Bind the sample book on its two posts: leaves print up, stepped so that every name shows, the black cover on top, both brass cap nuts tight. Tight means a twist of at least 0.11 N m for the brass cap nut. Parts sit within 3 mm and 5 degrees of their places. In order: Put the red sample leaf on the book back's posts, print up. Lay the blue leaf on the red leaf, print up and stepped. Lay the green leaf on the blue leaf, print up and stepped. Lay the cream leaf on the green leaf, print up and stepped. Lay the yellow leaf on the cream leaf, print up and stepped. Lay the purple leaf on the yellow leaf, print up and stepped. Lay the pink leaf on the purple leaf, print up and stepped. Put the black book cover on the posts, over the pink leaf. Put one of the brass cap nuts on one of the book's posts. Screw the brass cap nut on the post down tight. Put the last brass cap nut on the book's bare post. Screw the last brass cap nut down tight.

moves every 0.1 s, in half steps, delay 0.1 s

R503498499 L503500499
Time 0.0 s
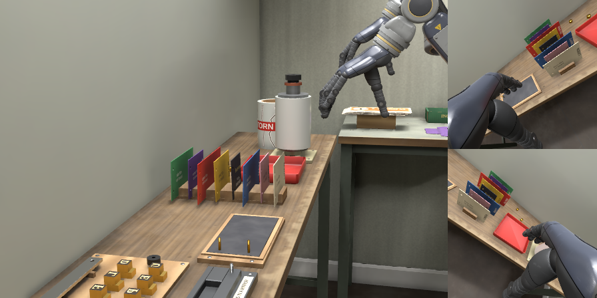C513 R592535614500600500403500523096t515488623i521606624m504606625r487607622l472604602e658516667 L566548535500600500597500477096t515512623i521394624m504394625r487393622l472396602e636556512

hold
Li501500500r500511501l500502501
L501498498i502500500m501500500r500542494l502524507
Lm502500500r502564467l506554496
Li502500500r503552448l507562468
Lr502525456l504538454
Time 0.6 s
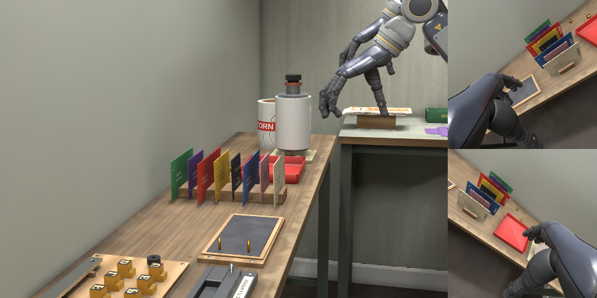C513 R592535614500600500403500523096t515488623i521606624m504606625r487607622l472604602e658516667 L566548535500600500597500477096t515512623i523394624m505394625r488449604l476436606e636556512

Ll502512462
Lr500500495l500500484
Lr500499495l501500494
Ll500500498
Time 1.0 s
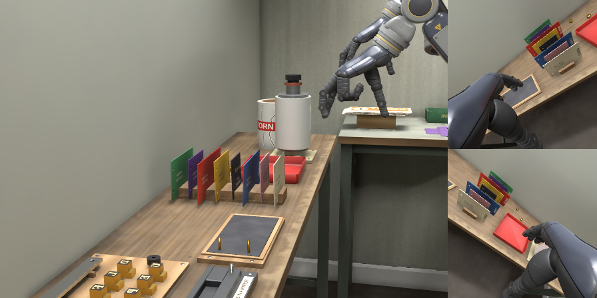C513 R592535614500600500403500523096t515488623i521606624m504606625r487607622l472604602e658516667 L566548535500600500597500477096t515512623i524395624m506394625r490461570l478462561e636556512

Ri501500500r500489501l500498501
Ri502500500m501500500r500458494l502476507
Rm502500500r502436467l506446496
Rm502500500r503448447l507438468
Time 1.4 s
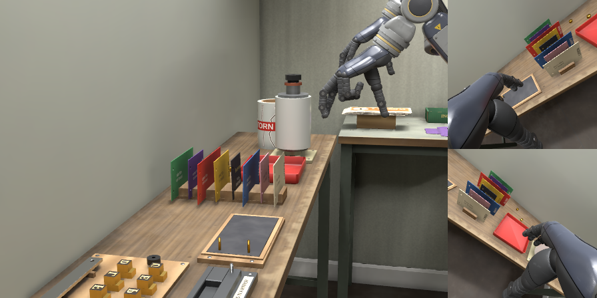C513 R592535614500600500403500523096t515488623i522605624m504606625r487578620l473590608e658516667 L566548535500600500597500477096t515512623i524395624m506394625r490460566l478461560e636556512

Ri501500500r502476456l504462454
Rl502488462
Rl500500484
Rt500501500i500499500m500499500r500501495l501500494 Lt500499500i500501500m500501500
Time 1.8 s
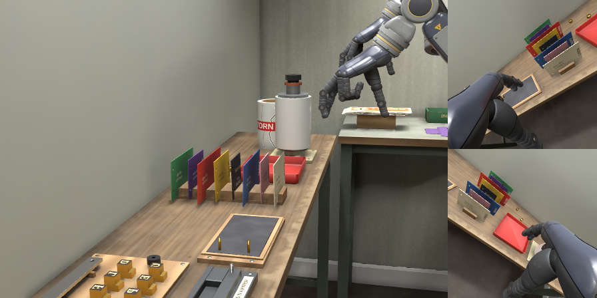C513 R592535614500600500403500523096t515488623i524605624m506606625r490540571l478539563e658516667 L566548535500600500597500477096t515512623i524395624m506394625r490460566l478461560e636556512

R501496498t500509501i500488501m500491500 L503488499t500491501i500512501m500509500
R501494498t500511501i500485501m500488500 L503472499t500489501i500515501m500512500
R501494498t500515501i500487500m500488500 L501462498t500485501i500513500m500512500
R503496499t500512500i500489500m500488500 L501460498t500488500i500511500m500512500
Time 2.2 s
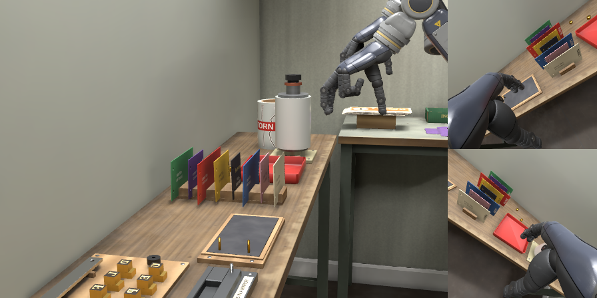C513 R592534614500600500403500523082t515497624i524592625m506597625r490540566l479539559e658515667 L566544535500600500597500477082t515503624i524408625m506403625r490460566l478461560e632554513

Rt500513500i500488500m500488500 L503470499t500488500i500512500m500512500
Rt500513500i500487500m500488500 Lt500487500i500513500m500512500
Rt500513500i500488500m500488500 Lt500487500i500512500m500512500
Rt500511500i500488500m500488500 Lt500489500i500512500m500512500
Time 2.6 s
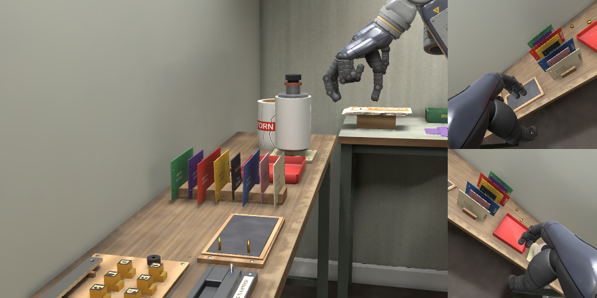C513 R592534614500600500403500523052t515513624i524578625m506582625r490540566l479539559e658515667 L566539536500600500597500477052t515487624i524422625m506418625r490460566l478461560e629553514

Rt500509500i500488500m500488500 Lt500491500i500512500m500512500
Rt500509500i500489500m500488500 Lt500491500i500510500m500512500
R502498497t500510500i500495500m500489500 L502498497t500490500m500507500
Rt500509500i500496500m500495500 Lt500495500m500505500
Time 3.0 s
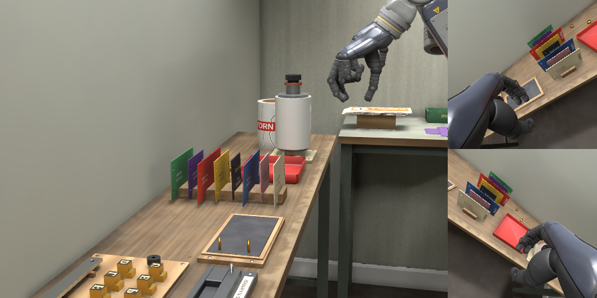C513 R592534614500600500403500523026t515525625i524564626m506567626r490540566l479539559e658515667 L566539535500600500597500477026t515475625i524436626m506433626r490460566l478461560e629553514

R504498498t500504500m500496500 Lt500496500m500504500
Rt500500499 Lt500497499i500502499m500502499
Rt500506498i500496499m500495498r500500499l500500499 Lt501488496i499507498m500506497r500500498l501499498
Rt499500500i500499500m500499500l500500501 Lt500496499i500502499m500502499r500500499l501500500
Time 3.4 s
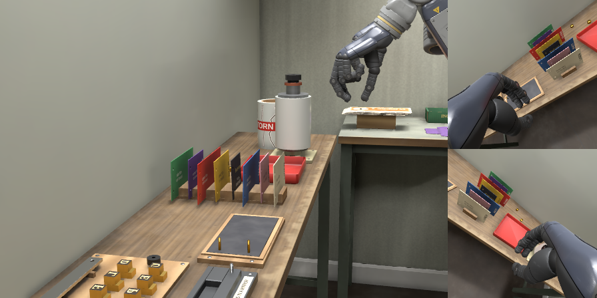C513 R592534614500600500403500523016t515530624i524561625m506562626r490540566l479539559e658515667 L566539535500600500597500477017t515469624i524438625m506437625r490460566l478461560e629553514

Rt500505499i500497499m500498499l500501500 Lt501492498i499504499m500505499r500499498l500499498 B501501500
Rt501509498i499496499m500496499r500500497l500501498 Lt501489496i499505498m500506498r500500497l500500497 B505505501
Rt500499500i500502500m500501500r500500501l501500500 Lt499506501i500496501m500497501r500500501l500500501 B511514504
Rr500500501l500500501 Lt499509503l500500502 B519523507
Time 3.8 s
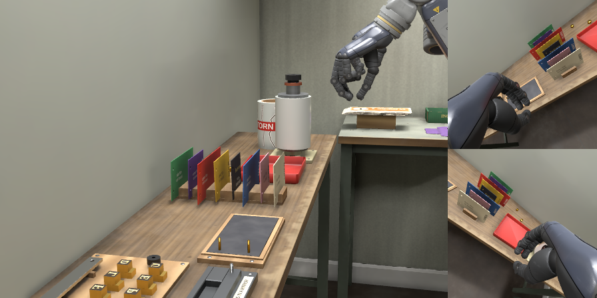C513 R591533613500600500403500523005t515538622i523557624m506558624r490540564l479540558e654515665 L565539534500600500597500477000t516458621i523445623m506444623r490460564l478461557e626553511

Rt499494502 Lr500500502l500500502 B526532509
Ll500500501 B532538510
B537543512
B539547513
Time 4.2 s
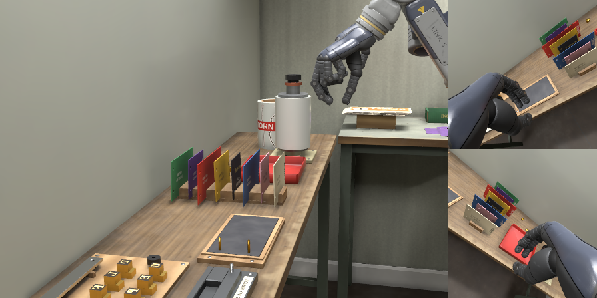C513 R573534598500600500402500520014t515532624i524561625m506561625r490540566l478539560e633515651 L550539518500600500598500480017t515469624i523438625m506437625r490460566l478461559e611553496

B540549513
B540548513
B538545513
B534542511
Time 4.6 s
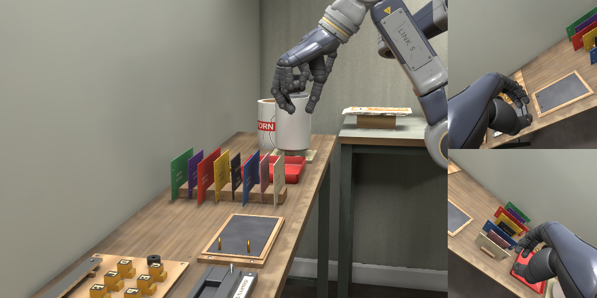C513 R548534576500600500401500516014t515532624i524561625m506561625r490540566l478539560e607515631 L529539495500600500599500484017t515469624i523438625m506437625r490460566l478461559e591553476

B530537510
B525529508
B518521506
B511513504
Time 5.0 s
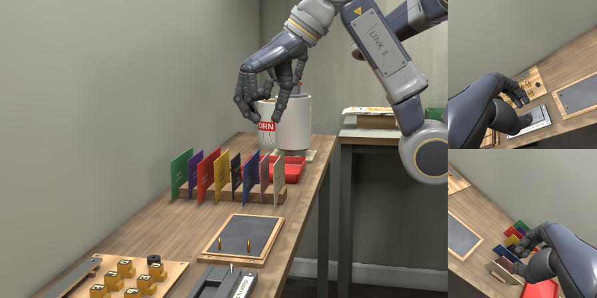C513 R532534559500600501401500513014t515532624i524561625m506561625r490540566l478539560e591515618 L514540477500600500599500487017t515469624i523438625m506437625r490460566l478461559e579553462

L508496507
hold
hold
hold
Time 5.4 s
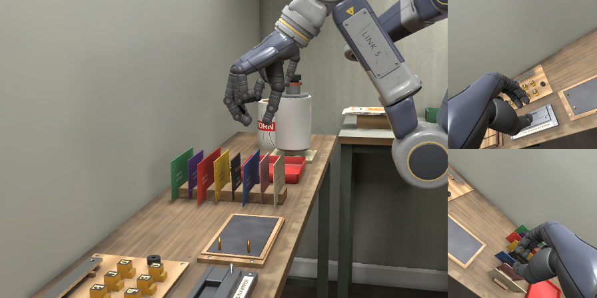C513 R530533557500600500401500513014t515532624i524561625m506561625r490540566l478539560e590515617 L513539476500600500599500487017t515469624i523438625m506437625r490460566l478461559e578553461

hold
hold
hold
hold
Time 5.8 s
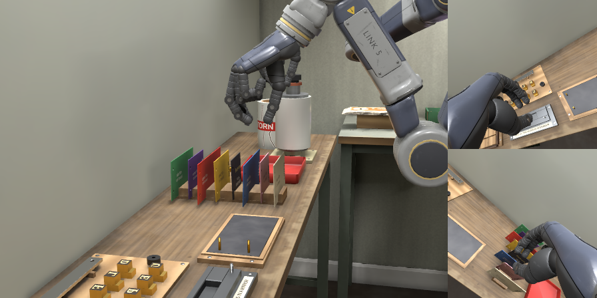C513 R530534557500600500401500513014t515532624i524561625m506561625r490540566l478539560e590515617 L513539476500600500599500487017t515469624i523438625m506437625r490460566l478461559e578553461

hold
hold
R487494511501502503500
R467490525501504503500
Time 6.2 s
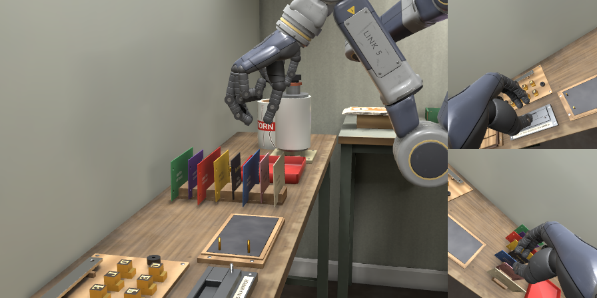C513 R530533558500600500401500513014t515532624i524561625m506561625r490540566l478539560e590515617 L513539476500600500599500487017t515469624i523438625m506437625r490460566l478461559e578553461

R450486539501504503500
R440484549501506505500
R435486553501508507500e502488508
R435490553501506507500e498486503
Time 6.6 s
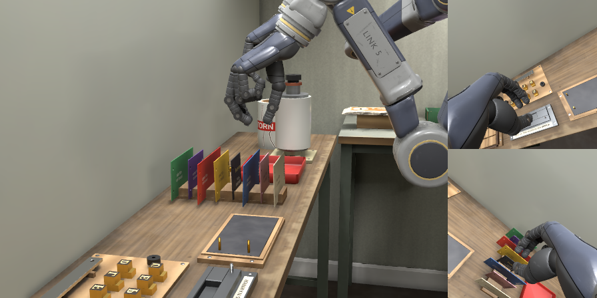C513 R517531567497600501401497517014t515532624i524561625m506561625r490540566l478539560e590513619 L513539476500600500599500487017t515469624i523438625m506437625r490460566l478461559e578553461

R436494551501506507500e496492500
R435498550502508508500e492494498
R435504550502508508500
R437510549501506507500
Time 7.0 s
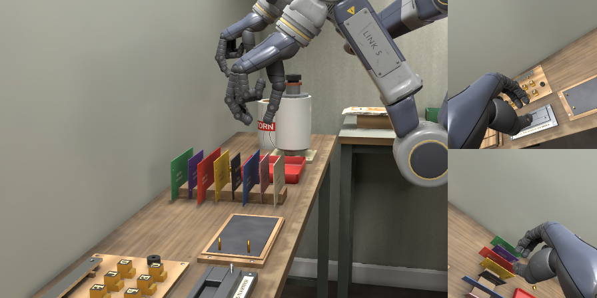C513 R502530579492600502403492522014t515532624i524561625m506561625r490540566l478539560e589511618 L513539476500600500599500487017t515469624i523438625m506437625r490460566l478461559e578553461

R448512542501506505500
R462512531501504505500
R475510520
R483508513501502503500
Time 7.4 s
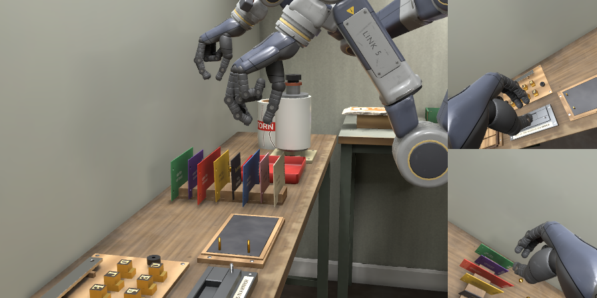C513 R491533589489599503404489525014t515532624i524561625m506561625r490540566l478539560e587512617 L513539476500600500599500487017t515469624i523438625m506437625r490460566l478461559e578553461

hold
hold
hold
hold
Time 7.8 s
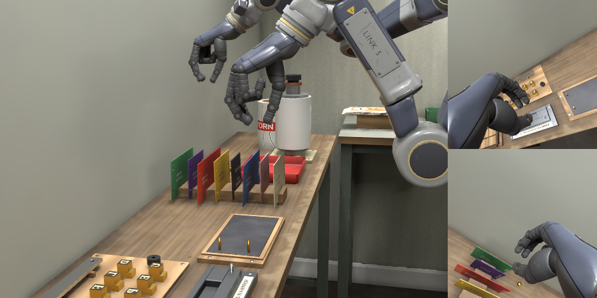C513 R489534590488599503404488526014t515532624i524561625m506561625r490540566l478539560e587512617 L513539476500600500599500487017t515469624i523438625m506437625r490460566l478461559e578553461

R503500499
R503506499e499502502 L501506498e500506500
R501518498e499514502 L501520498e500520500
R501532498e498530499 L503534499e500534500
R501542498e498542499 L503544499e503542499
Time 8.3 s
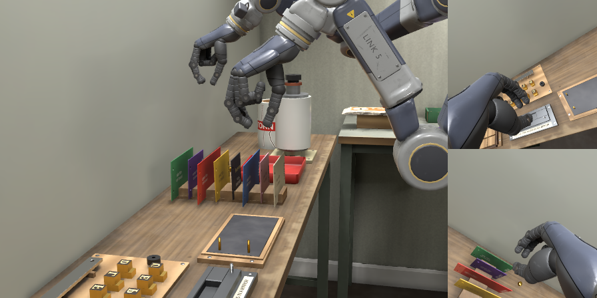C513 R489537590488599503404488526014t515532624i524561625m506561625r490540566l478539560e587516617 L513543476500600500599500487017t515469624i523438625m506437625r490460566l478461559e578557461

R503548499e499548497 L501548498e505544499
R503546499e499546497 L502546497e505544499
R503540499e498540499 L504542498e502540501
R504536498e498538499 L503538499e497538501
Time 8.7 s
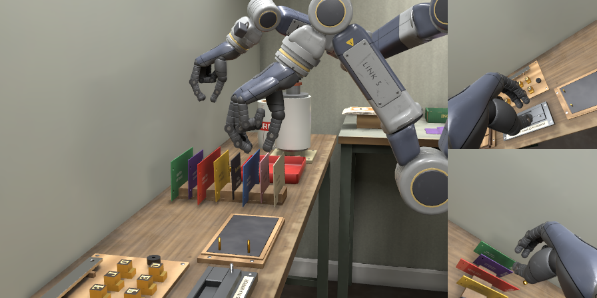C513 R489548590488599503404488526014t515532624i524561625m506561625r490540566l478539560e587526617 L513553476500600500599500487017t515469624i523438625m506437625r490460566l478461559e579567461

R504536498e498538499 L503536499e496538500
R501538498e497540498 L501538498e497540501
R501538498e497540498 L501538498e497540501
R503538499e498540499 L503538499e497540501
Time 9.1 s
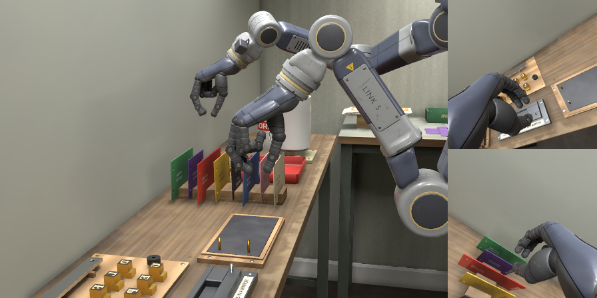C513 R489557590488599503404488526014t515532624i524561625m506561625r490540566l478539560e587535617 L513562476500600500599500487017t515469624i523438625m506437625r490460566l478461559e579576461

R503538499e498540499 L503538499e498540499
R503532499e497536498 L503534499e495536501
R501520498e494526499 L502522497e489528503
hold
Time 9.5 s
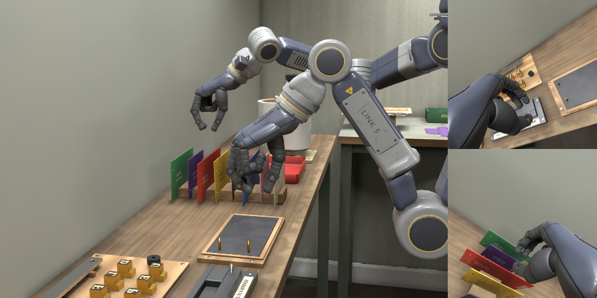C513 R489565590488599503404488526014t515532624i524561625m506561625r490540566l478539560e587543617 L513570476500600500599500487017t515469624i523438625m506437625r490460566l478461559e578584461

hold
hold
R504500498
hold
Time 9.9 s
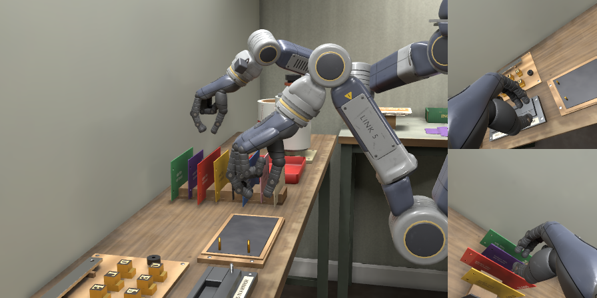C513 R489565590488599503404488526014t515532624i524561625m506561625r490540566l478539560e587543617 L513570476500600500599500487017t515469624i523438625m506437625r490460566l478461559e578584461

L502500501499500502500
L504498505492504502500
L507494511483508506500
L509492517476510509500
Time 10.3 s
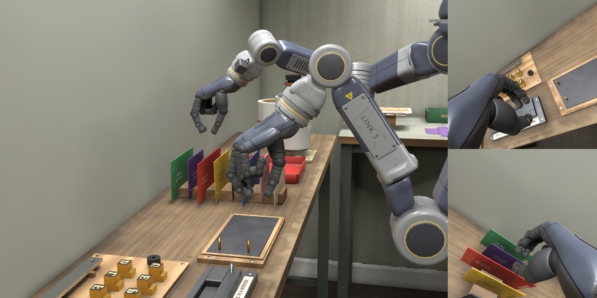C513 R489565590488599503404488526014t515532624i524561625m506561625r490540566l478539560e587543617 L513570477499600495599501485017t515469624i523438625m506437625r490460566l478461559e578584462

L511492518471514511500
L512492519468516512500
L511492520468514512500
L510492519469514510500
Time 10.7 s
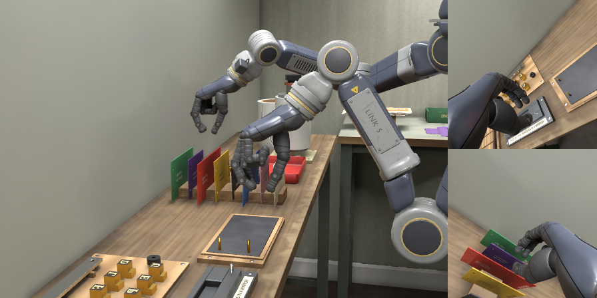C513 R489565590488599503404488526014t515532624i524561625m506561625r490540566l478539560e587543617 L515568480488596474597505474017t515469624i523438625m506437625r490460566l478461559e579585462

L511494518467514509500
L511494518467514509500
L510494519467514509500
L510496519467514509500
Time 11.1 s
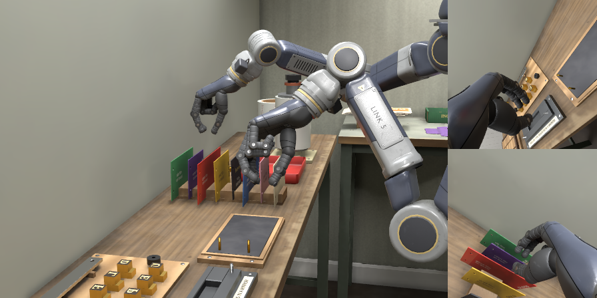C513 R489565590488599503404488526014t515532624i524561625m506561625r490540566l478539560e587543617 L516566484477585453593504463017t515469624i523438625m506437625r490460566l478461559e579585463

L509496517467514509500
L509496517467514509500
L509498517468514507500
L509498517467514506500
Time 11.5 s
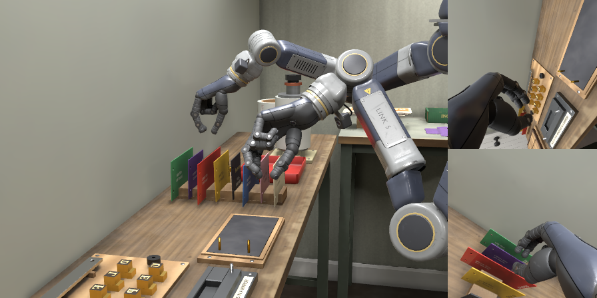C513 R489565590488599503404488526014t515532624i524561625m506561625r490540566l478539560e587543617 L518565487465568436588500452017t515469624i523438625m506437625r490460566l478461559e581585462

L507498516466514508500
L507500516466514508500
L507500516467514506500
L505500515467514506500
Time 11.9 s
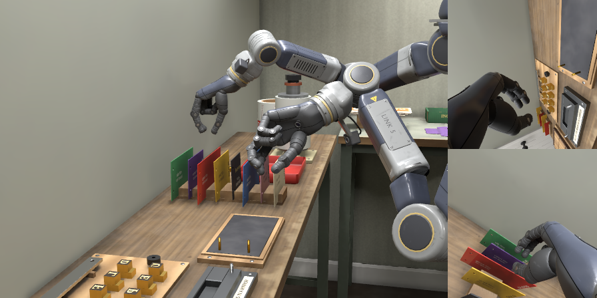C513 R489565590488599503404488526014t515532624i524561625m506561625r490540566l478539560e587543617 L519564491454547425583491444017t515469624i523438625m506437625r490460566l478461559e582586462

L506502513467512506500
L505502512467512506500
L504500514467512506500
L504502514467512506500
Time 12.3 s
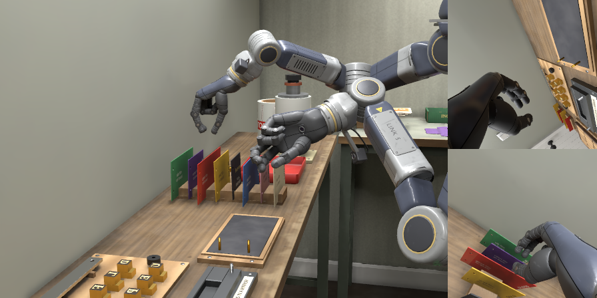C513 R489565590488599503404488526014t515532624i524561625m506561625r490540566l478539560e587543617 L519563494445524420578480440017t515469624i523438625m506437625r490460566l478461560e584587460

L504502514467514506500
L504504514467514506500
L503504511467512506500
L501504510467512506500
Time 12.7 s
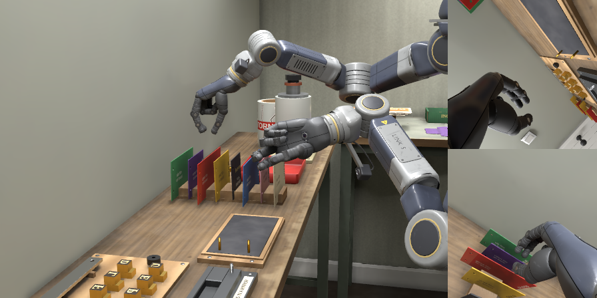C513 R489565590488599503404488526014t515532624i524561625m506561625r490540566l478539560e587543617 L519563498436500423573467440017t515469624i523438625m506437625r490460566l478461560e587589458

L502504513467512506500e506504485
L502504513465512505500
L500504512465512505500
L500506512467512506500
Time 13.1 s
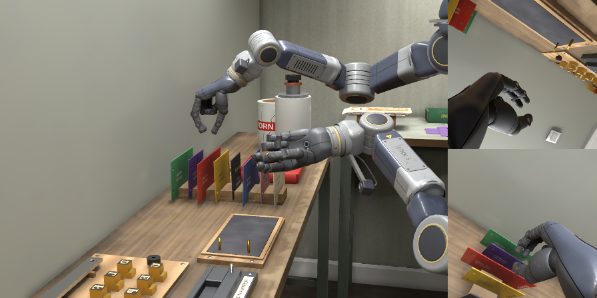C513 R489565590488599503404488526014t515532624i524561625m506561625r490540566l478539560e587543617 L519563502430477432569455444017t515469624i523438625m506437625r490460566l478461560e590590455

L500506509467512506500
L500504509467512506500
L499504511467512506500
R501504498 L499506511467512506500
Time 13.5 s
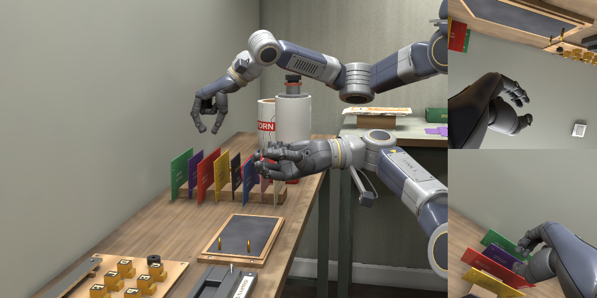C513 R489565590488599503404488526014t515532624i524561625m506561625r490540566l478539560e587543617 L518564505426457448567445451017t515469624i523438625m506437625r490460566l478461560e595592451

R501512498 L497506510465512505500
R504520498 L497506510465512505500
R504522498 L497506510467512506500
R502522497 L497506510466512508500
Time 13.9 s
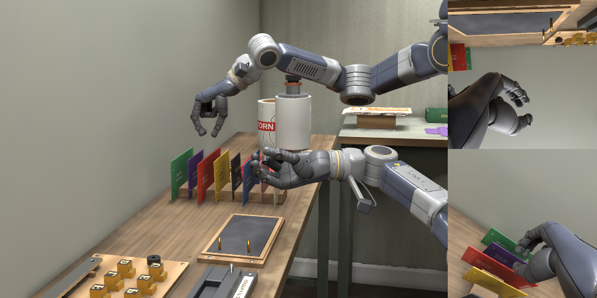C513 R489569590488599503404488526014t515532624i524561625m506561625r490540566l478539560e588545616 L517565509425443468566436461017t515469624i523438625m506437625r490460566l478461560e603593449

R502524497 L497506510466514508500
R502524497 L495504509467514506500
R501522498 L495504509468512507500
R501518498 L496504507474510506500
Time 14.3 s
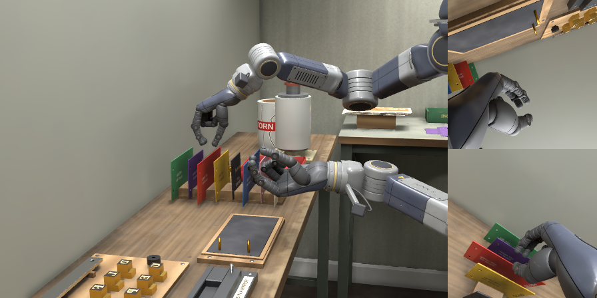C513 R489574590488599503404488526014t515532624i524561625m506561625r490540566l478539560e589548616 L516566512426433492566431472017t515469624i523438625m506437625r490460566l478461560e614594449

R502514497 L497504505481508505500
hold
hold
L504498498500500500500
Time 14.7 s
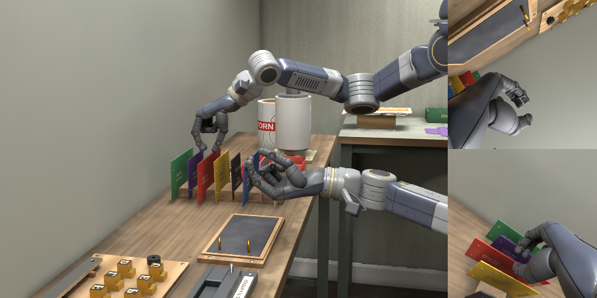C513 R489577589488599503404488526014t515532624i524561625m506561625r490540566l478539560e589550615 L515566514429430503568430477017t515469624i523438625m506437625r490460566l478461560e618594451

hold
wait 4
L502498497
hold
hold
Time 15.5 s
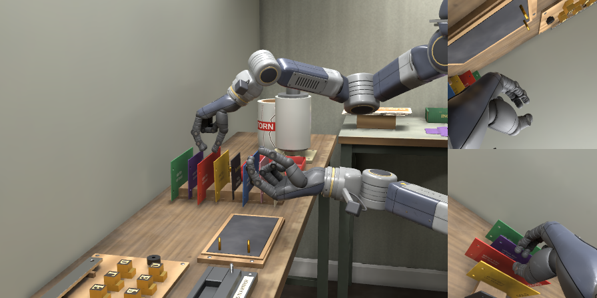C513 R489577589488599503404488526014t515532624i524561625m506561625r490540566l478539560e589550615 L515566514429430504567430477017t515469624i523438625m506437625r490460566l478461560e619594451

R501500498
R501510498 L500500500492504502500
R503520499500502500500t500503500i500497500m500498500e503504499 L498502503484506504500
R503524499t501506499i500498500m500499500 L497504505476510505500
R501522498t500502500i500498500m500498500 L495504509470512508500
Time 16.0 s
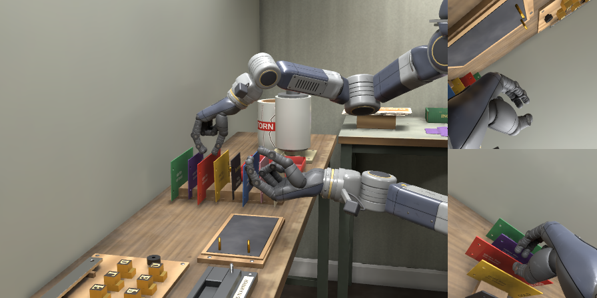C513 R489580590488599503404488527012t515533624i524560625m506560625r490540566l478539560e590551615 L515566515430429512568430481017t515469624i523438625m506437625r490460566l478461560e623593452

R501518498t501506498i500498499m500498499r500500499l501500499 L493504508467514509500
R501512498t500499500i500501500m500501500r500499500l501500500 L492504509468514507500
R502510497i500500501m500500501 L496504507474510506500
R504506498i500500501 L497502505481508505500
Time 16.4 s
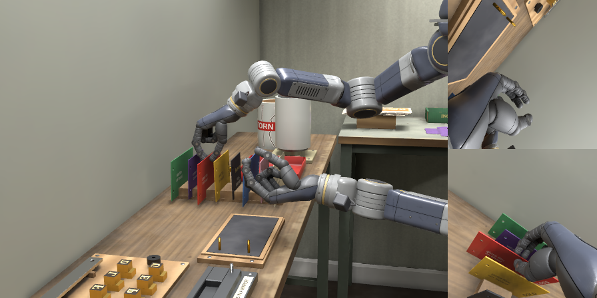C513 R489584590488599503404488527007t515537623i524559625m506559625r490540566l479539559e591553614 L513568518437431535571430491017t515469624i523438625m506437625r490460566l478461560e626593454

R503502499i500499500 L499500502491504504500
Rr500501500
R501498498 L504500498500500500500
hold
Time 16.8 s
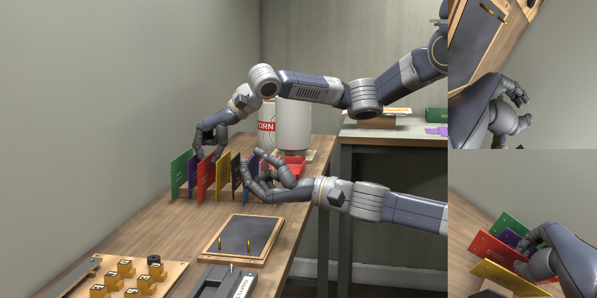C513 R489585590488599503404488527008t515535624i524558625m506559626r490540566l479539560e591553614 L513568519440432541573431493017t515469624i523438625m506437625r490460566l478461560e626593454

L502498497
hold
hold
R502496497
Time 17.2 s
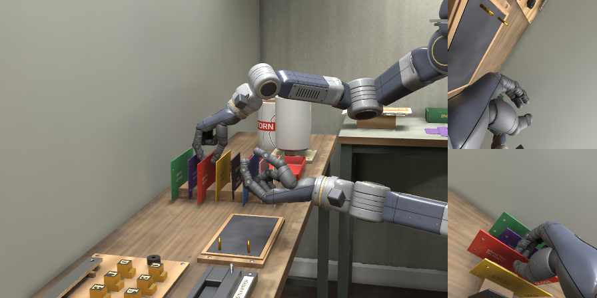C513 R489585590488599503404488527009t515535624i524559625m506559626r490540566l479539560e591553614 L513568519439432541572431493017t515469624i523438625m506437625r490460566l478461560e626593454

hold
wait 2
Rt500504500i500495500m500494499
hold
Ri500495500
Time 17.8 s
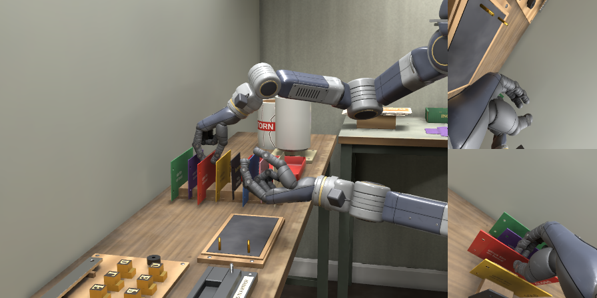C513 R489584589488599503404488527005t515537624i524557626m506556625r490540566l479539560e591553614 L513568519439432541572431493017t515469624i523438625m506437625r490460566l478461560e626593454

Rt500503500i500495500m500496500
R501492498t500501500i500499500m500499500
R501482498t501509497i499496498m500497498r500500498l500500498
R502466497t502516494i498494497m500494496r500500497
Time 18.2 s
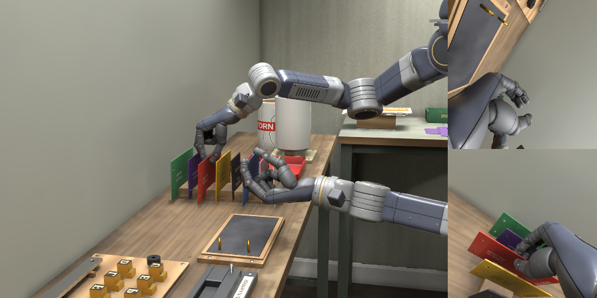C513 R489583589488599503404488527000t515538625i524553626m506553625r490540566l479539560e590552614 L513568519439432541572431493017t515469624i523438625m506437625r490460566l478461560e626593454

R502450497t502518493i498493497m499493496l500500497
R498432487i498492496m499492496r500500497e478460506
R494416469r500500497l501501498
R492410454498500499500l501501498
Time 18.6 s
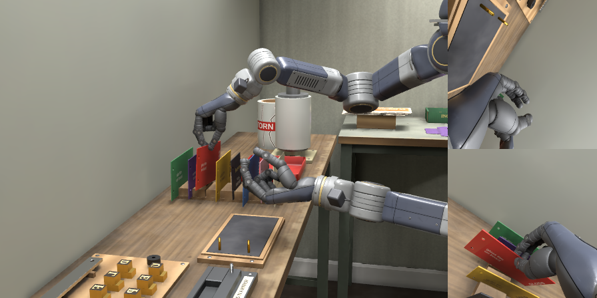C513 R489571588488599503404488527000t515541624i524553625m506553625r490540562l479540557e585544615 L513568519439432541572431493017t515469624i523438625m506437625r490460566l478461560e626593454

R492414440498500496500i498492497r500500497l501501498
R497428432493500489500
R506446425487500479500r500501497l500500498e446448462
R513462425483500474500e450456458
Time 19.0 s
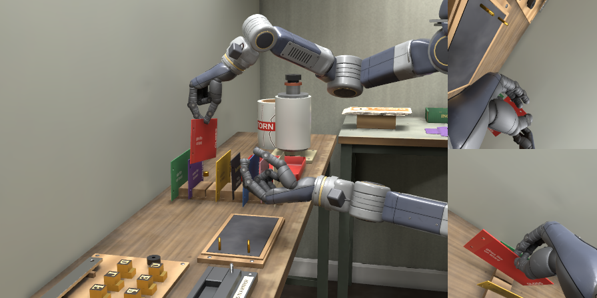C513 R487554574495600498404495527000t515541624i524553625m506553625r490540560l479541554e574534609 L513568519439432541572431493017t515469624i523438625m506437625r490460566l478461560e626593454

R515474428479500472500r500501498l500500498e459470458
R518484432479500472500
R518490436479500472500r499501498l500501498
R518492439480500470500
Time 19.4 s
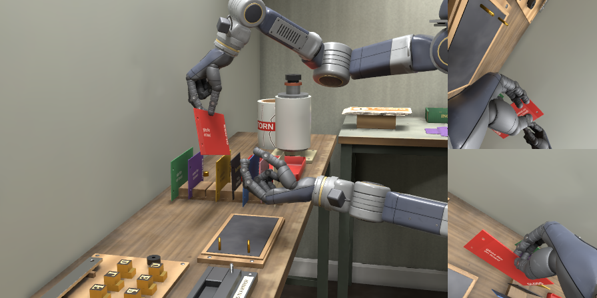C513 R491549558516597483406520526000t515541624i524553625m506553625r490541557l479541552e565528600 L513568519439432541572431493017t515469624i523438625m506437625r490460566l478461560e626593454

R518494439482500471500
R519494437481500473500
R519494437479500472500
R517494445483500474500
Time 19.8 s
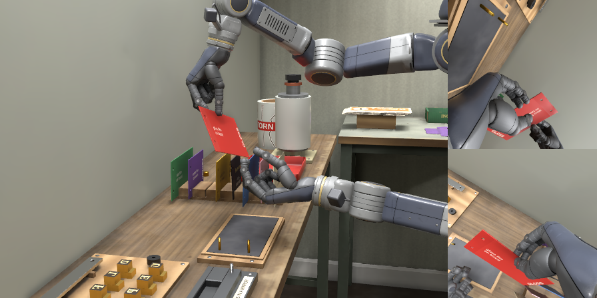C513 R496548544536588468413544521000t515541624i524553625m506553625r490542556l478542551e560527590 L513568519439432541572431493017t515469624i523438625m506437625r490460566l478461560e626593454

R515496458486500480500e488490472
R511498472491500488500
hold
R504498498498500499500
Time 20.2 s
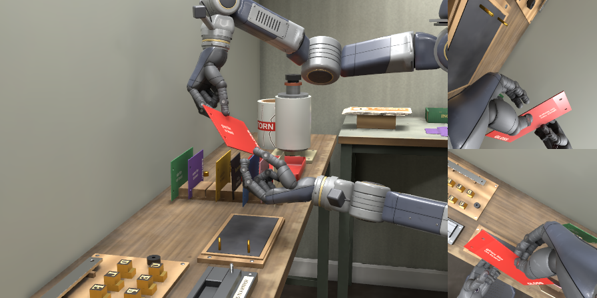C513 R498547535547579461419557516000t515541624i524553625m506553625r490542556l478542551e558525586 L513568519439432541572431493017t515469624i523438625m506437625r490460566l478461560e626593454

R502498501
hold
L498494496496506502500
L488486489488514505500
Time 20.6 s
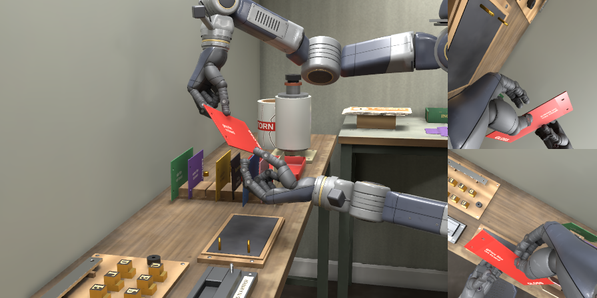C513 R498547535548578460419557516000t515541624i524553625m506553625r490542556l478542551e558526586 L513568519440432542572431493017t515469624i523438625m506437625r490460566l478461560e626593454

L484484484485516505500
Rt500516494r500501500 L487488490489510503500
L494490499
L496492502e494502510
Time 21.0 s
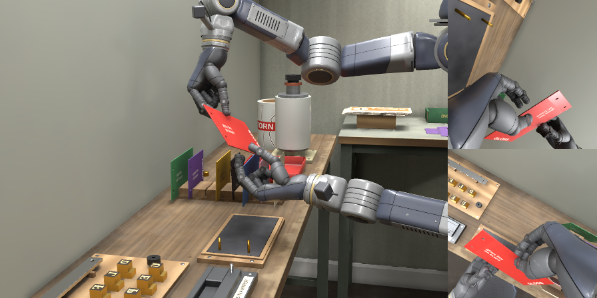C513 R498547535547578460419557516000t515541624i524553625m506553625r490542556l478542551e558526586 L510565518446434553574433492017t515469624i523438625m506437625r490460566l478461560e624593453

L496490507500500500500e495502518
L495490504e497500521
L497490505
L498492503
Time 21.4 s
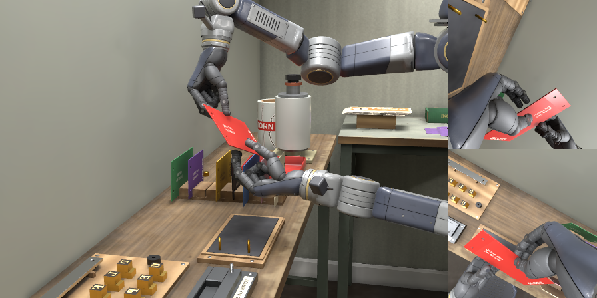C513 R498547535547578460419557516000t515541624i524553625m506553625r490543556l478542551e558526586 L509563519446434553574433492017t515469624i523438625m506437625r490460566l478461560e625593459

hold
hold
Lt500498500
Lt500497499
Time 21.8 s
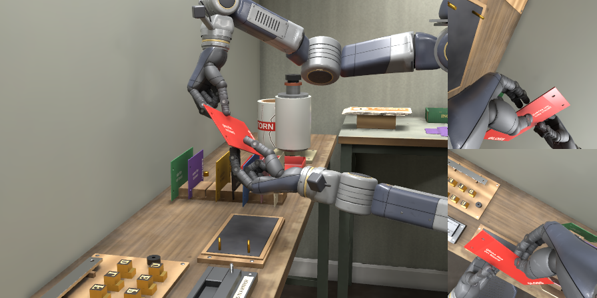C513 R498547535547578460419557516000t515541624i524553625m506553625r490543556l478542551e558526586 L508562520446434553574433492016t515469624i523438625m506437625r490460566l478461560e625593460

Lt500492498i500502499m500502499r500500499l501500499
Lt500497500i500503500m500503500r500500501l501500500
Lt500497500i500501500m500501500r500499500
Lt501492498i499503499m500503499r500499498l500500498
Lt500501501i500502501m501502501r500499500l500500501
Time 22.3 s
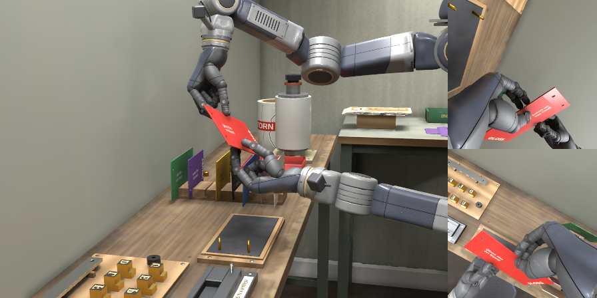C513 R498547535547578460419557516000t515541624i524553625m506553625r490543556l478542551e558526586 L508562520446434553574433492008t515462623i523440625m506440624r490459565l479461559e625593460

Lt500498499i500501500m500501500r500501500l501500500
Lt500493498i500504499m500504499r500500498l500500499
Lt500498501i500504500m500504500r500500501l500500501
Li501502501r500500501l500500501
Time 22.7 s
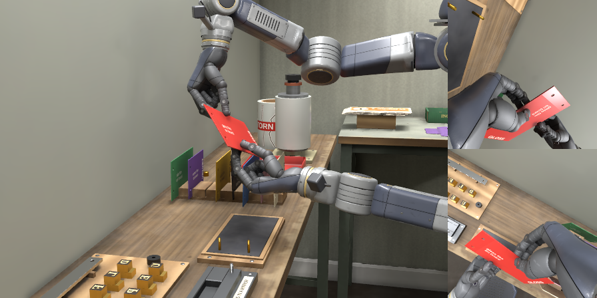C513 R498547535547578460419557516000t515541624i524553625m506553625r490543556l478542551e558526586 L508562520446434553574433492000t515458623i523443624m506443624r490460564l479461558e625593460

Lt500505501i500497501m500498501
Lt501495497i500500499m500500499r500500499l500500499
Lt501484494i498508497m499508497r500500497l500500497
Lt502481493i498511497m499510496l501500497
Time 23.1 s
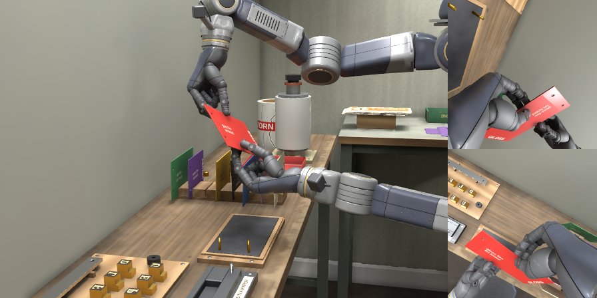C513 R498547535547578460419557516000t515541624i524553625m506553625r490543556l478542551e558526586 L508562520446434553574433492000t516457622i523444625m506444624r490460565l479461558e625593460

Lt501485495r500500497
Rt501515494 Lr500500497l501499497
Rt500507498i499496499m500496499
Rt500499500i500501500m500501500 Lt502485494r500500497
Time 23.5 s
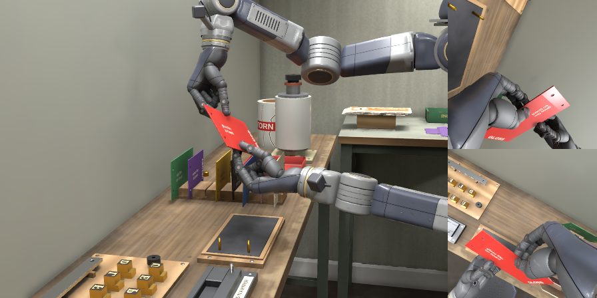C513 R498547535547578460419557516000t515540624i524553625m506553625r490543556l478542551e558526586 L508563520446434553574433492000t515457623i523445625m506445625r490460561l479460555e625593460

Rt500498500i500502500m500502500 Lr500500497l500500498
Rt500498500i500503500m500503500
Rt500497500i500504500m500504500 Lr500499497l500500498
Rt500495500i500506500m500506500r500499502l500499502
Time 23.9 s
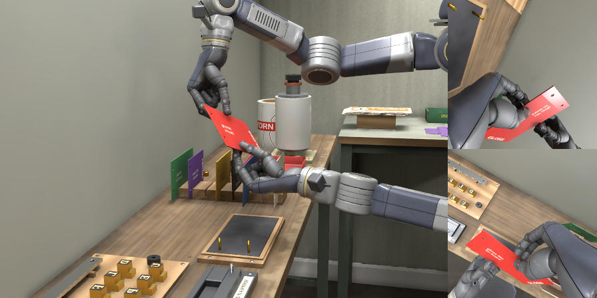C513 R498547535547578460419557516003t515538624i524556625m506556625r490543556l478542551e558526586 L508563520446434553574433492000t515457623i523445625m505445625r490460558l479460553e625593460

Rr500499504l500499503
Rr500497505l501497504 Lr499499499l500499499
Rt500498500r500499506l501499505
Ri500501500
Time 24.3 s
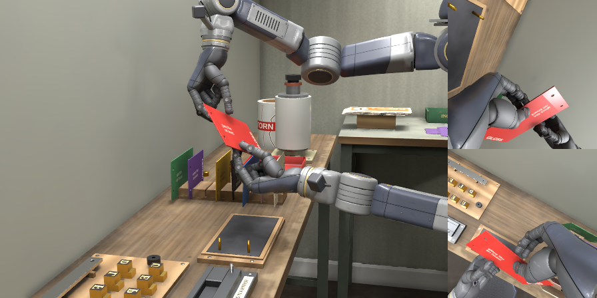C513 R498547535547578460419557516012t515533624i524561625m506561625r490540561l479539555e558526586 L508563520446434553574433492000t515457623i523445625m505445625r490458557l478459551e625593460

Rr500501503l500500503 Lt501485494r500498499l500499499
Rm501501500r500500502
Rr500500502l500500502
Le501500505
Rr500500501 Le508498518
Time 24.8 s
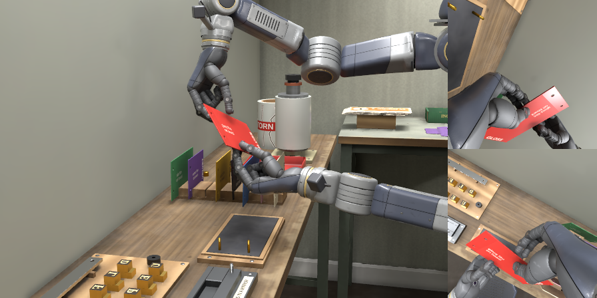C513 R498547535547578460419557516014t515533624i524561625m507561625r490541565l478539559e558526586 L508563520446434553574433492000t515457623i523445625m505445625r490457556l478458551e625593461

Le515494534
Le520488550
Le522482563
Le519478571
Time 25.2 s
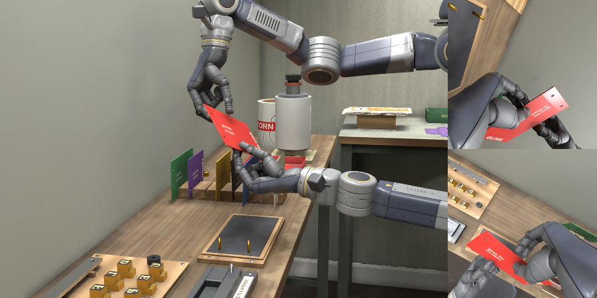C513 R498547535547578460419557516014t515533624i524561625m507562625r490541566l478539559e558526586 L508563520446434553574433492000t515457623i523445625m505445625r490457556l478458550e630590471

R502498504502500501500 L505502496e519476564
R500492521504500505500 L514516487500498496500e523482536
R503494539509500512500 L521526480501498487500e530484520
R517510556513500521500 L523524481501494478500e535470540
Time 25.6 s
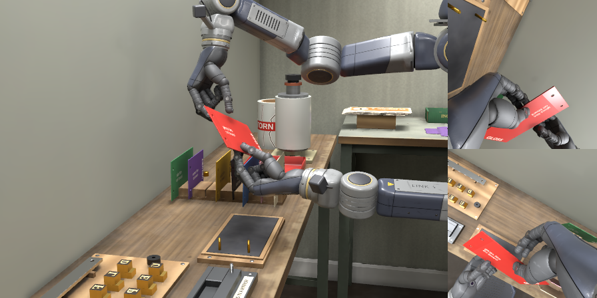C513 R498546539545581462418554518014t515533624i524561625m507562625r490541566l478539559e559525589 L510565518444436553572431493000t515457623i523445625m505445625r490457556l478458550e636586481

R530526565517500526500 L518522485502490469500e534444582
R536532571521500528500 L515520490501490466500e523424610
R535532573521500528500 L511520488501490466500e507412612
R534534570521500528500 L510520487501490466500e495408598
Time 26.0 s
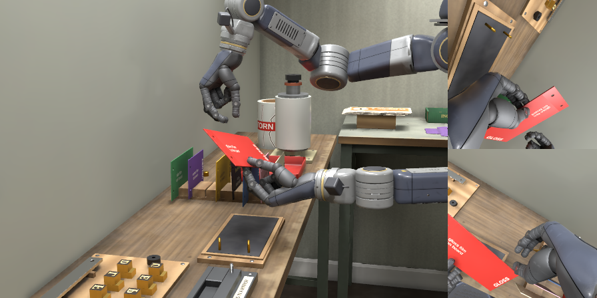C513 R503553554528593475409534524014t515533624i524561625m507562625r490541566l478539559e570534605 L513571514427451548554416496000t515457623i523445625m505445625r490457556l478458550e642570502

R534534565520498530500 L511518488501490466500e489412581
R534534565520498530500 L511516488501492466500e477406577
R535536568521500528500 L510516487502492471500e466400573
R533542567521500528500 L507510492502494485500
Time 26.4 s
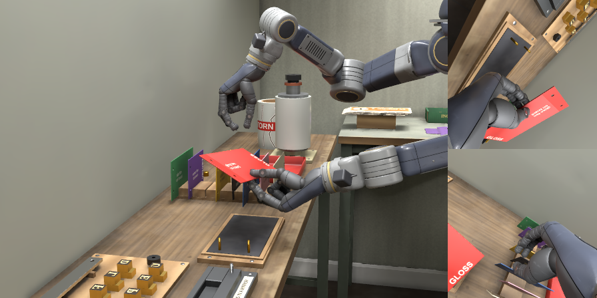C513 R510561570506599490404508527014t515533624i524561625m507562625r490541566l478539559e587545617 L514576512414471542531405499000t515457623i523445625m505445625r490457556l478458550e638549519

R530540556518500524500
R518520529511500513500 L502500497
L500498496500500500500
hold
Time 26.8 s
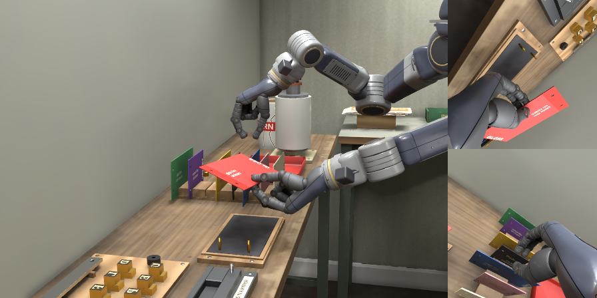C513 R514567581491600501404492527014t515533624i524561625m507562625r490541566l478539559e599551620 L515577511412475540527404499000t515457623i523445625m505445625r490457556l478458550e637547520

L501500498
R503500499 L501498498
R504502500 L494494494501500505500
R504506500502500501500 L484490488504500514500e500552475
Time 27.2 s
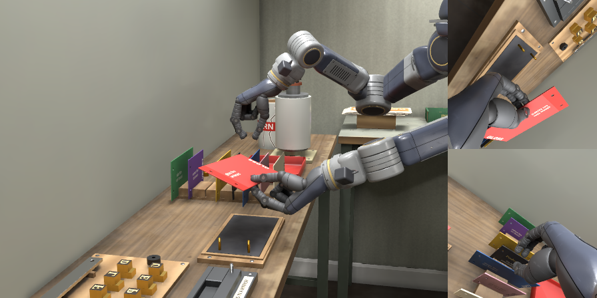C513 R514568581492600501404492527014t515533624i524561625m507562625r490541566l478539559e599552620 L514577511412475540527404499000t515457623i523445625m505445625r490457556l478458550e637548520

R503512499 L474488485504498521500
R503514499501500503500 L469486482507498525500
R504514500 L468484479507498525500
R503514502502500501500 L468484479507498525500
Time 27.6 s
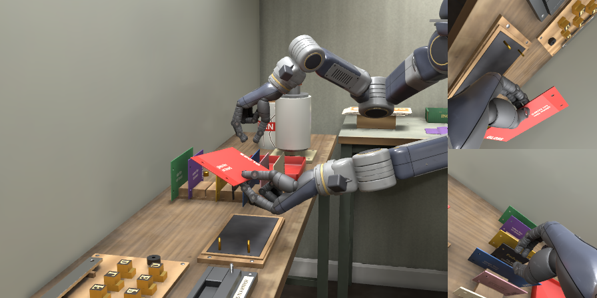C513 R515571581491600501404491527014t515533624i524561625m507562625r490541566l478539559e601554619 L508574508417460538542409495000t515457623i523445625m505445625r490457556l478458550e636564510

R503514502502500501500 L467484481507496525500
R503514502501500503500 L465484480507496525500
R503514502e512506502 L468482479507498525500e472568424
R503514502502500501500 L470484480505498524500e469562418
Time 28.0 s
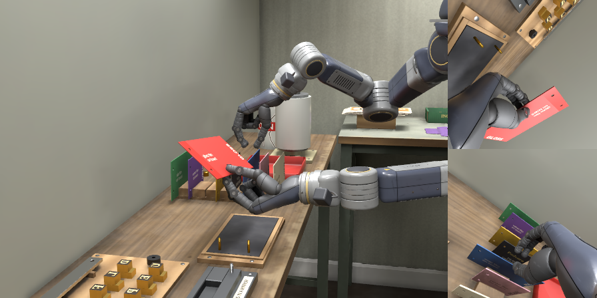C513 R515574582489599502404489527014t515533624i524561625m507562625r490541566l478539559e604556619 L500569504425443534558419492000t515457623i523445625m505445625r490457556l478458550e630580495

R503510502502500501500 L476486486505498519500
R503508499 L484494488505498512500e477532443
R503504499502500501500 Le487516470
hold
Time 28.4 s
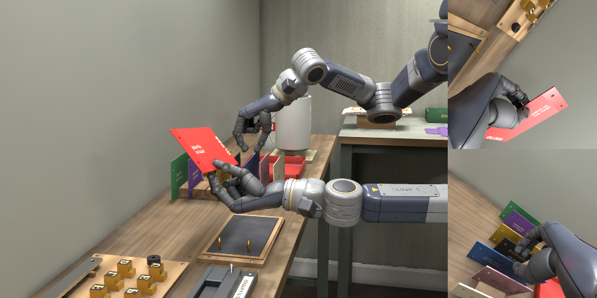C513 R515577583489599503404489526014t515533624i524561625m507562625r490541566l478539559e605557619 L495567501432433531568427491000t515457623i523445625m505445625r490457556l478458550e625588482

hold
hold
L502498497e497502494
Le494512469
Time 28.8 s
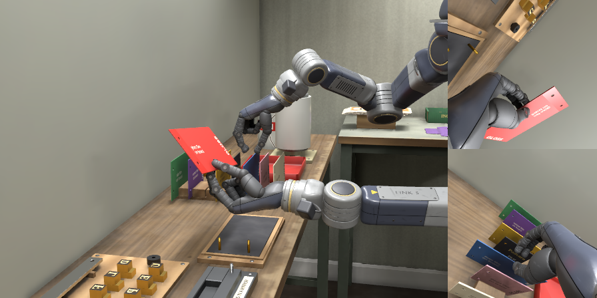C513 R515577583489599503404488526014t515533624i524561625m507562625r490541566l478539559e605557619 L495567502432433530568427491000t515457623i523445625m505445625r490457556l478458550e625588482

Le491520447
Le489518443
Le488514452
Le490510465
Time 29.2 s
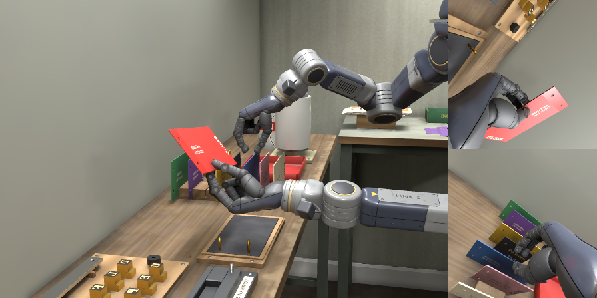C513 R515577583489599503404488526014t515533624i524561625m507562625r490541566l478539559e605557619 L495567501432433530568427491000t515457623i523445625m505445625r490457556l478458550e623592470

Le492506477
L506492490503498502500
L511484476506496501500i499509496m500507497
L516478477512496495500e490510421
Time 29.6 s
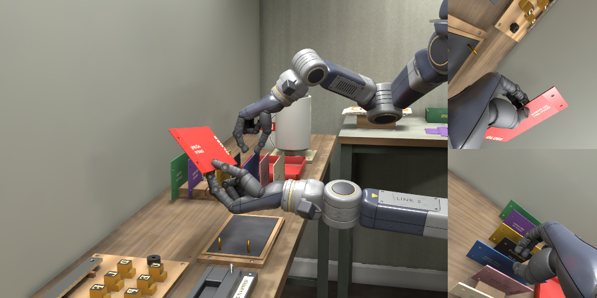C513 R515577583489599503404488526014t515533624i524561625m507562625r490541566l478539559e605557619 L495566500432432528568427490000t515457623i523445625m505445625r490457556l478458550e624592467

L516476479519496488500e480510413
L515490495516498479500
L515502513509502475500
L518512522501504473500
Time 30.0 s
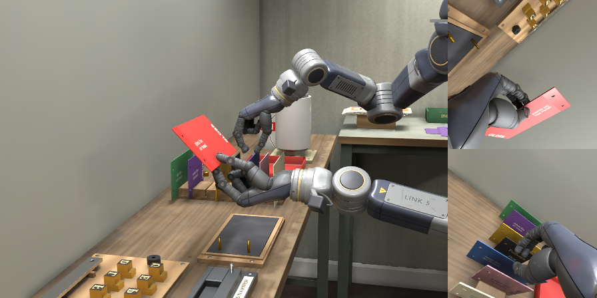C513 R515577583489599504404488526014t515533624i524561625m507562625r490541566l478539559e605557619 L498563497424438520560421484000t515457623i524445625m506445625r490457556l478458550e619594453

L519520523494504474500
L522522517489504475500
L524524511486502476500
L524526507486500476500
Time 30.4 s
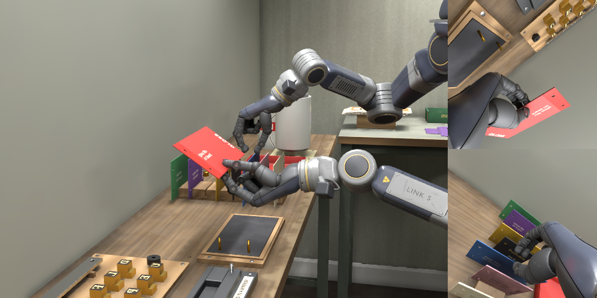C513 R515577583489599503404488526014t515533624i524561625m507562625r490541566l478539559e605557619 L502568502414456526542410487000t515457623i524445625m506445625r490457556l478458550e618594451

L525524505487498474500
L525526505492498474500
L524526502497498473500
L524528502500496472500
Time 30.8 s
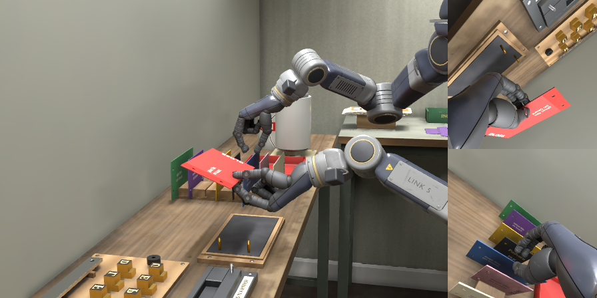C513 R515577583489599503404488526014t515533624i524561625m507562625r490541566l478539559e605557619 L506575504407476528524403496000t515457623i524445625m506444625r490457556l478458550e611593445

L523526504500496472500
L523526504498498471500
L523526504498498471500
L523528504501496470500
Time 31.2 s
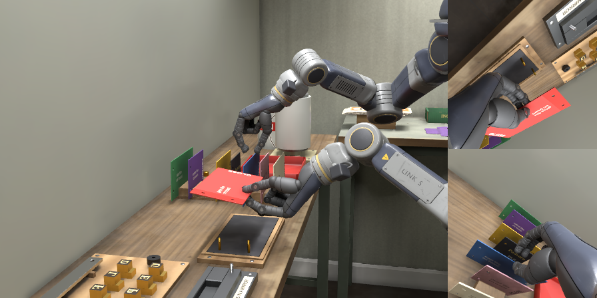C513 R515577583489599503404488526014t515533624i524561625m507562625r490541566l478539559e605557619 L511582505404498526502400498000t515457623i524445625m506444625r490457556l478458550e601592442

L523528504500496472500
L520522502498498476500
L515516502499498481500
L511512501501498487500
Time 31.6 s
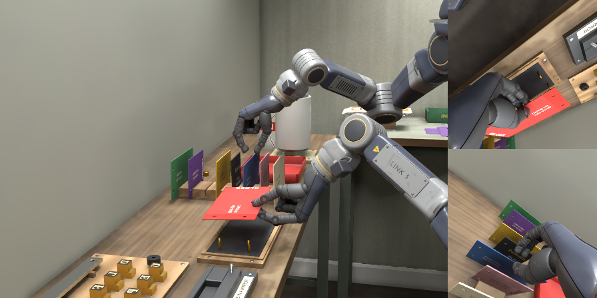C513 R515577583489599503404488526014t515533624i524561625m507562625r490541566l478539559e605557619 L516589506404517524482402498000t515457623i524445625m506444625r490457556l478458550e594590441

L509508500500500491500
L505504499500500496500
hold
hold
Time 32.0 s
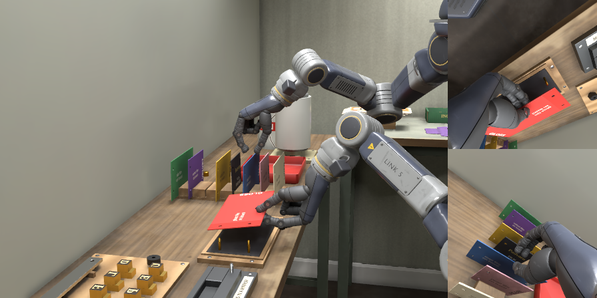C513 R515577583489599503404488526014t515533624i524561625m507562625r490541566l478539559e605557619 L517591506405523523476403498000t515457623i524445625m506444625r490457556l478458550e593590442

R503508499 L501506498504502500500
R503520499t500502500i500497500m500497500 L501512498509506500500
R503524499t501504499i500498499m499498499 L502516497509506500500t502484493i498508497m500509496
R501522498t500502500i500498500m500498500 L502514497508506502500
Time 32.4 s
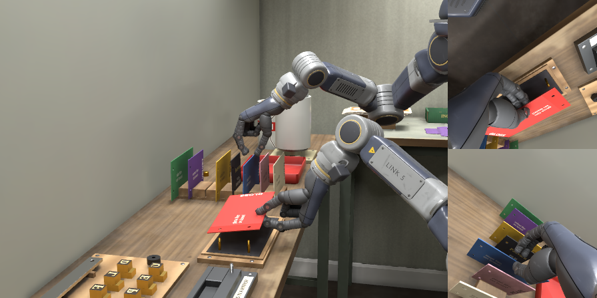C513 R515580583489599503404488526012t515533624i524560625m507560625r490541566l478539559e607559618 L517593506406522527476403495000t515457623i524445625m506444625r490457556l478458550e599591442

R501518498t501505499i499498500m500498500 L504514498506504501500
R501514498t500500501i500499501 L503514499
R501510498t500502501i500496501m500496501 L501514498
R503506499t500502501i500496500m500496501 L501514498
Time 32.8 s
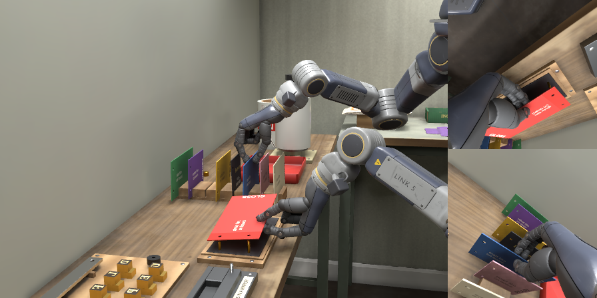C513 R515584583489599503404488526007t515536624i523558625m507558625r490541566l478539559e608561617 L517596507407520530476403492000t516457623i523445625m507445625r490457556l478458550e605593444

Rt500504500i500494499m500495500 L501514498
Rt500505500i500494500m500494500 L503512499
Rt500502499i500499499m500499499 L504508498
Rt500508497i499497498m499497498r500500499l501500499
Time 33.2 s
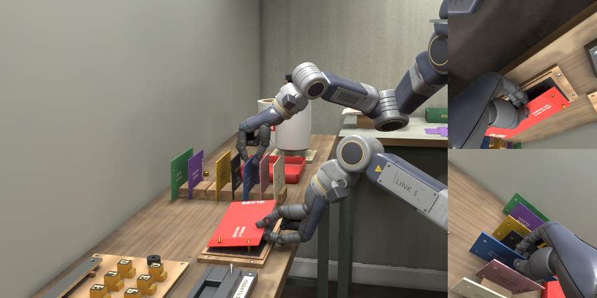C513 R515584583489599503404488526000t515539625i524553626m507553626r490541566l478539559e608561617 L517599507407520530477403492000t516457623i523445625m507445625r490457556l478458550e608593445

Rt501515494i498494497m499494496r500500497l501500497
Rt502519493i498492497m499492496
Rt502517493r500500497
Ri498491496m499491495r500500497l501500498 L500504500493498496500
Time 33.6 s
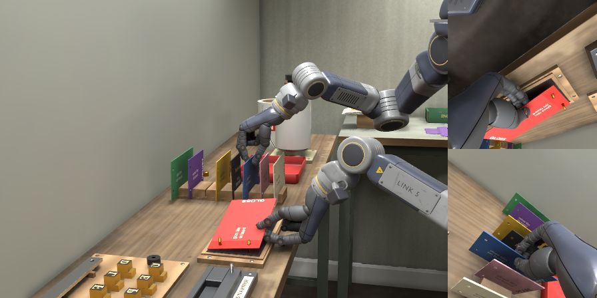C513 R515584583489599503404488526000t515541624i523553625m506553625r490540563l479539557e608561617 L517599506407520530476403492000t516457623i523445625m507446625r490457556l478458550e609593445

Rl501500498 L499508502486498492500t501488495i499506498m499505497
Rr500500497l500500498 L499510502483500490500t500496498i500502499m500501499
Rm500492496r500500497l500500498 L500512500483500490500t500500499i500499500m500498500
L500510500485500489500t500501500i500497500m501495501
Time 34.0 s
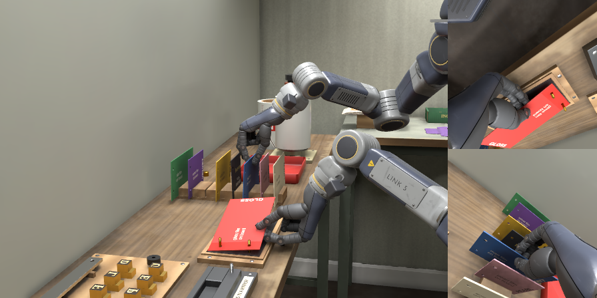C513 R515584583489599503404488526000t515541624i523553625m505553625r490540560l479540554e608561617 L517600507408528527472404502000t516460624i523445625m506449624r490457556l478458550e595590441

R501498498r500501497l500501498 L501504498487500490500t500501500i500496500m501492501
R499488497 L503502499t499501499i500495500m501490501
R500474496 L508502502t499502499m501489502r500501502l500501501
R502456497r500501499l500501499e483478509 L527502513t499506500i500497501m500485503r500504504l501502505
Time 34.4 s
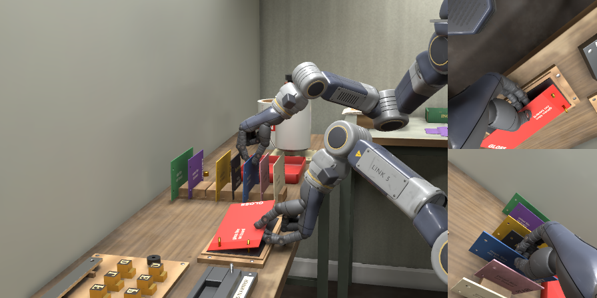C513 R515583583489599503404488527000t515541624i524553625m506553625r490541557l479540552e607560618 L517600507409534525467406508003t516463624i523441625m506449622r490457556l478458551e589589442

R501440494e476466514 L545500526499500502500t499507501m500483504r500501505l500501504
R497424480e456456509 L545490526502500513500t499505501m500483504r500501503l501502504
R493414464r499501499l500501499e437448501 L536474518506500526500t500502501i500499500m500493502r500499504l500501504
R487414449498500496500e424442491 L521466507508500534500m500503500l501501504
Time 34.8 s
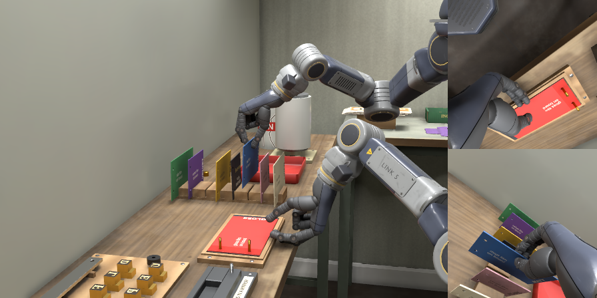C513 R514569580489599503404488526000t515541624i524553625m506553625r490542556l478541551e598551619 L525598512407528525473404507019t515469624i523438626m506431626r490459561l478461555e597591444

R484422440495500493500e420442480 L511464501508502534500t500499500m500507499r500499503e592516513
R480442438491500488500e423450470 L502466501507504532500r500500502e565508503
R480460442487500483500 L495470504504504530500l500500501e510498478
R479470444485500478500 L493474505502504529500r500501501e470490455
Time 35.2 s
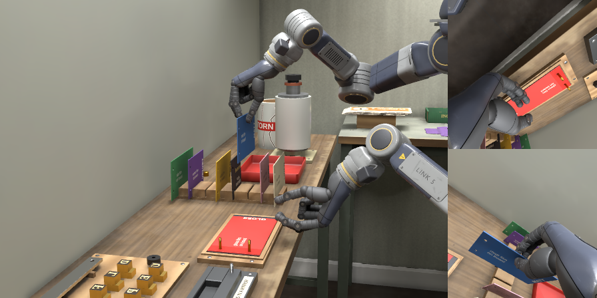C513 R511554567496600498404497527000t515541624i524553625m506553625r490542556l478542551e581540614 L526590513404503528498400502017t515469625i523438626m506437626r490459564l479461559e609593443

R477478443483500474500 L490474506503506531500r500501501e460484449
R477484443481500473500 L486474504504506534500
R479488444481500473500 L484474504501506535500
R479490444481500473500 L483472506501508535500r500500501
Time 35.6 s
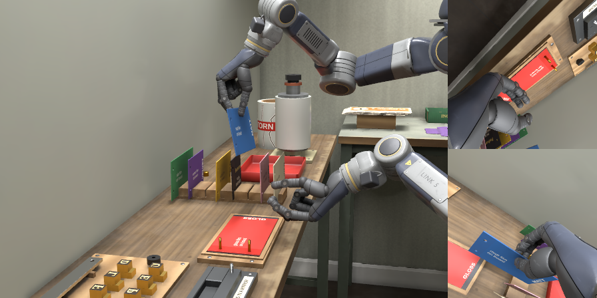C513 R506550555516597484405520526000t515541624i524553625m506553625r490542556l478542551e569533603 L523583515407478531523403499016t515468624i523438626m506437626r490460565l478461559e601590433

R478492446481500473500 L480472507500508537500
R477494448479500472500 L478472506500508537500
R479496449479502472500 L477472508499508534500e488492489
R481494452482502476500 L477472508499508534500e491494492
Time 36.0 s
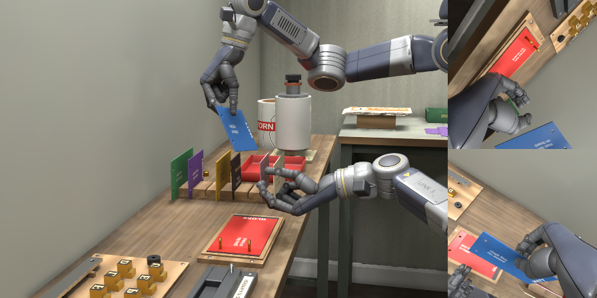C513 R501548542537588469413544521000t515541624i524553625m506553625r490542556l478542551e561529591 L519576517419454536548412497016t515468624i523438626m506437625r490460566l478461559e596587429

R486494460486500480500 L477472508498508536500e485494494
R491496472489500487500 L478474506499508534500
L484480504500506525500
L489484503499504518500
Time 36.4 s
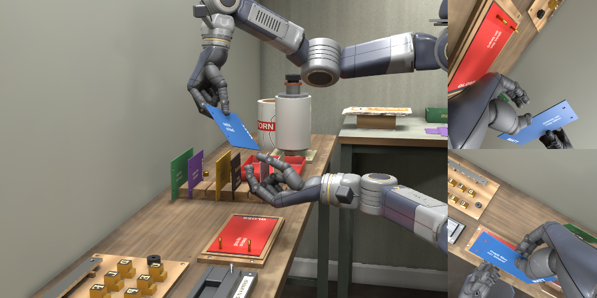C513 R498547534548578460419557516000t515541624i524553625m506553625r490542556l478542551e557526584 L514569519435436541568427494016t515468624i523438626m506437625r490460566l478461559e592586428

hold
L502498501
hold
hold
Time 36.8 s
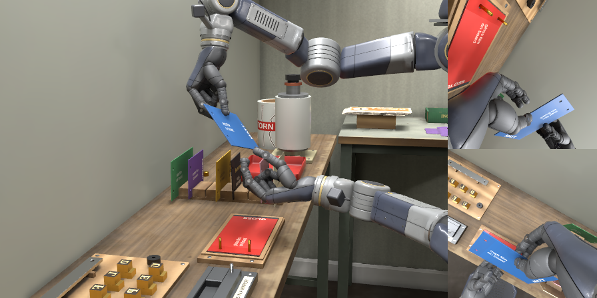C513 R498547534547579460419557516000t515541624i524553625m506553625r490542556l478542551e557526584 L513568519439432542572431493016t515468624i523438626m506437625r490460566l479461559e591585428

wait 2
R502500501501500498500
hold
R504500500500500500500
Rt503516494i498490496r500501500
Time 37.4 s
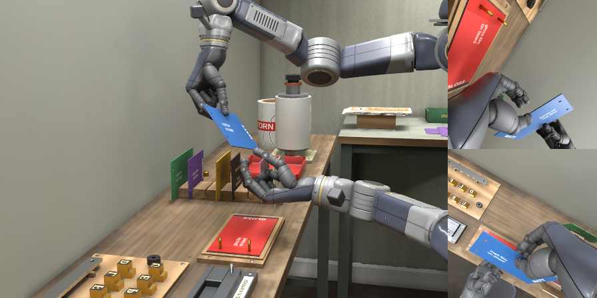C513 R498547534548578461420557516000t515541624i524553625m506553625r490542556l478542551e557526584 L513568519439432542572431493016t515468624i523438626m506437625r490460566l479461559e591585428

hold
hold
L494488503499502502500
L482478508497502505500
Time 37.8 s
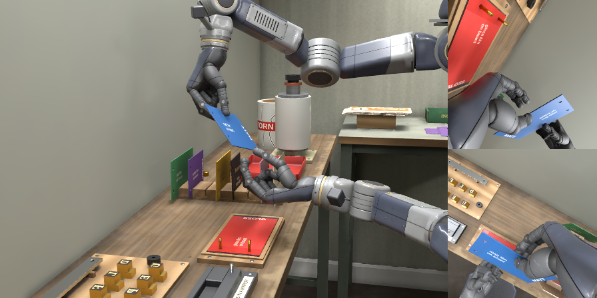C513 R498547534548578460420557516000t515541624i524552625m506553625r490543556l478542551e557526584 L512567520440432542573431493016t515468624i523438626m506437625r490460566l478461559e591585428

L481476510498502503500
L486480508
L492484507
R503498499 L497488505
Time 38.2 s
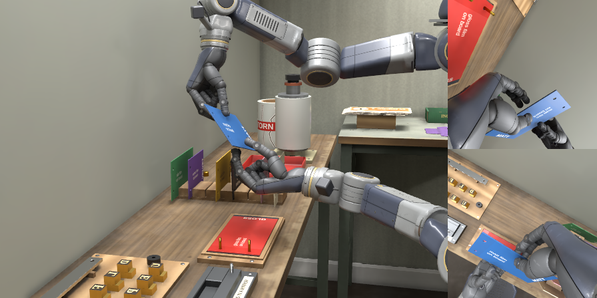C513 R498547534548578460420557516000t515541624i524552625m506553625r490543556l478542551e557526584 L508563522441432543573433493016t515468624i523438626m506437625r490460566l478461559e588585430

L501494503
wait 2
Lt500499500i500501500m500501500
Lt501493498i500504499m500504499r500500499l500500499
Lt500498500i500501500m500501500r500501500l501500500
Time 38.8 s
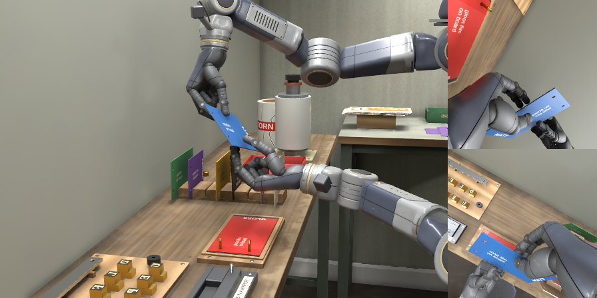C513 R498547534548578460420557516000t515541624i524552625m506553625r490543556l478542551e557526584 L508562522441432543573432493013t515467624i523439625m506438625r490460566l478461559e588585431

Lt500493498i500504499m500504499r500500499l500500499
Lt499502500i500499500m500501500r500500501l500500501
Lt500495499i500504499m500504499r500500499l500500499
Lt500500501i500503500m500504500r500500501l500500501
hold
Lt500499501i500503501m500504501
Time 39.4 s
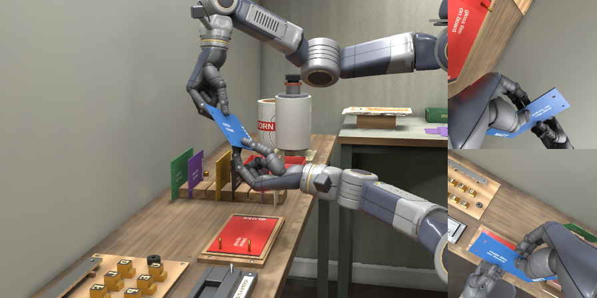C513 R498547534548578460420557516000t515541624i524552625m506553625r490543556l478542551e557526584 L508562522441432543573432493004t515462624i524444625m506444625r490460566l478461559e588585431

Lt500497501i500503501m500504501
Lt500496500i500504500m500504500
Lt500498500i500504500m500501500
Lt500494498i499503499m499503498r500500499l501500499
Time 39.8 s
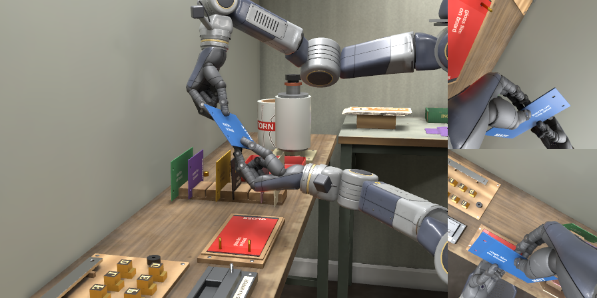C513 R498547534548578460420557516000t516540624i524552625m506553625r490543556l478542551e557526584 L508562522441432543573432493000t515461625i524447626m507447626r490460567l478461560e588585431

Lt501487495i498506497m499506496r500500497l501500497
Ri497490495m499493497 Lt502481492i498508496m499509495
Lr500500497l501500497
Rt502510496i498494497m500496498 Li498509497m499510496r500500497l501500497
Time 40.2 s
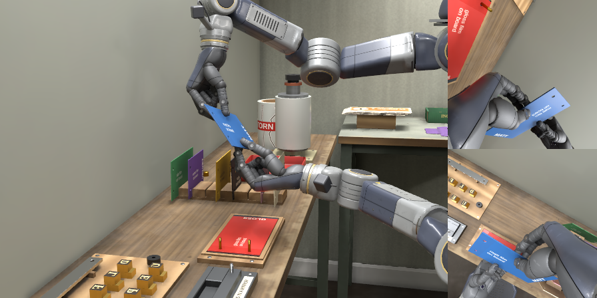C513 R498547534548578460420557516000t515540624i524552625m506553625r490543556l478542551e557526584 L508562522441432543573432493000t515459624i523447625m506447625r490460563l479461557e588585431

Rt500502500i500499500m500499500 Lr500500497
Rt500499500i500501500m500501500 Lr500500497l500500498
Rt500498500i500502500m500503500 Lm500509495r500500497l500500498
Rt500497500i500504500m500504500
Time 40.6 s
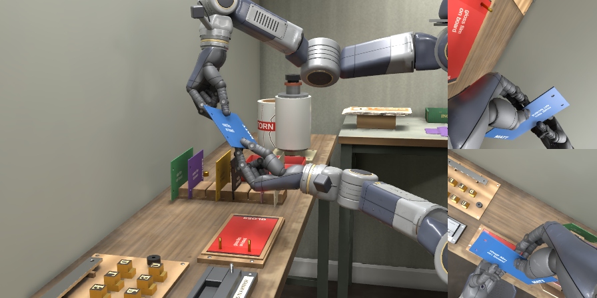C513 R498547534548578460420557516001t515538624i525554625m506554625r490543556l478542551e557526584 L508562522441432543573432493000t515460624i523448626m505448625r491460560l479461554e588585431

Rt500494500i501507500m500506500r500499501l500499501 Lr500499497l500499498
Ri500506500m500506500r500499502l501497503
Rm500504500r500498506l501497504
Ri499502500r500499504l501499505
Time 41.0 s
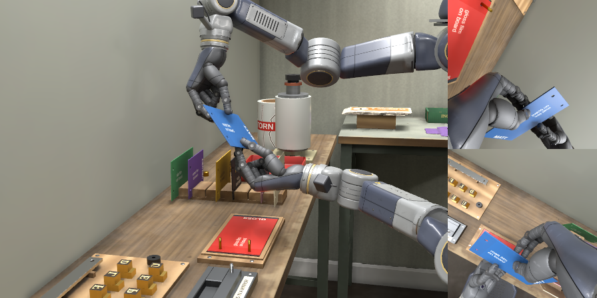C513 R498547534548578460420557516013t515533624i525560625m506561625r490542558l478540553e557526584 L508562522441432543573432493000t515460624i523448626m506448625r491459557l479460552e588585431

Rr500497504l500500504 Lr499499499l500499499
R499496506r500498504l500500502 L505504496
R488488521502500504500l500500502 L514518487500500496500
R478490538506500510500 L522528482501498487500t501482493r500498499l500499500
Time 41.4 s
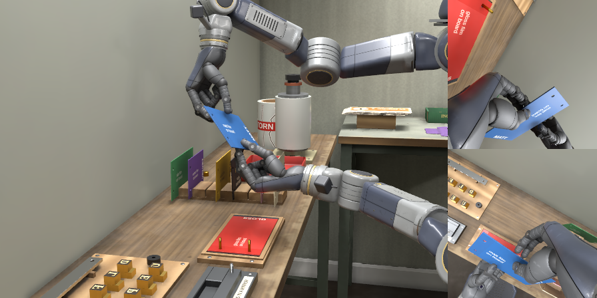C513 R496546537547579461419556517014t515533624i524561625m506561625r490539564l478539557e557525584 L509564521440433544572431493000t515460624i523448626m506448625r490459556l478459551e589585429

R473508560512500519500r500501501l501500502 L521526480500494475500
R471524575517500523500r500501501e517506542 L517522482502494469500
R472530581517500526500r500501501 L515520486503494467500e520508502
R472528581519500527500l500500501 L512518486503494467500e513506505
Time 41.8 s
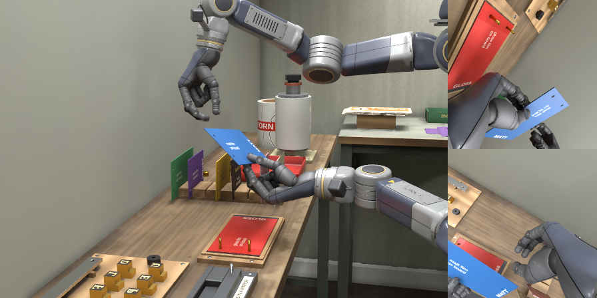C513 R489551552534590471411540522014t515532624i524561625m506561625r490540565l479539559e561526592 L512570517425447540556417495000t515460624i523448626m506448625r490457556l478458551e595587428

R472528581519500527500r500500501 L511516485501494466500e506502506
R472530578517500526500 L511516485501494466500e501502507
R472530578517500526500 L512516486503496467500e500504509
R471530580519500527500 L511518485503494467500
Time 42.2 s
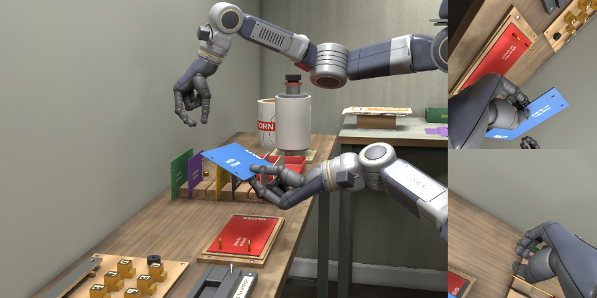C513 R482558571515598484405519526014t515532624i524561625m506561625r490540566l479539560e567531601 L514575513413468537533406496000t515460624i523448626m506448625r490457556l478458551e596587429

R472530578519500527500 L509516484503494467500
R473532576517500526500 L511516485503494467500
R474538575516500525500 L510516483501494466500
R478544563515500522500 L509518484501494466500
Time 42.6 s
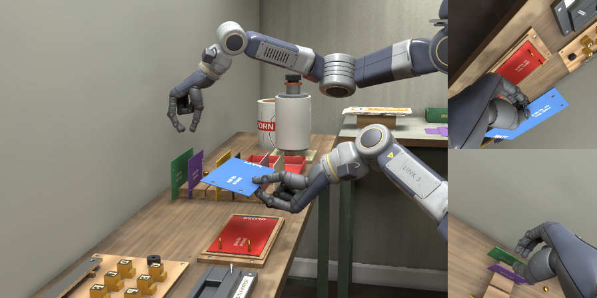C513 R475566589496600498404496527014t515532624i524561625m506561625r490540566l479539560e574539607 L516580510406492532507400496000t515460624i523448626m506448625r490457556l478458551e594588433

R486548540510500515500 L509522484502494469500
R494546519505500507500e512522502 L508524486502496471500
R498534508 L507528488501496473500
R502520501 L506530490502496480500
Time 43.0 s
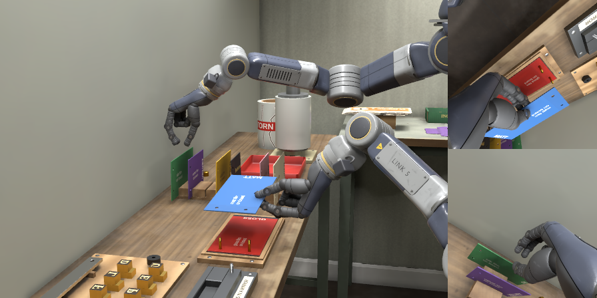C513 R472575596489599503404488526014t515532624i524561625m506561625r490540566l479539560e578544609 L517587507405514529484401495000t515460624i523448626m506448625r490457556l478458551e591587434

R504510498 L504526493500498491500
L502520497
hold
L503502499
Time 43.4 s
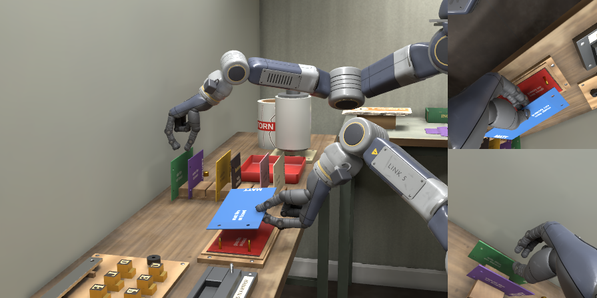C513 R472577596489599503404488526014t515532624i524561625m506561625r490540566l479539560e578545608 L517591507406518528480402495000t515460624i523448626m506448625r490457556l478458551e593588434

hold
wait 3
R501496498
L501498498501500498500
hold
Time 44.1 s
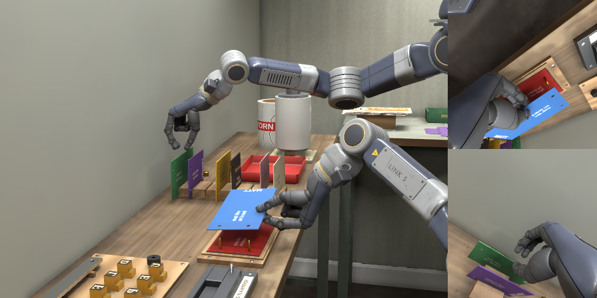C513 R472576596489599503404488526014t515532624i524561625m506561625r490540566l479539560e578545608 L517591507406518528480402495000t515460624i523448626m506448625r490457556l478458551e592588434

hold
L503500499
hold
R502508497502500501500 L503504499499498502500
R502520497t500502500i500499500m500498500 L503512499e514506508
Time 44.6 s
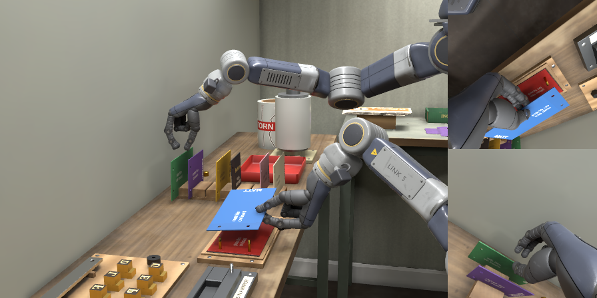C513 R472577596488599503404488526014t515532624i524561625m506561625r490540566l479539560e578545608 L517592507406518528480402495000t515460624i523448626m506448625r490457556l478458551e593588434

R501524498t500503499 L503516499499498502500
R503524499t500501500 L504514498
R503520499t500503499i499499500m500498499 L504514498
R503514499t500509498i499496499m500496498r500500498l500500498 L501514498
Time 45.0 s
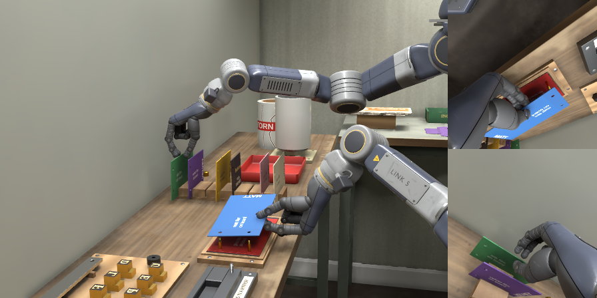C513 R472583596488599503404488526010t515535624i524560625m506559625r490540566l479539560e579548607 L518595506405518527481402495000t515460624i523448626m506448625r490457556l478458551e597589435

R503508499t500503500i500496500m500495500r500501500l501500500 L501512498
R503506499t500501501m500497501 L503512499
Rt500500501i500498501m500497501r500500501l500500501 L501514498
R501500498i500496500m500495500 L501514498
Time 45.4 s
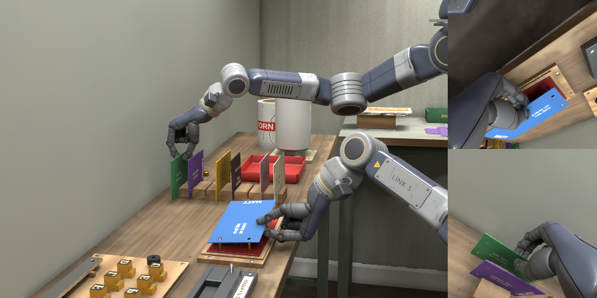C513 R472584596488599503404488526002t515538624i524556625m506555625r490540566l479539560e579549607 L517598506405518527481402495000t515460624i523448626m506448625r490457556l478458551e599590435

Rt500504500i500496500 L503508499
Rt500499500i500495500m500500499
Rt500506498i499499499m500498498r500500499
Rt501513495i499496498m499494497r500500497l501500497 L501502498
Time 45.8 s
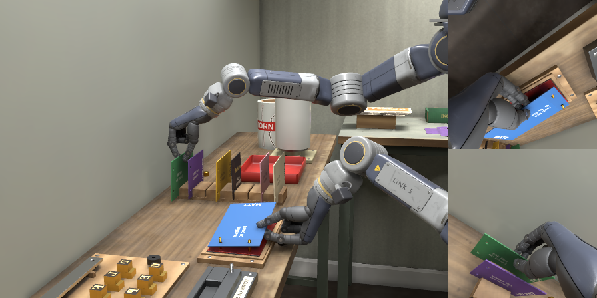C513 R472584596488599503404488526000t515538624i524553626m506553625r490540566l478539560e579549607 L517599507405517527481402495000t515460624i523448625m506449625r490457556l478458551e599590435

Rt502519492i498494496m499491496
Rt502517493r500500497 L501504498496498495500m500507496
Ri498493497r500500497l501500497 L500504500493498489500t500484494i499507497m500506497
Rr500500497 L500506500492498486500t500493498i500503499m500502499
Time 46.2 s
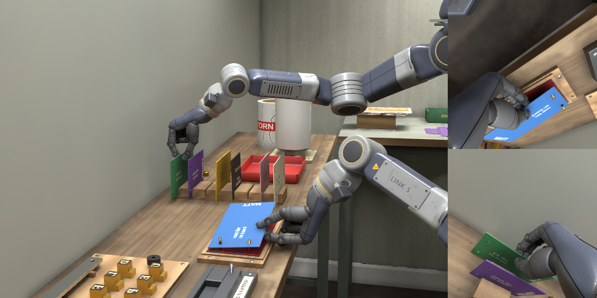C513 R472584596488599503404488526000t515541623i523553624m506553625r490540562l479539556e579549607 L517600507406522526477403498000t515460624i523448625m506449625r490457556l478458551e595589436

Rr500500497 L499506497490500485500t500501500i500499500m500499500
Rr500500497l500500498 L501504498492500486500t500501500i500497500m500497500
L501500498493500489500t500502499i500496500m500495500
R503490499r500501498l500500498 L503498499495500493500t500502499i500495500m500493500
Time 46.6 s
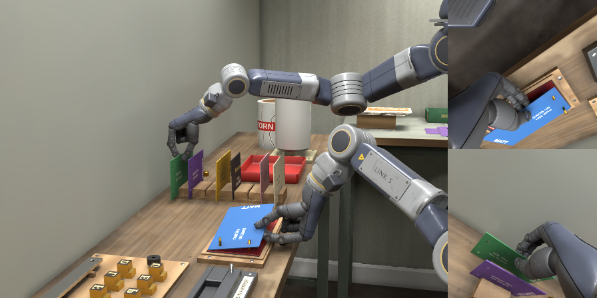C513 R472585596488599503404488526000t515541623i523553625m506553625r490540559l479539553e579549607 L517600507408532524467406503001t515464625i523446625m506450624r490457556l478458551e587586437

R504478498 L508496502t500500499i500497500m500492501r500501502l500501501
R502458497 L523498513t500506500i500493500m500485502l500500503
R501442494r499501499l500501499e488470505 L541498525t500504500m500484502r500502506l500501504
R497424480e479458500 L545488526503500511500m500484502r500501504
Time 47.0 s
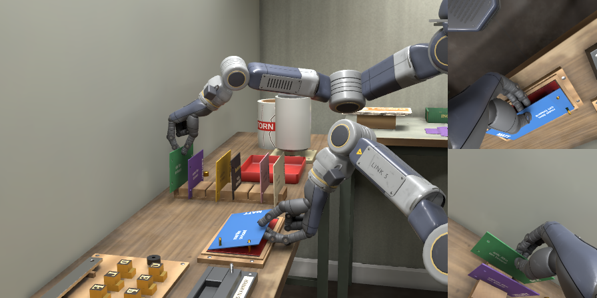C513 R472576595488599503404488526000t515541623i523553625m506552625r490541558l479540552e578545608 L522600509409534524466406504015t515468624i523439625m506438625r490458559l478459554e586587438

R494412467e471452490 L537474519506500526500m500496501r500503504l501502505
R495408449499500497500r500501499l500501499e464450482 L526466510509500533500m500503500r500502503l501502503e556518499
R498416435497500494500e460450473 L514462503508502534500m500506500r500501503l501501503e552514493
R510432425491500488500e463454468 L502464501505504535500l500500502e529504482
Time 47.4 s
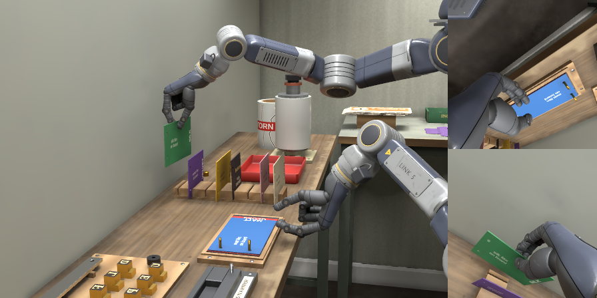C513 R470558585490600502404490527000t515541623i523553625m506552625r490542557l478541551e570534605 L527592513404512525488401499018t515469624i523438625m506436625r490461564l479461558e597590438

R524452417484500479500r500501499l500501500e465460464 L494466503504504537500
R536470417483500474500 L490470506502506538500i501500500r500499501l500500501
R543480421482500471500 L487472506500506537500r500499501
R546488423480500470500 L484472507501506535500
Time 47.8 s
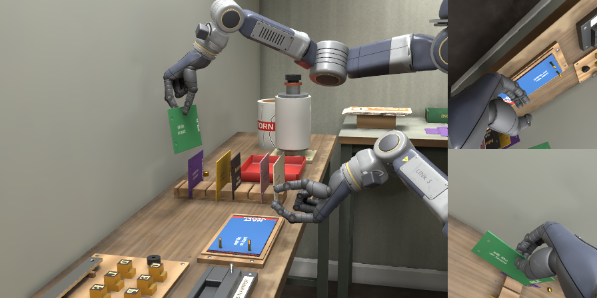C513 R478550566509599489404511527000t515541623i523553625m506552625r490543556l478542551e564527597 L525584514406484529516401497017t515469624i524438625m506438625r490460565l478461560e595588432

R545490424478500469500 L482472508501508535500r500500501
R545492424478500469500 L480472507498508536500
R545492424480500470500 L478474506498506536500e486488485
R545494424480500470500 L477474508498508536500e487490490
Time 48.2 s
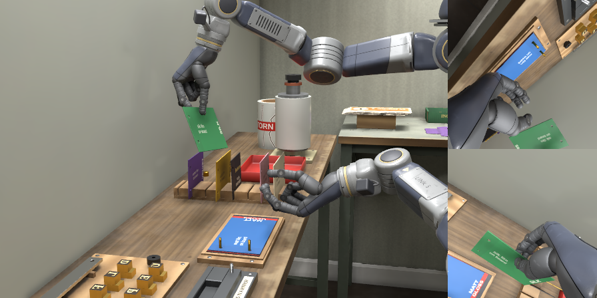C513 R488548549531591473410537523000t515541623i523553625m506552625r490543556l478542551e559526589 L520577516415459534542409496017t515469624i524438625m506438625r490460566l478461560e590585428

R544494426479500472500 L477474508495508536500
R538494437482500476500e489498471 L477472508495508536500
R531496453488500481500 L477472508498508536500
R519496474493500489500 L480476507499506530500
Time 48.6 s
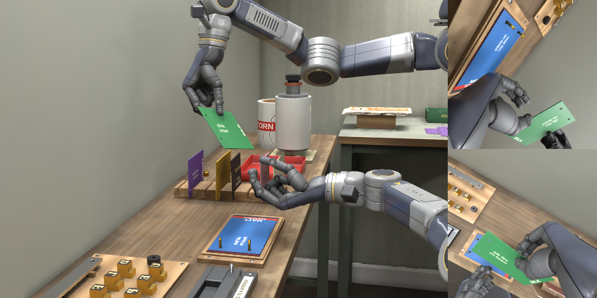C513 R497547534546580462418555517000t515541623i523553625m506552625r490543556l478542551e557526583 L515571518432439540565424494017t515469624i524438625m506438625r490460566l478461560e586582426

R508498491 L485482505499504522500
R503498499 L494490503499504513500
L499496502
hold
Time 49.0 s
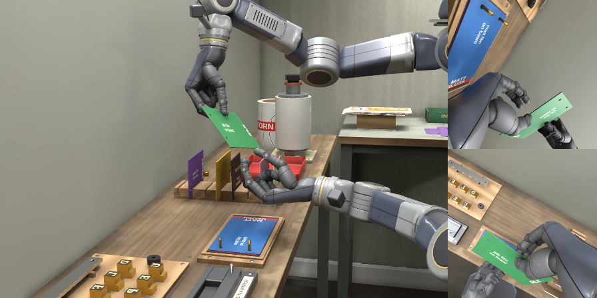C513 R497547533548579461419557516000t515541623i523553625m506552625r490543556l478542551e557526582 L513568519440432542573432492017t515469624i524438625m506438625r490460566l478461560e583581426

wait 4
R503500502
hold
hold
Rt501515494m499491495r500501500
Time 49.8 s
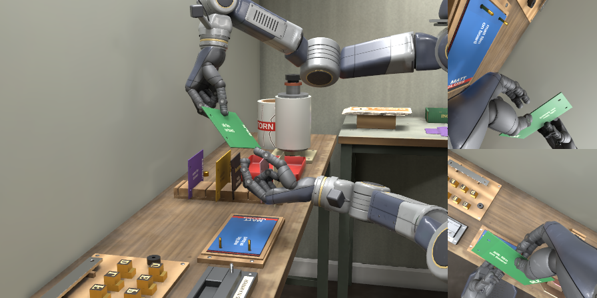C513 R497547533548579461419557516000t515541623i523553625m506552625r490543556l478542551e557526583 L513568519440432542573432492017t515469624i524438625m506438625r490460566l478461560e583581426

hold
L499494502
L490480506499506497500
L484470507500510496500
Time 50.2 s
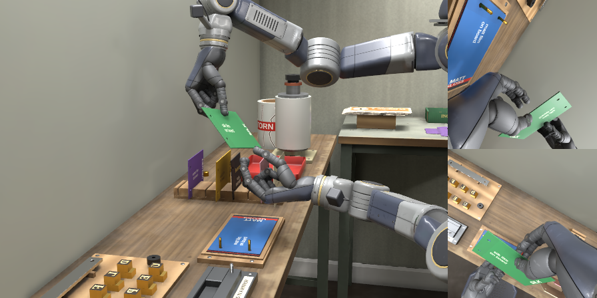C513 R498547533548579461419557516000t515541623i523553625m506552625r490543556l478542551e557526583 L512566520440432543572431491017t515469624i524438625m506438625r490460566l478461560e582580426

L486472508500506496500
L490480510
L493486508
L495492504
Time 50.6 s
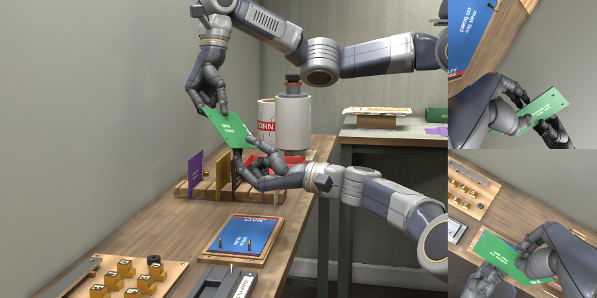C513 R497547533548579461419557516000t515541623i523553625m506552625r490543556l478542551e557526583 L509562522440434544570429489017t515469624i524438625m506438625r490460566l478461560e579579426

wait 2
L503498499t500498500i500502500m501502500
Li499501500m500501500
Lt501493498i499504499m500503499r500500499l500500499
Lt500499500i500501500m500501500r499500500l501500500
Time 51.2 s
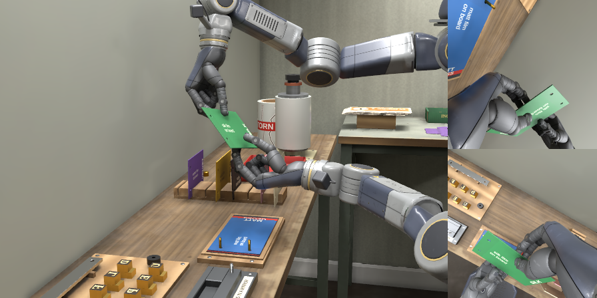C513 R497547533548579461419557516000t515541623i523553625m506552625r490543556l478542551e557526583 L509561522440434544570429489012t515467624i523439625m506439625r490460566l478461560e579579427

Lt501495499i500503499m500503499r500500499l500500499
Lt501490497i499505499m500505498r500500497l501500497
Lt500502500i500499500m500499500r500500501l500500501
Lt500498500i500501500m500502500r500499500l501500500
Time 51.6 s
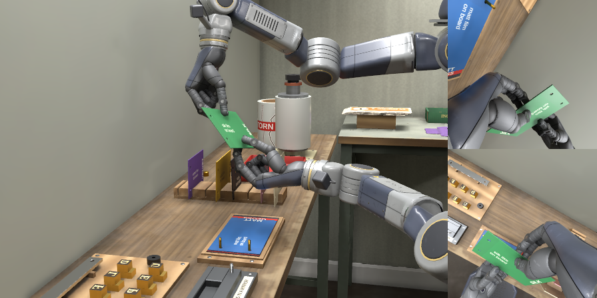C513 R497547533548579461419557516000t515541623i523553625m506552625r490543556l478542551e557526583 L509561522440434544570429489002t516460622i523443624m506443624r490460564l479461558e579579427

Lt500493498i500504499m500504499r500499498l500499498
Lt501486495i499507498m500507497r500500497l501500497
Lt499505502i500498501m500499501r500500502l500500502
Lt500503502i500498501m500499501r500500503l500501503
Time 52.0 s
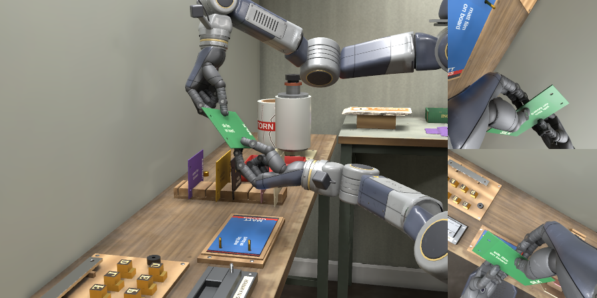C513 R498547533548579461419557516000t515541623i523553625m506552625r490543556l478542551e557526583 L509561522440434544570429489000t516458622i523444624m506445623r490460563l479461557e579579427

Lt500496499i500502499m500502499r500499500l500500501
Lt502485494i499507497m499507497r500500497l500500497
Lt501485494i499508497m499507497r500500497l501500497
Lt501488495r500500497l501499497
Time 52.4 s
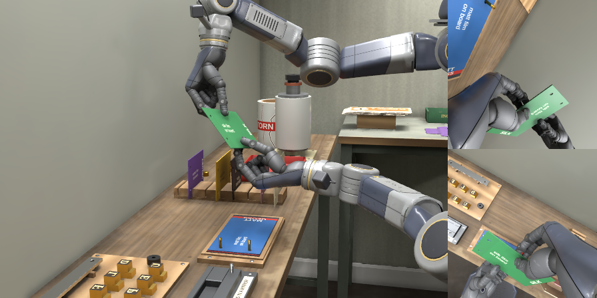C513 R498547533548579461419557516000t515541623i523553625m506552625r490543556l478542551e557526583 L509561522440434544570429489000t516458622i523445624m506445624r490460563l479461557e579579427

Rt500513495i499494498m500493497 Lr500500497l501499498
Rt500506498i500498499m500497499 Ll500500498
Rt500499500i500501500m500501500 Lr500500497l500500498
Rt500498500i500502500m499502500 Ll500500498
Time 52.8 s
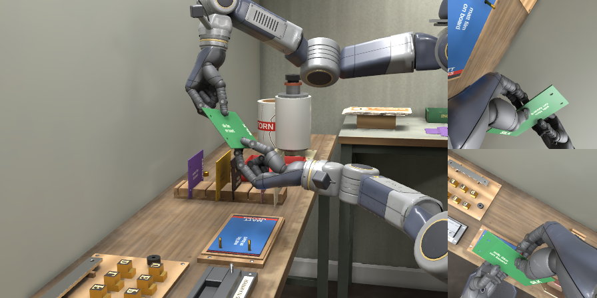C513 R497547533548579461419557516000t515540624i523554625m506553625r490543556l478542551e557526583 L509561522440434544570429489000t515458622i523445624m506446624r490460560l479460554e579579427

Rt500497500i500503500m500503500
Rt500496500i500504500m500504500 Lr500499498l500499498
Rt500495500i500504500m500506500r500498503l501498502
Ri500504500m500505500r500499503l500499503
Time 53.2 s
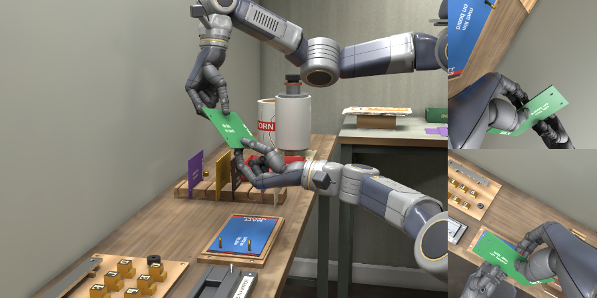C513 R497547533548579461419557516007t515535624i523558625m506557625r490543557l478542551e557526583 L509561522440434544570429489000t515458622i523445624m506446624r491459557l479459552e579579427

Rr500498506l501498505 Lr499499499l500499499
Rl500499504
Rt500499500m500501500 L503500499
R504496514502500504500r500500502l500500502 L511510493499500497500
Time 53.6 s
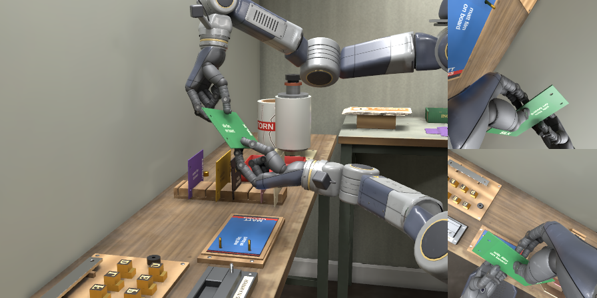C513 R497547533548579461419557516012t515533624i523561625m506561625r490541562l478540557e557526583 L509561522440434544570429489000t515458622i523445624m506446624r490458556l478458551e579579427

R507492532507500508500r500500502 L521524484499498493500
R527502550512500516500r500500502l501500502 L523528481501496482500
R549520563517500526500r500500502 L520526481501496473500
R562532570520500530500e557554585 L516522484502494469500
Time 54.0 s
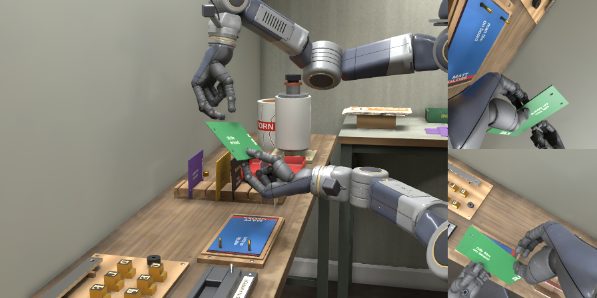C513 R502549544537587468413545521013t515533624i523561625m506561625r490541565l479540559e562532594 L512568518431442543560421491000t515458622i523445624m506446624r490458556l478458551e583580424

R563534571520500530500r500499501l500500501e565550580 L512518486502494469500
R563534571521498528500r500499501e571550573 L511518485502494469500
R563534568521498528500e576550564 L509518484502494469500
R564534566521500528500e585550557 L509518484502494469500
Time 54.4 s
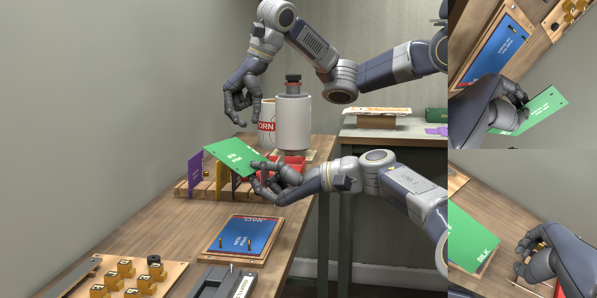C513 R516557560516597483406520526013t515533624i523561625m506561625r490540566l479539559e579543610 L514573515417461539540408492000t515458622i523445624m506446624r490458556l478458551e585581423

R564536566521500528500e596550550 L511516485502494469500
R561540567521498528500 L512516486502494469500e502506513
R560544564519498527500 L511518485502494469500e501508514
R547550547516500521500 L509518484500494468500e495504513
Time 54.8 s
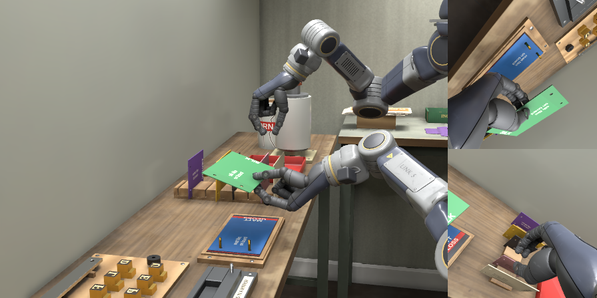C513 R528566576494600498404495527013t515533624i523561625m506561625r490540566l479540559e603556619 L515578512408482535516402493000t515458622i523445624m506446624r490458556l478458551e585582425

R528552527509500512500 L507518483500494468500
R514544512504500505500 L507522483503492467500
R505530503 L506524485502492469500
R501516498 L507528488501496473500
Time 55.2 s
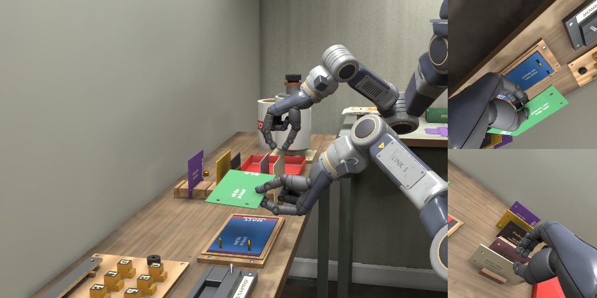C513 R532576580488599503404488527013t515533624i523561625m506561625r490540566l479540559e616564617 L517584508405506530492401493000t515458622i523445624m506446624r490458556l478458551e583582428

L506530490501496478500
L505528491501496487500
R503498499 L503526495
L502516497501500498500
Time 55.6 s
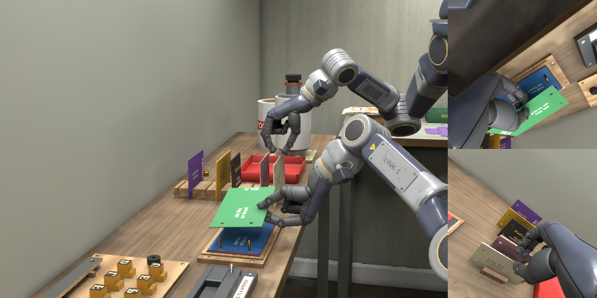C513 R532577580488599503404488527013t515533624i523561625m506561625r490540566l479540559e617565617 L517591507405516528481402492000t515458622i523445624m506446624r490458556l478458551e585583428

hold
hold
R501510498502500501500 L497510498499502502500t501489496m500507497r500499499
R501522498t500502500i501498500m501498500 L495520497498504503500
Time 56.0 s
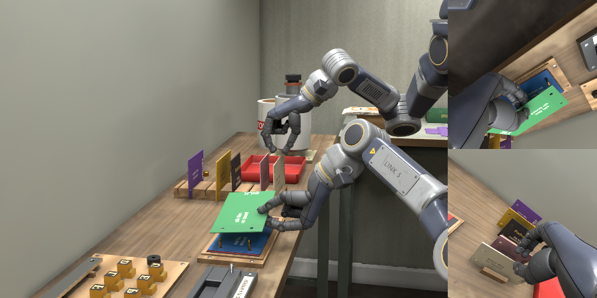C513 R532578580488599503404488527013t515533624i523561625m506561625r490540566l479540559e617565617 L517592507406516529481402492000t515458622i523445624m506446624r490458556l478458551e586583427

R502524501t501502500i500499500 L498518496498504503500
R502522501i500499500m500498500 L501514498
R501518498t501503499i500499500m500498499 L503512499
R503514499t501509498i499496499m499496498r500500497l500500497 L503512499
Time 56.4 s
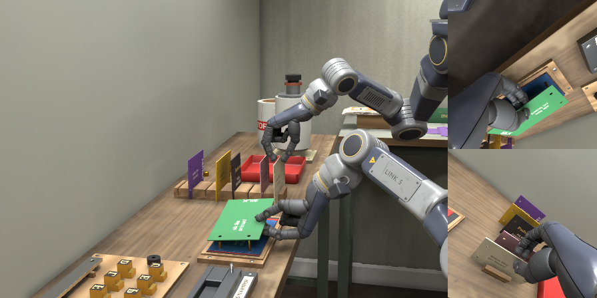C513 R532583580488599504404488527009t515535623i523559625m506559625r490540566l479540559e620568615 L517596506406515530482402494000t515458623i523445624m506446624r490457556l478458551e587583426

R503510499t500502501i500497500m500496500r500501500l500499500 L501514498
R501506498i500497501m500497501r500500501 L503512499
Rt499499502i501498501m500498501 L503506499
Rt499503500i500496500m500496500
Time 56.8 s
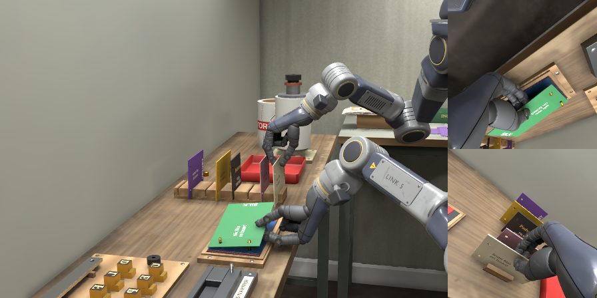C513 R532584580488599504404488527003t515537624i523556626m506555625r490540566l478539559e621569614 L517598506406515530482402493000t516459623i523446624m506447623r490457556l478458551e588583425

R503500499t500505500i500494500m500495500 Lt501487495i499506498m500505498
Rt500503499i500498500m500499500
Rt501510497i499496498m500497498r500501498l501501499 L501502498
Rt502517493i498494496m499494496r500500497l501501497 L500504500494500494500
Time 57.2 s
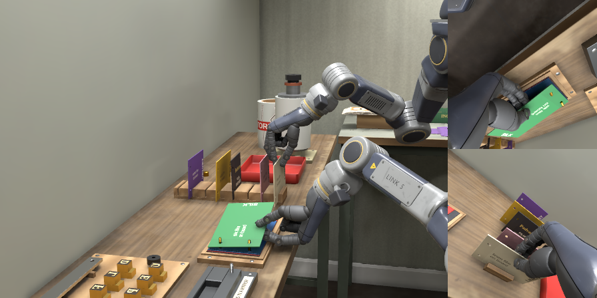C513 R532585580488599504404488526000t515539625i524553626m506553625r490540566l479539559e621569614 L517598507406515530482402493000t516459623i523446624m506448624r490457556l478458551e588583425

Rt502518492i498492496m499492495 L500506500486498488500t500490496i499504498m500503498e474498522
Rt502518493i498491496m499491495r500500497l501500497 L499508502484498484500t500496499i500501500m500501500
Rr500500497l500500498 L500508500484500484500t500501500i500499500m500498500
Rt502516494l500500498 L500504500485502487500t500501499i500497500m500496500
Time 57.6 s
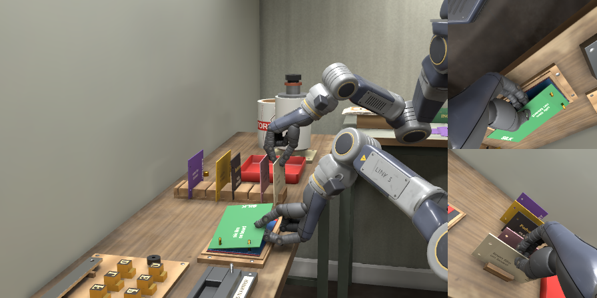C513 R532585580488599504404487526000t515541624i524553625m506553625r490540562l479539556e622569614 L517599507408528528472404503000t516462624i524446624m506450624r490457556l478458551e581582430

R501496498r500500497l500500498 L500500500488500489500t500501499i500496500m500494500
R501488498e492488509 L502498501492500493500t500501499m500492501
R501474498r500500497l500501498 L509498505t500501500m500491502
R502456497 L526500515t500501500m501491503
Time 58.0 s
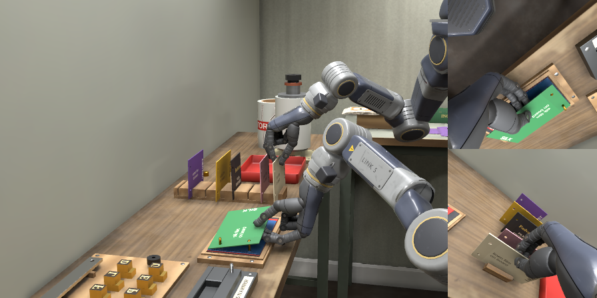C513 R532582580488599504404488527000t515541624i524553625m506553625r491540559l479540553e620567616 L517599507410534526467406509004t516464623i524442624m506448622r490457556l478458551e576580432

R500440491 L543500525501500503500m501491503
R496424479r499501498l500501498 L543486525504500514500m501493502
R490414465e411444514 L534472517506500526500m500499500
R485414450498500496500e397432503 L523466508509500533500t500502501i500498501m500499500r500501502l500501501
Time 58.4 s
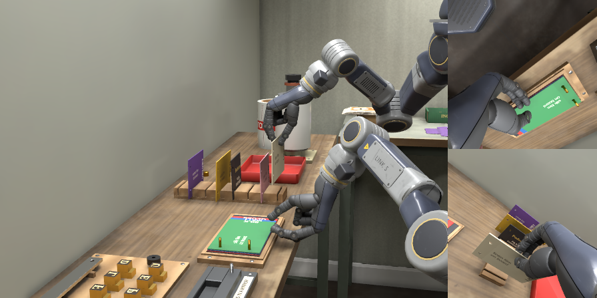C513 R530566576488599503404487527000t515541624i524553625m506553625r490541557l478541551e606558619 L525596512407524527477403507009t516464623i524442624m507438625r490457556l478458551e579582434

R477422439495500493500r500502499e389432485 L510464503510502535500t499503501i500497501r500502506l501502505
R463438431490500485500e394424476 L501464503507504536500t499503501i500497501m500499501r500501504l500501504
R453454429483500477500e409410478 L495468504504504534500t499502501r500501507l500501503
R449468436481500473500e427416475 L490470506503506536500t500502500i500498500l501502503
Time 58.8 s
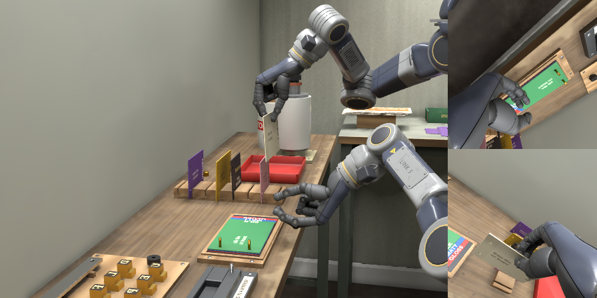C513 R523552561500600495404501527000t515541624i524553625m506553625r490542556l478541551e583541615 L526587514404497530504400502014t515467624i524439625m507438625r490459561l478460555e582582430

R450478442479500472500e436448459 L485472505503506536500t500501500i500499500r500501505l501502503
R451486445479500472500e442472449 L484472504503506536500r500500502
R450492446479500472500 L483472506501506535500r500500501l500500502
R451492449479500472500 L480472507501508535500
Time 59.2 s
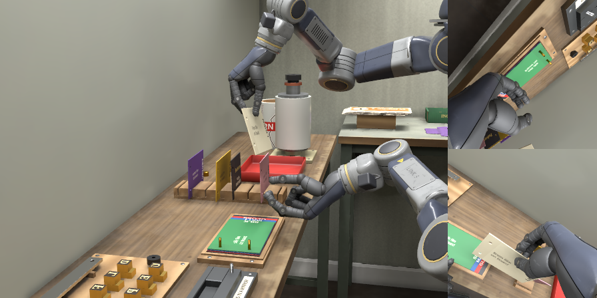C513 R512549548522595480407527525000t515541624i524553625m506553625r490542556l478541551e570532604 L522580515410471533531405499015t515468624i524438625m507438625r490460566l479462558e579579427

R451492449481500473500 L479474509501508535500l500499501
R451494449481502473500 L480474507500506537500l500499501
R453496450481502473500 L480474507498508536500
R461496459484500479500 L477474508499508534500
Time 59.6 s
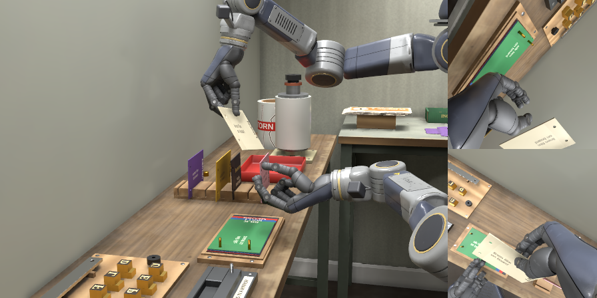C513 R501547536542584466415550519000t515541624i524553625m506553625r490542556l478541551e560527589 L517574517424448538555417497015t515468624i524438625m507438625r490460566l478461559e575576425

R471496470487500486500 L477474508499508534500
R487498486493502492500 L483478506500506528500
R499498497 L488482505500504521500
L495490504500502512500
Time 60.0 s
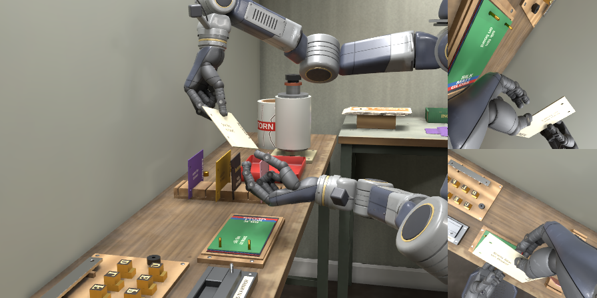C513 R497547532548578461420557516000t515541624i524553625m506553625r490542556l478541551e557524583 L513568519438433541572430493015t515468624i524438625m507438625r490460566l478461560e571573425

hold
hold
hold
L494484503498502496500
L485470505497504494500
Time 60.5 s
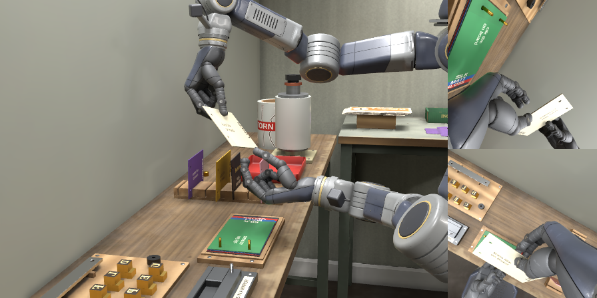C513 R497546532548579461419557516000t515541624i524553625m506553625r490542556l478541551e557524583 L513568519439432542572431493015t515468624i524438625m507438625r490460566l478461560e570572425

L484472507
L488480509
L492486507
L495492504
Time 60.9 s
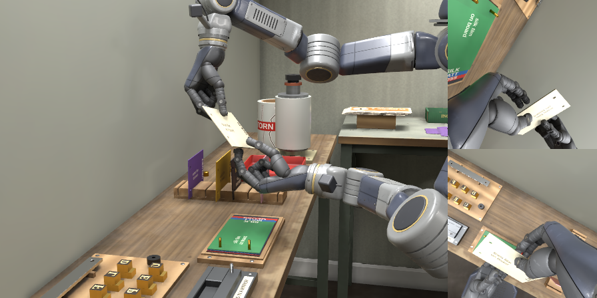C513 R497546532548579461419557516000t515541624i524553625m506553625r490542556l478541551e557524583 L509562521439434543571429493015t515468624i524438625m507438625r490460566l478461560e568571426

L499496502
L502498501
hold
Lt500497500i500503500m500503500
Lt500496499i500501500m499502499
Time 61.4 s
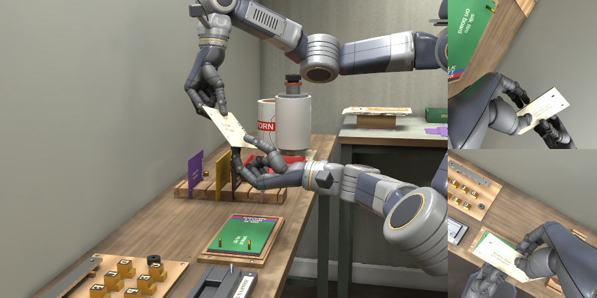C513 R497546532548579461419557516000t515541624i524553625m506553625r490542556l478541551e557524583 L509562522438434543570429493015t515468624i524438625m507438625r490460566l478461560e568571426

Lt500498500i500502500m500503500
Lt500496499i500502499m500503499
Lt501490497i499505498m500505498r500500498l501500498
Lt500499500i500501500m500501500r500500501l501500500
Lt500496499i500502500m500502499r500500498l500500498
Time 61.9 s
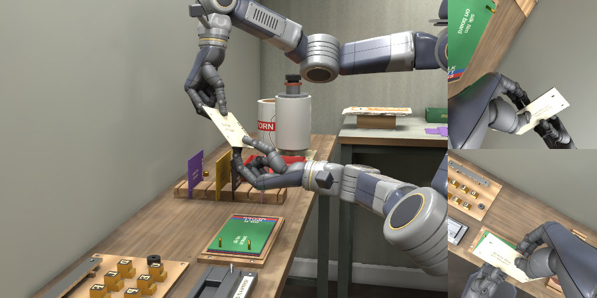C513 R497546532548579461419557516000t515541624i524553625m506553625r490542556l478541551e557524583 L509562522438434543570429493002t516460622i523443624m506444624r490460565l479461559e568571426

Lt499502502i501501501m500502501r500500501l500500501
Li500503501m500503501
Lt500500501m500503501
Lt500497500i500504500m500504500
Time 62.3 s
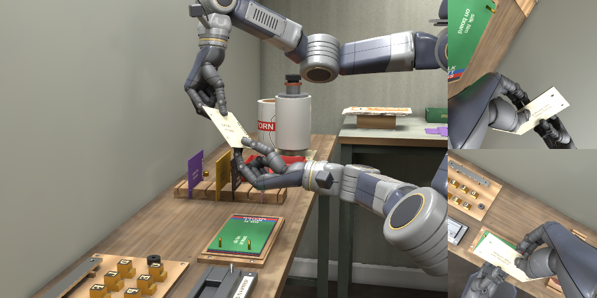C513 R497546532548579461419557516000t515541624i524553625m506553625r490542556l478541551e557524583 L509562522438434543570429493002t515462624i524444625m506445625r490460566l479461559e568571426

Lt500496500i500505500m500504500
Lt500498499i500502499m500501499
Lt501491496i499504498m499504497r500500498l500500498
Lt502483493i498506496m499507495r500500497
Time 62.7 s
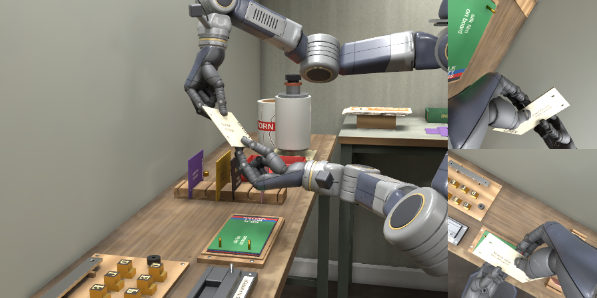C513 R497546532548579461419557516000t515541624i524553625m506553625r490542556l478541551e557524583 L509562522438434543570429493000t515461624i524447626m507447625r490460566l479461559e568571426

Lt502482493i498507497m499508496l501500497
Rt501512496i498492497m500493497 Lt502484494r500500497
Rt500504499i499497499m500498499 Li498508497r500500497l501499497
Rt500499500i500501500m500501500
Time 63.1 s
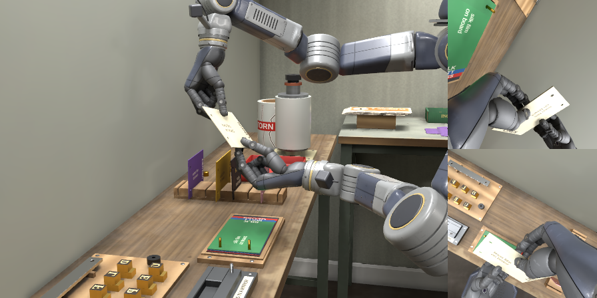C513 R497547532548579461419557516000t515541624i524553625m506553625r490542556l478541551e557524583 L509562522438434543570429493000t515459623i523447625m506447625r490460562l479461556e568571426

Rt500498500i500503500m500503500 Lr500500497l500500498
Rt500497500i500504500m500504500 Ll500500498
Rt500496500i500504500m500504500 Lr500499497l500500498
Rt500495500i500505500m500505500r500500503l500500503
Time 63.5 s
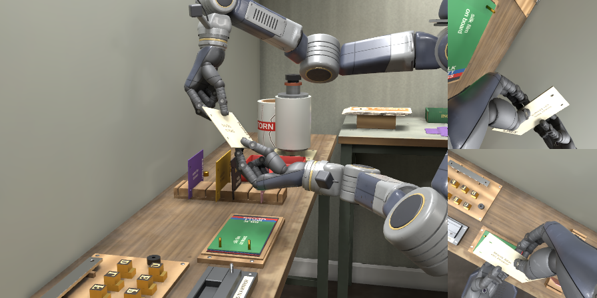C513 R497546532548579461419557516004t515538624i523557625m506556625r490542556l478541551e557524583 L509562522438434543570429493000t515459623i523447625m506447625r490460559l479460553e568571426

Rt500496500r500499504l500499503 Ll500499498
Rt500497500r500498507l501498506
Rr500499504l500499504 Lr499499499
R501498503t500499500m500501500r500500504l500500503 L504500498
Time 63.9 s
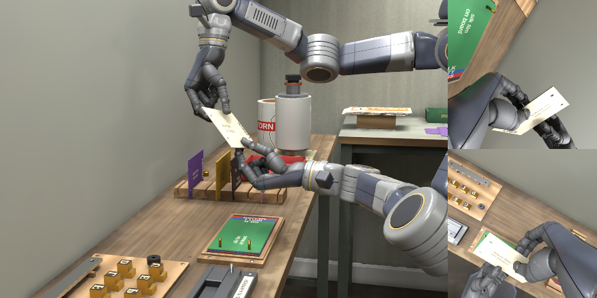C513 R497546532548579461419557516012t515533624i524561625m506561625r490541561l479540556e557524583 L509562522438434543570429493000t515459623i523447625m506447625r490459557l478459551e568571426

R495494518502500504500r500500502l500500502 L513514489500500496500
R490492538506500510500r500500502 L523528483501498487500r500499499l500499500
R497506563512500519500r500500502e519506548 L524528482502496476500
R506524582519500527500r500500502l500500501e533522572 L520526481503496470500
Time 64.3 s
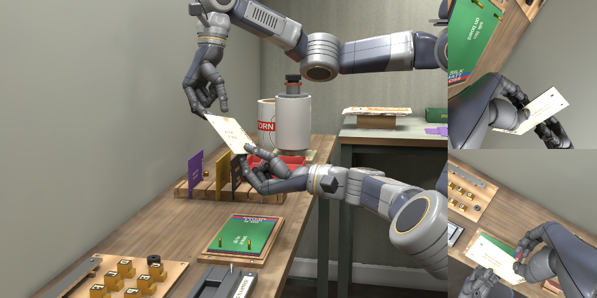C513 R495546538543582464417552518013t515533624i524561625m506561625r490541564l478539558e559524588 L511566519433439543565424493000t515459623i523447625m506447625r490458556l478459551e571572423

R509534590520500530500r500499501e543534578 L514522483504496465500
R509534590520498530500 L513520485504494465500
R507534589520500530500l501500501 L511520485504494465500
R508534587520500530500 L510520483505494464500
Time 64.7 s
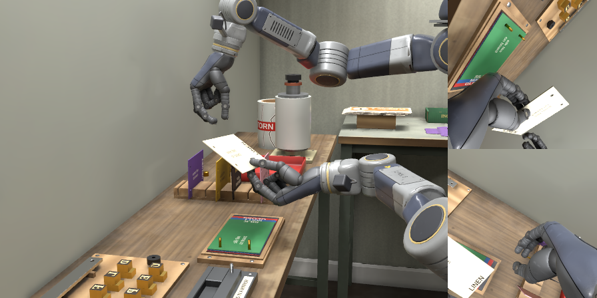C513 R496554559523595478407529524013t515533624i524561625m506561625r490540566l478540559e570532605 L514572515418458538543410493000t515459623i523447625m506447625r490458556l478458551e574573422

R511536587521500528500 L510520483503494463500
R511538587521500528500e567538552 L510520483502494464500
R509542586520500530500e573540546 L512518484504494465500
R507546580519500527500 L510518483505494464500
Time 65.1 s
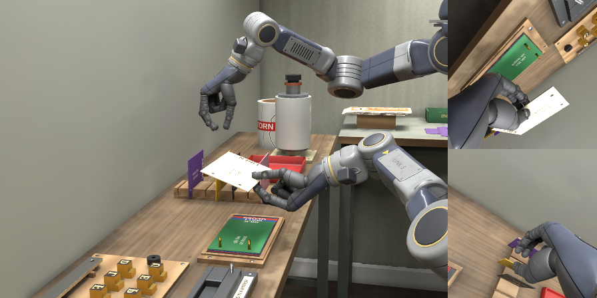C513 R497563579501600494404503527013t515533624i524561625m506561625r490540566l479539560e585542616 L515578511408482534517402493000t515459623i523447625m506447625r490458556l478458551e575573421

R506550559514500520500 L509522484505494464500
R503552531509500512500 L509526484504494465500e502504504
R502542513 L506530485502496471500t501485494e506506501
R502528504 L503532486503496479500
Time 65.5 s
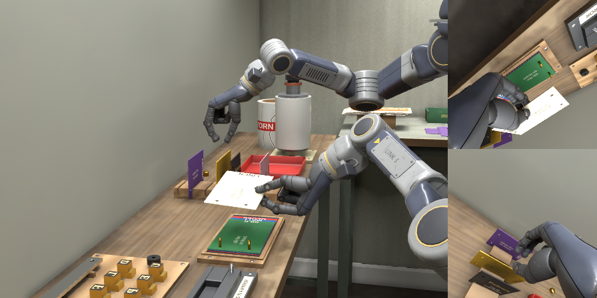C513 R497574590489599503404488526013t515533624i524561625m506561625r490540566l479539560e595550618 L517584508405507530490401490000t515459623i523447625m506447625r490458556l478458551e575574422

R503514499 L503530490502498485500
L505526496
L504514498
L503504499
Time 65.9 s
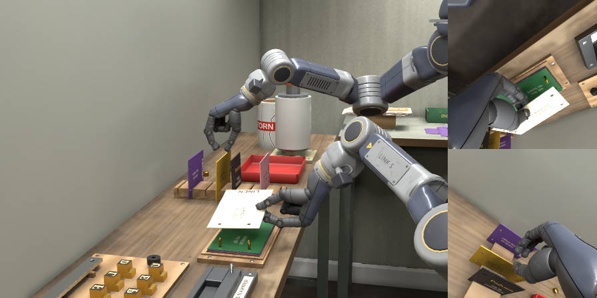C513 R497577591489599503404488526013t515533624i524561625m506561625r490540566l479539560e596552618 L517591506405515529481402490000t515459623i523447625m506447625r490458556l478458551e577575421

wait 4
R501498498
hold
hold
hold
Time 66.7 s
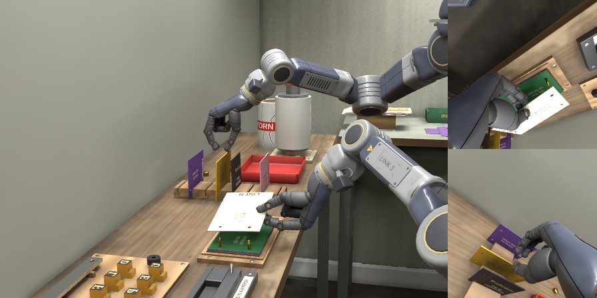C513 R497577591489599503404488526013t515533624i524561625m506561625r490540566l479539560e595551618 L517591506405515529481402490000t515459623i523447625m506447625r490458556l478458551e577575421

R506508497 L501512498
R512520495501500503500t500502500i500498500m500497500 L499522497497500501500
R509526496t501505499m500499500 L501522498
R505524499t500502500m500498500 L501516498
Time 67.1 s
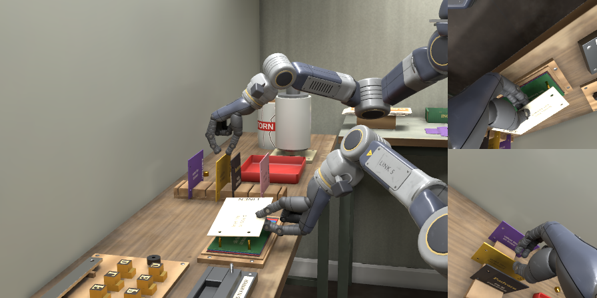C513 R498580590488599503404487526010t515534624i524560625m506560625r490540566l479539560e597554617 L517595506405515529482402491000t515459623i523447625m506447625r490458556l478458551e578575421

R503518499t500505498i500498499m500498499l500500499 L501512498
R501512498t500501500i500497500m500497500l500499500e500500500 L502512497
R501508498t500503501i500496501m500496501 L504512498
R503506499t500501501i500497501m500497501 L503512499
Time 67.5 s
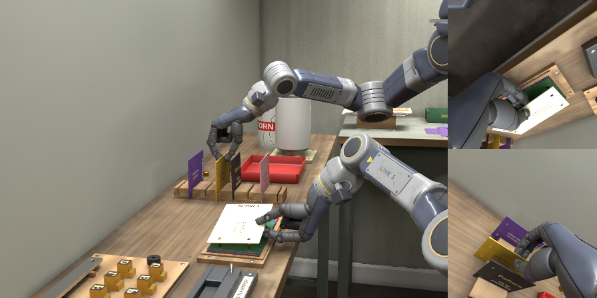C513 R498584590488599503404487526004t515537624i524557625m506557625r490540566l479539560e598555617 L517598506405515529482402491000t515459623i523447625m506447625r490458556l478458551e579576420

Rt500503501i500495500m500496500
Rt500505500i500495500m500495500
Rt500504500m500497500 L501502498
Rt501507497i499496498m500498498l500501499
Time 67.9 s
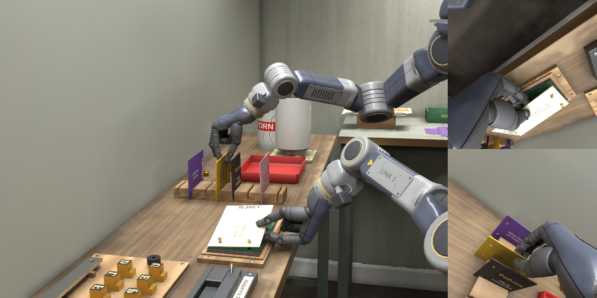C513 R498584590487599503404487526000t515539625i524553627m506553626r490540566l479539560e599556617 L517599506405515529482402491000t515460624i523447625m506449624r490458556l478458551e579576420

Rt501514494i498493496m499495496r500500497l500500498
Rt502519491i497491495m499492495l501500497 L500502500495498493500
Rt502517493r500500497l501500497 L499502502489498487500t500488496i499505498m500504498
Rt502517493i498490496r500500497 L499504502488500484500t500496498i500502499m500501499
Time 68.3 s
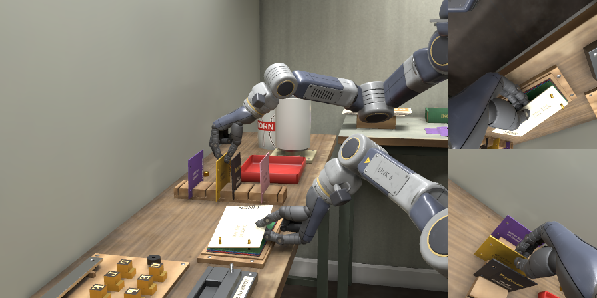C513 R499584590488599503404487526000t515541624i523553625m506553625r490540563l479539557e599556617 L517599506406521528477403494000t515460624i523447625m506449624r490458556l478458551e576575422

Rr500500497l501500497 L500504500487500483500t500501500i500499500m500499500
Rr500500497l500500498 L500502500488500484500t500501500i500497500m500497500
R500496500 L500498500491500488500t500502499i500496500m500494500
R501488498r500501497l500501498 L504498500495500493500t500502499i500495500m500493500
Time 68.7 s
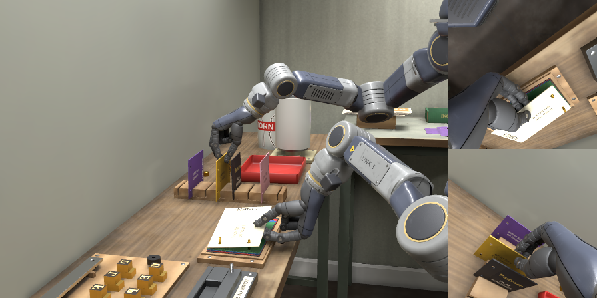C513 R498584590488599503404487526000t515541624i524553625m506553625r491540560l479539554e598556617 L517599507409533525467406502001t515464624i523445625m506449623r490458556l478458551e570573426

R501474498 L510498503t500503500m500490502r500501502l500501501
R502456497 L528498516t500505500i500495500m500486503r500503503l500500503
R502440492r499501499l500501499 L542496526499500502500t500504501i500496501m501486503r500502506l500501504
R498424478e464456503 L542484524501500514500t501502501m501492502r500501504
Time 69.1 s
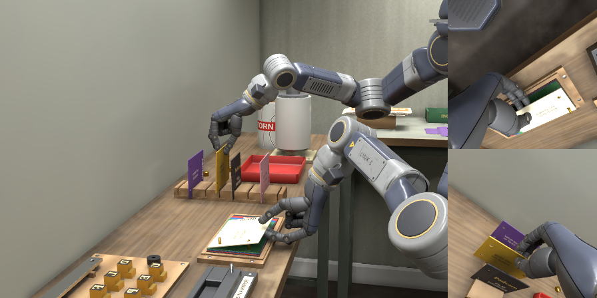C513 R498576590487599503404487526000t515541624i524552625m506553625r490541557l479540552e596552618 L522599510409534525466406503015t514468624i523439625m506436625r490460559l478459554e569573429

R493412464e452444500 L534470517507500527500m501500500r500500503l501502505e515514506
R491412447498500496500r500501499l500501499e441442487 L523464508509500533500i501499500m500504500r500500502e518512496
R489420434496500491500e435442477 L512464502507502536500r500500502
R491438423491500483500 L501466503504504537500r500500502l500500502
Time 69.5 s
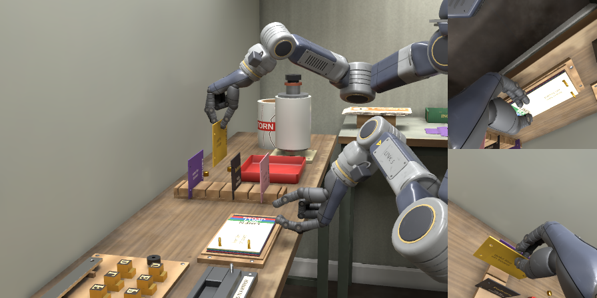C513 R496557579491600502404491527000t515541624i524552625m506553625r490542556l478542551e584539616 L527591513404510527489401498016t515469625i524438625m507437626r490460563l479461558e572575429

R494454418483500477500i497490496r500502499 L493470505503504536500r500500502
R497468420481500473500 L488472505503504536500r500500502
R501480425479500472500 L485472505500506537500
R504486429479500472500e458474453 L484472507500506537500l501500500
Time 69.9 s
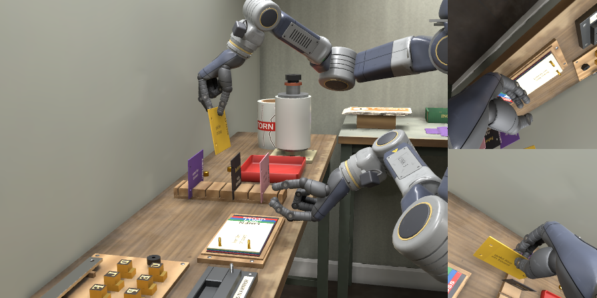C513 R495550561510599487405513526000t515541624i524552625m506553625r490543556l478542551e570531605 L524583514406483530516401496016t515469625i524437625m506438626r490460566l478461560e570573427

R503490430479500472500 L482472508500506537500
R502492432479500472500 L480474507498508536500
R502494432481500473500 L480476507498508536500
R502492432482500471500 L477476508498506536500
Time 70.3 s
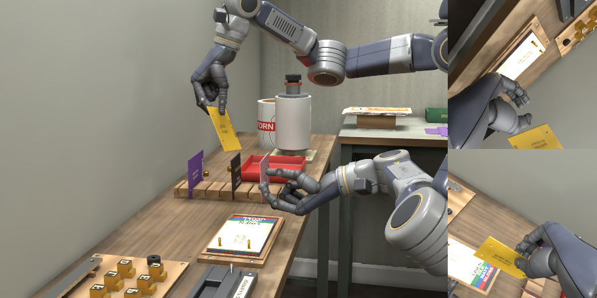C513 R496548545531591472410538522000t515541624i524552625m506553625r490543556l478542551e562527594 L520577516416458535543410495016t515469625i524437625m506438626r490460566l479461560e567570425

R504492433481500473500 L477474508496506535500
R504494445483500477500 L477474508495506536500
R502496460488500484500 L479474509496506535500
R503498479493500492500 L482478508498506529500
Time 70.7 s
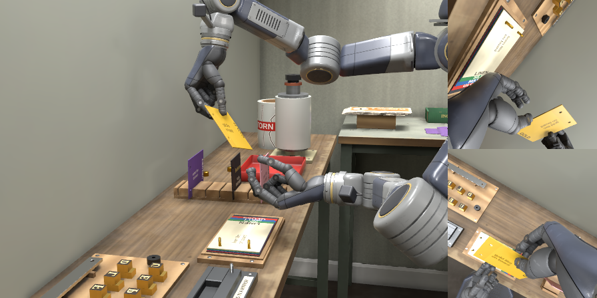C513 R497546532547580462419556516000t515541624i524552625m506553625r490543556l478542551e557525583 L515570518432438540565425494016t515469625i524437625m506438626r490460566l479461560e563566426

L486484504499504522500
L495492501
hold
L502498501500500500500
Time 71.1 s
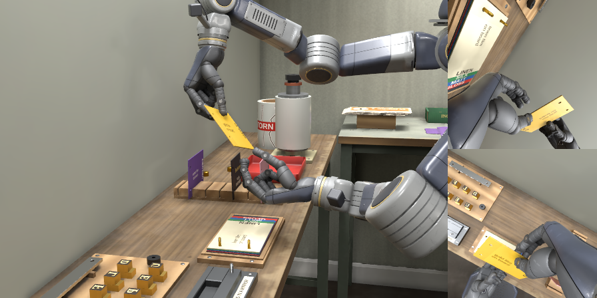C513 R497546531548579461419557516000t515541624i524552625m506553625r490543556l478542551e556525582 L513568519439432541572431493016t515469625i524437625m506438626r490460566l479461560e562565427

hold
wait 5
L493488505497498501500
L485476510495496501500
L484476512
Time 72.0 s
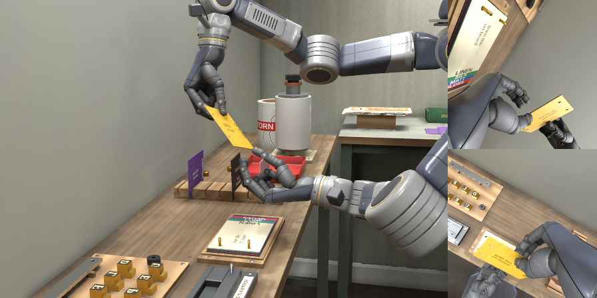C513 R497546531547579461419557516000t515541624i524552625m506553625r490543556l478542551e556525582 L511566520439432542573432495016t515469625i524437625m506438626r490460566l479461560e561564428

L490482510
L493486508
Rt503517493i497489495 L495490504
hold
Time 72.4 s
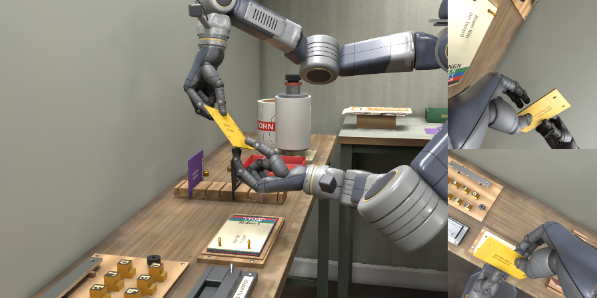C513 R497546531548579461419557516000t515541624i524552625m506553625r490543556l478542551e556525582 L509563522439433542573432496016t515469625i524437625m506438626r490460566l479461560e559563429

hold
Lt500497500i500504500m500503500
Lt500494499i499502500m500503499
Lt500497500i500503500m500503500
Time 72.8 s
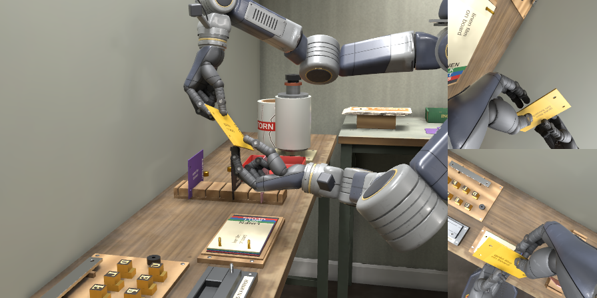C513 R497546531547579461419557516000t515541624i524552625m506553625r490543556l478542551e556525582 L508562522439433542573432496013t515467625i524439626m506439626r490460566l479461560e559563429

hold
Lt500497500i500504500m500504500
Lt500495500i500505500m500506500
Lt500494500i500506500m500506500
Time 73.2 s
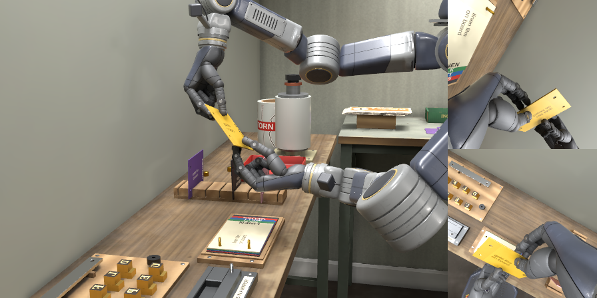C513 R497546531547579461419557516000t515541624i524552625m506553625r490543556l478542551e556525582 L509562522439433542573432496004t515463625i524443626m506444626r490460566l479461560e559563429

Lt500495500i500506500m500506500
Rt502513496i497492497m500494498 Lt500497499i499502499m500502499
Rt501504499i499497499m500498499 Lt501490496i498504498m499504497r500499498l500500498
Rt500499500i500501500m500501500 Lt502483492i498506496m499507495r500500497
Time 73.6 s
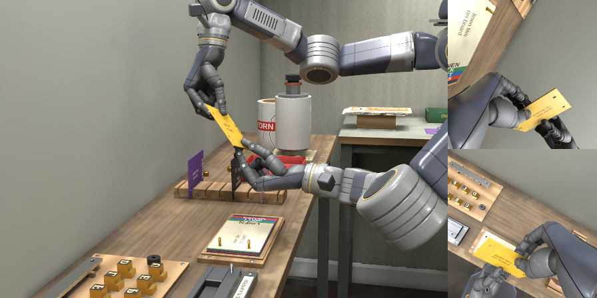C513 R497546531547579461419557516000t515540624i524552625m506553625r490543556l478542551e556525582 L509563522439433542573432496000t515460625i523446625m506447626r490460565l479461559e559563429

Rt500498500i501502500m500502500 Lt502482492i498507496m499508495l501500497
Rt500497500i500503500m500504500 Li499508497m499509496r500500497
Rt500496500i500504500m500505500 Lr500500497l501500498
Rt500495500i500507500m500505500r500498504l501498502 Lt501484494l500500498
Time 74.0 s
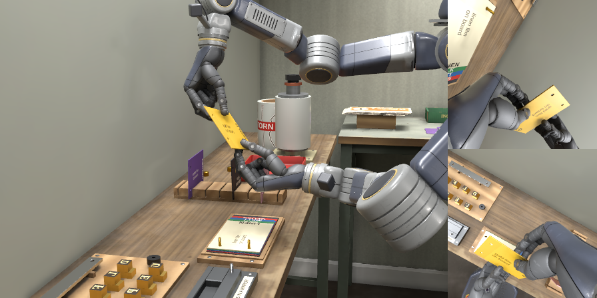C513 R497546531548579461419557516005t515537624i524556625m506557625r490543556l478542551e556525582 L509562522439433542573432496000t515459624i524446625m505447625r490460562l479461556e559563429

Rm500504500l501497503 Lr500500497l500500498
Ri500504500r500498507l500499504
Rr500500504l500499503 Lt502483493r500499497l500499498
R501498503t500499500r500500503 L504500498
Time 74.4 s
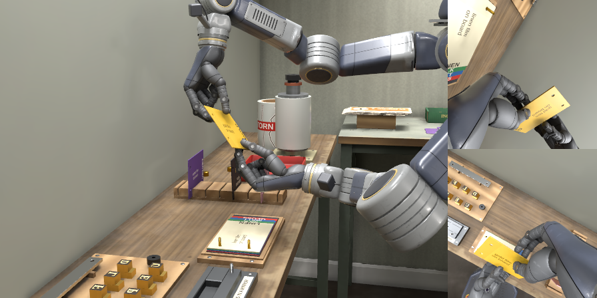C513 R497546531548579461419557516013t515533624i524561625m506561625r490541562l478540555e556525582 L509563522439433542573432496000t515459624i524447625m505448625r490460559l479460554e559563429

R493492517502500504500r500500502l500500502 L512512491500500496500
R485488535505500507500l500500502 L521524484501498489500t501483493r500499499l500499498
R484502560510500515500r500500502e509492533 L521528480504498481500
R485520579515500522500r500500502l500500502 L519524483504498472500
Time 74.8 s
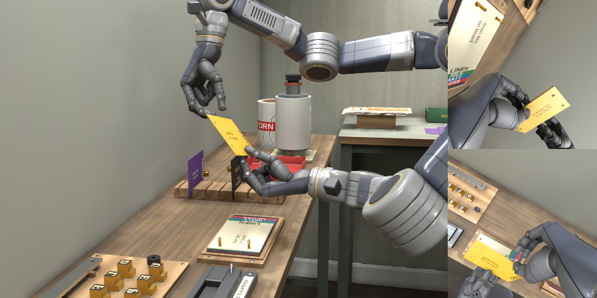C513 R493546539543583464416551518014t515533624i524561625m506561625r490541564l478539557e558523586 L511567519433438541567426496000t515459624i524447625m505448625r490459557l478459552e562565426

R486530586517500526500 L515520486504496468500r499499499l500499499
R487530587517500526500r500499501l501500502 L511518485504496468500
R488530585517500526500 L509516484504496468500
R487530584519500527500e538524554 L511516485505496466500
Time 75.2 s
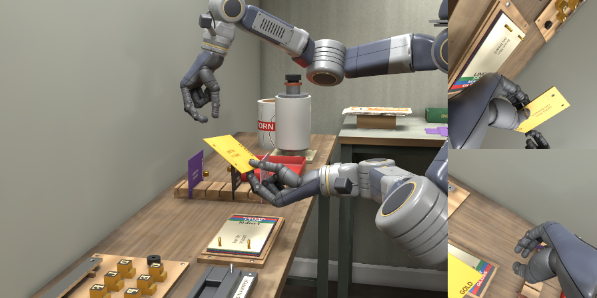C513 R489553559525594476408531524014t515532624i524561625m506561625r490540566l479539559e565529599 L513572515419455537547412495000t515459624i524447625m505448625r490458556l478458551e565567423

R487530584519500527500 L511516485507496467500
R487530584517500526500 L509516484506496469500
R487532584518500524500 L509516484504496468500
R487532584518500524500 L509516484504496468500
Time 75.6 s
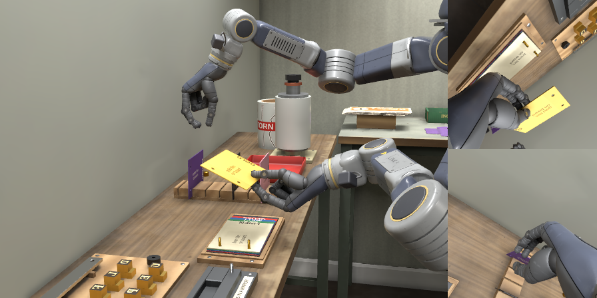C513 R485560579506599491404508526014t515532624i524561625m506561625r490540566l479539560e574536609 L515577512409476533523403492000t515459624i524447625m505447625r490458556l478458551e567567421

R486538582516500525500e546534533 L509514484506498469500
R488544574517500523500 L509514484506498469500
R493546553512500516500 L509518484504496468500
R498548529506500510500 L509522484504496468500
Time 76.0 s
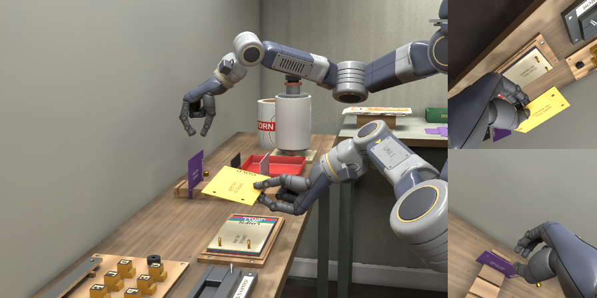C513 R482570595490600502404490526014t515532624i524562625m506561625r490540566l479539560e584544614 L516582509405498530499401489000t515459624i524447625m505447625r490458556l478458551e568566419

R500540512 L506528485504496472500
R502526501 L504530489503498479500
R501512498 L504528493502498488500
L502524497
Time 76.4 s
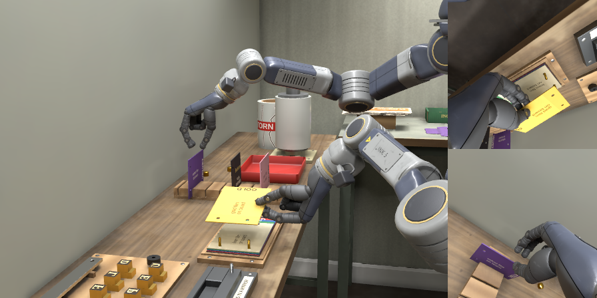C513 R482577597488599503404488526014t515532624i524562625m506561625r490540566l479539560e586548614 L517589506405513529483402486000t515459624i524447625m505447625r490458556l478458551e569566417

L503514499i497509496r500499499
hold
hold
hold
R503498499
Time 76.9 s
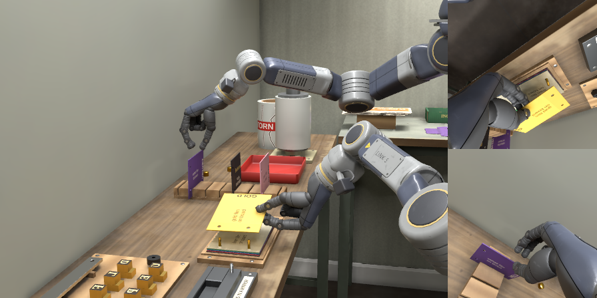C513 R482577597488599503404488526014t515532624i524562625m506561625r490540566l479539560e586548614 L517591506405513528482403486000t515459624i523447625m505448625r490457556l478458551e570567417

R503504499 L501506498498502499500
R501514498502500501500 L501516498496502495500
R501522498t500502500i499499500 L501520498496500495500
R504524498t501508498i499496499m500497499r500500499l500500499e503506499 L503516499
R503520499t500503500i499499500m500499500r499500500l499500500 L503514499
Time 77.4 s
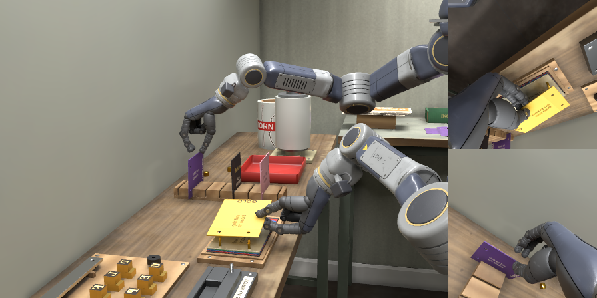C513 R481580597488599504404488526013t515533624i524561625m506561625r490540566l479539560e587550613 L517595506406516529480403489000t515459624i523447625m505448625r490457556l478458551e570567417

R503514499t501508498i499496499m500496499r500500499l500500499 L503512499
R503512499t500501501i500497501m500497501r500500501l500500501 L503512499t500483494i499508497e509508500
R501508498t500502501m500496501 L501512498
R501504498t499500501i501496500m500497500 L501508498
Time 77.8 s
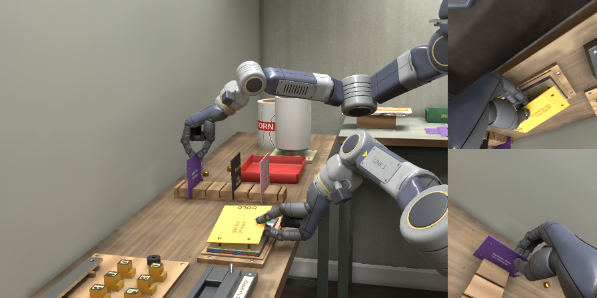C513 R482584597488599504404488526003t516539624i523557625m506557625r490540566l479539559e587551613 L517598506406516529480403489000t515459624i523447625m505448625r490457556l478458551e571568417

Rt500503501i500494500m500495500
Rt500504500m500495500
Rt500500499i500499500
Rt501508497i499496498m500498498r500500499l500500499
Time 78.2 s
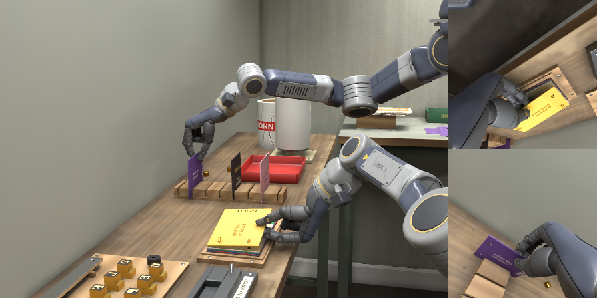C513 R482584597488599504404487526000t515539625i524553626m506553626r490540566l479539560e587551613 L517598506406516529480403489000t514459624i523447625m505448625r490457556l478458551e571568417

Rt501516494i498493497m500496497r500500497l501500497 L500502500497500498500
Rt502521492i498491496m500494496 L501502503492498491500
Rm499493496r500500497 L501504503489496487500t500491497i499504499m500503498
Ri498490496m499492496r500500497l501500497 L501504503488498484500t500499500i500499500m500499500
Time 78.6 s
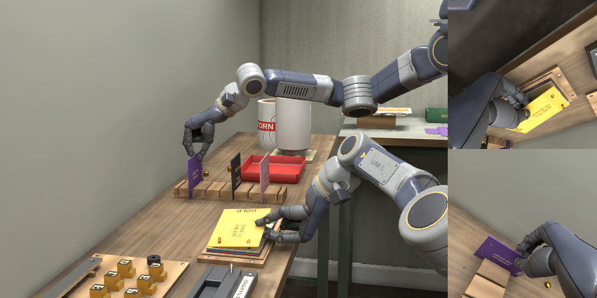C513 R482584597488599504404487526000t515541624i524553626m507553625r490540564l479539557e587551613 L517598507406521527476403492000t514460625i523447625m505449625r490457556l478458551e568567420

Rr500500497 L500504500488500484500t500501500i500498500m500497500
Rr500500497 L500500500489500487500t500502500i500497500m500495501
R501492498r500500497l500500498 L503498499492500491500t500502499i500496500m500494501
R503482499 L506498501t500506499i500493500m500489501r500501502l500501501
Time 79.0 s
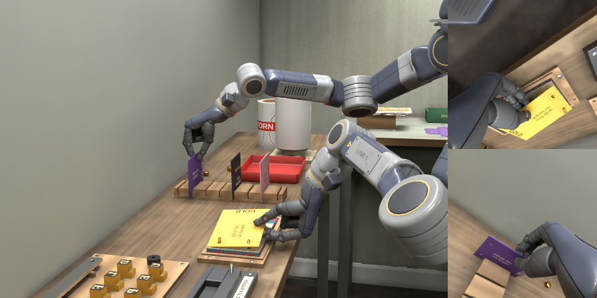C513 R482584597488599504404488526000t515541624i524553626m506553625r490540560l479539555e587551613 L517599507409533524466406500001t514464625i523445625m505449624r490457556l478458551e563565424

R504464498r500501497l500500498 L517498510i500493500m500487501r500502504l500502503
R502448497 L537498521t500505499m501486502r500501503l500501503
R499430486 L545490526502500508500t501502500m501491501r500501506l501502505
R494414469r499501499l500501499e467450497 L541476521504500521500t501500500m501498500l501500504
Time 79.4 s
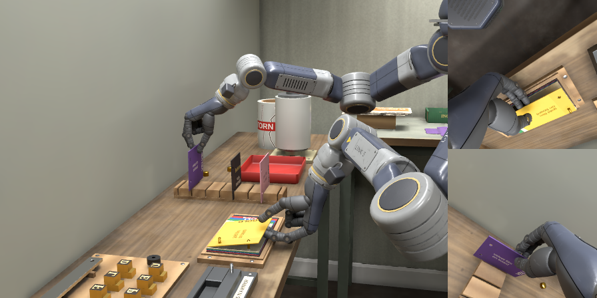C513 R481576597488599504404487526000t515541624i524553626m506553625r491540557l479539553e585546614 L522598510409534524466406501017t514469624i523438625m506436625r490459559l478459553e563566427

R493410452498500499500 L529466514507500532500m500502500r500500503
R493414439496500495500 L515464506508502534500m500504500r500500502l500500502
R500428427493500489500r500502499l500501499 L505466503507504536500r500500502l500500502
R511446416488502481500 L496468502504504537500i501500500
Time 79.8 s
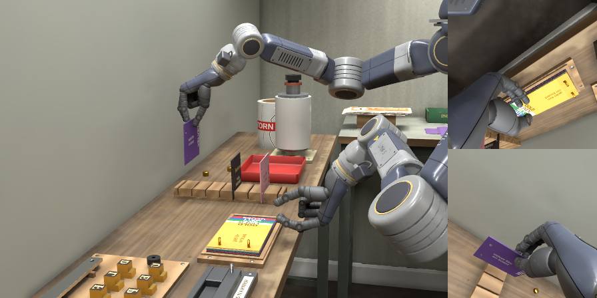C513 R480557585490600501404490526000t515541624i524553626m506553625r490541557l479540552e575535610 L527590513404510526488401496017t515469624i523438625m506437625r490459564l478460557e563567428

R520464412484500475500e453458457 L491470504503504536500r500500502l501500501
R525476415481500473500e458468456 L487472506500506537500
R529484417479500472500e463474456 L484474507497506537500
R529490417478500469500 L483474506498506536500l500501501
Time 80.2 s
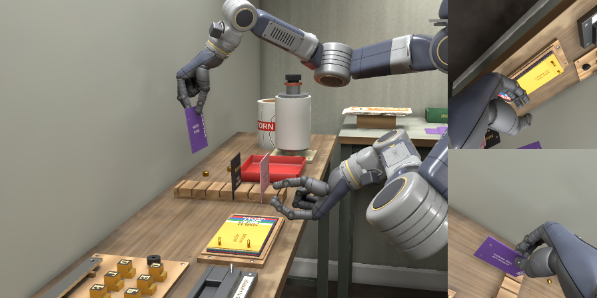C513 R484550566509599488404512527000t515541624i524553626m506553625r490543556l478541551e566528601 L524583514406483530516401494016t515469624i524438625m506438625r490459566l479460559e561565428

R529492420480500470500 L480474507498506536500
R529492420480500470500 L478474506497506537500
R529492420480500470500 L478476506497508537500
R529492420479500472500 L477476508496508535500
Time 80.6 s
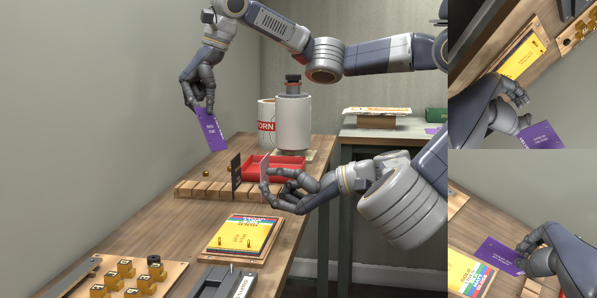C513 R491548547531591473410538523000t515541624i524553626m506553625r490543556l478541551e560525590 L520576516416458535543410494016t515469624i524438625m506438625r490459566l478461560e558561428

R527494428480500475500 L477474508496506535500
R523496444484500479500 L477476508496506535500
R515496465492500486500 L480478507496506532500
L484482504497504526500
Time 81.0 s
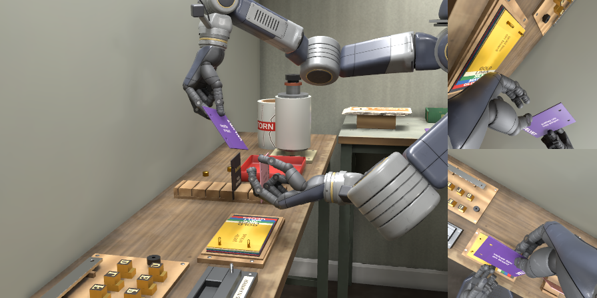C513 R497547532547580461419556517000t515541624i524553626m506553625r490543556l478541551e556525582 L515570518432438540565424494016t515469624i524438625m506438625r490459566l478461560e555558430

R504498498 L489488503499504518500
hold
L502498501
hold
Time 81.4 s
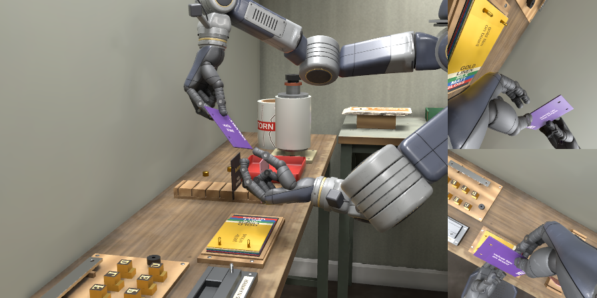C513 R497546531548579461419557516000t515541624i524553626m506553625r490543556l478541551e556525581 L513568519440432542573432492016t515469624i524438625m506438625r490459566l478461560e554557430

hold
L494486506498496499500
L486476513
L485476514500498500500
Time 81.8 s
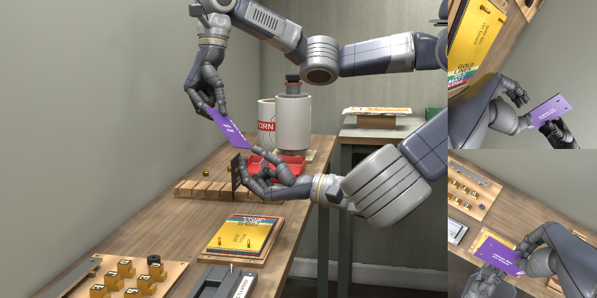C513 R497546531547579461419557516000t515541624i524553626m506553625r490543556l478541551e556525581 L511566521439432541572431494016t515469624i524438625m506438625r490459566l478461560e553556431

L487480511
L492486507
L496490502
hold
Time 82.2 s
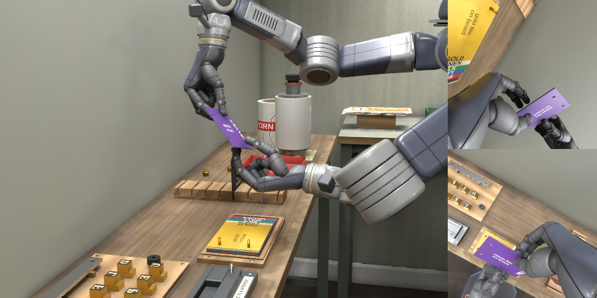C513 R497546531547579461419557516000t515541624i524553626m506553625r490543556l478541551e556525581 L509562522439432541573431494016t515469624i524438625m506438625r490459566l478461560e552555432

hold
Lt500497500i500503500m500504500
Li499501500m500502499
Lt501492498i499503499m500504498r500500498l501500498
Lt500499500i499500500m500501500r500501500l501500500
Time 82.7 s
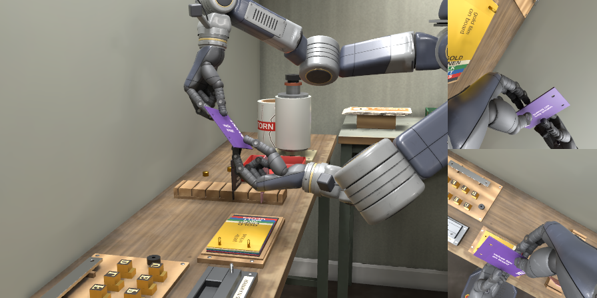C513 R497546531547579461419557516000t515541624i524553626m506553625r490543556l478541551e556525581 L509562522439432541572431494010t515465624i523440625m506440624r490459566l479461559e552555432

Lt500494498i500503499m500503499r500500499l500500499
Lt501489496i499506498m500506498r500500497l500500498
Lt500502500i500499500m500499500r500500501l500500501
Lt500498500i500500501m500501500r500500501l501500500
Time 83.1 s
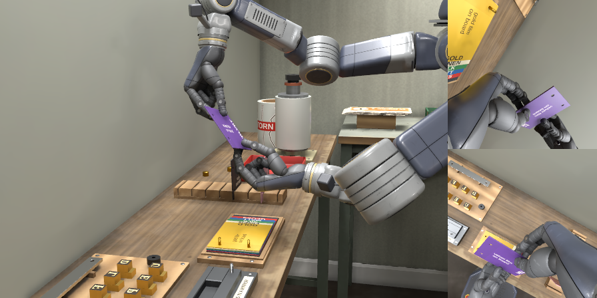C513 R497546531547579461419557516000t515541624i524553626m506553625r490543556l478541551e556525581 L509562522439432541572431494000t516459622i523443624m506444623r490460564l479461558e552555432

Lt500493498i500502500m500503499r500499498l500499498
Lt501487496i499506498m500506498r500500497l501500497
Lt501489496i499506498m500506498r500500497l501500497
Lt501490496m499507497r500500497l501499498
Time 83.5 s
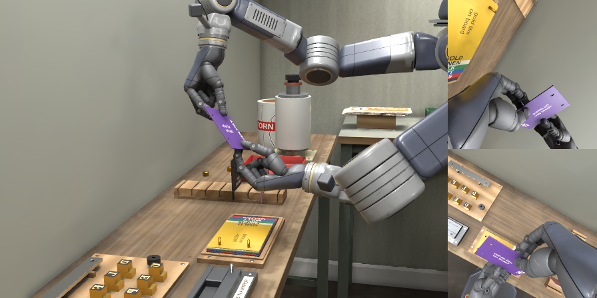C513 R497546531547579461419557516000t515541624i524553626m506553625r490543556l478541551e556525581 L509562522439432541572431494000t516457622i523444624m506444624r490460562l479461556e552555432

Rt502514495i498492497m500493496l500501500 Ll500500498
Rt501505499i499497499m500498499l500501500 Lt501490496i500505498r500500497l500500498
Rt500499500i500501500m500501500l500499500 Lr500499497l500500498
Rt500498500i500502500m500503500l500499500 Ll500499498
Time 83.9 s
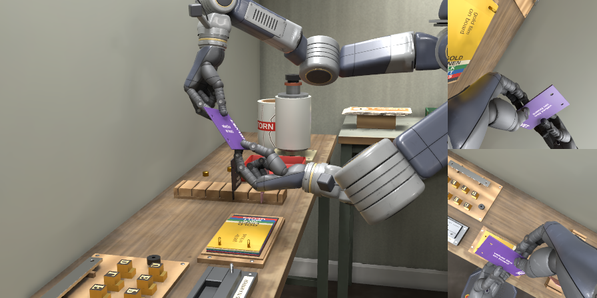C513 R497546531547579461419557517000t515540625i524554626m506554625r490543556l478542551e556525581 L509562522439432541572431494000t516457622i523444624m506445624r490459559l479460553e552555432

Rt500497500i500503500m500504500 Lt501489496r500499498l500499498
Rt500496500i500504500m500504500
Rt500494500i500507500m500505501r500498503l500500503 Lr499499498l500499499
Ri500505500r500498507l501499503
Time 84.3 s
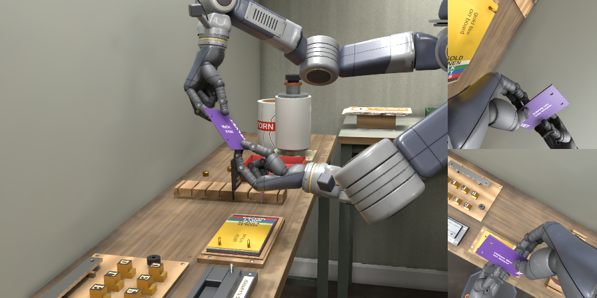C513 R497546531547579461419557516008t515536625i524558626m506559625r490542557l478541551e556525581 L509562522439432541572431494000t516457622i523444624m506445624r490458557l478459552e552555432

Rm500503500r500500505l501499506
Rr500500503l501500504
Rr500500502l500500503
Rl500500502
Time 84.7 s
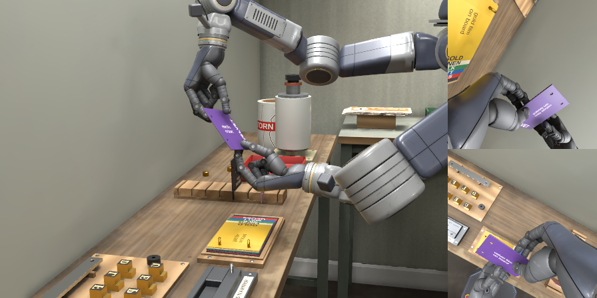C513 R497546531547579461419557516014t515533625i524561626m506561625r490541562l478540557e556525581 L509562522439432541572431494000t516457622i523444624m506445624r490458556l478459551e552555432

R502498504r500500502 L503500499
R501494519502500504500r500500502e505492515 L512512491500498496500
R503492539506500510500l501500501 L521526484501498489500
R523506561512500519500 L522528482504498481500
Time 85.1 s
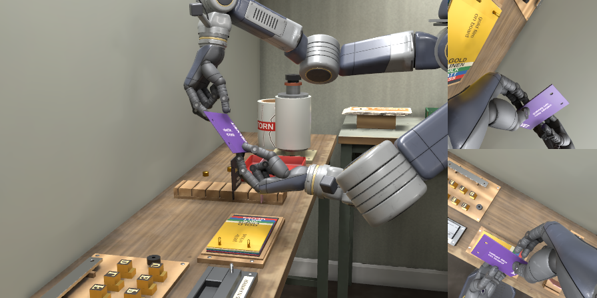C513 R497546536545581463417553518014t515533625i524561626m506562625r490541565l478540558e558524585 L511566520436435540570428495000t516457622i523444624m506445624r490458556l478459551e553556431

R545526579517500526500r500499501 L517524482504498472500
R553534585520500530500l500499501 L514520483504498468500
R553534585520500530500r500499501e567550584 L513516485506496469500
R554534583521500528500e575544579 L511516485506496469500
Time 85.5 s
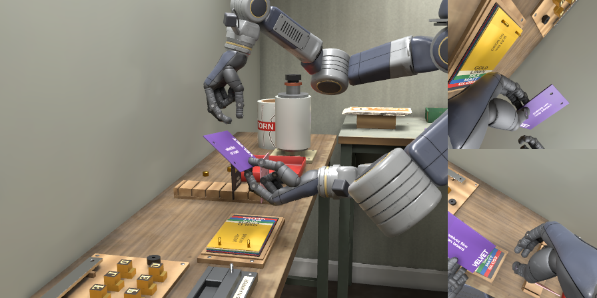C513 R506553555525594476408531524014t515533625i524561626m506562625r490540566l479539560e570536604 L513571516422450537552415493000t516457622i524444624m506445624r490458556l478459551e556558427

R552536582523500529500e582546570 L509516484504498468500
R552536582523498529500e592550561 L509514484504498468500
R552536582521498528500e599552549 L509514484507496467500
R551540580519500527500e611558540 L509516484507496467500
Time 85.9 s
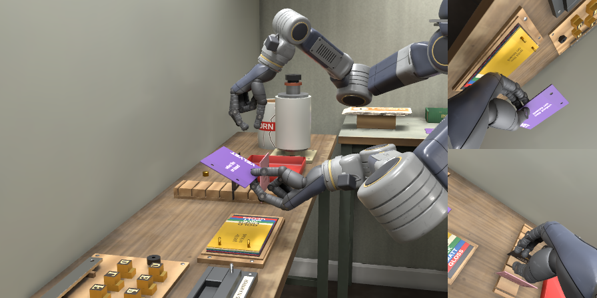C513 R517562574504600492404506527014t515533625i524561626m506562625r490540566l479539560e591547618 L514576513411470533529405490000t516457622i524444624m506445624r490458556l478459551e558558422

R548546573517500526500e615560524 L509516484506498469500
R535550552514500520500e594556505 L507516483506498469500
R520552530509500512500e567544495 L509516484504496468500
R509542512 L508520482504496468500
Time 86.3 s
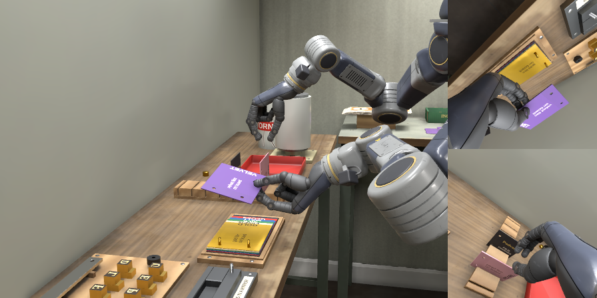C513 R524573587488599503404488527014t515533625i524561626m506562625r490540566l479539560e613559620 L516580510405492530505401487000t516457622i524444624m506445624r490458556l478459551e560557419

R502528504 L507524483506498469500
R500514500 L506526485506498473500
R503504499 L504528489502498480500
L504528493501498489500
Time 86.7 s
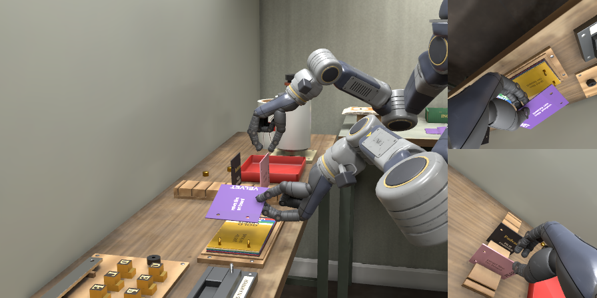C513 R524577587488599503404488527014t515533625i524561626m506562625r490540566l479539560e616562619 L517587507405510529485402484000t516457622i524444624m506445624r490458556l478459551e562556415

L504524498501500494500
L503512499
L501504498500500500500
L501500498
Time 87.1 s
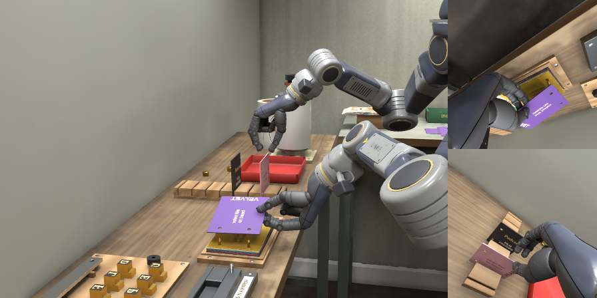C513 R524577587488599503404488527014t515533625i524561626m506562625r490540566l479539560e616562619 L517591506405512529482403483000t516457622i524444624m506445624r490458556l478459551e563557415

hold
hold
hold
R501510498 L502510497495502501500
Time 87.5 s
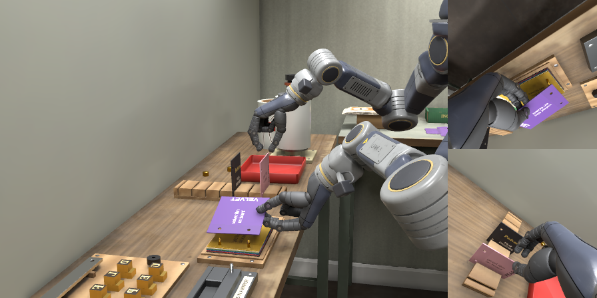C513 R524577587488599503404488527014t515533625i524561626m506562625r490540566l479539560e616562619 L517591506405512529482403483000t516457622i524444624m506445624r490458556l478459551e563557415

R501522498t500502500i500498500m500497500 L502520497490504501500
R501524498t500506499i499496499m500498499l500500499 L501518498
R503522499t500502500i500498500m500498500l500501500 L501512498497502501500
R503518499 L503510499
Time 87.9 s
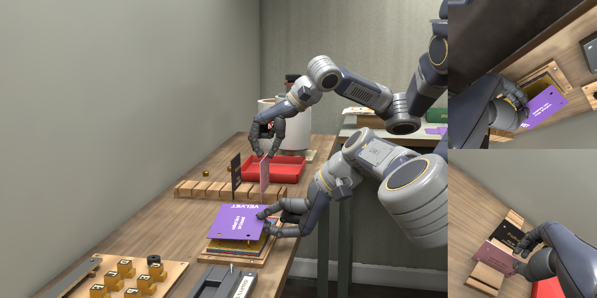C513 R524582587488599503404488527008t515536624i524558625m506559625r490540566l478539559e618565617 L517595506406513530483402489000t516457622i524444624m506445624r490458556l478459551e562557415

R503514499t500503500i500496500m500497500 L503512499
R501510498t500504500i500494500m500495500 L503512499
R500506500t500505500i500494500 L503510499
Rt500504500i500495499m500496500 L501506498
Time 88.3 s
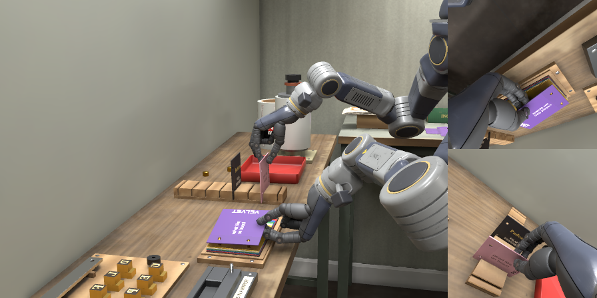C513 R524585587488599503404488527001t515539624i524554626m506555625r490540566l478540560e619566616 L517597506406513530483402489000t516457622i524444624m506446623r490458556l478459551e563558415

Rt499500500i500498499m500495500
Rt500506498i499495499m500498499r500500499l500500499 Lt501488495i498506498r500499500
Rt501514494i498493497m499496497r500500497l500500497
Rt502520492i497490496m499494496l501500497
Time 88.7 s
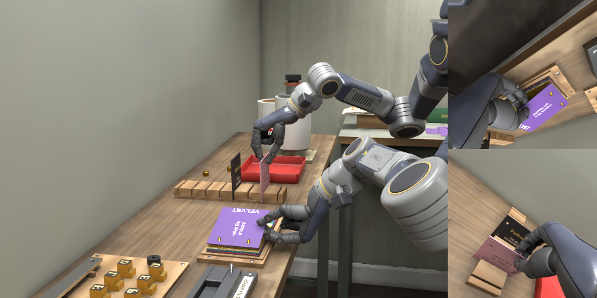C513 R524585587488599503404488527000t515540624i524552626m506553625r490540565l478540559e619566616 L517597506406513530483402489000t516457622i523444624m505447623r490457556l478459551e563558415

Rr500500497 L500502500494498494500
Ri497490496m500493496r500500497l501501498 L499504502487498486500t501491497i500504499m500504499
Rt502517493l500500498 L499506502485500482500t500497499i500501500m500501500
Rr500500497l500500498 L499506502485500482500t500501500i500499500m500498500
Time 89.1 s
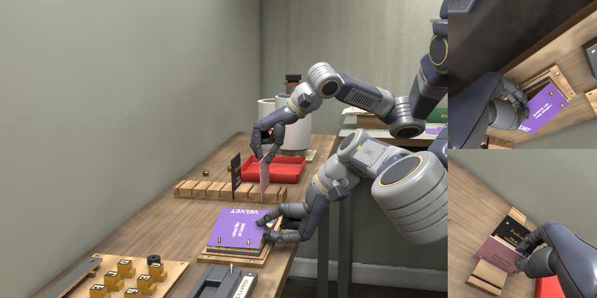C513 R524585587488599503404488527000t515541624i524553626m507553624r490540561l479540556e619566616 L517598506407523529475403496000t516459623i523444624m505448624r490457556l478459551e559555419

Rr500500497l500500498 L500502500487500483500t500501500i500497500m500496500
R501498498 L500498500489500487500t500501499i500496500m500494500
R501488498r500501498l500501498 L501496503493500492500i500498500
R503474499 L509494505t500501499m500497500
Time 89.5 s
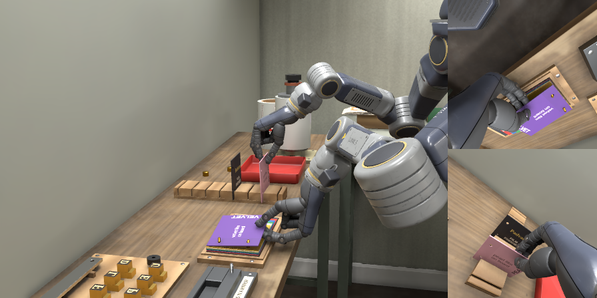C513 R524584587488599503404488527000t515541624i524553626m507553624r491540558l479540553e618566616 L517598507410534526465406503003t516461622i523441624m505444623r490457556l478459551e555552422

R502456497 L526496515t500501500i500501500
R502440492m499493497r499501499l500501498e467464518 L543496525501500503500
R498422478e447450520 L544486523503500515500
R491412463e426444513 L534472517506500526500t500503501i500499500m500499501r500501502l500501501
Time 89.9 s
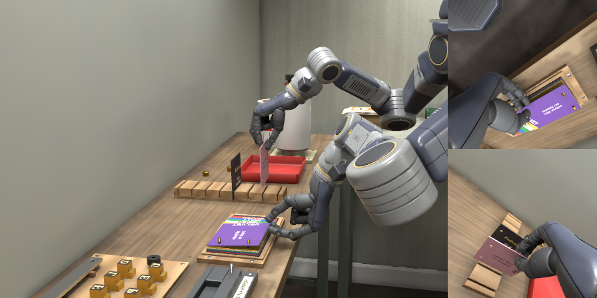C513 R524571585488599503404488527000t515541624i524552626m507554625r490541557l478542551e611558620 L524596511408530527470405503005t516462622i523442624m505442623r490457556l478459551e554554427

R484414447499498497500r500501499e409440501 L522464510509500533500t499505501i501498500m500497501r500500504l500501504
R479422435495498493500e401436488 L510464503508502534500t499505502i501497501m501497502r500501504l500501503
R472438429488500484500e397438471 L501466503505504535500t499504501i501497501m501497501r500503504l501501506
R463454424485502478500e398444456 L494470503504504537500t500503501r500502504l501501504
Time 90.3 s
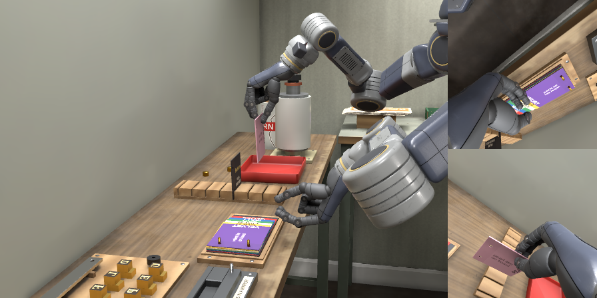C513 R519554572494600498404495526000t515541624i524552626m506553625r490542556l478542551e590545618 L526588513404504529495400497013t515467624i523439625m506439625r490459561l478460555e553555429

R460468424483500474500e411454450 L490472506502504538500r500502504l501501504
R461480427479500472500e425464446 L486474508500506537500r500500502
R462488433479500472500 L484474507500506537500r500500502
R463490435479500472500 L481474505500506537500l500500501
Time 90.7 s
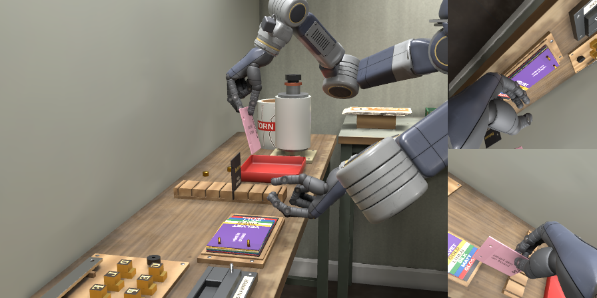C513 R510549555516597483405520526000t515541624i524552626m506553625r490542556l478542551e572536606 L523581515408477533523403496015t515468624i524438625m506438625r490460564l479461559e552554431

R463492435479500472500 L480474507498506536500r500500502
R461492434479500472500 L479476509498506536500
R460492436481500473500 L477476508498506536500
R464494438481502473500 L477476508498506536500
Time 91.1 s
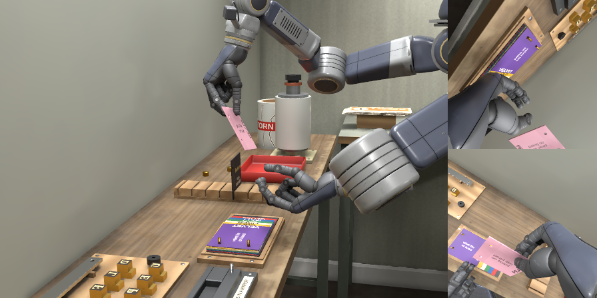C513 R502547540537588469412544520000t515541624i524552626m506553625r490542556l478542551e561530591 L518575517420453537549413495015t515468624i524438625m506438625r490460566l478461560e549551433

R471496449483502477500 L477476508498506536500
R480496463488500484500 L477476508496506535500
R490496481495500493500 L483480506498506529500
R500498496498502499500 L488486505500504521500
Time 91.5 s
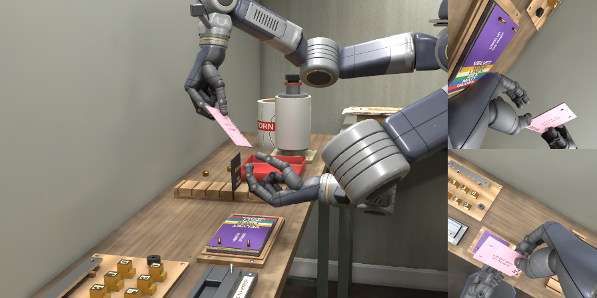C513 R497546531548579461419557516000t515541624i524552626m506553625r490542556l478542551e556526581 L514569519436435541569428493015t515468624i524438625m506438625r490460566l478461560e547548436

L495492504499502511500
R503500502 L501496503498500503500
hold
L501500498
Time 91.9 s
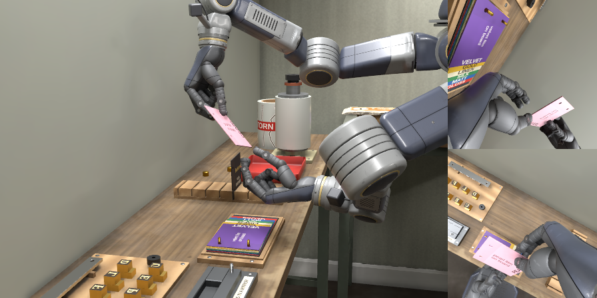C513 R497546531547579460419557516000t515541624i524552626m506553625r490542556l478542551e556526581 L513568519440432542572431493015t515468624i524438625m506438625r490460566l478461560e547548436

hold
hold
L499484506498496496500
L493470512495492493500
L490472513496494495500
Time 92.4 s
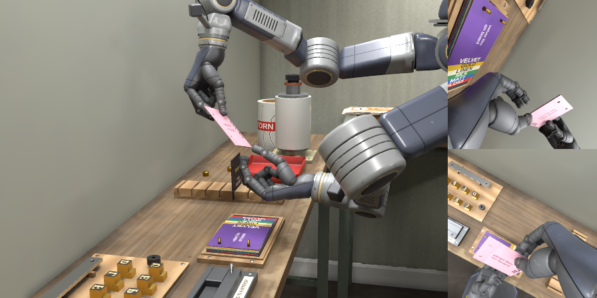C513 R497546531547579460419557516000t515541624i524552626m506553625r490542556l478542551e556526581 L512565521436435541571429497015t515468624i524438625m506438625r490460566l478461560e547547437

L489480512
L492486507
L494490503
hold
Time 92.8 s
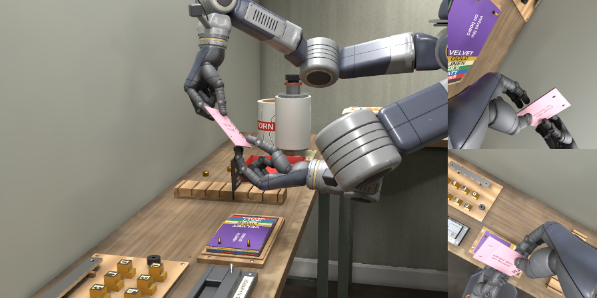C513 R497546531547579460419557516000t515541624i524552626m506553625r490542556l478542551e556526581 L510562523436435541570429498015t515468624i524438625m506438625r490460566l478461560e546545438

hold
Lt500497500i500503500m500503500
Lt500495499i500502500m500501500r500499499
Lt500497500i500503500m500502500r500499500
Lt500494498i500503499m500502499r500500499l501500499
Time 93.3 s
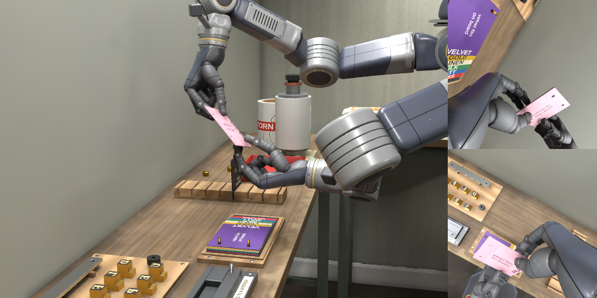C513 R497546531547579460419557516000t515541624i524552626m506553625r490542556l478542551e556526581 L509562523436435541570429498008t515464624i524441625m506440625r490460566l479461560e546545438

Lt500499500i500503500m500503500r500500501l501500500
Lt500497500i500504500m500504500
Lm500503501
Li500505500m500504500
Rt503517493m499492496r500501499 Lt500497500i500505500m500504500
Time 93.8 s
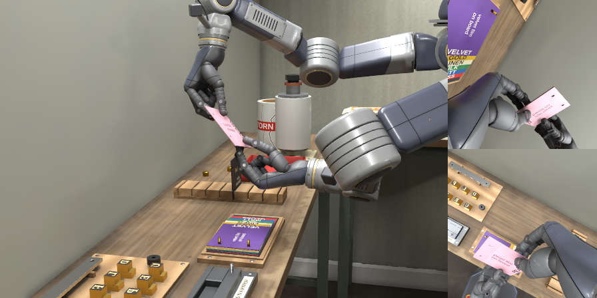C513 R497546531547579460419557516000t515541624i524552626m506553625r490542556l478542551e556526581 L509562523436435541570429498002t515462624i524445625m506445625r490460566l479461560e546545438

Lm500505500
Lt500498499i499501499m500501499r500500499
Lt501490497i498504498m499503498r500500497l500500498
Lt502483493i498507496m499505496l500500497
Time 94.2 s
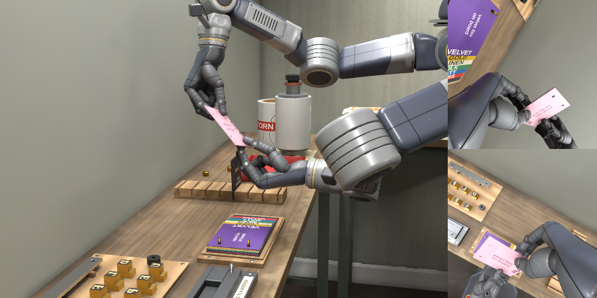C513 R497546531547579460419557516000t515541624i524552626m506553625r490543556l478542551e556526581 L509562523436435541570429498000t515461624i523447625m506447625r490460565l479461559e546545438

Lt502483493m499506496r500500497
Rt502513495i498492497m500494497 Li498509496m500507496r500500497l501500497
Rt501504499i499497499m500498499 Lr500500497
Rt500499500i500501500m500501500 Lr500500497l501499498
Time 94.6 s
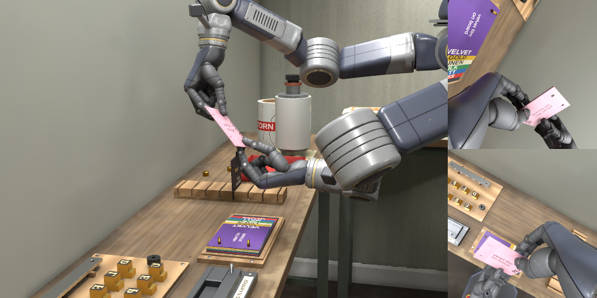C513 R497546531547579460419557516000t515540624i524553626m506553625r490543556l478542551e556526581 L509562523436435541570429498000t515459623i523447625m506447624r490460562l479461556e546545438

Rt500498500i500502500m500502500 Lt501485494i498509497r500500497l500500498
Rt500497500i500504500m500503500
Rt500496500i500504500m500504500 Lr500499497l500500498
Rt500494500i500507500m500506500r500498504l500498504
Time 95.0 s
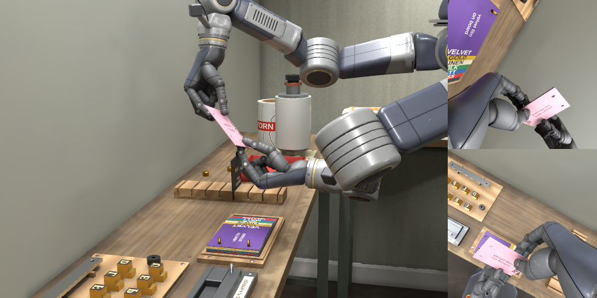C513 R497546531547579460419557516004t515537624i524556626m506557625r490543556l478542551e556526581 L509562523436435541570429498000t515459623i523447625m507447624r490460559l479461553e546545438

Rt500496500m500504500r500499503l500499503
Rt500497500r500498507l501498506 Lm499507497r499499499l500499499
Rr500499504l500500503
R501498503m500501500l500500503 L504500498501498498500
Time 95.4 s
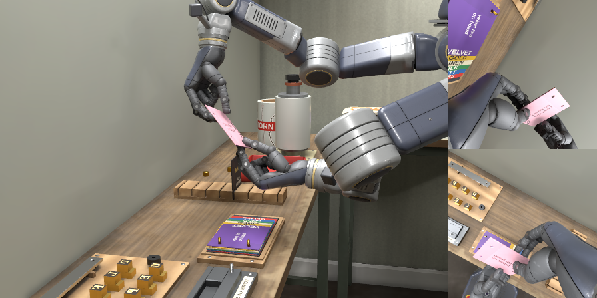C513 R497546531547579460419557516013t515533624i524562626m506561625r490540562l478540556e556526581 L509562523436435541570429498000t515459623i523447625m506447624r490459557l478460552e546545438

R496494519502500504500r500500502l500500502 L515514490501498494500r500499499l500499499
R495492541507500508500r500500502e508490526 L523528483502500488500
R505506567512500519500r500500502e521510556 L523530481505500480500
R520524587519498527500r500500502l501500501e538534579 L518526480508498470500
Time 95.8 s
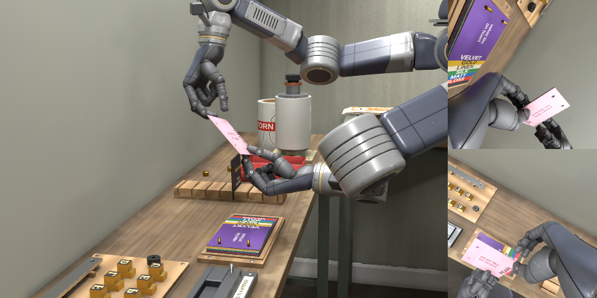C513 R496546540541584465415550519014t515533624i524562626m506562625r490540564l478540558e559526588 L512567519429441539563422497000t515459623i523447625m506447624r490458556l478459551e547547435

R526534595520498530500r500500502 L513522482508496466500
R526534595520500530500l500500501 L512520484508498466500
R525536594520500530500l500499501 L510520483508498466500
R525536593521500528500 L508518482508498466500
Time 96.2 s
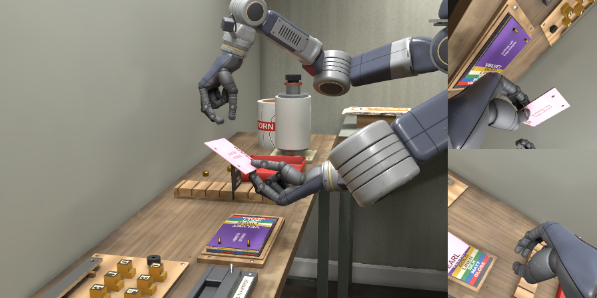C513 R501555562520596479406525525014t515532624i524562626m506562625r490540566l478539559e572537605 L514573515415460535540409493000t515459623i523447625m506447624r490458556l478459551e550548429

R525536593523500529500e575544559 L508518482508498466500
R525536594522500531500e584544555 L508518482508498466500
R524540592520500530500e590550544 L510520483508498466500
R523546585517500526500 L508520482508496466500
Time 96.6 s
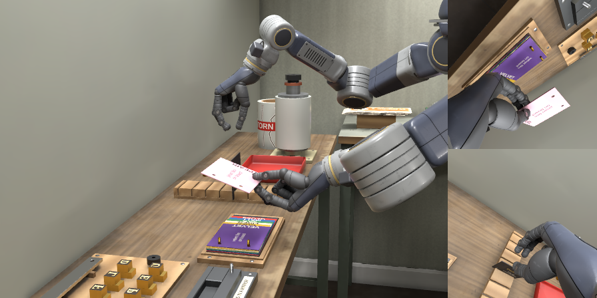C513 R505564584498600496404499527014t515532624i524562626m506562625r490540566l479539560e591548617 L516578511407483532514402488000t515459623i523447625m506447624r490458556l478459551e553547422

R518550561513500517500 L506520481508496466500
R511552534510500510500 L508524482510498466500
R504542514 L506530485507498472500
R502528504501500503500 L502532488506498478500
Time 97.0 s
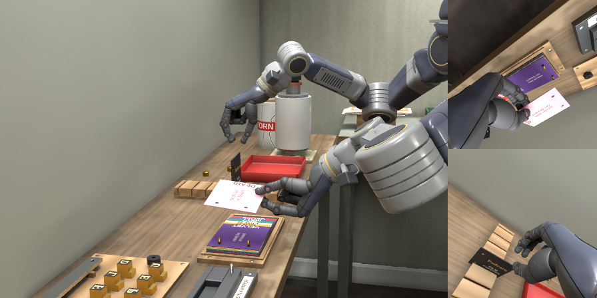C513 R507575594489599503404488526014t515532624i524562626m506562625r490540566l479539560e603558618 L517585507404505529490402482000t515459623i523447625m506447624r490458556l478459551e555546416

R503514499 L502530492502500488500
L505524496501500494500
L504514498501500498500
R501498498
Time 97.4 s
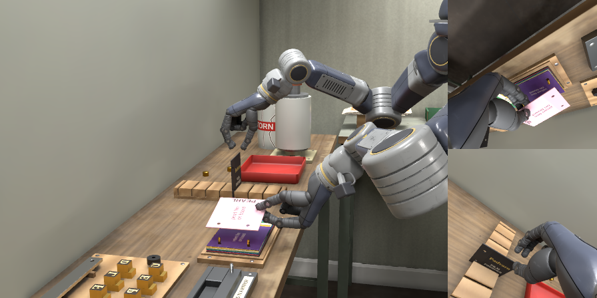C513 R507577594488599503404487526014t515532624i524562626m506562625r490540566l479539560e605560617 L517590506405510529483403480000t515459623i523447625m506447624r490458556l478459551e557547415

hold
hold
R503510499 L501506498
R503522499t500502500i500497499m500497500 L501512498501500498500
R502526501t500504499m500498500e506506497 L501514498
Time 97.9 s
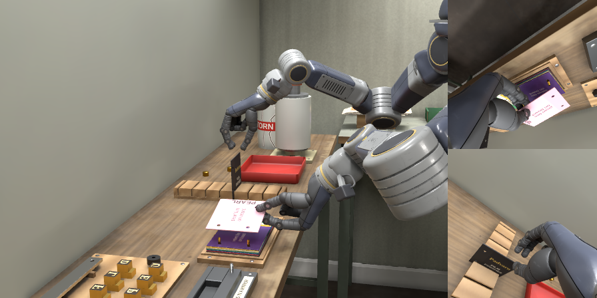C513 R507578594488599503404488526014t515532624i524562626m506562625r490540566l479539560e605561617 L517592506405511529483403480000t515459623i523447625m506447624r490458556l478459551e557548415

R501524498t500502500i500498500m500498500 L502514501501500498500
R501518498t500505499i499498500m500498500r500500499l500500499 L502512501
R503514499t500501500i500498500m500497500r499500500l501500500 L503510499
R503508499t500503500i500495500m500496500 L501510498
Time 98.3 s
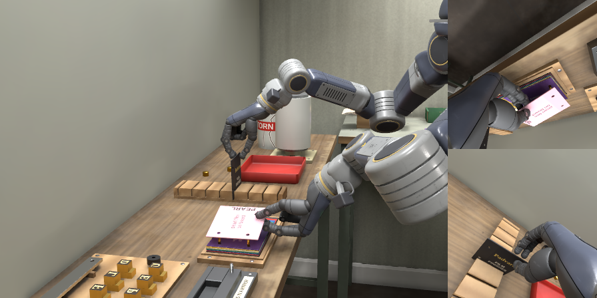C513 R507583594488599503404488526007t515537624i523558625m506559625r490540566l479539559e607563616 L517595506405512529482404480000t515459623i523447625m506447624r490458556l478459551e558549415

R503506499t500502501m500496500 L501512498
Ri500496500m500496500 L503512499
Rt500503500i500495500m500495500r501500500 L503510499
Rt500505500
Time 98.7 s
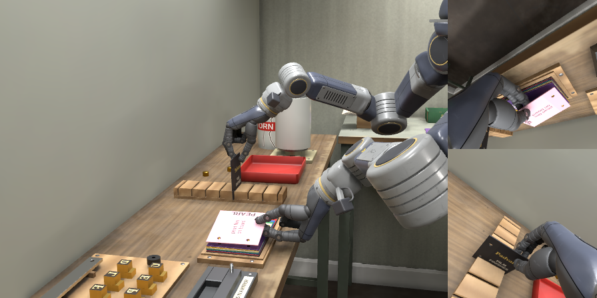C513 R507585594488599503404488526001t515538625i524554625m506554625r489540566l479539560e607563616 L517597506405511529482404480000t515460624i523448625m506449624r490458556l478459551e558550415

Rt500507498i499498499m500498499r500500499l500500499 Lm499504498r500499500
Rt501514495i498495497m499496497r500500497l500500498
Rt502519492i497492496m499493495l500500497
Rr500500497
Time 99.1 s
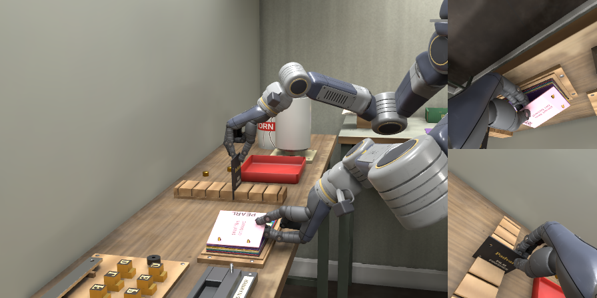C513 R507585594488599503404488526000t515541624i524553625m506553625r490540564l479539558e607563616 L517598506405511529482404480000t515460624i523448625m506449624r490457556l478459551e559550415

Ri498490496m499491495r500500497l501501497
Rr500500497
Rr500500497l501501498
Rm500491496r500500497l500500498 L501502498499500497500
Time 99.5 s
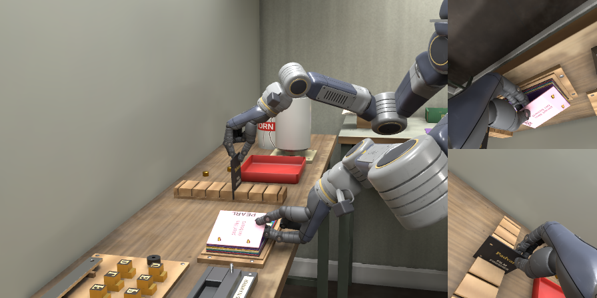C513 R507585594488599503404488526000t515541624i524553625m505553625r490540561l479540555e607563616 L517598506405511529482404480000t515460624i523448625m505449624r490457556l478459551e559550415

L498502499495500488500
Rr500501497l500500498 L498502499492500482500t500490497i499504498m500502499
L500502500490500478500t500499500i500501500m500501500
L500500500489500480500t500501500i500498500m500498500
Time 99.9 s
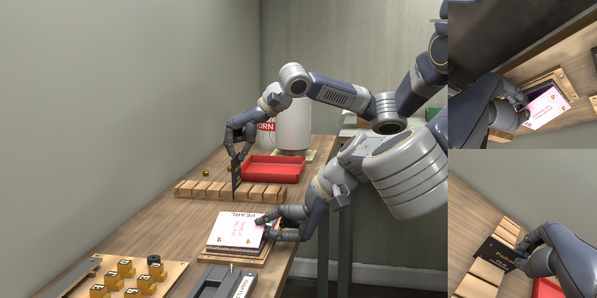C513 R507585594488599503404488526000t515541624i524553625m506553625r490540558l479540553e607563616 L517598506407522529473405484000t515461624i523448625m505449624r490457556l478459551e555545417

Rr499501499l500501499 L501496498491500483500t500502500i500497500m500496500
R501494498 L501494498494500487500t500503499i500496500m500495500
R501482498 L504496500t500505499i500493500m500491500r500501502l500501501
R502466497r500502499l500501499 L514496508t500506500i500493500m500490501r500501504l501502502
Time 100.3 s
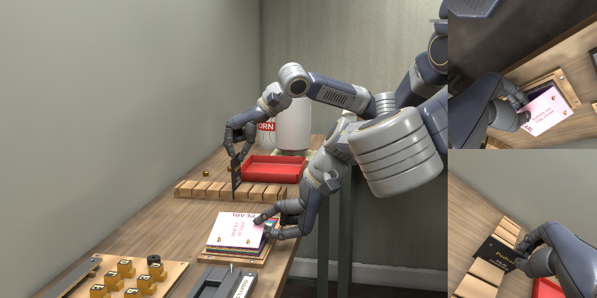C513 R507584594488599503404488526000t515541624i524553625m506553625r490541557l478541551e607562616 L517598506410534527462408489004t515464624i523445625m505447624r490457556l478459551e552541419

R502450497 L532496521t500503500m501489501l501502505
R500434488 L541492525501500505500t500501501m501495501l501501505
R495418472e452448512 L541482521504500516500m501499501r500502504
R491410456499500497500 L533472514506500526500r500502504l500500502
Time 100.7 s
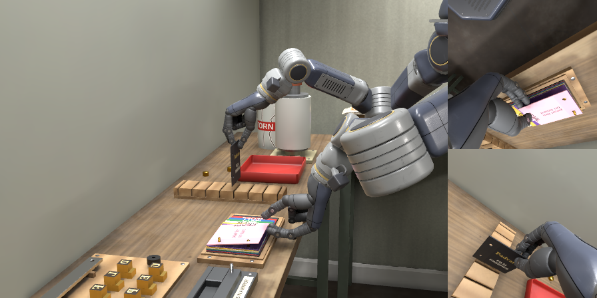C513 R507572592488599503404488526000t515541624i524552625m506553625r490543556l478542551e600555618 L523596511409531528465407489016t515468624i523438625m506436625r490458560l479461556e551544423

R487414442499500495500 L519466506507500532500l500500502
R485428429494500490500 L508466502506500533500m500501500r500500502
R485444418488500481500e418440467 L499470502504502534500r500500502l500500502
R484460415482500476500 L494474506501502535500
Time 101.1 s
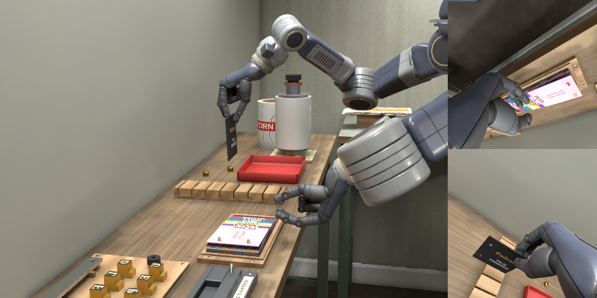C513 R504554578494600500404494527000t515541624i524552625m506553625r490543556l478542551e583542614 L526588512404507529488402484016t515468625i523438625m506437625r490460564l478461558e551547426

R485474418481500473500 L492476507498502536500
R487484421480500470500 L490476506496504535500
R489488422479500472500 L485476505495504534500
R489490422479500472500 L484478507495502534500
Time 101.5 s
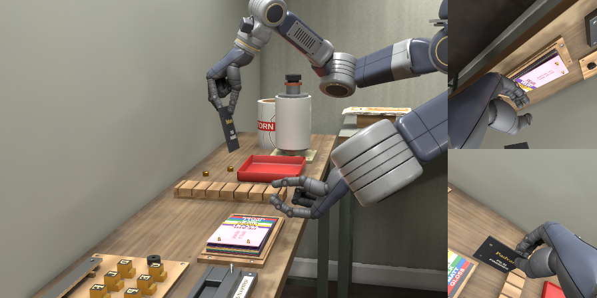C513 R500549560516597484405519526000t515541624i524552625m506553625r490543556l478542551e568534602 L524582514407482531514402485015t515468625i523438625m506438625r490460566l478461559e549547430

R490492425479500472500e456472440 L484478507495502534500
R489494427479500472500e462472442 L483478506495504534500
R489492427479500472500 L480478507495504534500
R491492431483502474500 L480480507493502533500
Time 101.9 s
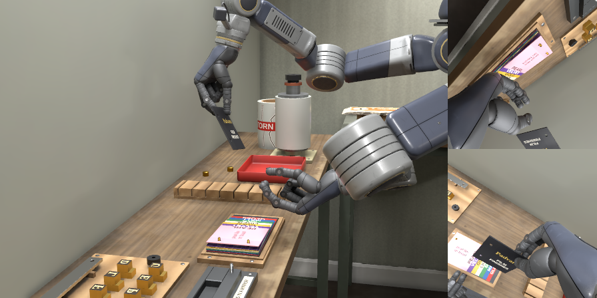C513 R498547542537588469412544521000t515541624i524552625m506553625r490543556l478542551e559529589 L520576516415460535539408488015t515468625i523438625m506438625r490460566l478461559e547546434

R492496445486502480500 L482480508493502533500
R497496464491500488500 L482480508493504533500
R501498487496500495500 L482480508492504534500
L482480508494502531500
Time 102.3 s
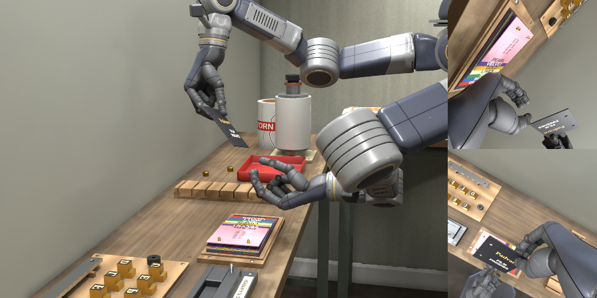C513 R497546531548579461419557516000t515541624i524552625m506553625r490543556l478542551e556526581 L516571518429441539560421492015t515468625i523438625m506438625r490460566l478461559e545544438

L485484505495502525500
L491488504496502516500
hold
hold
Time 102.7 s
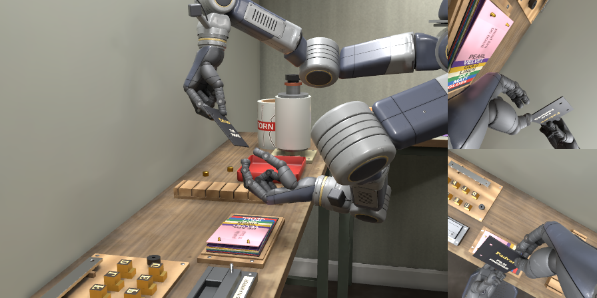C513 R497546532548579460419557516000t515541624i524552625m506553625r490543556l478542551e556526581 L513568519440432542572431493015t515468625i523438625m506438625r490460566l478461559e544543440

hold
R503498499 L502502497502500492500
L500504491503500483500
L500506488501500473500
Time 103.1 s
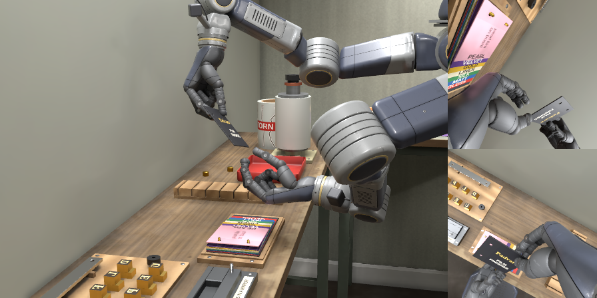C513 R497546532547579460419557516000t515541624i524552625m506553625r490543556l478542551e556526581 L513569519437435541569428492015t515468625i523438625m506438625r490460566l478461559e545542438

L501508487502500469500
L500508484503500467500
L499510486504500465500
L499508486504500465500
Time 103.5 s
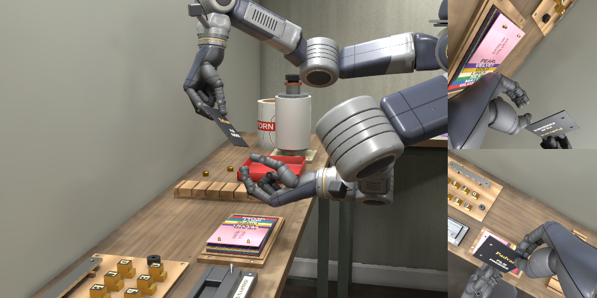C513 R497546531547579460419557516000t515541624i524552625m506553625r490543556l478542551e556526581 L512571516423451541550414491015t515468625i523438625m506438625r490460566l478461559e546539431

L499508486502500464500
L499506486502500464500
L499506486504500465500
L499508486503500467500
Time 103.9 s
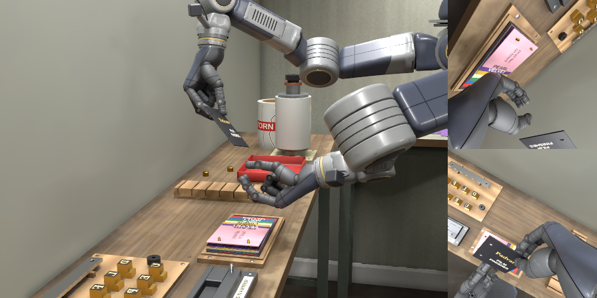C513 R497546531547579460419557516000t515541624i524552625m506553625r490543556l478542551e556526581 L511574512412473540525404490015t515468625i523438625m506438625r490460566l478461559e547533423

L496508486501500466500
L496508486502500464500e505450480
L496508486504500465500
L497508485504500465500
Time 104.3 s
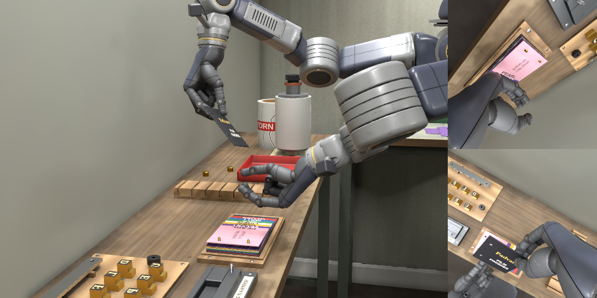C513 R497546531547579461419557516000t515541624i524552625m506553625r490543556l478542551e556526581 L509577509408497540498401488015t515468625i523438625m506438625r490460566l478461559e549523418

L496508484502500464500
L496508486502500464500
L496508486504500465500
L495510485502500464500
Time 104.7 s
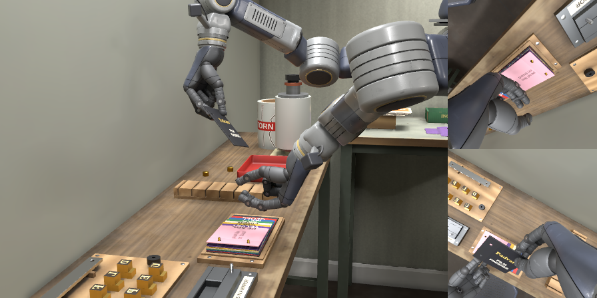C513 R497546531547579461419557516000t515541624i524552625m506553625r490543556l478542551e556526581 L508580506411521540472405486015t515468625i523438625m506438625r490460566l478461559e551511415

L496510484502500464500
L495510485504500465500
L490514485504498465500
L486520488502498464500
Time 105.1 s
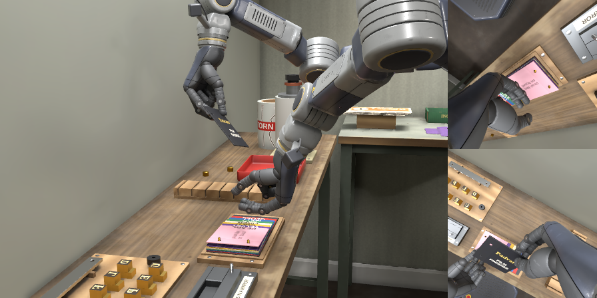C513 R497546531547579461419557516000t515541624i524552625m506553625r490543556l478542551e556526581 L506583503419543540448416485015t515468625i523438625m506438625r490460566l478461559e552501416

L484526491504500465500
L481536496503502474500e488556500
L479542500500502484500e485546514
L485534503499500493500
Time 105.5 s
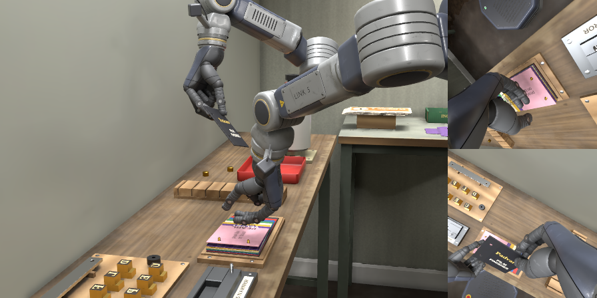C513 R497546531547579461419557516000t515541624i524552625m506553625r490543556l478542551e556526581 L502591501431559541431430483015t515468625i523438625m506438625r490460566l478461559e550511416

L491524504
L495514504500500500500
L502508501
L503506499
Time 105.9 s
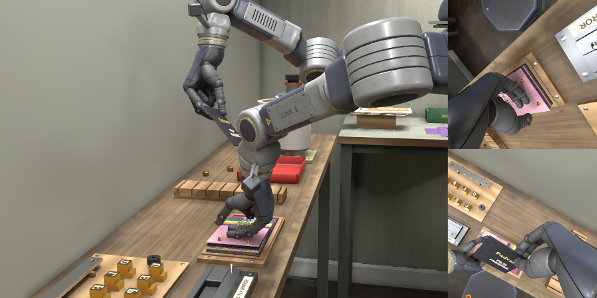C513 R497546531547579461419557516000t515541624i524552625m506553625r490543556l478542551e556526581 L500596502432561541429432483015t515468625i523438625m506438625r490460566l478461559e549515417

L502506501
L502502504
L504500505i501499501
Li501498501
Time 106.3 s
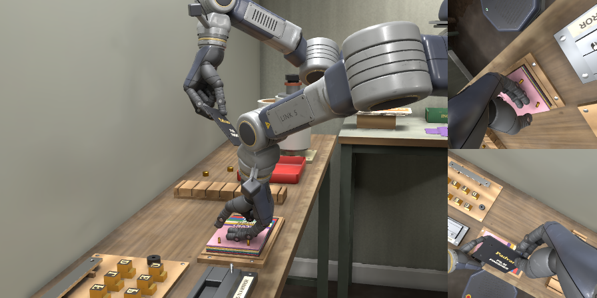C513 R497546531547579461419557516000t515541624i524552625m506553625r490543556l478542551e556526581 L500597502432561541429432483015t515468625i523439625m506438625r490460566l478461559e549515418

hold
Li501497501
Li500496501
hold
L500500500
L498500499i501495501
L500500496
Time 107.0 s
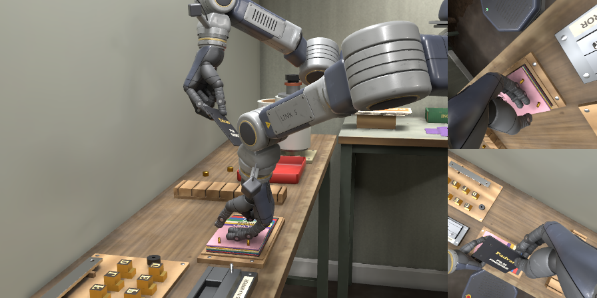C513 R497546531547579461419557516000t515541624i524552625m506553625r490543556l478542551e556526581 L500597502432561541429432484015t515468625i523439625m506438625r490460566l478461559e549516418

hold
L504502498
L507498499
Rt503517494i497490496m499490495 L515478497i501495501e504484493
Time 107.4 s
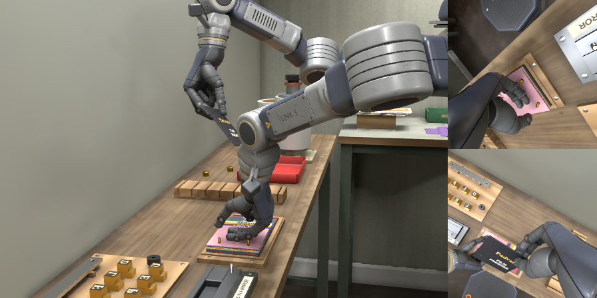C513 R497546531547579461419557516000t515541624i524552625m506553625r490543556l478542551e556526581 L500597501432561541429432483015t515468625i524439625m506438625r490460566l478461559e549515417

L523458497501500503500e510466487
R504500500500500500500 L525448500498500515500i500500499e511446493
L528450507496500528500i499503499e510430506
L524460511496500535500e506430517
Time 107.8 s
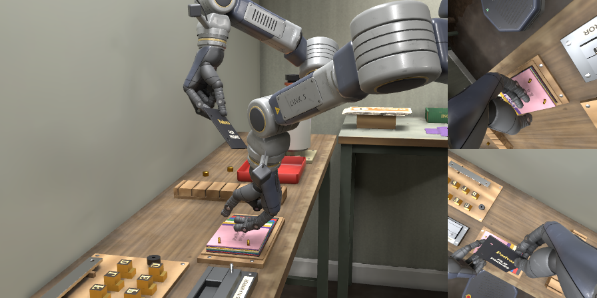C513 R497546531548579461419557516000t515540624i523552625m506552625r490543556l478542551e556526581 L504588501427556541435426484017t515468625i524435626m506438625r490460566l478461559e551503416

L520476514498500536500e501454523
L516484516498500536500i500501500e494490515
L512486516498500536500
L509488517497500537500
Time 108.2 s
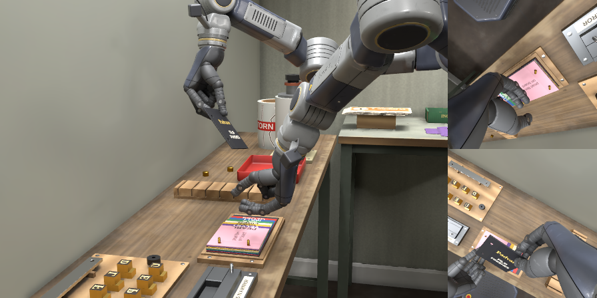C513 R497546532548579460419557516000t515540624i523552625m506552625r490543556l478542551e556526581 L508582504415535540457411486016t515468625i524438625m506438625r490460566l478461559e551500419

L507488516497500537500
L507488516497500537500
L507488516497500537500
L507488516497500537500
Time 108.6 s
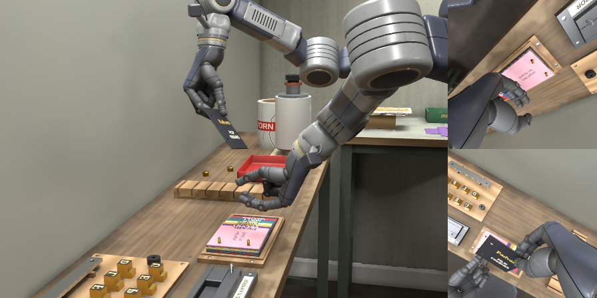C513 R497546531548579461419557516000t515540624i523552625m506552625r490543556l478542551e556526581 L509579507409511540483402487016t515468625i524438625m506438625r490460566l478461559e548514420

L507488516497500537500
L507490516497500537500
L507490516497500537500
L507490516497500537500
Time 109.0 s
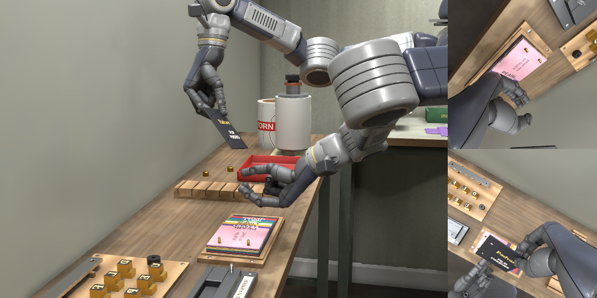C513 R497546531548579461419557516000t515540624i523552625m506552625r490543556l478542551e556526581 L510576511409485540511401489016t515468625i524438625m506438625r490460566l478461559e545525425

L507490516497500537500
L504488516497500537500
Rt502518493m500492496 L504488516497500537500
L505490515498500536500
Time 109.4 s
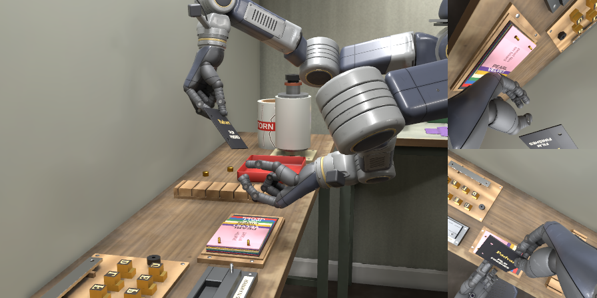C513 R497546531548579461419557516000t515540624i523552625m506552625r490543556l478542551e556526581 L511572514417461540539408491016t515468625i524438625m506438625r490460566l478461559e544533433

L505490515498500536500
L504490514497500537500
L504488514496500535500e500526528
L505490512498500529500e506532513
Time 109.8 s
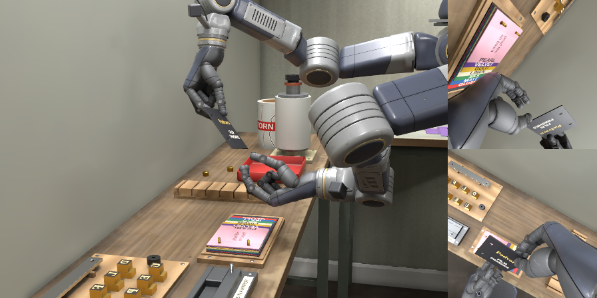C513 R497546531548579461419557516000t515540624i523552625m507552625r490543556l478542551e556526581 L512570518431440541563423492016t515468625i524438625m506438625r490460566l478461559e543539440

L502494508499500522500e506526506
L502496504
hold
hold
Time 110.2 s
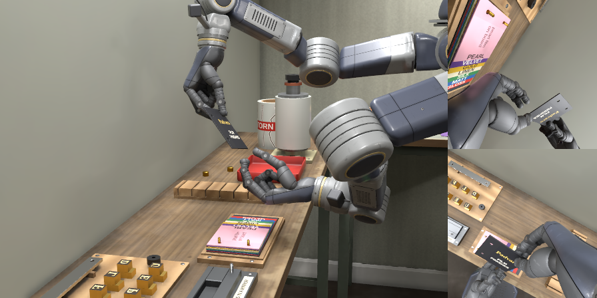C513 R497546531548579461419557516000t515540624i523552625m507552625r490543556l478542551e556526581 L513568519440432541572431493016t515468625i524438625m506438625r490460566l478461559e544542441

hold
L490488506502502501500
L479478513503502502500
L480478514
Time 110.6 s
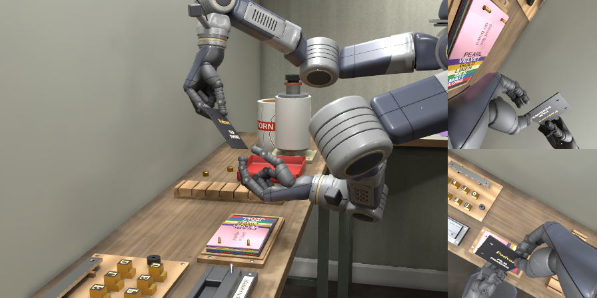C513 R497546531548579461419557516000t515540624i523552625m507552625r490543556l478542551e556526581 L511566521440431541573432491016t515468625i524438625m506438625r490460566l478461559e543541441

L490482510
L493486505
L495490504
hold
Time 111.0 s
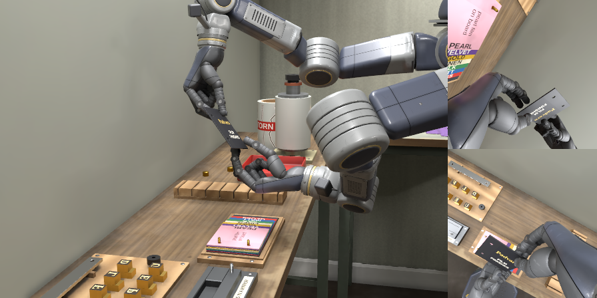C513 R497546532548579460419557516000t515540624i523552625m507552625r490543556l478542551e556526581 L508563522440431541573432491016t515468625i524438625m506438625r490460566l478461559e543539442

Ri498491497
Lt500497500i500503500m500503500
Lt501495499i500501500m500502499
Lt500497500i500502500m500503500
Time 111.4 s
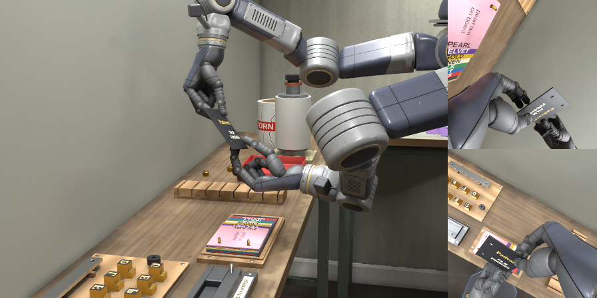C513 R497546531548579461419557516000t515540624i523552626m507552625r490543556l478542551e556526581 L508563523440431541573432491012t515466624i524439625m506440625r490460566l478461559e543539442

Lt500495498i500502499m500503499
Lt501491497i499505498m500505498r500500498l501500497
Lt500497500i500504500m500505500r500500501l501500500
Li500502501m500503501
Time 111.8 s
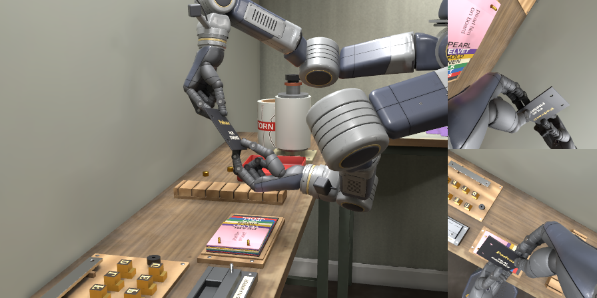C513 R497546531548579460419557516000t515540624i523552626m507552625r490543556l478542551e556526581 L508563523440431541573432491001t516459622i523443624m506444624r490460565l479461558e543539442

Lt499507502m500503501
Li500504501m500504501
Lm500504500
Li500506500
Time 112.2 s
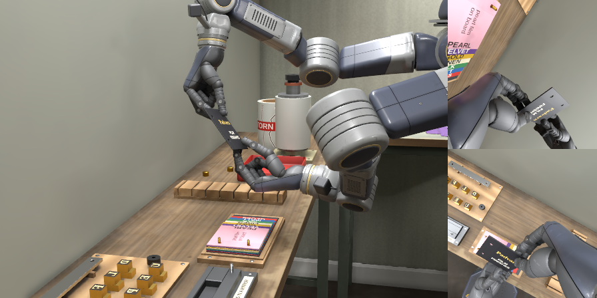C513 R497546531548579461419557516000t515540624i523552626m507552625r490543556l478542551e556526581 L508563523440431541573432491004t515466624i524446626m506448626r490460566l479461559e543539442

Lt501491498i499504498m500503498r500500499
Rt501514495i499493497m499494497 Lt502484496i499506497m499506497r500500497l500500498
Rt500505498i500498499m500498499 Lt502479493i498507496m499508496l500500497
Rt500499500i500501500m500501500 Li498508496m499509495r500500497
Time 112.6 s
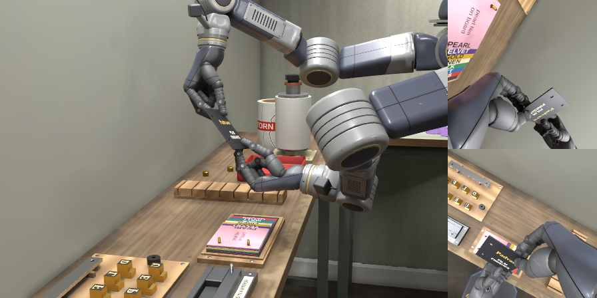C513 R497546531548579461419557516000t515540625i524553626m507552625r490543556l478542551e556526581 L508563523440431541573432491000t515461624i524448625m506449625r490460564l479461558e543539442

Rt500498500i500502500m500502500 Lt501484494i498509496r500500497l501500497
Rt500497500i500503500m500503500 Lr500500497
Rt500496500i500504500m500504500 Lr500500497l501499498
Rt500494500i499507500m500507500r500498504l500499504 Lr500500497l500500498
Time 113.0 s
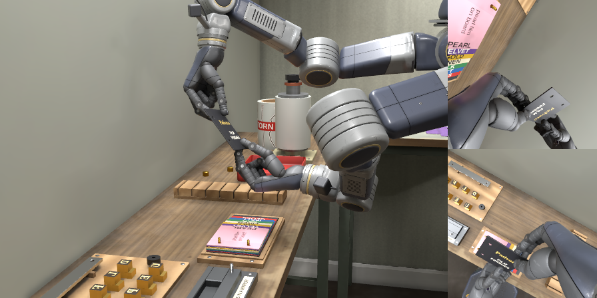C513 R497546531548579460419557516004t515536625i524556626m507556625r490543556l478542551e556526581 L508563523440431541573432491000t515461624i524449625m507450625r490460561l479461555e543539442

Ri500506500r500499504l500499503
Rr500498507l501498506 Lt502483494i497508497r500499497l500500498
Rt500499500r500500504l500500503
R503496502r500500504l500500503 L504500498
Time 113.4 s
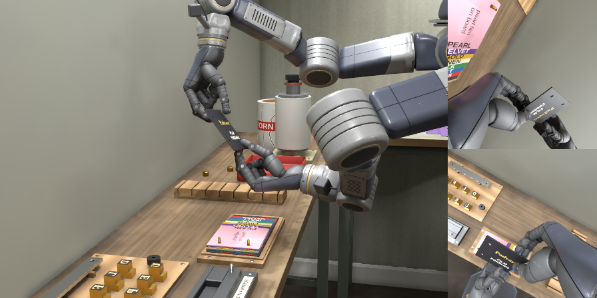C513 R497546532548579460419557516014t515532625i524562626m507561625r490541562l478540556e556526581 L508563523440431541573432491000t515461624i523449625m507450625r491460558l479460552e543539442

R498488515502500504500r500500502l500500502 L512512491500500496500r499499499l500499499
R497484533505500507500r500500502 L521526484501500489500
R514500552512498516500 L523528481505498480500
R535520568519498523500r500499501l501500501 L518524480506498473500r500498499l500499499
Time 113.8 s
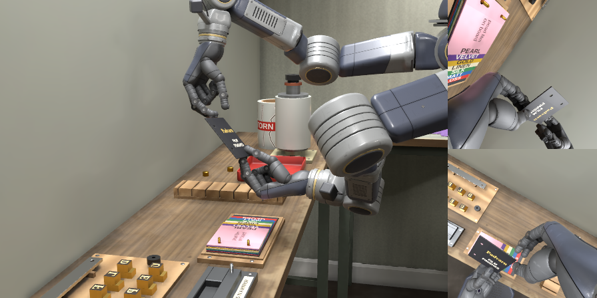C513 R497545539543583465416551518015t515532625i524562626m507561625r490541565l478540558e558527586 L511568519434436540566426490000t515461624i523448625m507450625r490459557l478459552e544541439

R545530574520500525500r500499501e546546581 L513518485506498469500
R547530575520500525500e552542578 L512516486504498468500
R545532574522498526500r500500501l500499501e555542568 L511516485506498469500
R545532571522498526500e564542566 L510516483506496469500
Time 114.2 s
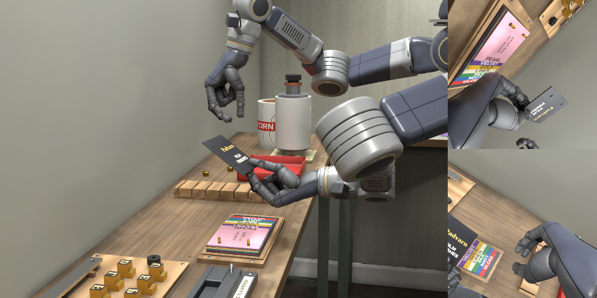C513 R506553556524595480408529525015t515532625i524562626m507561625r490540566l479539559e570537603 L513572516420452536547412488000t515461624i523448625m507450625r490457556l478458551e546541433

R545530571520498525500 L510516483506496469500
R543530570520498525500 L509514484506498469500
R537526560518498522500 L509514484506498469500
R529520546514498515500 L509514484506498469500
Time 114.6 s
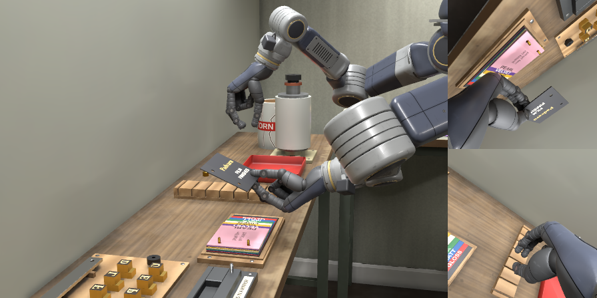C513 R514560572506600494404507526015t515532625i524562626m507561625r490540566l478539560e586546615 L514577512410472533524404485000t515461624i523448625m507450625r490457556l478458551e547539427

R519514531510500510500 L510514483507498467500
R514508520507500508500 L508516482507496467500
L507518483506496469500
R503500502 L509522484505498471500
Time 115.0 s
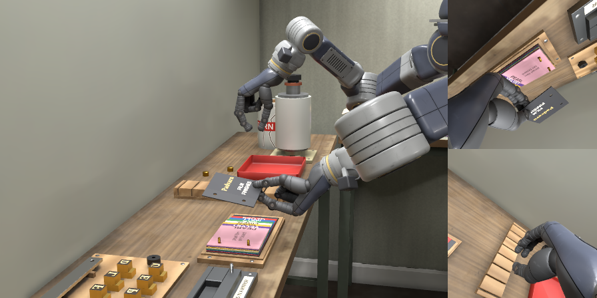C513 R517562577500600500403500526015t515532625i524562626m507561625r490540566l478539560e593550617 L516582509405494530500402480000t515461624i523448625m507450625r490457556l478458551e550537420

L508526486503498474500t501484494m498510495
L504528489505498480500
L502528492502500488500
L502524497
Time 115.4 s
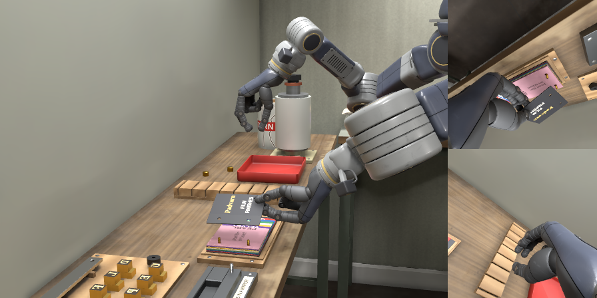C513 R517562577500600500404500526015t515532625i524562626m507561625r490540566l478539560e593550617 L517589506405508529485404478000t515461624i523448625m505450625r490457556l478458551e551536417

L503512499
L503504499500500500500
L503500499
hold
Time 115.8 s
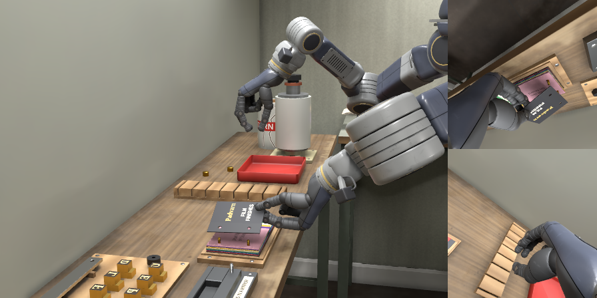C513 R517562577500600500404500526015t515532625i524562626m507561625r490540566l478539560e593550617 L517590506405509529485404478000t515461624i523448625m505450625r490457556l478458551e552537417

hold
Lt500483493i499508496m500509495
L501504498499500502500
L501512498495502504500
L502518497493504505500
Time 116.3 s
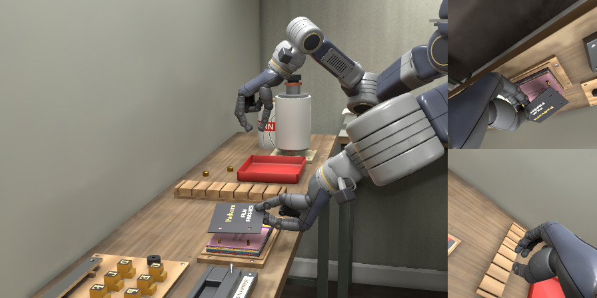C513 R517562577500600500404500526015t515532625i524562626m507561625r490540566l478539560e593550617 L517592506405508529486403480000t515461624i524449625m506450625r490457556l478458551e552538417

L502518497492504507500
L502516497494502506500
L502512497
L501510498
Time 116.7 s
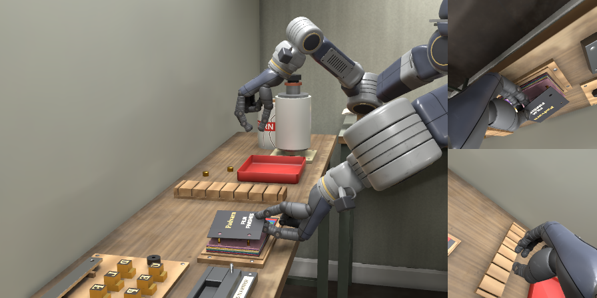C513 R517562577500600500404500526015t515532625i524562626m507561625r490540566l478539560e593550617 L517595506405505531489402484000t515461624i524449625m506450625r490457556l478458551e552539418

L503510499
L503510499
L501508498
L501508498i498506497
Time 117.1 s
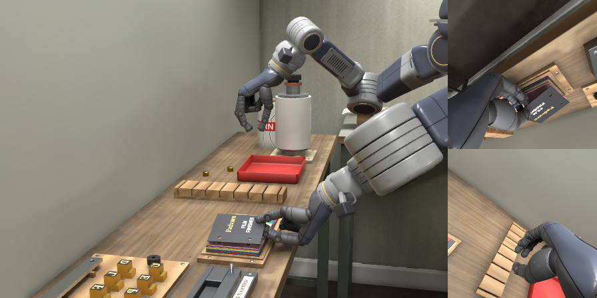C513 R517562577500600500404500526015t515532625i524562626m507561625r490540566l478539560e593550617 L517597506405505531489402484000t515462624i524449624m506451625r490457556l478458551e552541419

hold
hold
L498504499498504499500
L497504501498506499500
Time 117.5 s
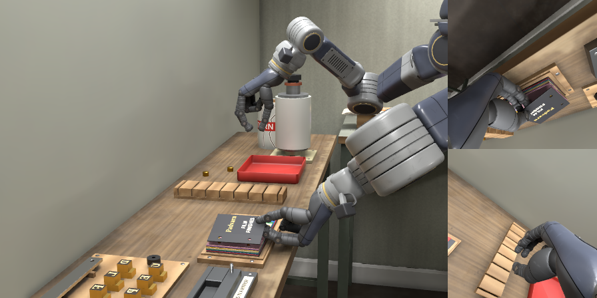C513 R517562577500600500404500526015t515532625i524562626m507561625r490540566l478539560e593550617 L517597506405506532489402484000t514463624i523450624m506452624r490457556l478458551e552540418

Lt501481493i499504499m500506496
hold
hold
hold
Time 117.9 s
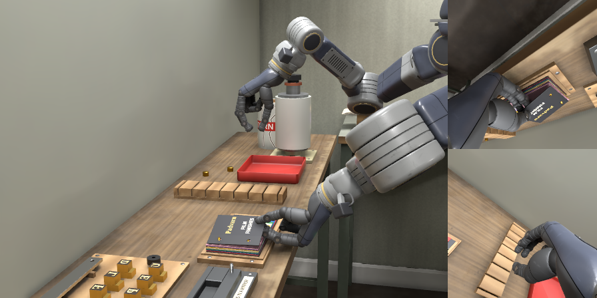C513 R517562577500600500404500526015t515532625i524562626m507561625r490540566l478539560e593550617 L517598506406506533488402484000t515463624i524449625m506452624r490457556l478458551e552540418

L499504497507500499500
L498502496511500497500
L498502496508500498500
hold
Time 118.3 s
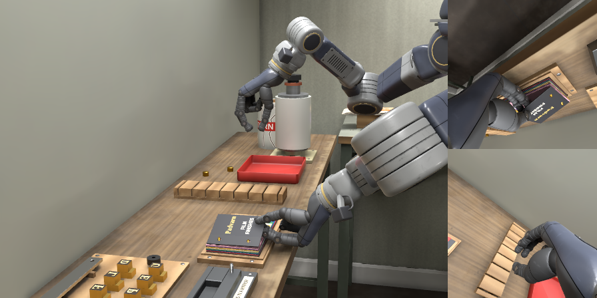C513 R517562577500600500404500526015t515532625i524562626m507561625r490540566l478539560e593550617 L517597506406506534487403479000t515462624i524449625m507451625r490457556l478458551e554540416

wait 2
Rt500496501i500506502m499497498
Rt499483502i498521503m498486486
Rt500467501i495534500m499482468
Rt500462498i495535497m500488459
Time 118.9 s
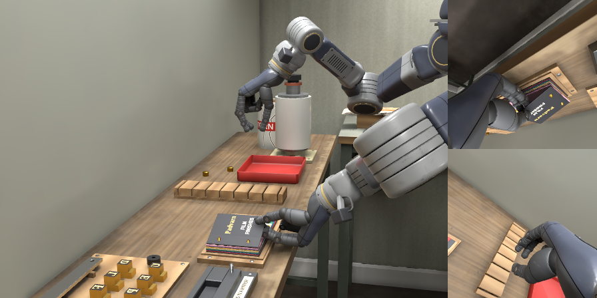C513 R517562577500600500404500526026t514522626i523575629m505552616r490540566l478539560e592550617 L517597506406505534487403478000t515462624i524449625m507451625r490457556l478458551e554540415

Rt501472496i495524495m501497467
Ri496512497m501501482
Rm500500492
hold
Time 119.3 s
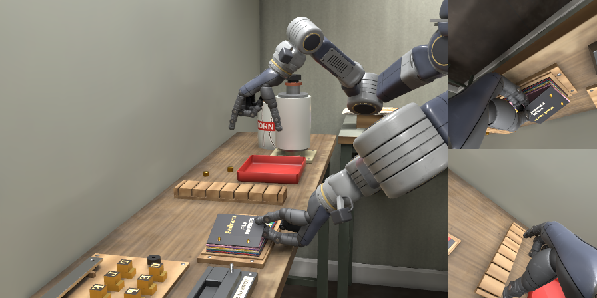C513 R517562577500600500404500526071t515489623i517606624m506544577r490540566l478539560e592550617 L517597506406505534487403478000t515462624i524449625m507451625r490457556l478458551e554540415

Rt500508501i499496501 L499502497498500499500
Rt500515501i499489501 L499502497496500491500
Rt500516498i499488501 L498500499493498480500t500485495i499504499m499505497
Rt500513492i500491499 L498498499493498473500t500495498i500501499m500502499
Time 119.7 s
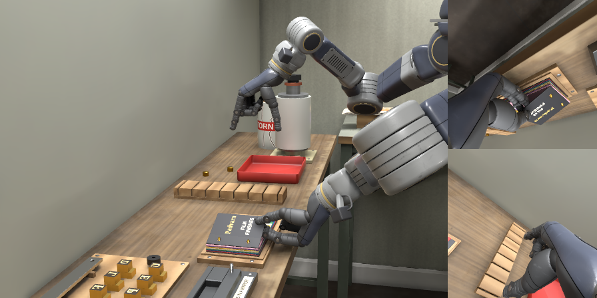C513 R517562577500600500404500526056t515499624i515596626m506544574r490540566l478539560e592550617 L517598506407511534482404480000t515462624i524449625m507451625r490457556l478458551e552536417

Rt500513484i500491491 L498498499492500470500t500501500i500499500m500499500
Rt500510485i500489484 L498496499492500474500t500502500i500498500m500498500
Rt501511490i501489484 L498492499495500481500t500503500i500497500m500496500
Rt501511496i501490490 L503492499497500489500t500504500i500496500m500496500
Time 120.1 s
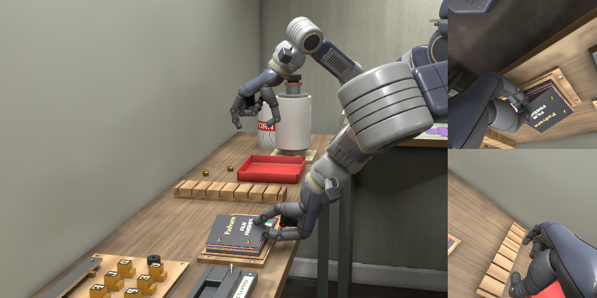C513 R517562577500600500404500526032t516515609i515581614m506544574r490540566l478539560e593550617 L516598506411531532463408486001t515465624i524447625m507449625r490457556l478458551e548524419

Rt501507499i502490497 L510494503t500507500i500492500m500488500r500500503l500501504
Ri501492499 L526496515t500503500m500491500r500501504l500501503
L543492525r500502507l501502506
L562472517t500498500r500501504l500500503e491498520
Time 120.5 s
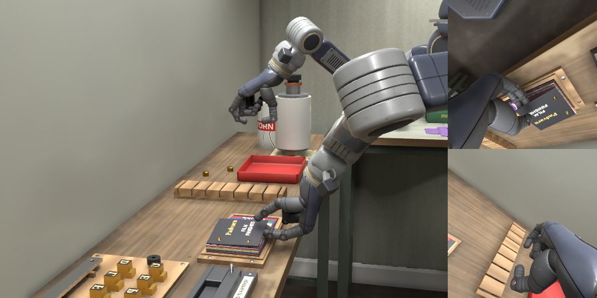C513 R517562577500600500404500526018t517524607i517570608m506544574r490540566l478539560e593550617 L520597508412534532460409487015t515470624i524440625m507439625r490458559l478459554e546525422

L565452495499498502500r500499503l500500503e496480502
Rt500499499i500498499 L534452457500494504500i500499500r500500502l500500502e515470469
Rt500502498i501495498m501500498r500500498l501501499 L494460425498490508500e532464440
Rt500500499i500499500m501500500r500499500l501500500 L468472411497488510500
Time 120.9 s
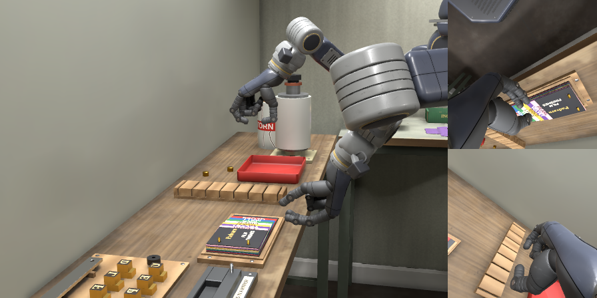C513 R517562578500600500404500526018t517523606i517568607m506544574r490540566l478539560e593550617 L529588503410532529463408486015t515468624i524439625m507438625r490459564l478460558e549519416

Rt500504499i500496499m500500498r500500498l500500499 L457480409497488510500r500500502l501500501
Rt500501501i499502501m500500501r500500501l500500501 L453482409494488510500r500500502
L454482412494488510500r500501501
L454482412496488511500l500501501
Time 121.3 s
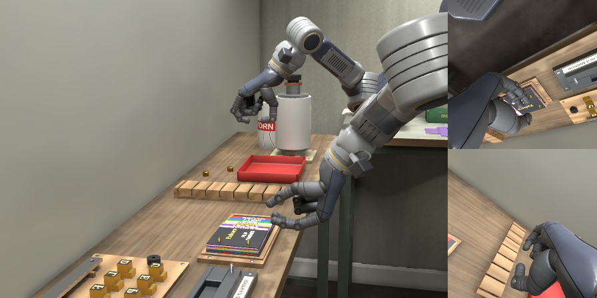C513 R517562577500600500404500526014t517526606i517566607m506544573r490540565l479539559e593550617 L519583483405526520471405487015t515468624i524438625m507438625r490459566l479460559e561511402

R503498499 L455482410496488511500r500501500
L453482409495488509500
L454482412495488509500
L454482412496488511500
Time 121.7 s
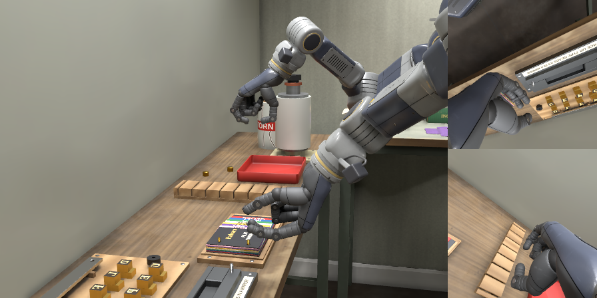C513 R517562577500600500404500526015t517526606i517568607m506544574r490540566l479539560e593550617 L507579462402519510479403487015t515468624i524438625m507438625r490460566l479461560e573504393

L454482412496488511500
L454482412497488510500e542504478
L456482415497490510500e539512481
L464486429495490509500e527504485
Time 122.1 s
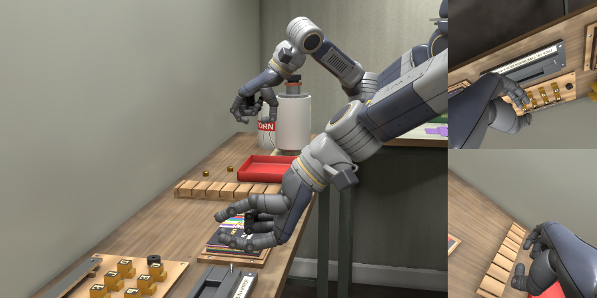C513 R517562577500600500404500526015t517526606i517568607m506544574r490540566l479539560e593550617 L496575442401512501488401488015t515468624i524438625m507438625r490460566l479461560e583503388

L474488448496492507500
L488492472
L498496492
hold
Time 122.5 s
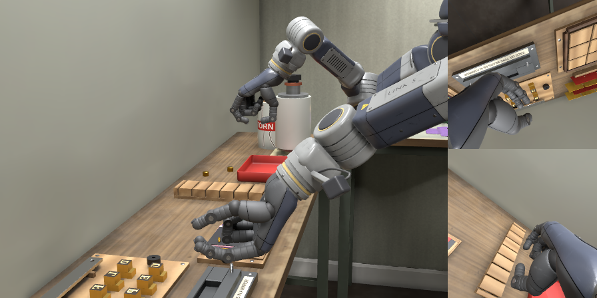C513 R517562577500600500404500526015t517526606i517568607m506544574r490540566l479539560e592550617 L491573432400508496493401490015t515468624i524438625m507438625r490460566l479461560e585503387

hold
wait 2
L502498504
hold
hold
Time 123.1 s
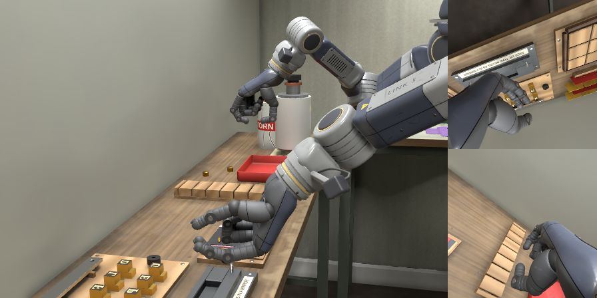C513 R517562577500600500404500526015t517526606i517568607m506544574r490540566l479539560e592550617 L491573433400508496493401490015t515468624i524438625m507438625r490460566l479461560e585503387

hold
Le502512497
Le508528491
Le511538488
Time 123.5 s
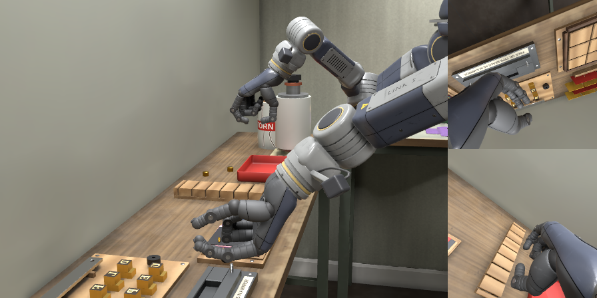C513 R517562577500600500404500526015t517526606i517568607m506544574r490540566l479539560e592550617 L491573433400508496493401490015t515468624i524438625m507438625r490460566l479461560e586506386

hold
hold
hold
hold
B507499500
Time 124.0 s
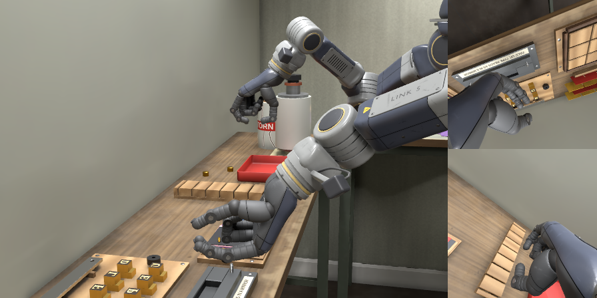C513 R517562577500600500404500526015t517526606i517568607m506544574r490540566l479539560e593550617 L491573433400508496493401490015t515468624i524438625m507438625r490460566l479461560e587509385

B520498500
B531497499
B536497499
B532498500
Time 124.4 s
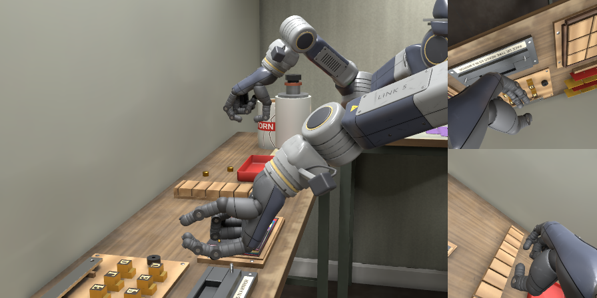C513 R508562579500600500404500526015t517526606i517568607m506544574r490540566l479539560e581550620 L482572435400508497493401490015t515468624i524438625m507438625r490460566l479461560e575509388

B520499500
hold
hold
hold
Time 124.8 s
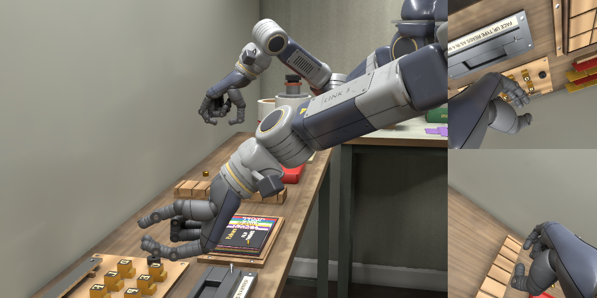C513 R500562581500600500404500526015t517526606i517568607m506544574r490540566l479539560e576550621 L474573437400508496492401490015t515468624i524438625m507438625r490460566l479461560e571509388

hold
hold
hold
hold
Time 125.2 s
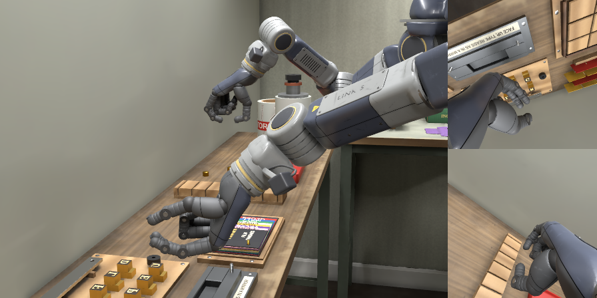C513 R501562581500600500404500526015t517526606i517568607m506544574r490540566l479539560e576550621 L474573437400508496492401490015t515468624i524438625m507438625r490460566l479461560e570509389

hold
hold
hold
R495510520500496500500
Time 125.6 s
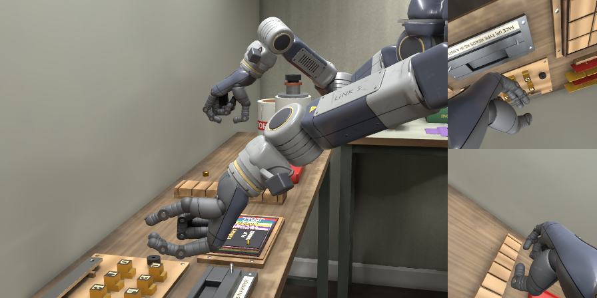C513 R501562581500600500404500526015t517526606i517568607m506544574r490540566l479539560e576550621 L475572437400508496493401490015t515468624i524438625m507438625r490460566l479461560e571509389

R491520543500494500500
R489528563500490500500
R486534577500488500500
R485540583499488502500e544516511
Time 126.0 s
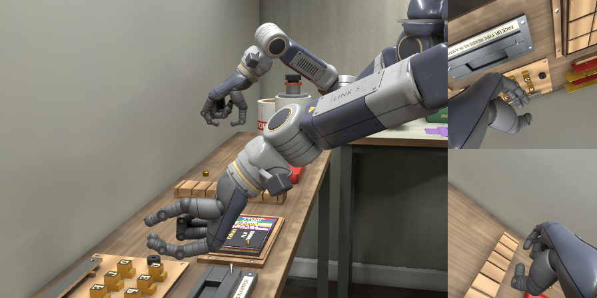C513 R499567591501600500402500521015t517526606i517568607m506544574r490540566l479539560e584554623 L475573437400508496493401490015t515468624i524438625m507438625r490460566l479461560e570509389

R485540583499488502500
R483542582500488500500
R484544581502488501500
R485544579501488503500
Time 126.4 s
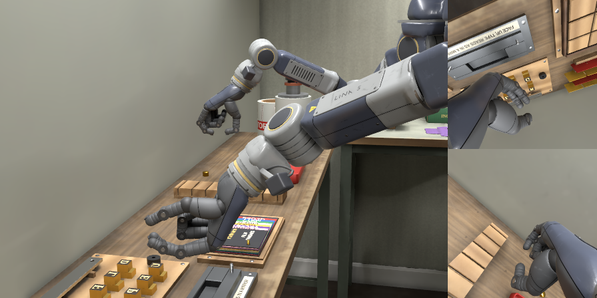C513 R495577610501600500401501511015t517526606i517568607m506544574r490540566l479539560e591557624 L475573437400508496493401490015t515468624i524438625m507438625r490460566l479461560e570509389

R485546579499488502500e509502500
R485548579500488500500e501496503
R484550576502488501500e491496500
R482556568502490501500
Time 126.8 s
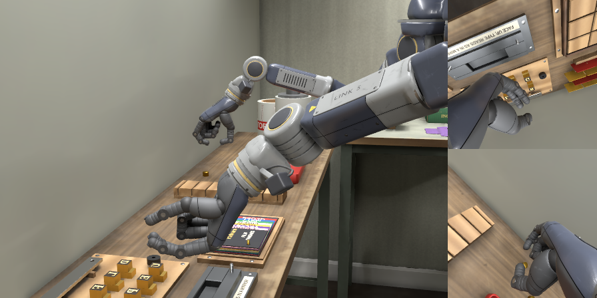C513 R491588628501600499400501502015t517526606i517568607m506544574r490540566l479539560e591557624 L475573437400508496493401490015t515468624i524438625m507438625r490460566l479461560e570509389

R478560559502492501500
R478556543
R481548526
R488536514
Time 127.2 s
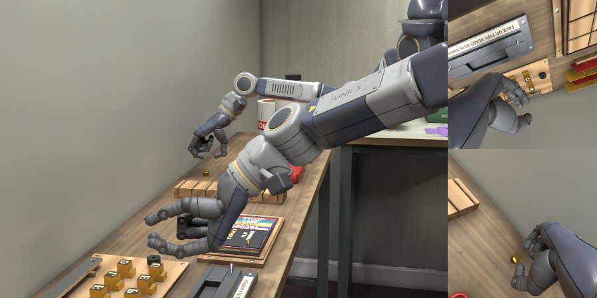C513 R486600640501600500400501497015t517526606i517568607m506544574r490540566l479539560e586557621 L475573437400508496493401490015t515468624i524438625m507438625r490460566l479461560e570509389

R494522506
R499510502
hold
hold
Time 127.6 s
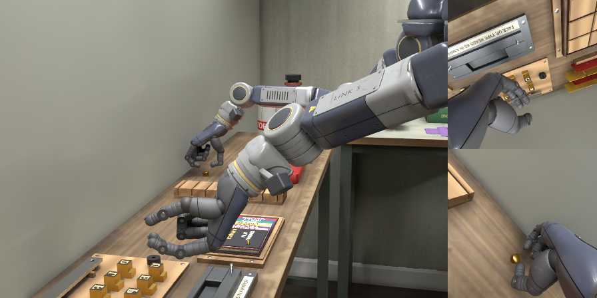C513 R485605641500600500400500497015t517526606i517568607m506544574r490540566l479539560e584557620 L475572437400508496493401490015t515468624i524438625m507438625r490460566l479461560e571509389

hold
hold
R500506500
R500516500499498502500
R501518498
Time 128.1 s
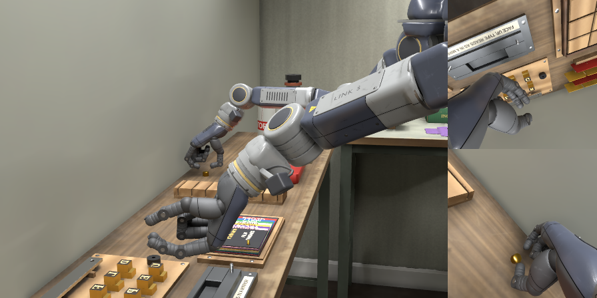C513 R484607641500600500400500497015t517526606i517568607m506544574r490540566l479539560e584558620 L475573437400508496493401490015t515468624i524438625m507438625r490460566l479461560e570509389

R503516499500500500500
R502512501
R502508501
hold
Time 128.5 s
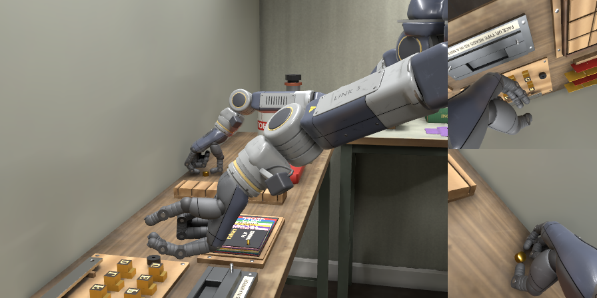C513 R484610641500600500400500497015t517526606i517568607m506544574r490540566l479539560e584559619 L475573437400508496493401490015t515468624i524438625m507438625r490460566l479461560e571509389

hold
Rt501504500i501496500
Rt501505500i501495500
hold
Ri500495500
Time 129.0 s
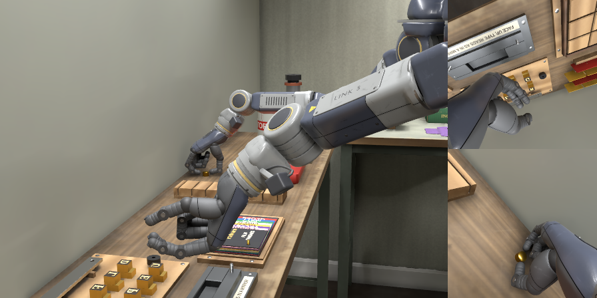C513 R484610641500600500400500497010t517529606i518564608m506544574r490540566l479539560e584559619 L475573437400508496493401490015t515468624i524438625m507438625r490460566l479461560e571509389

Ri500495500
Rt500502500
Rt500498500i500499500
Rt500506497i501494497m500500499r500500498l500500498
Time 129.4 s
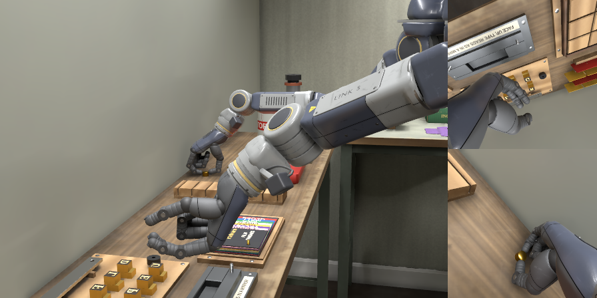C513 R484610641500600500400500497006t518531607i518560608m507544574r490540566l479539560e584559619 L475573437400508496493401490015t515468624i524438625m507438625r490460566l479461560e570509389

R503500499t501513493i502488492m500500497r500500497
Rt502518491i503485490l501500497
R503496499t502515493i503486492m500500497r500500497
R503486499t502516493i503485492m500500497r500500497l501501497
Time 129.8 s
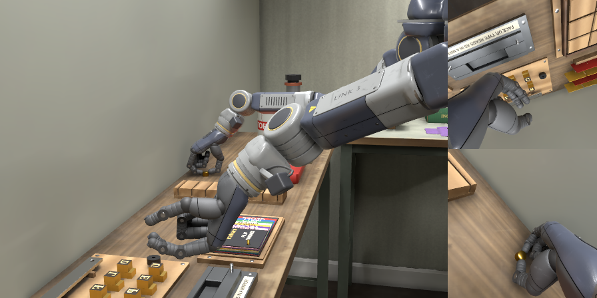C513 R484610641500600500400500497004t517532606i519559607m507544571r490540563l479539557e584559619 L475573437400508496493401490015t515468624i524438625m507438625r490460566l479461560e570509389

R503474499t502514493i502486493m500500497r500500497
R509458496t502513493i503487493m500500497r500500497l500500498e510486515
R517444491500498500500t502511494i503489494m500500497r500500497l500500498
R522440464500490500500t501509495i500490494m500500497l500500498
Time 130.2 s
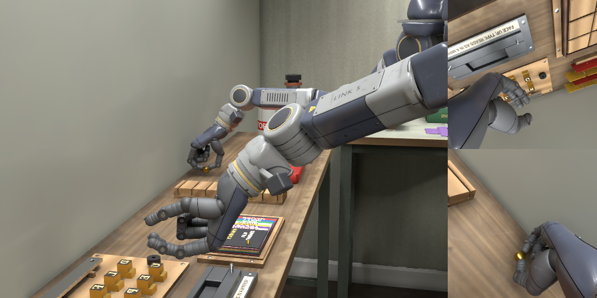C513 R486603641500600500400500496004t517533606i523559608m507544568r490540560l479540555e586557622 L475573437400508496493401490015t515468624i524438625m507438625r490460566l479461560e571509389

R523446435500480500500t502508496i495491495m500500497r500501497l500501498
R517466413500472500500t503506497i498492496m500500497l500501498
R509486399498466499500m500501498e501508494
R506494396498464499500t501506497i501493497r499501499l500501499e495506493
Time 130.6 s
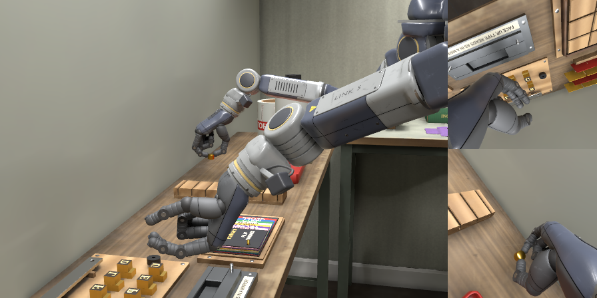C513 R489594625499600500402500480004t518533606i518559608m507544564r490541557l479541552e589558622 L475572437400508496493401490015t515468624i524438625m507438625r490460566l479461560e570509389

R507494394500464500500t500505497i501494497m500501499e490508490
R509494395500466500500r499502499e485508489
R509494395498466499500t500504498e479506488
R508494397498464499500i501495497e476502486
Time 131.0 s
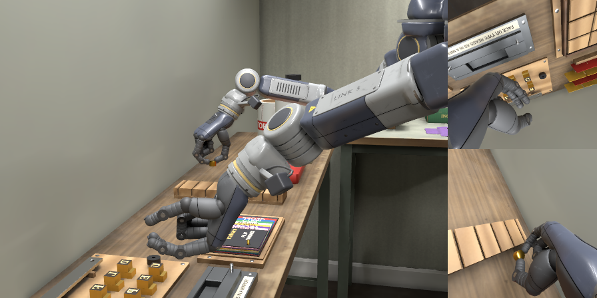C513 R490593602500600500411500454004t519533606i518560608m507545563r490542556l478542551e587560620 L475573437400508496493401490015t515468624i524438625m507438625r490460566l479461560e570509389

R506494396500464500500e469500485
R506496396500464500500e468500484
R508496397500466500500e464498482
R508494397499466502500e460496477
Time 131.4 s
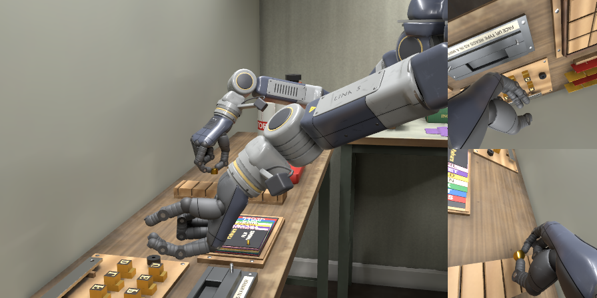C513 R491592578500600501427501431005t519533606i518560608m507545563r490543556l478542551e580560616 L475573437400508496493401490015t515468624i524438625m507438625r490460566l479461560e570509389

R508494397497464501500i501494497e458496474
R508498397498464499500e452494471
R507498398500466500500e450490467
R508498397500466500500e448490461
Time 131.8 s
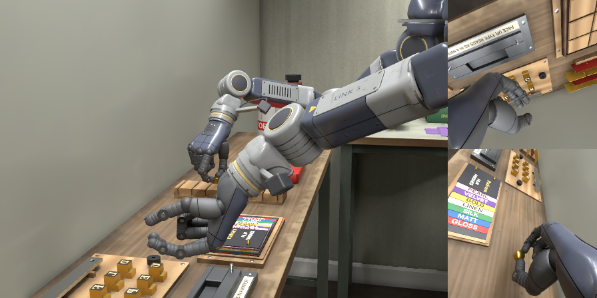C513 R492592555500600500449500414004t519533606i518560608m507545563r490543556l478542551e570559610 L475573437400508496493401490015t515468624i524438625m507438625r490460566l479461560e570509389

R508498397500464500500e447488456
R508498397500466500500e445486451
R508496397497466501500e447484444
R508498397497464501500e448482438
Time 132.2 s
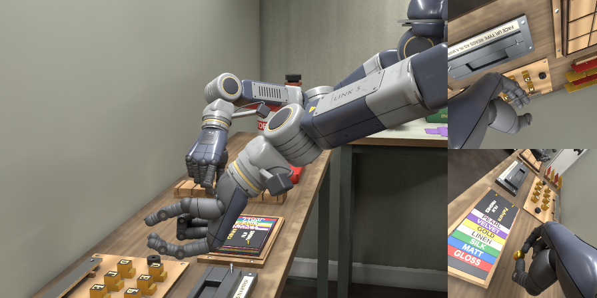C513 R494592531500600501473501404004t519533606i518560608m507545563r490543556l478542551e557555599 L475573437400508496493401490015t515468624i524438625m507438625r490460566l479461560e571509389

R507498398499466502500
R509498399499466502500
R508498401500466500500
R507508419500472500500
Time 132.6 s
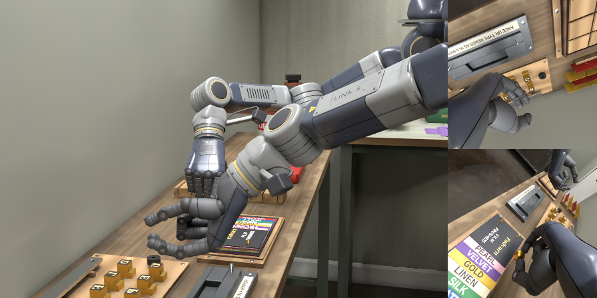C513 R495591508500600500501500400004t519533606i518560608m507545563r490543556l478542551e547551582 L475573437400508496493401490015t515468624i524438625m507438625r490460566l479461560e571509389

R507518444499482502500
R504522472499490502500
R504522493
R503514502
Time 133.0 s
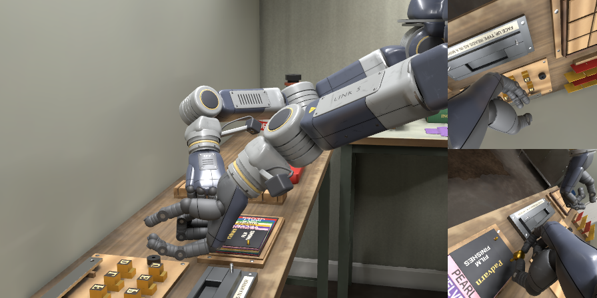C513 R495596497500600501514501401004t519533606i518560608m507545563r490543556l478542551e545551574 L475573436400508496493401490015t515468624i524438625m507438625r490460566l479461560e570509389

hold
hold
hold
hold
hold
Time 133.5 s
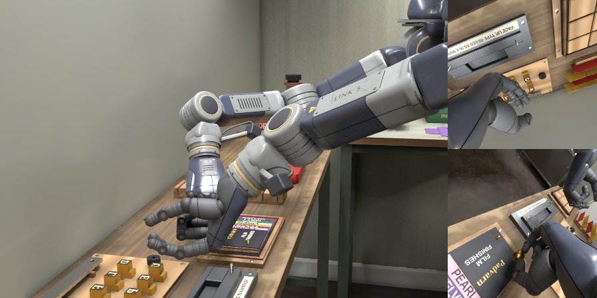C513 R495597497500600500513500401004t519533606i518560608m507545563r490543556l478542551e545552574 L475573436400508496493401490015t515468624i524438625m507438625r490460566l479461560e571509389

R501496503t499504498
hold
hold
R503498502
hold
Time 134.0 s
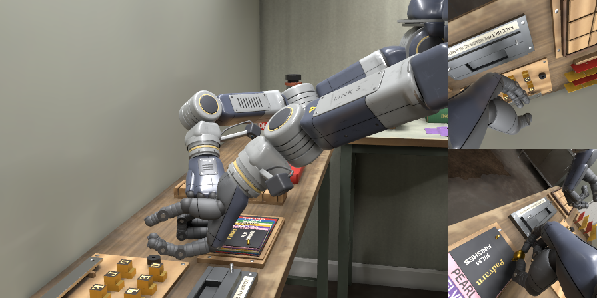C513 R495597497500600500513500401004t518533606i518560608m507545563r490543556l478542551e545551575 L475573436400508496493401490015t515468624i524438625m507438625r490460566l479461560e571509389

Ri502493496
R501502503498500499500
R496510502497500501500
R496514500497500501500
R500512500e499498497
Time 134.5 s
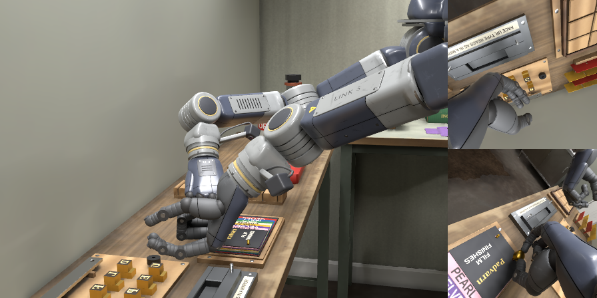C513 R494598498500600499513499401004t518533606i519560608m507545563r490543556l478542551e545552574 L475573437400508496493401490015t515468624i524438625m507438625r490460566l479461560e571509389

R502508501
R501506503
R503506502
R503506502
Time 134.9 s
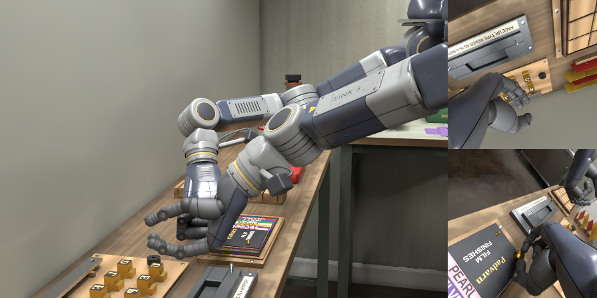C513 R494600497500600499513499401004t518533606i519560608m507545563r490543556l478542551e545552574 L475573437400508496493401490015t515468624i524438625m507438625r490460566l479461560e571509389

R503504502499506502500
R503504502499516502500
R502504504500526500500
R501502505500532500500
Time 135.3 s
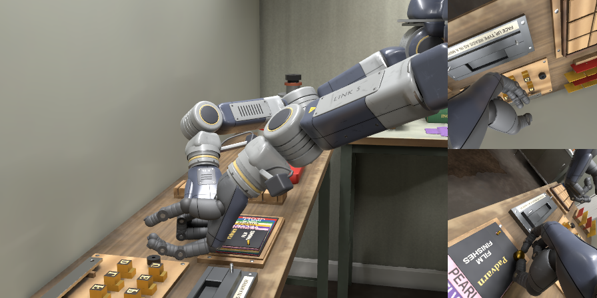C513 R494602497499600499505499400004t517533606i519560608m507545563r490543556l478542551e547555577 L475573436400508496493401490015t515468624i524438625m507438625r490460566l479461560e571509388

R501502505500536500500
R502502504500538500500t501505498i500492495
R502502504500528500500e508506518
R502502504500512500500i501492496
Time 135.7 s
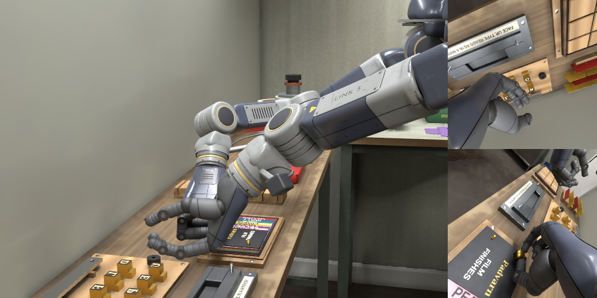C513 R494602498499600499478499402004t517533606i518559607m507545563r490543556l478542551e550557582 L475573437400508496493401490015t515468624i524438625m507438625r490460566l479461560e570509389

hold
Rt502506498i502491496
hold
R503502502500514500500
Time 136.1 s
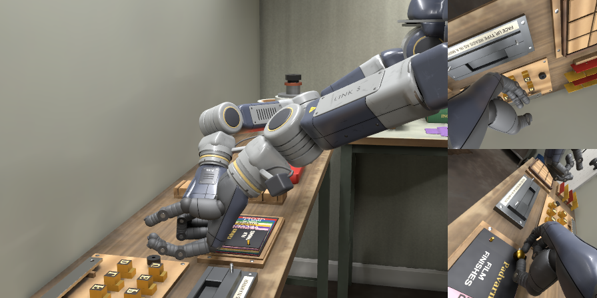C513 R494602498499600499476499403004t518533606i519559607m507545563r490543556l478542551e550557582 L475573436400508496493401490015t515468624i524438625m507438625r490460566l479461560e570509389

R504502505498540499500
R504502505498556499500
R504502505500560500500t501505498i501493496
R504502505500562500500
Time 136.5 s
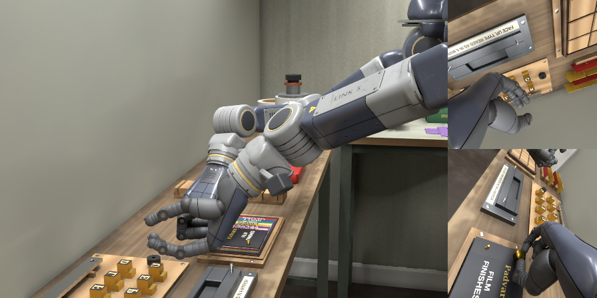C513 R494602499499600499442498419004t518533606i519559608m507545563r490543556l478542551e553560585 L475573437400508496493401490015t515468624i524438625m507438625r490460566l479461560e571509389

R506504506500562500500t501504498
R505504503500562500500e504514484
R505504503501562498500
R505502503499562497500
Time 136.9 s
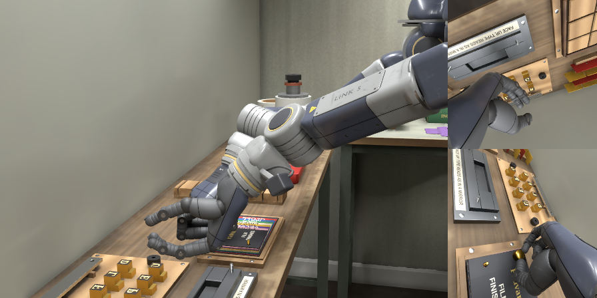C513 R495602500499600499411498454004t518533606i519559607m507545563r490543556l478542551e554563582 L475573437400508496493401490015t515468624i524438625m507438625r490460566l479461560e570509389

R505502503500564500500
R506502501500564500500
R506504501501562498500e491498451
R506504501501562498500
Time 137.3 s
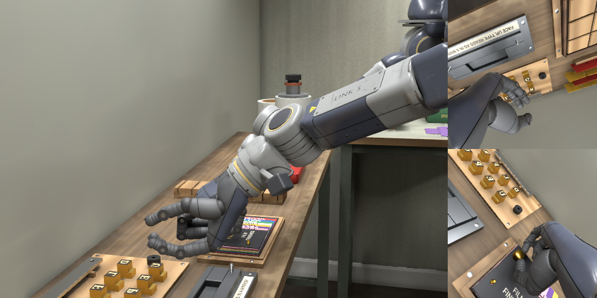C513 R495602500499600498400499500004t518533606i519559607m507545563r490543556l478542551e553565573 L475572437400508496493401490015t515468624i524438625m507438625r490460566l479461560e570509389

R506502501501562498500
R503502502501548498500t500503499i500496499
R502502501502524501500t500500499i500499500
Rt500498500i500502500
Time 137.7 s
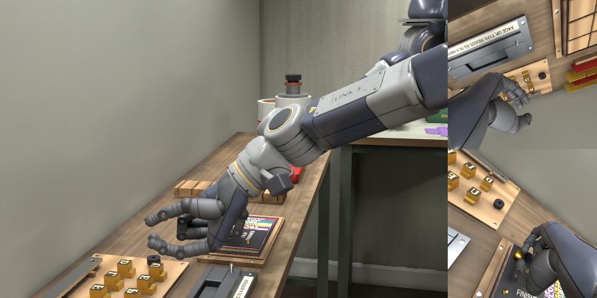C513 R496602500498600499406499533004t517532606i519559607m507545563r490543556l478542551e552565564 L475573436400508496493401490015t515468624i524438625m507438625r490460566l479461560e570509389

Rt501497501i500503500
Rt501496501i500505500
Rt500495501i499506500m500499503r500499502l500499501
Rt500495501m500499507r501497503l500500503
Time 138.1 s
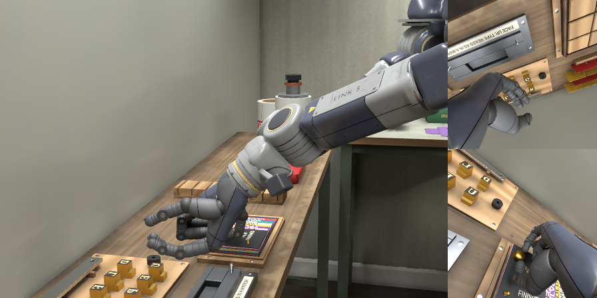C513 R496602500498600499406499533011t518528607i518564607m507545563r490543556l478542551e552565564 L475573437400508496493401490015t515468624i524438625m507438625r490460566l479461560e570509389

Rt499499499m500498507r500498506l501498505
R503500499501500498500t500502499i499500500m500499507r500499504l500499503
R502500497m500500505r500500503l501497504
R500500496501478498500r500500502
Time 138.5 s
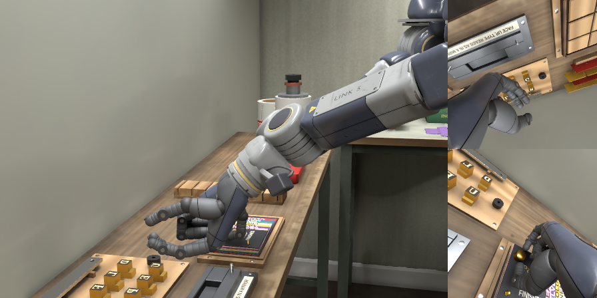C513 R496602499499600500406500533012t518528606i517566607m507543572r490540562l478540556e552564563 L475573437400508496493401490015t515468624i524438625m507438625r490460566l479461560e570509389

R499500497501440498500t500501500r500500502l501499503e502502549
R499500502500416500500m500500501r500500502
R501498503497410501500r500500502e510498575
R502498501497408501500r500500502l500501501
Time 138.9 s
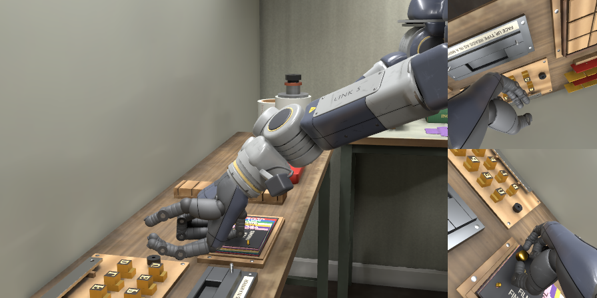C513 R496603499500600500402501478011t518529607i517566607m507543574r490540564l479538559e553565576 L475573437400508497493401490015t515468624i524438625m507438625r490460566l479461560e570509389

R500496500499406502500r500500502
R500498500500408500500
R500496500498414499500
R500496500497416501500
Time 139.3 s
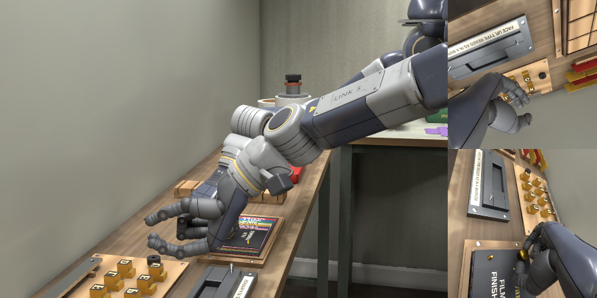C513 R495603498500600501439501421011t518529606i517566607m507543574r490540566l479539560e553560584 L475573436400508496493401490015t515468624i524438625m507438625r490460566l479461560e571509389

R500496500497416501500
R501498498498414499500
R501498498498412499500
R504498498497418501500
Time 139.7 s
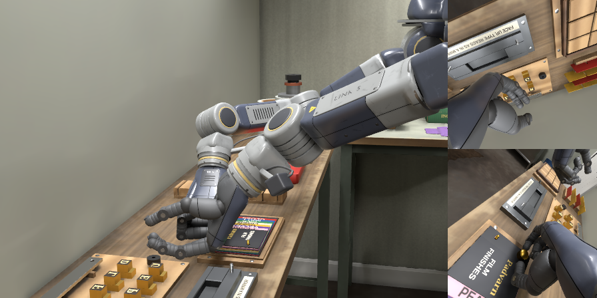C513 R495603498501600501500501400011t518529606i517566607m507543574r490540566l479539560e547555577 L475573437400508496493401490015t515468624i524438625m507438625r490460566l479461560e571509389

R504496498497450501500
R503496502499484502500
R502498504
Re497492501
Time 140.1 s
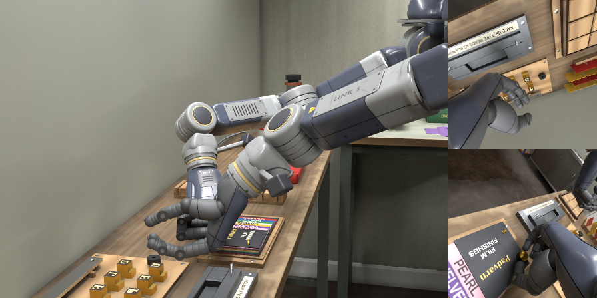C513 R495602498500600500522500402011t518529606i517566607m507543574r490540566l479539560e545552572 L475573436400508496493401490015t515468624i524438625m507438625r490460566l479461560e571509389

R502500501500500500500
hold
hold
R502498501t500501500
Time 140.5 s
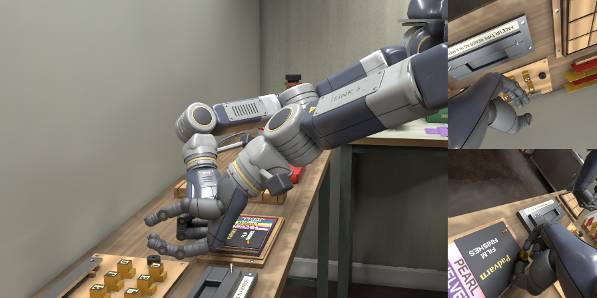C513 R495602497500600500522500402011t518529606i517566607m507543574r490540566l479539560e544551572 L475573436400508496493401490015t515468624i524438625m507438625r490460566l479461560e571509389

R502498501t500504498i500497499m500500499r500500499l500500499
Rt500503500i500497501m499500500r500501500l501500500
Rt500504500i501496501r500500501
Ri501496501r500500501l500500501
Rt500499500i500498499
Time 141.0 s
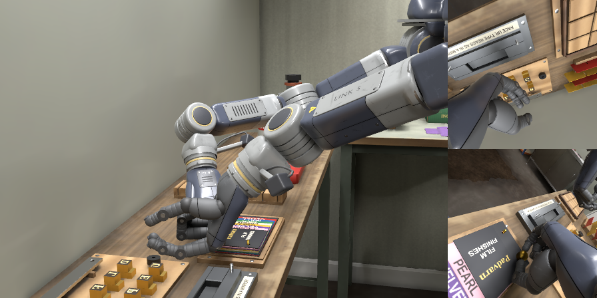C513 R495602497500600500522500402006t518532606i518563608m506543574r490540566l479539560e544551572 L475573437400508496493401490015t515468624i524438625m507438625r490460566l479461560e571509388

Rt501506496i501492495m501500499r500500498l500500498
Rt501514492i502486491m501500497r500500497
Rt502517491i503484490l501500497
R502498501500506500500m500500497r500500497l501500497
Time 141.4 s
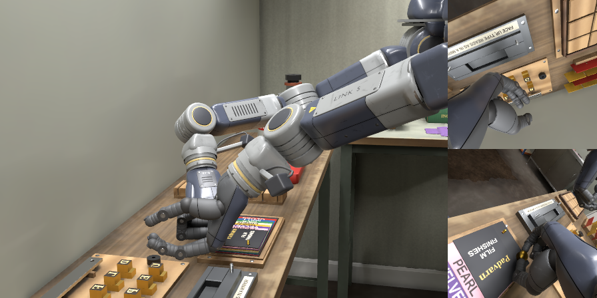C513 R495602497500600500522500402004t518533605i518561607m507543571r490540564l479539558e544551572 L475573436400508496493401490015t515468624i524438625m507438625r490460566l479461560e571509388

R501500503502540501500t502517492i504483491m500500497r500500497
R502500504502574501500t501516492i500483491m500500497r500500497l500500498
R504500505500588500500t501515492i501484491m500500497r500500497l500500498e539546550
R504500505500590500500i503485492m500500497l500500498e545560521
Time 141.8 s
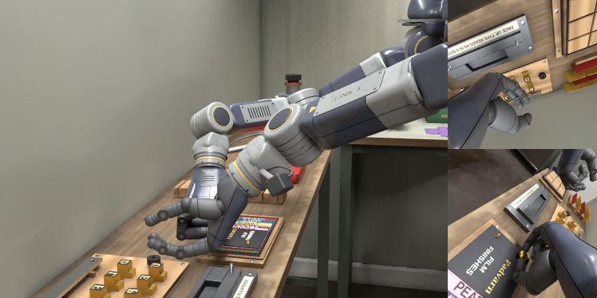C513 R495602498500600500476500403003t518534606i519561608m507543568r490540561l479539555e550558581 L475573437400508496493401490015t515468624i524438625m507438625r490460566l479461560e571509388

R503500502500590500500t501513493i502486493m500500497r500501497l500501498
R503500502500590500500t501512493i503487493m500500497l500501498
R503502502500590500500t501512494i502488494m500501498r500501498l500501498
R503502502501596498500t501511494m500501498r499501498
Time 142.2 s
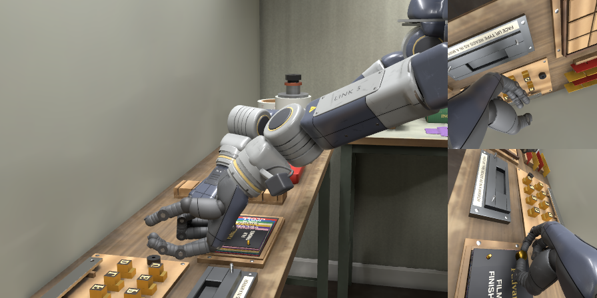C513 R495602498500600499420500440004t518533606i520561608m507543564r490541558l479540552e556567580 L475573437400508496493401490015t515468624i524438625m507438625r490460566l479461560e570509389

R503502502501604498500i500489494m500501499l500501499
R503502502503608499500t501510495m500501499r499501499
R503502502503608499500i500490495r500502499e481490411
R503502502503608499500i501491495
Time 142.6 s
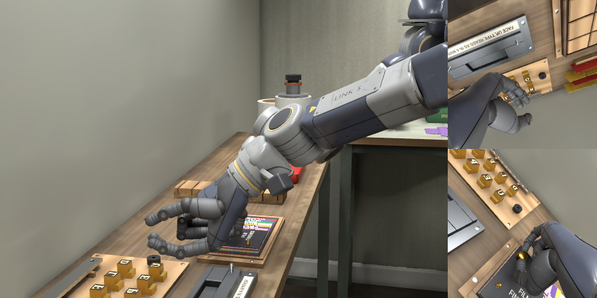C513 R496602498500600499401500516005t518533606i518560608m507545563r490542556l478541551e555568565 L475573436400508496493401490015t515468624i524438625m507438625r490460566l479461560e570509389

R503502502503608499500t501510495
R502502501501608498500e485458393
R502500501501604498500t501508497i501493497
R502500501502568497500t501503499i501497499
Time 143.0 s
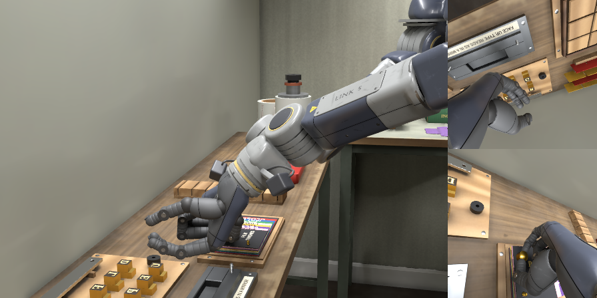C513 R496602498499600499443500582005t517533606i518560608m507545563r490543556l478541551e552561543 L475572436400508496493401490015t515468624i524438625m507438625r490460566l479461560e570509389

R503502502502524497500t501499500i500501500
R502500504501504498500t501498500i500502499
Rt500496500i499503499
R502500504t500496501i499503500
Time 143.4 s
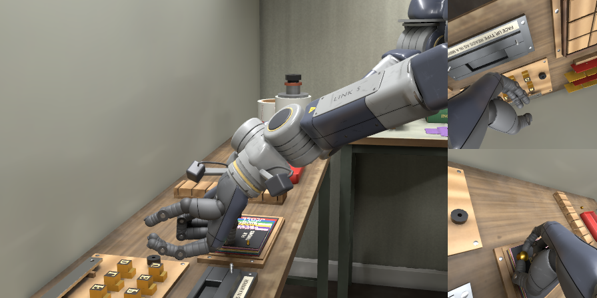C513 R496602498499600500453500588008t518530606i518562607m507545563r490543556l478541551e552559539 L475573437400508496493401490015t515468624i524438625m507438625r490460566l479461560e570509389

Rt500497500
hold
R503498502500494500500t500500499i500501500m500499504r500499502l500499502
R501498503500458500500t500501500m500498507r500498506l500499503
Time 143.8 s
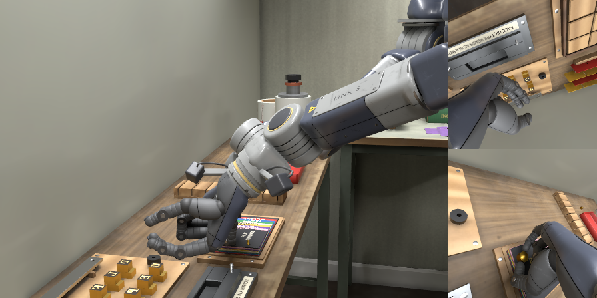C513 R496602498500600500451500587012t518527606i518565608m507545563r490543556l478541551e552559540 L475573436400508496493401490015t515468624i524438625m507438625r490460566l479461560e570509389

R500498504500418500500m500499508r500499504l501497504
R502500504500398500500m500500506r500497504l501499505e505538600
R501500503498394499500m500500504r500498504
R502500501498394499500
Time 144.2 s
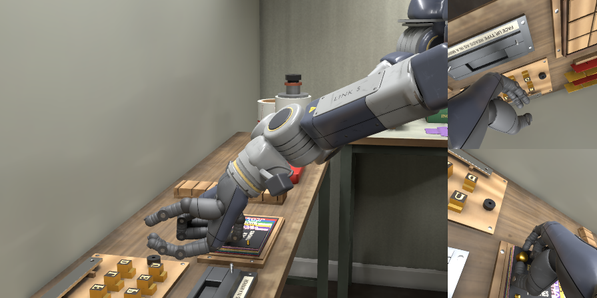C513 R495603498500600500406500534011t518528606i518565607m507543572r490539562l479539557e554567560 L475573437400508497493401490015t515468624i524438625m507438625r490460566l479461560e570509389

R500498500499394502500m500500502l500500502e518514591
R500498500499392502500r500501502
R500498500498394499500
R500498500498400499500l500500501e495480550
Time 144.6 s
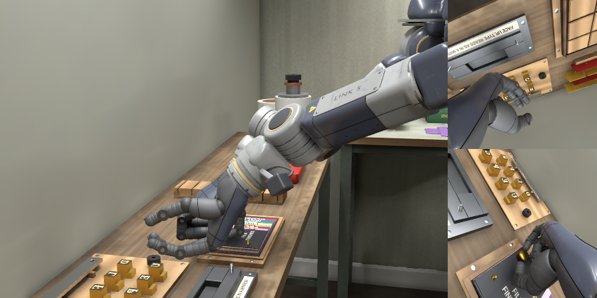C513 R496603498500600501411501454011t518528606i518565607m507543574r490540565l479539559e557568577 L475573437400508496493401490015t515468624i524438625m507438625r490460566l479461560e570509389

R497498501497408501500
R497498501498412499500
R500498500498412499500
R501496498498410499500
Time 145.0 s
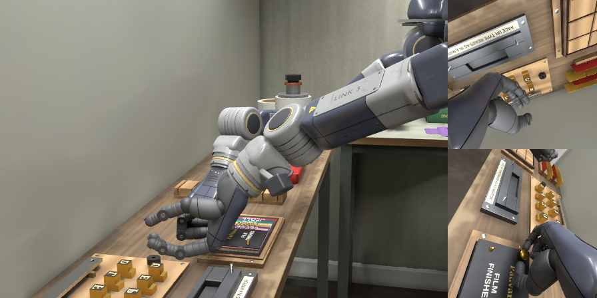C513 R495603498500600501461501408011t518528606i518565607m507543574r490540566l478539559e553562581 L475573437400508496493401490015t515468624i524438625m507438625r490460566l479461560e570509389

R500498500500406500500
R501498498497408501500
R504496498497440501500
R504496500499478502500
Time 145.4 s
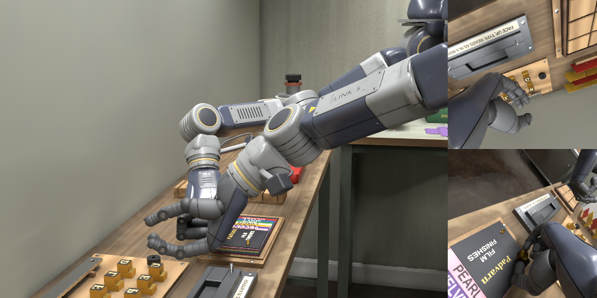C513 R495603497500600500521500402011t518528606i518565607m507543574r490540566l478539559e546554570 L474573436400508496493401490015t515468624i524438625m507438625r490460566l479461560e571509388

hold
R502498504
Rt500503500i500497500
Rt500505500i501495500
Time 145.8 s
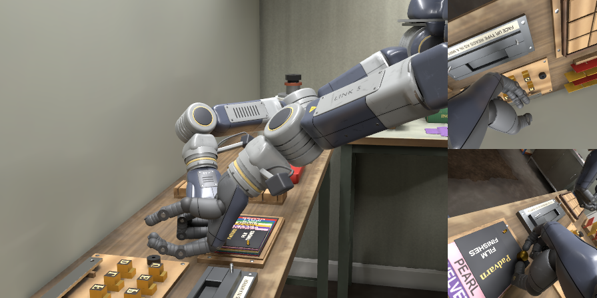C513 R495602497500600500522500402010t518529606i518565607m507543574r490540566l478539559e546554570 L475573437400508496493401490015t515468624i524438625m507438625r490460566l479461560e570509389

hold
Rt500503500i501496500
Rt500501499i500498499
Rt501508495i501491495m500500498r500500498l501500498
Rt502515491i503485490m500500497r500500497
Rt502516491i504484490m500500497l501500497
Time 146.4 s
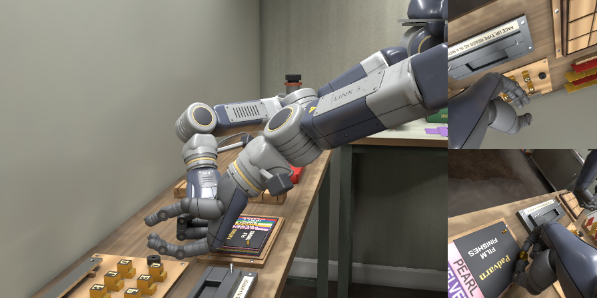C513 R495603497500600500522500402004t518533606i518561607m507543573r490540565l479539559e546554570 L475573436400508496493401490015t515468624i524438625m507438625r490460566l479461560e571509388

R502498501500504500500t502517492i504483491m500500497r500500497
R501500503500540500500t501516492m500500497r500500497l501500498e513516533
R502500504500578500500t501515492i503484491m500500497l500500498
R504502505500594500500t502514493i503486492m500500497r500500497l500500498e551568536
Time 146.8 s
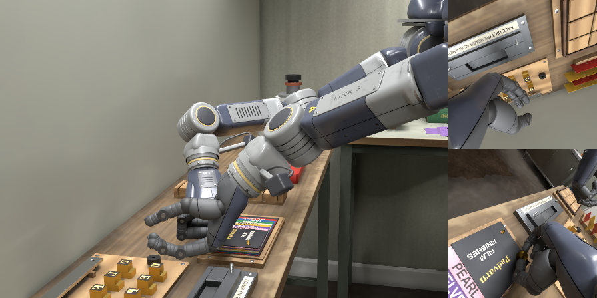C513 R495602497500600501501501400004t517533606i518560608m507543569r490540561l479539556e549558577 L475573436400508496493401490015t515468624i524438625m507438625r490460566l479461560e570509389

R502500504500596500500t503513494i503487493m500500497l500500498e555572508
R502500504500594500500t503511494i500488493m500500497r500501497l500501498
R503500502500594500500i500488494m500500497l500501498
R503500502500596500500t503510495i499489494m500501498l500501498
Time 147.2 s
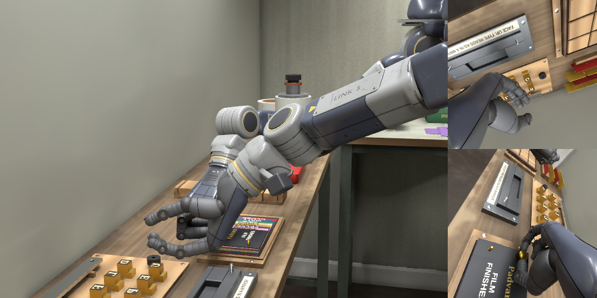C513 R495603498500600500435500424004t516533606i520560608m507544565r490540558l479540553e559570577 L475573437400508496493401490015t515468624i524438625m507438625r490460566l479461560e570509389

R503500502500600500500i501490495m500501498r499501499
R503502502502604501500t503509496m500501499l500501499
R503502502502608501500i502491495r500501499
R502500501500608500500t503508496r500501499l500501499e478480416
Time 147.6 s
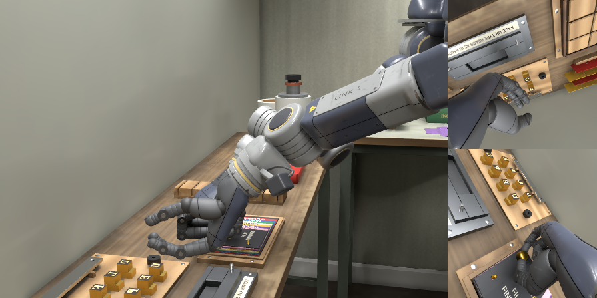C513 R496603498500600500400500491004t517533606i519560608m507545563r490541557l478541551e559573565 L475573437400508496493401490015t515468624i524438625m507438625r490460566l479461560e570509389

R502500501501608498500
R502500501503608499500i501492496r500501499
R502500501503608499500
R502500501503594499500t502506497i501494497
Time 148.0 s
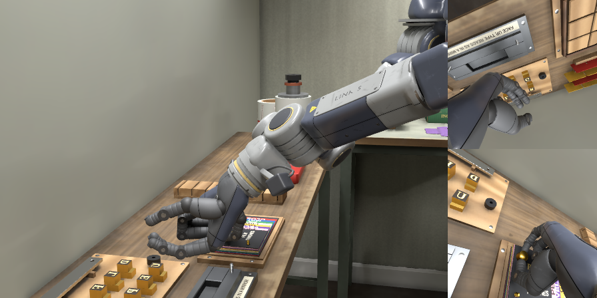C513 R496603498500600499426500567005t517532606i518560607m507545563r490542556l478542551e555565544 L475573436400508496493401490015t515468624i524438625m507438625r490460566l479461560e570509389

R502500501501554498500t500501499i500499499
Rt500499500i500501500
Rt500497501i500502500r500499500
Rt500496500i500503500
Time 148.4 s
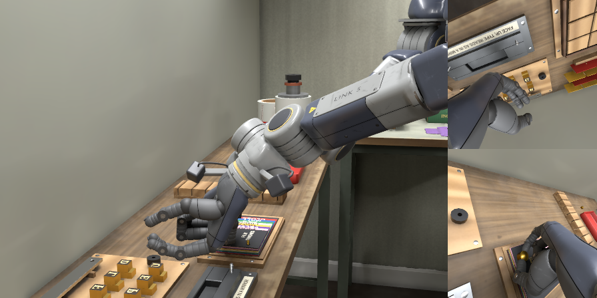C513 R496603498500600499453500588006t517532606i518561607m507545563r490543556l478542551e555561538 L475573436400508496493401490015t515468624i524438625m507438625r490460566l479461560e570509389

Ri500503500
Rt500498500
Rt500499500
R502498501500486500500i500501500m500499504r500499502l500500502
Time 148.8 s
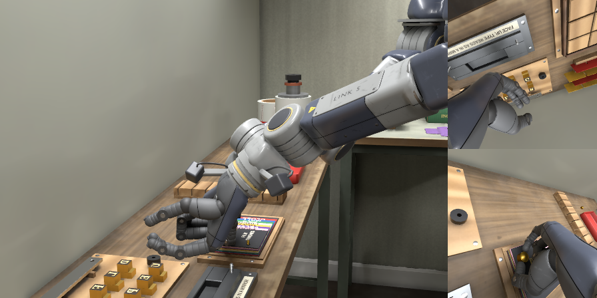C513 R496603498500600500453500588011t517528607i518564607m507545563r490542556l478542551e554561537 L475573437400508496493401490015t515468624i524438625m507438625r490460566l479461560e570509389

R501498503500446500500m500500506r500499506l500499503e500526553
R500500504500410500500t500501500m500500506r500499505l501498506
R502500504500396500500i499501500m499500506l500499504
R502500501499394502500m499499505r499501504e516536597
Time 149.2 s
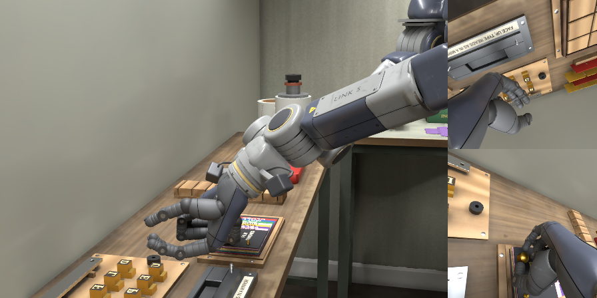C513 R495603498500600500417500556012t517528607i518565608m507544569r490540561l478540555e556569553 L475573436400508496493401490015t515468624i524438625m507438625r490460566l479461560e570509389

R500498500497392501500l500500502
R500498500498392499500m500500502
R500498500500394500500r500500502e511502570
R500498500499396502500l501500501
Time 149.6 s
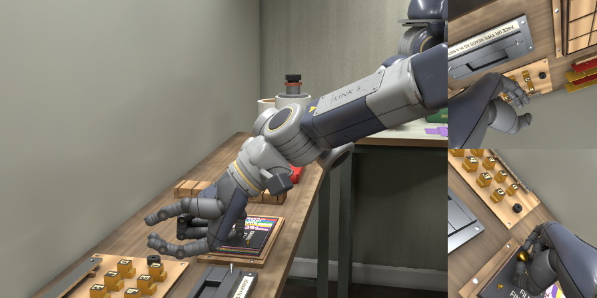C513 R495603498501600500403501477011t517528607i517566608m506543573r490541564l478540558e560573571 L475573437400508497493401490015t515468624i524438625m507438625r490460566l479461560e570509389

R499496502497398501500m500500501
R499498502498402499500r500499501
R497498501498404499500l500499501
R498498499498404499500
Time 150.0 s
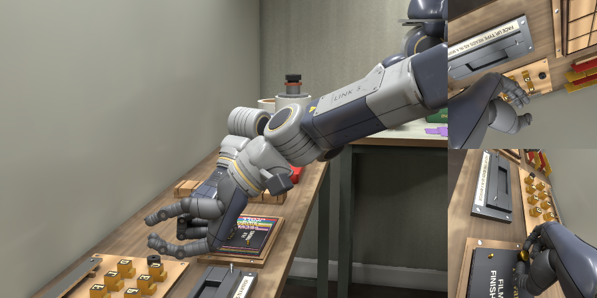C513 R495603498500600501446501416011t517529607i517566608m506543574r490541566l479540558e556567578 L475573437400508496493401490015t515468624i524438625m507438625r490460566l479461560e570509389

R501498498500402500500
R501496498499400502500
R501496498497428501500
R503496499497470501500
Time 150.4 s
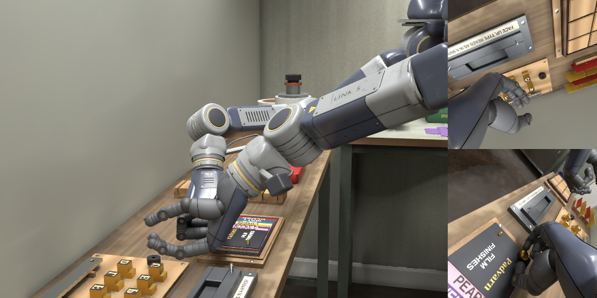C513 R495603497500600501516501401011t517529607i517566608m506543574r490540566l478539559e547557569 L475573436400508496493401490015t515468624i524438625m507438625r490460566l479461560e571509389

hold
hold
Rt500502500i500498500
Rt501505500i501495500
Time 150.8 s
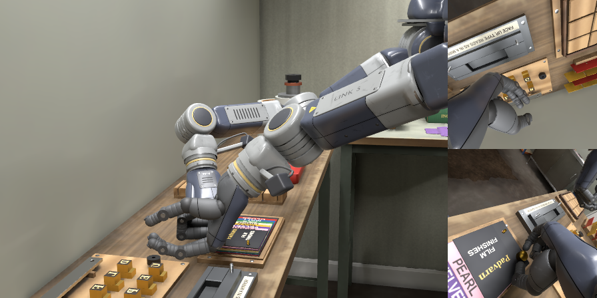C513 R495603497500600500522500402011t517529607i517566608m506543574r490540566l478539559e547556568 L475573437400508496493401490015t515468624i524438625m507438625r490460566l479461560e570509389

hold
Rt500503500i500495500
Rt500500499i500498499
Rt501507495i502492495m500500498r500500498l501500498
Rt502515491i503486491m500500497r500500497
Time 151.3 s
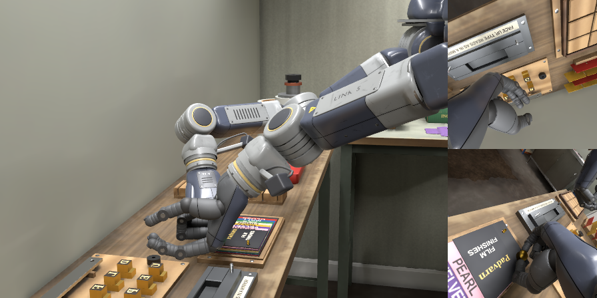C513 R495603497500600500522500402005t518532606i518561607m506543574r490540566l478539559e547556568 L475573437400508496493401490015t515468624i524438625m507438625r490460566l479461560e571509389

Rt502517491i503484490m500500497l501501497
Ri503483491m500500497r500500497
R503498502500532500500m500500497r500500497l501500498
R502500504501574498500i502484491m500500497l500500498
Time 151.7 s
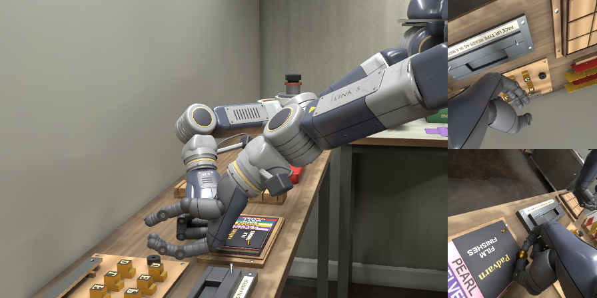C513 R495603497500600500512500401004t518533606i518560607m506543570r490540562l479540556e548558570 L475573436400508496493401490015t515468624i524438625m507438625r490460566l479461560e571509389

R504500505501594498500t501515493i503485492m500500497r500500497l500500498e552564534
R504500505500598500500t501513493i502486492m500500497l500500498e559570510
R505500503500600500500t501512494i500487493m500500497r500501497l500501498
R502500504502600501500t502511494i501488493m500500497l500501498
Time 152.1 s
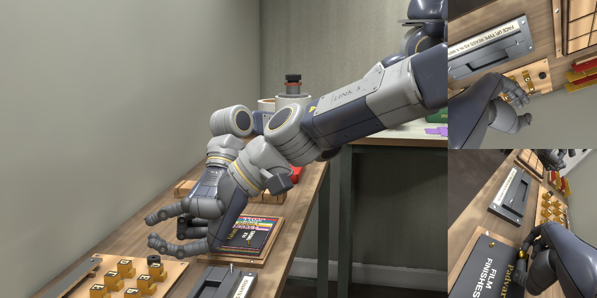C513 R495603498500600500442500418004t517533606i518561608m506543566r490540559l479540553e560572575 L475573437400508496493401490015t515468624i524438625m507438625r490460566l479461560e571509389

R501500503502600501500t501510495i502489494r500501498l500501498
R503502502501602498500m500501498r500501498
R503500502501606498500i502490495l500501499
R503500502503610499500t502510496m500501499r500501499
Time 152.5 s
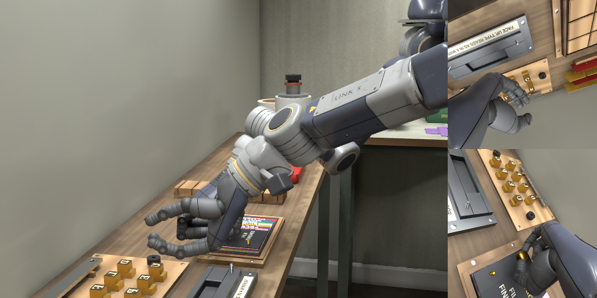C513 R495603498501600499401500483004t517533606i518560608m506544563r490541557l478541551e563576566 L475573437400508496493401490015t515468624i524438625m507438625r490460566l479461560e570509389

R503502502503610499500r500502499
R503502502503608499500t502509496i502491495
R503500499503608499500e472452404
R503500499503610499500
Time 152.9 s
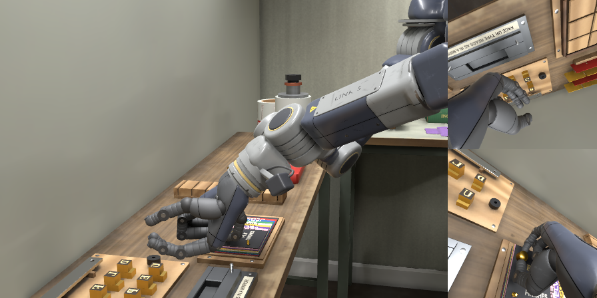C513 R496603498499600499421500561005t517532607i519560607m506545563r490543556l478542551e558570547 L475573437400508496493401490015t515468624i524438625m507438625r490460566l479461560e570509389

R503500499501596498500t501507497i501494497
R503500499501554498500t501502499i500499499
Rt501499500i500501500
Rt501497501i500502500
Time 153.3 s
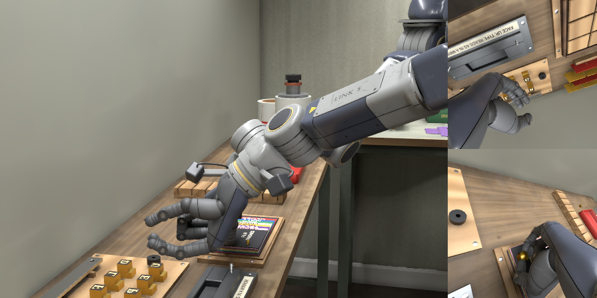C513 R496603498499600500455500589006t517532607i519561607m506545563r490543556l478542551e556562535 L475573436400508496493401490015t515468624i524438625m507438625r490460566l479461560e570509389

Rt501496500i500503500
Ri499503500
Rt500498499
Ri500502500m500499503r500499502l500499501
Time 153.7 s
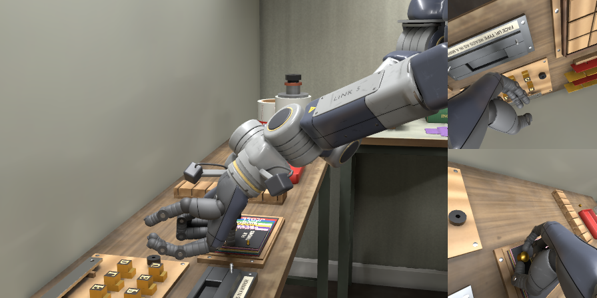C513 R496603498500600500455500589011t518528607i518564607m506545563r490543556l478542551e556562535 L475573437400508496493401490015t515468624i524438625m507438625r490460566l479461560e570509389

R503498502500486500500i500501500m500500506r500497503l501498505
R501498503500446500500t500501500i500501500m500500506r500499505l500499503
R500500504498408499500m500500506r500499503l501499505e510548584
R501500505498394499500m500500505r499501505l500499504
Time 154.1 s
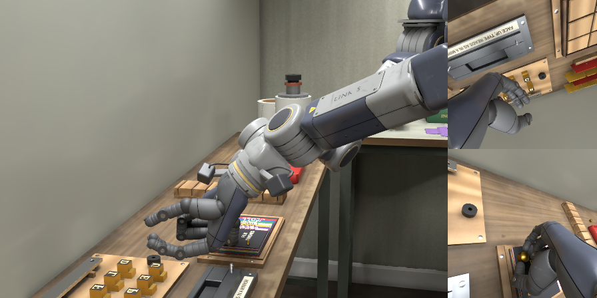C513 R495603498500600500425500566011t517528606i518565607m506544569r490541560l478540555e558568545 L475573436400508497493401490015t515468624i524438625m507438625r490460566l479461560e570509389

R501500503500392500500m500499504r500499505
R500498500499392502500l500499502
R500498500499392502500m500500502r500500502l501500501e517520579
R500498500500392500500r500500501l501500501
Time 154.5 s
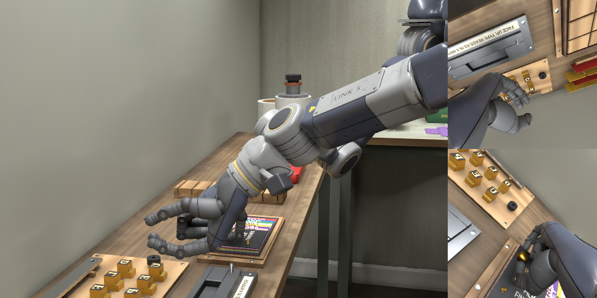C513 R495603498500600500401500489011t517529606i518565607m506543574r490540565l478539559e563576564 L475573437400508496493401490015t515468624i524438625m507438625r490460566l479461560e570509389

R500498500500394500500
R500498500497398501500
R499498502497402501500
R499498502498402499500
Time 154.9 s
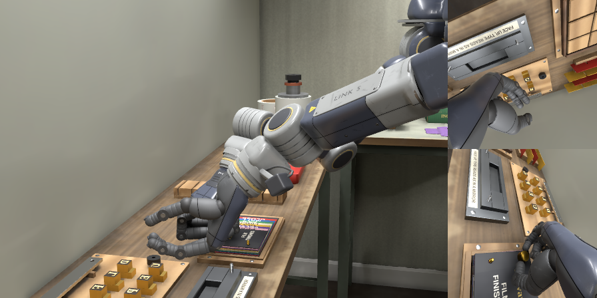C513 R495603498500600501438500422011t517529606i518565607m506544574r490540566l479539559e561573574 L475573437400508496493401490015t515468624i524438625m507438625r490460566l479461560e570509389

R500498500498402499500
R501498498498398499500
R501496498500396500500
R501494498497430501500
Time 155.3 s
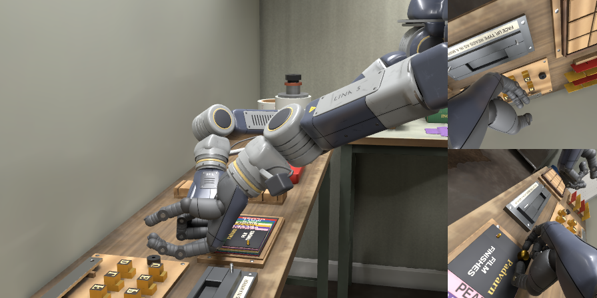C513 R495603497500600501510501401011t517529606i518565607m506544574r490540566l479539559e550561568 L475573437400508496493401490015t515468624i524438625m507438625r490460566l479461560e570509389

R503494499497474501500
R505498503500494500500
hold
hold
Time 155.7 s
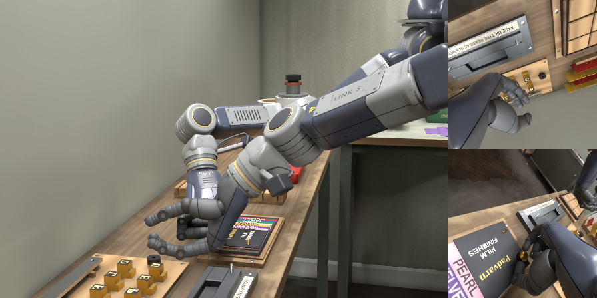C513 R495603497500600500523500403011t517529606i518565607m506544574r490540566l479539559e548559566 L475573437400508496493401490015t515468624i524438625m507438625r490460566l479461560e571509389

hold
hold
Rt500505500i500495500
hold
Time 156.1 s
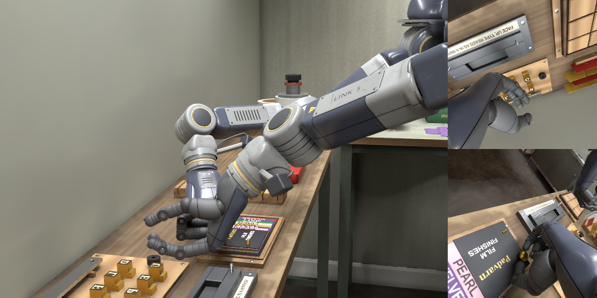C513 R495603497500600500522500403010t517529606i518565607m506544574r490540566l479539559e548559566 L475573436400508496493401490015t515468624i524438625m507438625r490460566l479461560e570509389

hold
Rt500500499i500499499
Rt501507496i502492496m500500498r500500498l500500499
R502500501t502514492i503486492m500500497r500500497l500500497
R501500503500518500500t502517491i503484491m500500497l501500497
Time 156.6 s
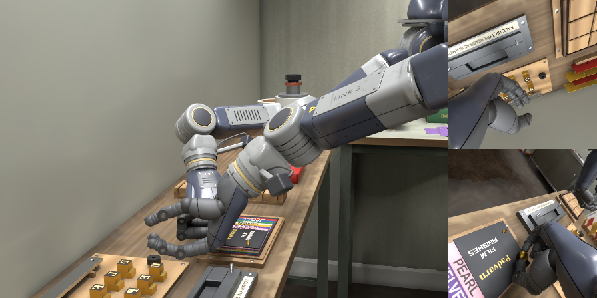C513 R495603497500600500522500402005t518533606i519561607m506544573r490540564l479539558e548559566 L475573436400508496493401490015t515468624i524438625m507438625r490460566l479461560e571509389

R501500503502560501500t502517491i503483491m500500497r500500497e527536541
R502500504500594500500t502518491m500500497r500500497l501501498e549560544
R502500504500604500500t503517491i502484491m500500497l500500498e560566520
R502500504500604500500t503515492i503486492m500500497r500500497l500500498
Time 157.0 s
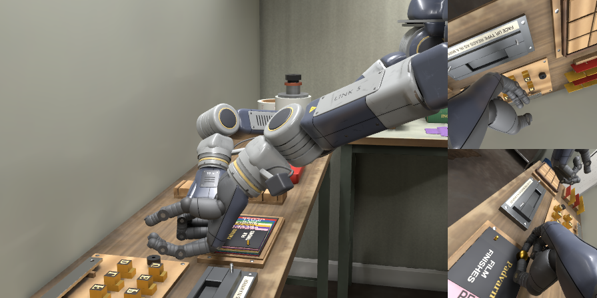C513 R495603498500600500463500407004t516533606i518560608m506544569r490540561l479540555e557570573 L475572437400508496493401490015t515468624i524438625m507438625r490460566l479461560e571509389

R502500504500604500500t503513493i503487493m500500497l500500498
R503502502500604500500t503512494i502488494m500500497r500501497l500501498
R504502500500606500500i501489494m500500497l500501498
R504502500503608499500t503511495i500490494m500500497
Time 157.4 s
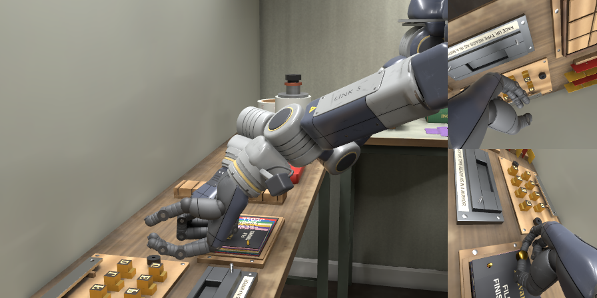C513 R495603498500600499408500462004t517533606i519560608m506544565r490541558l479540552e564577568 L475573437400508496493401490015t515468624i524438625m507438625r490460566l479461560e570509389

R502502501503608499500t503510495m500501498r499501499l500501499
R503502499502610501500i501491495r499501499l500501499
R502500501502610501500i501492496m500501499e471462414
R502500501501608498500t502509496r500501499
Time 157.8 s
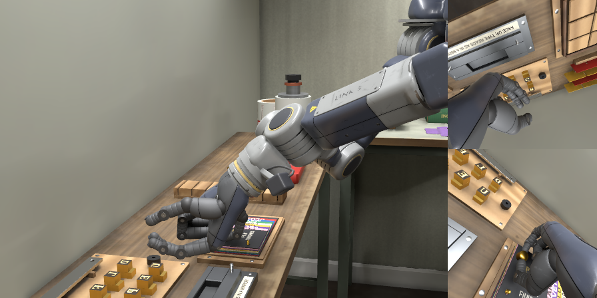C513 R496603498500600499410500543005t517533606i518560607m506545563r490542557l478541551e561573552 L475572437400508496493401490015t515468624i524438625m507438625r490460566l479461560e570509389

R500500500501610498500
R500500500503600499500t502507497i501494497
R502500501503558499500t501502499i500498499
R502500501501520498500t501499500i500501500r500499500
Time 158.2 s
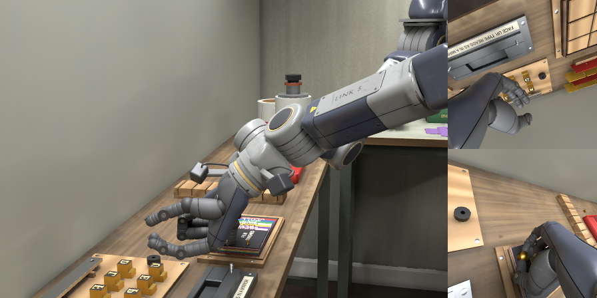C513 R496603498499600500455500589005t517532606i518560607m506545563r490542556l478541551e557563535 L475573436400508496493401490015t515468624i524438625m507438625r490460566l479461560e570509389

Rt501497500i500502500
Rt500496501i499503500
Rt500497500i500503500
hold
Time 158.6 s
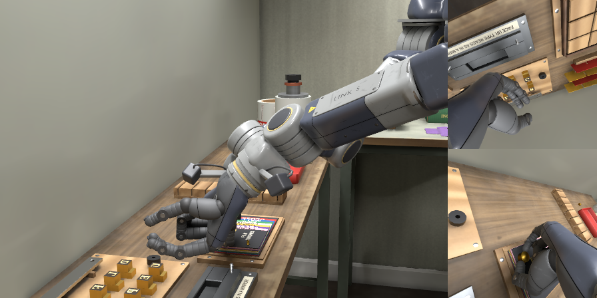C513 R496603498500600500457500590011t517528607i518563607m506545563r490541556l478541551e557562534 L475573437400508496493401490015t515468624i524438625m507438625r490460566l479461560e570509389

Ri500502500m500499505r500499504l501498502
R502498501500488500500m500499506r500499503l501498505
R501498503500448500500m500500506r500499507l500498505
R500500504500410500500m500500506e510554584
R501500505500396500500m500500505r500500504l500500502
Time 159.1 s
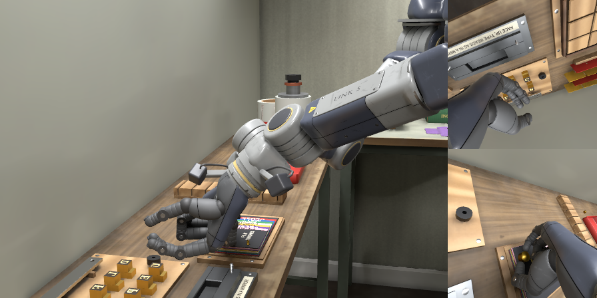C513 R495603498500600500434500575012t517528607i518565607m506544569r490540562l478539556e558569544 L475573436400508496493401490015t515468624i524438625m507438625r490460566l479461560e570509389

R502498504498392499500m500499504r500500502l501500502
R500498500497392501500r500500502
R500498500499392502500m500500501r500500502l500500502e520522578
R500498500500392500500m500500501
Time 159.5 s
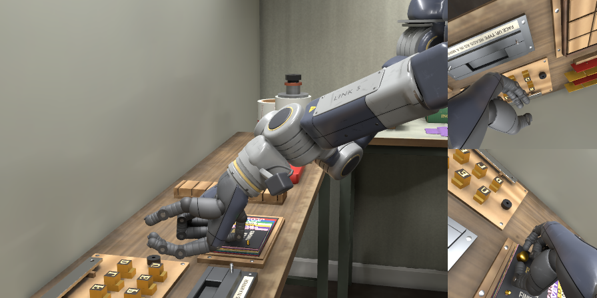C513 R495603498500600500400500502011t517528607i518565607m506543573r490540565l479539558e564577563 L475573437400508497493401490015t515468624i524438625m507438625r490460566l479461560e570509389

R500498500498392499500
R500498500497394501500
R497496501497396501500
R497498501498398499500
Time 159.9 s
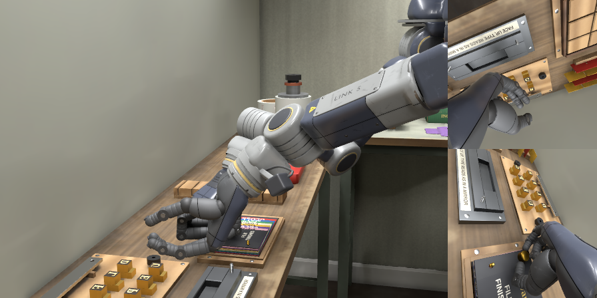C513 R495603498500600501430501428011t517528607i518565607m506543574r490540566l478539559e561574572 L475573437400508496493401490015t515468624i524438625m507438625r490460566l479461560e570509389

R498498499498398499500
R501498498498394499500
R501496498497398501500
R503494499497434501500
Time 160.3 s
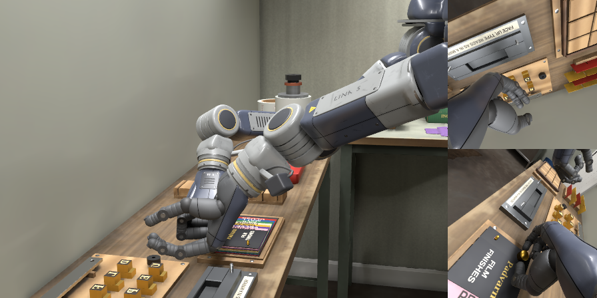C513 R495603497500600501502501400011t517528607i518565607m506543574r490540566l478539559e550562567 L475573437400508496493401490015t515468624i524438625m507438625r490460566l479461560e570509389

R504496500499476502500
R503498502500496500500
R502498504500500500500
Rt500503500i500498501
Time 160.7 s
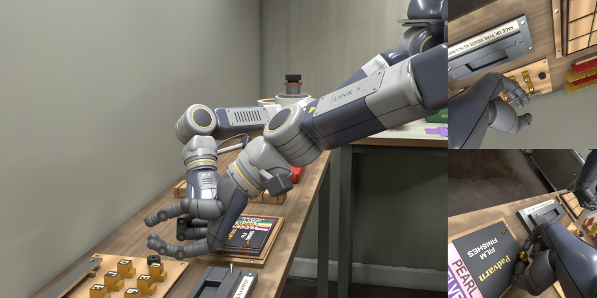C513 R495603497500600500522500402011t517528607i518565607m506543574r490540566l478539559e548559565 L475573437400508496493401490015t515468624i524438625m507438625r490460566l479461560e571509389

R501498503t500504498i500497499m500500499r500500499
R501496503t500503500i500498500m500501500r499500500
Rt500503500i500495500r499500500
Rm500500501r500500501
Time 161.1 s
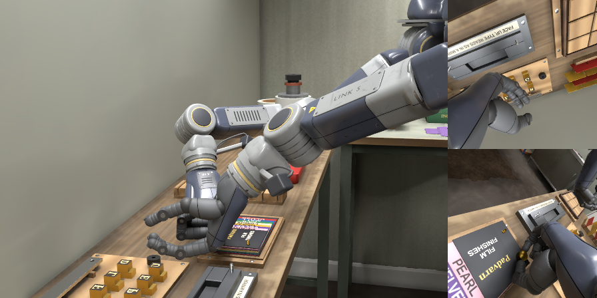C513 R495603497500600500522500402007t517531606i518563607m506544574r490540566l478539559e548559565 L475573436400508496493401490015t515468624i524438625m507438625r490460566l479461560e570509389

Rt500500499i500498499r501500500
Rt501507496i501493495m500500498r501500498l501500499
Rt502515492i503487491m500500497r500500497l501500497
R501498503500504500500t502517491i503485491m500500497r500500497
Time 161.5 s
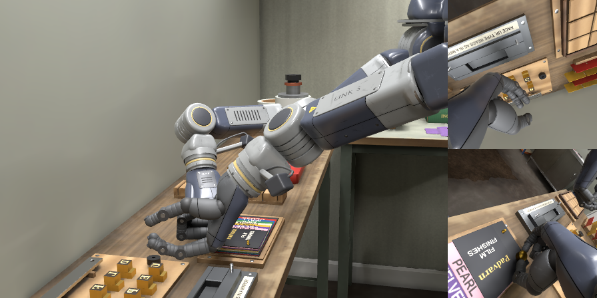C513 R495603497500600500522500402004t517533605i518561607m506544573r490540564l479539558e548559565 L475573436400508496493401490015t515468624i524438625m507438625r490460566l479461560e570509389

R501498505500542500500t502517491i503484491m500500497r500500497
R503500506500584500500t502513494i502486493m500500497r500500497l501501498e543552550
R504500505500600500500t502508496i499490495m500500497r500500497l501501498
R505500503500600500500t502510495i499488494m500500497r500500497l500501498
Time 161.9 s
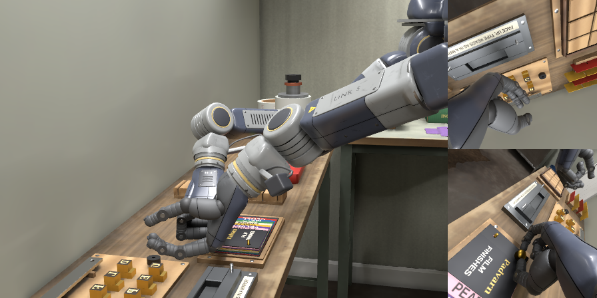C513 R494603498500600500471500404004t517533606i523561608m506544569r490540561l479540555e556568573 L475572437400508497493401490015t515468624i524438625m507438625r490460566l479461560e570509389

R506500501500600500500t502511494m500500497r500500497l500500498
R504500500500600500500t502513494i500487493m500500497l500500498
R503500499500600500500m500500497r500501498l500501498
R503500502503604499500t502512494i501488494m500500497
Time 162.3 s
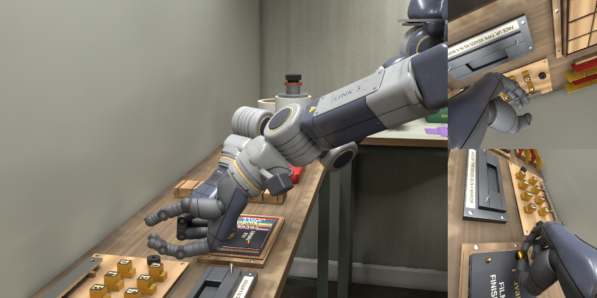C513 R495603498501600499413500451004t517533606i518560607m506544565r491540558l479540552e564576570 L475573437400508496493401490015t515468624i524438625m507438625r490460566l479461560e570509389

R502500501503608499500
R503502499502610501500t502511495i502490495m500501498r499501499l500501499e479484428
R503500499502610501500t502510495
R501500498503610499500i502491496r499501499
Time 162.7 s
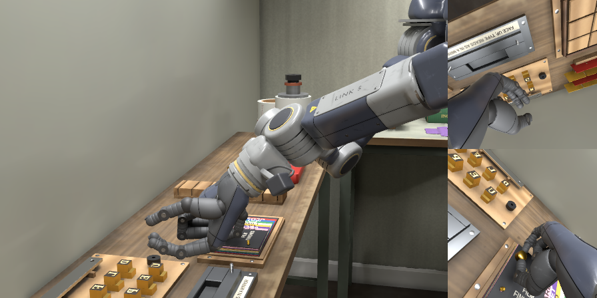C513 R496602499500600499405500531004t517533606i518560607m506545562r490541557l478542551e561574556 L475573437400508496493401490015t515468624i524438625m507438625r490460566l479461560e570509389

R501502498501610498500t502510496r500501499
R498500499501608498500t502509496i501492496r500502499
R498500499503584499500t501505498i500496498r500501500
R498500499503540499500t501500500i500500499r500499500
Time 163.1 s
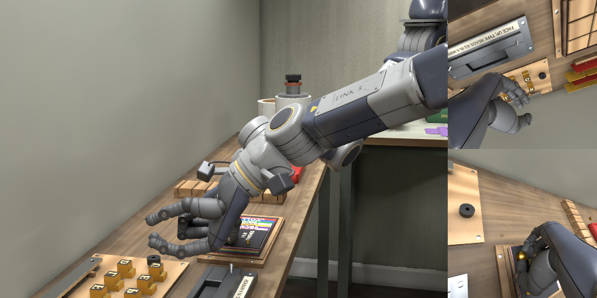C513 R496603498500600500452500588005t516533606i518560608m506545562r490543556l478542551e557563536 L475573436400508496493401490015t515468624i524438625m507438625r490460566l479461560e570509389

Rt501498500i500501500
Rt501497500i500502500r500499500
Rt501496501i500503500
Rt501497500
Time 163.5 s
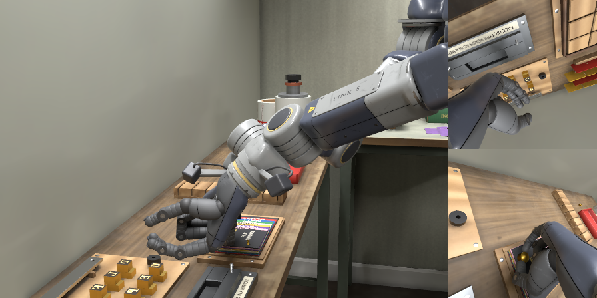C513 R495603498500600500456500590009t516529607i518562608m506545562r490541556l478542551e556562534 L474573437400508496493401490015t515468624i524438625m507438625r490460566l479461560e570509389

hold
Rt500500499i500502500m500499502r500499502l500499501
R502498504500476500500m500499506r500498503l500498504
R500498504499432502500r500499506l501497504e506542566
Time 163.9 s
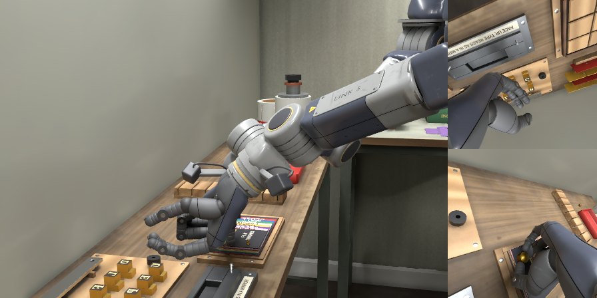C513 R495603498500600500449500586012t517528606i518565608m506544565r490540558l478541552e557563536 L475573436400508496493401490015t515468624i524438625m507438625r490460566l479461560e570509389

R500500504497402501500m500500506r500500504l501499505
R502500504498392499500m500500506r500500503
R502500501500392500500r500500502l500500503e520538590
R500500500499392502500t500501500r500500502
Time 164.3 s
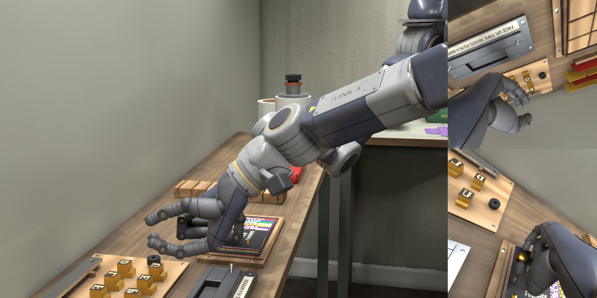C513 R495603498501600500403501525011t517528606i518565608m506543572r490540563l479540557e561574556 L475573437400508497493401490015t515468624i524438625m507438625r490460566l479461560e570509389

R500498500499392502500r500500502
R500498500497392501500m500500501r500500502l500500501
R498498499498394499500e493488553
R498498499497396501500
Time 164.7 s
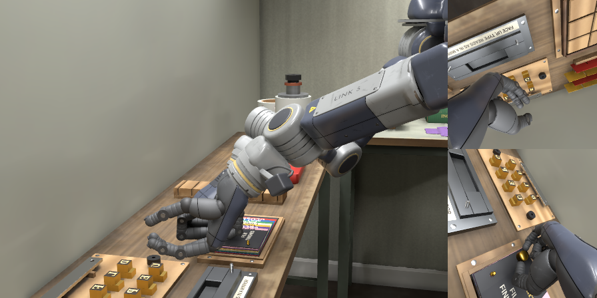C513 R495603498501600501416501446011t517529606i518565608m506543574r490540565l478539559e563576571 L475573437400508496493401490015t515468624i524438625m507438625r490460566l479461560e570509389

R497498501497396501500r500500501
R497498501498396499500
R500496500498396499500l501500501
R501496498498394499500t500499500
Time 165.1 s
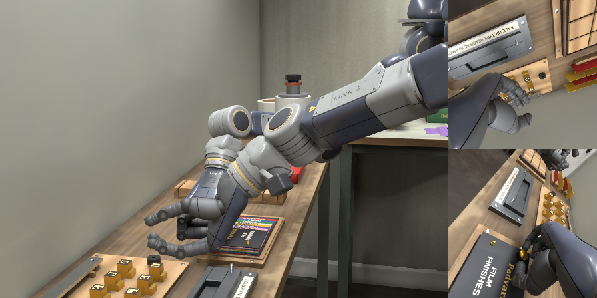C513 R495603498500600501480501402011t517529606i518565608m506544574r490540566l478539559e554566572 L475573437400508496493401490015t515468624i524438625m507438625r490460566l479461560e570509389

R501496498497410501500
R501494498497452501500
hold
R503498502
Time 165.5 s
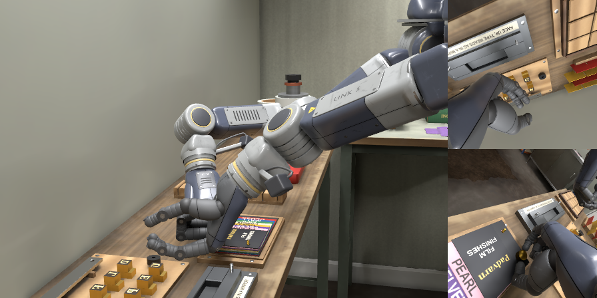C513 R494603497500600500522500402011t517528606i518565608m506544574r490540566l479539560e548558566 L475573436400508496493401490015t515468624i524438625m507438625r490460566l479461560e571509388

hold
Rt500505500i500495500
hold
Ri500495500
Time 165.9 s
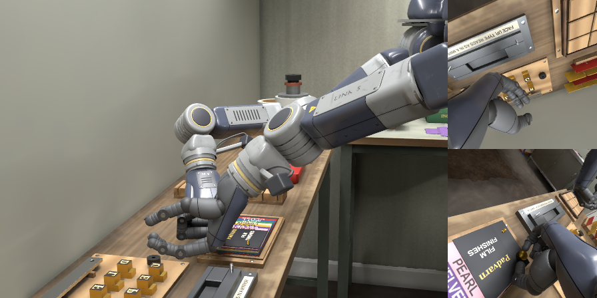C513 R495603497500600500522500402007t517531607i518562608m506544574r490540566l479539560e548558566 L475573437400508496493401490015t515468624i524438625m507438625r490460566l479461560e570509389

Ri500500499
Rt501502498i501495498r500501499l500500499
Rt501508495i502490494m500500497r500500497l500500497
Rt502514492i503484491
Rm500500497r500500497l501500497
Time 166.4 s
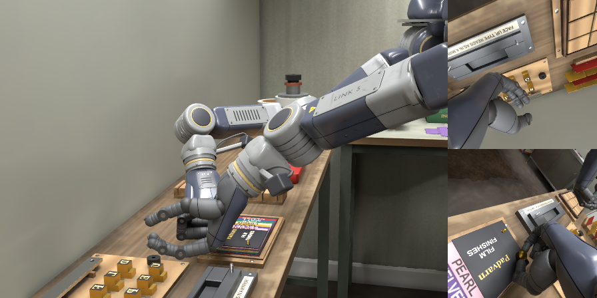C513 R494603497500600500522500402004t517532606i518560607m506544572r490540564l479539558e548558566 L475573437400508496493401490015t515468624i524438625m507438625r490460566l479461560e570509389

R502498504500516500500t502515493i502485492m500500497r500500497l501501497
R504500505500558500500t502511495i499487494m500500497r500500497
R504500505500592500500t503506497i498492496m500500497r500500497l500500498
R504500505500602500500m500500497r500500497l500500498
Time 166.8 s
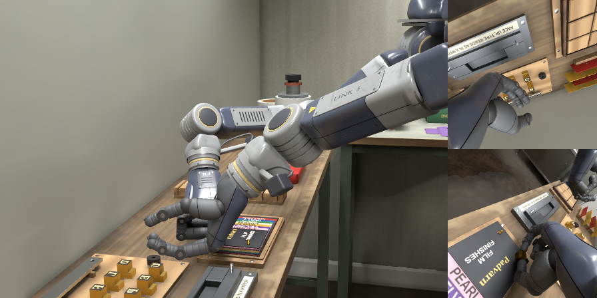C513 R494603497500600500492500400004t515533606i521560608m506544568r491540561l479540555e554566572 L475573436400508496493401490015t515468624i524438625m507438625r490460566l479461560e570509389

R505500503500600500500i499492496m500500497l500500498e542542519
R504500500500598500500t503507497m500500497r500501498l500501498
R504500500500600500500t502508496m500500497l500501498
R504500500502604501500i501491496m500501498r499501499
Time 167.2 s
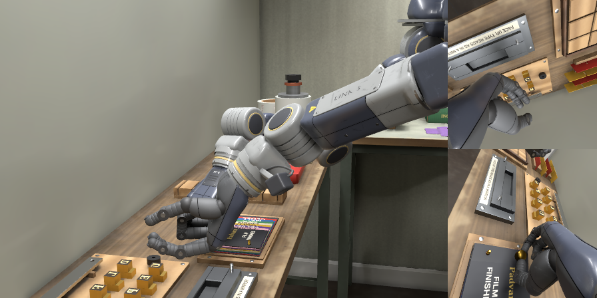C513 R495603498501600500425500433004t517533606i519560608m507544565r491540558l479540552e562575573 L475573437400508496493401490015t515468624i524438625m507438625r490460566l479461560e570509389

R504500500502606501500i501492496r499501499l500501499
R503500499502608501500t502507496i501493496m500501499
R501502498502610501500t502506497i501494497r500501499e476478422
R499502497502610501500r500502499
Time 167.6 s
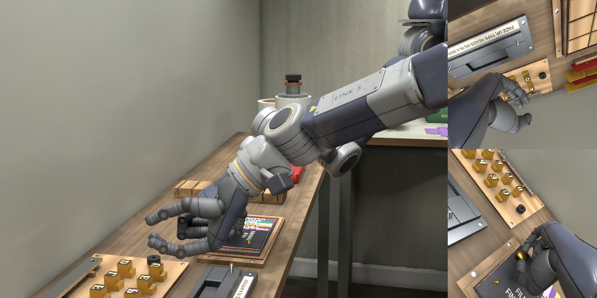C513 R496603499501600499400501508004t517533606i518559608m506545563r490541557l478542551e561574559 L475572437400508496493401490015t515468624i524438625m507438625r490460566l479461560e570509389

R499500497503610499500
R500500496501610498500
R499500497502604501500t502505498i501495498
R501498498503568499500t501502499i500498499
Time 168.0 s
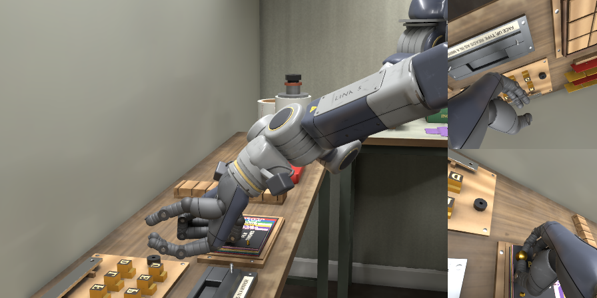C513 R496603498500600499439501579005t516532606i518559608m506545563r490543556l478542551e557564538 L475573436400508496493401490015t515468624i524438625m507438625r490460566l479461560e570509389

Rt500499500i500501500
R501498503500504500500t500498500i500502500
Rt500496501i500503500
Rt500496500i500503500
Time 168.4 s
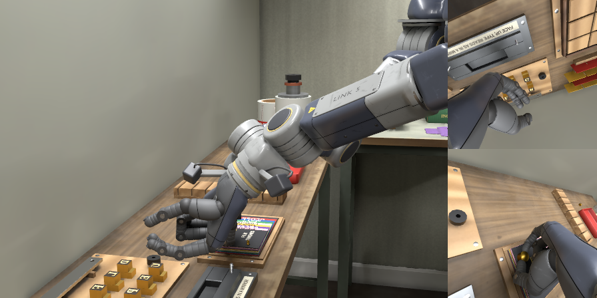C513 R496603498500600499456500590008t516530607i518561608m506545563r490543556l478542551e556562535 L475573437400508496493401490015t515468624i524438625m507438625r490460566l479461560e570509389

hold
Rt500499499i499503500m500500502r500499501l500499501
R503498502500496500500t501501499m500499506r500500503
R501498503500458500500m500498507r500498506l500498505
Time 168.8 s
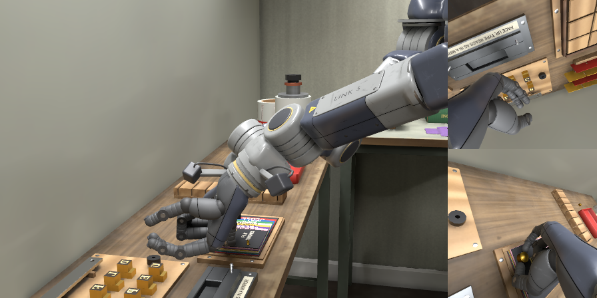C513 R496603498500600500456500590013t516527607i518565608m506545564r490542557l478541551e556562535 L475573436400508496493401490015t515468624i524438625m507438625r490460566l479461560e570509389

R501500503500416500500m500499507r500499504l500499504e507546577
R501500503500396500500m500500506r500497504l501498504
R501500503498392499500r500498503l501499503
R501498503498392499500r500499503
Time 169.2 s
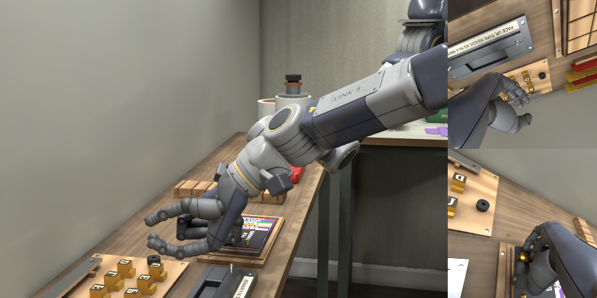C513 R495603498500600500411500546011t517528606i517566608m506543572r490540562l478539556e560572554 L475573437400508497493401490015t515468624i524438625m507438625r490460566l479461560e570509389

R500498500499392502500e520524583
R500498500499392502500r500501501l500500501
R500498500497392501500r500501502l500500501
R500498500497396501500l500500501
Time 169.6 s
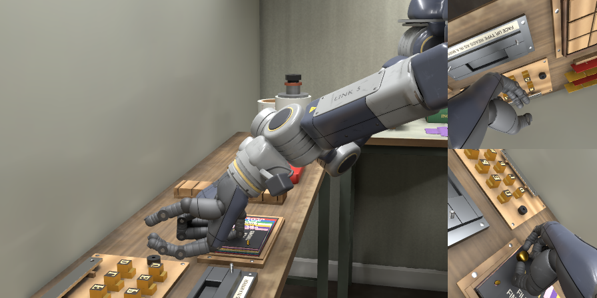C513 R495603498501600501406501465012t517528606i517566608m506544574r490540565l479539558e563576570 L475573437400508496493401490015t515468624i524438625m507438625r490460566l479461560e570509389

R499498502498400499500m500500501
R500498500498402499500
R498498499497402501500
R500498500500400500500
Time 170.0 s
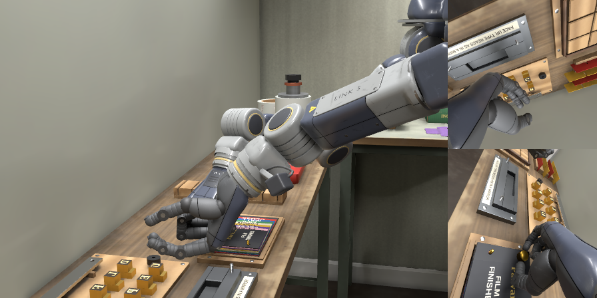C513 R495603497500600500457500410012t517528606i517566608m507543574r490540566l479539559e557569574 L475573437400508496493401490015t515468624i524438625m507438625r490460566l479461560e570509389

R500498500500398500500
R501496498497418501500
R504494498497458501500
hold
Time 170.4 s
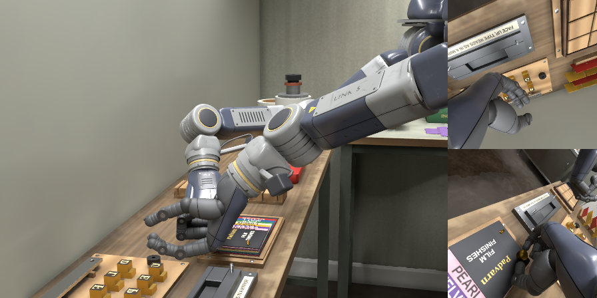C513 R494603497500600500520500402012t517528606i517566608m507543574r490540566l479539559e548559566 L474573436400508496493401490015t515468624i524438625m507438625r490460566l479461560e571509389

hold
hold
Rt500505500i501495500
hold
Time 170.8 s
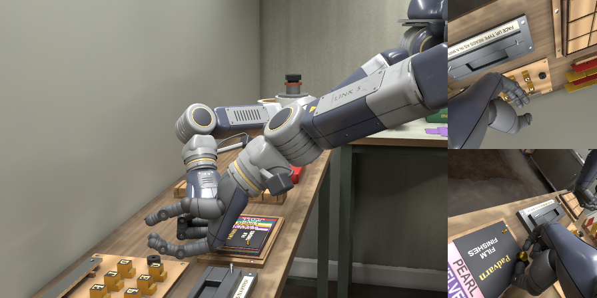C513 R495603497500600500522500402011t517528606i517566608m507543574r490540566l479539559e548558566 L475573437400508496493401490015t515468624i524438625m507438625r490460566l479461560e570509389

Ri501495500
Rt500499500i500499499
Rt501506497i501493496m500500498r500500498l500501499
Rt502513493i503487492m500500497r500500497l501501498
Rt502517490i503484490m500500497l501501497
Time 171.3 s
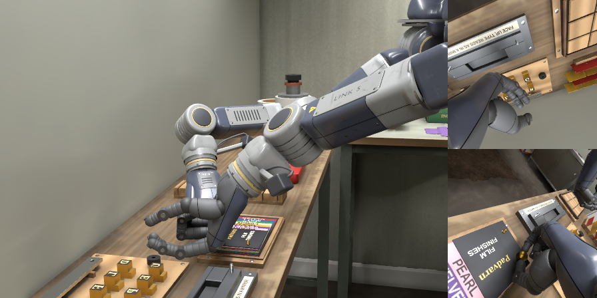C513 R495603497500600500522500402004t518533606i519561607m507544573r490541565l479539558e548559566 L475573436400508496493401490015t515468624i524438625m507438625r490460566l479461560e571509389

Rt502516491m500500497r500500497
R502498504500520500500t501517491i501483490m500500497r500500497l500500498
R501500505500560500500t501516492i500483491m500500497r500500497l500500498e529536542
R501500505500590500500t501514492i501484491m500500497r500500497l500500498
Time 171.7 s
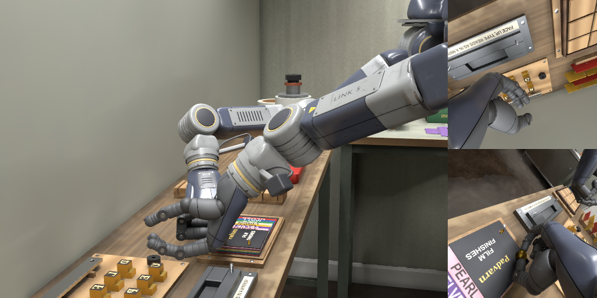C513 R495603497500600500501500400004t518534606i520561608m507544569r490540561l479540555e551562570 L475573436400508496493401490015t515468624i524438625m507438625r490460566l479461560e571509389

R502500504500600500500t501513493i501485492m500500497r500500497l500501498
R502500504501600498500i501486492m500500497l500501498
R502500504501598498500t501512494i502488494m500500497r500501497l500501498
R503502502500598500500t501511494m500500497l500501498
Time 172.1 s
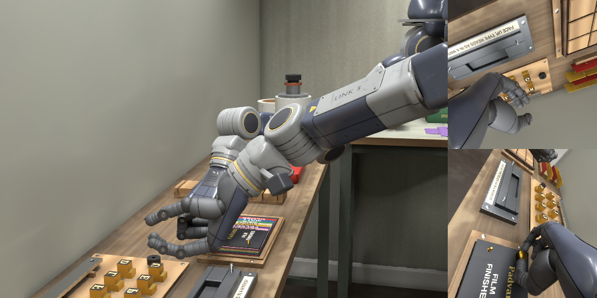C513 R495603498501600500432500427004t518533606i520560608m507544565r490541558l478541553e561572575 L475573437400508496493401490015t515468624i524438625m507438625r490460566l479461560e570509389

R504502500500602500500t501510495i500489495m500501498
R503502502501608498500i502490495r499501499
R504502500503610499500t502510495m500501499e483490433
R504502500503610499500t502509495i502491495r499502499
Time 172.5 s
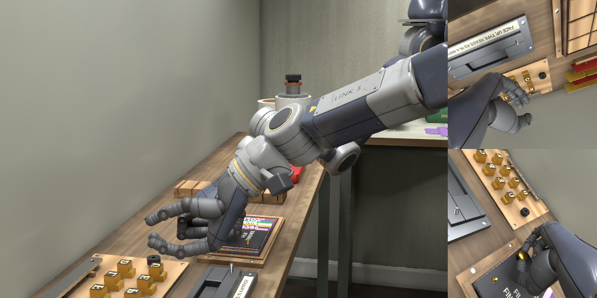C513 R495603498500600499400500498005t517533606i518560608m507545563r490542556l478542551e562575564 L475573437400508496493401490015t515468624i524438625m507438625r490460566l479461560e570509389

R503502499501608498500i502491496
R503500499502608497500t501509496
R501500498502610497500
R500500500501606498500t501507497i501493497
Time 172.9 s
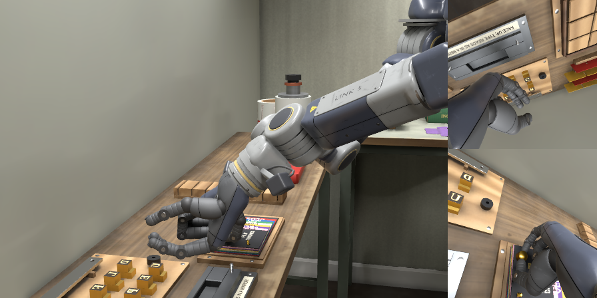C513 R496603498500600499431501573005t517532606i519560608m507545563r490543556l478542551e557567543 L475572437400508496493401490015t515468624i524438625m507438625r490460566l479461560e570509389

R500500500503568499500t501503499i500497499
R502500501502524497500t502500500i500501500
Rt502498500i500502499
Rt501496499i500503499
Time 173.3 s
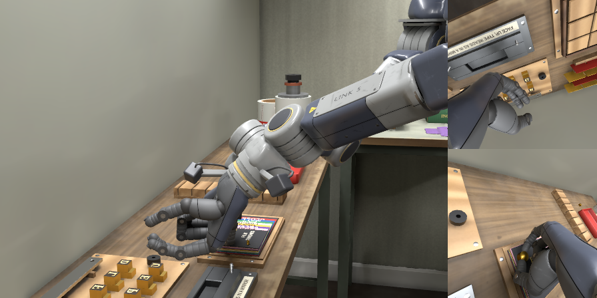C513 R496603498499600500456500590007t517531607i519561608m507545563r490543556l478542551e556562535 L475573436400508496493401490015t515468624i524438625m507438625r490460566l479461560e570509389

Rt501496500i500503499
Rt500497500
Rt500499500i500501500
R503500502500496500500i499501501m500499505r500498504l501498502
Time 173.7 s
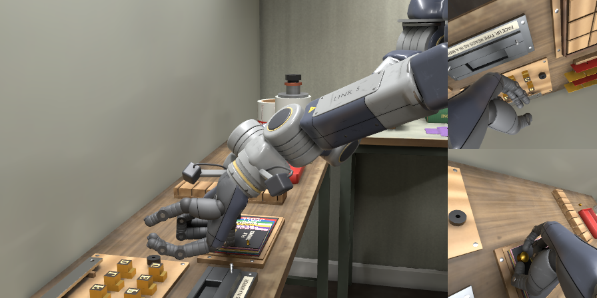C513 R496603498500600500456500590012t517527606i518564607m507545563r490543556l478542551e556561535 L475573436400508496493401490015t515468624i524438625m507438625r490460566l479461560e570509389

R501500503500460500500t500501500m500499506r500499503l501497503e500522541
R500498504500416500500i499501500m500500507r500498507l500498505
R501500505498396499500m500500506r500500504l500499504
R501500503498392499500m500500505r500500503
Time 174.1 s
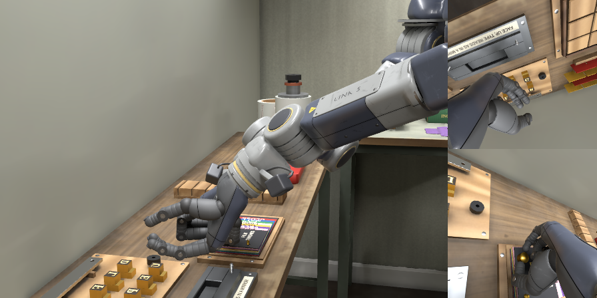C513 R495603498501600500417501555012t518528607i517565608m507544570r490541562l478539556e558570549 L475573437400508497493401490015t515468624i524438625m507438625r490460566l479461560e570509389

R500498500499392502500r500500502l501500502e520532590
R500498500499392502500r500500502l501500502
R500498500497392501500
R500498500497392501500r500500502
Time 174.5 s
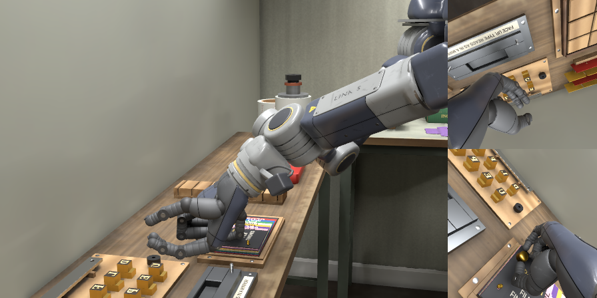C513 R495603498501600500403501476011t518528607i517566607m507544573r490541564l479539558e563575567 L475573437400508496493401490015t515468624i524438625m507438625r490460566l479461560e570509389

R500498500499396502500m500500501l500500501e487484550
R500498500500400500500r500499501
R500498500498402499500r500499501
R498496499497402498500
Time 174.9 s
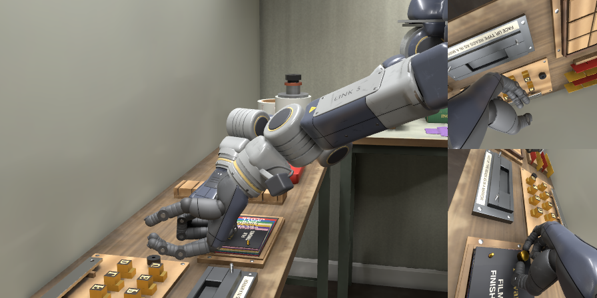C513 R495603498500600501448501414011t518528607i517566607m507544574r490540566l478539559e558570575 L475573437400508496493401490015t515468624i524438625m507438625r490460566l479461560e570509389

R498498499498398499500
R501498498498394499500
R501494498497418501500
R503494499497460501500
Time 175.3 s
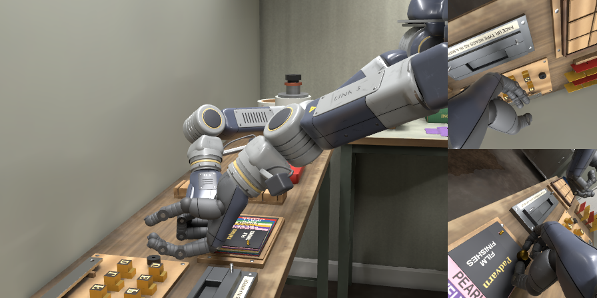C513 R495603497500600500518500402011t518528606i517566607m507544574r490540566l478539559e548559567 L475573436400508496493401490015t515468624i524438625m507438625r490460566l479461560e571509389

hold
hold
hold
Rt500505500i501495500
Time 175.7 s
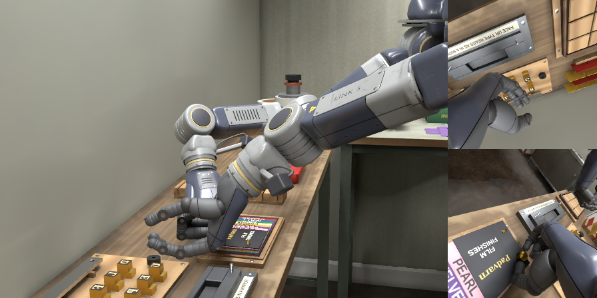C513 R495603497500600500522500403011t518528606i517566607m507544574r490540566l478539559e547558567 L475573437400508496493401490015t515468624i524438625m507438625r490460566l479461560e571509389

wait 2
Rt500498500i499500500
Rt501505497i501494497m500500499r500500499l501501499
Rt501512493i502487493m500500497r500500497l501501498
Rt502518491i504483490l501500497
Rt502516491m500500497r500500497l501500497
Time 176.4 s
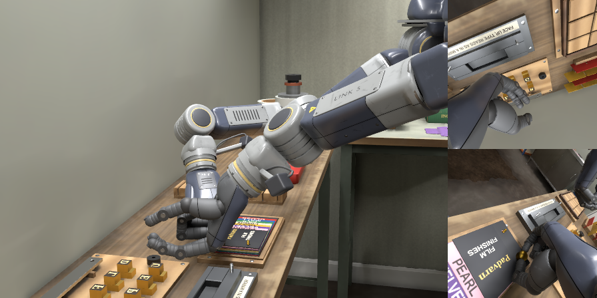C513 R495603497500600500522500402005t518533606i518561607m507544572r490540564l479539558e547558567 L475573436400508496493401490015t515468624i524438625m507438625r490460566l479461560e571509389

R502500504500524500500t502518491i504482490m500500497r500500497
R502500504502566501500m500500497r500500497l500500498
R504500505500592500500m500500497r500500497l500500498
R504500505498600499500m500500497l500500498e556562523
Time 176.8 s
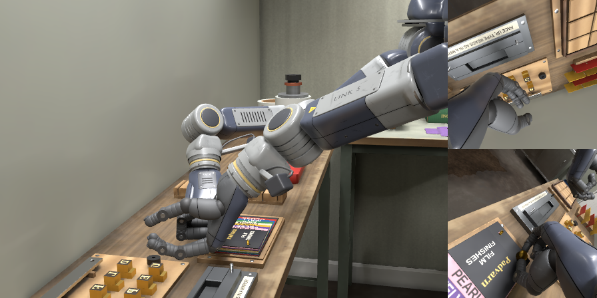C513 R495603497500600501490501401004t517533606i518560607m507544569r490540561l479539555e554566574 L475573436400508496493401490015t515468624i524438625m507438625r490460566l479461560e571509389

R502500504500600500500m500500497r500501497l500501498
R502502504502600501500
R503502502500600500500t503518490m500500497r500501498l500501498
R503502502500604500500
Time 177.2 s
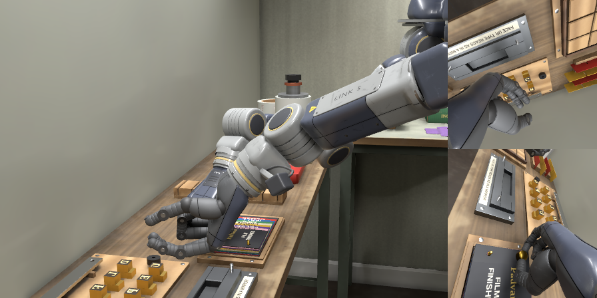C513 R495603498501600500424500435004t517533606i518560608m507544565r490541558l479540553e563575572 L475573437400508496493401490015t515468624i524438625m507438625r490460566l479461560e570509389

R503502502502608501500m500501498r500501499l500501499
R502502501503610499500
R502502501503610499500
R503502499502610501500r500501499e473466413
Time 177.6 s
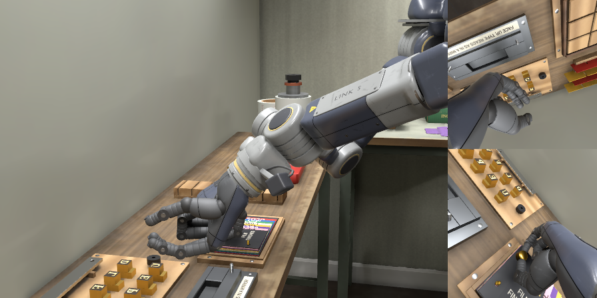C513 R496603498501600499401501511004t517533606i518560608m507545563r490541557l478541551e561575557 L475573437400508496493401490015t515468624i524438625m507438625r490460566l479461560e570509389

R503502499502610501500
R500502500503610499500
R500502500501602498500t503514493i503487493
R500500500500562500500t501505498i501495498
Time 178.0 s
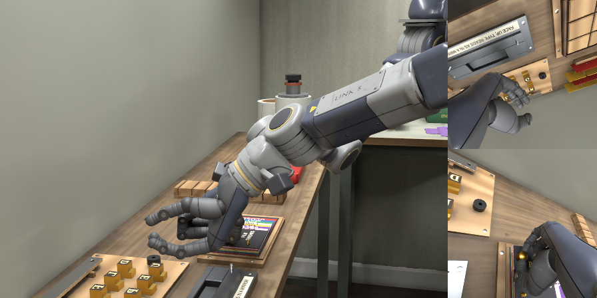C513 R496603498500600500440500580005t516533606i518560608m507545563r490542556l478541551e557564537 L475572436400508496493401490015t515468624i524438625m507438625r490460566l479461560e570509389

R500500500500522500500t500499500i499500500
Rt501497501i497502500
R501500503t501496500i498503499
Rt501496501i499504500
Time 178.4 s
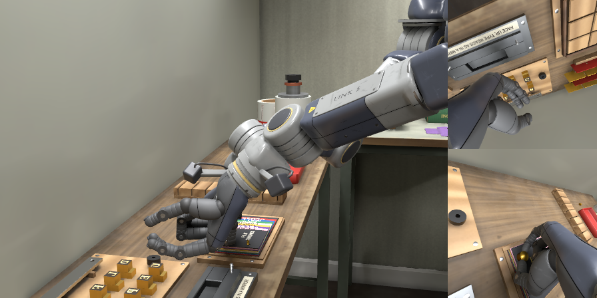C513 R496603498500600499456501590007t516531607i518561608m507545563r490542556l478541551e556562534 L474573437400508496493401490015t515468624i524438625m507438625r490460566l479461560e570509389

Rt500497500
Rt501500499i500502500m500499504r500499502l500499502
R503498502500492500500l500499503
R501498503500454500500i500501500m500499505l500499504
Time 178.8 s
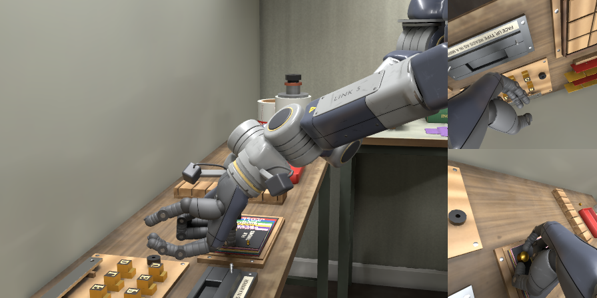C513 R496603498500600499455501590012t517528607i518565608m507544565r490542557l478541552e556562535 L475573436400508496493401490015t515468624i524438625m507438625r490460566l479461560e570509389

R500500504500414500500m500500505r500500502l501499504e509550581
R500500504499396502500m500500506r500499506l501499504
R501500503499392502500l501499503
R502498501500392500500r500499504
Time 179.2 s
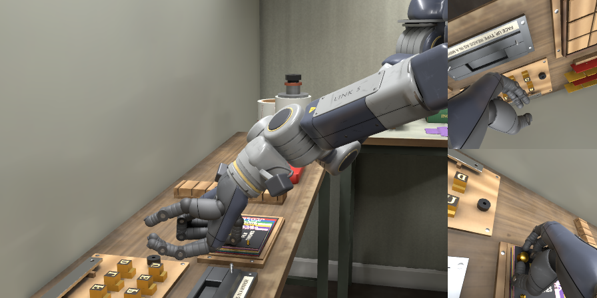C513 R495603498500600500410500544011t517528606i518565608m507544572r490541562l479539557e560573554 L475573437400508497493401490015t515468624i524438625m507438625r490460566l479461560e570509389

R500498500500392500500t500500501r500500502l500500501e519520580
R500500500498392499500
R500500500497392501500m500500501r500500501l500500501
R500498500497396501500
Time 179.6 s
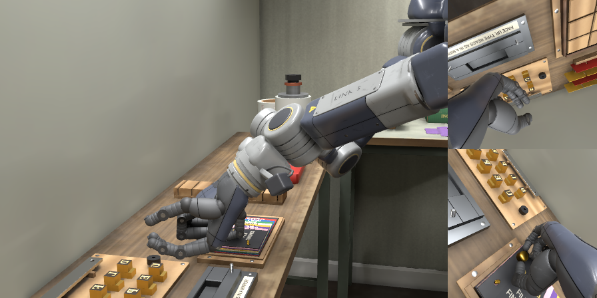C513 R495603498501600500407501464011t517528607i518565608m507544573r491540565l479539559e564576569 L475573436400508496493401490015t515468624i524438625m507438625r490460566l479461560e570509389

R500498500497400501500
R500498500498402499500
R498498499500402500500
R500498500500398500500r500500501
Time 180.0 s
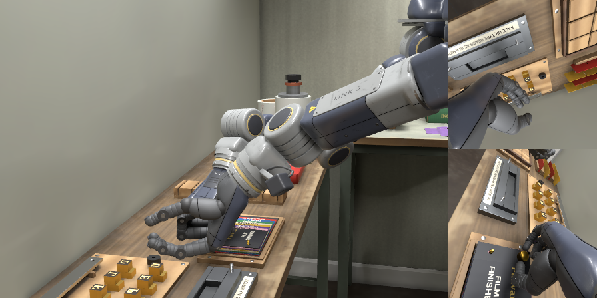C513 R495603498500600501458501409011t517528607i518565608m507544574r491540565l479539559e557569573 L475573437400508496493401490015t515468624i524438625m507438625r490460566l479461560e570509389

R503498499498394499500
R501496498497420501500
R503496499497464501500
hold
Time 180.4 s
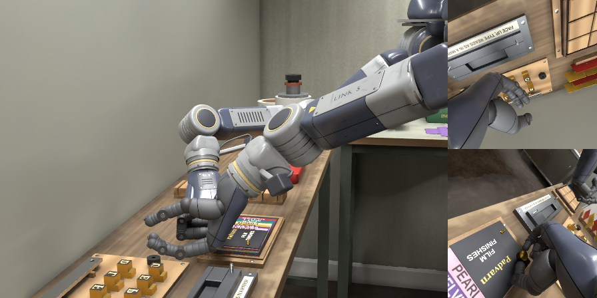C513 R495603497500600500521500402011t517529607i517566608m507544574r491540566l479539559e548559566 L474573436400508496493401490015t515468624i524438625m507438625r490460566l479461560e570509389

hold
Rt500501500i500499500
Rt500505500i500495500
hold
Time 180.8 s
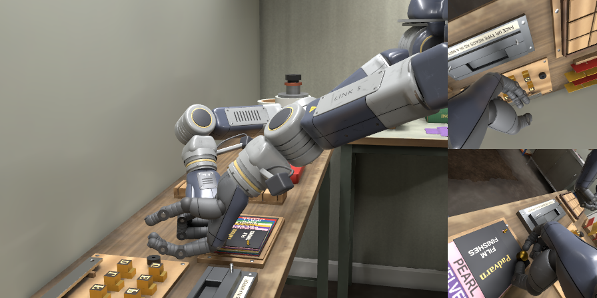C513 R495603497500600500522500403010t517529607i517565608m507544574r491540566l479539559e548559566 L475573437400508496493401490015t515468624i524438625m507438625r490460566l479461560e570509389

R502498501i501495500
Rt500498499i500499499
Rt501505496i502493496m500500499r499500499l500500499
Rt502513493i503487492m500500497r500500497l501500497
Rt502518491i503483490
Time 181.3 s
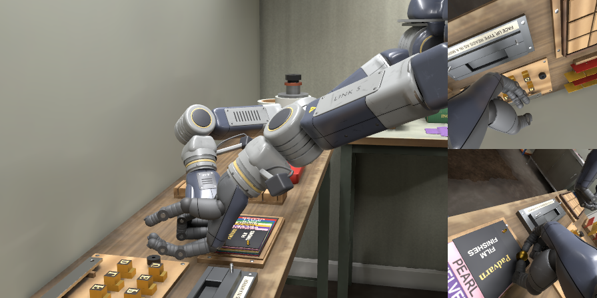C513 R495603497500600500522500402005t518532606i519560607m507544573r490540565l479539558e548559566 L475573436400508496493401490015t515468624i524438625m507438625r490460566l479461560e570509389

Rm500500497r500500497
R502498504500528500500t502518490i502482489m500500497r500500497l501500497
R502500504500570500500m500500497e533544547
R504500505500594500500m500500497r500500497
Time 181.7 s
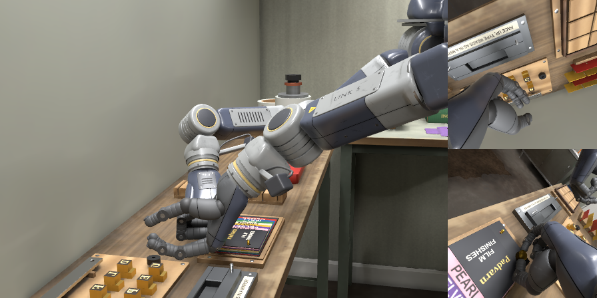C513 R495603497500600500497500400004t518533606i518560608m507544569r491540561l479539555e552564571 L475573436400508496493401490015t515468624i524438625m507438625r490460566l479461560e570509389

R502500504500600500500m500500497r500500497l500500498
R502500504501600498500
R503500502501598498500m500500497r500501498l500501498
R503500502501598498500
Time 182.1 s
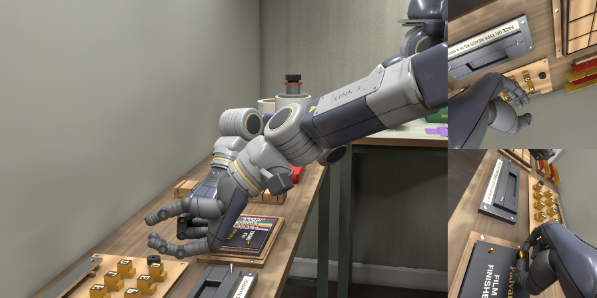C513 R495603498500600500429500429004t518533606i518560608m507544565r491540558l479539553e561574574 L475573437400508496493401490015t515468624i524438625m507438625r490460566l479461560e570509389

R503500502503602499500
R503500502503604499500m500501498r499501499l500501499
R504500500503604499500
R504500500503604499500
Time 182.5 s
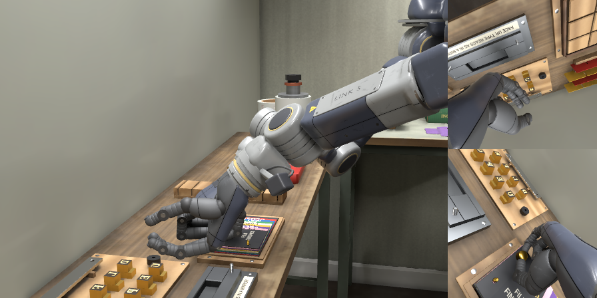C513 R495603498500600499400500500004t518533606i518560608m507545563r490541557l479541551e562576563 L475573437400508496493401490015t515468624i524438625m507438625r490460566l479461560e570509389

R503500499501604498500r500501499l500501499e474466416
R503500499501606498500
R503500499503606499500
R503500499503584499500t502511495i502490495
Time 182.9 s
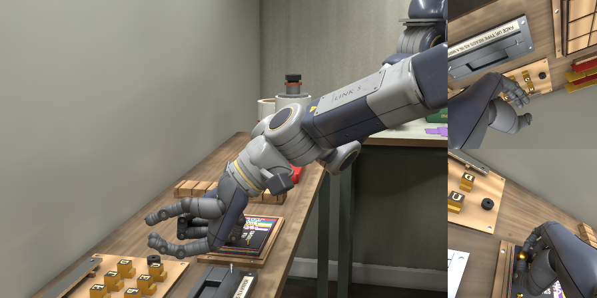C513 R496603498499600499430500571005t516533606i518560608m507545562r490542556l478542551e558568544 L475572436400508496493401490015t515468624i524438625m507438625r490460566l479461560e570509389

R502500501501542498500t501501500i500499500
Rt502498500i500501500
Rt502497500i500503500
Rt501496501i499504499
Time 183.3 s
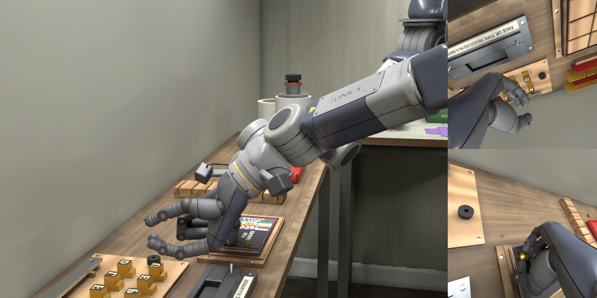C513 R496603498499600499444500583008t516530607i518562608m507545562r490542556l478542551e557565539 L475573437400508496493401490015t515468624i524438625m507438625r490460566l479461560e570509389

Rt500497500
Ri500502500
R504498500i500501500m500500501r500499501l500499501
R503498502501482498500t501501499m500499506r500499504
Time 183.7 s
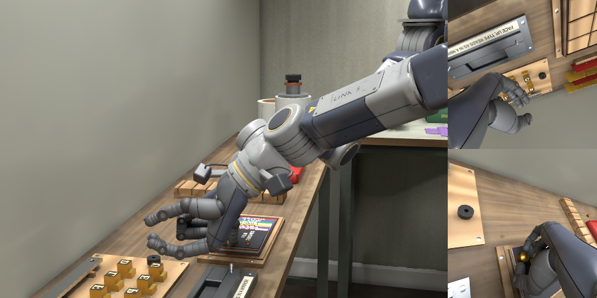C513 R496603498500600500444500583012t517528607i518565607m507545563r490542556l478541551e557564539 L475573436400508496493401490015t515468624i524438625m507438625r490460566l479461560e570509389

R501498503500442500500m500500507l500499504
R500500504498412499500m500500506r500499507l500499503e510542584
R501500503498402499500m499500506l501499506
R501500503499400502500r500500504
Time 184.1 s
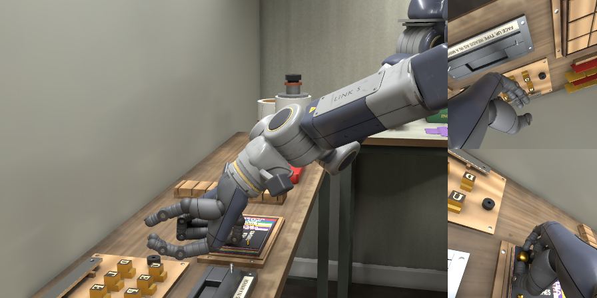C513 R495603498501600500408501538011t517529606i518565607m507544570r490540563l478540555e559572554 L475573437400508496493401490015t515468624i524438625m507438625r490460566l479461560e570509389

R502498501499400502500r500500502l501499504
R500498500500400500500l500500502e513512570
R500498500500400500500m500500501r500500501
R499498502497402501500l500500501
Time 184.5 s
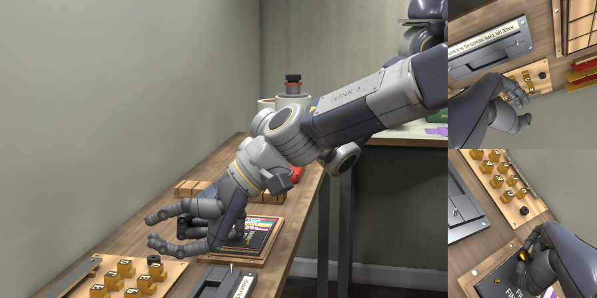C513 R495603498500600501407501463011t517529606i518565607m506544573r490540565l479539559e563576569 L475573436400508496493401490015t515468624i524438625m507438625r490460566l479461560e570509389

R500498500497402501500
R499498502497420501500
R499498502498460499500
hold
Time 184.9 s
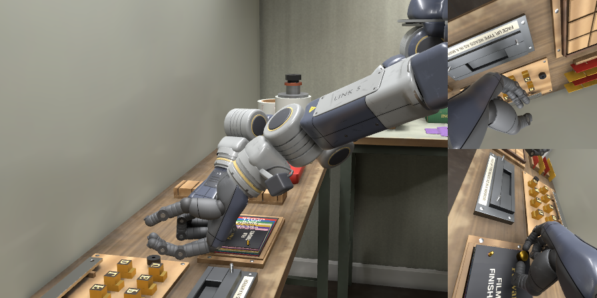C513 R495603498500600500440500420011t517529606i518565607m506544574r490540566l479539560e560573574 L475573437400508496493401490015t515468624i524438625m507438625r490460566l479461560e570509389

R503498499500498500500
hold
hold
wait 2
R502500504
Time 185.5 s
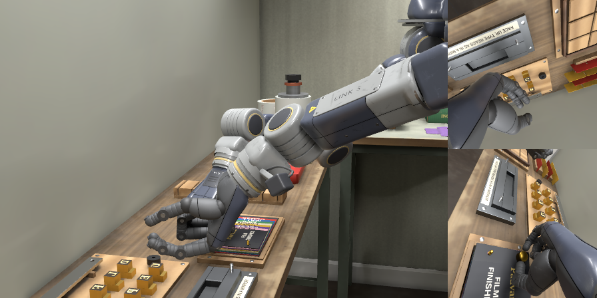C513 R495603497500600500441500420011t517529606i518565607m506544574r490540566l479539560e560572574 L475573437400508496493401490015t515468624i524438625m507438625r490460566l479461560e570509389

R503502502
hold
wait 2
R501496503t500501500i500499500
R501494503t501506498i501495498m500500499r500500498l500500499
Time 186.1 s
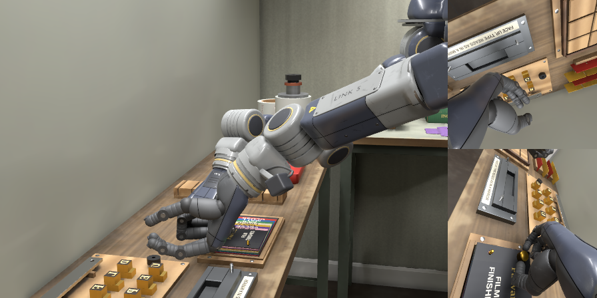C513 R495603498500600500441500420011t517529606i518565607m506544574r490540566l479539560e560573574 L475573437400508496493401490015t515468624i524438625m507438625r490460566l479461560e570509389

Rt500505500i500495500m500500501r499500500l501500500
Ri500496501r500500501l501500500
Rt500498501i500501501l500500501
Rt501505497i501494497m500500499r500500499l500500499
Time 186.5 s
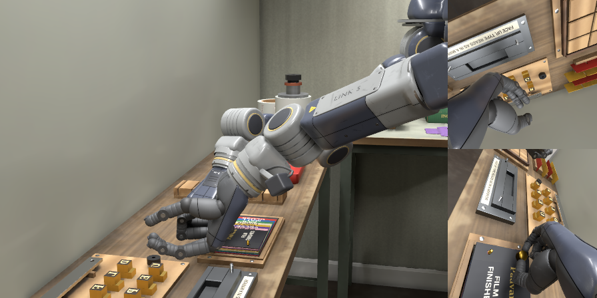C513 R495603498500600500441500420007t518531606i518562608m506543574r490540566l479539560e560572574 L475573437400508496493401490015t515468624i524438625m507438625r490460566l479461560e570509389

Rt502513493i503488492m500500497r500500497l500500497
R502498501500506500500t502518490i503484490
R502498501500536500500t502516492i503485492m500500497r500500497l501500497
R503498502500564500500t502518491i502483491m500500497r500500497l501501497e511514488
R502498501502548501500m500500497
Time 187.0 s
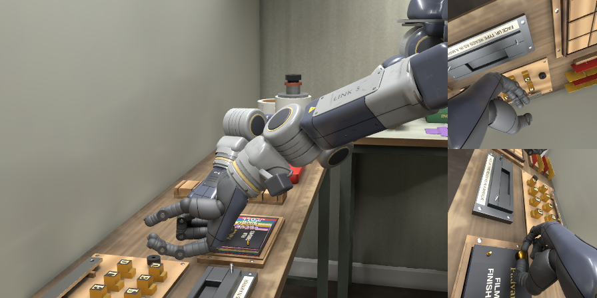C513 R495603498500600500427500432004t517533606i518560607m506543571r490540562l479539556e562574573 L475573437400508496493401490015t515468624i524438625m507438625r490460566l479461560e570509389

R502498501502518501500m500500497r500500497l500500498
Rm500500497r500500497l500500498
hold
R502500501500506500500m500500497r500501498l500501498
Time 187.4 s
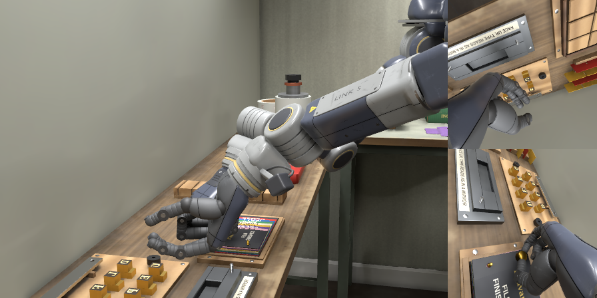C513 R495603498500600500418500443004t516533606i518560608m506543567r490540559l479540553e562575572 L475573437400508496493401490015t515468624i524438625m507438625r490460566l479461560e570509389

R502500501500538500500
R502500501501564498500
R502500501500548500500m500501498r499501499l500501499
hold
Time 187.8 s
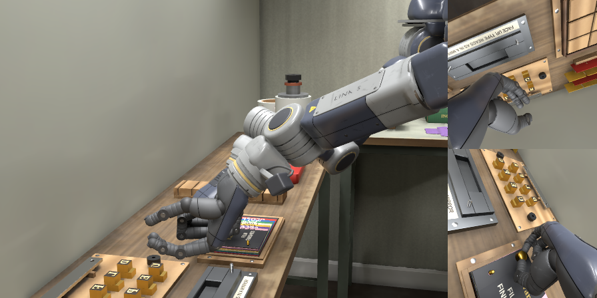C513 R495603498500600500405500470004t515533606i518560608m506543564r490541557l479541552e563576568 L475573437400508496493401490015t515468624i524438625m507438625r490460566l479461560e570509389

hold
Rt505519489r500501499
R502500501501508498500
R502502501501538498500
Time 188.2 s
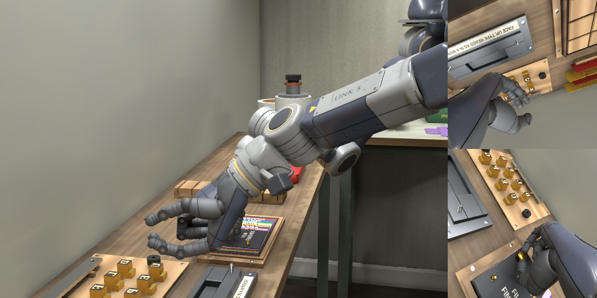C513 R495603498500600499404500474004t515533606i518560608m506544563r490542556l478542551e563576567 L475573437400508496493401490015t515468624i524438625m507438625r490460566l479461560e570509389

R502502501502564501500
R503500499502548501500
R501500498500518500500
hold
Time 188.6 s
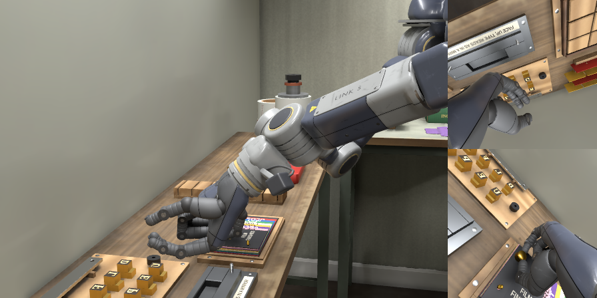C513 R495603498500600500400500506004t514533606i518559607m506544563r490542556l478542551e562575561 L475573437400508496493401490015t515468624i524438625m507438625r490460566l479461560e570509389

hold
R501502498500536500500t507519489i503485491m500501500r500501499e486484472
R501502498500568500500
R501500498502550501500
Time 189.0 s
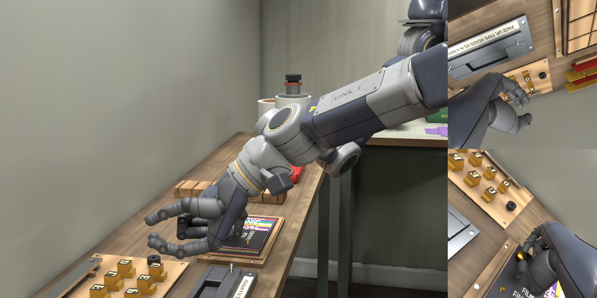C513 R496603499500600499403500524004t513533606i519559607m506545563r490542556l478542551e560573556 L475572437400508496493401490015t515468624i524438625m507438625r490460566l479461560e570509389

hold
R499500497500504500500t509519488
hold
R502500501500500500500
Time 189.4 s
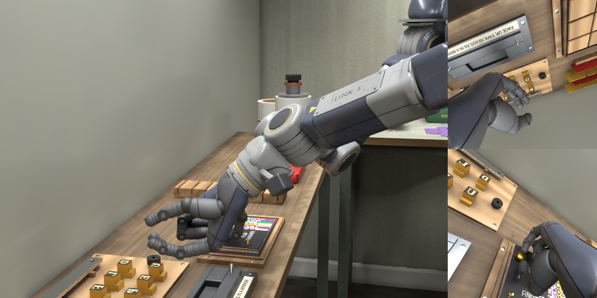C513 R496603499500600500408500538004t513533606i520559607m506545563r490543556l478542551e559572554 L475573437400508496493401490015t515468624i524438625m507438625r490460566l479461560e570509389

hold
hold
hold
Rt508517491i501487492
Rt504507496i500494497
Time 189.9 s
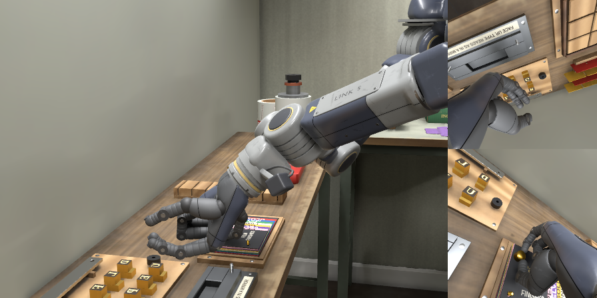C513 R496603499500600500408500538004t514534607i520559608m506545563r490543556l478542551e560572555 L475573437400508496493401490015t515468624i524438625m507438625r490460566l479461560e570509389

Rt500499500i501500500
Rt499498500i501502500
Rt499496501i500504500
Rt500495501i500505500
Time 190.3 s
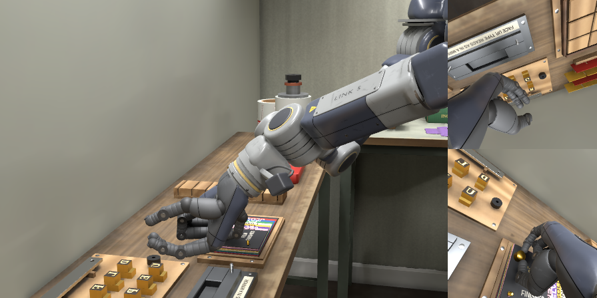C513 R496603499500600500408500538006t513532607i519560607m506545563r490543556l478542551e560572554 L475573437400508496493401490015t515468624i524438625m507438625r490460566l479461560e570509389

hold
Rt501498499m500500501r500500501l500500501
R502498504500498500500t502500499i499501500m500499505r500499504l500500503
R500498500500470500500t503500499m500498507r500497505l500499503
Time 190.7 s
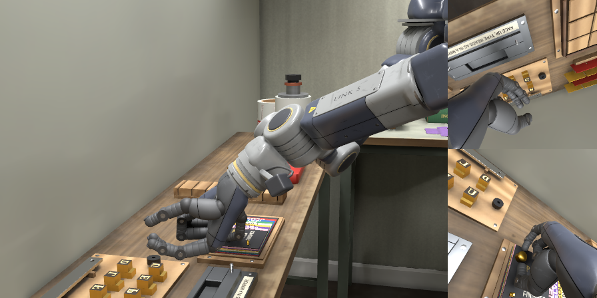C513 R496603498500600500408500538012t514528607i519565608m506545563r490543556l478542551e560572554 L475573436400508496493401490015t515468624i524438625m507438625r490460566l479461560e570509389

R498500499500436500500t503500500m500498508r500498506l501498505
R497500501500418500500i499501500m500500506r500499503l500499503
R500500500498414499500m500500504r500500502l500500503e512510560
R500498500497414501500r500500502l500500502
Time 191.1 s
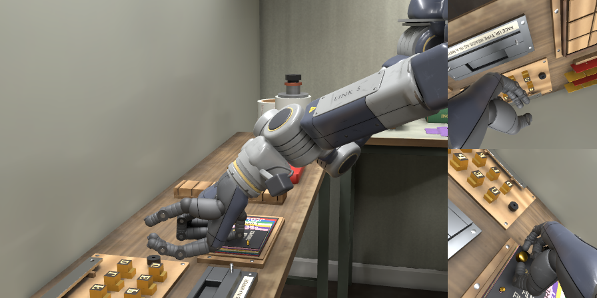C513 R495603498500600501401501490012t517528607i518565608m506543572r490540562l478540556e562575566 L475573437400508496493401490015t515468624i524438625m507438625r490460566l479461560e570509389

R500498500499414502500
R502498501499414502500m500500501r500500502l500500501
R502498501498416499500r500500502l500500501
R500498500498444499500r500500502
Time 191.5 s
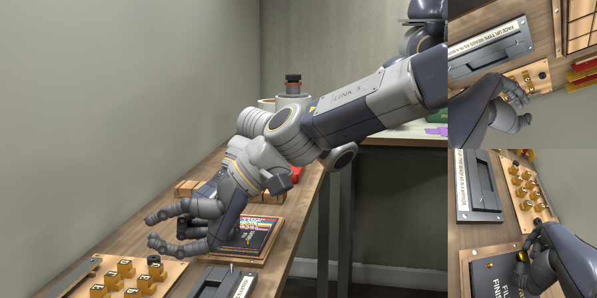C513 R495603498500600501427500431012t517528607i518566608m506543574r490540564l478540558e561573574 L475573436400508496493401490015t515468624i524438625m507438625r490460566l479461560e570509389

R499496502497478501500
hold
Rl501499501
hold
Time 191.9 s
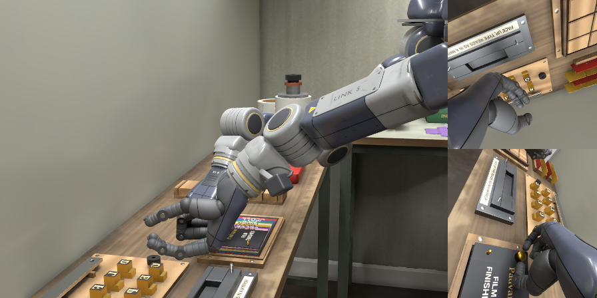C513 R494603498500600499441499419012t517528607i518566608m506543574r490540566l478540559e560572574 L475573436400508496493401490015t515468624i524438625m507438625r490460566l479461560e570509389

hold
R504502500t501501500
R504504500503500499500t501505498i501496498m500500499r500500499l500500499
Rt500503500i500497500m500501500r499500500l500501500
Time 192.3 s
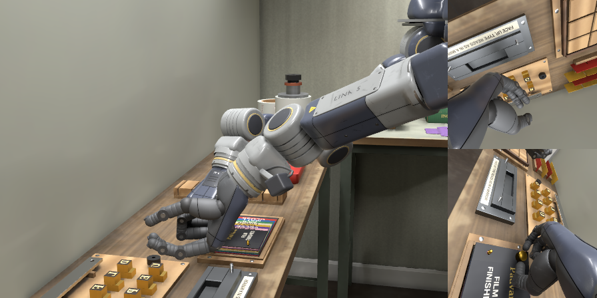C513 R495603498500600500441500420010t517529606i518565607m506543574r490540566l479539559e560572574 L475573437400508496493401490015t515468624i524438625m507438625r490460566l479461560e570509389

Rt500504500i500496501r499500500l500500501
Rt500498500i500496501m500500501r500500501l500500501
Rt500498500i500495500
Ri500497500
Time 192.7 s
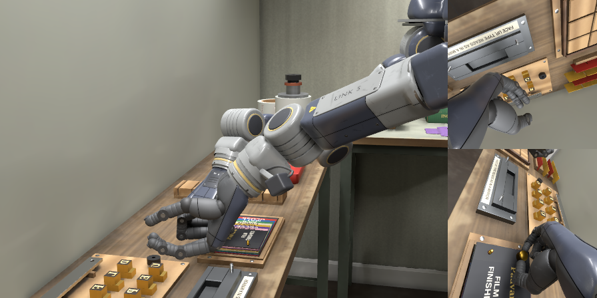C513 R495603498500600501441501420008t517529606i518560608m506543574r490540567l479539560e560572574 L475573437400508496493401490015t515468624i524438625m507438625r490460566l479461560e570509389

Rt501506498i501494497m500500498r500500498l500500498
Rt501511495i502491494m500500497r500500497l501500497
R503498502500508500500t501509497i502493496m500500497
R503498502500538500500t501509497i502492496m500500497r500500497l501501497
R503498502499562502500m500500497r500500497e513514489
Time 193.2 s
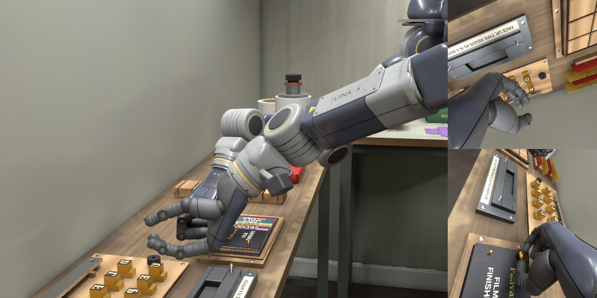C513 R495603498501600501435501424005t517532606i519559607m506543571r490540564l479539557e561573573 L475573437400508496493401490015t515468624i524438625m507438625r490460566l479461560e570509389

R503498502499546502500t502510496i501490495m500500497r500500497l501500498
R502498501500518500500t502511495i501488494m500500497r500500497l500500498
Rt502510495i501489494m500500497l500500498
Rt503511494i502488493m500500497r500501497l500500498
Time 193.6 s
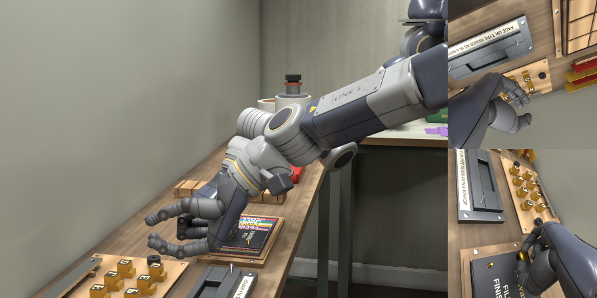C513 R495603498500600500417500444004t516532606i518559608m506543568r490540560l479540554e562575572 L475573436400508496493401490015t515468624i524438625m507438625r490460566l479461560e570509389

R502498501502506501500t503514492i503486491m500500497l500501498
R503498502502536501500t503516491i503484490r500501498l500501498
R503498502500564500500t504518490i504483489m500501498r500501498
R504498500500548500500i503482489l500501499
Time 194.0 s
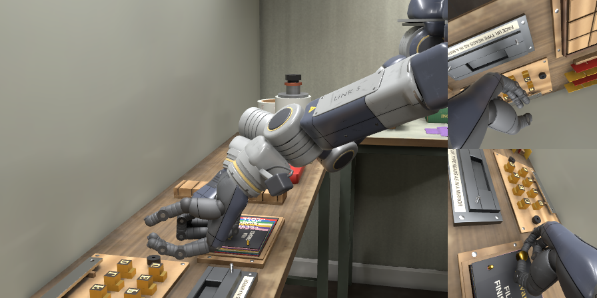C513 R495603498500600500408500460004t516533606i520559608m506544564r490541558l478541552e563576569 L475573437400508496493401490015t515468624i524438625m507438625r490460566l479461560e570509389

Rm500501499r499501499
R502498501500504500500t506518489r499501499
hold
hold
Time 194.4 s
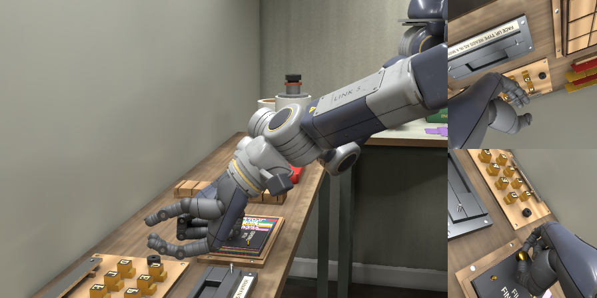C513 R495603498500600500403500474004t515533607i518559608m506545563r490542556l478542551e563576568 L475573437400508496493401490015t515468624i524438625m507438625r490460566l479461560e570509389

R504500500500536500500
R505500499502568501500
R505500496502550501500
hold
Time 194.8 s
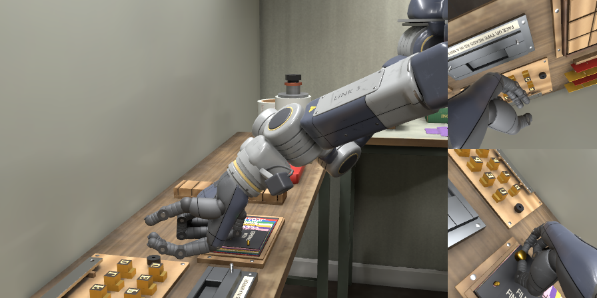C513 R495603499500600501400500503003t514533606i518558608m506545563r490542556l478542551e562575562 L475572437400508496493401490015t515468624i524438625m507438625r490460566l479461560e570509389

hold
hold
R502498501500500500500
hold
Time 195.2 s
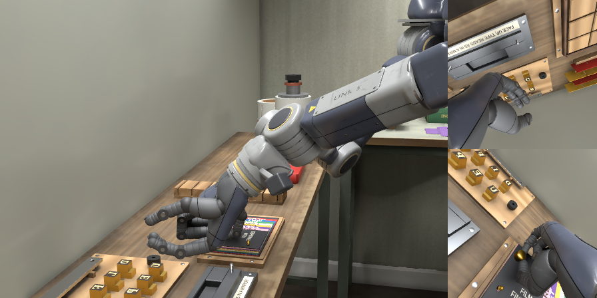C513 R495603499500600501400500507003t514534606i518558608m506545563r490542556l478542551e562575562 L475573437400508496493401490015t515468624i524438625m507438625r490460566l479461560e570509389

Rt507517489i503485490r500501500
hold
hold
R502500492
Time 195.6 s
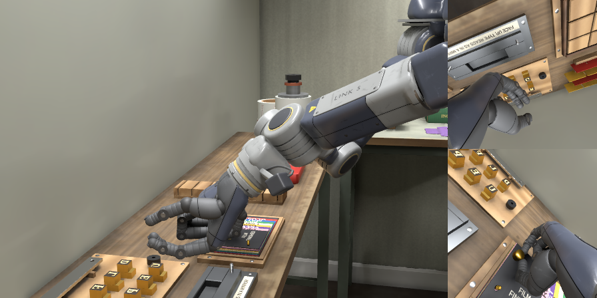C513 R495603500500600501400500507001t515535606i519557607m506545563r490543556l478542551e562575562 L475572437400508496493401490015t515468624i524438625m507438625r490460566l479461560e570509389

hold
Rt507514492i502487492
Rt503506497i501494497
Rt500499500i501500500
Rt500498500i500502500
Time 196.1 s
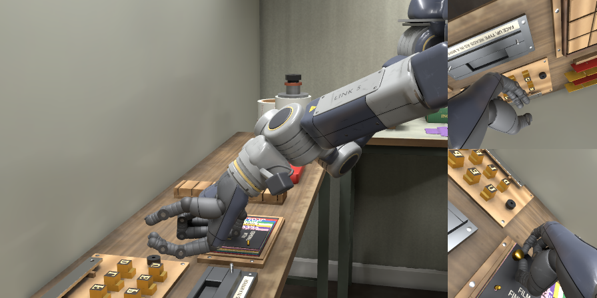C513 R495603500500600501400500507001t514535606i519557608m506545563r490543556l478542551e562575562 L475572437400508496493401490015t515468624i524438625m507438625r490460566l479461560e570509389

Rt501496502i500504500
Rt501495501i499504500
Rt502493500i499508500m500499504r500499502l501498502
Rt503493499m500499507r500498506l501498503
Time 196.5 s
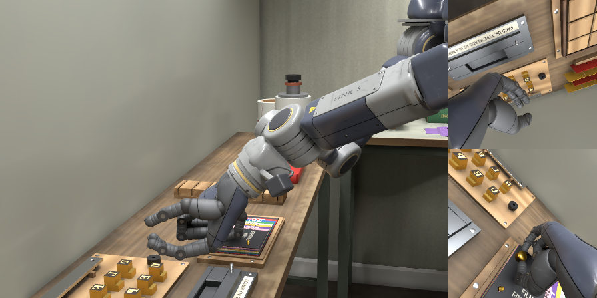C513 R495603498500600501400500507010t515529607i519562608m506544564r490542557l478541552e562575561 L475573436400508496493401490015t515468624i524438625m507438625r490460566l479461560e571509388

Rt503497499i499504500m500498507r500500505l500498506
Rt502501500m500500506r500499503l500499505
Rt501500500i499502500m500500504r500500502
R503492499m500501503r500500502
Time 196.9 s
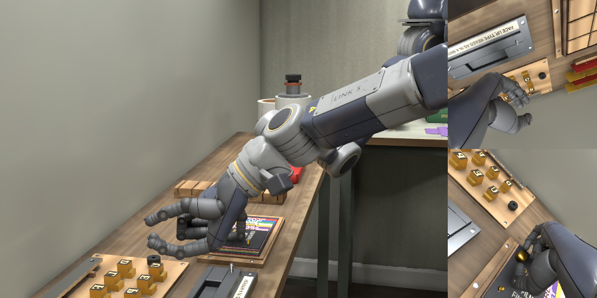C513 R495603499500600501400500507014t517526606i518567608m506543572r490541562l478539557e562575561 L475573436400508496493401490015t515468624i524438625m507438625r490460566l479461560e570509389

R502482497t500499500r500500502l501500502
R502464497m500500501r500500502
R503450502r500500502
R505450532500506500500r500500502
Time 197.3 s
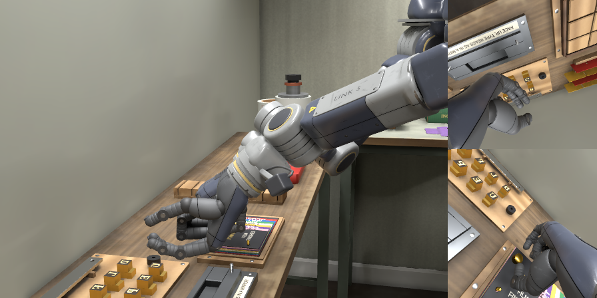C513 R495596498500600501400500507016t517525606i517569608m506543574r490541564l479539559e560573560 L475573436400508496493401490015t515468624i524438625m507438625r490460566l479461560e570509389

R504460569500516500500r500499501
R506476595500522500500r500499501
R505490604500522500500e524518546
R506498607500524500500e527518545
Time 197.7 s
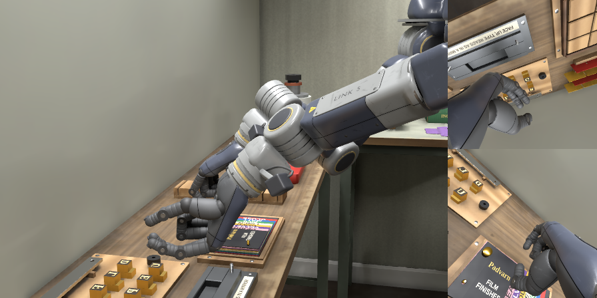C513 R496590517500600500402500521016t517525606i517569608m506543574r490540566l479539559e563576568 L475573437400508497493401490015t515468624i524438625m507438625r490460566l479461560e570509389

R507498605501524498500e530518540
R507498605501524498500e530516536
R506496607502524501500e531516534
R507498605500524500500e531514531
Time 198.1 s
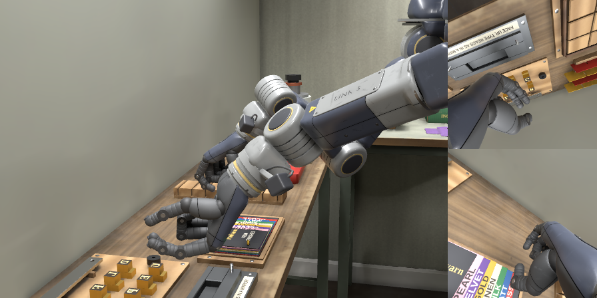C513 R498590540500600500408500539016t517525606i517569608m506543574r490540566l479539559e571580577 L475573436400508496493401490015t515468624i524438625m507438625r490460566l479461560e570509389

R507498605500524500500
R504496606500524500500
R504498606500524500500
R507498605502524501500
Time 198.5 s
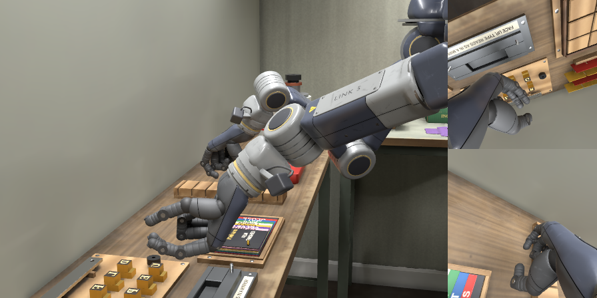C513 R499590564500600500417500556016t517525606i517569608m506543574r490540566l479539559e577582582 L475573437400508496493401490015t515468624i524438625m507438625r490460566l479461560e570509389

R507500605502524501500
R507502605500524500500e516500525
R506502607501524498500e512496528
R506502607502524501500e510496522
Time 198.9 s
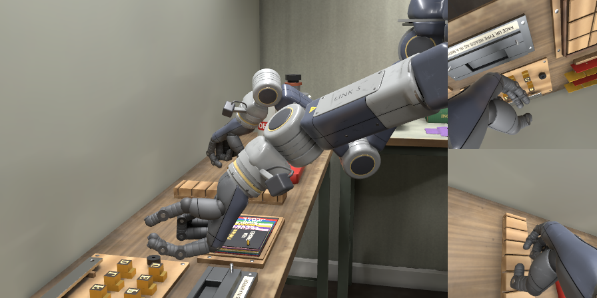C513 R500590587500600500429500570016t517525606i517569608m506543574r490540566l479539559e582583587 L475573437400508496493401490015t515468624i524438625m507438625r490460566l479461560e570509389

R505504604502524501500
R505504604500524500500
R507504605500524500500
R507504605502524501500
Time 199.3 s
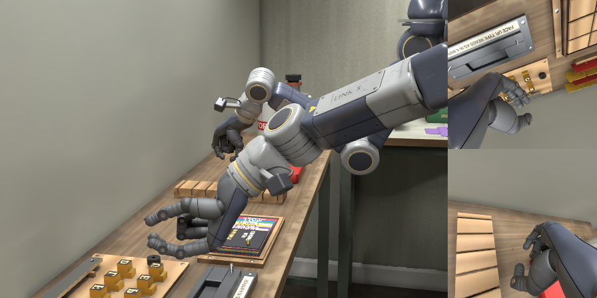C513 R501591611500600500443500582016t517525606i517569608m506543574r490540566l479539559e583582591 L475573437400508496493401490015t515468624i524438625m507438625r490460566l479461560e570509389

R507504605502524501500
R505504604500524500500e494480531
R506504602500524500500e492478534
R506510602502522501500e493480528
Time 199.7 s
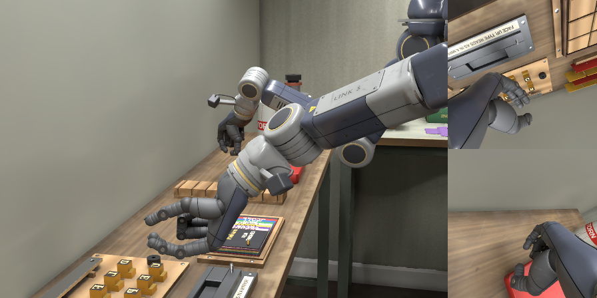C513 R503593634501600500459500591016t517525606i517569608m506543574r490540566l479539559e582578598 L475573437400508496493401490015t515468624i524438625m507438625r490460566l479461560e570509389

R506520598502522501500e492482523
R506534575502516501500e497488514
R503546543502508501500
R502542522
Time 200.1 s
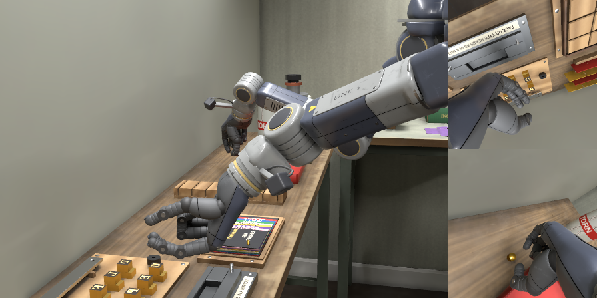C513 R503600651501600500470500595016t517525606i517569608m506543574r490540566l479539559e582575601 L475572437400508496493401490015t515468624i524438625m507438625r490460566l479461560e570509389

R504530509
R503516502
hold
hold
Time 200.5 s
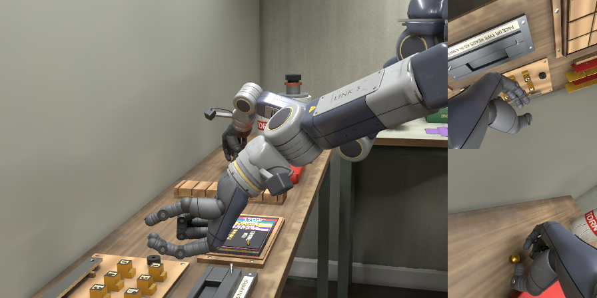C513 R504604652500600501470499595016t517525606i517569608m506543574r490540566l479539559e583576600 L475573437400508496493401490015t515468624i524438625m507438625r490460566l479461560e570509389

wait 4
R503498499
hold
hold
R500510500
R498520499
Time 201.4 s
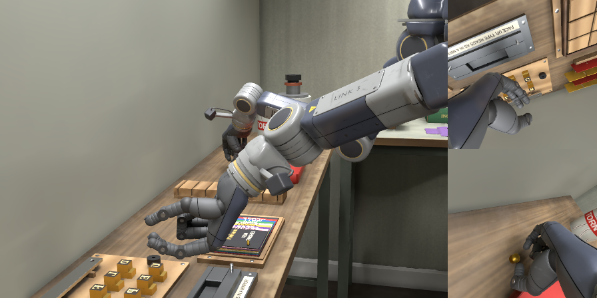C513 R504605652500600501470499595016t517525606i517569608m506543574r490540566l479539559e583577600 L475573437400508496493401490015t515468624i524438625m507438625r490460566l479461560e570509389

R498520499499500502500
R500518500
R502514501
R502508501
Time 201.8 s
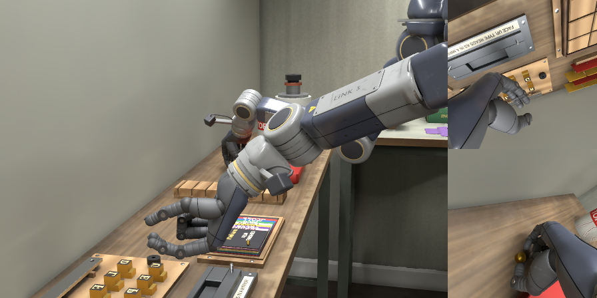C513 R503609652500600500470500595016t517525606i517569608m506543574r490540566l479539559e583577599 L475573437400508496493401490015t515468624i524438625m507438625r490460566l479461560e570509389

R503504499
hold
hold
Rt500504500i500496500
Rt500505500i501495500
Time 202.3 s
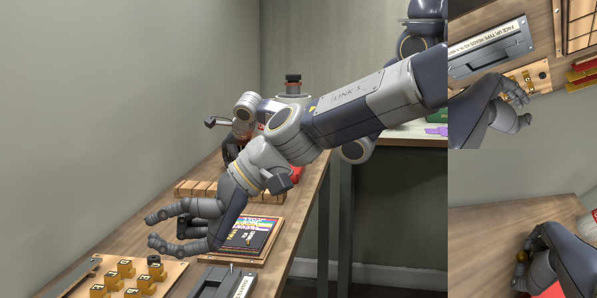C513 R503610652500600500470500595016t517525606i517569608m506543574r490540566l479539559e583578599 L475573437400508496493401490015t515468624i524438625m507438625r490460566l479461560e570509389

Ri501495500
Ri501495500
Rt500502500i500495500
Ri500496500
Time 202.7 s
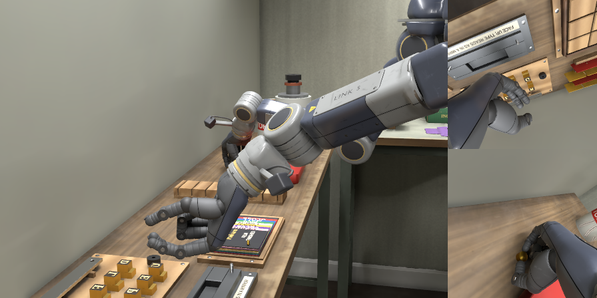C513 R503610652500600500470500595008t517530607i518562608m506543574r490540566l479539559e583578599 L475573437400508496493401490015t515468624i524438625m507438625r490460566l479461560e570509389

Ri500499500
Rt500505497i501494496m500500499r500500499l500500499
Rt502512493i503487492m500500497r500500497l500500497
Rt502516491i503484490
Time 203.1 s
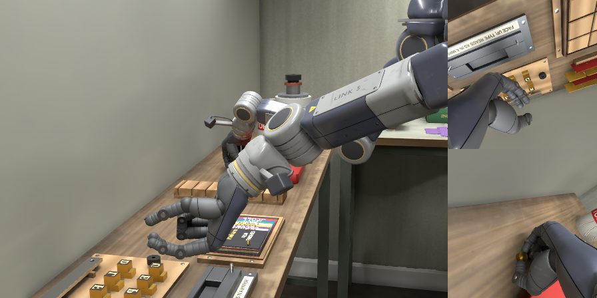C513 R503610652500600500470500595005t517531606i518560607m506543573r490540565l479539559e583578599 L475573437400508496493401490015t515468624i524438625m507438625r490460566l479461560e570509389

R502496501t502514493i503486492m500500497r500500497
R503486499t502515493i501484492m500500497r500500497l501501497
R503474499t503514493i502485492m500500497
R502456501t503513493i503486492m500500497r500500497
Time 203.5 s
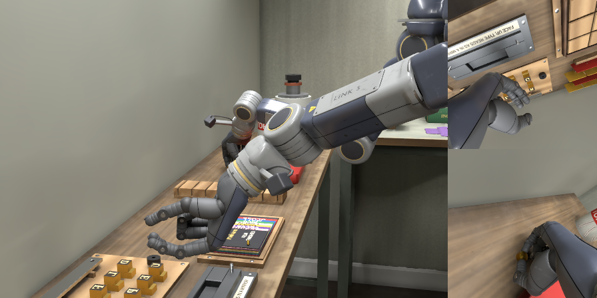C513 R503608652500600500470500595004t517532606i519560608m506543569r490540561l479540555e583577599 L475573437400508496493401490015t515468624i524438625m507438625r490460566l479461560e570509389

R501442494500498500500t502511494i502488493m500500497r500501497l500500498
R502440464500488500500t501510495i502489494m500500497l500500498
R505448431498478499500t501508496i502490495m500500497r500501497l500500498
R506468409498470499500i502491495l500501498e518518485
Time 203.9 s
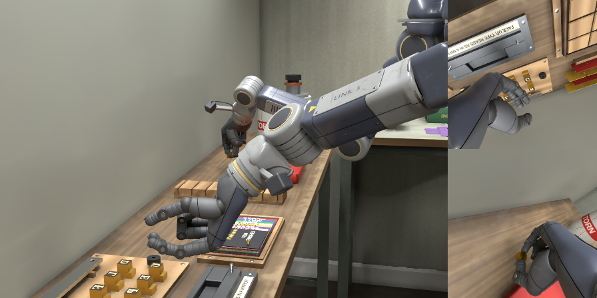C513 R503597647499600500464500593004t517532607i518560608m506543565r490541558l479540553e583577599 L475573437400508496493401490015t515468624i524438625m507438625r490460566l479461560e570509389

R505486397500464500500t501507496i502492496m500501498r500501498e524524479
R507496394500464500500t501506496e523526472
R507498394500464500500t501506497m500501499r499502499l500501499e519522471
R506496393498464499500i501493496
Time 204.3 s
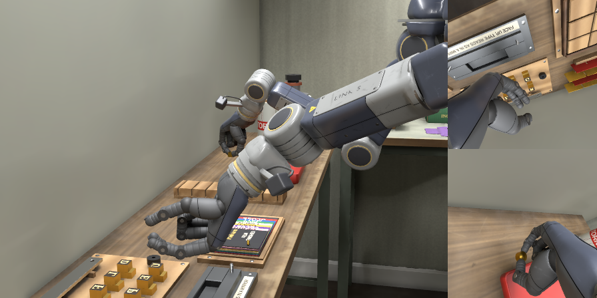C513 R504593624500600501441499581005t518532606i519560608m506544563r490542556l478541551e588583593 L475573437400508496493401490015t515468624i524438625m507438625r490460566l479461560e570509389

R505496395498464499500t500505497
R506496396500464500500
R506496396500464500500
R506496396498464499500
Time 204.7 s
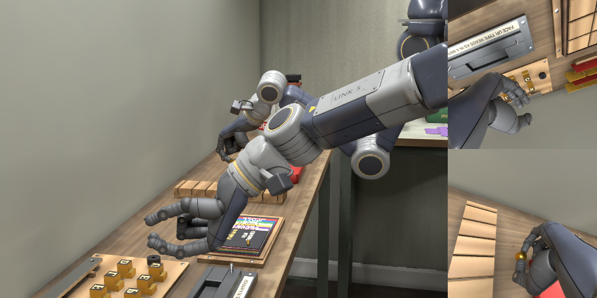C513 R505593600500600501421499561005t518532606i519560608m506545563r490543556l478542550e591586587 L475573437400508496493401490015t515468624i524438625m507438625r490460566l479461560e570509389

R506496396498464499500t501506497i501492496e501504489
R506496396500464500500
R506496396500464500500
R507498394498464499500
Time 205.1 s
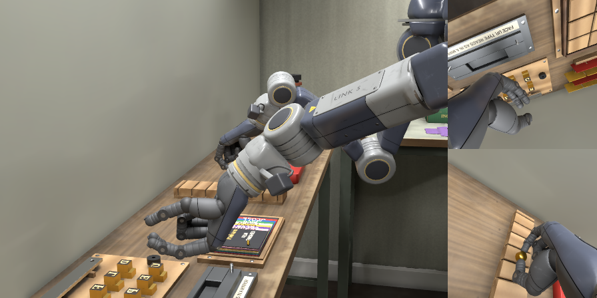C513 R506592576500600501407500537005t518532606i519560608m506545563r490543556l478542550e590587584 L475573437400508496493401490015t515468624i524438625m507438625r490460566l479461560e570509389

R506498396498464499500
R506498396499464502500
R506498396499464502500e475492495
R506498396498464499500e467488497
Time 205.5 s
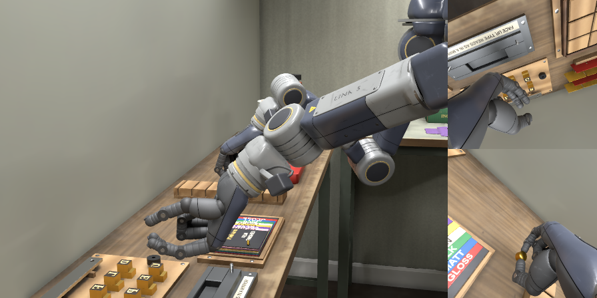C513 R506592552500600501400500510005t518532606i519560608m506545563r490543556l478542550e586586582 L475573437400508496493401490015t515468624i524438625m507438625r490460566l479461560e570509389

R505498397498464499500e463488493
R505498397497464501500e463486488
R506498396499464502500e460484486
R506498396500464500500
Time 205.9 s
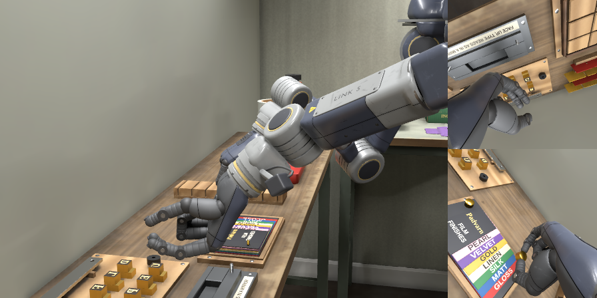C513 R507592529500600500402500482005t518532606i519560608m506545563r490543556l478542550e577583579 L475573437400508496493401490015t515468624i524438625m507438625r490460566l479461560e570509389

R506498396498466499500
R506498396497466501500
R508500401499466502500
R506508421499472502500
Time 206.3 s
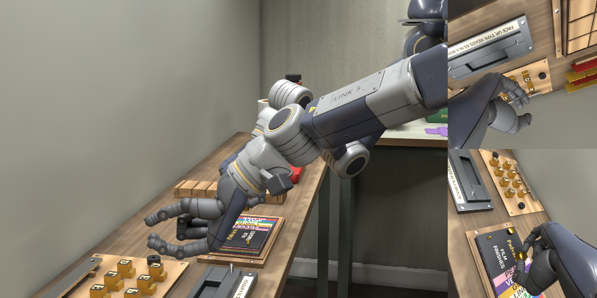C513 R508592505500600501410501456005t518532606i519560608m506545563r490543556l478542550e567578573 L475573436400508496493401490015t515468624i524438625m507438625r490460566l479461560e570509389

R505518443497480501500
R502522471497488501500
R502522492
R502514501
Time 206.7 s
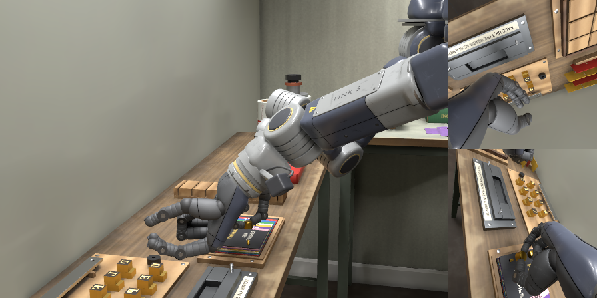C513 R508596494500600500417500444005t518532606i519560608m506545563r490543556l478542550e566578570 L475573436400508496493401490015t515468624i524438625m507438625r490460566l479461560e570509389

hold
hold
hold
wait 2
R501498505
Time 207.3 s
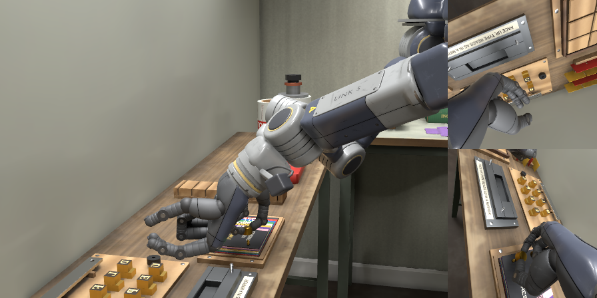C513 R508597494500600500417500445005t518532606i519560608m506545563r490543556l478542550e567578570 L475573436400508496493401490015t515468624i524438625m507438625r490460566l479461560e570509389

hold
hold
hold
R504506500510500510500e495496501
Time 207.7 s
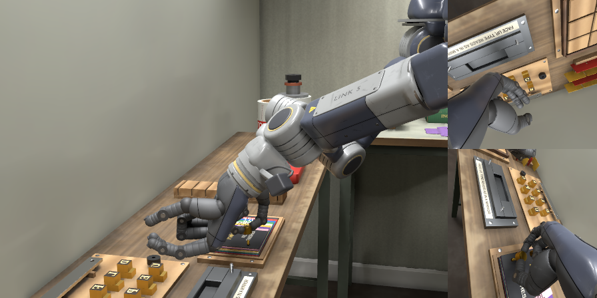C513 R508597494500600500417500445005t518532606i519560608m506545563r490543556l478542550e567578570 L475573437400508496493401490015t515468624i524438625m507438625r490460566l479461560e570509389

R505512499519500520500
R504512500513500514500
R504510500
R503508502
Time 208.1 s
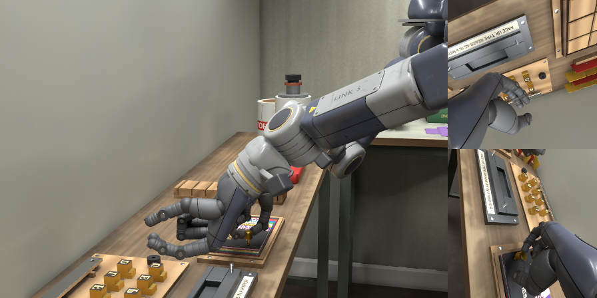C513 R508600494491599509417497444005t518532606i519560608m506545563r490543556l478542550e567579570 L475573436400508496493401490015t515468624i524438625m507438625r490460566l479461560e570509389

R501506503
R501506503
R502506501500502500500
R503504502500510500500
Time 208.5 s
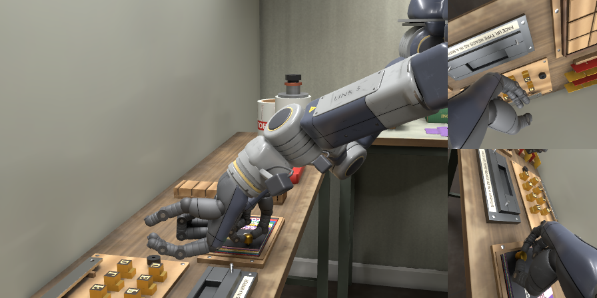C513 R508601494491599509417497445005t518532606i519560608m506545563r490543556l478542550e568579570 L475573437400508496493401490015t515468624i524438625m507438625r490460566l479461560e570509389

R503502502500522500500
R502502501500530500500
R502502501502534501500
R502502501502536501500
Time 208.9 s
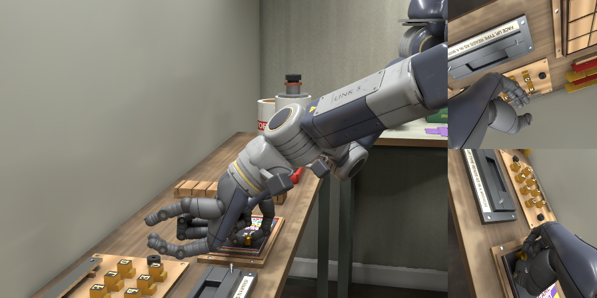C513 R509602495493599511407497463005t518532606i519560608m506545563r490543556l478542550e567579566 L475573437400508496493401490015t515468624i524438625m507438625r490460566l479461560e570509389

R502502501500534500500
R502500501500522500500
hold
Rt501506497
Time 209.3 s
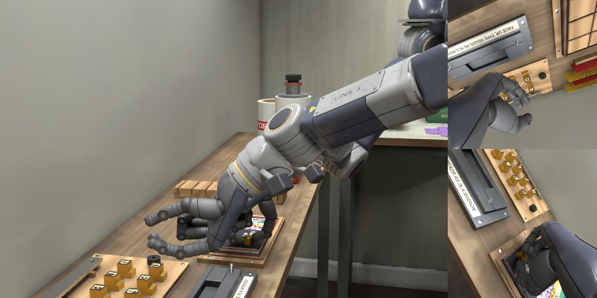C513 R509602495495599512402497480005t518532606i519560608m506545563r490543556l478542550e566579562 L475573437400508496493401490015t515468624i524438625m507438625r490460566l479461560e570509389

hold
Rt501504498i501494497
Rt500501499i500498499
Rt500499500i500501500
Rt500497501i500502500
Rt500496502i500503500
Rt500495501i500504500
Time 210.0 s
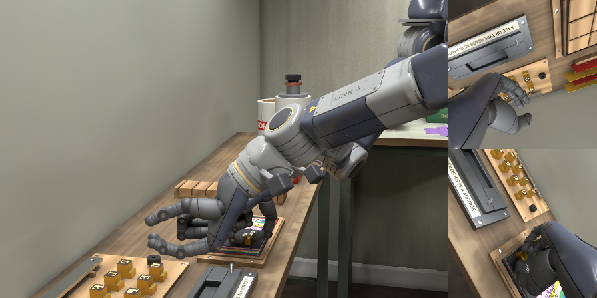C513 R509602494495599512402497479008t517530607i519562608m506545563r490543556l478542550e566579562 L475573437400508496493401490015t515468624i524438625m507438625r490460566l479461560e570509389

Rt500496500i499505500m500499505r500498504l500498504
Rt500499499m500498507r500499504l500499503
R503500502497500501500t500502499i499501500m500498508r500498507l501498506
R501500503487500495500t500502499m500500506l501499503
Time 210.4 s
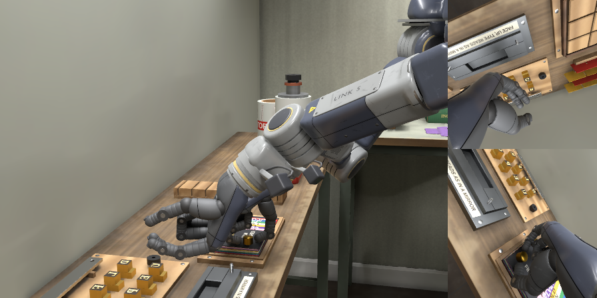C513 R509602494495599512402497479013t517526607i518567608m506543568r490542559l478540553e567579563 L475573436400508496493401490015t515468624i524438625m507438625r490460566l479461560e570509389

R501500503477492487500m500501504r500500504l500500502
R501498503484456488500r500500502l500500502
R500498500493416496500r500500502e502496549
R500498500497400501500m500500501r500500502
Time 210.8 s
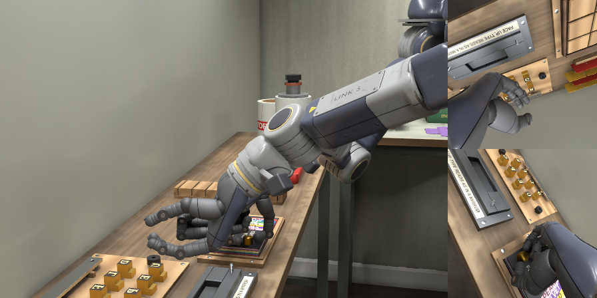C513 R509602494501600501410501457012t518528606i518566608m506543573r490541564l478540557e569580570 L475573437400508496493401490015t515468624i524438625m507438625r490460566l479461560e570509389

R500498500497398501500r500500502l501500502
R501498498498396499500
R500498500500396500500
R500496500497396501500
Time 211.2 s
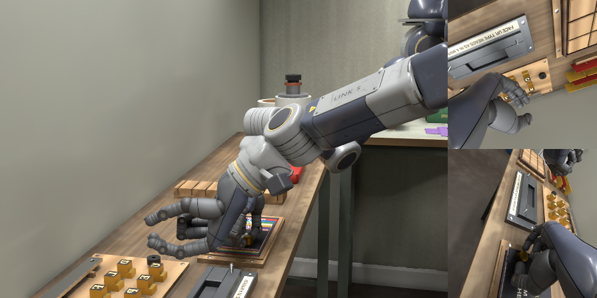C513 R508603494500600501467501406011t517528606i518566608m506543574r490541566l479539559e561572575 L475573437400508496493401490015t515468624i524438625m507438625r490460566l479461560e570509389

R503496499498396499500
R503498499498396499500
R504496498497404501500
R504496498497440501500
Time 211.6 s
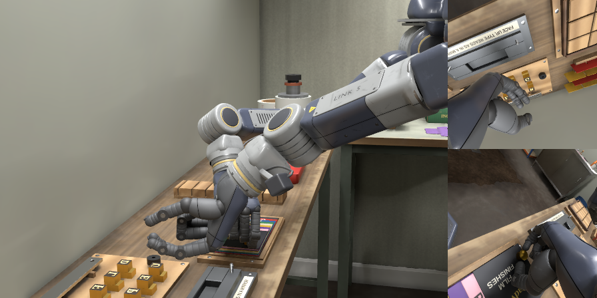C513 R508602493501600501543500410011t517528606i518566608m506543574r490541566l479539559e548559564 L475573437400508496493401490015t515468624i524438625m507438625r490460566l479461560e570509389

hold
hold
hold
hold
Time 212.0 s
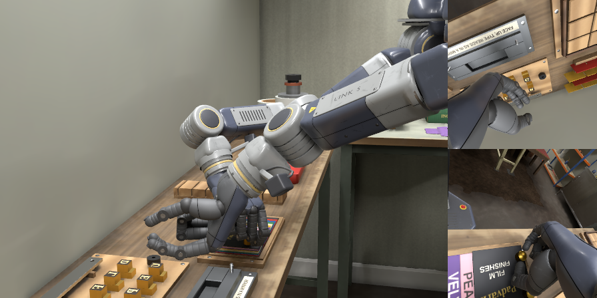C513 R508602493500600500558500419011t517528606i518566608m506543574r490541566l479539559e547557562 L475573437400508496493401490015t515468624i524438625m507438625r490460566l479461560e570509389

hold
hold
R503502502
hold
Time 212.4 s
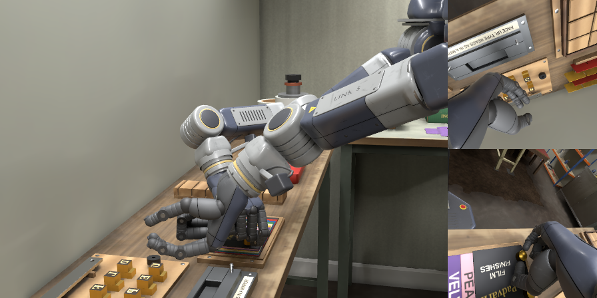C513 R508602493500600500558500419011t517528606i518566608m506543574r490541566l479539559e547557562 L475573436400508496493401490015t515468624i524438625m507438625r490460566l479461560e570509389

hold
R502498501
hold
Rt500502500i500498499
R503496502t500507498i501493497m500500498r500500498l500500499
R503494502t500505500i500495500m500500501r500499500l500499500
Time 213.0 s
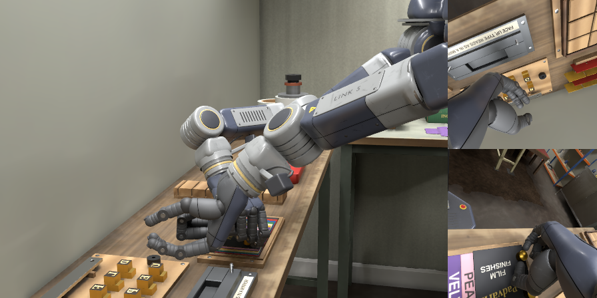C513 R508602493500600500558500419010t518529606i518565608m506543574r490541566l479539559e547557562 L475573436400508496493401490015t515468624i524438625m507438625r490460566l479461560e570509389

Ri500496501m500500501
Rt500501499i500499499m500500501
Rt501508495i502492495m500500497r500501498l501501498
Rt502515491i503486491r500500497
Rt502516491i503485491m500500497r500500497l501501497
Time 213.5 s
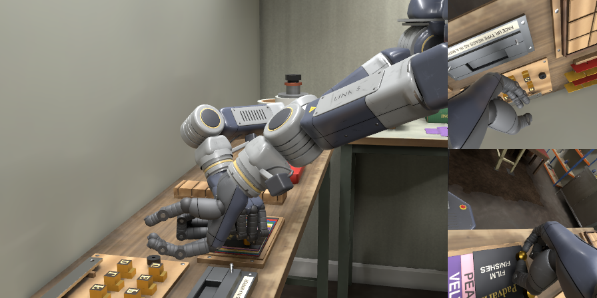C513 R508602493500600500558500419005t517533605i518561606m507543573r490540565l479539558e547557562 L475573437400508496493401490015t515468624i524438625m507438625r490460566l479461560e570509389

R503498502502522501500t502518491i503483491m500500497r500500497l501500497
R502500504502564501500m500500497r500500497e529540551
R501500505499592502500t502517491m500500497r500500497l500500498
R501500505499600502500i502484491m500500497r500500497l500500498
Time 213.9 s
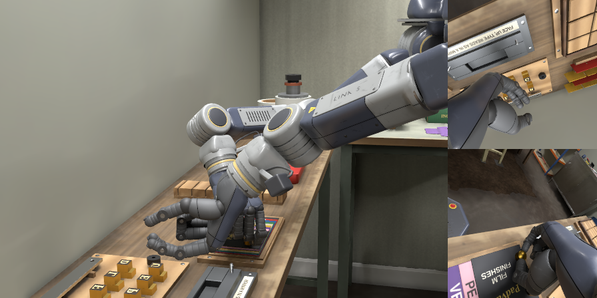C513 R508602493500600500529500404004t517533606i519561607m507543569r490540561l479539555e553565571 L475573436400508497493401490015t515468624i524438625m507438625r490460566l479461560e570509388

R502502504500602500500t502515492i502485492m500500497l500500498
R502502504503604499500t502514492i502486492m500500497r500501497l500501498
R503502502503602499500t502514493i502487493m500500497l500501498
R503502502502602501500t502513493m500501498r500501498
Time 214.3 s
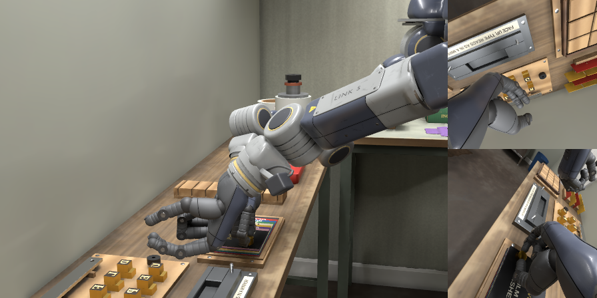C513 R508602494500600500454501411004t517533606i521560607m507543565r490540558l479540553e565576575 L475573437400508496493401490015t515468624i524438625m507438625r490460566l479461560e570509388

R504502500502602501500i499488493m500501498r500501499l500501499
R504502500502602501500t503512494i498489494m500501499r500501499
R503502499502602501500m500501499l500501499
R502502501502604501500r499501499e479488435
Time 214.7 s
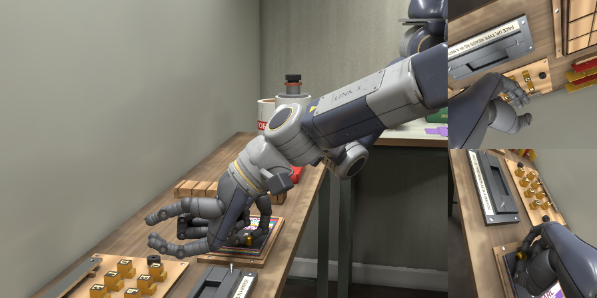C513 R509602494500600500405500469005t517532606i518560607m507545563r490542557l478541551e568580565 L475573437400508496493401490015t515468624i524438625m507438625r490460566l479461560e570509389

R502502501502604501500i502490495
R500502500502602501500t503511494r500501499
R500500500503580499500t501506497i501495498
R500500500503538499500t501500500i500499500r500499500
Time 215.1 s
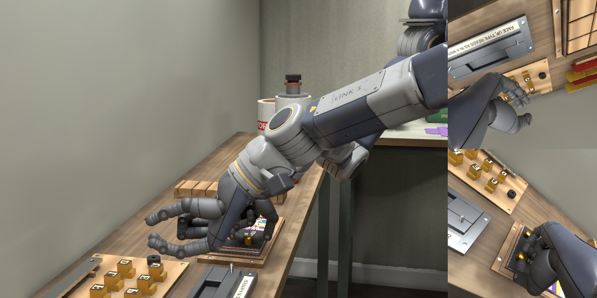C513 R510602494499600500410500543005t517532606i518560607m507545563r490542556l478542551e564575550 L475572437400508496493401490015t515468624i524438625m507438625r490460566l479461560e570509389

Rt500498500i500501500
Rt501496501i500503500
R500500500500500500500t500496500i499504500
hold
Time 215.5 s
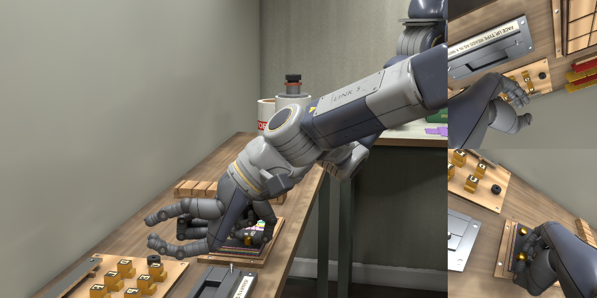C513 R509602494500600500414500551009t517529607i518562607m507545563r490541556l478542551e563575549 L475573437400508496493401490015t515468624i524438625m507438625r490460566l479461560e570509389

hold
Ri500501500m500499505r500500503l501498502
R501498503500476500500t501501500m500498507r500499504l501498505
R501500503500436500500m500499508r500499507l500499504e507518557
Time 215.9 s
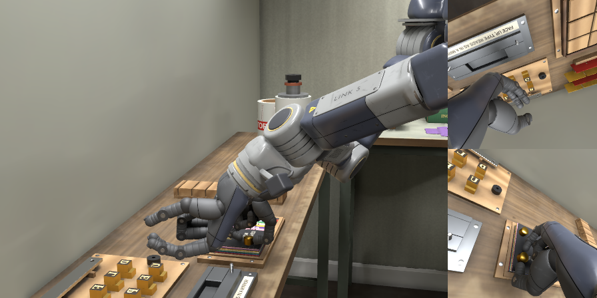C513 R509602494500600500411500545012t517528607i518565607m507544567r490541558l479540553e564575550 L475573436400508496493401490015t515468624i524438625m507438625r490460566l479461560e570509389

R500500504500408500500m500500506l499501504
R501498503500400500500m500500505r500500504l500499504
R502498501498398499500r500500502l501499504
R500498500498398499500r500500502
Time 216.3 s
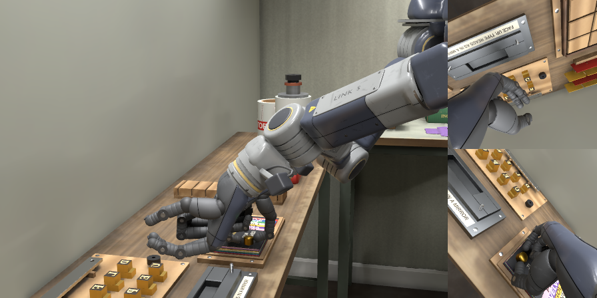C513 R509602494500600501404500473011t518528607i518565607m507543574r490540564l478539558e568580566 L475572437400508497493401490015t515468624i524438625m507438625r490460566l479461560e570509389

R500498500500398500500e493486553
R500498500499398502500r500500501
R500500500498398499500r500500501
R500500500498398499500
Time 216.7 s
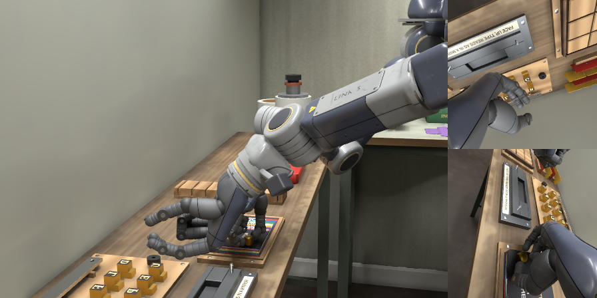C513 R509602494500600501451501413011t518529607i518565607m507543574r490540566l479539559e564575576 L475573437400508496493401490015t515468624i524438625m507438625r490460566l479461560e570509389

R500496500498398499500
R501496498498398499500
R501498498498398499500
R503498499498398499500
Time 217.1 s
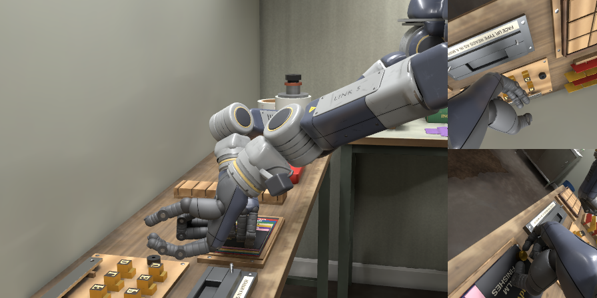C513 R508602493500600501526501404011t518529607i518565607m507543574r490540566l479539559e552563571 L475573437400508496493401490015t515468624i524438625m507438625r490460566l479461560e570509389

R503496499498422499500
R503496499497464501500
hold
hold
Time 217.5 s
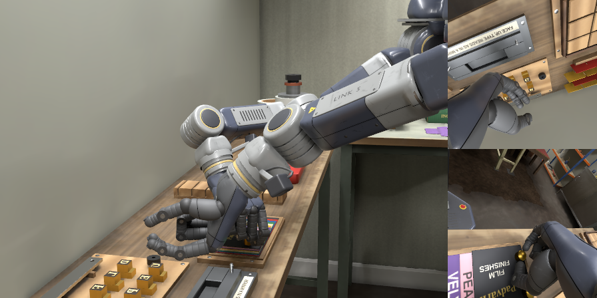C513 R508602493500600500558500419011t518529607i518565607m507543574r490540566l479539559e547557563 L475573436400508496493401490015t515468624i524438625m507438625r490460566l479461560e570509389

hold
R502498501
hold
hold
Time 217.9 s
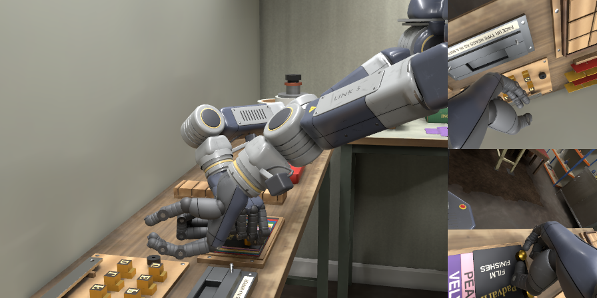C513 R508602493500600500558500419011t518529607i518565607m507543574r490540566l479539559e547557563 L475573436400508496493401490015t515468624i524438625m507438625r490460566l479461560e570509389

hold
Rt500504499i500496500
Rt500505499i500495500
Rt500505500
Rt500501500i500499500
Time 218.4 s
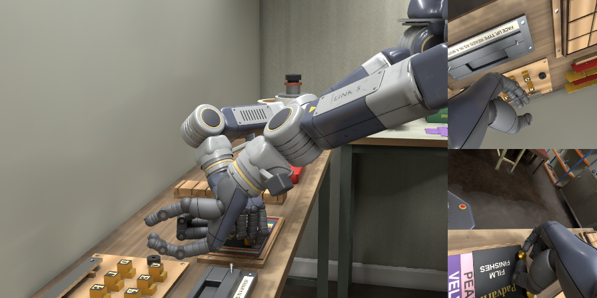C513 R508602493500600500558500419006t518532607i518562608m507543574r490540566l479539559e547557563 L475573437400508496493401490015t515468624i524438625m507438625r490460566l479461560e570509389

Rt500504498i501494497m500500499r500500499l500500499
Rt501511494i502487493m500500497r500500497l500500497
R503498502502506501500t502517490i504483489l501500497
R502498504502542501500t502515492i503485491m500500497r500500497
R501500505500582500500t502516491i503484491m500500497r500500497l501501498e538552563
R503500506500600500500t502515492i503485492m500500497l501500498
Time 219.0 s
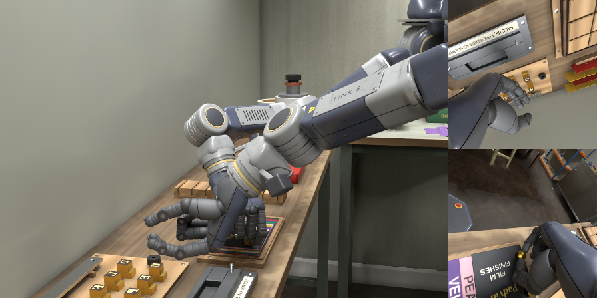C513 R508602493499600501538501408004t518533606i519560607m507543571r490540563l479539556e551563570 L475573436400508496493401490015t515468624i524438625m507438625r490460566l479461560e570509389

R504500505500602500500i501485492m500500497r500500497l500500498
R505500503500602500500t502513493i501486493m500500497r500500497l500500498
R503500502500602500500t502512494i503487494m500500497l500500498
R503500502500602500500i503488494m500500497r500501497l500501498
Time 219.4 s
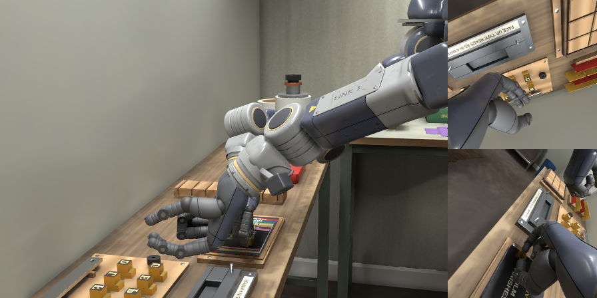C513 R508602494500600500462500408004t517533606i518560607m507543567r490540559l479540554e563574577 L475572437400508496493401490015t515468624i524438625m507438625r490460566l479461560e570509389

R504500500500602500500t502511494i501489494
R505500499502602501500t502510495i499490495m500501498l500501499
R504500500502602501500t502509495i499491495r500501499l500501499
R503500499502602501500t502509496i501492496m500501499e485492437
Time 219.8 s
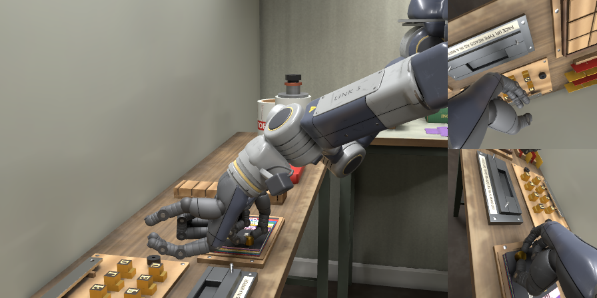C513 R509602494500600500408500461004t517533606i518560608m507544564r490541557l478541552e568579568 L475572437400508496493401490015t515468624i524438625m507438625r490460566l479461560e570509389

R503500499503604499500t502508496m500501499r499501499l500501499
R501500498503604499500r499502499
R501500498502596501500t502506497i501495497r500501500
R501500498502560501500t500502499i500498499
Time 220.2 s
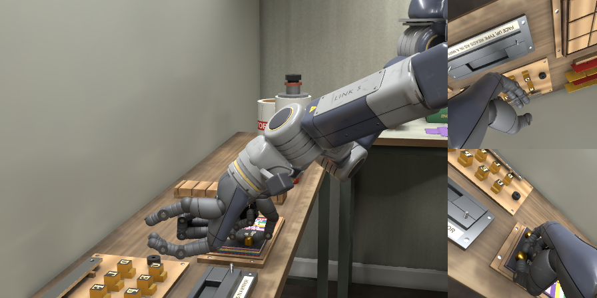C513 R510602494500600499407500537005t517532606i518560608m507545563r490542556l478542551e563575552 L475573437400508496493401490015t515468624i524438625m507438625r490460566l479461560e570509389

Rt500499500i500501500m500499501r501499500
Rt500497500i500502500r500499500
Rt501496500i500503500
Rt501496501i500503500
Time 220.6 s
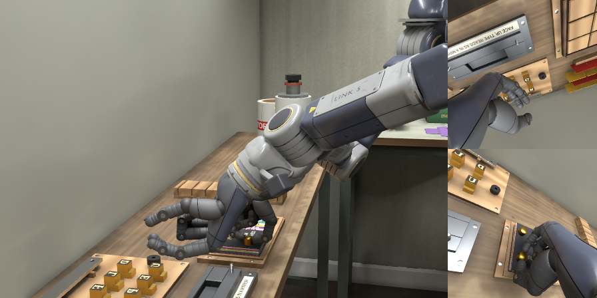C513 R509602494499600500415499553008t516530607i518562608m507544563r490542556l478542551e563574549 L475573437400508496493401490015t515468624i524438625m507438625r490460566l479461560e570509389

Rt500497500
R503498502t500499500i499502500m500500501r500499502l500499501
R503498502500494500500t500501499m500499506l500500503
R501500503500456500500m500499507r500499506l500499504e502510538
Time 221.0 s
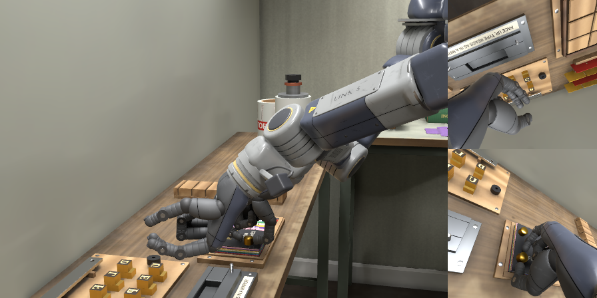C513 R509602494499600500414499552012t517527607i518565608m507544564r490541557l478541551e563574549 L475573436400508496493401490015t515468624i524438625m507438625r490460566l479461560e570509389

R499500502501418498500m500499507r500499504l501498506
R501498503500402500500m500500505
R501498503498398499500r500500502l500500503e520518578
R502498501498398499500r500500502l500500502
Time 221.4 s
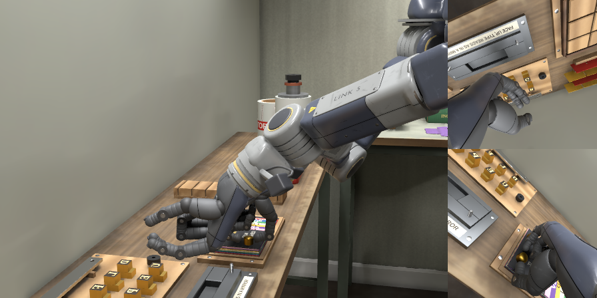C513 R509602494500600501400500493011t517528606i517565608m507543573r490540562l479539557e566579565 L475573437400508497493401490015t515468624i524438625m507438625r490460566l479461560e570509389

R500498500497398501500m500501501r500500502
R500498500499398502500r500500502
R500498500500398500500r500500502l501500501e468468540
R500500500498398499500
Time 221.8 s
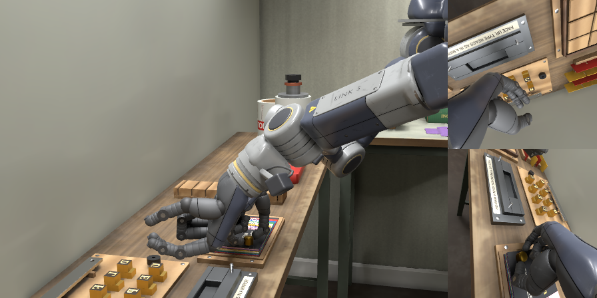C513 R509602494499600501434500425011t517528606i517565608m507544574r490540564l478539559e564576576 L475573437400508496493401490015t515468624i524438625m507438625r490460566l479461560e570509389

R500498500498398499500
R500496500498398499500
R501496498498398499500
R503498499498396499500
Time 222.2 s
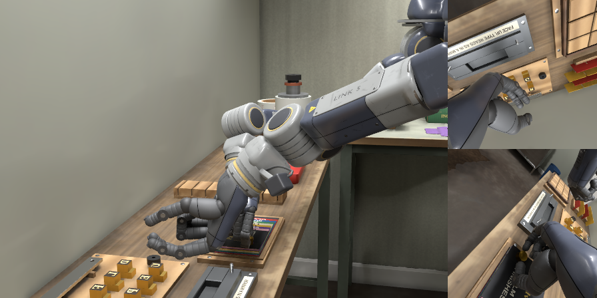C513 R508602494500600501506501400011t517528606i517565608m507544574r490540565l479539560e553565573 L475573437400508496493401490015t515468624i524438625m507438625r490460566l479461560e570509389

R503496499498404499500
R503496499497442501500
R504498500499480502500
hold
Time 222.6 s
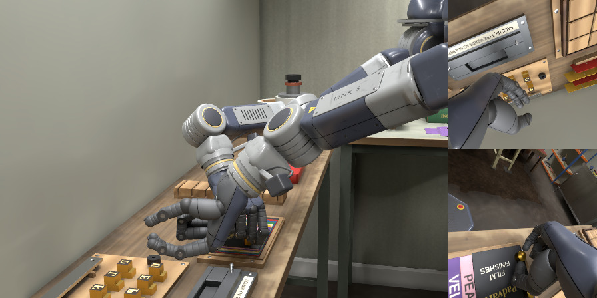C513 R509602493500600500558500419011t517528606i517565608m507544574r490540565l479539560e546556564 L475573436400508496493401490015t515468624i524438625m507438625r490460566l479461560e570509389

R502498504
hold
hold
R499502502t500502500i500498499
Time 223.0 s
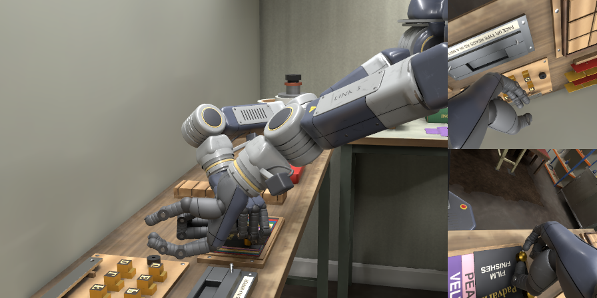C513 R509602493500600500558500419011t517528606i517565608m507544574r490540565l479539560e546556564 L475573437400508496493401490015t515468624i524438625m507438625r490460566l479461560e570509389

R499504502t501506498i501494497m500500498r500501499l500500498
Rt501505500i501495500m499500500r500500501l500499500
Ri500496501
Rt500500499i500498500m500500501r500500501l500500501
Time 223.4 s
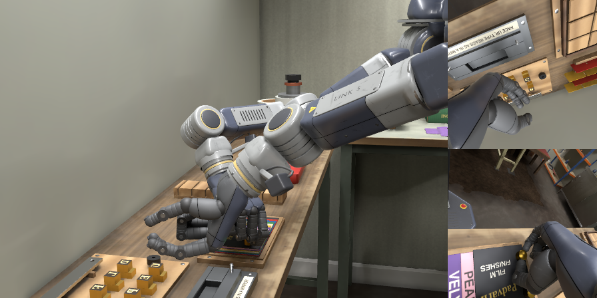C513 R508602493500600500558500419005t518532606i518562608m506544573r491540566l479539559e546556563 L475573436400508496493401490015t515468624i524438625m507438625r490460566l479461560e570509389

Rt501508496i502492495m500500498r500501498l500501498
Rt501515492i503486490m500500497r500500497l501500497
R502500504500508500500t502516492i503485490m500500497l501500497
R502500504500544500500t502517491i504483490m500500497r499500497l501500497
R502500504500584500500m500500497r499500497e538548563
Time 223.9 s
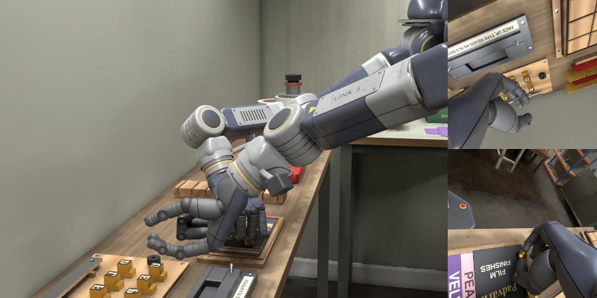C513 R508602493500600501552501415004t517534605i519561607m506544570r491540563l479539557e548559567 L475573436400508496493401490015t515468624i524438625m507438625r490460566l479461560e570509389

R502500504500600500500t503516492m500500497r500500497l500500498
R502500504500602500500i503484491m500500497r500500497l500500498
R503502502500604500500t503515493i503485492m500500497l500500498
R503502502500604500500t503514493m500500497r500501497l500501498
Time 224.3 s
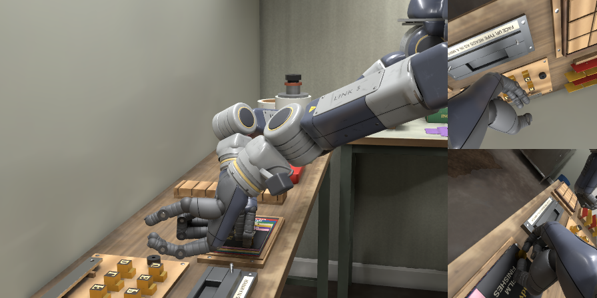C513 R508602494500600501480501402003t517534606i519561607m506544567r490540560l479539554e560570577 L475573437400508496493401490015t515468624i524438625m507438625r490460566l479461560e570509389

R506502501498604499500t503513493i500486492m500500497
R507502499500604500500t503512494i499487493m500501498l500501499
R504502500502604501500t504512494i501489493r500501499l500501499
R503502499501604503500t503511494i502490494m500501499
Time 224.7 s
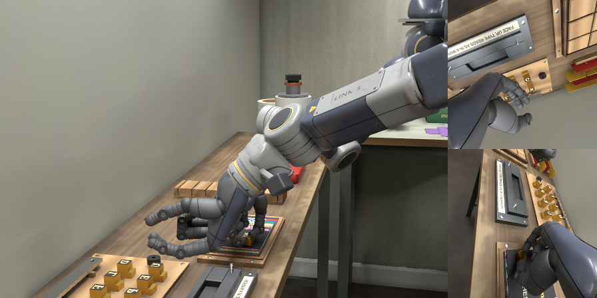C513 R509602495501600500416501445004t517533606i518560607m506544563r490541557l479541552e566578572 L475572437400508496493401490015t515468624i524438625m507438625r490460566l479461560e570509389

R502504497501604503500t503511495i502490495r499501499l500501499
R502504497500604500500t503510495i501491495r499501499e476484424
R500502496500604500500
R500502496502596501500t503508497i501493497
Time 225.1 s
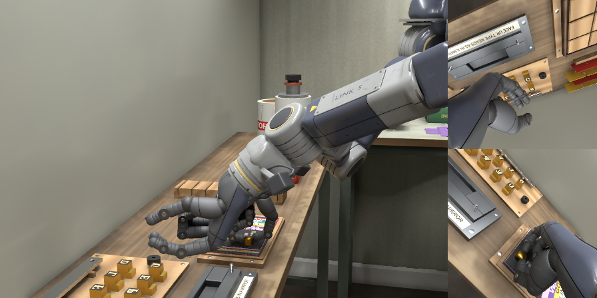C513 R510602495501600499402501521004t516533606i519560607m506545563r490542556l478542551e563576556 L475572437400508496493401490015t515468624i524438625m507438625r490460566l479461560e570509389

R498502496502560501500t501503499i500498499
Rt501499500i500501500
Rt501498500i500502500
Rt501496501i499503500
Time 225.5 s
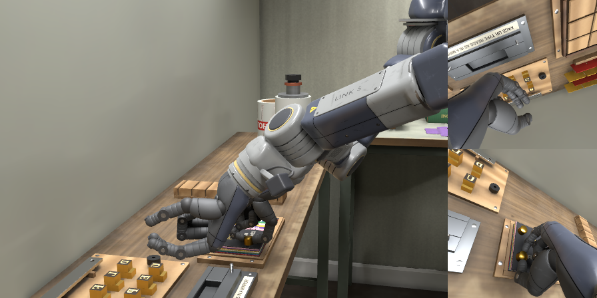C513 R509602494500600499416500554006t515532606i519561607m506545563r490542556l478542551e562573549 L475573436400508496493401490015t515468624i524438625m507438625r490460566l479461560e570509389

R502500501i499503500
Rt500498500
Rt500499499
R503498502500494500500t501500499i500501500m500499505r500500502l501498502
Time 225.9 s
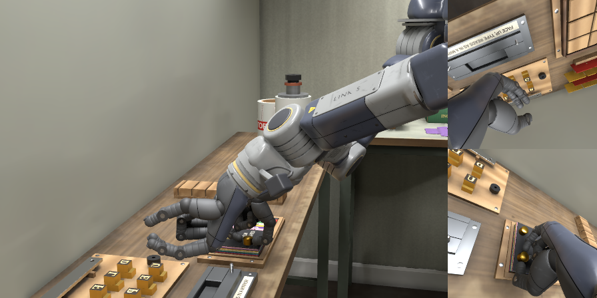C513 R509603494500600500416500554011t516528607i518564607m506545563r490542556l478542551e562573549 L475573436400508496493401490015t515468624i524438625m507438625r490460566l479461560e570509389

R501500503500458500500m500498507r500498506l500499503
R499500502500418500500t501500500m500498508r500500505l501498506e511520570
R499498502500400500500m500500506r500499503
R501498503498396499500m500501504r500500502l500500502
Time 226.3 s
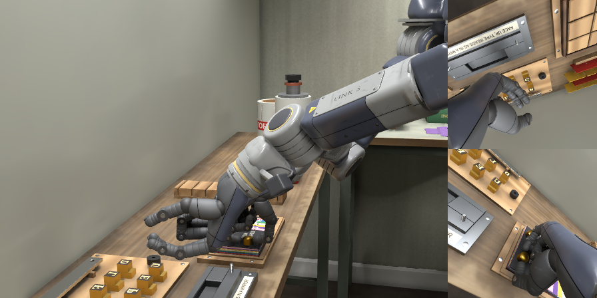C513 R509603494500600501400500505010t517528606i518565607m506543571r490541562l479539556e564577562 L475573437400508496493401490015t515468624i524438625m507438625r490460566l479461560e570509389

R502498501498396499500m500501503r500500502l500500502e515508571
R501498498497398501500r500500502
R499498497497398501500r500500502l501499503
R498498499498398499500r500500502
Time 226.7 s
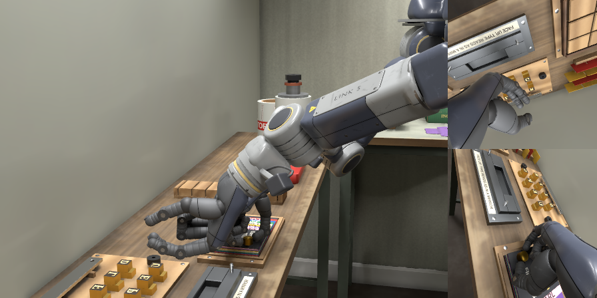C513 R509603494500600501426501433011t517528606i518565607m506544574r490541564l479539558e566577575 L475573437400508496493401490015t515468624i524438625m507438625r490460566l479461560e570509389

R500498500498396499500r500500502
R500498500497396501500
R500496500497398501500
R501496498498398499500
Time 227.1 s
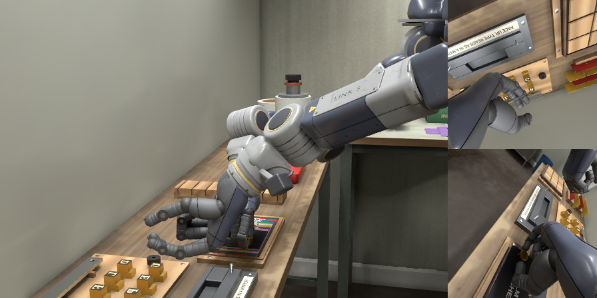C513 R508603494500600501496501400011t517528606i518565607m506544574r490541566l479539560e556567576 L475573437400508496493401490015t515468624i524438625m507438625r490460566l479461560e570509389

R502496497498396499500
R504496498498404499500
R504496500497442501500
R503498502497480501500
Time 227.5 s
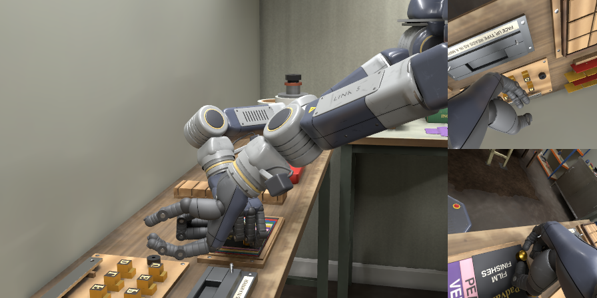C513 R508602493500600500557500418011t517528606i518565607m506544574r490541566l479539560e546556564 L474573436400508496493401490015t515468624i524438625m507438625r490460566l479461560e570509389

R502498504500496500500
hold
hold
hold
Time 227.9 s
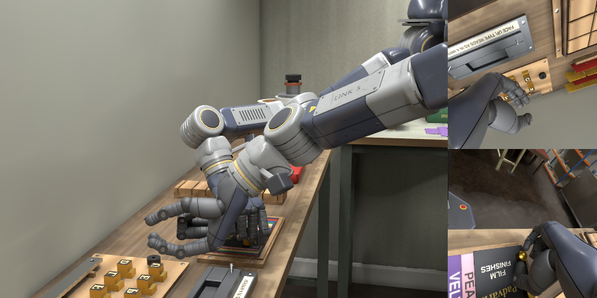C513 R508602493500600500558500419011t517528606i518565607m506544574r490541566l479539560e546556563 L475573437400508496493401490015t515468624i524438625m507438625r490460566l479461560e570509389

R502500501
hold
R502502504
hold
hold
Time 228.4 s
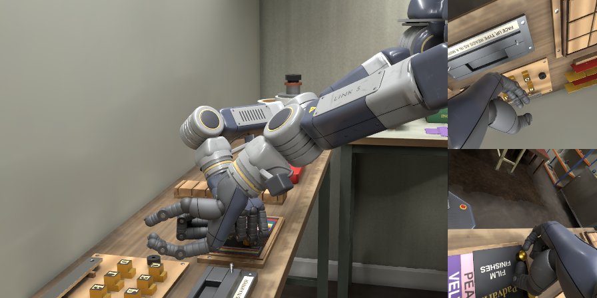C513 R508603493500600500558500419011t517528606i518565607m506544574r490541566l479539560e546556563 L475573437400508496493401490015t515468624i524438625m507438625r490460566l479461560e570509389

R502498501
hold
Rt501502500i500499500
R503496502t501506498i501494498m500500498r500500498l500501498
R504494500501500503500t500505500i500496500m500500501r500499500l500501500e497494505
R503496502i500496501m500500501
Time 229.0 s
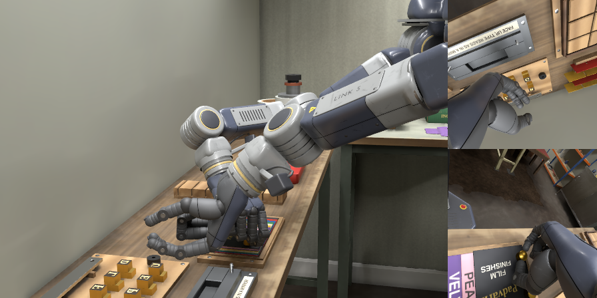C513 R508602493500600500558501419006t518532606i518562607m506544573r490540565l479539559e546555564 L475573437400508496493401490015t515468624i524438625m507438625r490460566l479461560e570509389

Rt500502499i500498499m500500501r500500501
Rt502509495i502491495m500500497r500501498l500500498
Rt502516491i503485490r500500497
Rt502517491i503485491m500500497r500500497l501500497
R503498502500524500500t502518491i503483491m500500497r500500497l501501498
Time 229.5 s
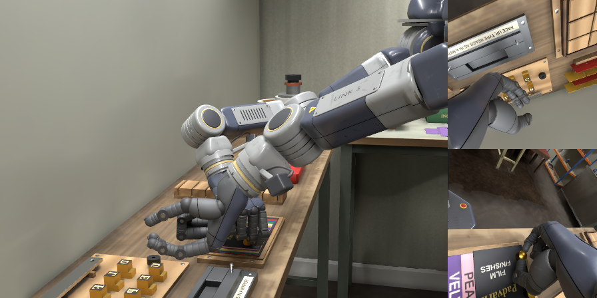C513 R508602493499600500558501419004t518533606i519561607m506544571r490540563l478540558e546555564 L475573436400508496493401490015t515468624i524438625m507438625r490460566l479461560e570509389

R502500504500566500500m500500497r500500497l501501498
R501500503500592500500t502517491m500500497l500500498
R502502504500602500500t502516491i503484491m500500497r500500497l500500498
R502502504500604500500t502515492i503486492m500500497l500500498e551548543
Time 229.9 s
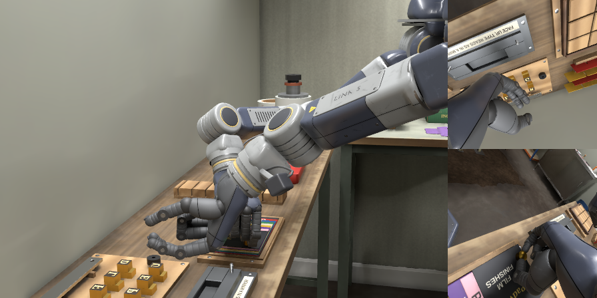C513 R508602493500600501510501400004t517533606i518561607m506544568r490540560l479540555e555567576 L475573437400508497493401490015t515468624i524438625m507438625r490460566l479461560e570509389

R502502504500602500500t502514492m500500497r500501497l500501498
R503502502500602500500t503513493i501487493m500500497l500501498
R503502502502602501500m500501498r500501498l500501498
R503502502502602501500t503512494i500489494m500501498r500501499l500501498
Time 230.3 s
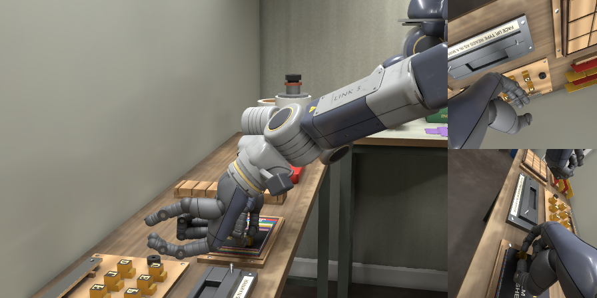C513 R508602494500600500436500423004t516533606i521560608m506544564r490541557l478541552e564575577 L475573437400508496493401490015t515468624i524438625m507438625r490460566l479461560e570509389

R504502500502602501500t504512494
R504502500502604501500t504511494r500502499
R502504501502604501500t504511495i501490495
R503504499502602501500e475480419
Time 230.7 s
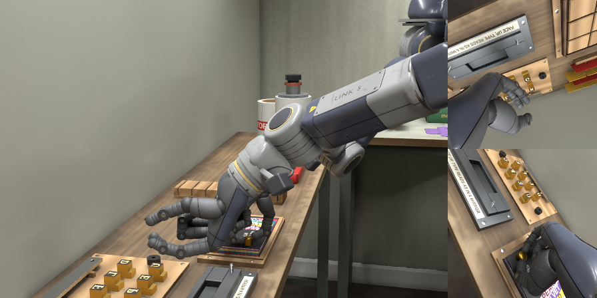C513 R509602494500600500400500490005t516533606i518560607m506545563r490542556l478542551e565577563 L475573437400508496493401490015t515468624i524438625m507438625r490460566l479461560e570509389

R503504499503602499500i502491495
R503502499503580499500t502505498i501495498
R500502500502538501500t500500499i500499500
R500502500500510500500t500498500i500501500
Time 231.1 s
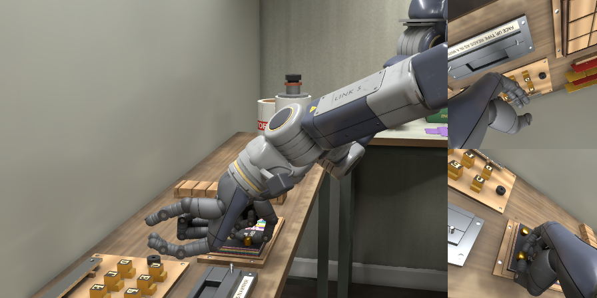C513 R510602494499600500415499552005t516533606i518560607m506545563r490543556l478542551e561573550 L475573436400508496493401490015t515468624i524438625m507438625r490460566l479461560e570509389

Rt500497500i499503500
Rt500496501i499504500
hold
Rt500498500i500502500
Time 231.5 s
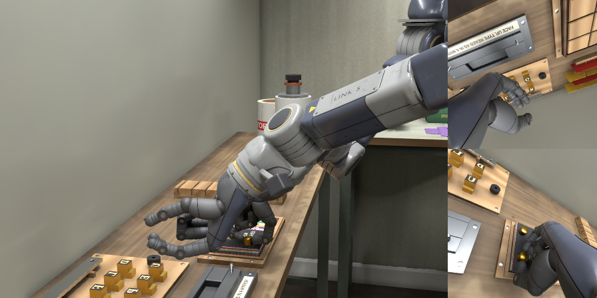C513 R509602494499600500415500553010t516529607i518564608m506545563r490543556l478542551e561573550 L475573437400508496493401490015t515468624i524438625m507438625r490460566l479461560e570509389

Rt501500500i500501500m500499505r500499502l500499501
R501498503500476500500m500499506r500498506l501498505
R501500503500434500500m500500507r500498504l500498504
R501500503501408498500t501500500m500500506r500497504l501498506e515520580
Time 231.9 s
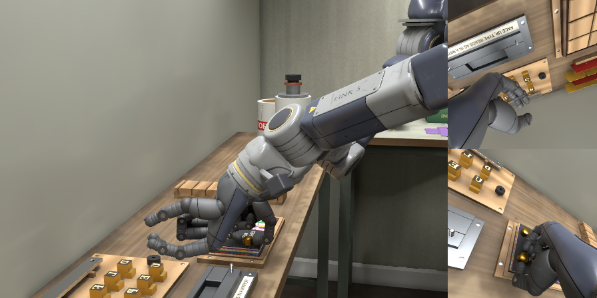C513 R509603494500600500405500532011t516528607i518565608m506544568r490541560l478540554e563575556 L475573436400508496493401490015t515468624i524438625m507438625r490460566l479461560e570509389

R501498503500400500500m500500505r500498503
R499498502500398500500r500499503l501499504
R500500500500396500500m500500502r500500502e507498568
R501498498497396501500r500500502
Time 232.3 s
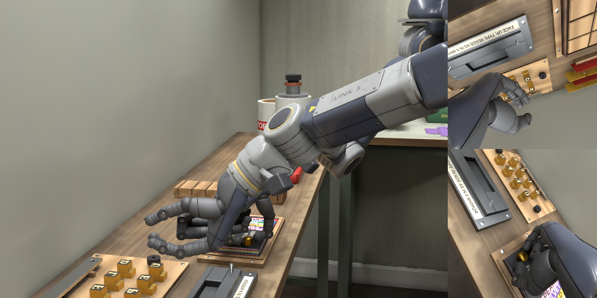C513 R509603494500600501410501456011t517528607i518565608m506544573r490539564l479539559e566577572 L475573437400508496493401490015t515468624i524438625m507438625r490460566l479461560e570509389

R500498500497398501500r500500502
R500498500500398500500
R500498500500398500500r500501501
R500498500498398499500
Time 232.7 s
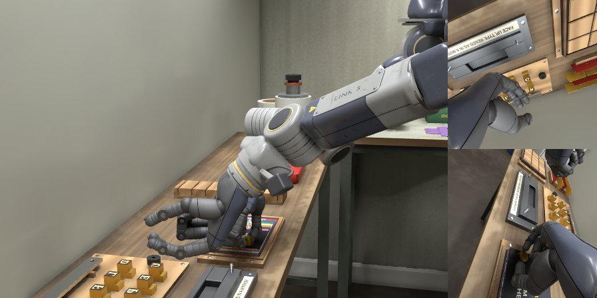C513 R508603494499600501468501405011t517528607i518565608m506544574r491539566l479539559e560570579 L475573437400508496493401490015t515468624i524438625m507438625r490460566l479461560e570509389

R501498498499398497500
R504496498499398497500
R504496498498398499500
R503496499497420501500
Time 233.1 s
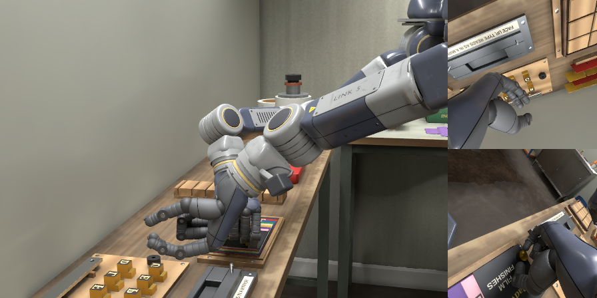C513 R508603493500600501544501410011t517528607i518565608m506544574r491540566l479539559e548558568 L475573437400508496493401490015t515468624i524438625m507438625r490460566l479461560e570509388

R503496499497462501500
hold
R502498504
hold
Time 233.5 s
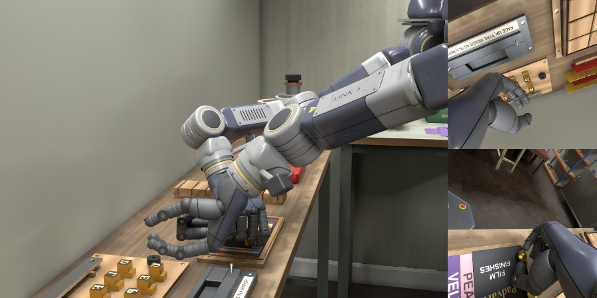C513 R509602493500600500558500419011t517528607i518565608m506544574r491540566l479539559e546555564 L475573437400508496493401490015t515468624i524438625m507438625r490460566l479461560e570509388

hold
Rt500505500i500496500
Ri500495500
hold
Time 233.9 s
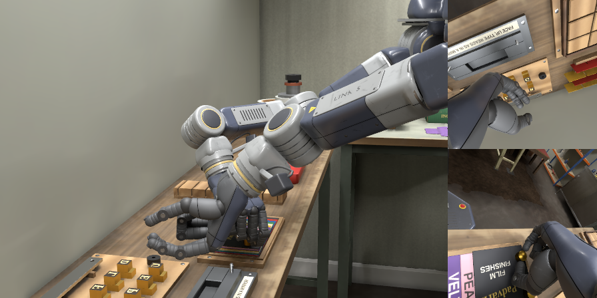C513 R508602493500600500558500418007t517531607i518562608m506544574r491540566l479539559e546555564 L475573436400508496493401490015t515468624i524438625m507438625r490460566l479461560e570509389

Rt500500499i500499499
Rt501506496i501493496m500500498r499500498l500501499
Rt502514492i503487492m500500497r500500497l500500497
R503500502500506500500t502517491i503484491m500500497l501500497
R502500504502544501500m500500497r500500497l501500497e515524538
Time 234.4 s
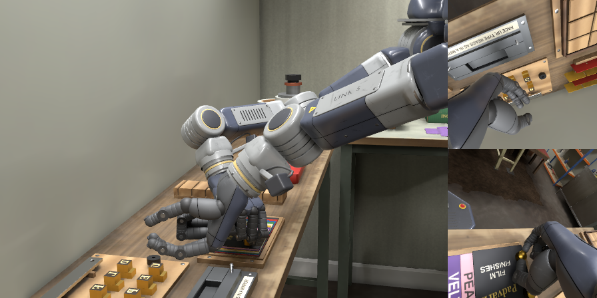C513 R508602493500600500556500417004t518533606i520561607m506544571r490540563l479539557e546556565 L475573436400508496493401490015t515468624i524438625m507438625r490460566l479461560e570509388

R501500505502584501500t502517491i502483491m500500497r500500497l501501497
R503500506500600500500i500484491m500500497
R501502505500604500500t503516491m500500497r500500497l500500498
R502502504500604500500t503514492i502485492m500500497l500500498
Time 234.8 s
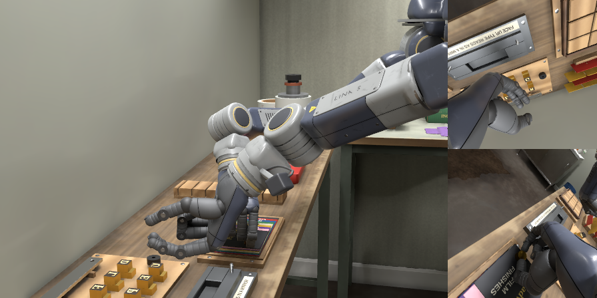C513 R508602494500600501489501401004t517533606i520561607m506544568r491540560l479540554e556567578 L475572437400508497493401490015t515468624i524438625m507438625r490460566l479461560e570509389

R503502502499602502500t503513493i501487493m500500497r500501497l500500498
R503502502499600502500t502512494m500500497l500501498
R503502502500600500500t502512494i502489494e523528476
R503502502500602500500i502489495m500501498r499501499l500501499
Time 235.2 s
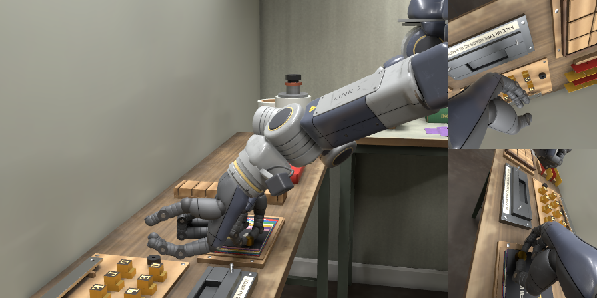C513 R509602494500600500423500436004t517533606i518560607m506544564r491541557l479540552e564575577 L475573437400508496493401490015t515468624i524438625m507438625r490460566l479461560e570509389

R503502502500604500500t502511495i502490495l500501499
R503502499500604500500r499501499
R503502499502604501500i501490495r500501499e478484418
R501502498503606499500
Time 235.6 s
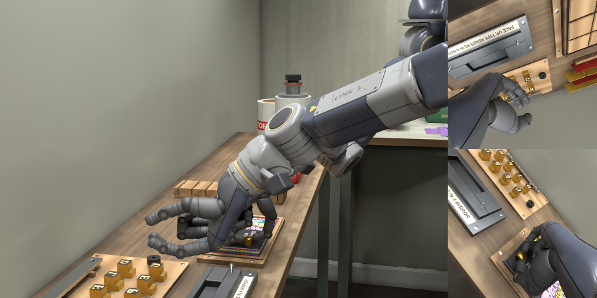C513 R509602495500600499400500509005t517532606i519560607m506545563r490542556l478541551e563576563 L475572437400508496493401490015t515468624i524438625m507438625r490460566l479461560e570509389

R501502498503604499500t502509496i501492496
R501502498502570501500t501504498i501497498
Rt501500500i501500500
R500500500500506500500t501498500i501502500
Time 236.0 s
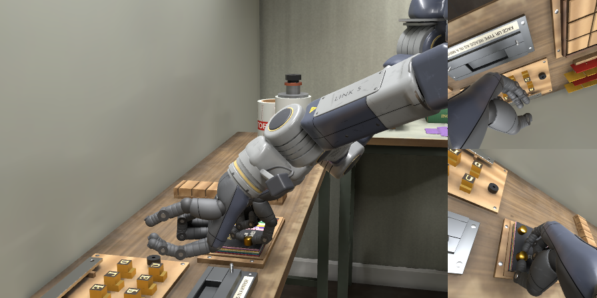C513 R510602494499600500418499557005t516532606i519561607m506545563r490542556l478541551e561572549 L475573436400508496493401490015t515468624i524438625m507438625r490460566l479461560e570509389

Rt501496501i500503500
Ri500503500
Rt500497500
hold
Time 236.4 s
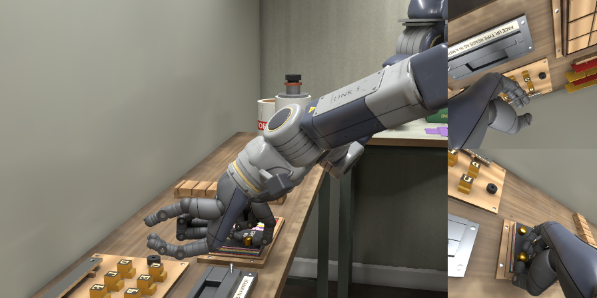C513 R509603494499600500418499557011t517528607i519564607m506545563r490542556l478541551e560572549 L475573436400508496493401490015t515468624i524438625m507438625r490460566l479461560e570509389

R503498502500496500500t500500499i499501500m500499505r500499504l500500503
R501500503500464500500i499501500m500498507r500499503l500499503
R498500503500422500500i499501500m500499509r500499507l501498506e508518571
R500498504500400500500m500500506r500499505l500499503
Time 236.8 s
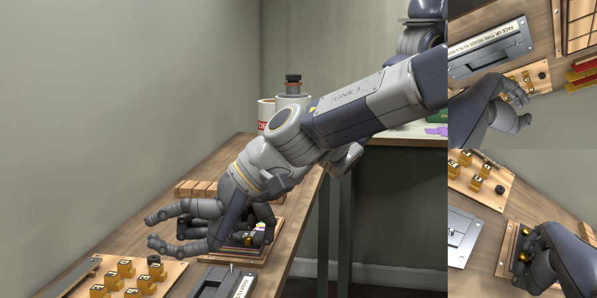C513 R509603494499600500405499531011t517528606i518565607m506543570r490541560l478540554e562574557 L475573436400508496493401490015t515468624i524438625m507438625r490460566l479461560e570509389

R501498503500396500500m500501504r500500504l500500503
R500500500500396500500r500500502l500500502e514508577
R501498498500396500500r500500502
R500496500498396499500m500500501
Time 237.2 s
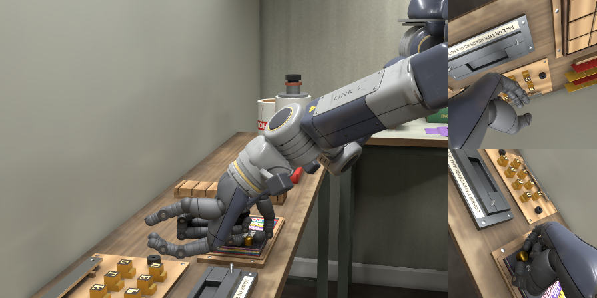C513 R509603494500600501412500453011t517528606i518565608m506544573r490540565l478540558e565576573 L475573437400508496493401490015t515468624i524438625m507438625r490460566l479461560e570509389

R500498500498396499500l500500501
R498498499498398499500r500500501
R500498500498400499500
R500496500498400499500l501500501
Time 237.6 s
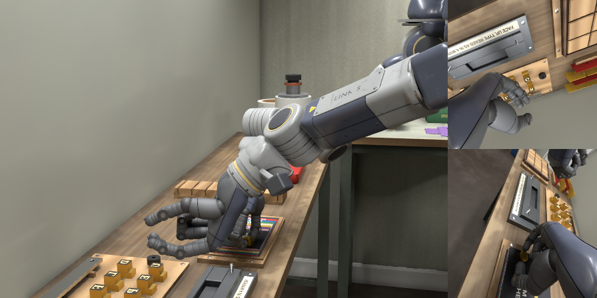C513 R509603494500600501470501405011t517528606i518565608m506544574r490540566l478540559e559569579 L475573437400508496493401490015t515468624i524438625m507438625r490460566l479461560e570509389

R501496498498398499500
R501498498498396499500
R504498498498396499500
R504494498497426501500
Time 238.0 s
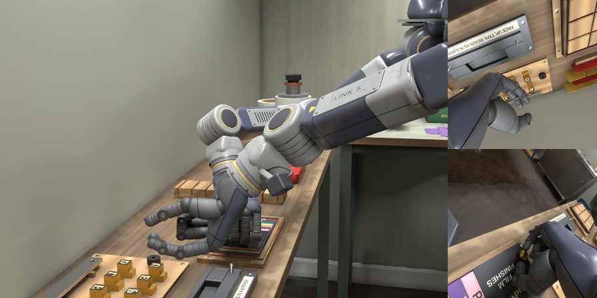C513 R508603493500600501547501412011t517528606i518565608m506544574r490540566l479540559e547557568 L475573437400508496493401490015t515468624i524438625m507438625r490460566l479461560e570509389

R503496499497470501500
Rl500499500
hold
hold
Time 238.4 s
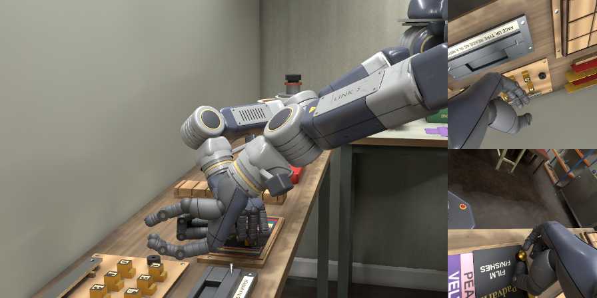C513 R509602493500600500558500419011t517528606i518565608m506544574r490540566l479539560e546555565 L475573437400508496493401490015t515468624i524438625m507438625r490460566l479461560e570509389

hold
Rt500505500i500495500
R503498502
hold
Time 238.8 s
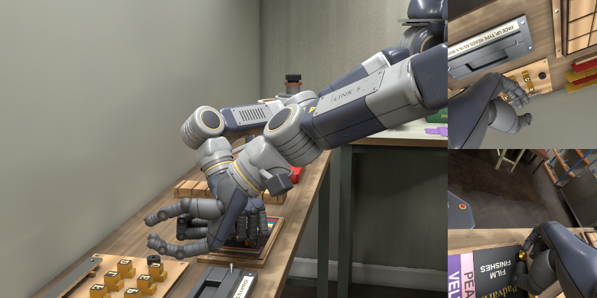C513 R508603493500600500558500418007t517531606i518562608m506544574r490540566l479539559e546555565 L475573436400508496493401490015t515468624i524438625m507438625r490460566l479461560e570509389

Rt501500500i500499500
Rt501506497i501493496m500500498r500500498l500501499
Rt502513493i503486492m500500497r500500497l501500497
R502500501502512501500t502517490i504483489m500500497e502500513
R501500503502554501500t502515491i503485491m500500497r500500497l501500497
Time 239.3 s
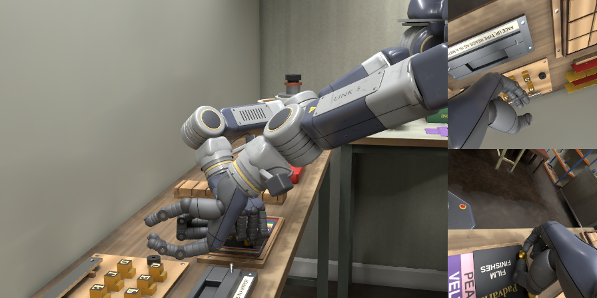C513 R508603493500600500555501416004t517533606i518560607m507544571r490540564l479539557e546555566 L475573436400508496493401490015t515468624i524438625m507438625r490460566l479461560e570509389

R501500505500590500500t502516492i503484492m500500497r500500497
R503500506499602502500t502515492i503485492m500500497l500500498
R504500505500604500500t502514493i502485493m500500497r500500497l500500498e549548551
R502500504500604500500t502513493i503486493m500500497l500500498
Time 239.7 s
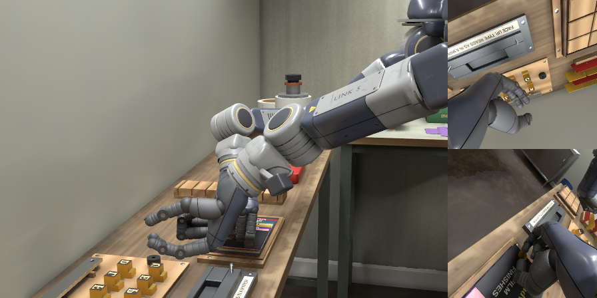C513 R508603494500600501485501401004t517533606i518560607m507544568r490540561l479539555e556566579 L475573437400508497493401490015t515468624i524438625m507438625r490460566l479461560e570509389

R502502504500602500500t501512494i502488494m500500497r500500497l500501498
R505502503500600500500t502511494m500500497l500501498
R506502501502600501500t503510495i496491495r499501498
R502500501501604503500t503509496m500501498l500501499
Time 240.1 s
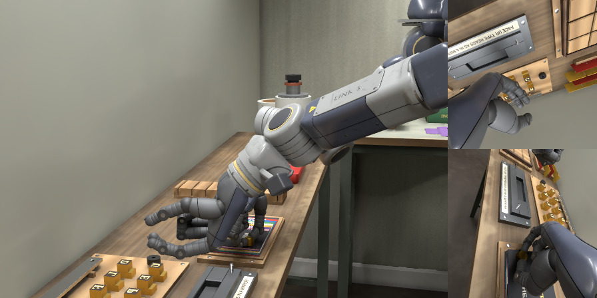C513 R509603494500600500420501440004t517533606i518560608m507544564r490540558l479540552e563574577 L475573437400508496493401490015t515468624i524438625m507438625r490460566l479461560e570509389

R502500501501606503500t502508496i502491496l500501499
R502502501502606501500i501492496r500501499e483496424
R503502499502606501500t502508496l500501499
R501500498502606501500t502507496i501493496r500502499
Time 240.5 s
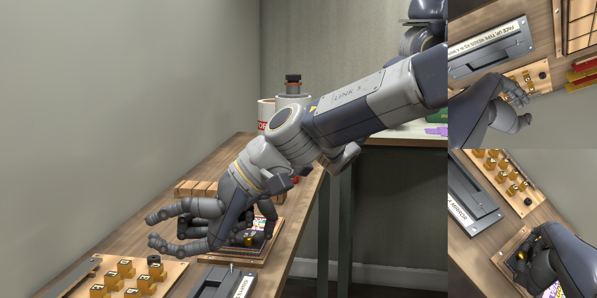C513 R510603494500600499401500516005t517533606i518560608m507545563r490541557l478541551e562575562 L475573437400508496493401490015t515468624i524438625m507438625r490460566l479461560e570509389

R501500498502600501500t502505497i501495497
R500500500502562501500t501502499i501498499r500499500
Rt500499500i500501500l500499501
R499498502501504498500t500497501i500502500
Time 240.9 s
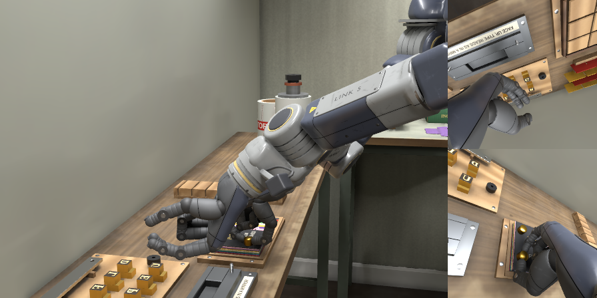C513 R510603494499600500419499559005t517532606i519561608m507545563r490541556l478542551e560572549 L475573436400508496493401490015t515468624i524438625m507438625r490460566l479461560e570509389

Rt500496501i499503500
Rt500496501i499503500
Rt500497500i500502500
R503500502t500499499i500502500m500499502r500500502l501500501
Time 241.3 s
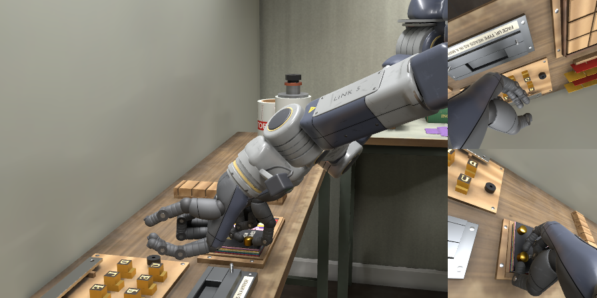C513 R509603494500600500420500559012t517528607i518564608m507545563r490541557l478541552e560572549 L475573436400508496493401490015t515468624i524438625m507438625r490460566l479461560e570509389

R503500502500492500500m500499506r500501504l501499504e495496509
R501500503500456500500m500498507r500499505l501499503
R498498503500416500500t501501500m500499507r500499503l501498503
R500498504500398500500m500500505r500500502l501498503
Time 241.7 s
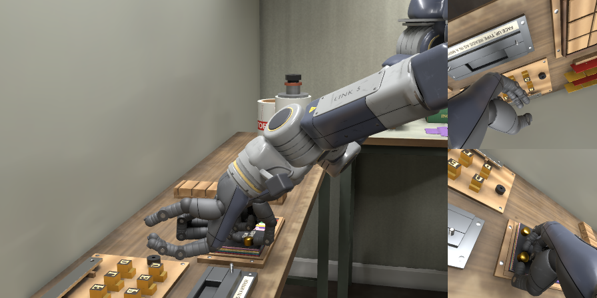C513 R509603494500600500404500530011t517528606i518565608m507543570r490540561l479540555e561574557 L475573436400508496493401490015t515468624i524438625m507438625r490460566l479461560e570509389

R501498503500394500500m500501504r500500502e517514588
R500500500500394500500r500500502l500500502
R501498498498396499500r500500502
R501498498498398499500r500500502l500500501e492480558
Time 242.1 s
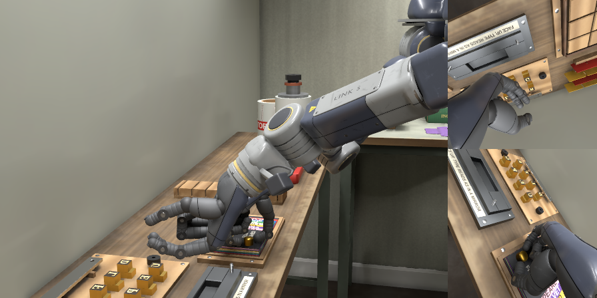C513 R509603494500600501413501451011t518528606i518565608m507544574r490540564l479538558e564575574 L475573437400508496493401490015t515468624i524438625m507438625r490460566l479461560e570509389

R498498499497398501500r500500502l500500501
R499498502498400499500r500500502
R500498500498400499500l500501501
R501496498498400499500
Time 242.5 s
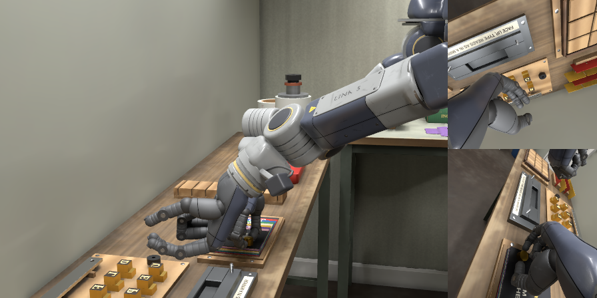C513 R509603494500600501471501404011t518528606i518565608m507544574r490540566l479538559e558567581 L475573437400508496493401490015t515468624i524438625m507438625r490460566l479461560e570509389

R501496498498400499500
R501498498500398500500
R504498498499398502500
R505496499497426501500
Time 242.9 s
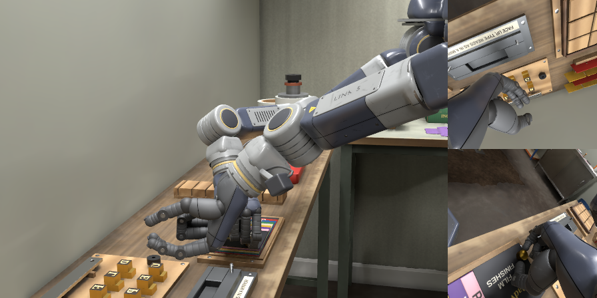C513 R508603493499600501546501411011t518528606i518565608m507544574r490540566l478539559e547556569 L475573436400508496493401490015t515468624i524438625m507438625r490460566l479461560e570509389

R504496500498470499500
R502498504500494500500
hold
Rt500502500i500498500
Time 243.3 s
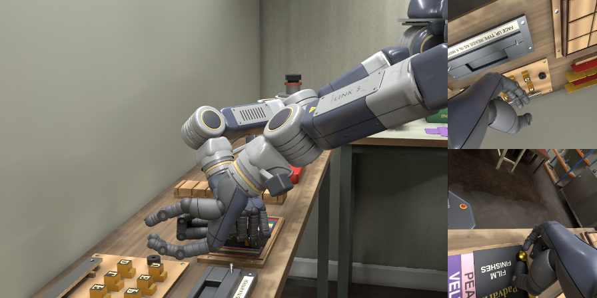C513 R509603493500600500558500419011t518528606i518565608m507544574r490540566l478539559e545554565 L475573437400508496493401490015t515468624i524438625m507438625r490460566l479461560e570509389

Rt500505500i500495500
hold
R502498501i501496500
Rt500499499i500498499
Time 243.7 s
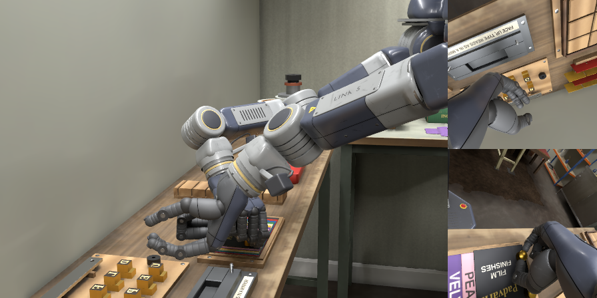C513 R509603493500600500558500419006t518532607i518562608m507544574r490540566l478539559e545554565 L475573436400508496493401490015t515468624i524438625m507438625r490460566l479461560e570509389

Rt501506496i502492495m500500498r500500498l500500499
Rt502514492i503486491m500500497r500500497l501500497
Rt502517491i504483490m500500497
R503498502500502500500t501516492i502484491m500500497r500500497l501501497
R502498504500532500500t501516492i502483491m500500497r500500497l501501498e510516531
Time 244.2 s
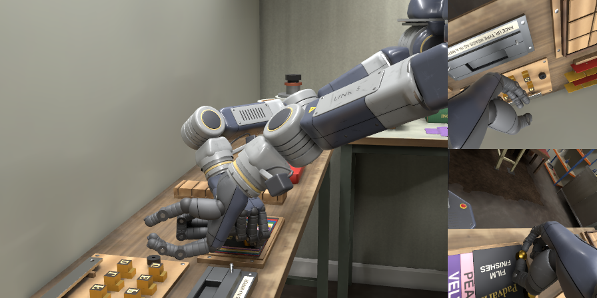C513 R509603493500600500558500418004t519533606i518560607m507544571r490540563l479539556e545554565 L475573436400508496493401490015t515468624i524438625m507438625r490460566l479461560e570509388

R501500505500576500500i503484491m500500497l500500498
R501500505500598500500t501514493i502485492m500500497r500500497l500500498
R501502505500602500500t501513493i501486492m500500497l500500498e546546561
R502502504500600500500t502512494i501487493m500500497r500501497l500501498
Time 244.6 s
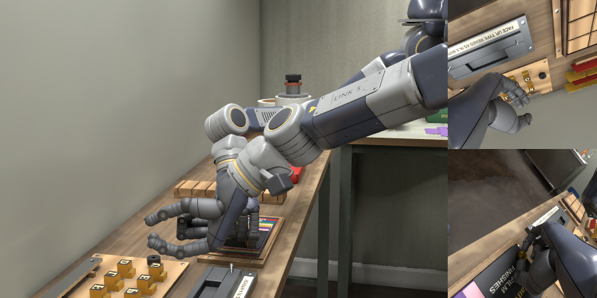C513 R508603494500600500495500400004t518533606i518561608m507544567r491540559l479540554e554564579 L475572437400508497493401490015t515468624i524438625m507438625r490460566l479461560e570509389

R502502504500598500500t501511495i502488494m500500497l500501498
R502502504500596500500t501510495i502489494r499501498
R503502502502596501500t501509495i502490495m500501498r499501498l500501499
R503502502502598501500l500501499
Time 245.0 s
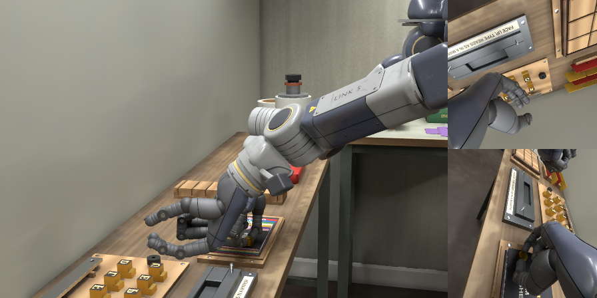C513 R509603494500600500429500430005t517533606i518560608m507544564r490541557l478541552e561572580 L475573437400508496493401490015t515468624i524438625m507438625r490460566l479461560e570509389

R503502502500602500500i502491495r500501499
R503502502500606500500t502509496r500502499
R503502502503608499500e483494417
R502502501503608499500
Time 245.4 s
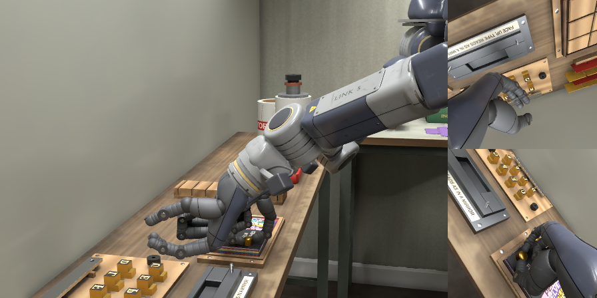C513 R509603494500600499400500502005t517532606i518560608m507545563r490543556l478542551e561575566 L475572437400508496493401490015t515468624i524438625m507438625r490460566l479461560e570509389

R503502499502608501500
R503502499502594501500t501506497i501494497
R503500499501552498500t500501499i500498499
R502500501501516498500t501499500i500501500
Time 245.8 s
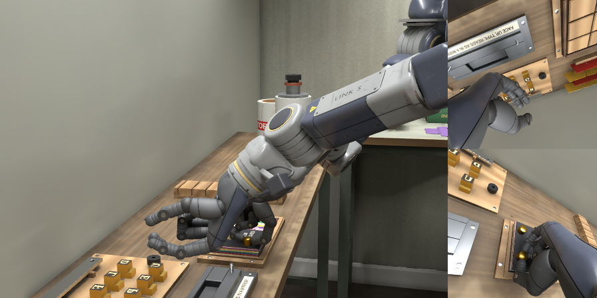C513 R509603494499600499420499561005t517533606i518561608m507545563r490543556l478542551e559571549 L475573436400508496493401490015t515468624i524438625m507438625r490460566l479461560e570509389

Rt501497501i500502500
Rt501496500i500503500
Rt500496500i500503500
hold
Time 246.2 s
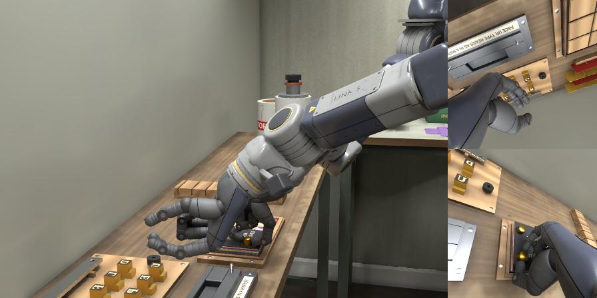C513 R509603494499600500421499561011t517529606i518564608m507545563r490543556l478542551e559571549 L475573437400508496493401490015t515468624i524438625m507438625r490460566l479461560e570509389

Rt500499500i500502500m500499504r500499502l500499501
R502500501500486500500t500501500i499501500m500500506r500498506l500499503e495498513
R501500503500446500500m500500506r500499504l500498503
R501500503501410498500m500500506r500497504l501498506
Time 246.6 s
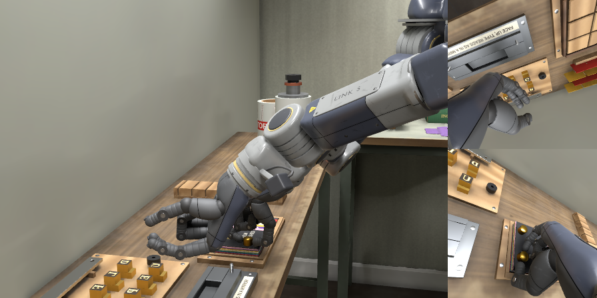C513 R509603494499600500411499546012t517528606i518565608m507544568r490541560l478541553e559572554 L475573436400508496493401490015t515468624i524438625m507438625r490460566l479461560e570509389

R501498503500396500500m500499505r500498504e515518591
R499498502500394500500l500500503
R500498500500394500500m500500502l500500502
R501498498498394499500r500500502e503492571
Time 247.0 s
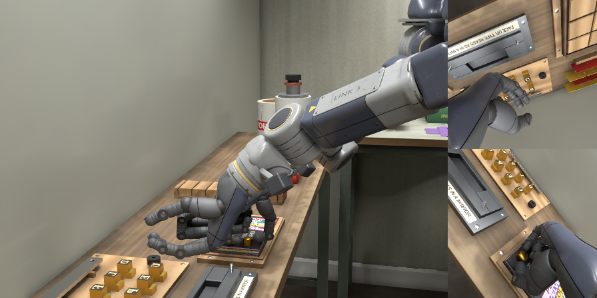C513 R509603494500600501405500468011t517529606i517565608m507543573r490539564l478539558e563575572 L475573437400508497493401490015t515468624i524438625m507438625r490460566l479461560e570509389

R501498498498396499500
R500498500498400499500r500501501l501500501
R500498500498402499500r500501501
R500498500498402499500
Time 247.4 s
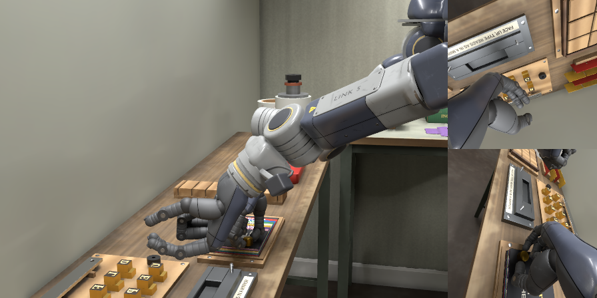C513 R509603494500600501455501410011t517529606i517565608m507544574r490540565l479539559e559569582 L475573437400508496493401490015t515468624i524438625m507438625r490460566l479461560e570509389

R500498500498402499500
R501498498498400499500
R502496497498398499500
R504496498498398499500
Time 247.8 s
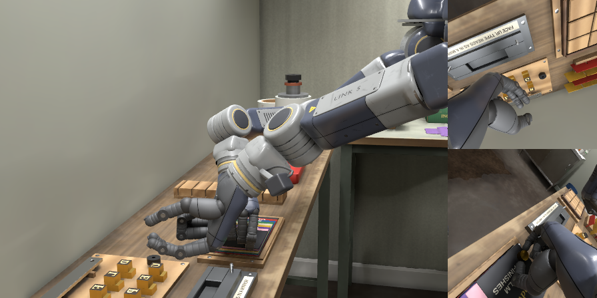C513 R508603493500600501530501405011t517529606i517565608m507544574r490540566l479539560e549559573 L475573437400508496493401490015t515468624i524438625m507438625r490460566l479461560e570509389

R504496498497430501500e467454440
R503496499497472501500
hold
hold
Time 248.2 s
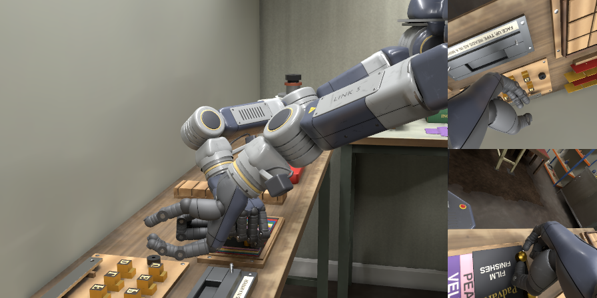C513 R509603493500600500558500419011t517529606i517565608m507544574r490540566l479539560e544553566 L475573436400508496493401490015t515468624i524438625m507438625r490460566l479461560e570509389

hold
hold
Rt500505500i500495500
hold
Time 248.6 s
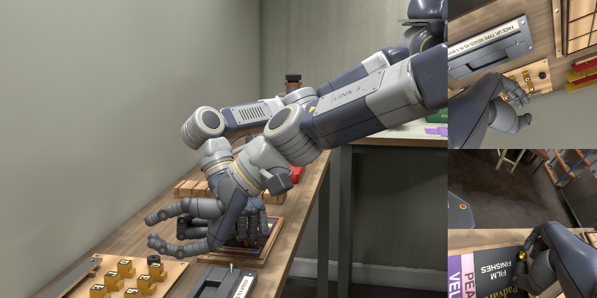C513 R509603493500600500558500419010t517529606i517565608m507544574r490540566l479539560e545553566 L475573436400508496493401490015t515468624i524438625m507438625r490460566l479461560e570509389

Ri500495500
Rt500501499i500498499
Rt501508495i501492495m500500498r500500498l500500498
Rt502515492i503486491m500500497r500500497l500500497
R503500502502518501500t502517491i503485491m500500497l501500497
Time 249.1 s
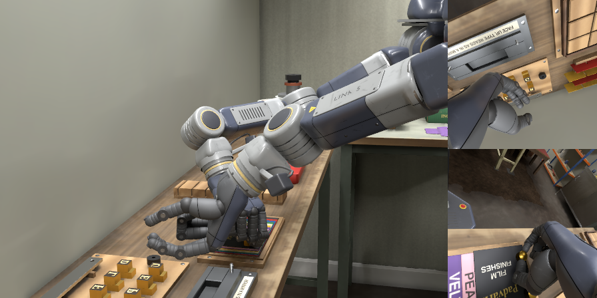C513 R509603493500600500558500419004t517533606i518560607m507544572r490540564l479539558e545553566 L475573436400508496493401490015t515468624i524438625m507438625r490460566l479461560e570509389

R502500504502560501500i503484491m500500497r500500497l501501497
R501500505500592500500i502485492m500500497r500500497
R503500506500602500500t503515492m500500497l500500498
R504500505500602500500t503513493i499487493m500500497r500500497l500500498e553556540
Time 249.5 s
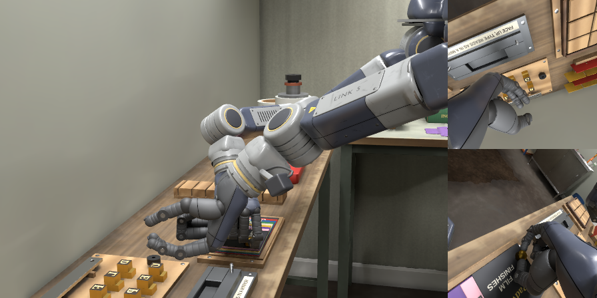C513 R508603494500600501502501400003t516534606i524560608m507544568r490540561l479540555e553562579 L475573437400508496493401490015t515468624i524438625m507438625r490460566l479461560e570509389

R503500502499600502500t504512494m500500497l500500498
R503500502499600502500i497488493m500500497r500501497l500501498
R501500503500600500500t503511495i500489494m500500497l500501498
R502500501500600500500t502510495i501490495m500501498
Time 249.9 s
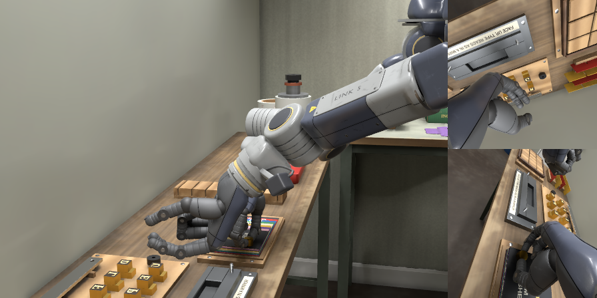C513 R509603494500600500432500426004t517533606i519560608m507544564r490541558l479541552e562572580 L475573437400508496493401490015t515468624i524438625m507438625r490460566l479461560e570509389

R502500501502604501500t502509495i501491495m500501498r499501499
R502500501502608501500t502509496i502491496l500501499
R502500501502608501500r500501499
R502500501502608501500r500501499e479484412
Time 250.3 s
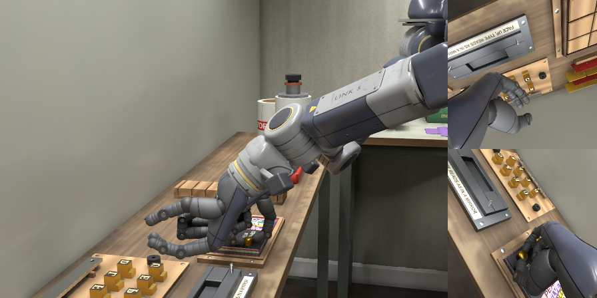C513 R509603494500600500400500497005t518533606i519560608m507545563r490542557l478542551e563576566 L475573437400508496493401490015t515468624i524438625m507438625r490460566l479461560e570509389

R502502501502608501500
R501500498502604501500t502507497i501493497
R503500499503568499500t501503499i500497499
Rt500499500i500501500
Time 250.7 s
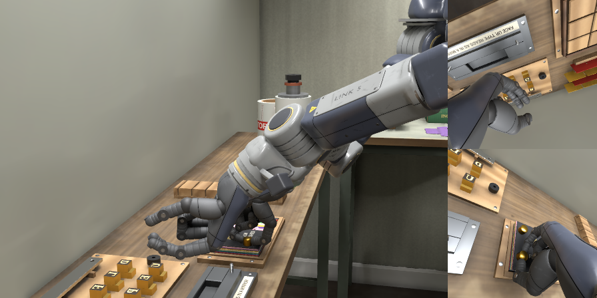C513 R509603494499600500422499562005t517533606i519560608m507545563r490542556l478542551e560571548 L475573436400508496493401490015t515468624i524438625m507438625r490460566l479461560e570509389

Rt500498501i500502500
Rt500496501i500503500
R502500501500500500500t500496500i500503500
Rt500497499
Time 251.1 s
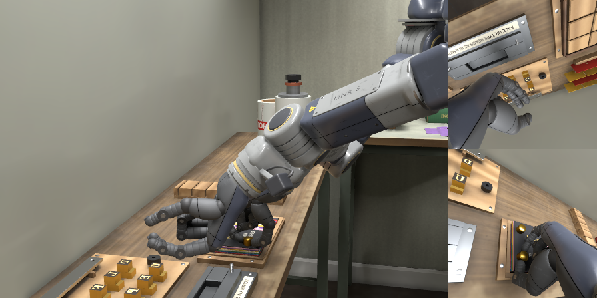C513 R509603494499600500423499563010t517529607i519563608m507545563r490542556l478542551e560571548 L475573437400508496493401490015t515468624i524438625m507438625r490460566l479461560e570509389

R503498502t500499499i499502500m500499504r500499504l500499503
R502498504500496500500m500499506
R501498503500460500500r500497505l501498506e499508538
R499500502500416500500m499500506r500499505l500499503
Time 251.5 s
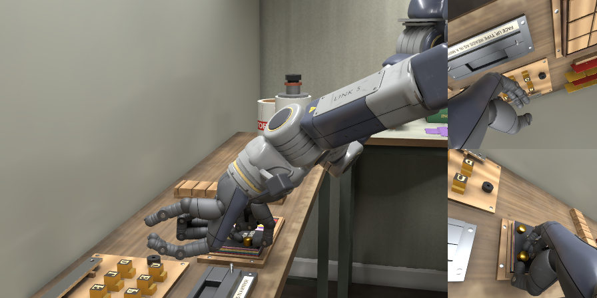C513 R509603494499600500415499553012t517528606i518565608m507544568r490541560l478540555e560572551 L475573436400508496493401490015t515468624i524438625m507438625r490460566l479461560e570509389

R500500504500396500500m499500506r500500504l500500503
R501498503500394500500r500501503l500500502e516518590
R500498500500394500500m500500502r500500502
R499498497500392500500m500500501r500500502
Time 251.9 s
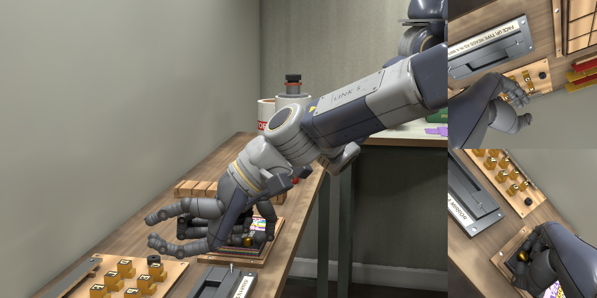C513 R509603494500600501403500475012t517528606i518565608m506544573r490540565l478540558e563576570 L475573437400508497493401490015t515468624i524438625m507438625r490460566l479461560e570509389

R501498498498394499500l501500501e495482562
R500498500498398499500
R499498502498400499500l500499501
R500498500498402499500l500499501
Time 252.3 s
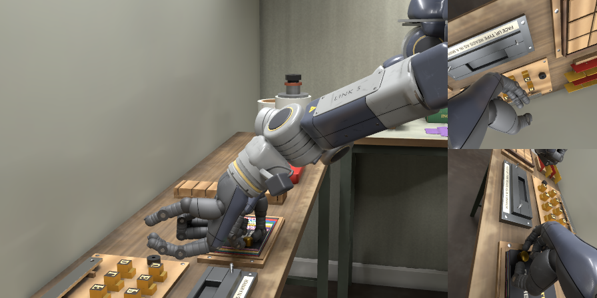C513 R509603494500600501450501414012t517528606i518565608m506543574r490540566l479540559e560570581 L475573437400508496493401490015t515468624i524438625m507438625r490460566l479461560e570509389

R500498500498402499500
R501498498500400500500
R501496498498396499500
R504496498498394499500
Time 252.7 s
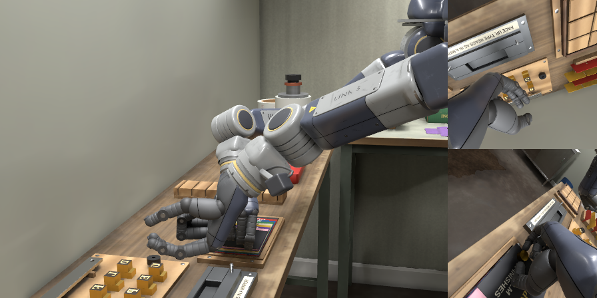C513 R508603493500600501524501403012t517528606i517566608m506543574r490540566l479539560e550560574 L475573436400508496493401490015t515468624i524438625m507438625r490460566l479461560e570509389

R504496498497418501500i500499499
R504496500497460501500
hold
hold
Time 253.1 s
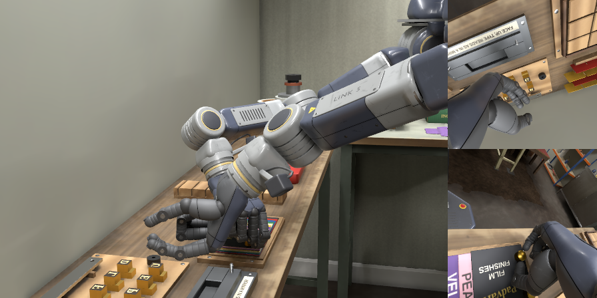C513 R509603493500600500558500419012t517528606i517566608m506543574r490540566l479539560e545554565 L475573436400508496493401490015t515468624i524438625m507438625r490460566l479461560e570509389

hold
hold
Rt500504500i500496500
Rt500505500i500495500
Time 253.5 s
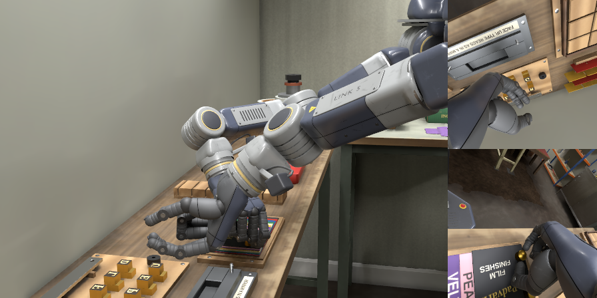C513 R509603493500600500558500419011t517528606i517565608m506543574r490540566l479539560e545554565 L475573436400508496493401490015t515468624i524438625m507438625r490460566l479461560e570509389

Ri501495500
Ri501495500
Rt500497500i501495500
Rt501503498i501495497m500500499r500500499l500500499
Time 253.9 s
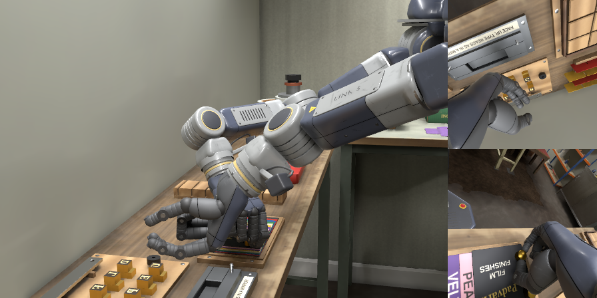C513 R509603493500600500558500419006t517531607i518560609m506543574r490540566l479539560e545554565 L475573437400508496493401490015t515468624i524438625m507438625r490460566l479461560e570509389

Rt502510495i502490494m500500497r500500497l501500497
Rt502517491i503486490
R502498504500508500500t502516491i503485490m500500497r500500497l501501497
R501500505502546501500t502517491m500500497r500500497l501500497e516522544
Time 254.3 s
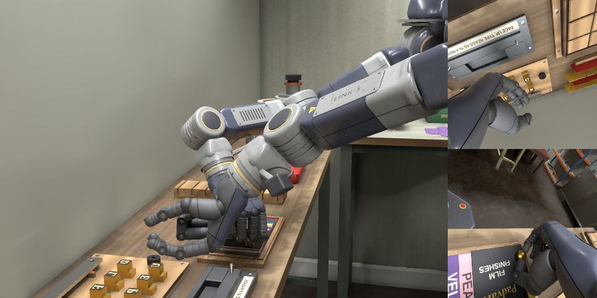C513 R509603493500600500556500417004t518532606i518559608m506543571r490540563l479539557e546555566 L475573436400508496493401490015t515468624i524438625m507438625r490460566l479461560e570509389

R502500508502586501500m500500497
R503500506500600500500t501514492i503486491m500500497r500500497l500500498
R504502505500600500500t502516491i504484490m500500497r500500497l500500498
R505502503500598500500
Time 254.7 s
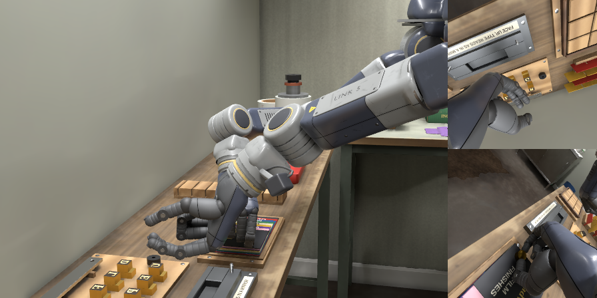C513 R508603494500600501489501401004t518533606i518560608m506543567r490540560l479539554e555565580 L475573437400508497493401490015t515468624i524438625m507438625r490460566l479461560e570509389

R505500503499596502500m500500497r500501497l500501498
R506500501500596500500
R507502499500596500500e523528476
R505502499502600501500m500501498r499501499l500501499
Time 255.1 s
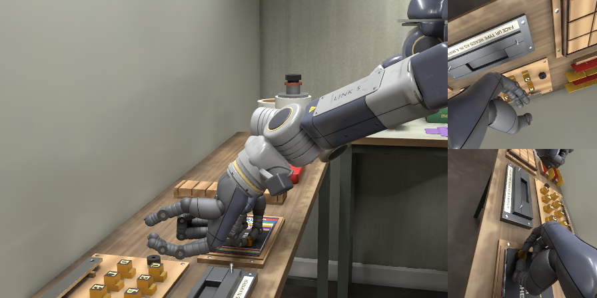C513 R509603495500600500425500434004t518533606i518560608m506543564r490541557l479540552e562573580 L475573437400508496493401490015t515468624i524438625m507438625r490460566l479461560e570509389

R505502499502604501500
R505502499502608501500e490506425
R504502498502608501500m500501500r500502499l500501500
R502502497502608501500
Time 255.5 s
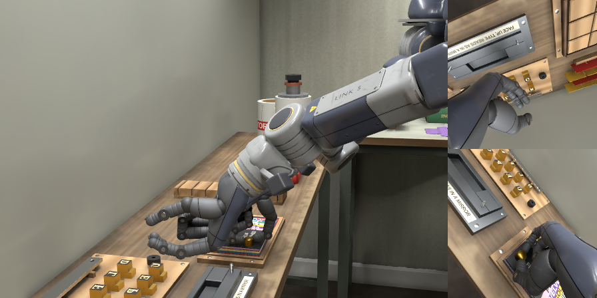C513 R509603495500600500400500508004t517533606i518560608m506545562r490542556l478541551e561574564 L475572437400508496493401490015t515468624i524438625m507438625r490460566l479461560e570509389

R502502497502610501500e480472397
R502500497502592501500t501510495i502490494
R499500497502550501500t500502499i500498499r500499500
Rt501499500i500501500
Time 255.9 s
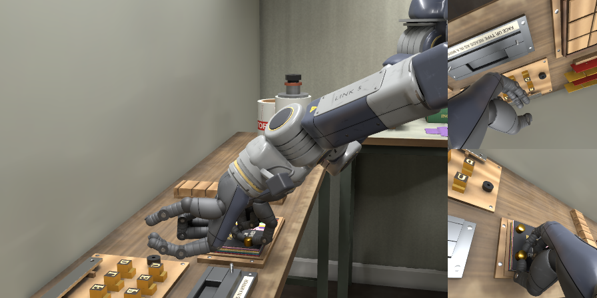C513 R510603494499600500424499565005t516533606i518560608m506545563r490543556l478542551e559570548 L475573436400508496493401490015t515468624i524438625m507438625r490460566l479461560e570509389

R498500499501502498500t502496501i500502500
R500500500t502495501i500503500
Ri500503500
Rt500498499
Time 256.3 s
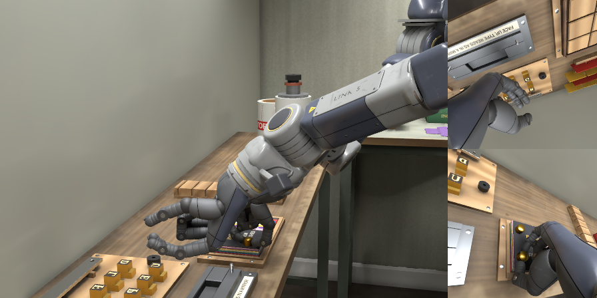C513 R509603494499600500425499566011t517528607i518563608m506545563r490542556l478542551e558570547 L475573436400508496493401490015t515468624i524438625m507438625r490460566l479461560e570509389

Rt500500499i499502500m500499504r500498503l501498502
R503498502500482500500m500499506r500498506l500499503
R501498503500440500500m500500506r500500505l501498505
R498500503500406500500m500500506r500500503l500499503e510524588
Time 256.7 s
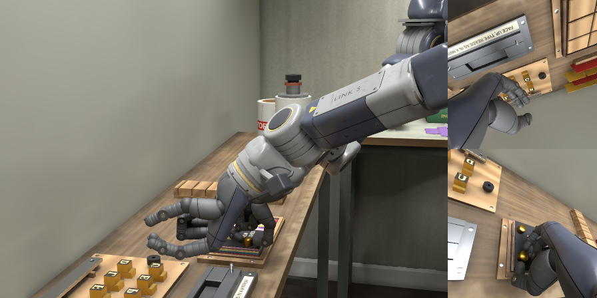C513 R509603494500600501413499549012t517528606i517565608m506544568r490540561l478540554e559572553 L475573436400508496493401490015t515468624i524438625m507438625r490460566l479461560e570509389

R498500503500394500500m500499505r500500502l500500502
R501498503498392499500m500500502r500500502l500500502
R501498498498392499500m500500502r500500502e514502584
R501500498499394502500m500500502r500500502
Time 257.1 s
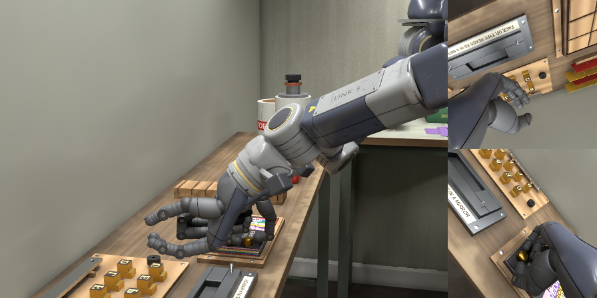C513 R509603494500600501405500469011t517528606i517566608m506544572r490541563l478540557e563575572 L475572437400508497493401490015t515468624i524438625m507438625r490460566l479461560e570509389

R500498500499396502500m500500502r500500502l500500502
R500498500498400499500m500500501r500500502
R500498500498404499500
R500498500498406499500
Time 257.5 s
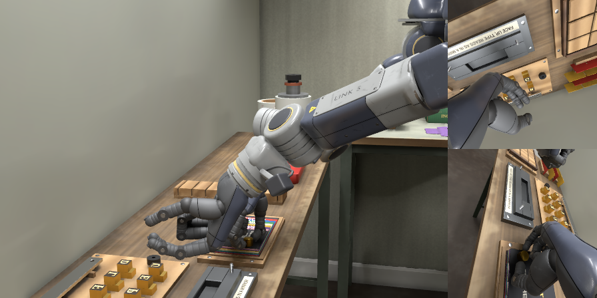C513 R509603494499600501453500412011t517528606i517566608m506544574r490541566l478540559e560569582 L475573437400508496493401490015t515468624i524438625m507438625r490460566l479461560e570509389

R500498500501404498500l501499501
R501498498500402500500
R501498498498400499500
R503498499498396499500
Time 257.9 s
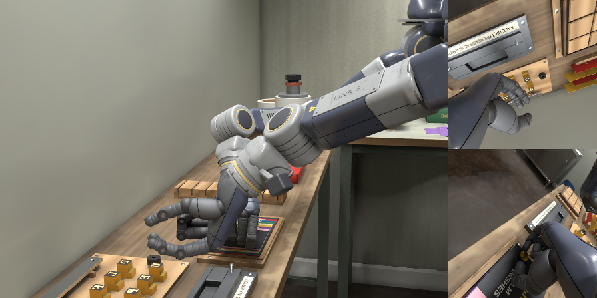C513 R509604493500600501525501403012t517528606i517566608m506544574r490540566l479539560e550559574 L475573436400508496493401490015t515468624i524438625m507438625r490460566l479461560e570509388

R503496499497420501500i500499499
R504496500498464499500
R504498505500492500500
hold
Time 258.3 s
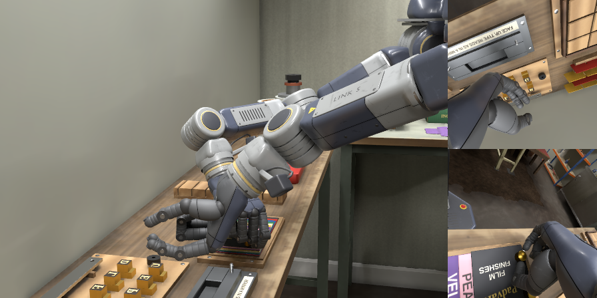C513 R509603493500600500558500419011t517528606i517566608m506544574r490540566l479539560e545553566 L475573436400508496493401490015t515468624i524438625m507438625r490460566l479461560e570509388

hold
hold
hold
R503498499
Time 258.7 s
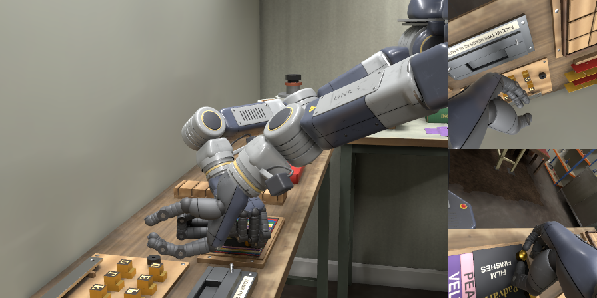C513 R509603493500600500558500419011t517528606i517566608m506544574r490540566l479539560e545554566 L475573436400508496493401490015t515468624i524438625m507438625r490460566l479461560e570509389

R502496501
hold
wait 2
Rt500505500i500495500
hold
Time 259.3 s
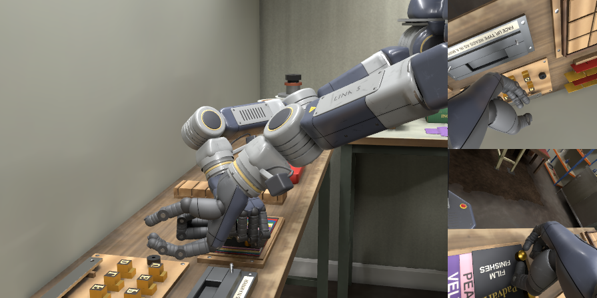C513 R509603493500600500558500419011t517528606i517566608m506544574r490540566l479539560e545553565 L475573437400508496493401490015t515468624i524438625m507438625r490460566l479461560e570509389

hold
Rt500497500i501495500
Rt500497500i500499500
Rt501504498i501495497m500500499r500500499l500501498
Rt501508496i501492495m500500497r500500497l501500497
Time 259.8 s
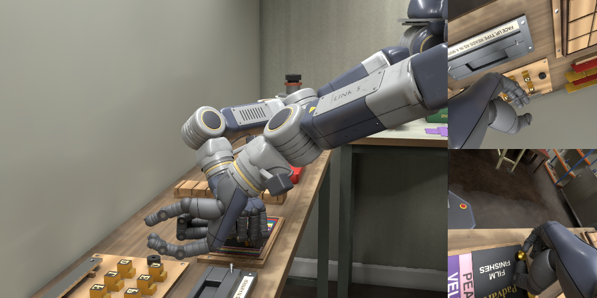C513 R509603493500600500558500419007t517530606i518560608m506544574r490540566l479539560e545553565 L475573436400508496493401490015t515468624i524438625m507438625r490460566l479461560e570509388

Rt501510496i502491495l501500497
Rt500506498i501493497m500500497r500500497l501500497
Rt501508497i502491496m500500497r500500497
R502500504500528500500t501509497m500500497r500500497l500500498e507510529
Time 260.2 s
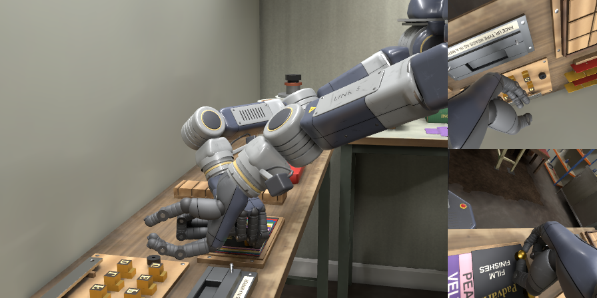C513 R509603493500600500558500419004t517533606i518560607m506544570r490540562l479539556e545553565 L475573436400508496493401490015t515468624i524438625m507438625r490460566l479461560e570509388

R502500504500570500500t501509496i502490495m500500497r500500497l500500498
R503500506500594500500t501510495i501489494m500500497r500500497l500500498
R504500505500600500500t502512494i502487493m500500497l500501498
R505500503499600502500t503515492i503484491m500500497r500501498l500501498
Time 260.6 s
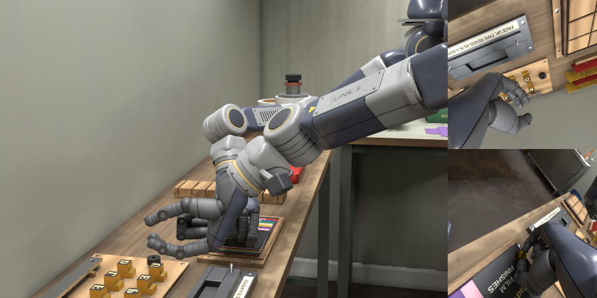C513 R508603494500600501498501400004t517533606i518560607m506544566r491540559l479540553e553562579 L475573437400508497493401490015t515468624i524438625m507438625r490460566l479461560e570509389

R505500503499598502500t503517491i503483490m500500497
R506502501498594499500t503518490i503482489m500501498r499501498l500501499
R507502499498594499500l500501499e524530486
R507502499500596500500m500501499r499501499
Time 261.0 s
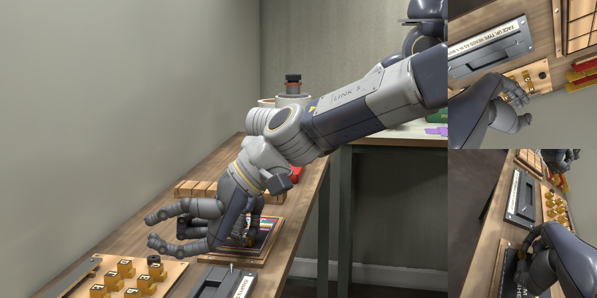C513 R509603494500600500432500427004t516533606i519559608m506545563r490541557l478541552e560570582 L475573437400508496493401490015t515468624i524438625m507438625r490460566l479461560e570509389

R507502499502600501500t504518490l500501499
R505502499502604501500
R505502499502604501500r500502499e487502421
R504502500502594501500t504513493i503487493r500501499
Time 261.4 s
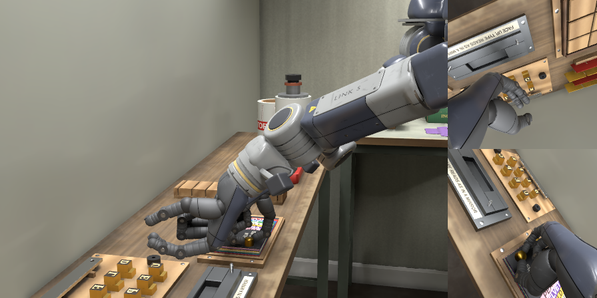C513 R509603495500600500400500495004t515533606i518559608m506545562r490542556l478542551e561574568 L475573437400508496493401490015t515468624i524438625m507438625r490460566l479461560e570509389

R503502499502556501500t502504498i501496498r500499500
R502502497500520500500t500499500i498501500
Rt501497500i495503500
Rt501495502i498503500
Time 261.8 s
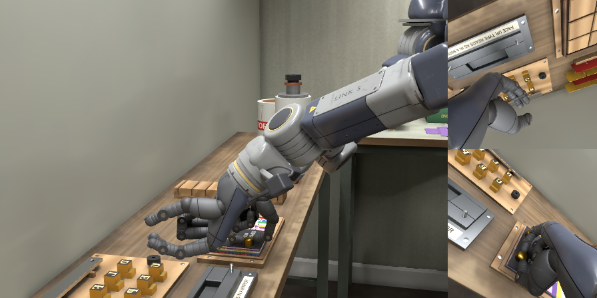C513 R510603494500600499402500521006t514532606i519561608m506545562r490541556l478542551e560573562 L475573437400508496493401490015t515468624i524438625m507438625r490460566l479461560e570509389

Rt501496500i499504499
Rt500497500i499503500
Rt501500499i499503500m500499503r500499502l500499501
R502498504500490500500m500498507r500499506l500499503
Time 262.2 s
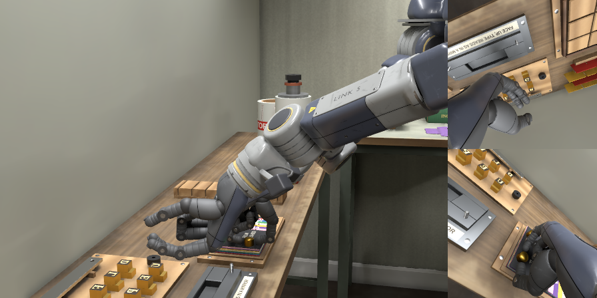C513 R509603494500600500402500521012t515528607i518565608m506545563r490541557l478542551e559573561 L475573436400508496493401490015t515468624i524438625m507438625r490460566l479461560e570509389

R501498503500452500500t502501500m500498508r500499505l500498504
R500500500500416500500m500499507l501498506e511504570
R501500503500402500500t501500500m500501505r500500502
R501498503500400500500r500500502l501499504e502488570
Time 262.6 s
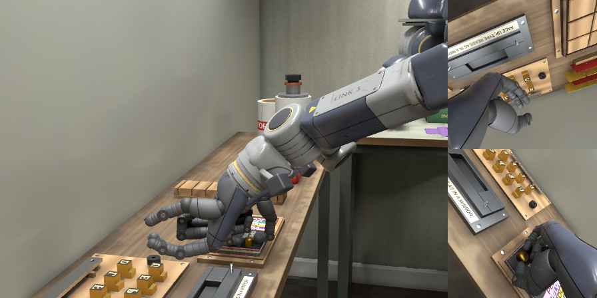C513 R509603494500600501405500468011t517529607i517566608m506543572r490540562l478539557e562574574 L475573437400508496493401490015t515468624i524438625m507438625r490460566l479461560e570509389

R501498498499400502500r500500502
R499498497497400501500m500500501r500500502
R500498500498402499500r500500502
R499496502498412499500r500500502
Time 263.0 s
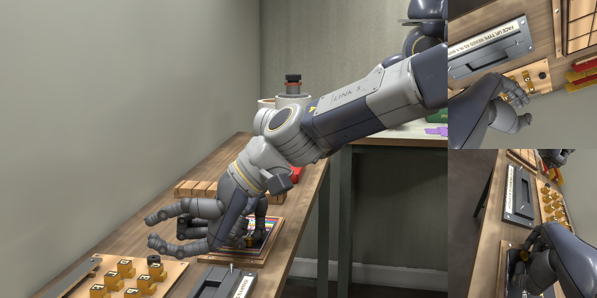C513 R509603494500600501453501412011t517529607i517566608m506543574r490540565l479539559e558567583 L475573436400508496493401490015t515468624i524438625m507438625r490460566l479461560e570509389

R500494500497446501500
R501496498497480501500
hold
hold
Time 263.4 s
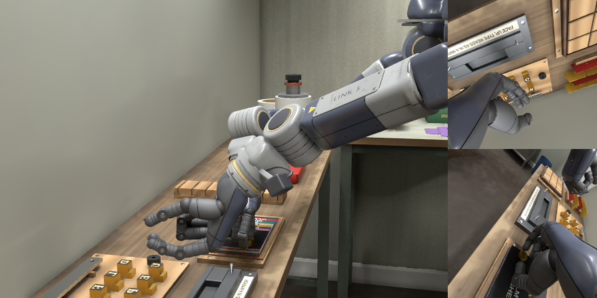C513 R509603493499600500477500403011t517529606i517566608m506543574r490540566l479539559e556565583 L475573436400508496493401490015t515468624i524438625m507438625r490460566l479461560e570509389

hold
hold
R502500504
R504500505
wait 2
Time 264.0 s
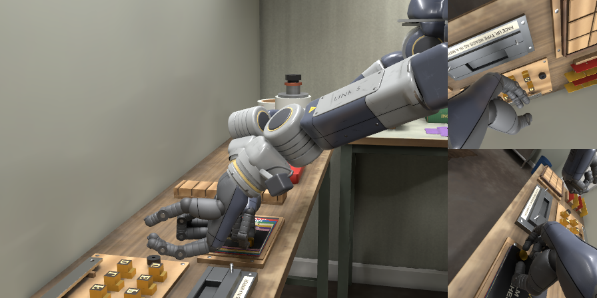C513 R509603494499600500476500403011t517529606i517566608m506543574r490540566l479539559e556565583 L475573437400508496493401490015t515468624i524438625m507438625r490460566l479461560e570509389

hold
Rt500502499i500498499
R500498500t501506498i501494498m500500498r500501498l500501499
Rt501505500i501495500m500500501r500501500l500500501
Rt500503501i500496501m500500501r500500501l500500501
Rt500500499i500498500m500500501r500500501l500500501
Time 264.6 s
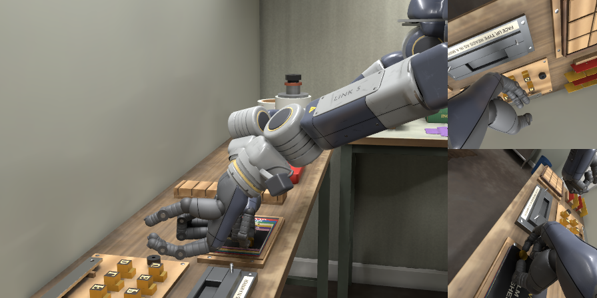C513 R509603494499600500476500403005t518532606i518562608m506543574r490541566l479539560e556565583 L475573437400508496493401490015t515468624i524438625m507438625r490460566l479461560e570509389

Rt501508496i502491495m500500498r500500498l500501498
Rt502515491i503485490m500500497r500500497l501500497
R502500501500506500500t502516491i503485490m500500497r500500497l501501497
R503500502500538500500t502518491i503483490m500500497r500500497l501501497
R502498504500564500500m500500497r500500497e517516507
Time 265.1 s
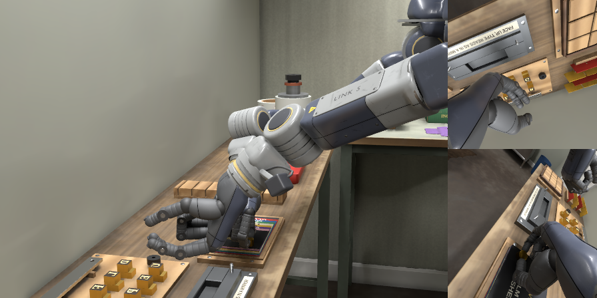C513 R508603494499600500470500404004t518533605i519561607m506543571r490540563l479540557e557566583 L475573437400508496493401490015t515468624i524438625m507438625r490460566l479461560e570509389

R503498502500546500500m500500497r500500497l500500498
Ri501482489m500500497r500500497l500500498
hold
R502500501500500500500t505518490m500500497r500501497l500501498
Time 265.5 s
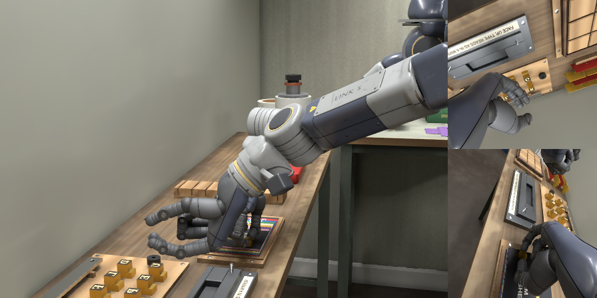C513 R509603494499600500446500416004t515533606i520561608m506543567r490540559l479540554e558567584 L475573436400508496493401490015t515468624i524438625m507438625r490460566l479461560e570509389

R502500501500508500500
R503502502500538500500
R503502502500562500500m500501498r500501499l500501498
R503502502500546500500
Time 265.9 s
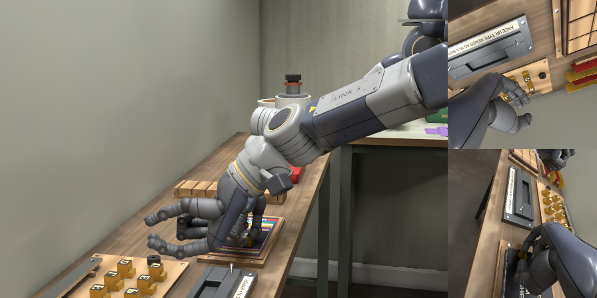C513 R509603494500600500431500428003t515534606i519561607m506543565r490541557l478541552e560570582 L475573437400508496493401490015t515468624i524438625m507438625r490460566l479461560e570509389

R504500500500518500500
Rt506518490m500501499r499501499
hold
R503502499500506500500
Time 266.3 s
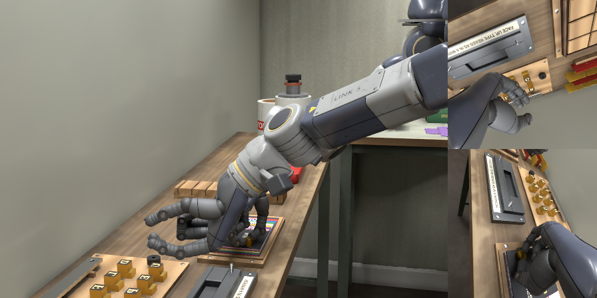C513 R509603495500600500421500438004t515534606i519560607m506545563r490542556l478542551e561571581 L475573437400508496493401490015t515468624i524438625m507438625r490460566l479461560e570509389

R505502499500536500500
R505502499502564501500
R504502498501548503500
R504502498499518502500
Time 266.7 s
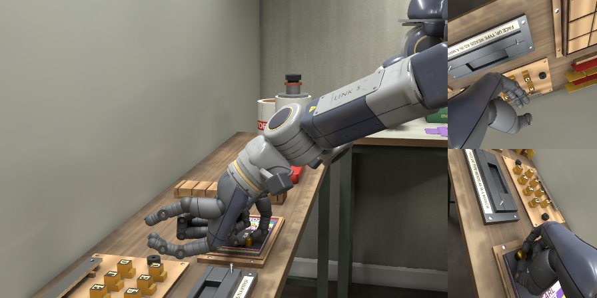C513 R509603495500600501407500464004t515534606i519560607m506545563r489543556l478542551e561573575 L475573437400508496493401490015t515468624i524438625m507438625r490460566l479461560e570509389

Re496496500
hold
hold
R503502499500536500500t507518489i503484490
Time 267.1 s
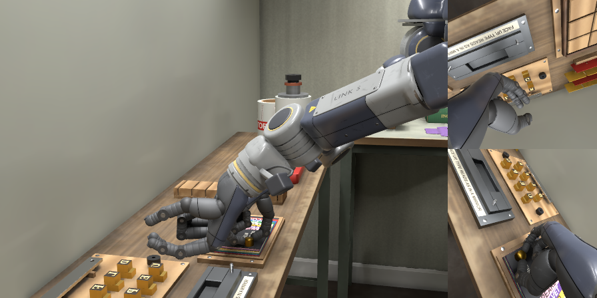C513 R509603495499600500405499467004t515533606i519560607m506545563r489543556l478542551e561573575 L475573437400508496493401490015t515468624i524438625m507438625r490460566l479461560e570509389

R503502499500568500500
R505502496500550500500
hold
hold
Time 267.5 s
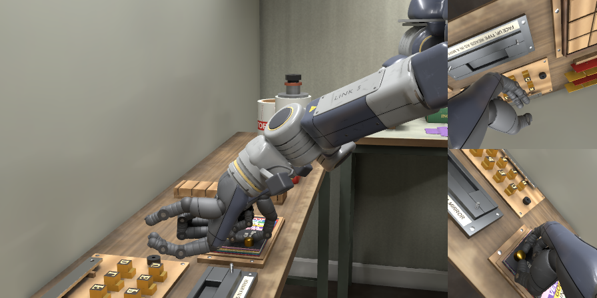C513 R509603495500600500400500500004t515534606i518559607m506545563r489543556l478542551e560573568 L475573437400508496493401490015t515468624i524438625m507438625r490460566l479461560e570509389

R502500501
hold
Rt507518489i503485491
hold
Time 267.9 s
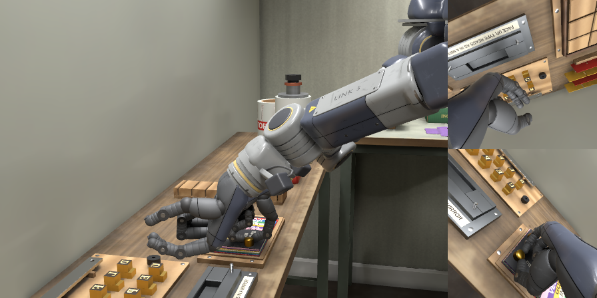C513 R509603496500600500400500500003t517534606i518559607m506545563r489543556l478542551e561574568 L475573437400508496493401490015t515468624i524438625m507438625r490460566l479461560e570509389

hold
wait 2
Rt503510495i501492496
Rt500501500i500499500
Rt500498500i500501500
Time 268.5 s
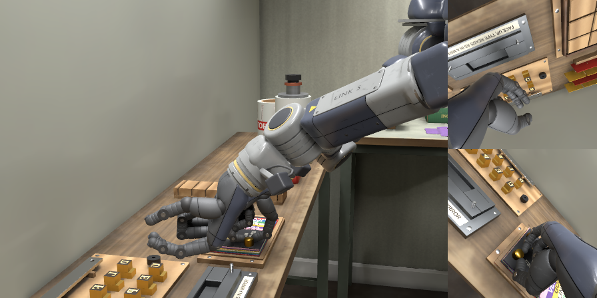C513 R509603496500600500400500500003t518534606i519559607m506545563r489543556l478542551e561574568 L475572437400508496493401490015t515468624i524438625m507438625r490460566l479461560e570509389

Rt500497500i500503500
Rt501496500i500504500
Rt501496501i500504500
Rt501497501
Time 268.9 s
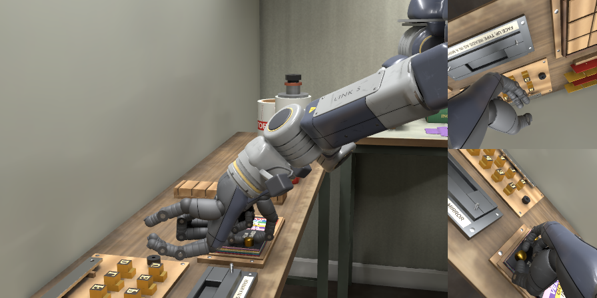C513 R509603495500600500400500499010t518529606i519563608m506545563r489543556l478542551e560573567 L475573436400508496493401490015t515468624i524438625m507438625r490460566l479461560e570509388

Rt500498500
R502498501500484500500t500500499i499501500m500499505r500500503l500498504
R501500498500450500500t499500499m500498507r500499504l500499503
R499500497500422500500m500498507r500498507l501498506
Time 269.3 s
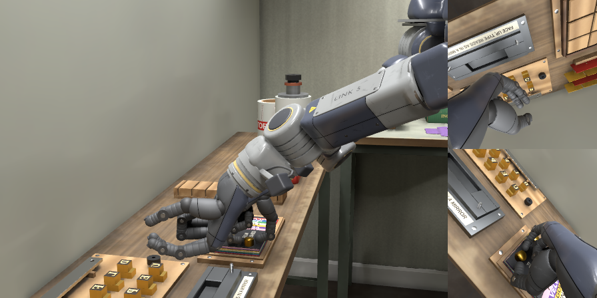C513 R509603495500600500402500482011t518528606i519565608m506544567r490542558l478541553e561574571 L475573436400508496493401490015t515468624i524438625m507438625r490460566l479461560e570509389

R501500498500414500500i499501500m500500506r500499504e500488557
R500498500499414502500m500500505r500501503l500500503
R500498500497414501500r500500502l500500502
R500498500498414499500r500500502
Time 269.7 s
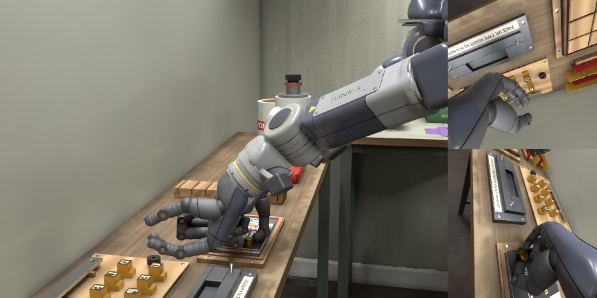C513 R509603494500600501433500426012t517528606i518566608m506543574r490542563l478540557e560570582 L475573437400508496493401490015t515468624i524438625m507438625r490460566l479461560e570509389

R500498500500414500500l501499502
R501496498497430501500r500500501
R503494499497464501500r500499501e485480498
hold
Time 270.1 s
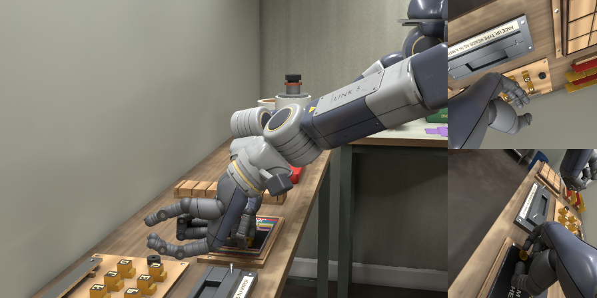C513 R509603494499600500476500403012t517528606i518566608m506543574r490541565l479539559e555564583 L475573437400508496493401490015t515468624i524438625m507438625r490460566l479461560e570509389

Rr500499501
hold
Rt500505500i500495500
hold
R502500501i501495500
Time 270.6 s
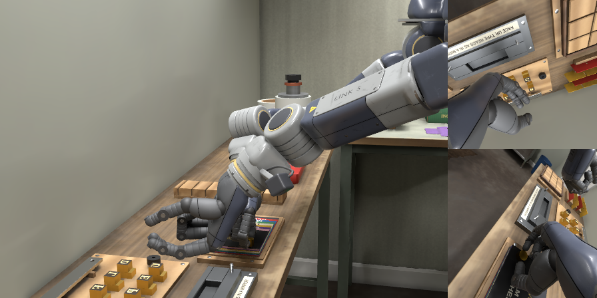C513 R509603494499600500476500403008t517530606i518564608m506543574r490540566l479539559e555564583 L475573437400508496493401490015t515468624i524438625m507438625r490460566l479461560e570509389

Ri500499500
Rt500500499i500497498
Rt501507496i502490495m500500498r500500498l500501498
Rt502514492i503484491m500500497r500500497l501500497
Rt502516491i503484490m500500497l501500497
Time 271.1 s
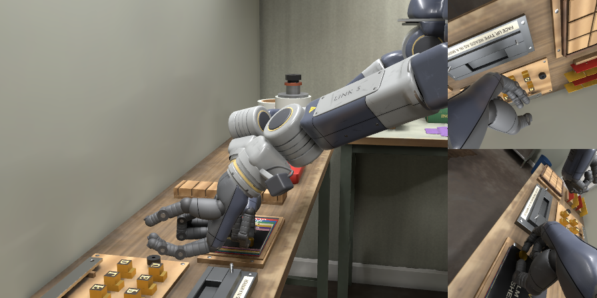C513 R508603494499600500476500403004t518532605i519561607m506543572r490540564l479539558e555564583 L475573436400508496493401490015t515468624i524438625m507438625r490460566l479461560e570509389

R503500502500516500500t502518491i502482490m500500497r500500497l501501498
R505500503500550500500m500500497r500500497l501501498
R505500503500560500500m500500497l500500498
R502500501500534500500i502482489m500500497r500500497l500500498
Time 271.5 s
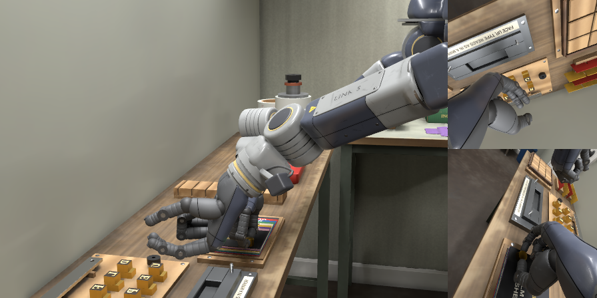C513 R509603494499600500449500414003t515533606i520560608m506543569r490540561l479540555e558567584 L475572437400508496493401490015t515468624i524438625m507438625r490460566l479461560e570509388

R501500503500510500500
R501500503t506518490m500500497r500501497l500501498
hold
R501500503500516500500
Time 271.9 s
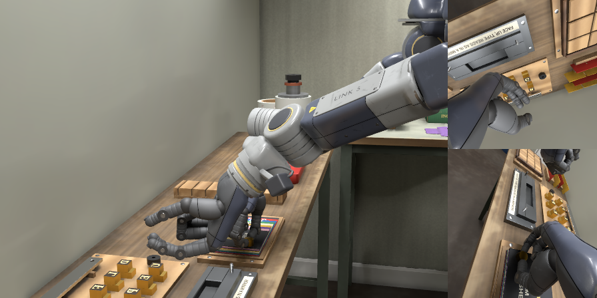C513 R509603494500600500446500416004t515533606i518560608m506543565r490541558l478541553e559567584 L475573436400508496493401490015t515468624i524438625m507438625r490460566l479461560e570509389

R502500504500552500500m500501498r500501498l500501498
R503500502500562500500
R503500502500536500500
Rm500501499r500502499
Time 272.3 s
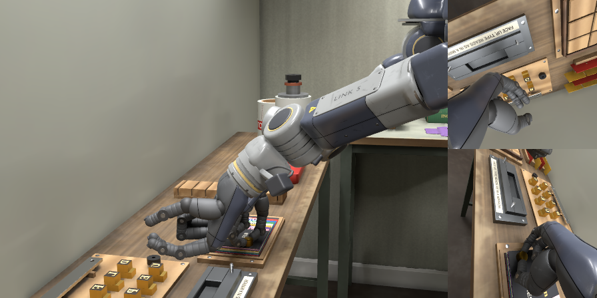C513 R509603494500600500422500438004t515533606i518560608m506544563r490541556l478542551e561571580 L475573436400508496493401490015t515468624i524438625m507438625r490460566l479461560e570509389

hold
hold
R503500502502536501500e496504482
R503500502502568501500
R503500502500550500500
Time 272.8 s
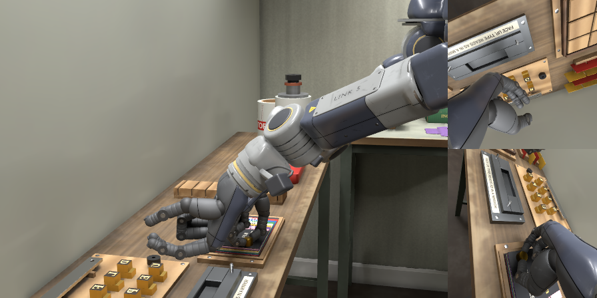C513 R509603494500600500412500453004t515533606i518560608m506545563r490543556l478542551e561572576 L475573437400508496493401490015t515468624i524438625m507438625r490460566l479461560e570509389

R503500502500518500500
R502500504500504500500t508518489
hold
R502500504500508500500
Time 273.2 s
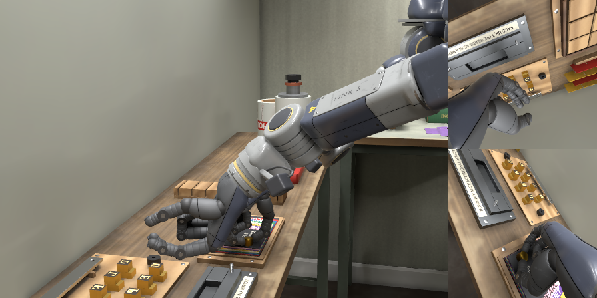C513 R509603494499600500406499467005t515533606i518560608m506545563r490543556l478542551e561573575 L475573436400508496493401490015t515468624i524438625m507438625r490460566l479461560e570509389

R503502502500538500500
R503502502501564498500
R503500502501548498500e488494461
R502500504502520501500
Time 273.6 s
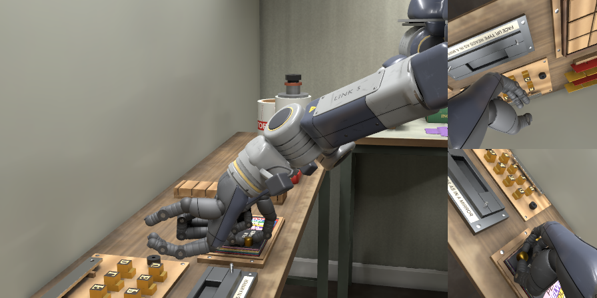C513 R509603494500600500400500495005t517533606i518560608m506545563r490543556l478542551e560573568 L475573436400508496493401490015t515468624i524438625m507438625r490460566l479461560e570509389

hold
hold
R504502505501538498500
R504502505501568498500
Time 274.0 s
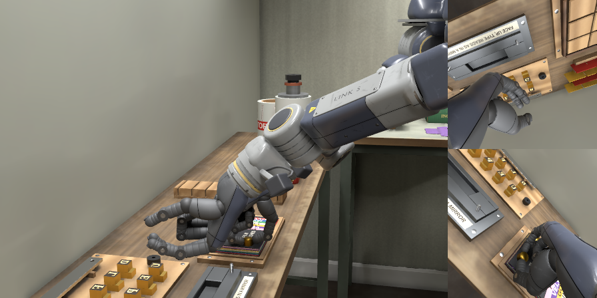C513 R509603494499600500400499503005t517533606i518560608m506545563r490543556l478542551e559572564 L475573437400508496493401490015t515468624i524438625m507438625r490460566l479461560e570509389

R504502505500550500500
R504502505500520500500
hold
hold
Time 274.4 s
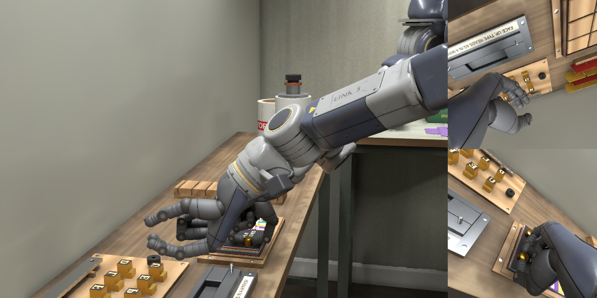C513 R509603494499600500405499532005t517533606i519560608m506545563r490543556l478542551e558572559 L475573436400508496493401490015t515468624i524438625m507438625r490460566l479461560e570509389

R504502505500538500500
R504502505500570500500e490480437
R505502503501552498500
hold
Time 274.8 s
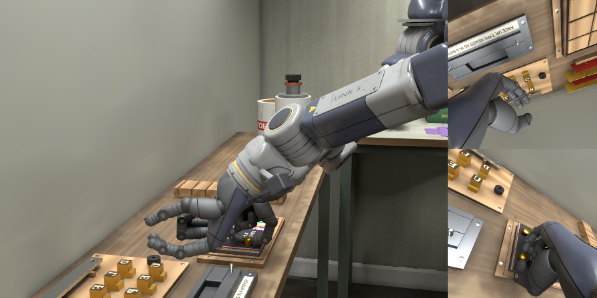C513 R509603494499600500419499558005t517532607i519561608m506545563r490543556l478542551e557569550 L475573436400508496493401490015t515468624i524438625m507438625r490460566l479461560e570509389

hold
hold
R503498502500500500500
hold
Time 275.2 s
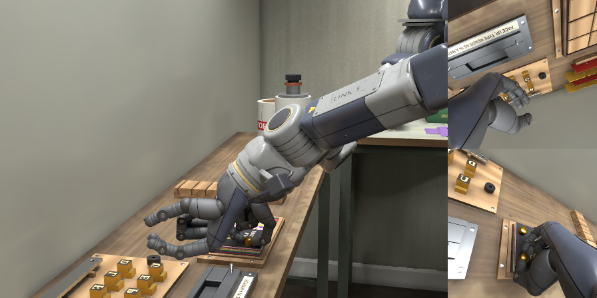C513 R509603494499600500420499561005t517532607i519560608m506545563r490543556l478542551e557569550 L475573437400508496493401490015t515468624i524438625m507438625r490460566l479461560e570509389

hold
hold
R503498502
hold
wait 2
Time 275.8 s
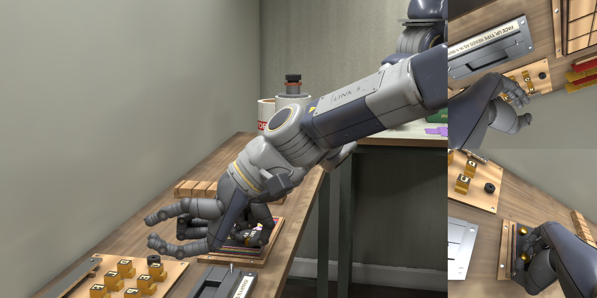C513 R509603494499600500421499561004t521533606i518560608m506545563r490543556l478542551e557569550 L475573436400508496493401490015t515468624i524438625m507438625r490460566l479461560e570509389

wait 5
Rt500510495i502490494
Rt500501500i500499500
Rt500498500i500501500
Rt500497500i500503500
R502498501t500495502i499504500
Rt499494501i499506500m500499502r500499502l500499501
Rt497497500m500499506r500498504l500499503
Rl501498506
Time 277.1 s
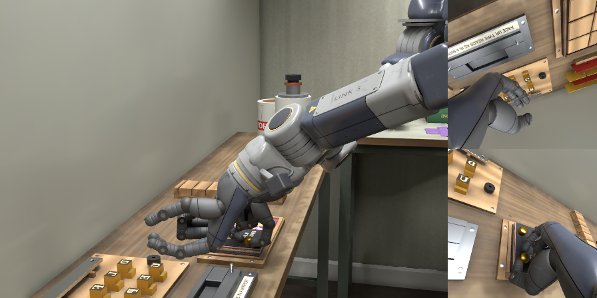C513 R509603494499600500421499561012t521528607i517565608m506544564r490542557l478541551e557569549 L475573437400508496493401490015t515468624i524438625m507438625r490460566l479461560e570509389

Rt497500499m500500506r500499506
Rm500500506r500499505l500499502
R502496504t499498500i500501500r500500504l500500502
R505490507500502500500i500501499m500500503
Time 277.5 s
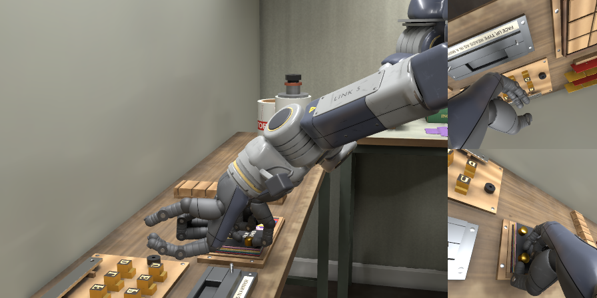C513 R509602494499600500420499561013t518527606i517567608m506544572r490540563l478539556e557569550 L475573437400508496493401490015t515468624i524438625m507438625r490460566l479461560e570509389

R505478507t499492501i499507499r500500502
R502462504l500500502
R504452505500498500500t499495500
R510444506497494501500r500500501e462458518
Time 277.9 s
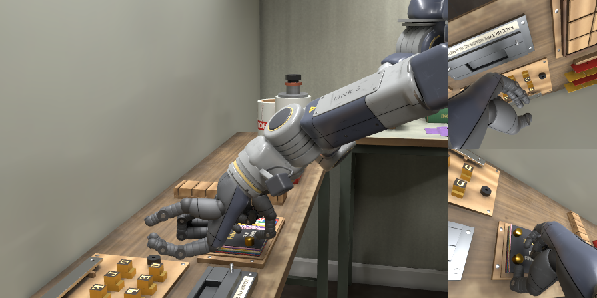C513 R510596495499600500421499561024t517520607i516573607m506544574r490541565l478539558e555567549 L475573437400508496493401490015t515468624i524438625m507438625r490460566l479461560e570509389

R515444511498492499500l501500501e430412543
R524446523500488500500e430398554
R538450538501480498500e453416567
R549456547501472498500e472438569
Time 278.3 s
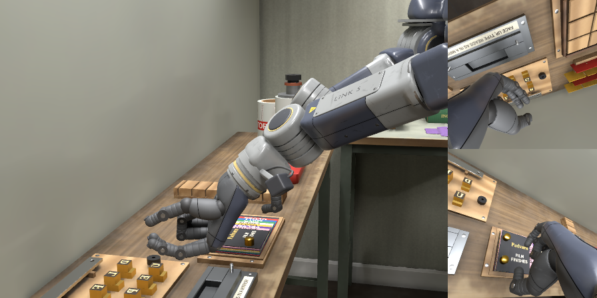C513 R514585498499600500416499554024t517520607i516574607m506544574r490541566l479539560e542548561 L475573436400508496493401490015t515468624i524438625m507438625r490460566l479461560e570509389

R553460549501470498500e486456570
R555462549501470498500e493462569
R553462549500470500500e494450570
R549466544501472498500e497444563
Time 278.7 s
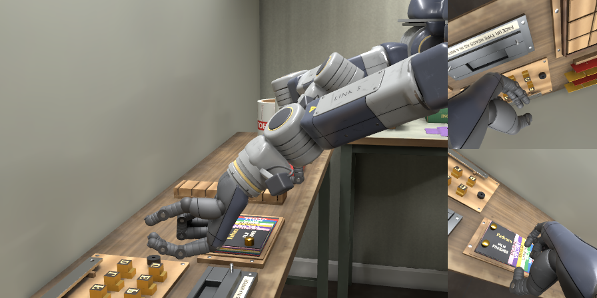C513 R525576508499600500406499534024t517520607i516574607m506544574r490541566l479539560e540538577 L475573437400508496493401490015t515468624i524438625m507438625r490460566l479461560e570509389

R541472537501476498500e500446553
R531478527501482498500e501456542
R521486519501488498500e503468527
R515492511500494500500e501476519
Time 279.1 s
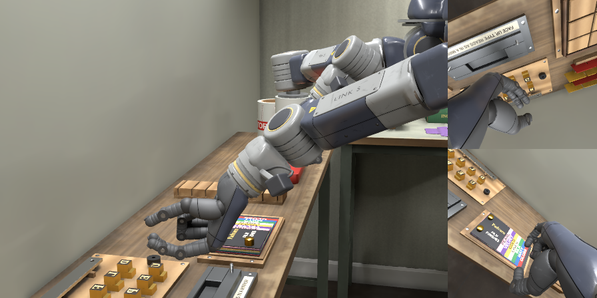C513 R533570515499600500402499518024t517520607i516574607m506544574r490541566l479539560e541528586 L475573437400508496493401490015t515468624i524438625m507438625r490460566l479461560e570509389

Re501492507
R503498502
hold
hold
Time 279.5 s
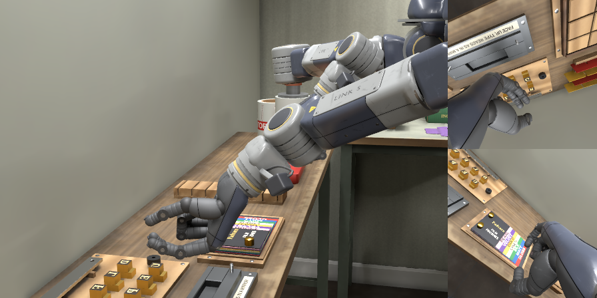C513 R534570516499600500401499516024t517520607i516574607m506544574r490541566l479539560e541527586 L475573437400508496493401490015t515468624i524438625m507438625r490460566l479461560e570509389

hold
R502498501
R502496501
hold
R503498499
hold
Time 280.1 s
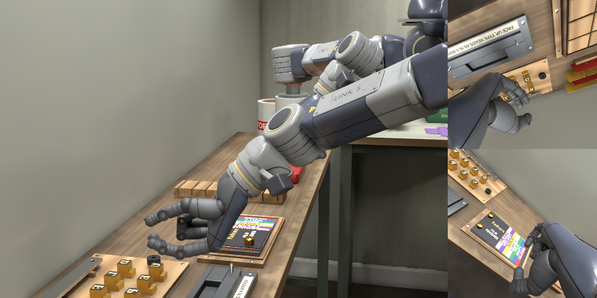C513 R534569516499600500401499516024t517520607i516574607m506544574r490541566l479539560e541527586 L475573437400508496493401490015t515468624i524438625m507438625r490460566l479461560e570509389

hold
hold
hold
hold
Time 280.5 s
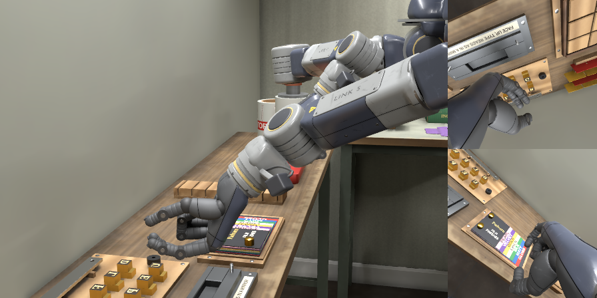C513 R534569516499600500401499517024t517520607i516574607m506544574r490541566l479539560e541527586 L475573437400508496493401490015t515468624i524438625m507438625r490460566l479461560e570509389

hold
hold
hold
hold
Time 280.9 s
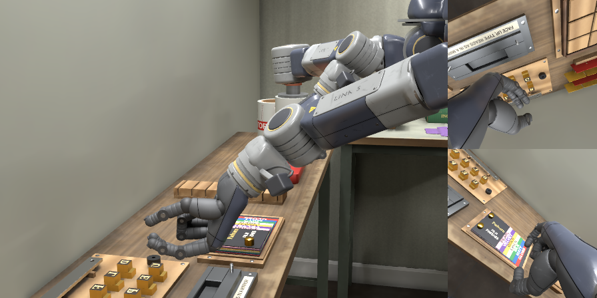C513 R534569516499600500401499516024t517520607i516574607m506544574r490541566l479539560e541527586 L475573437400508496493401490015t515468624i524438625m507438625r490460566l479461560e570509389

done
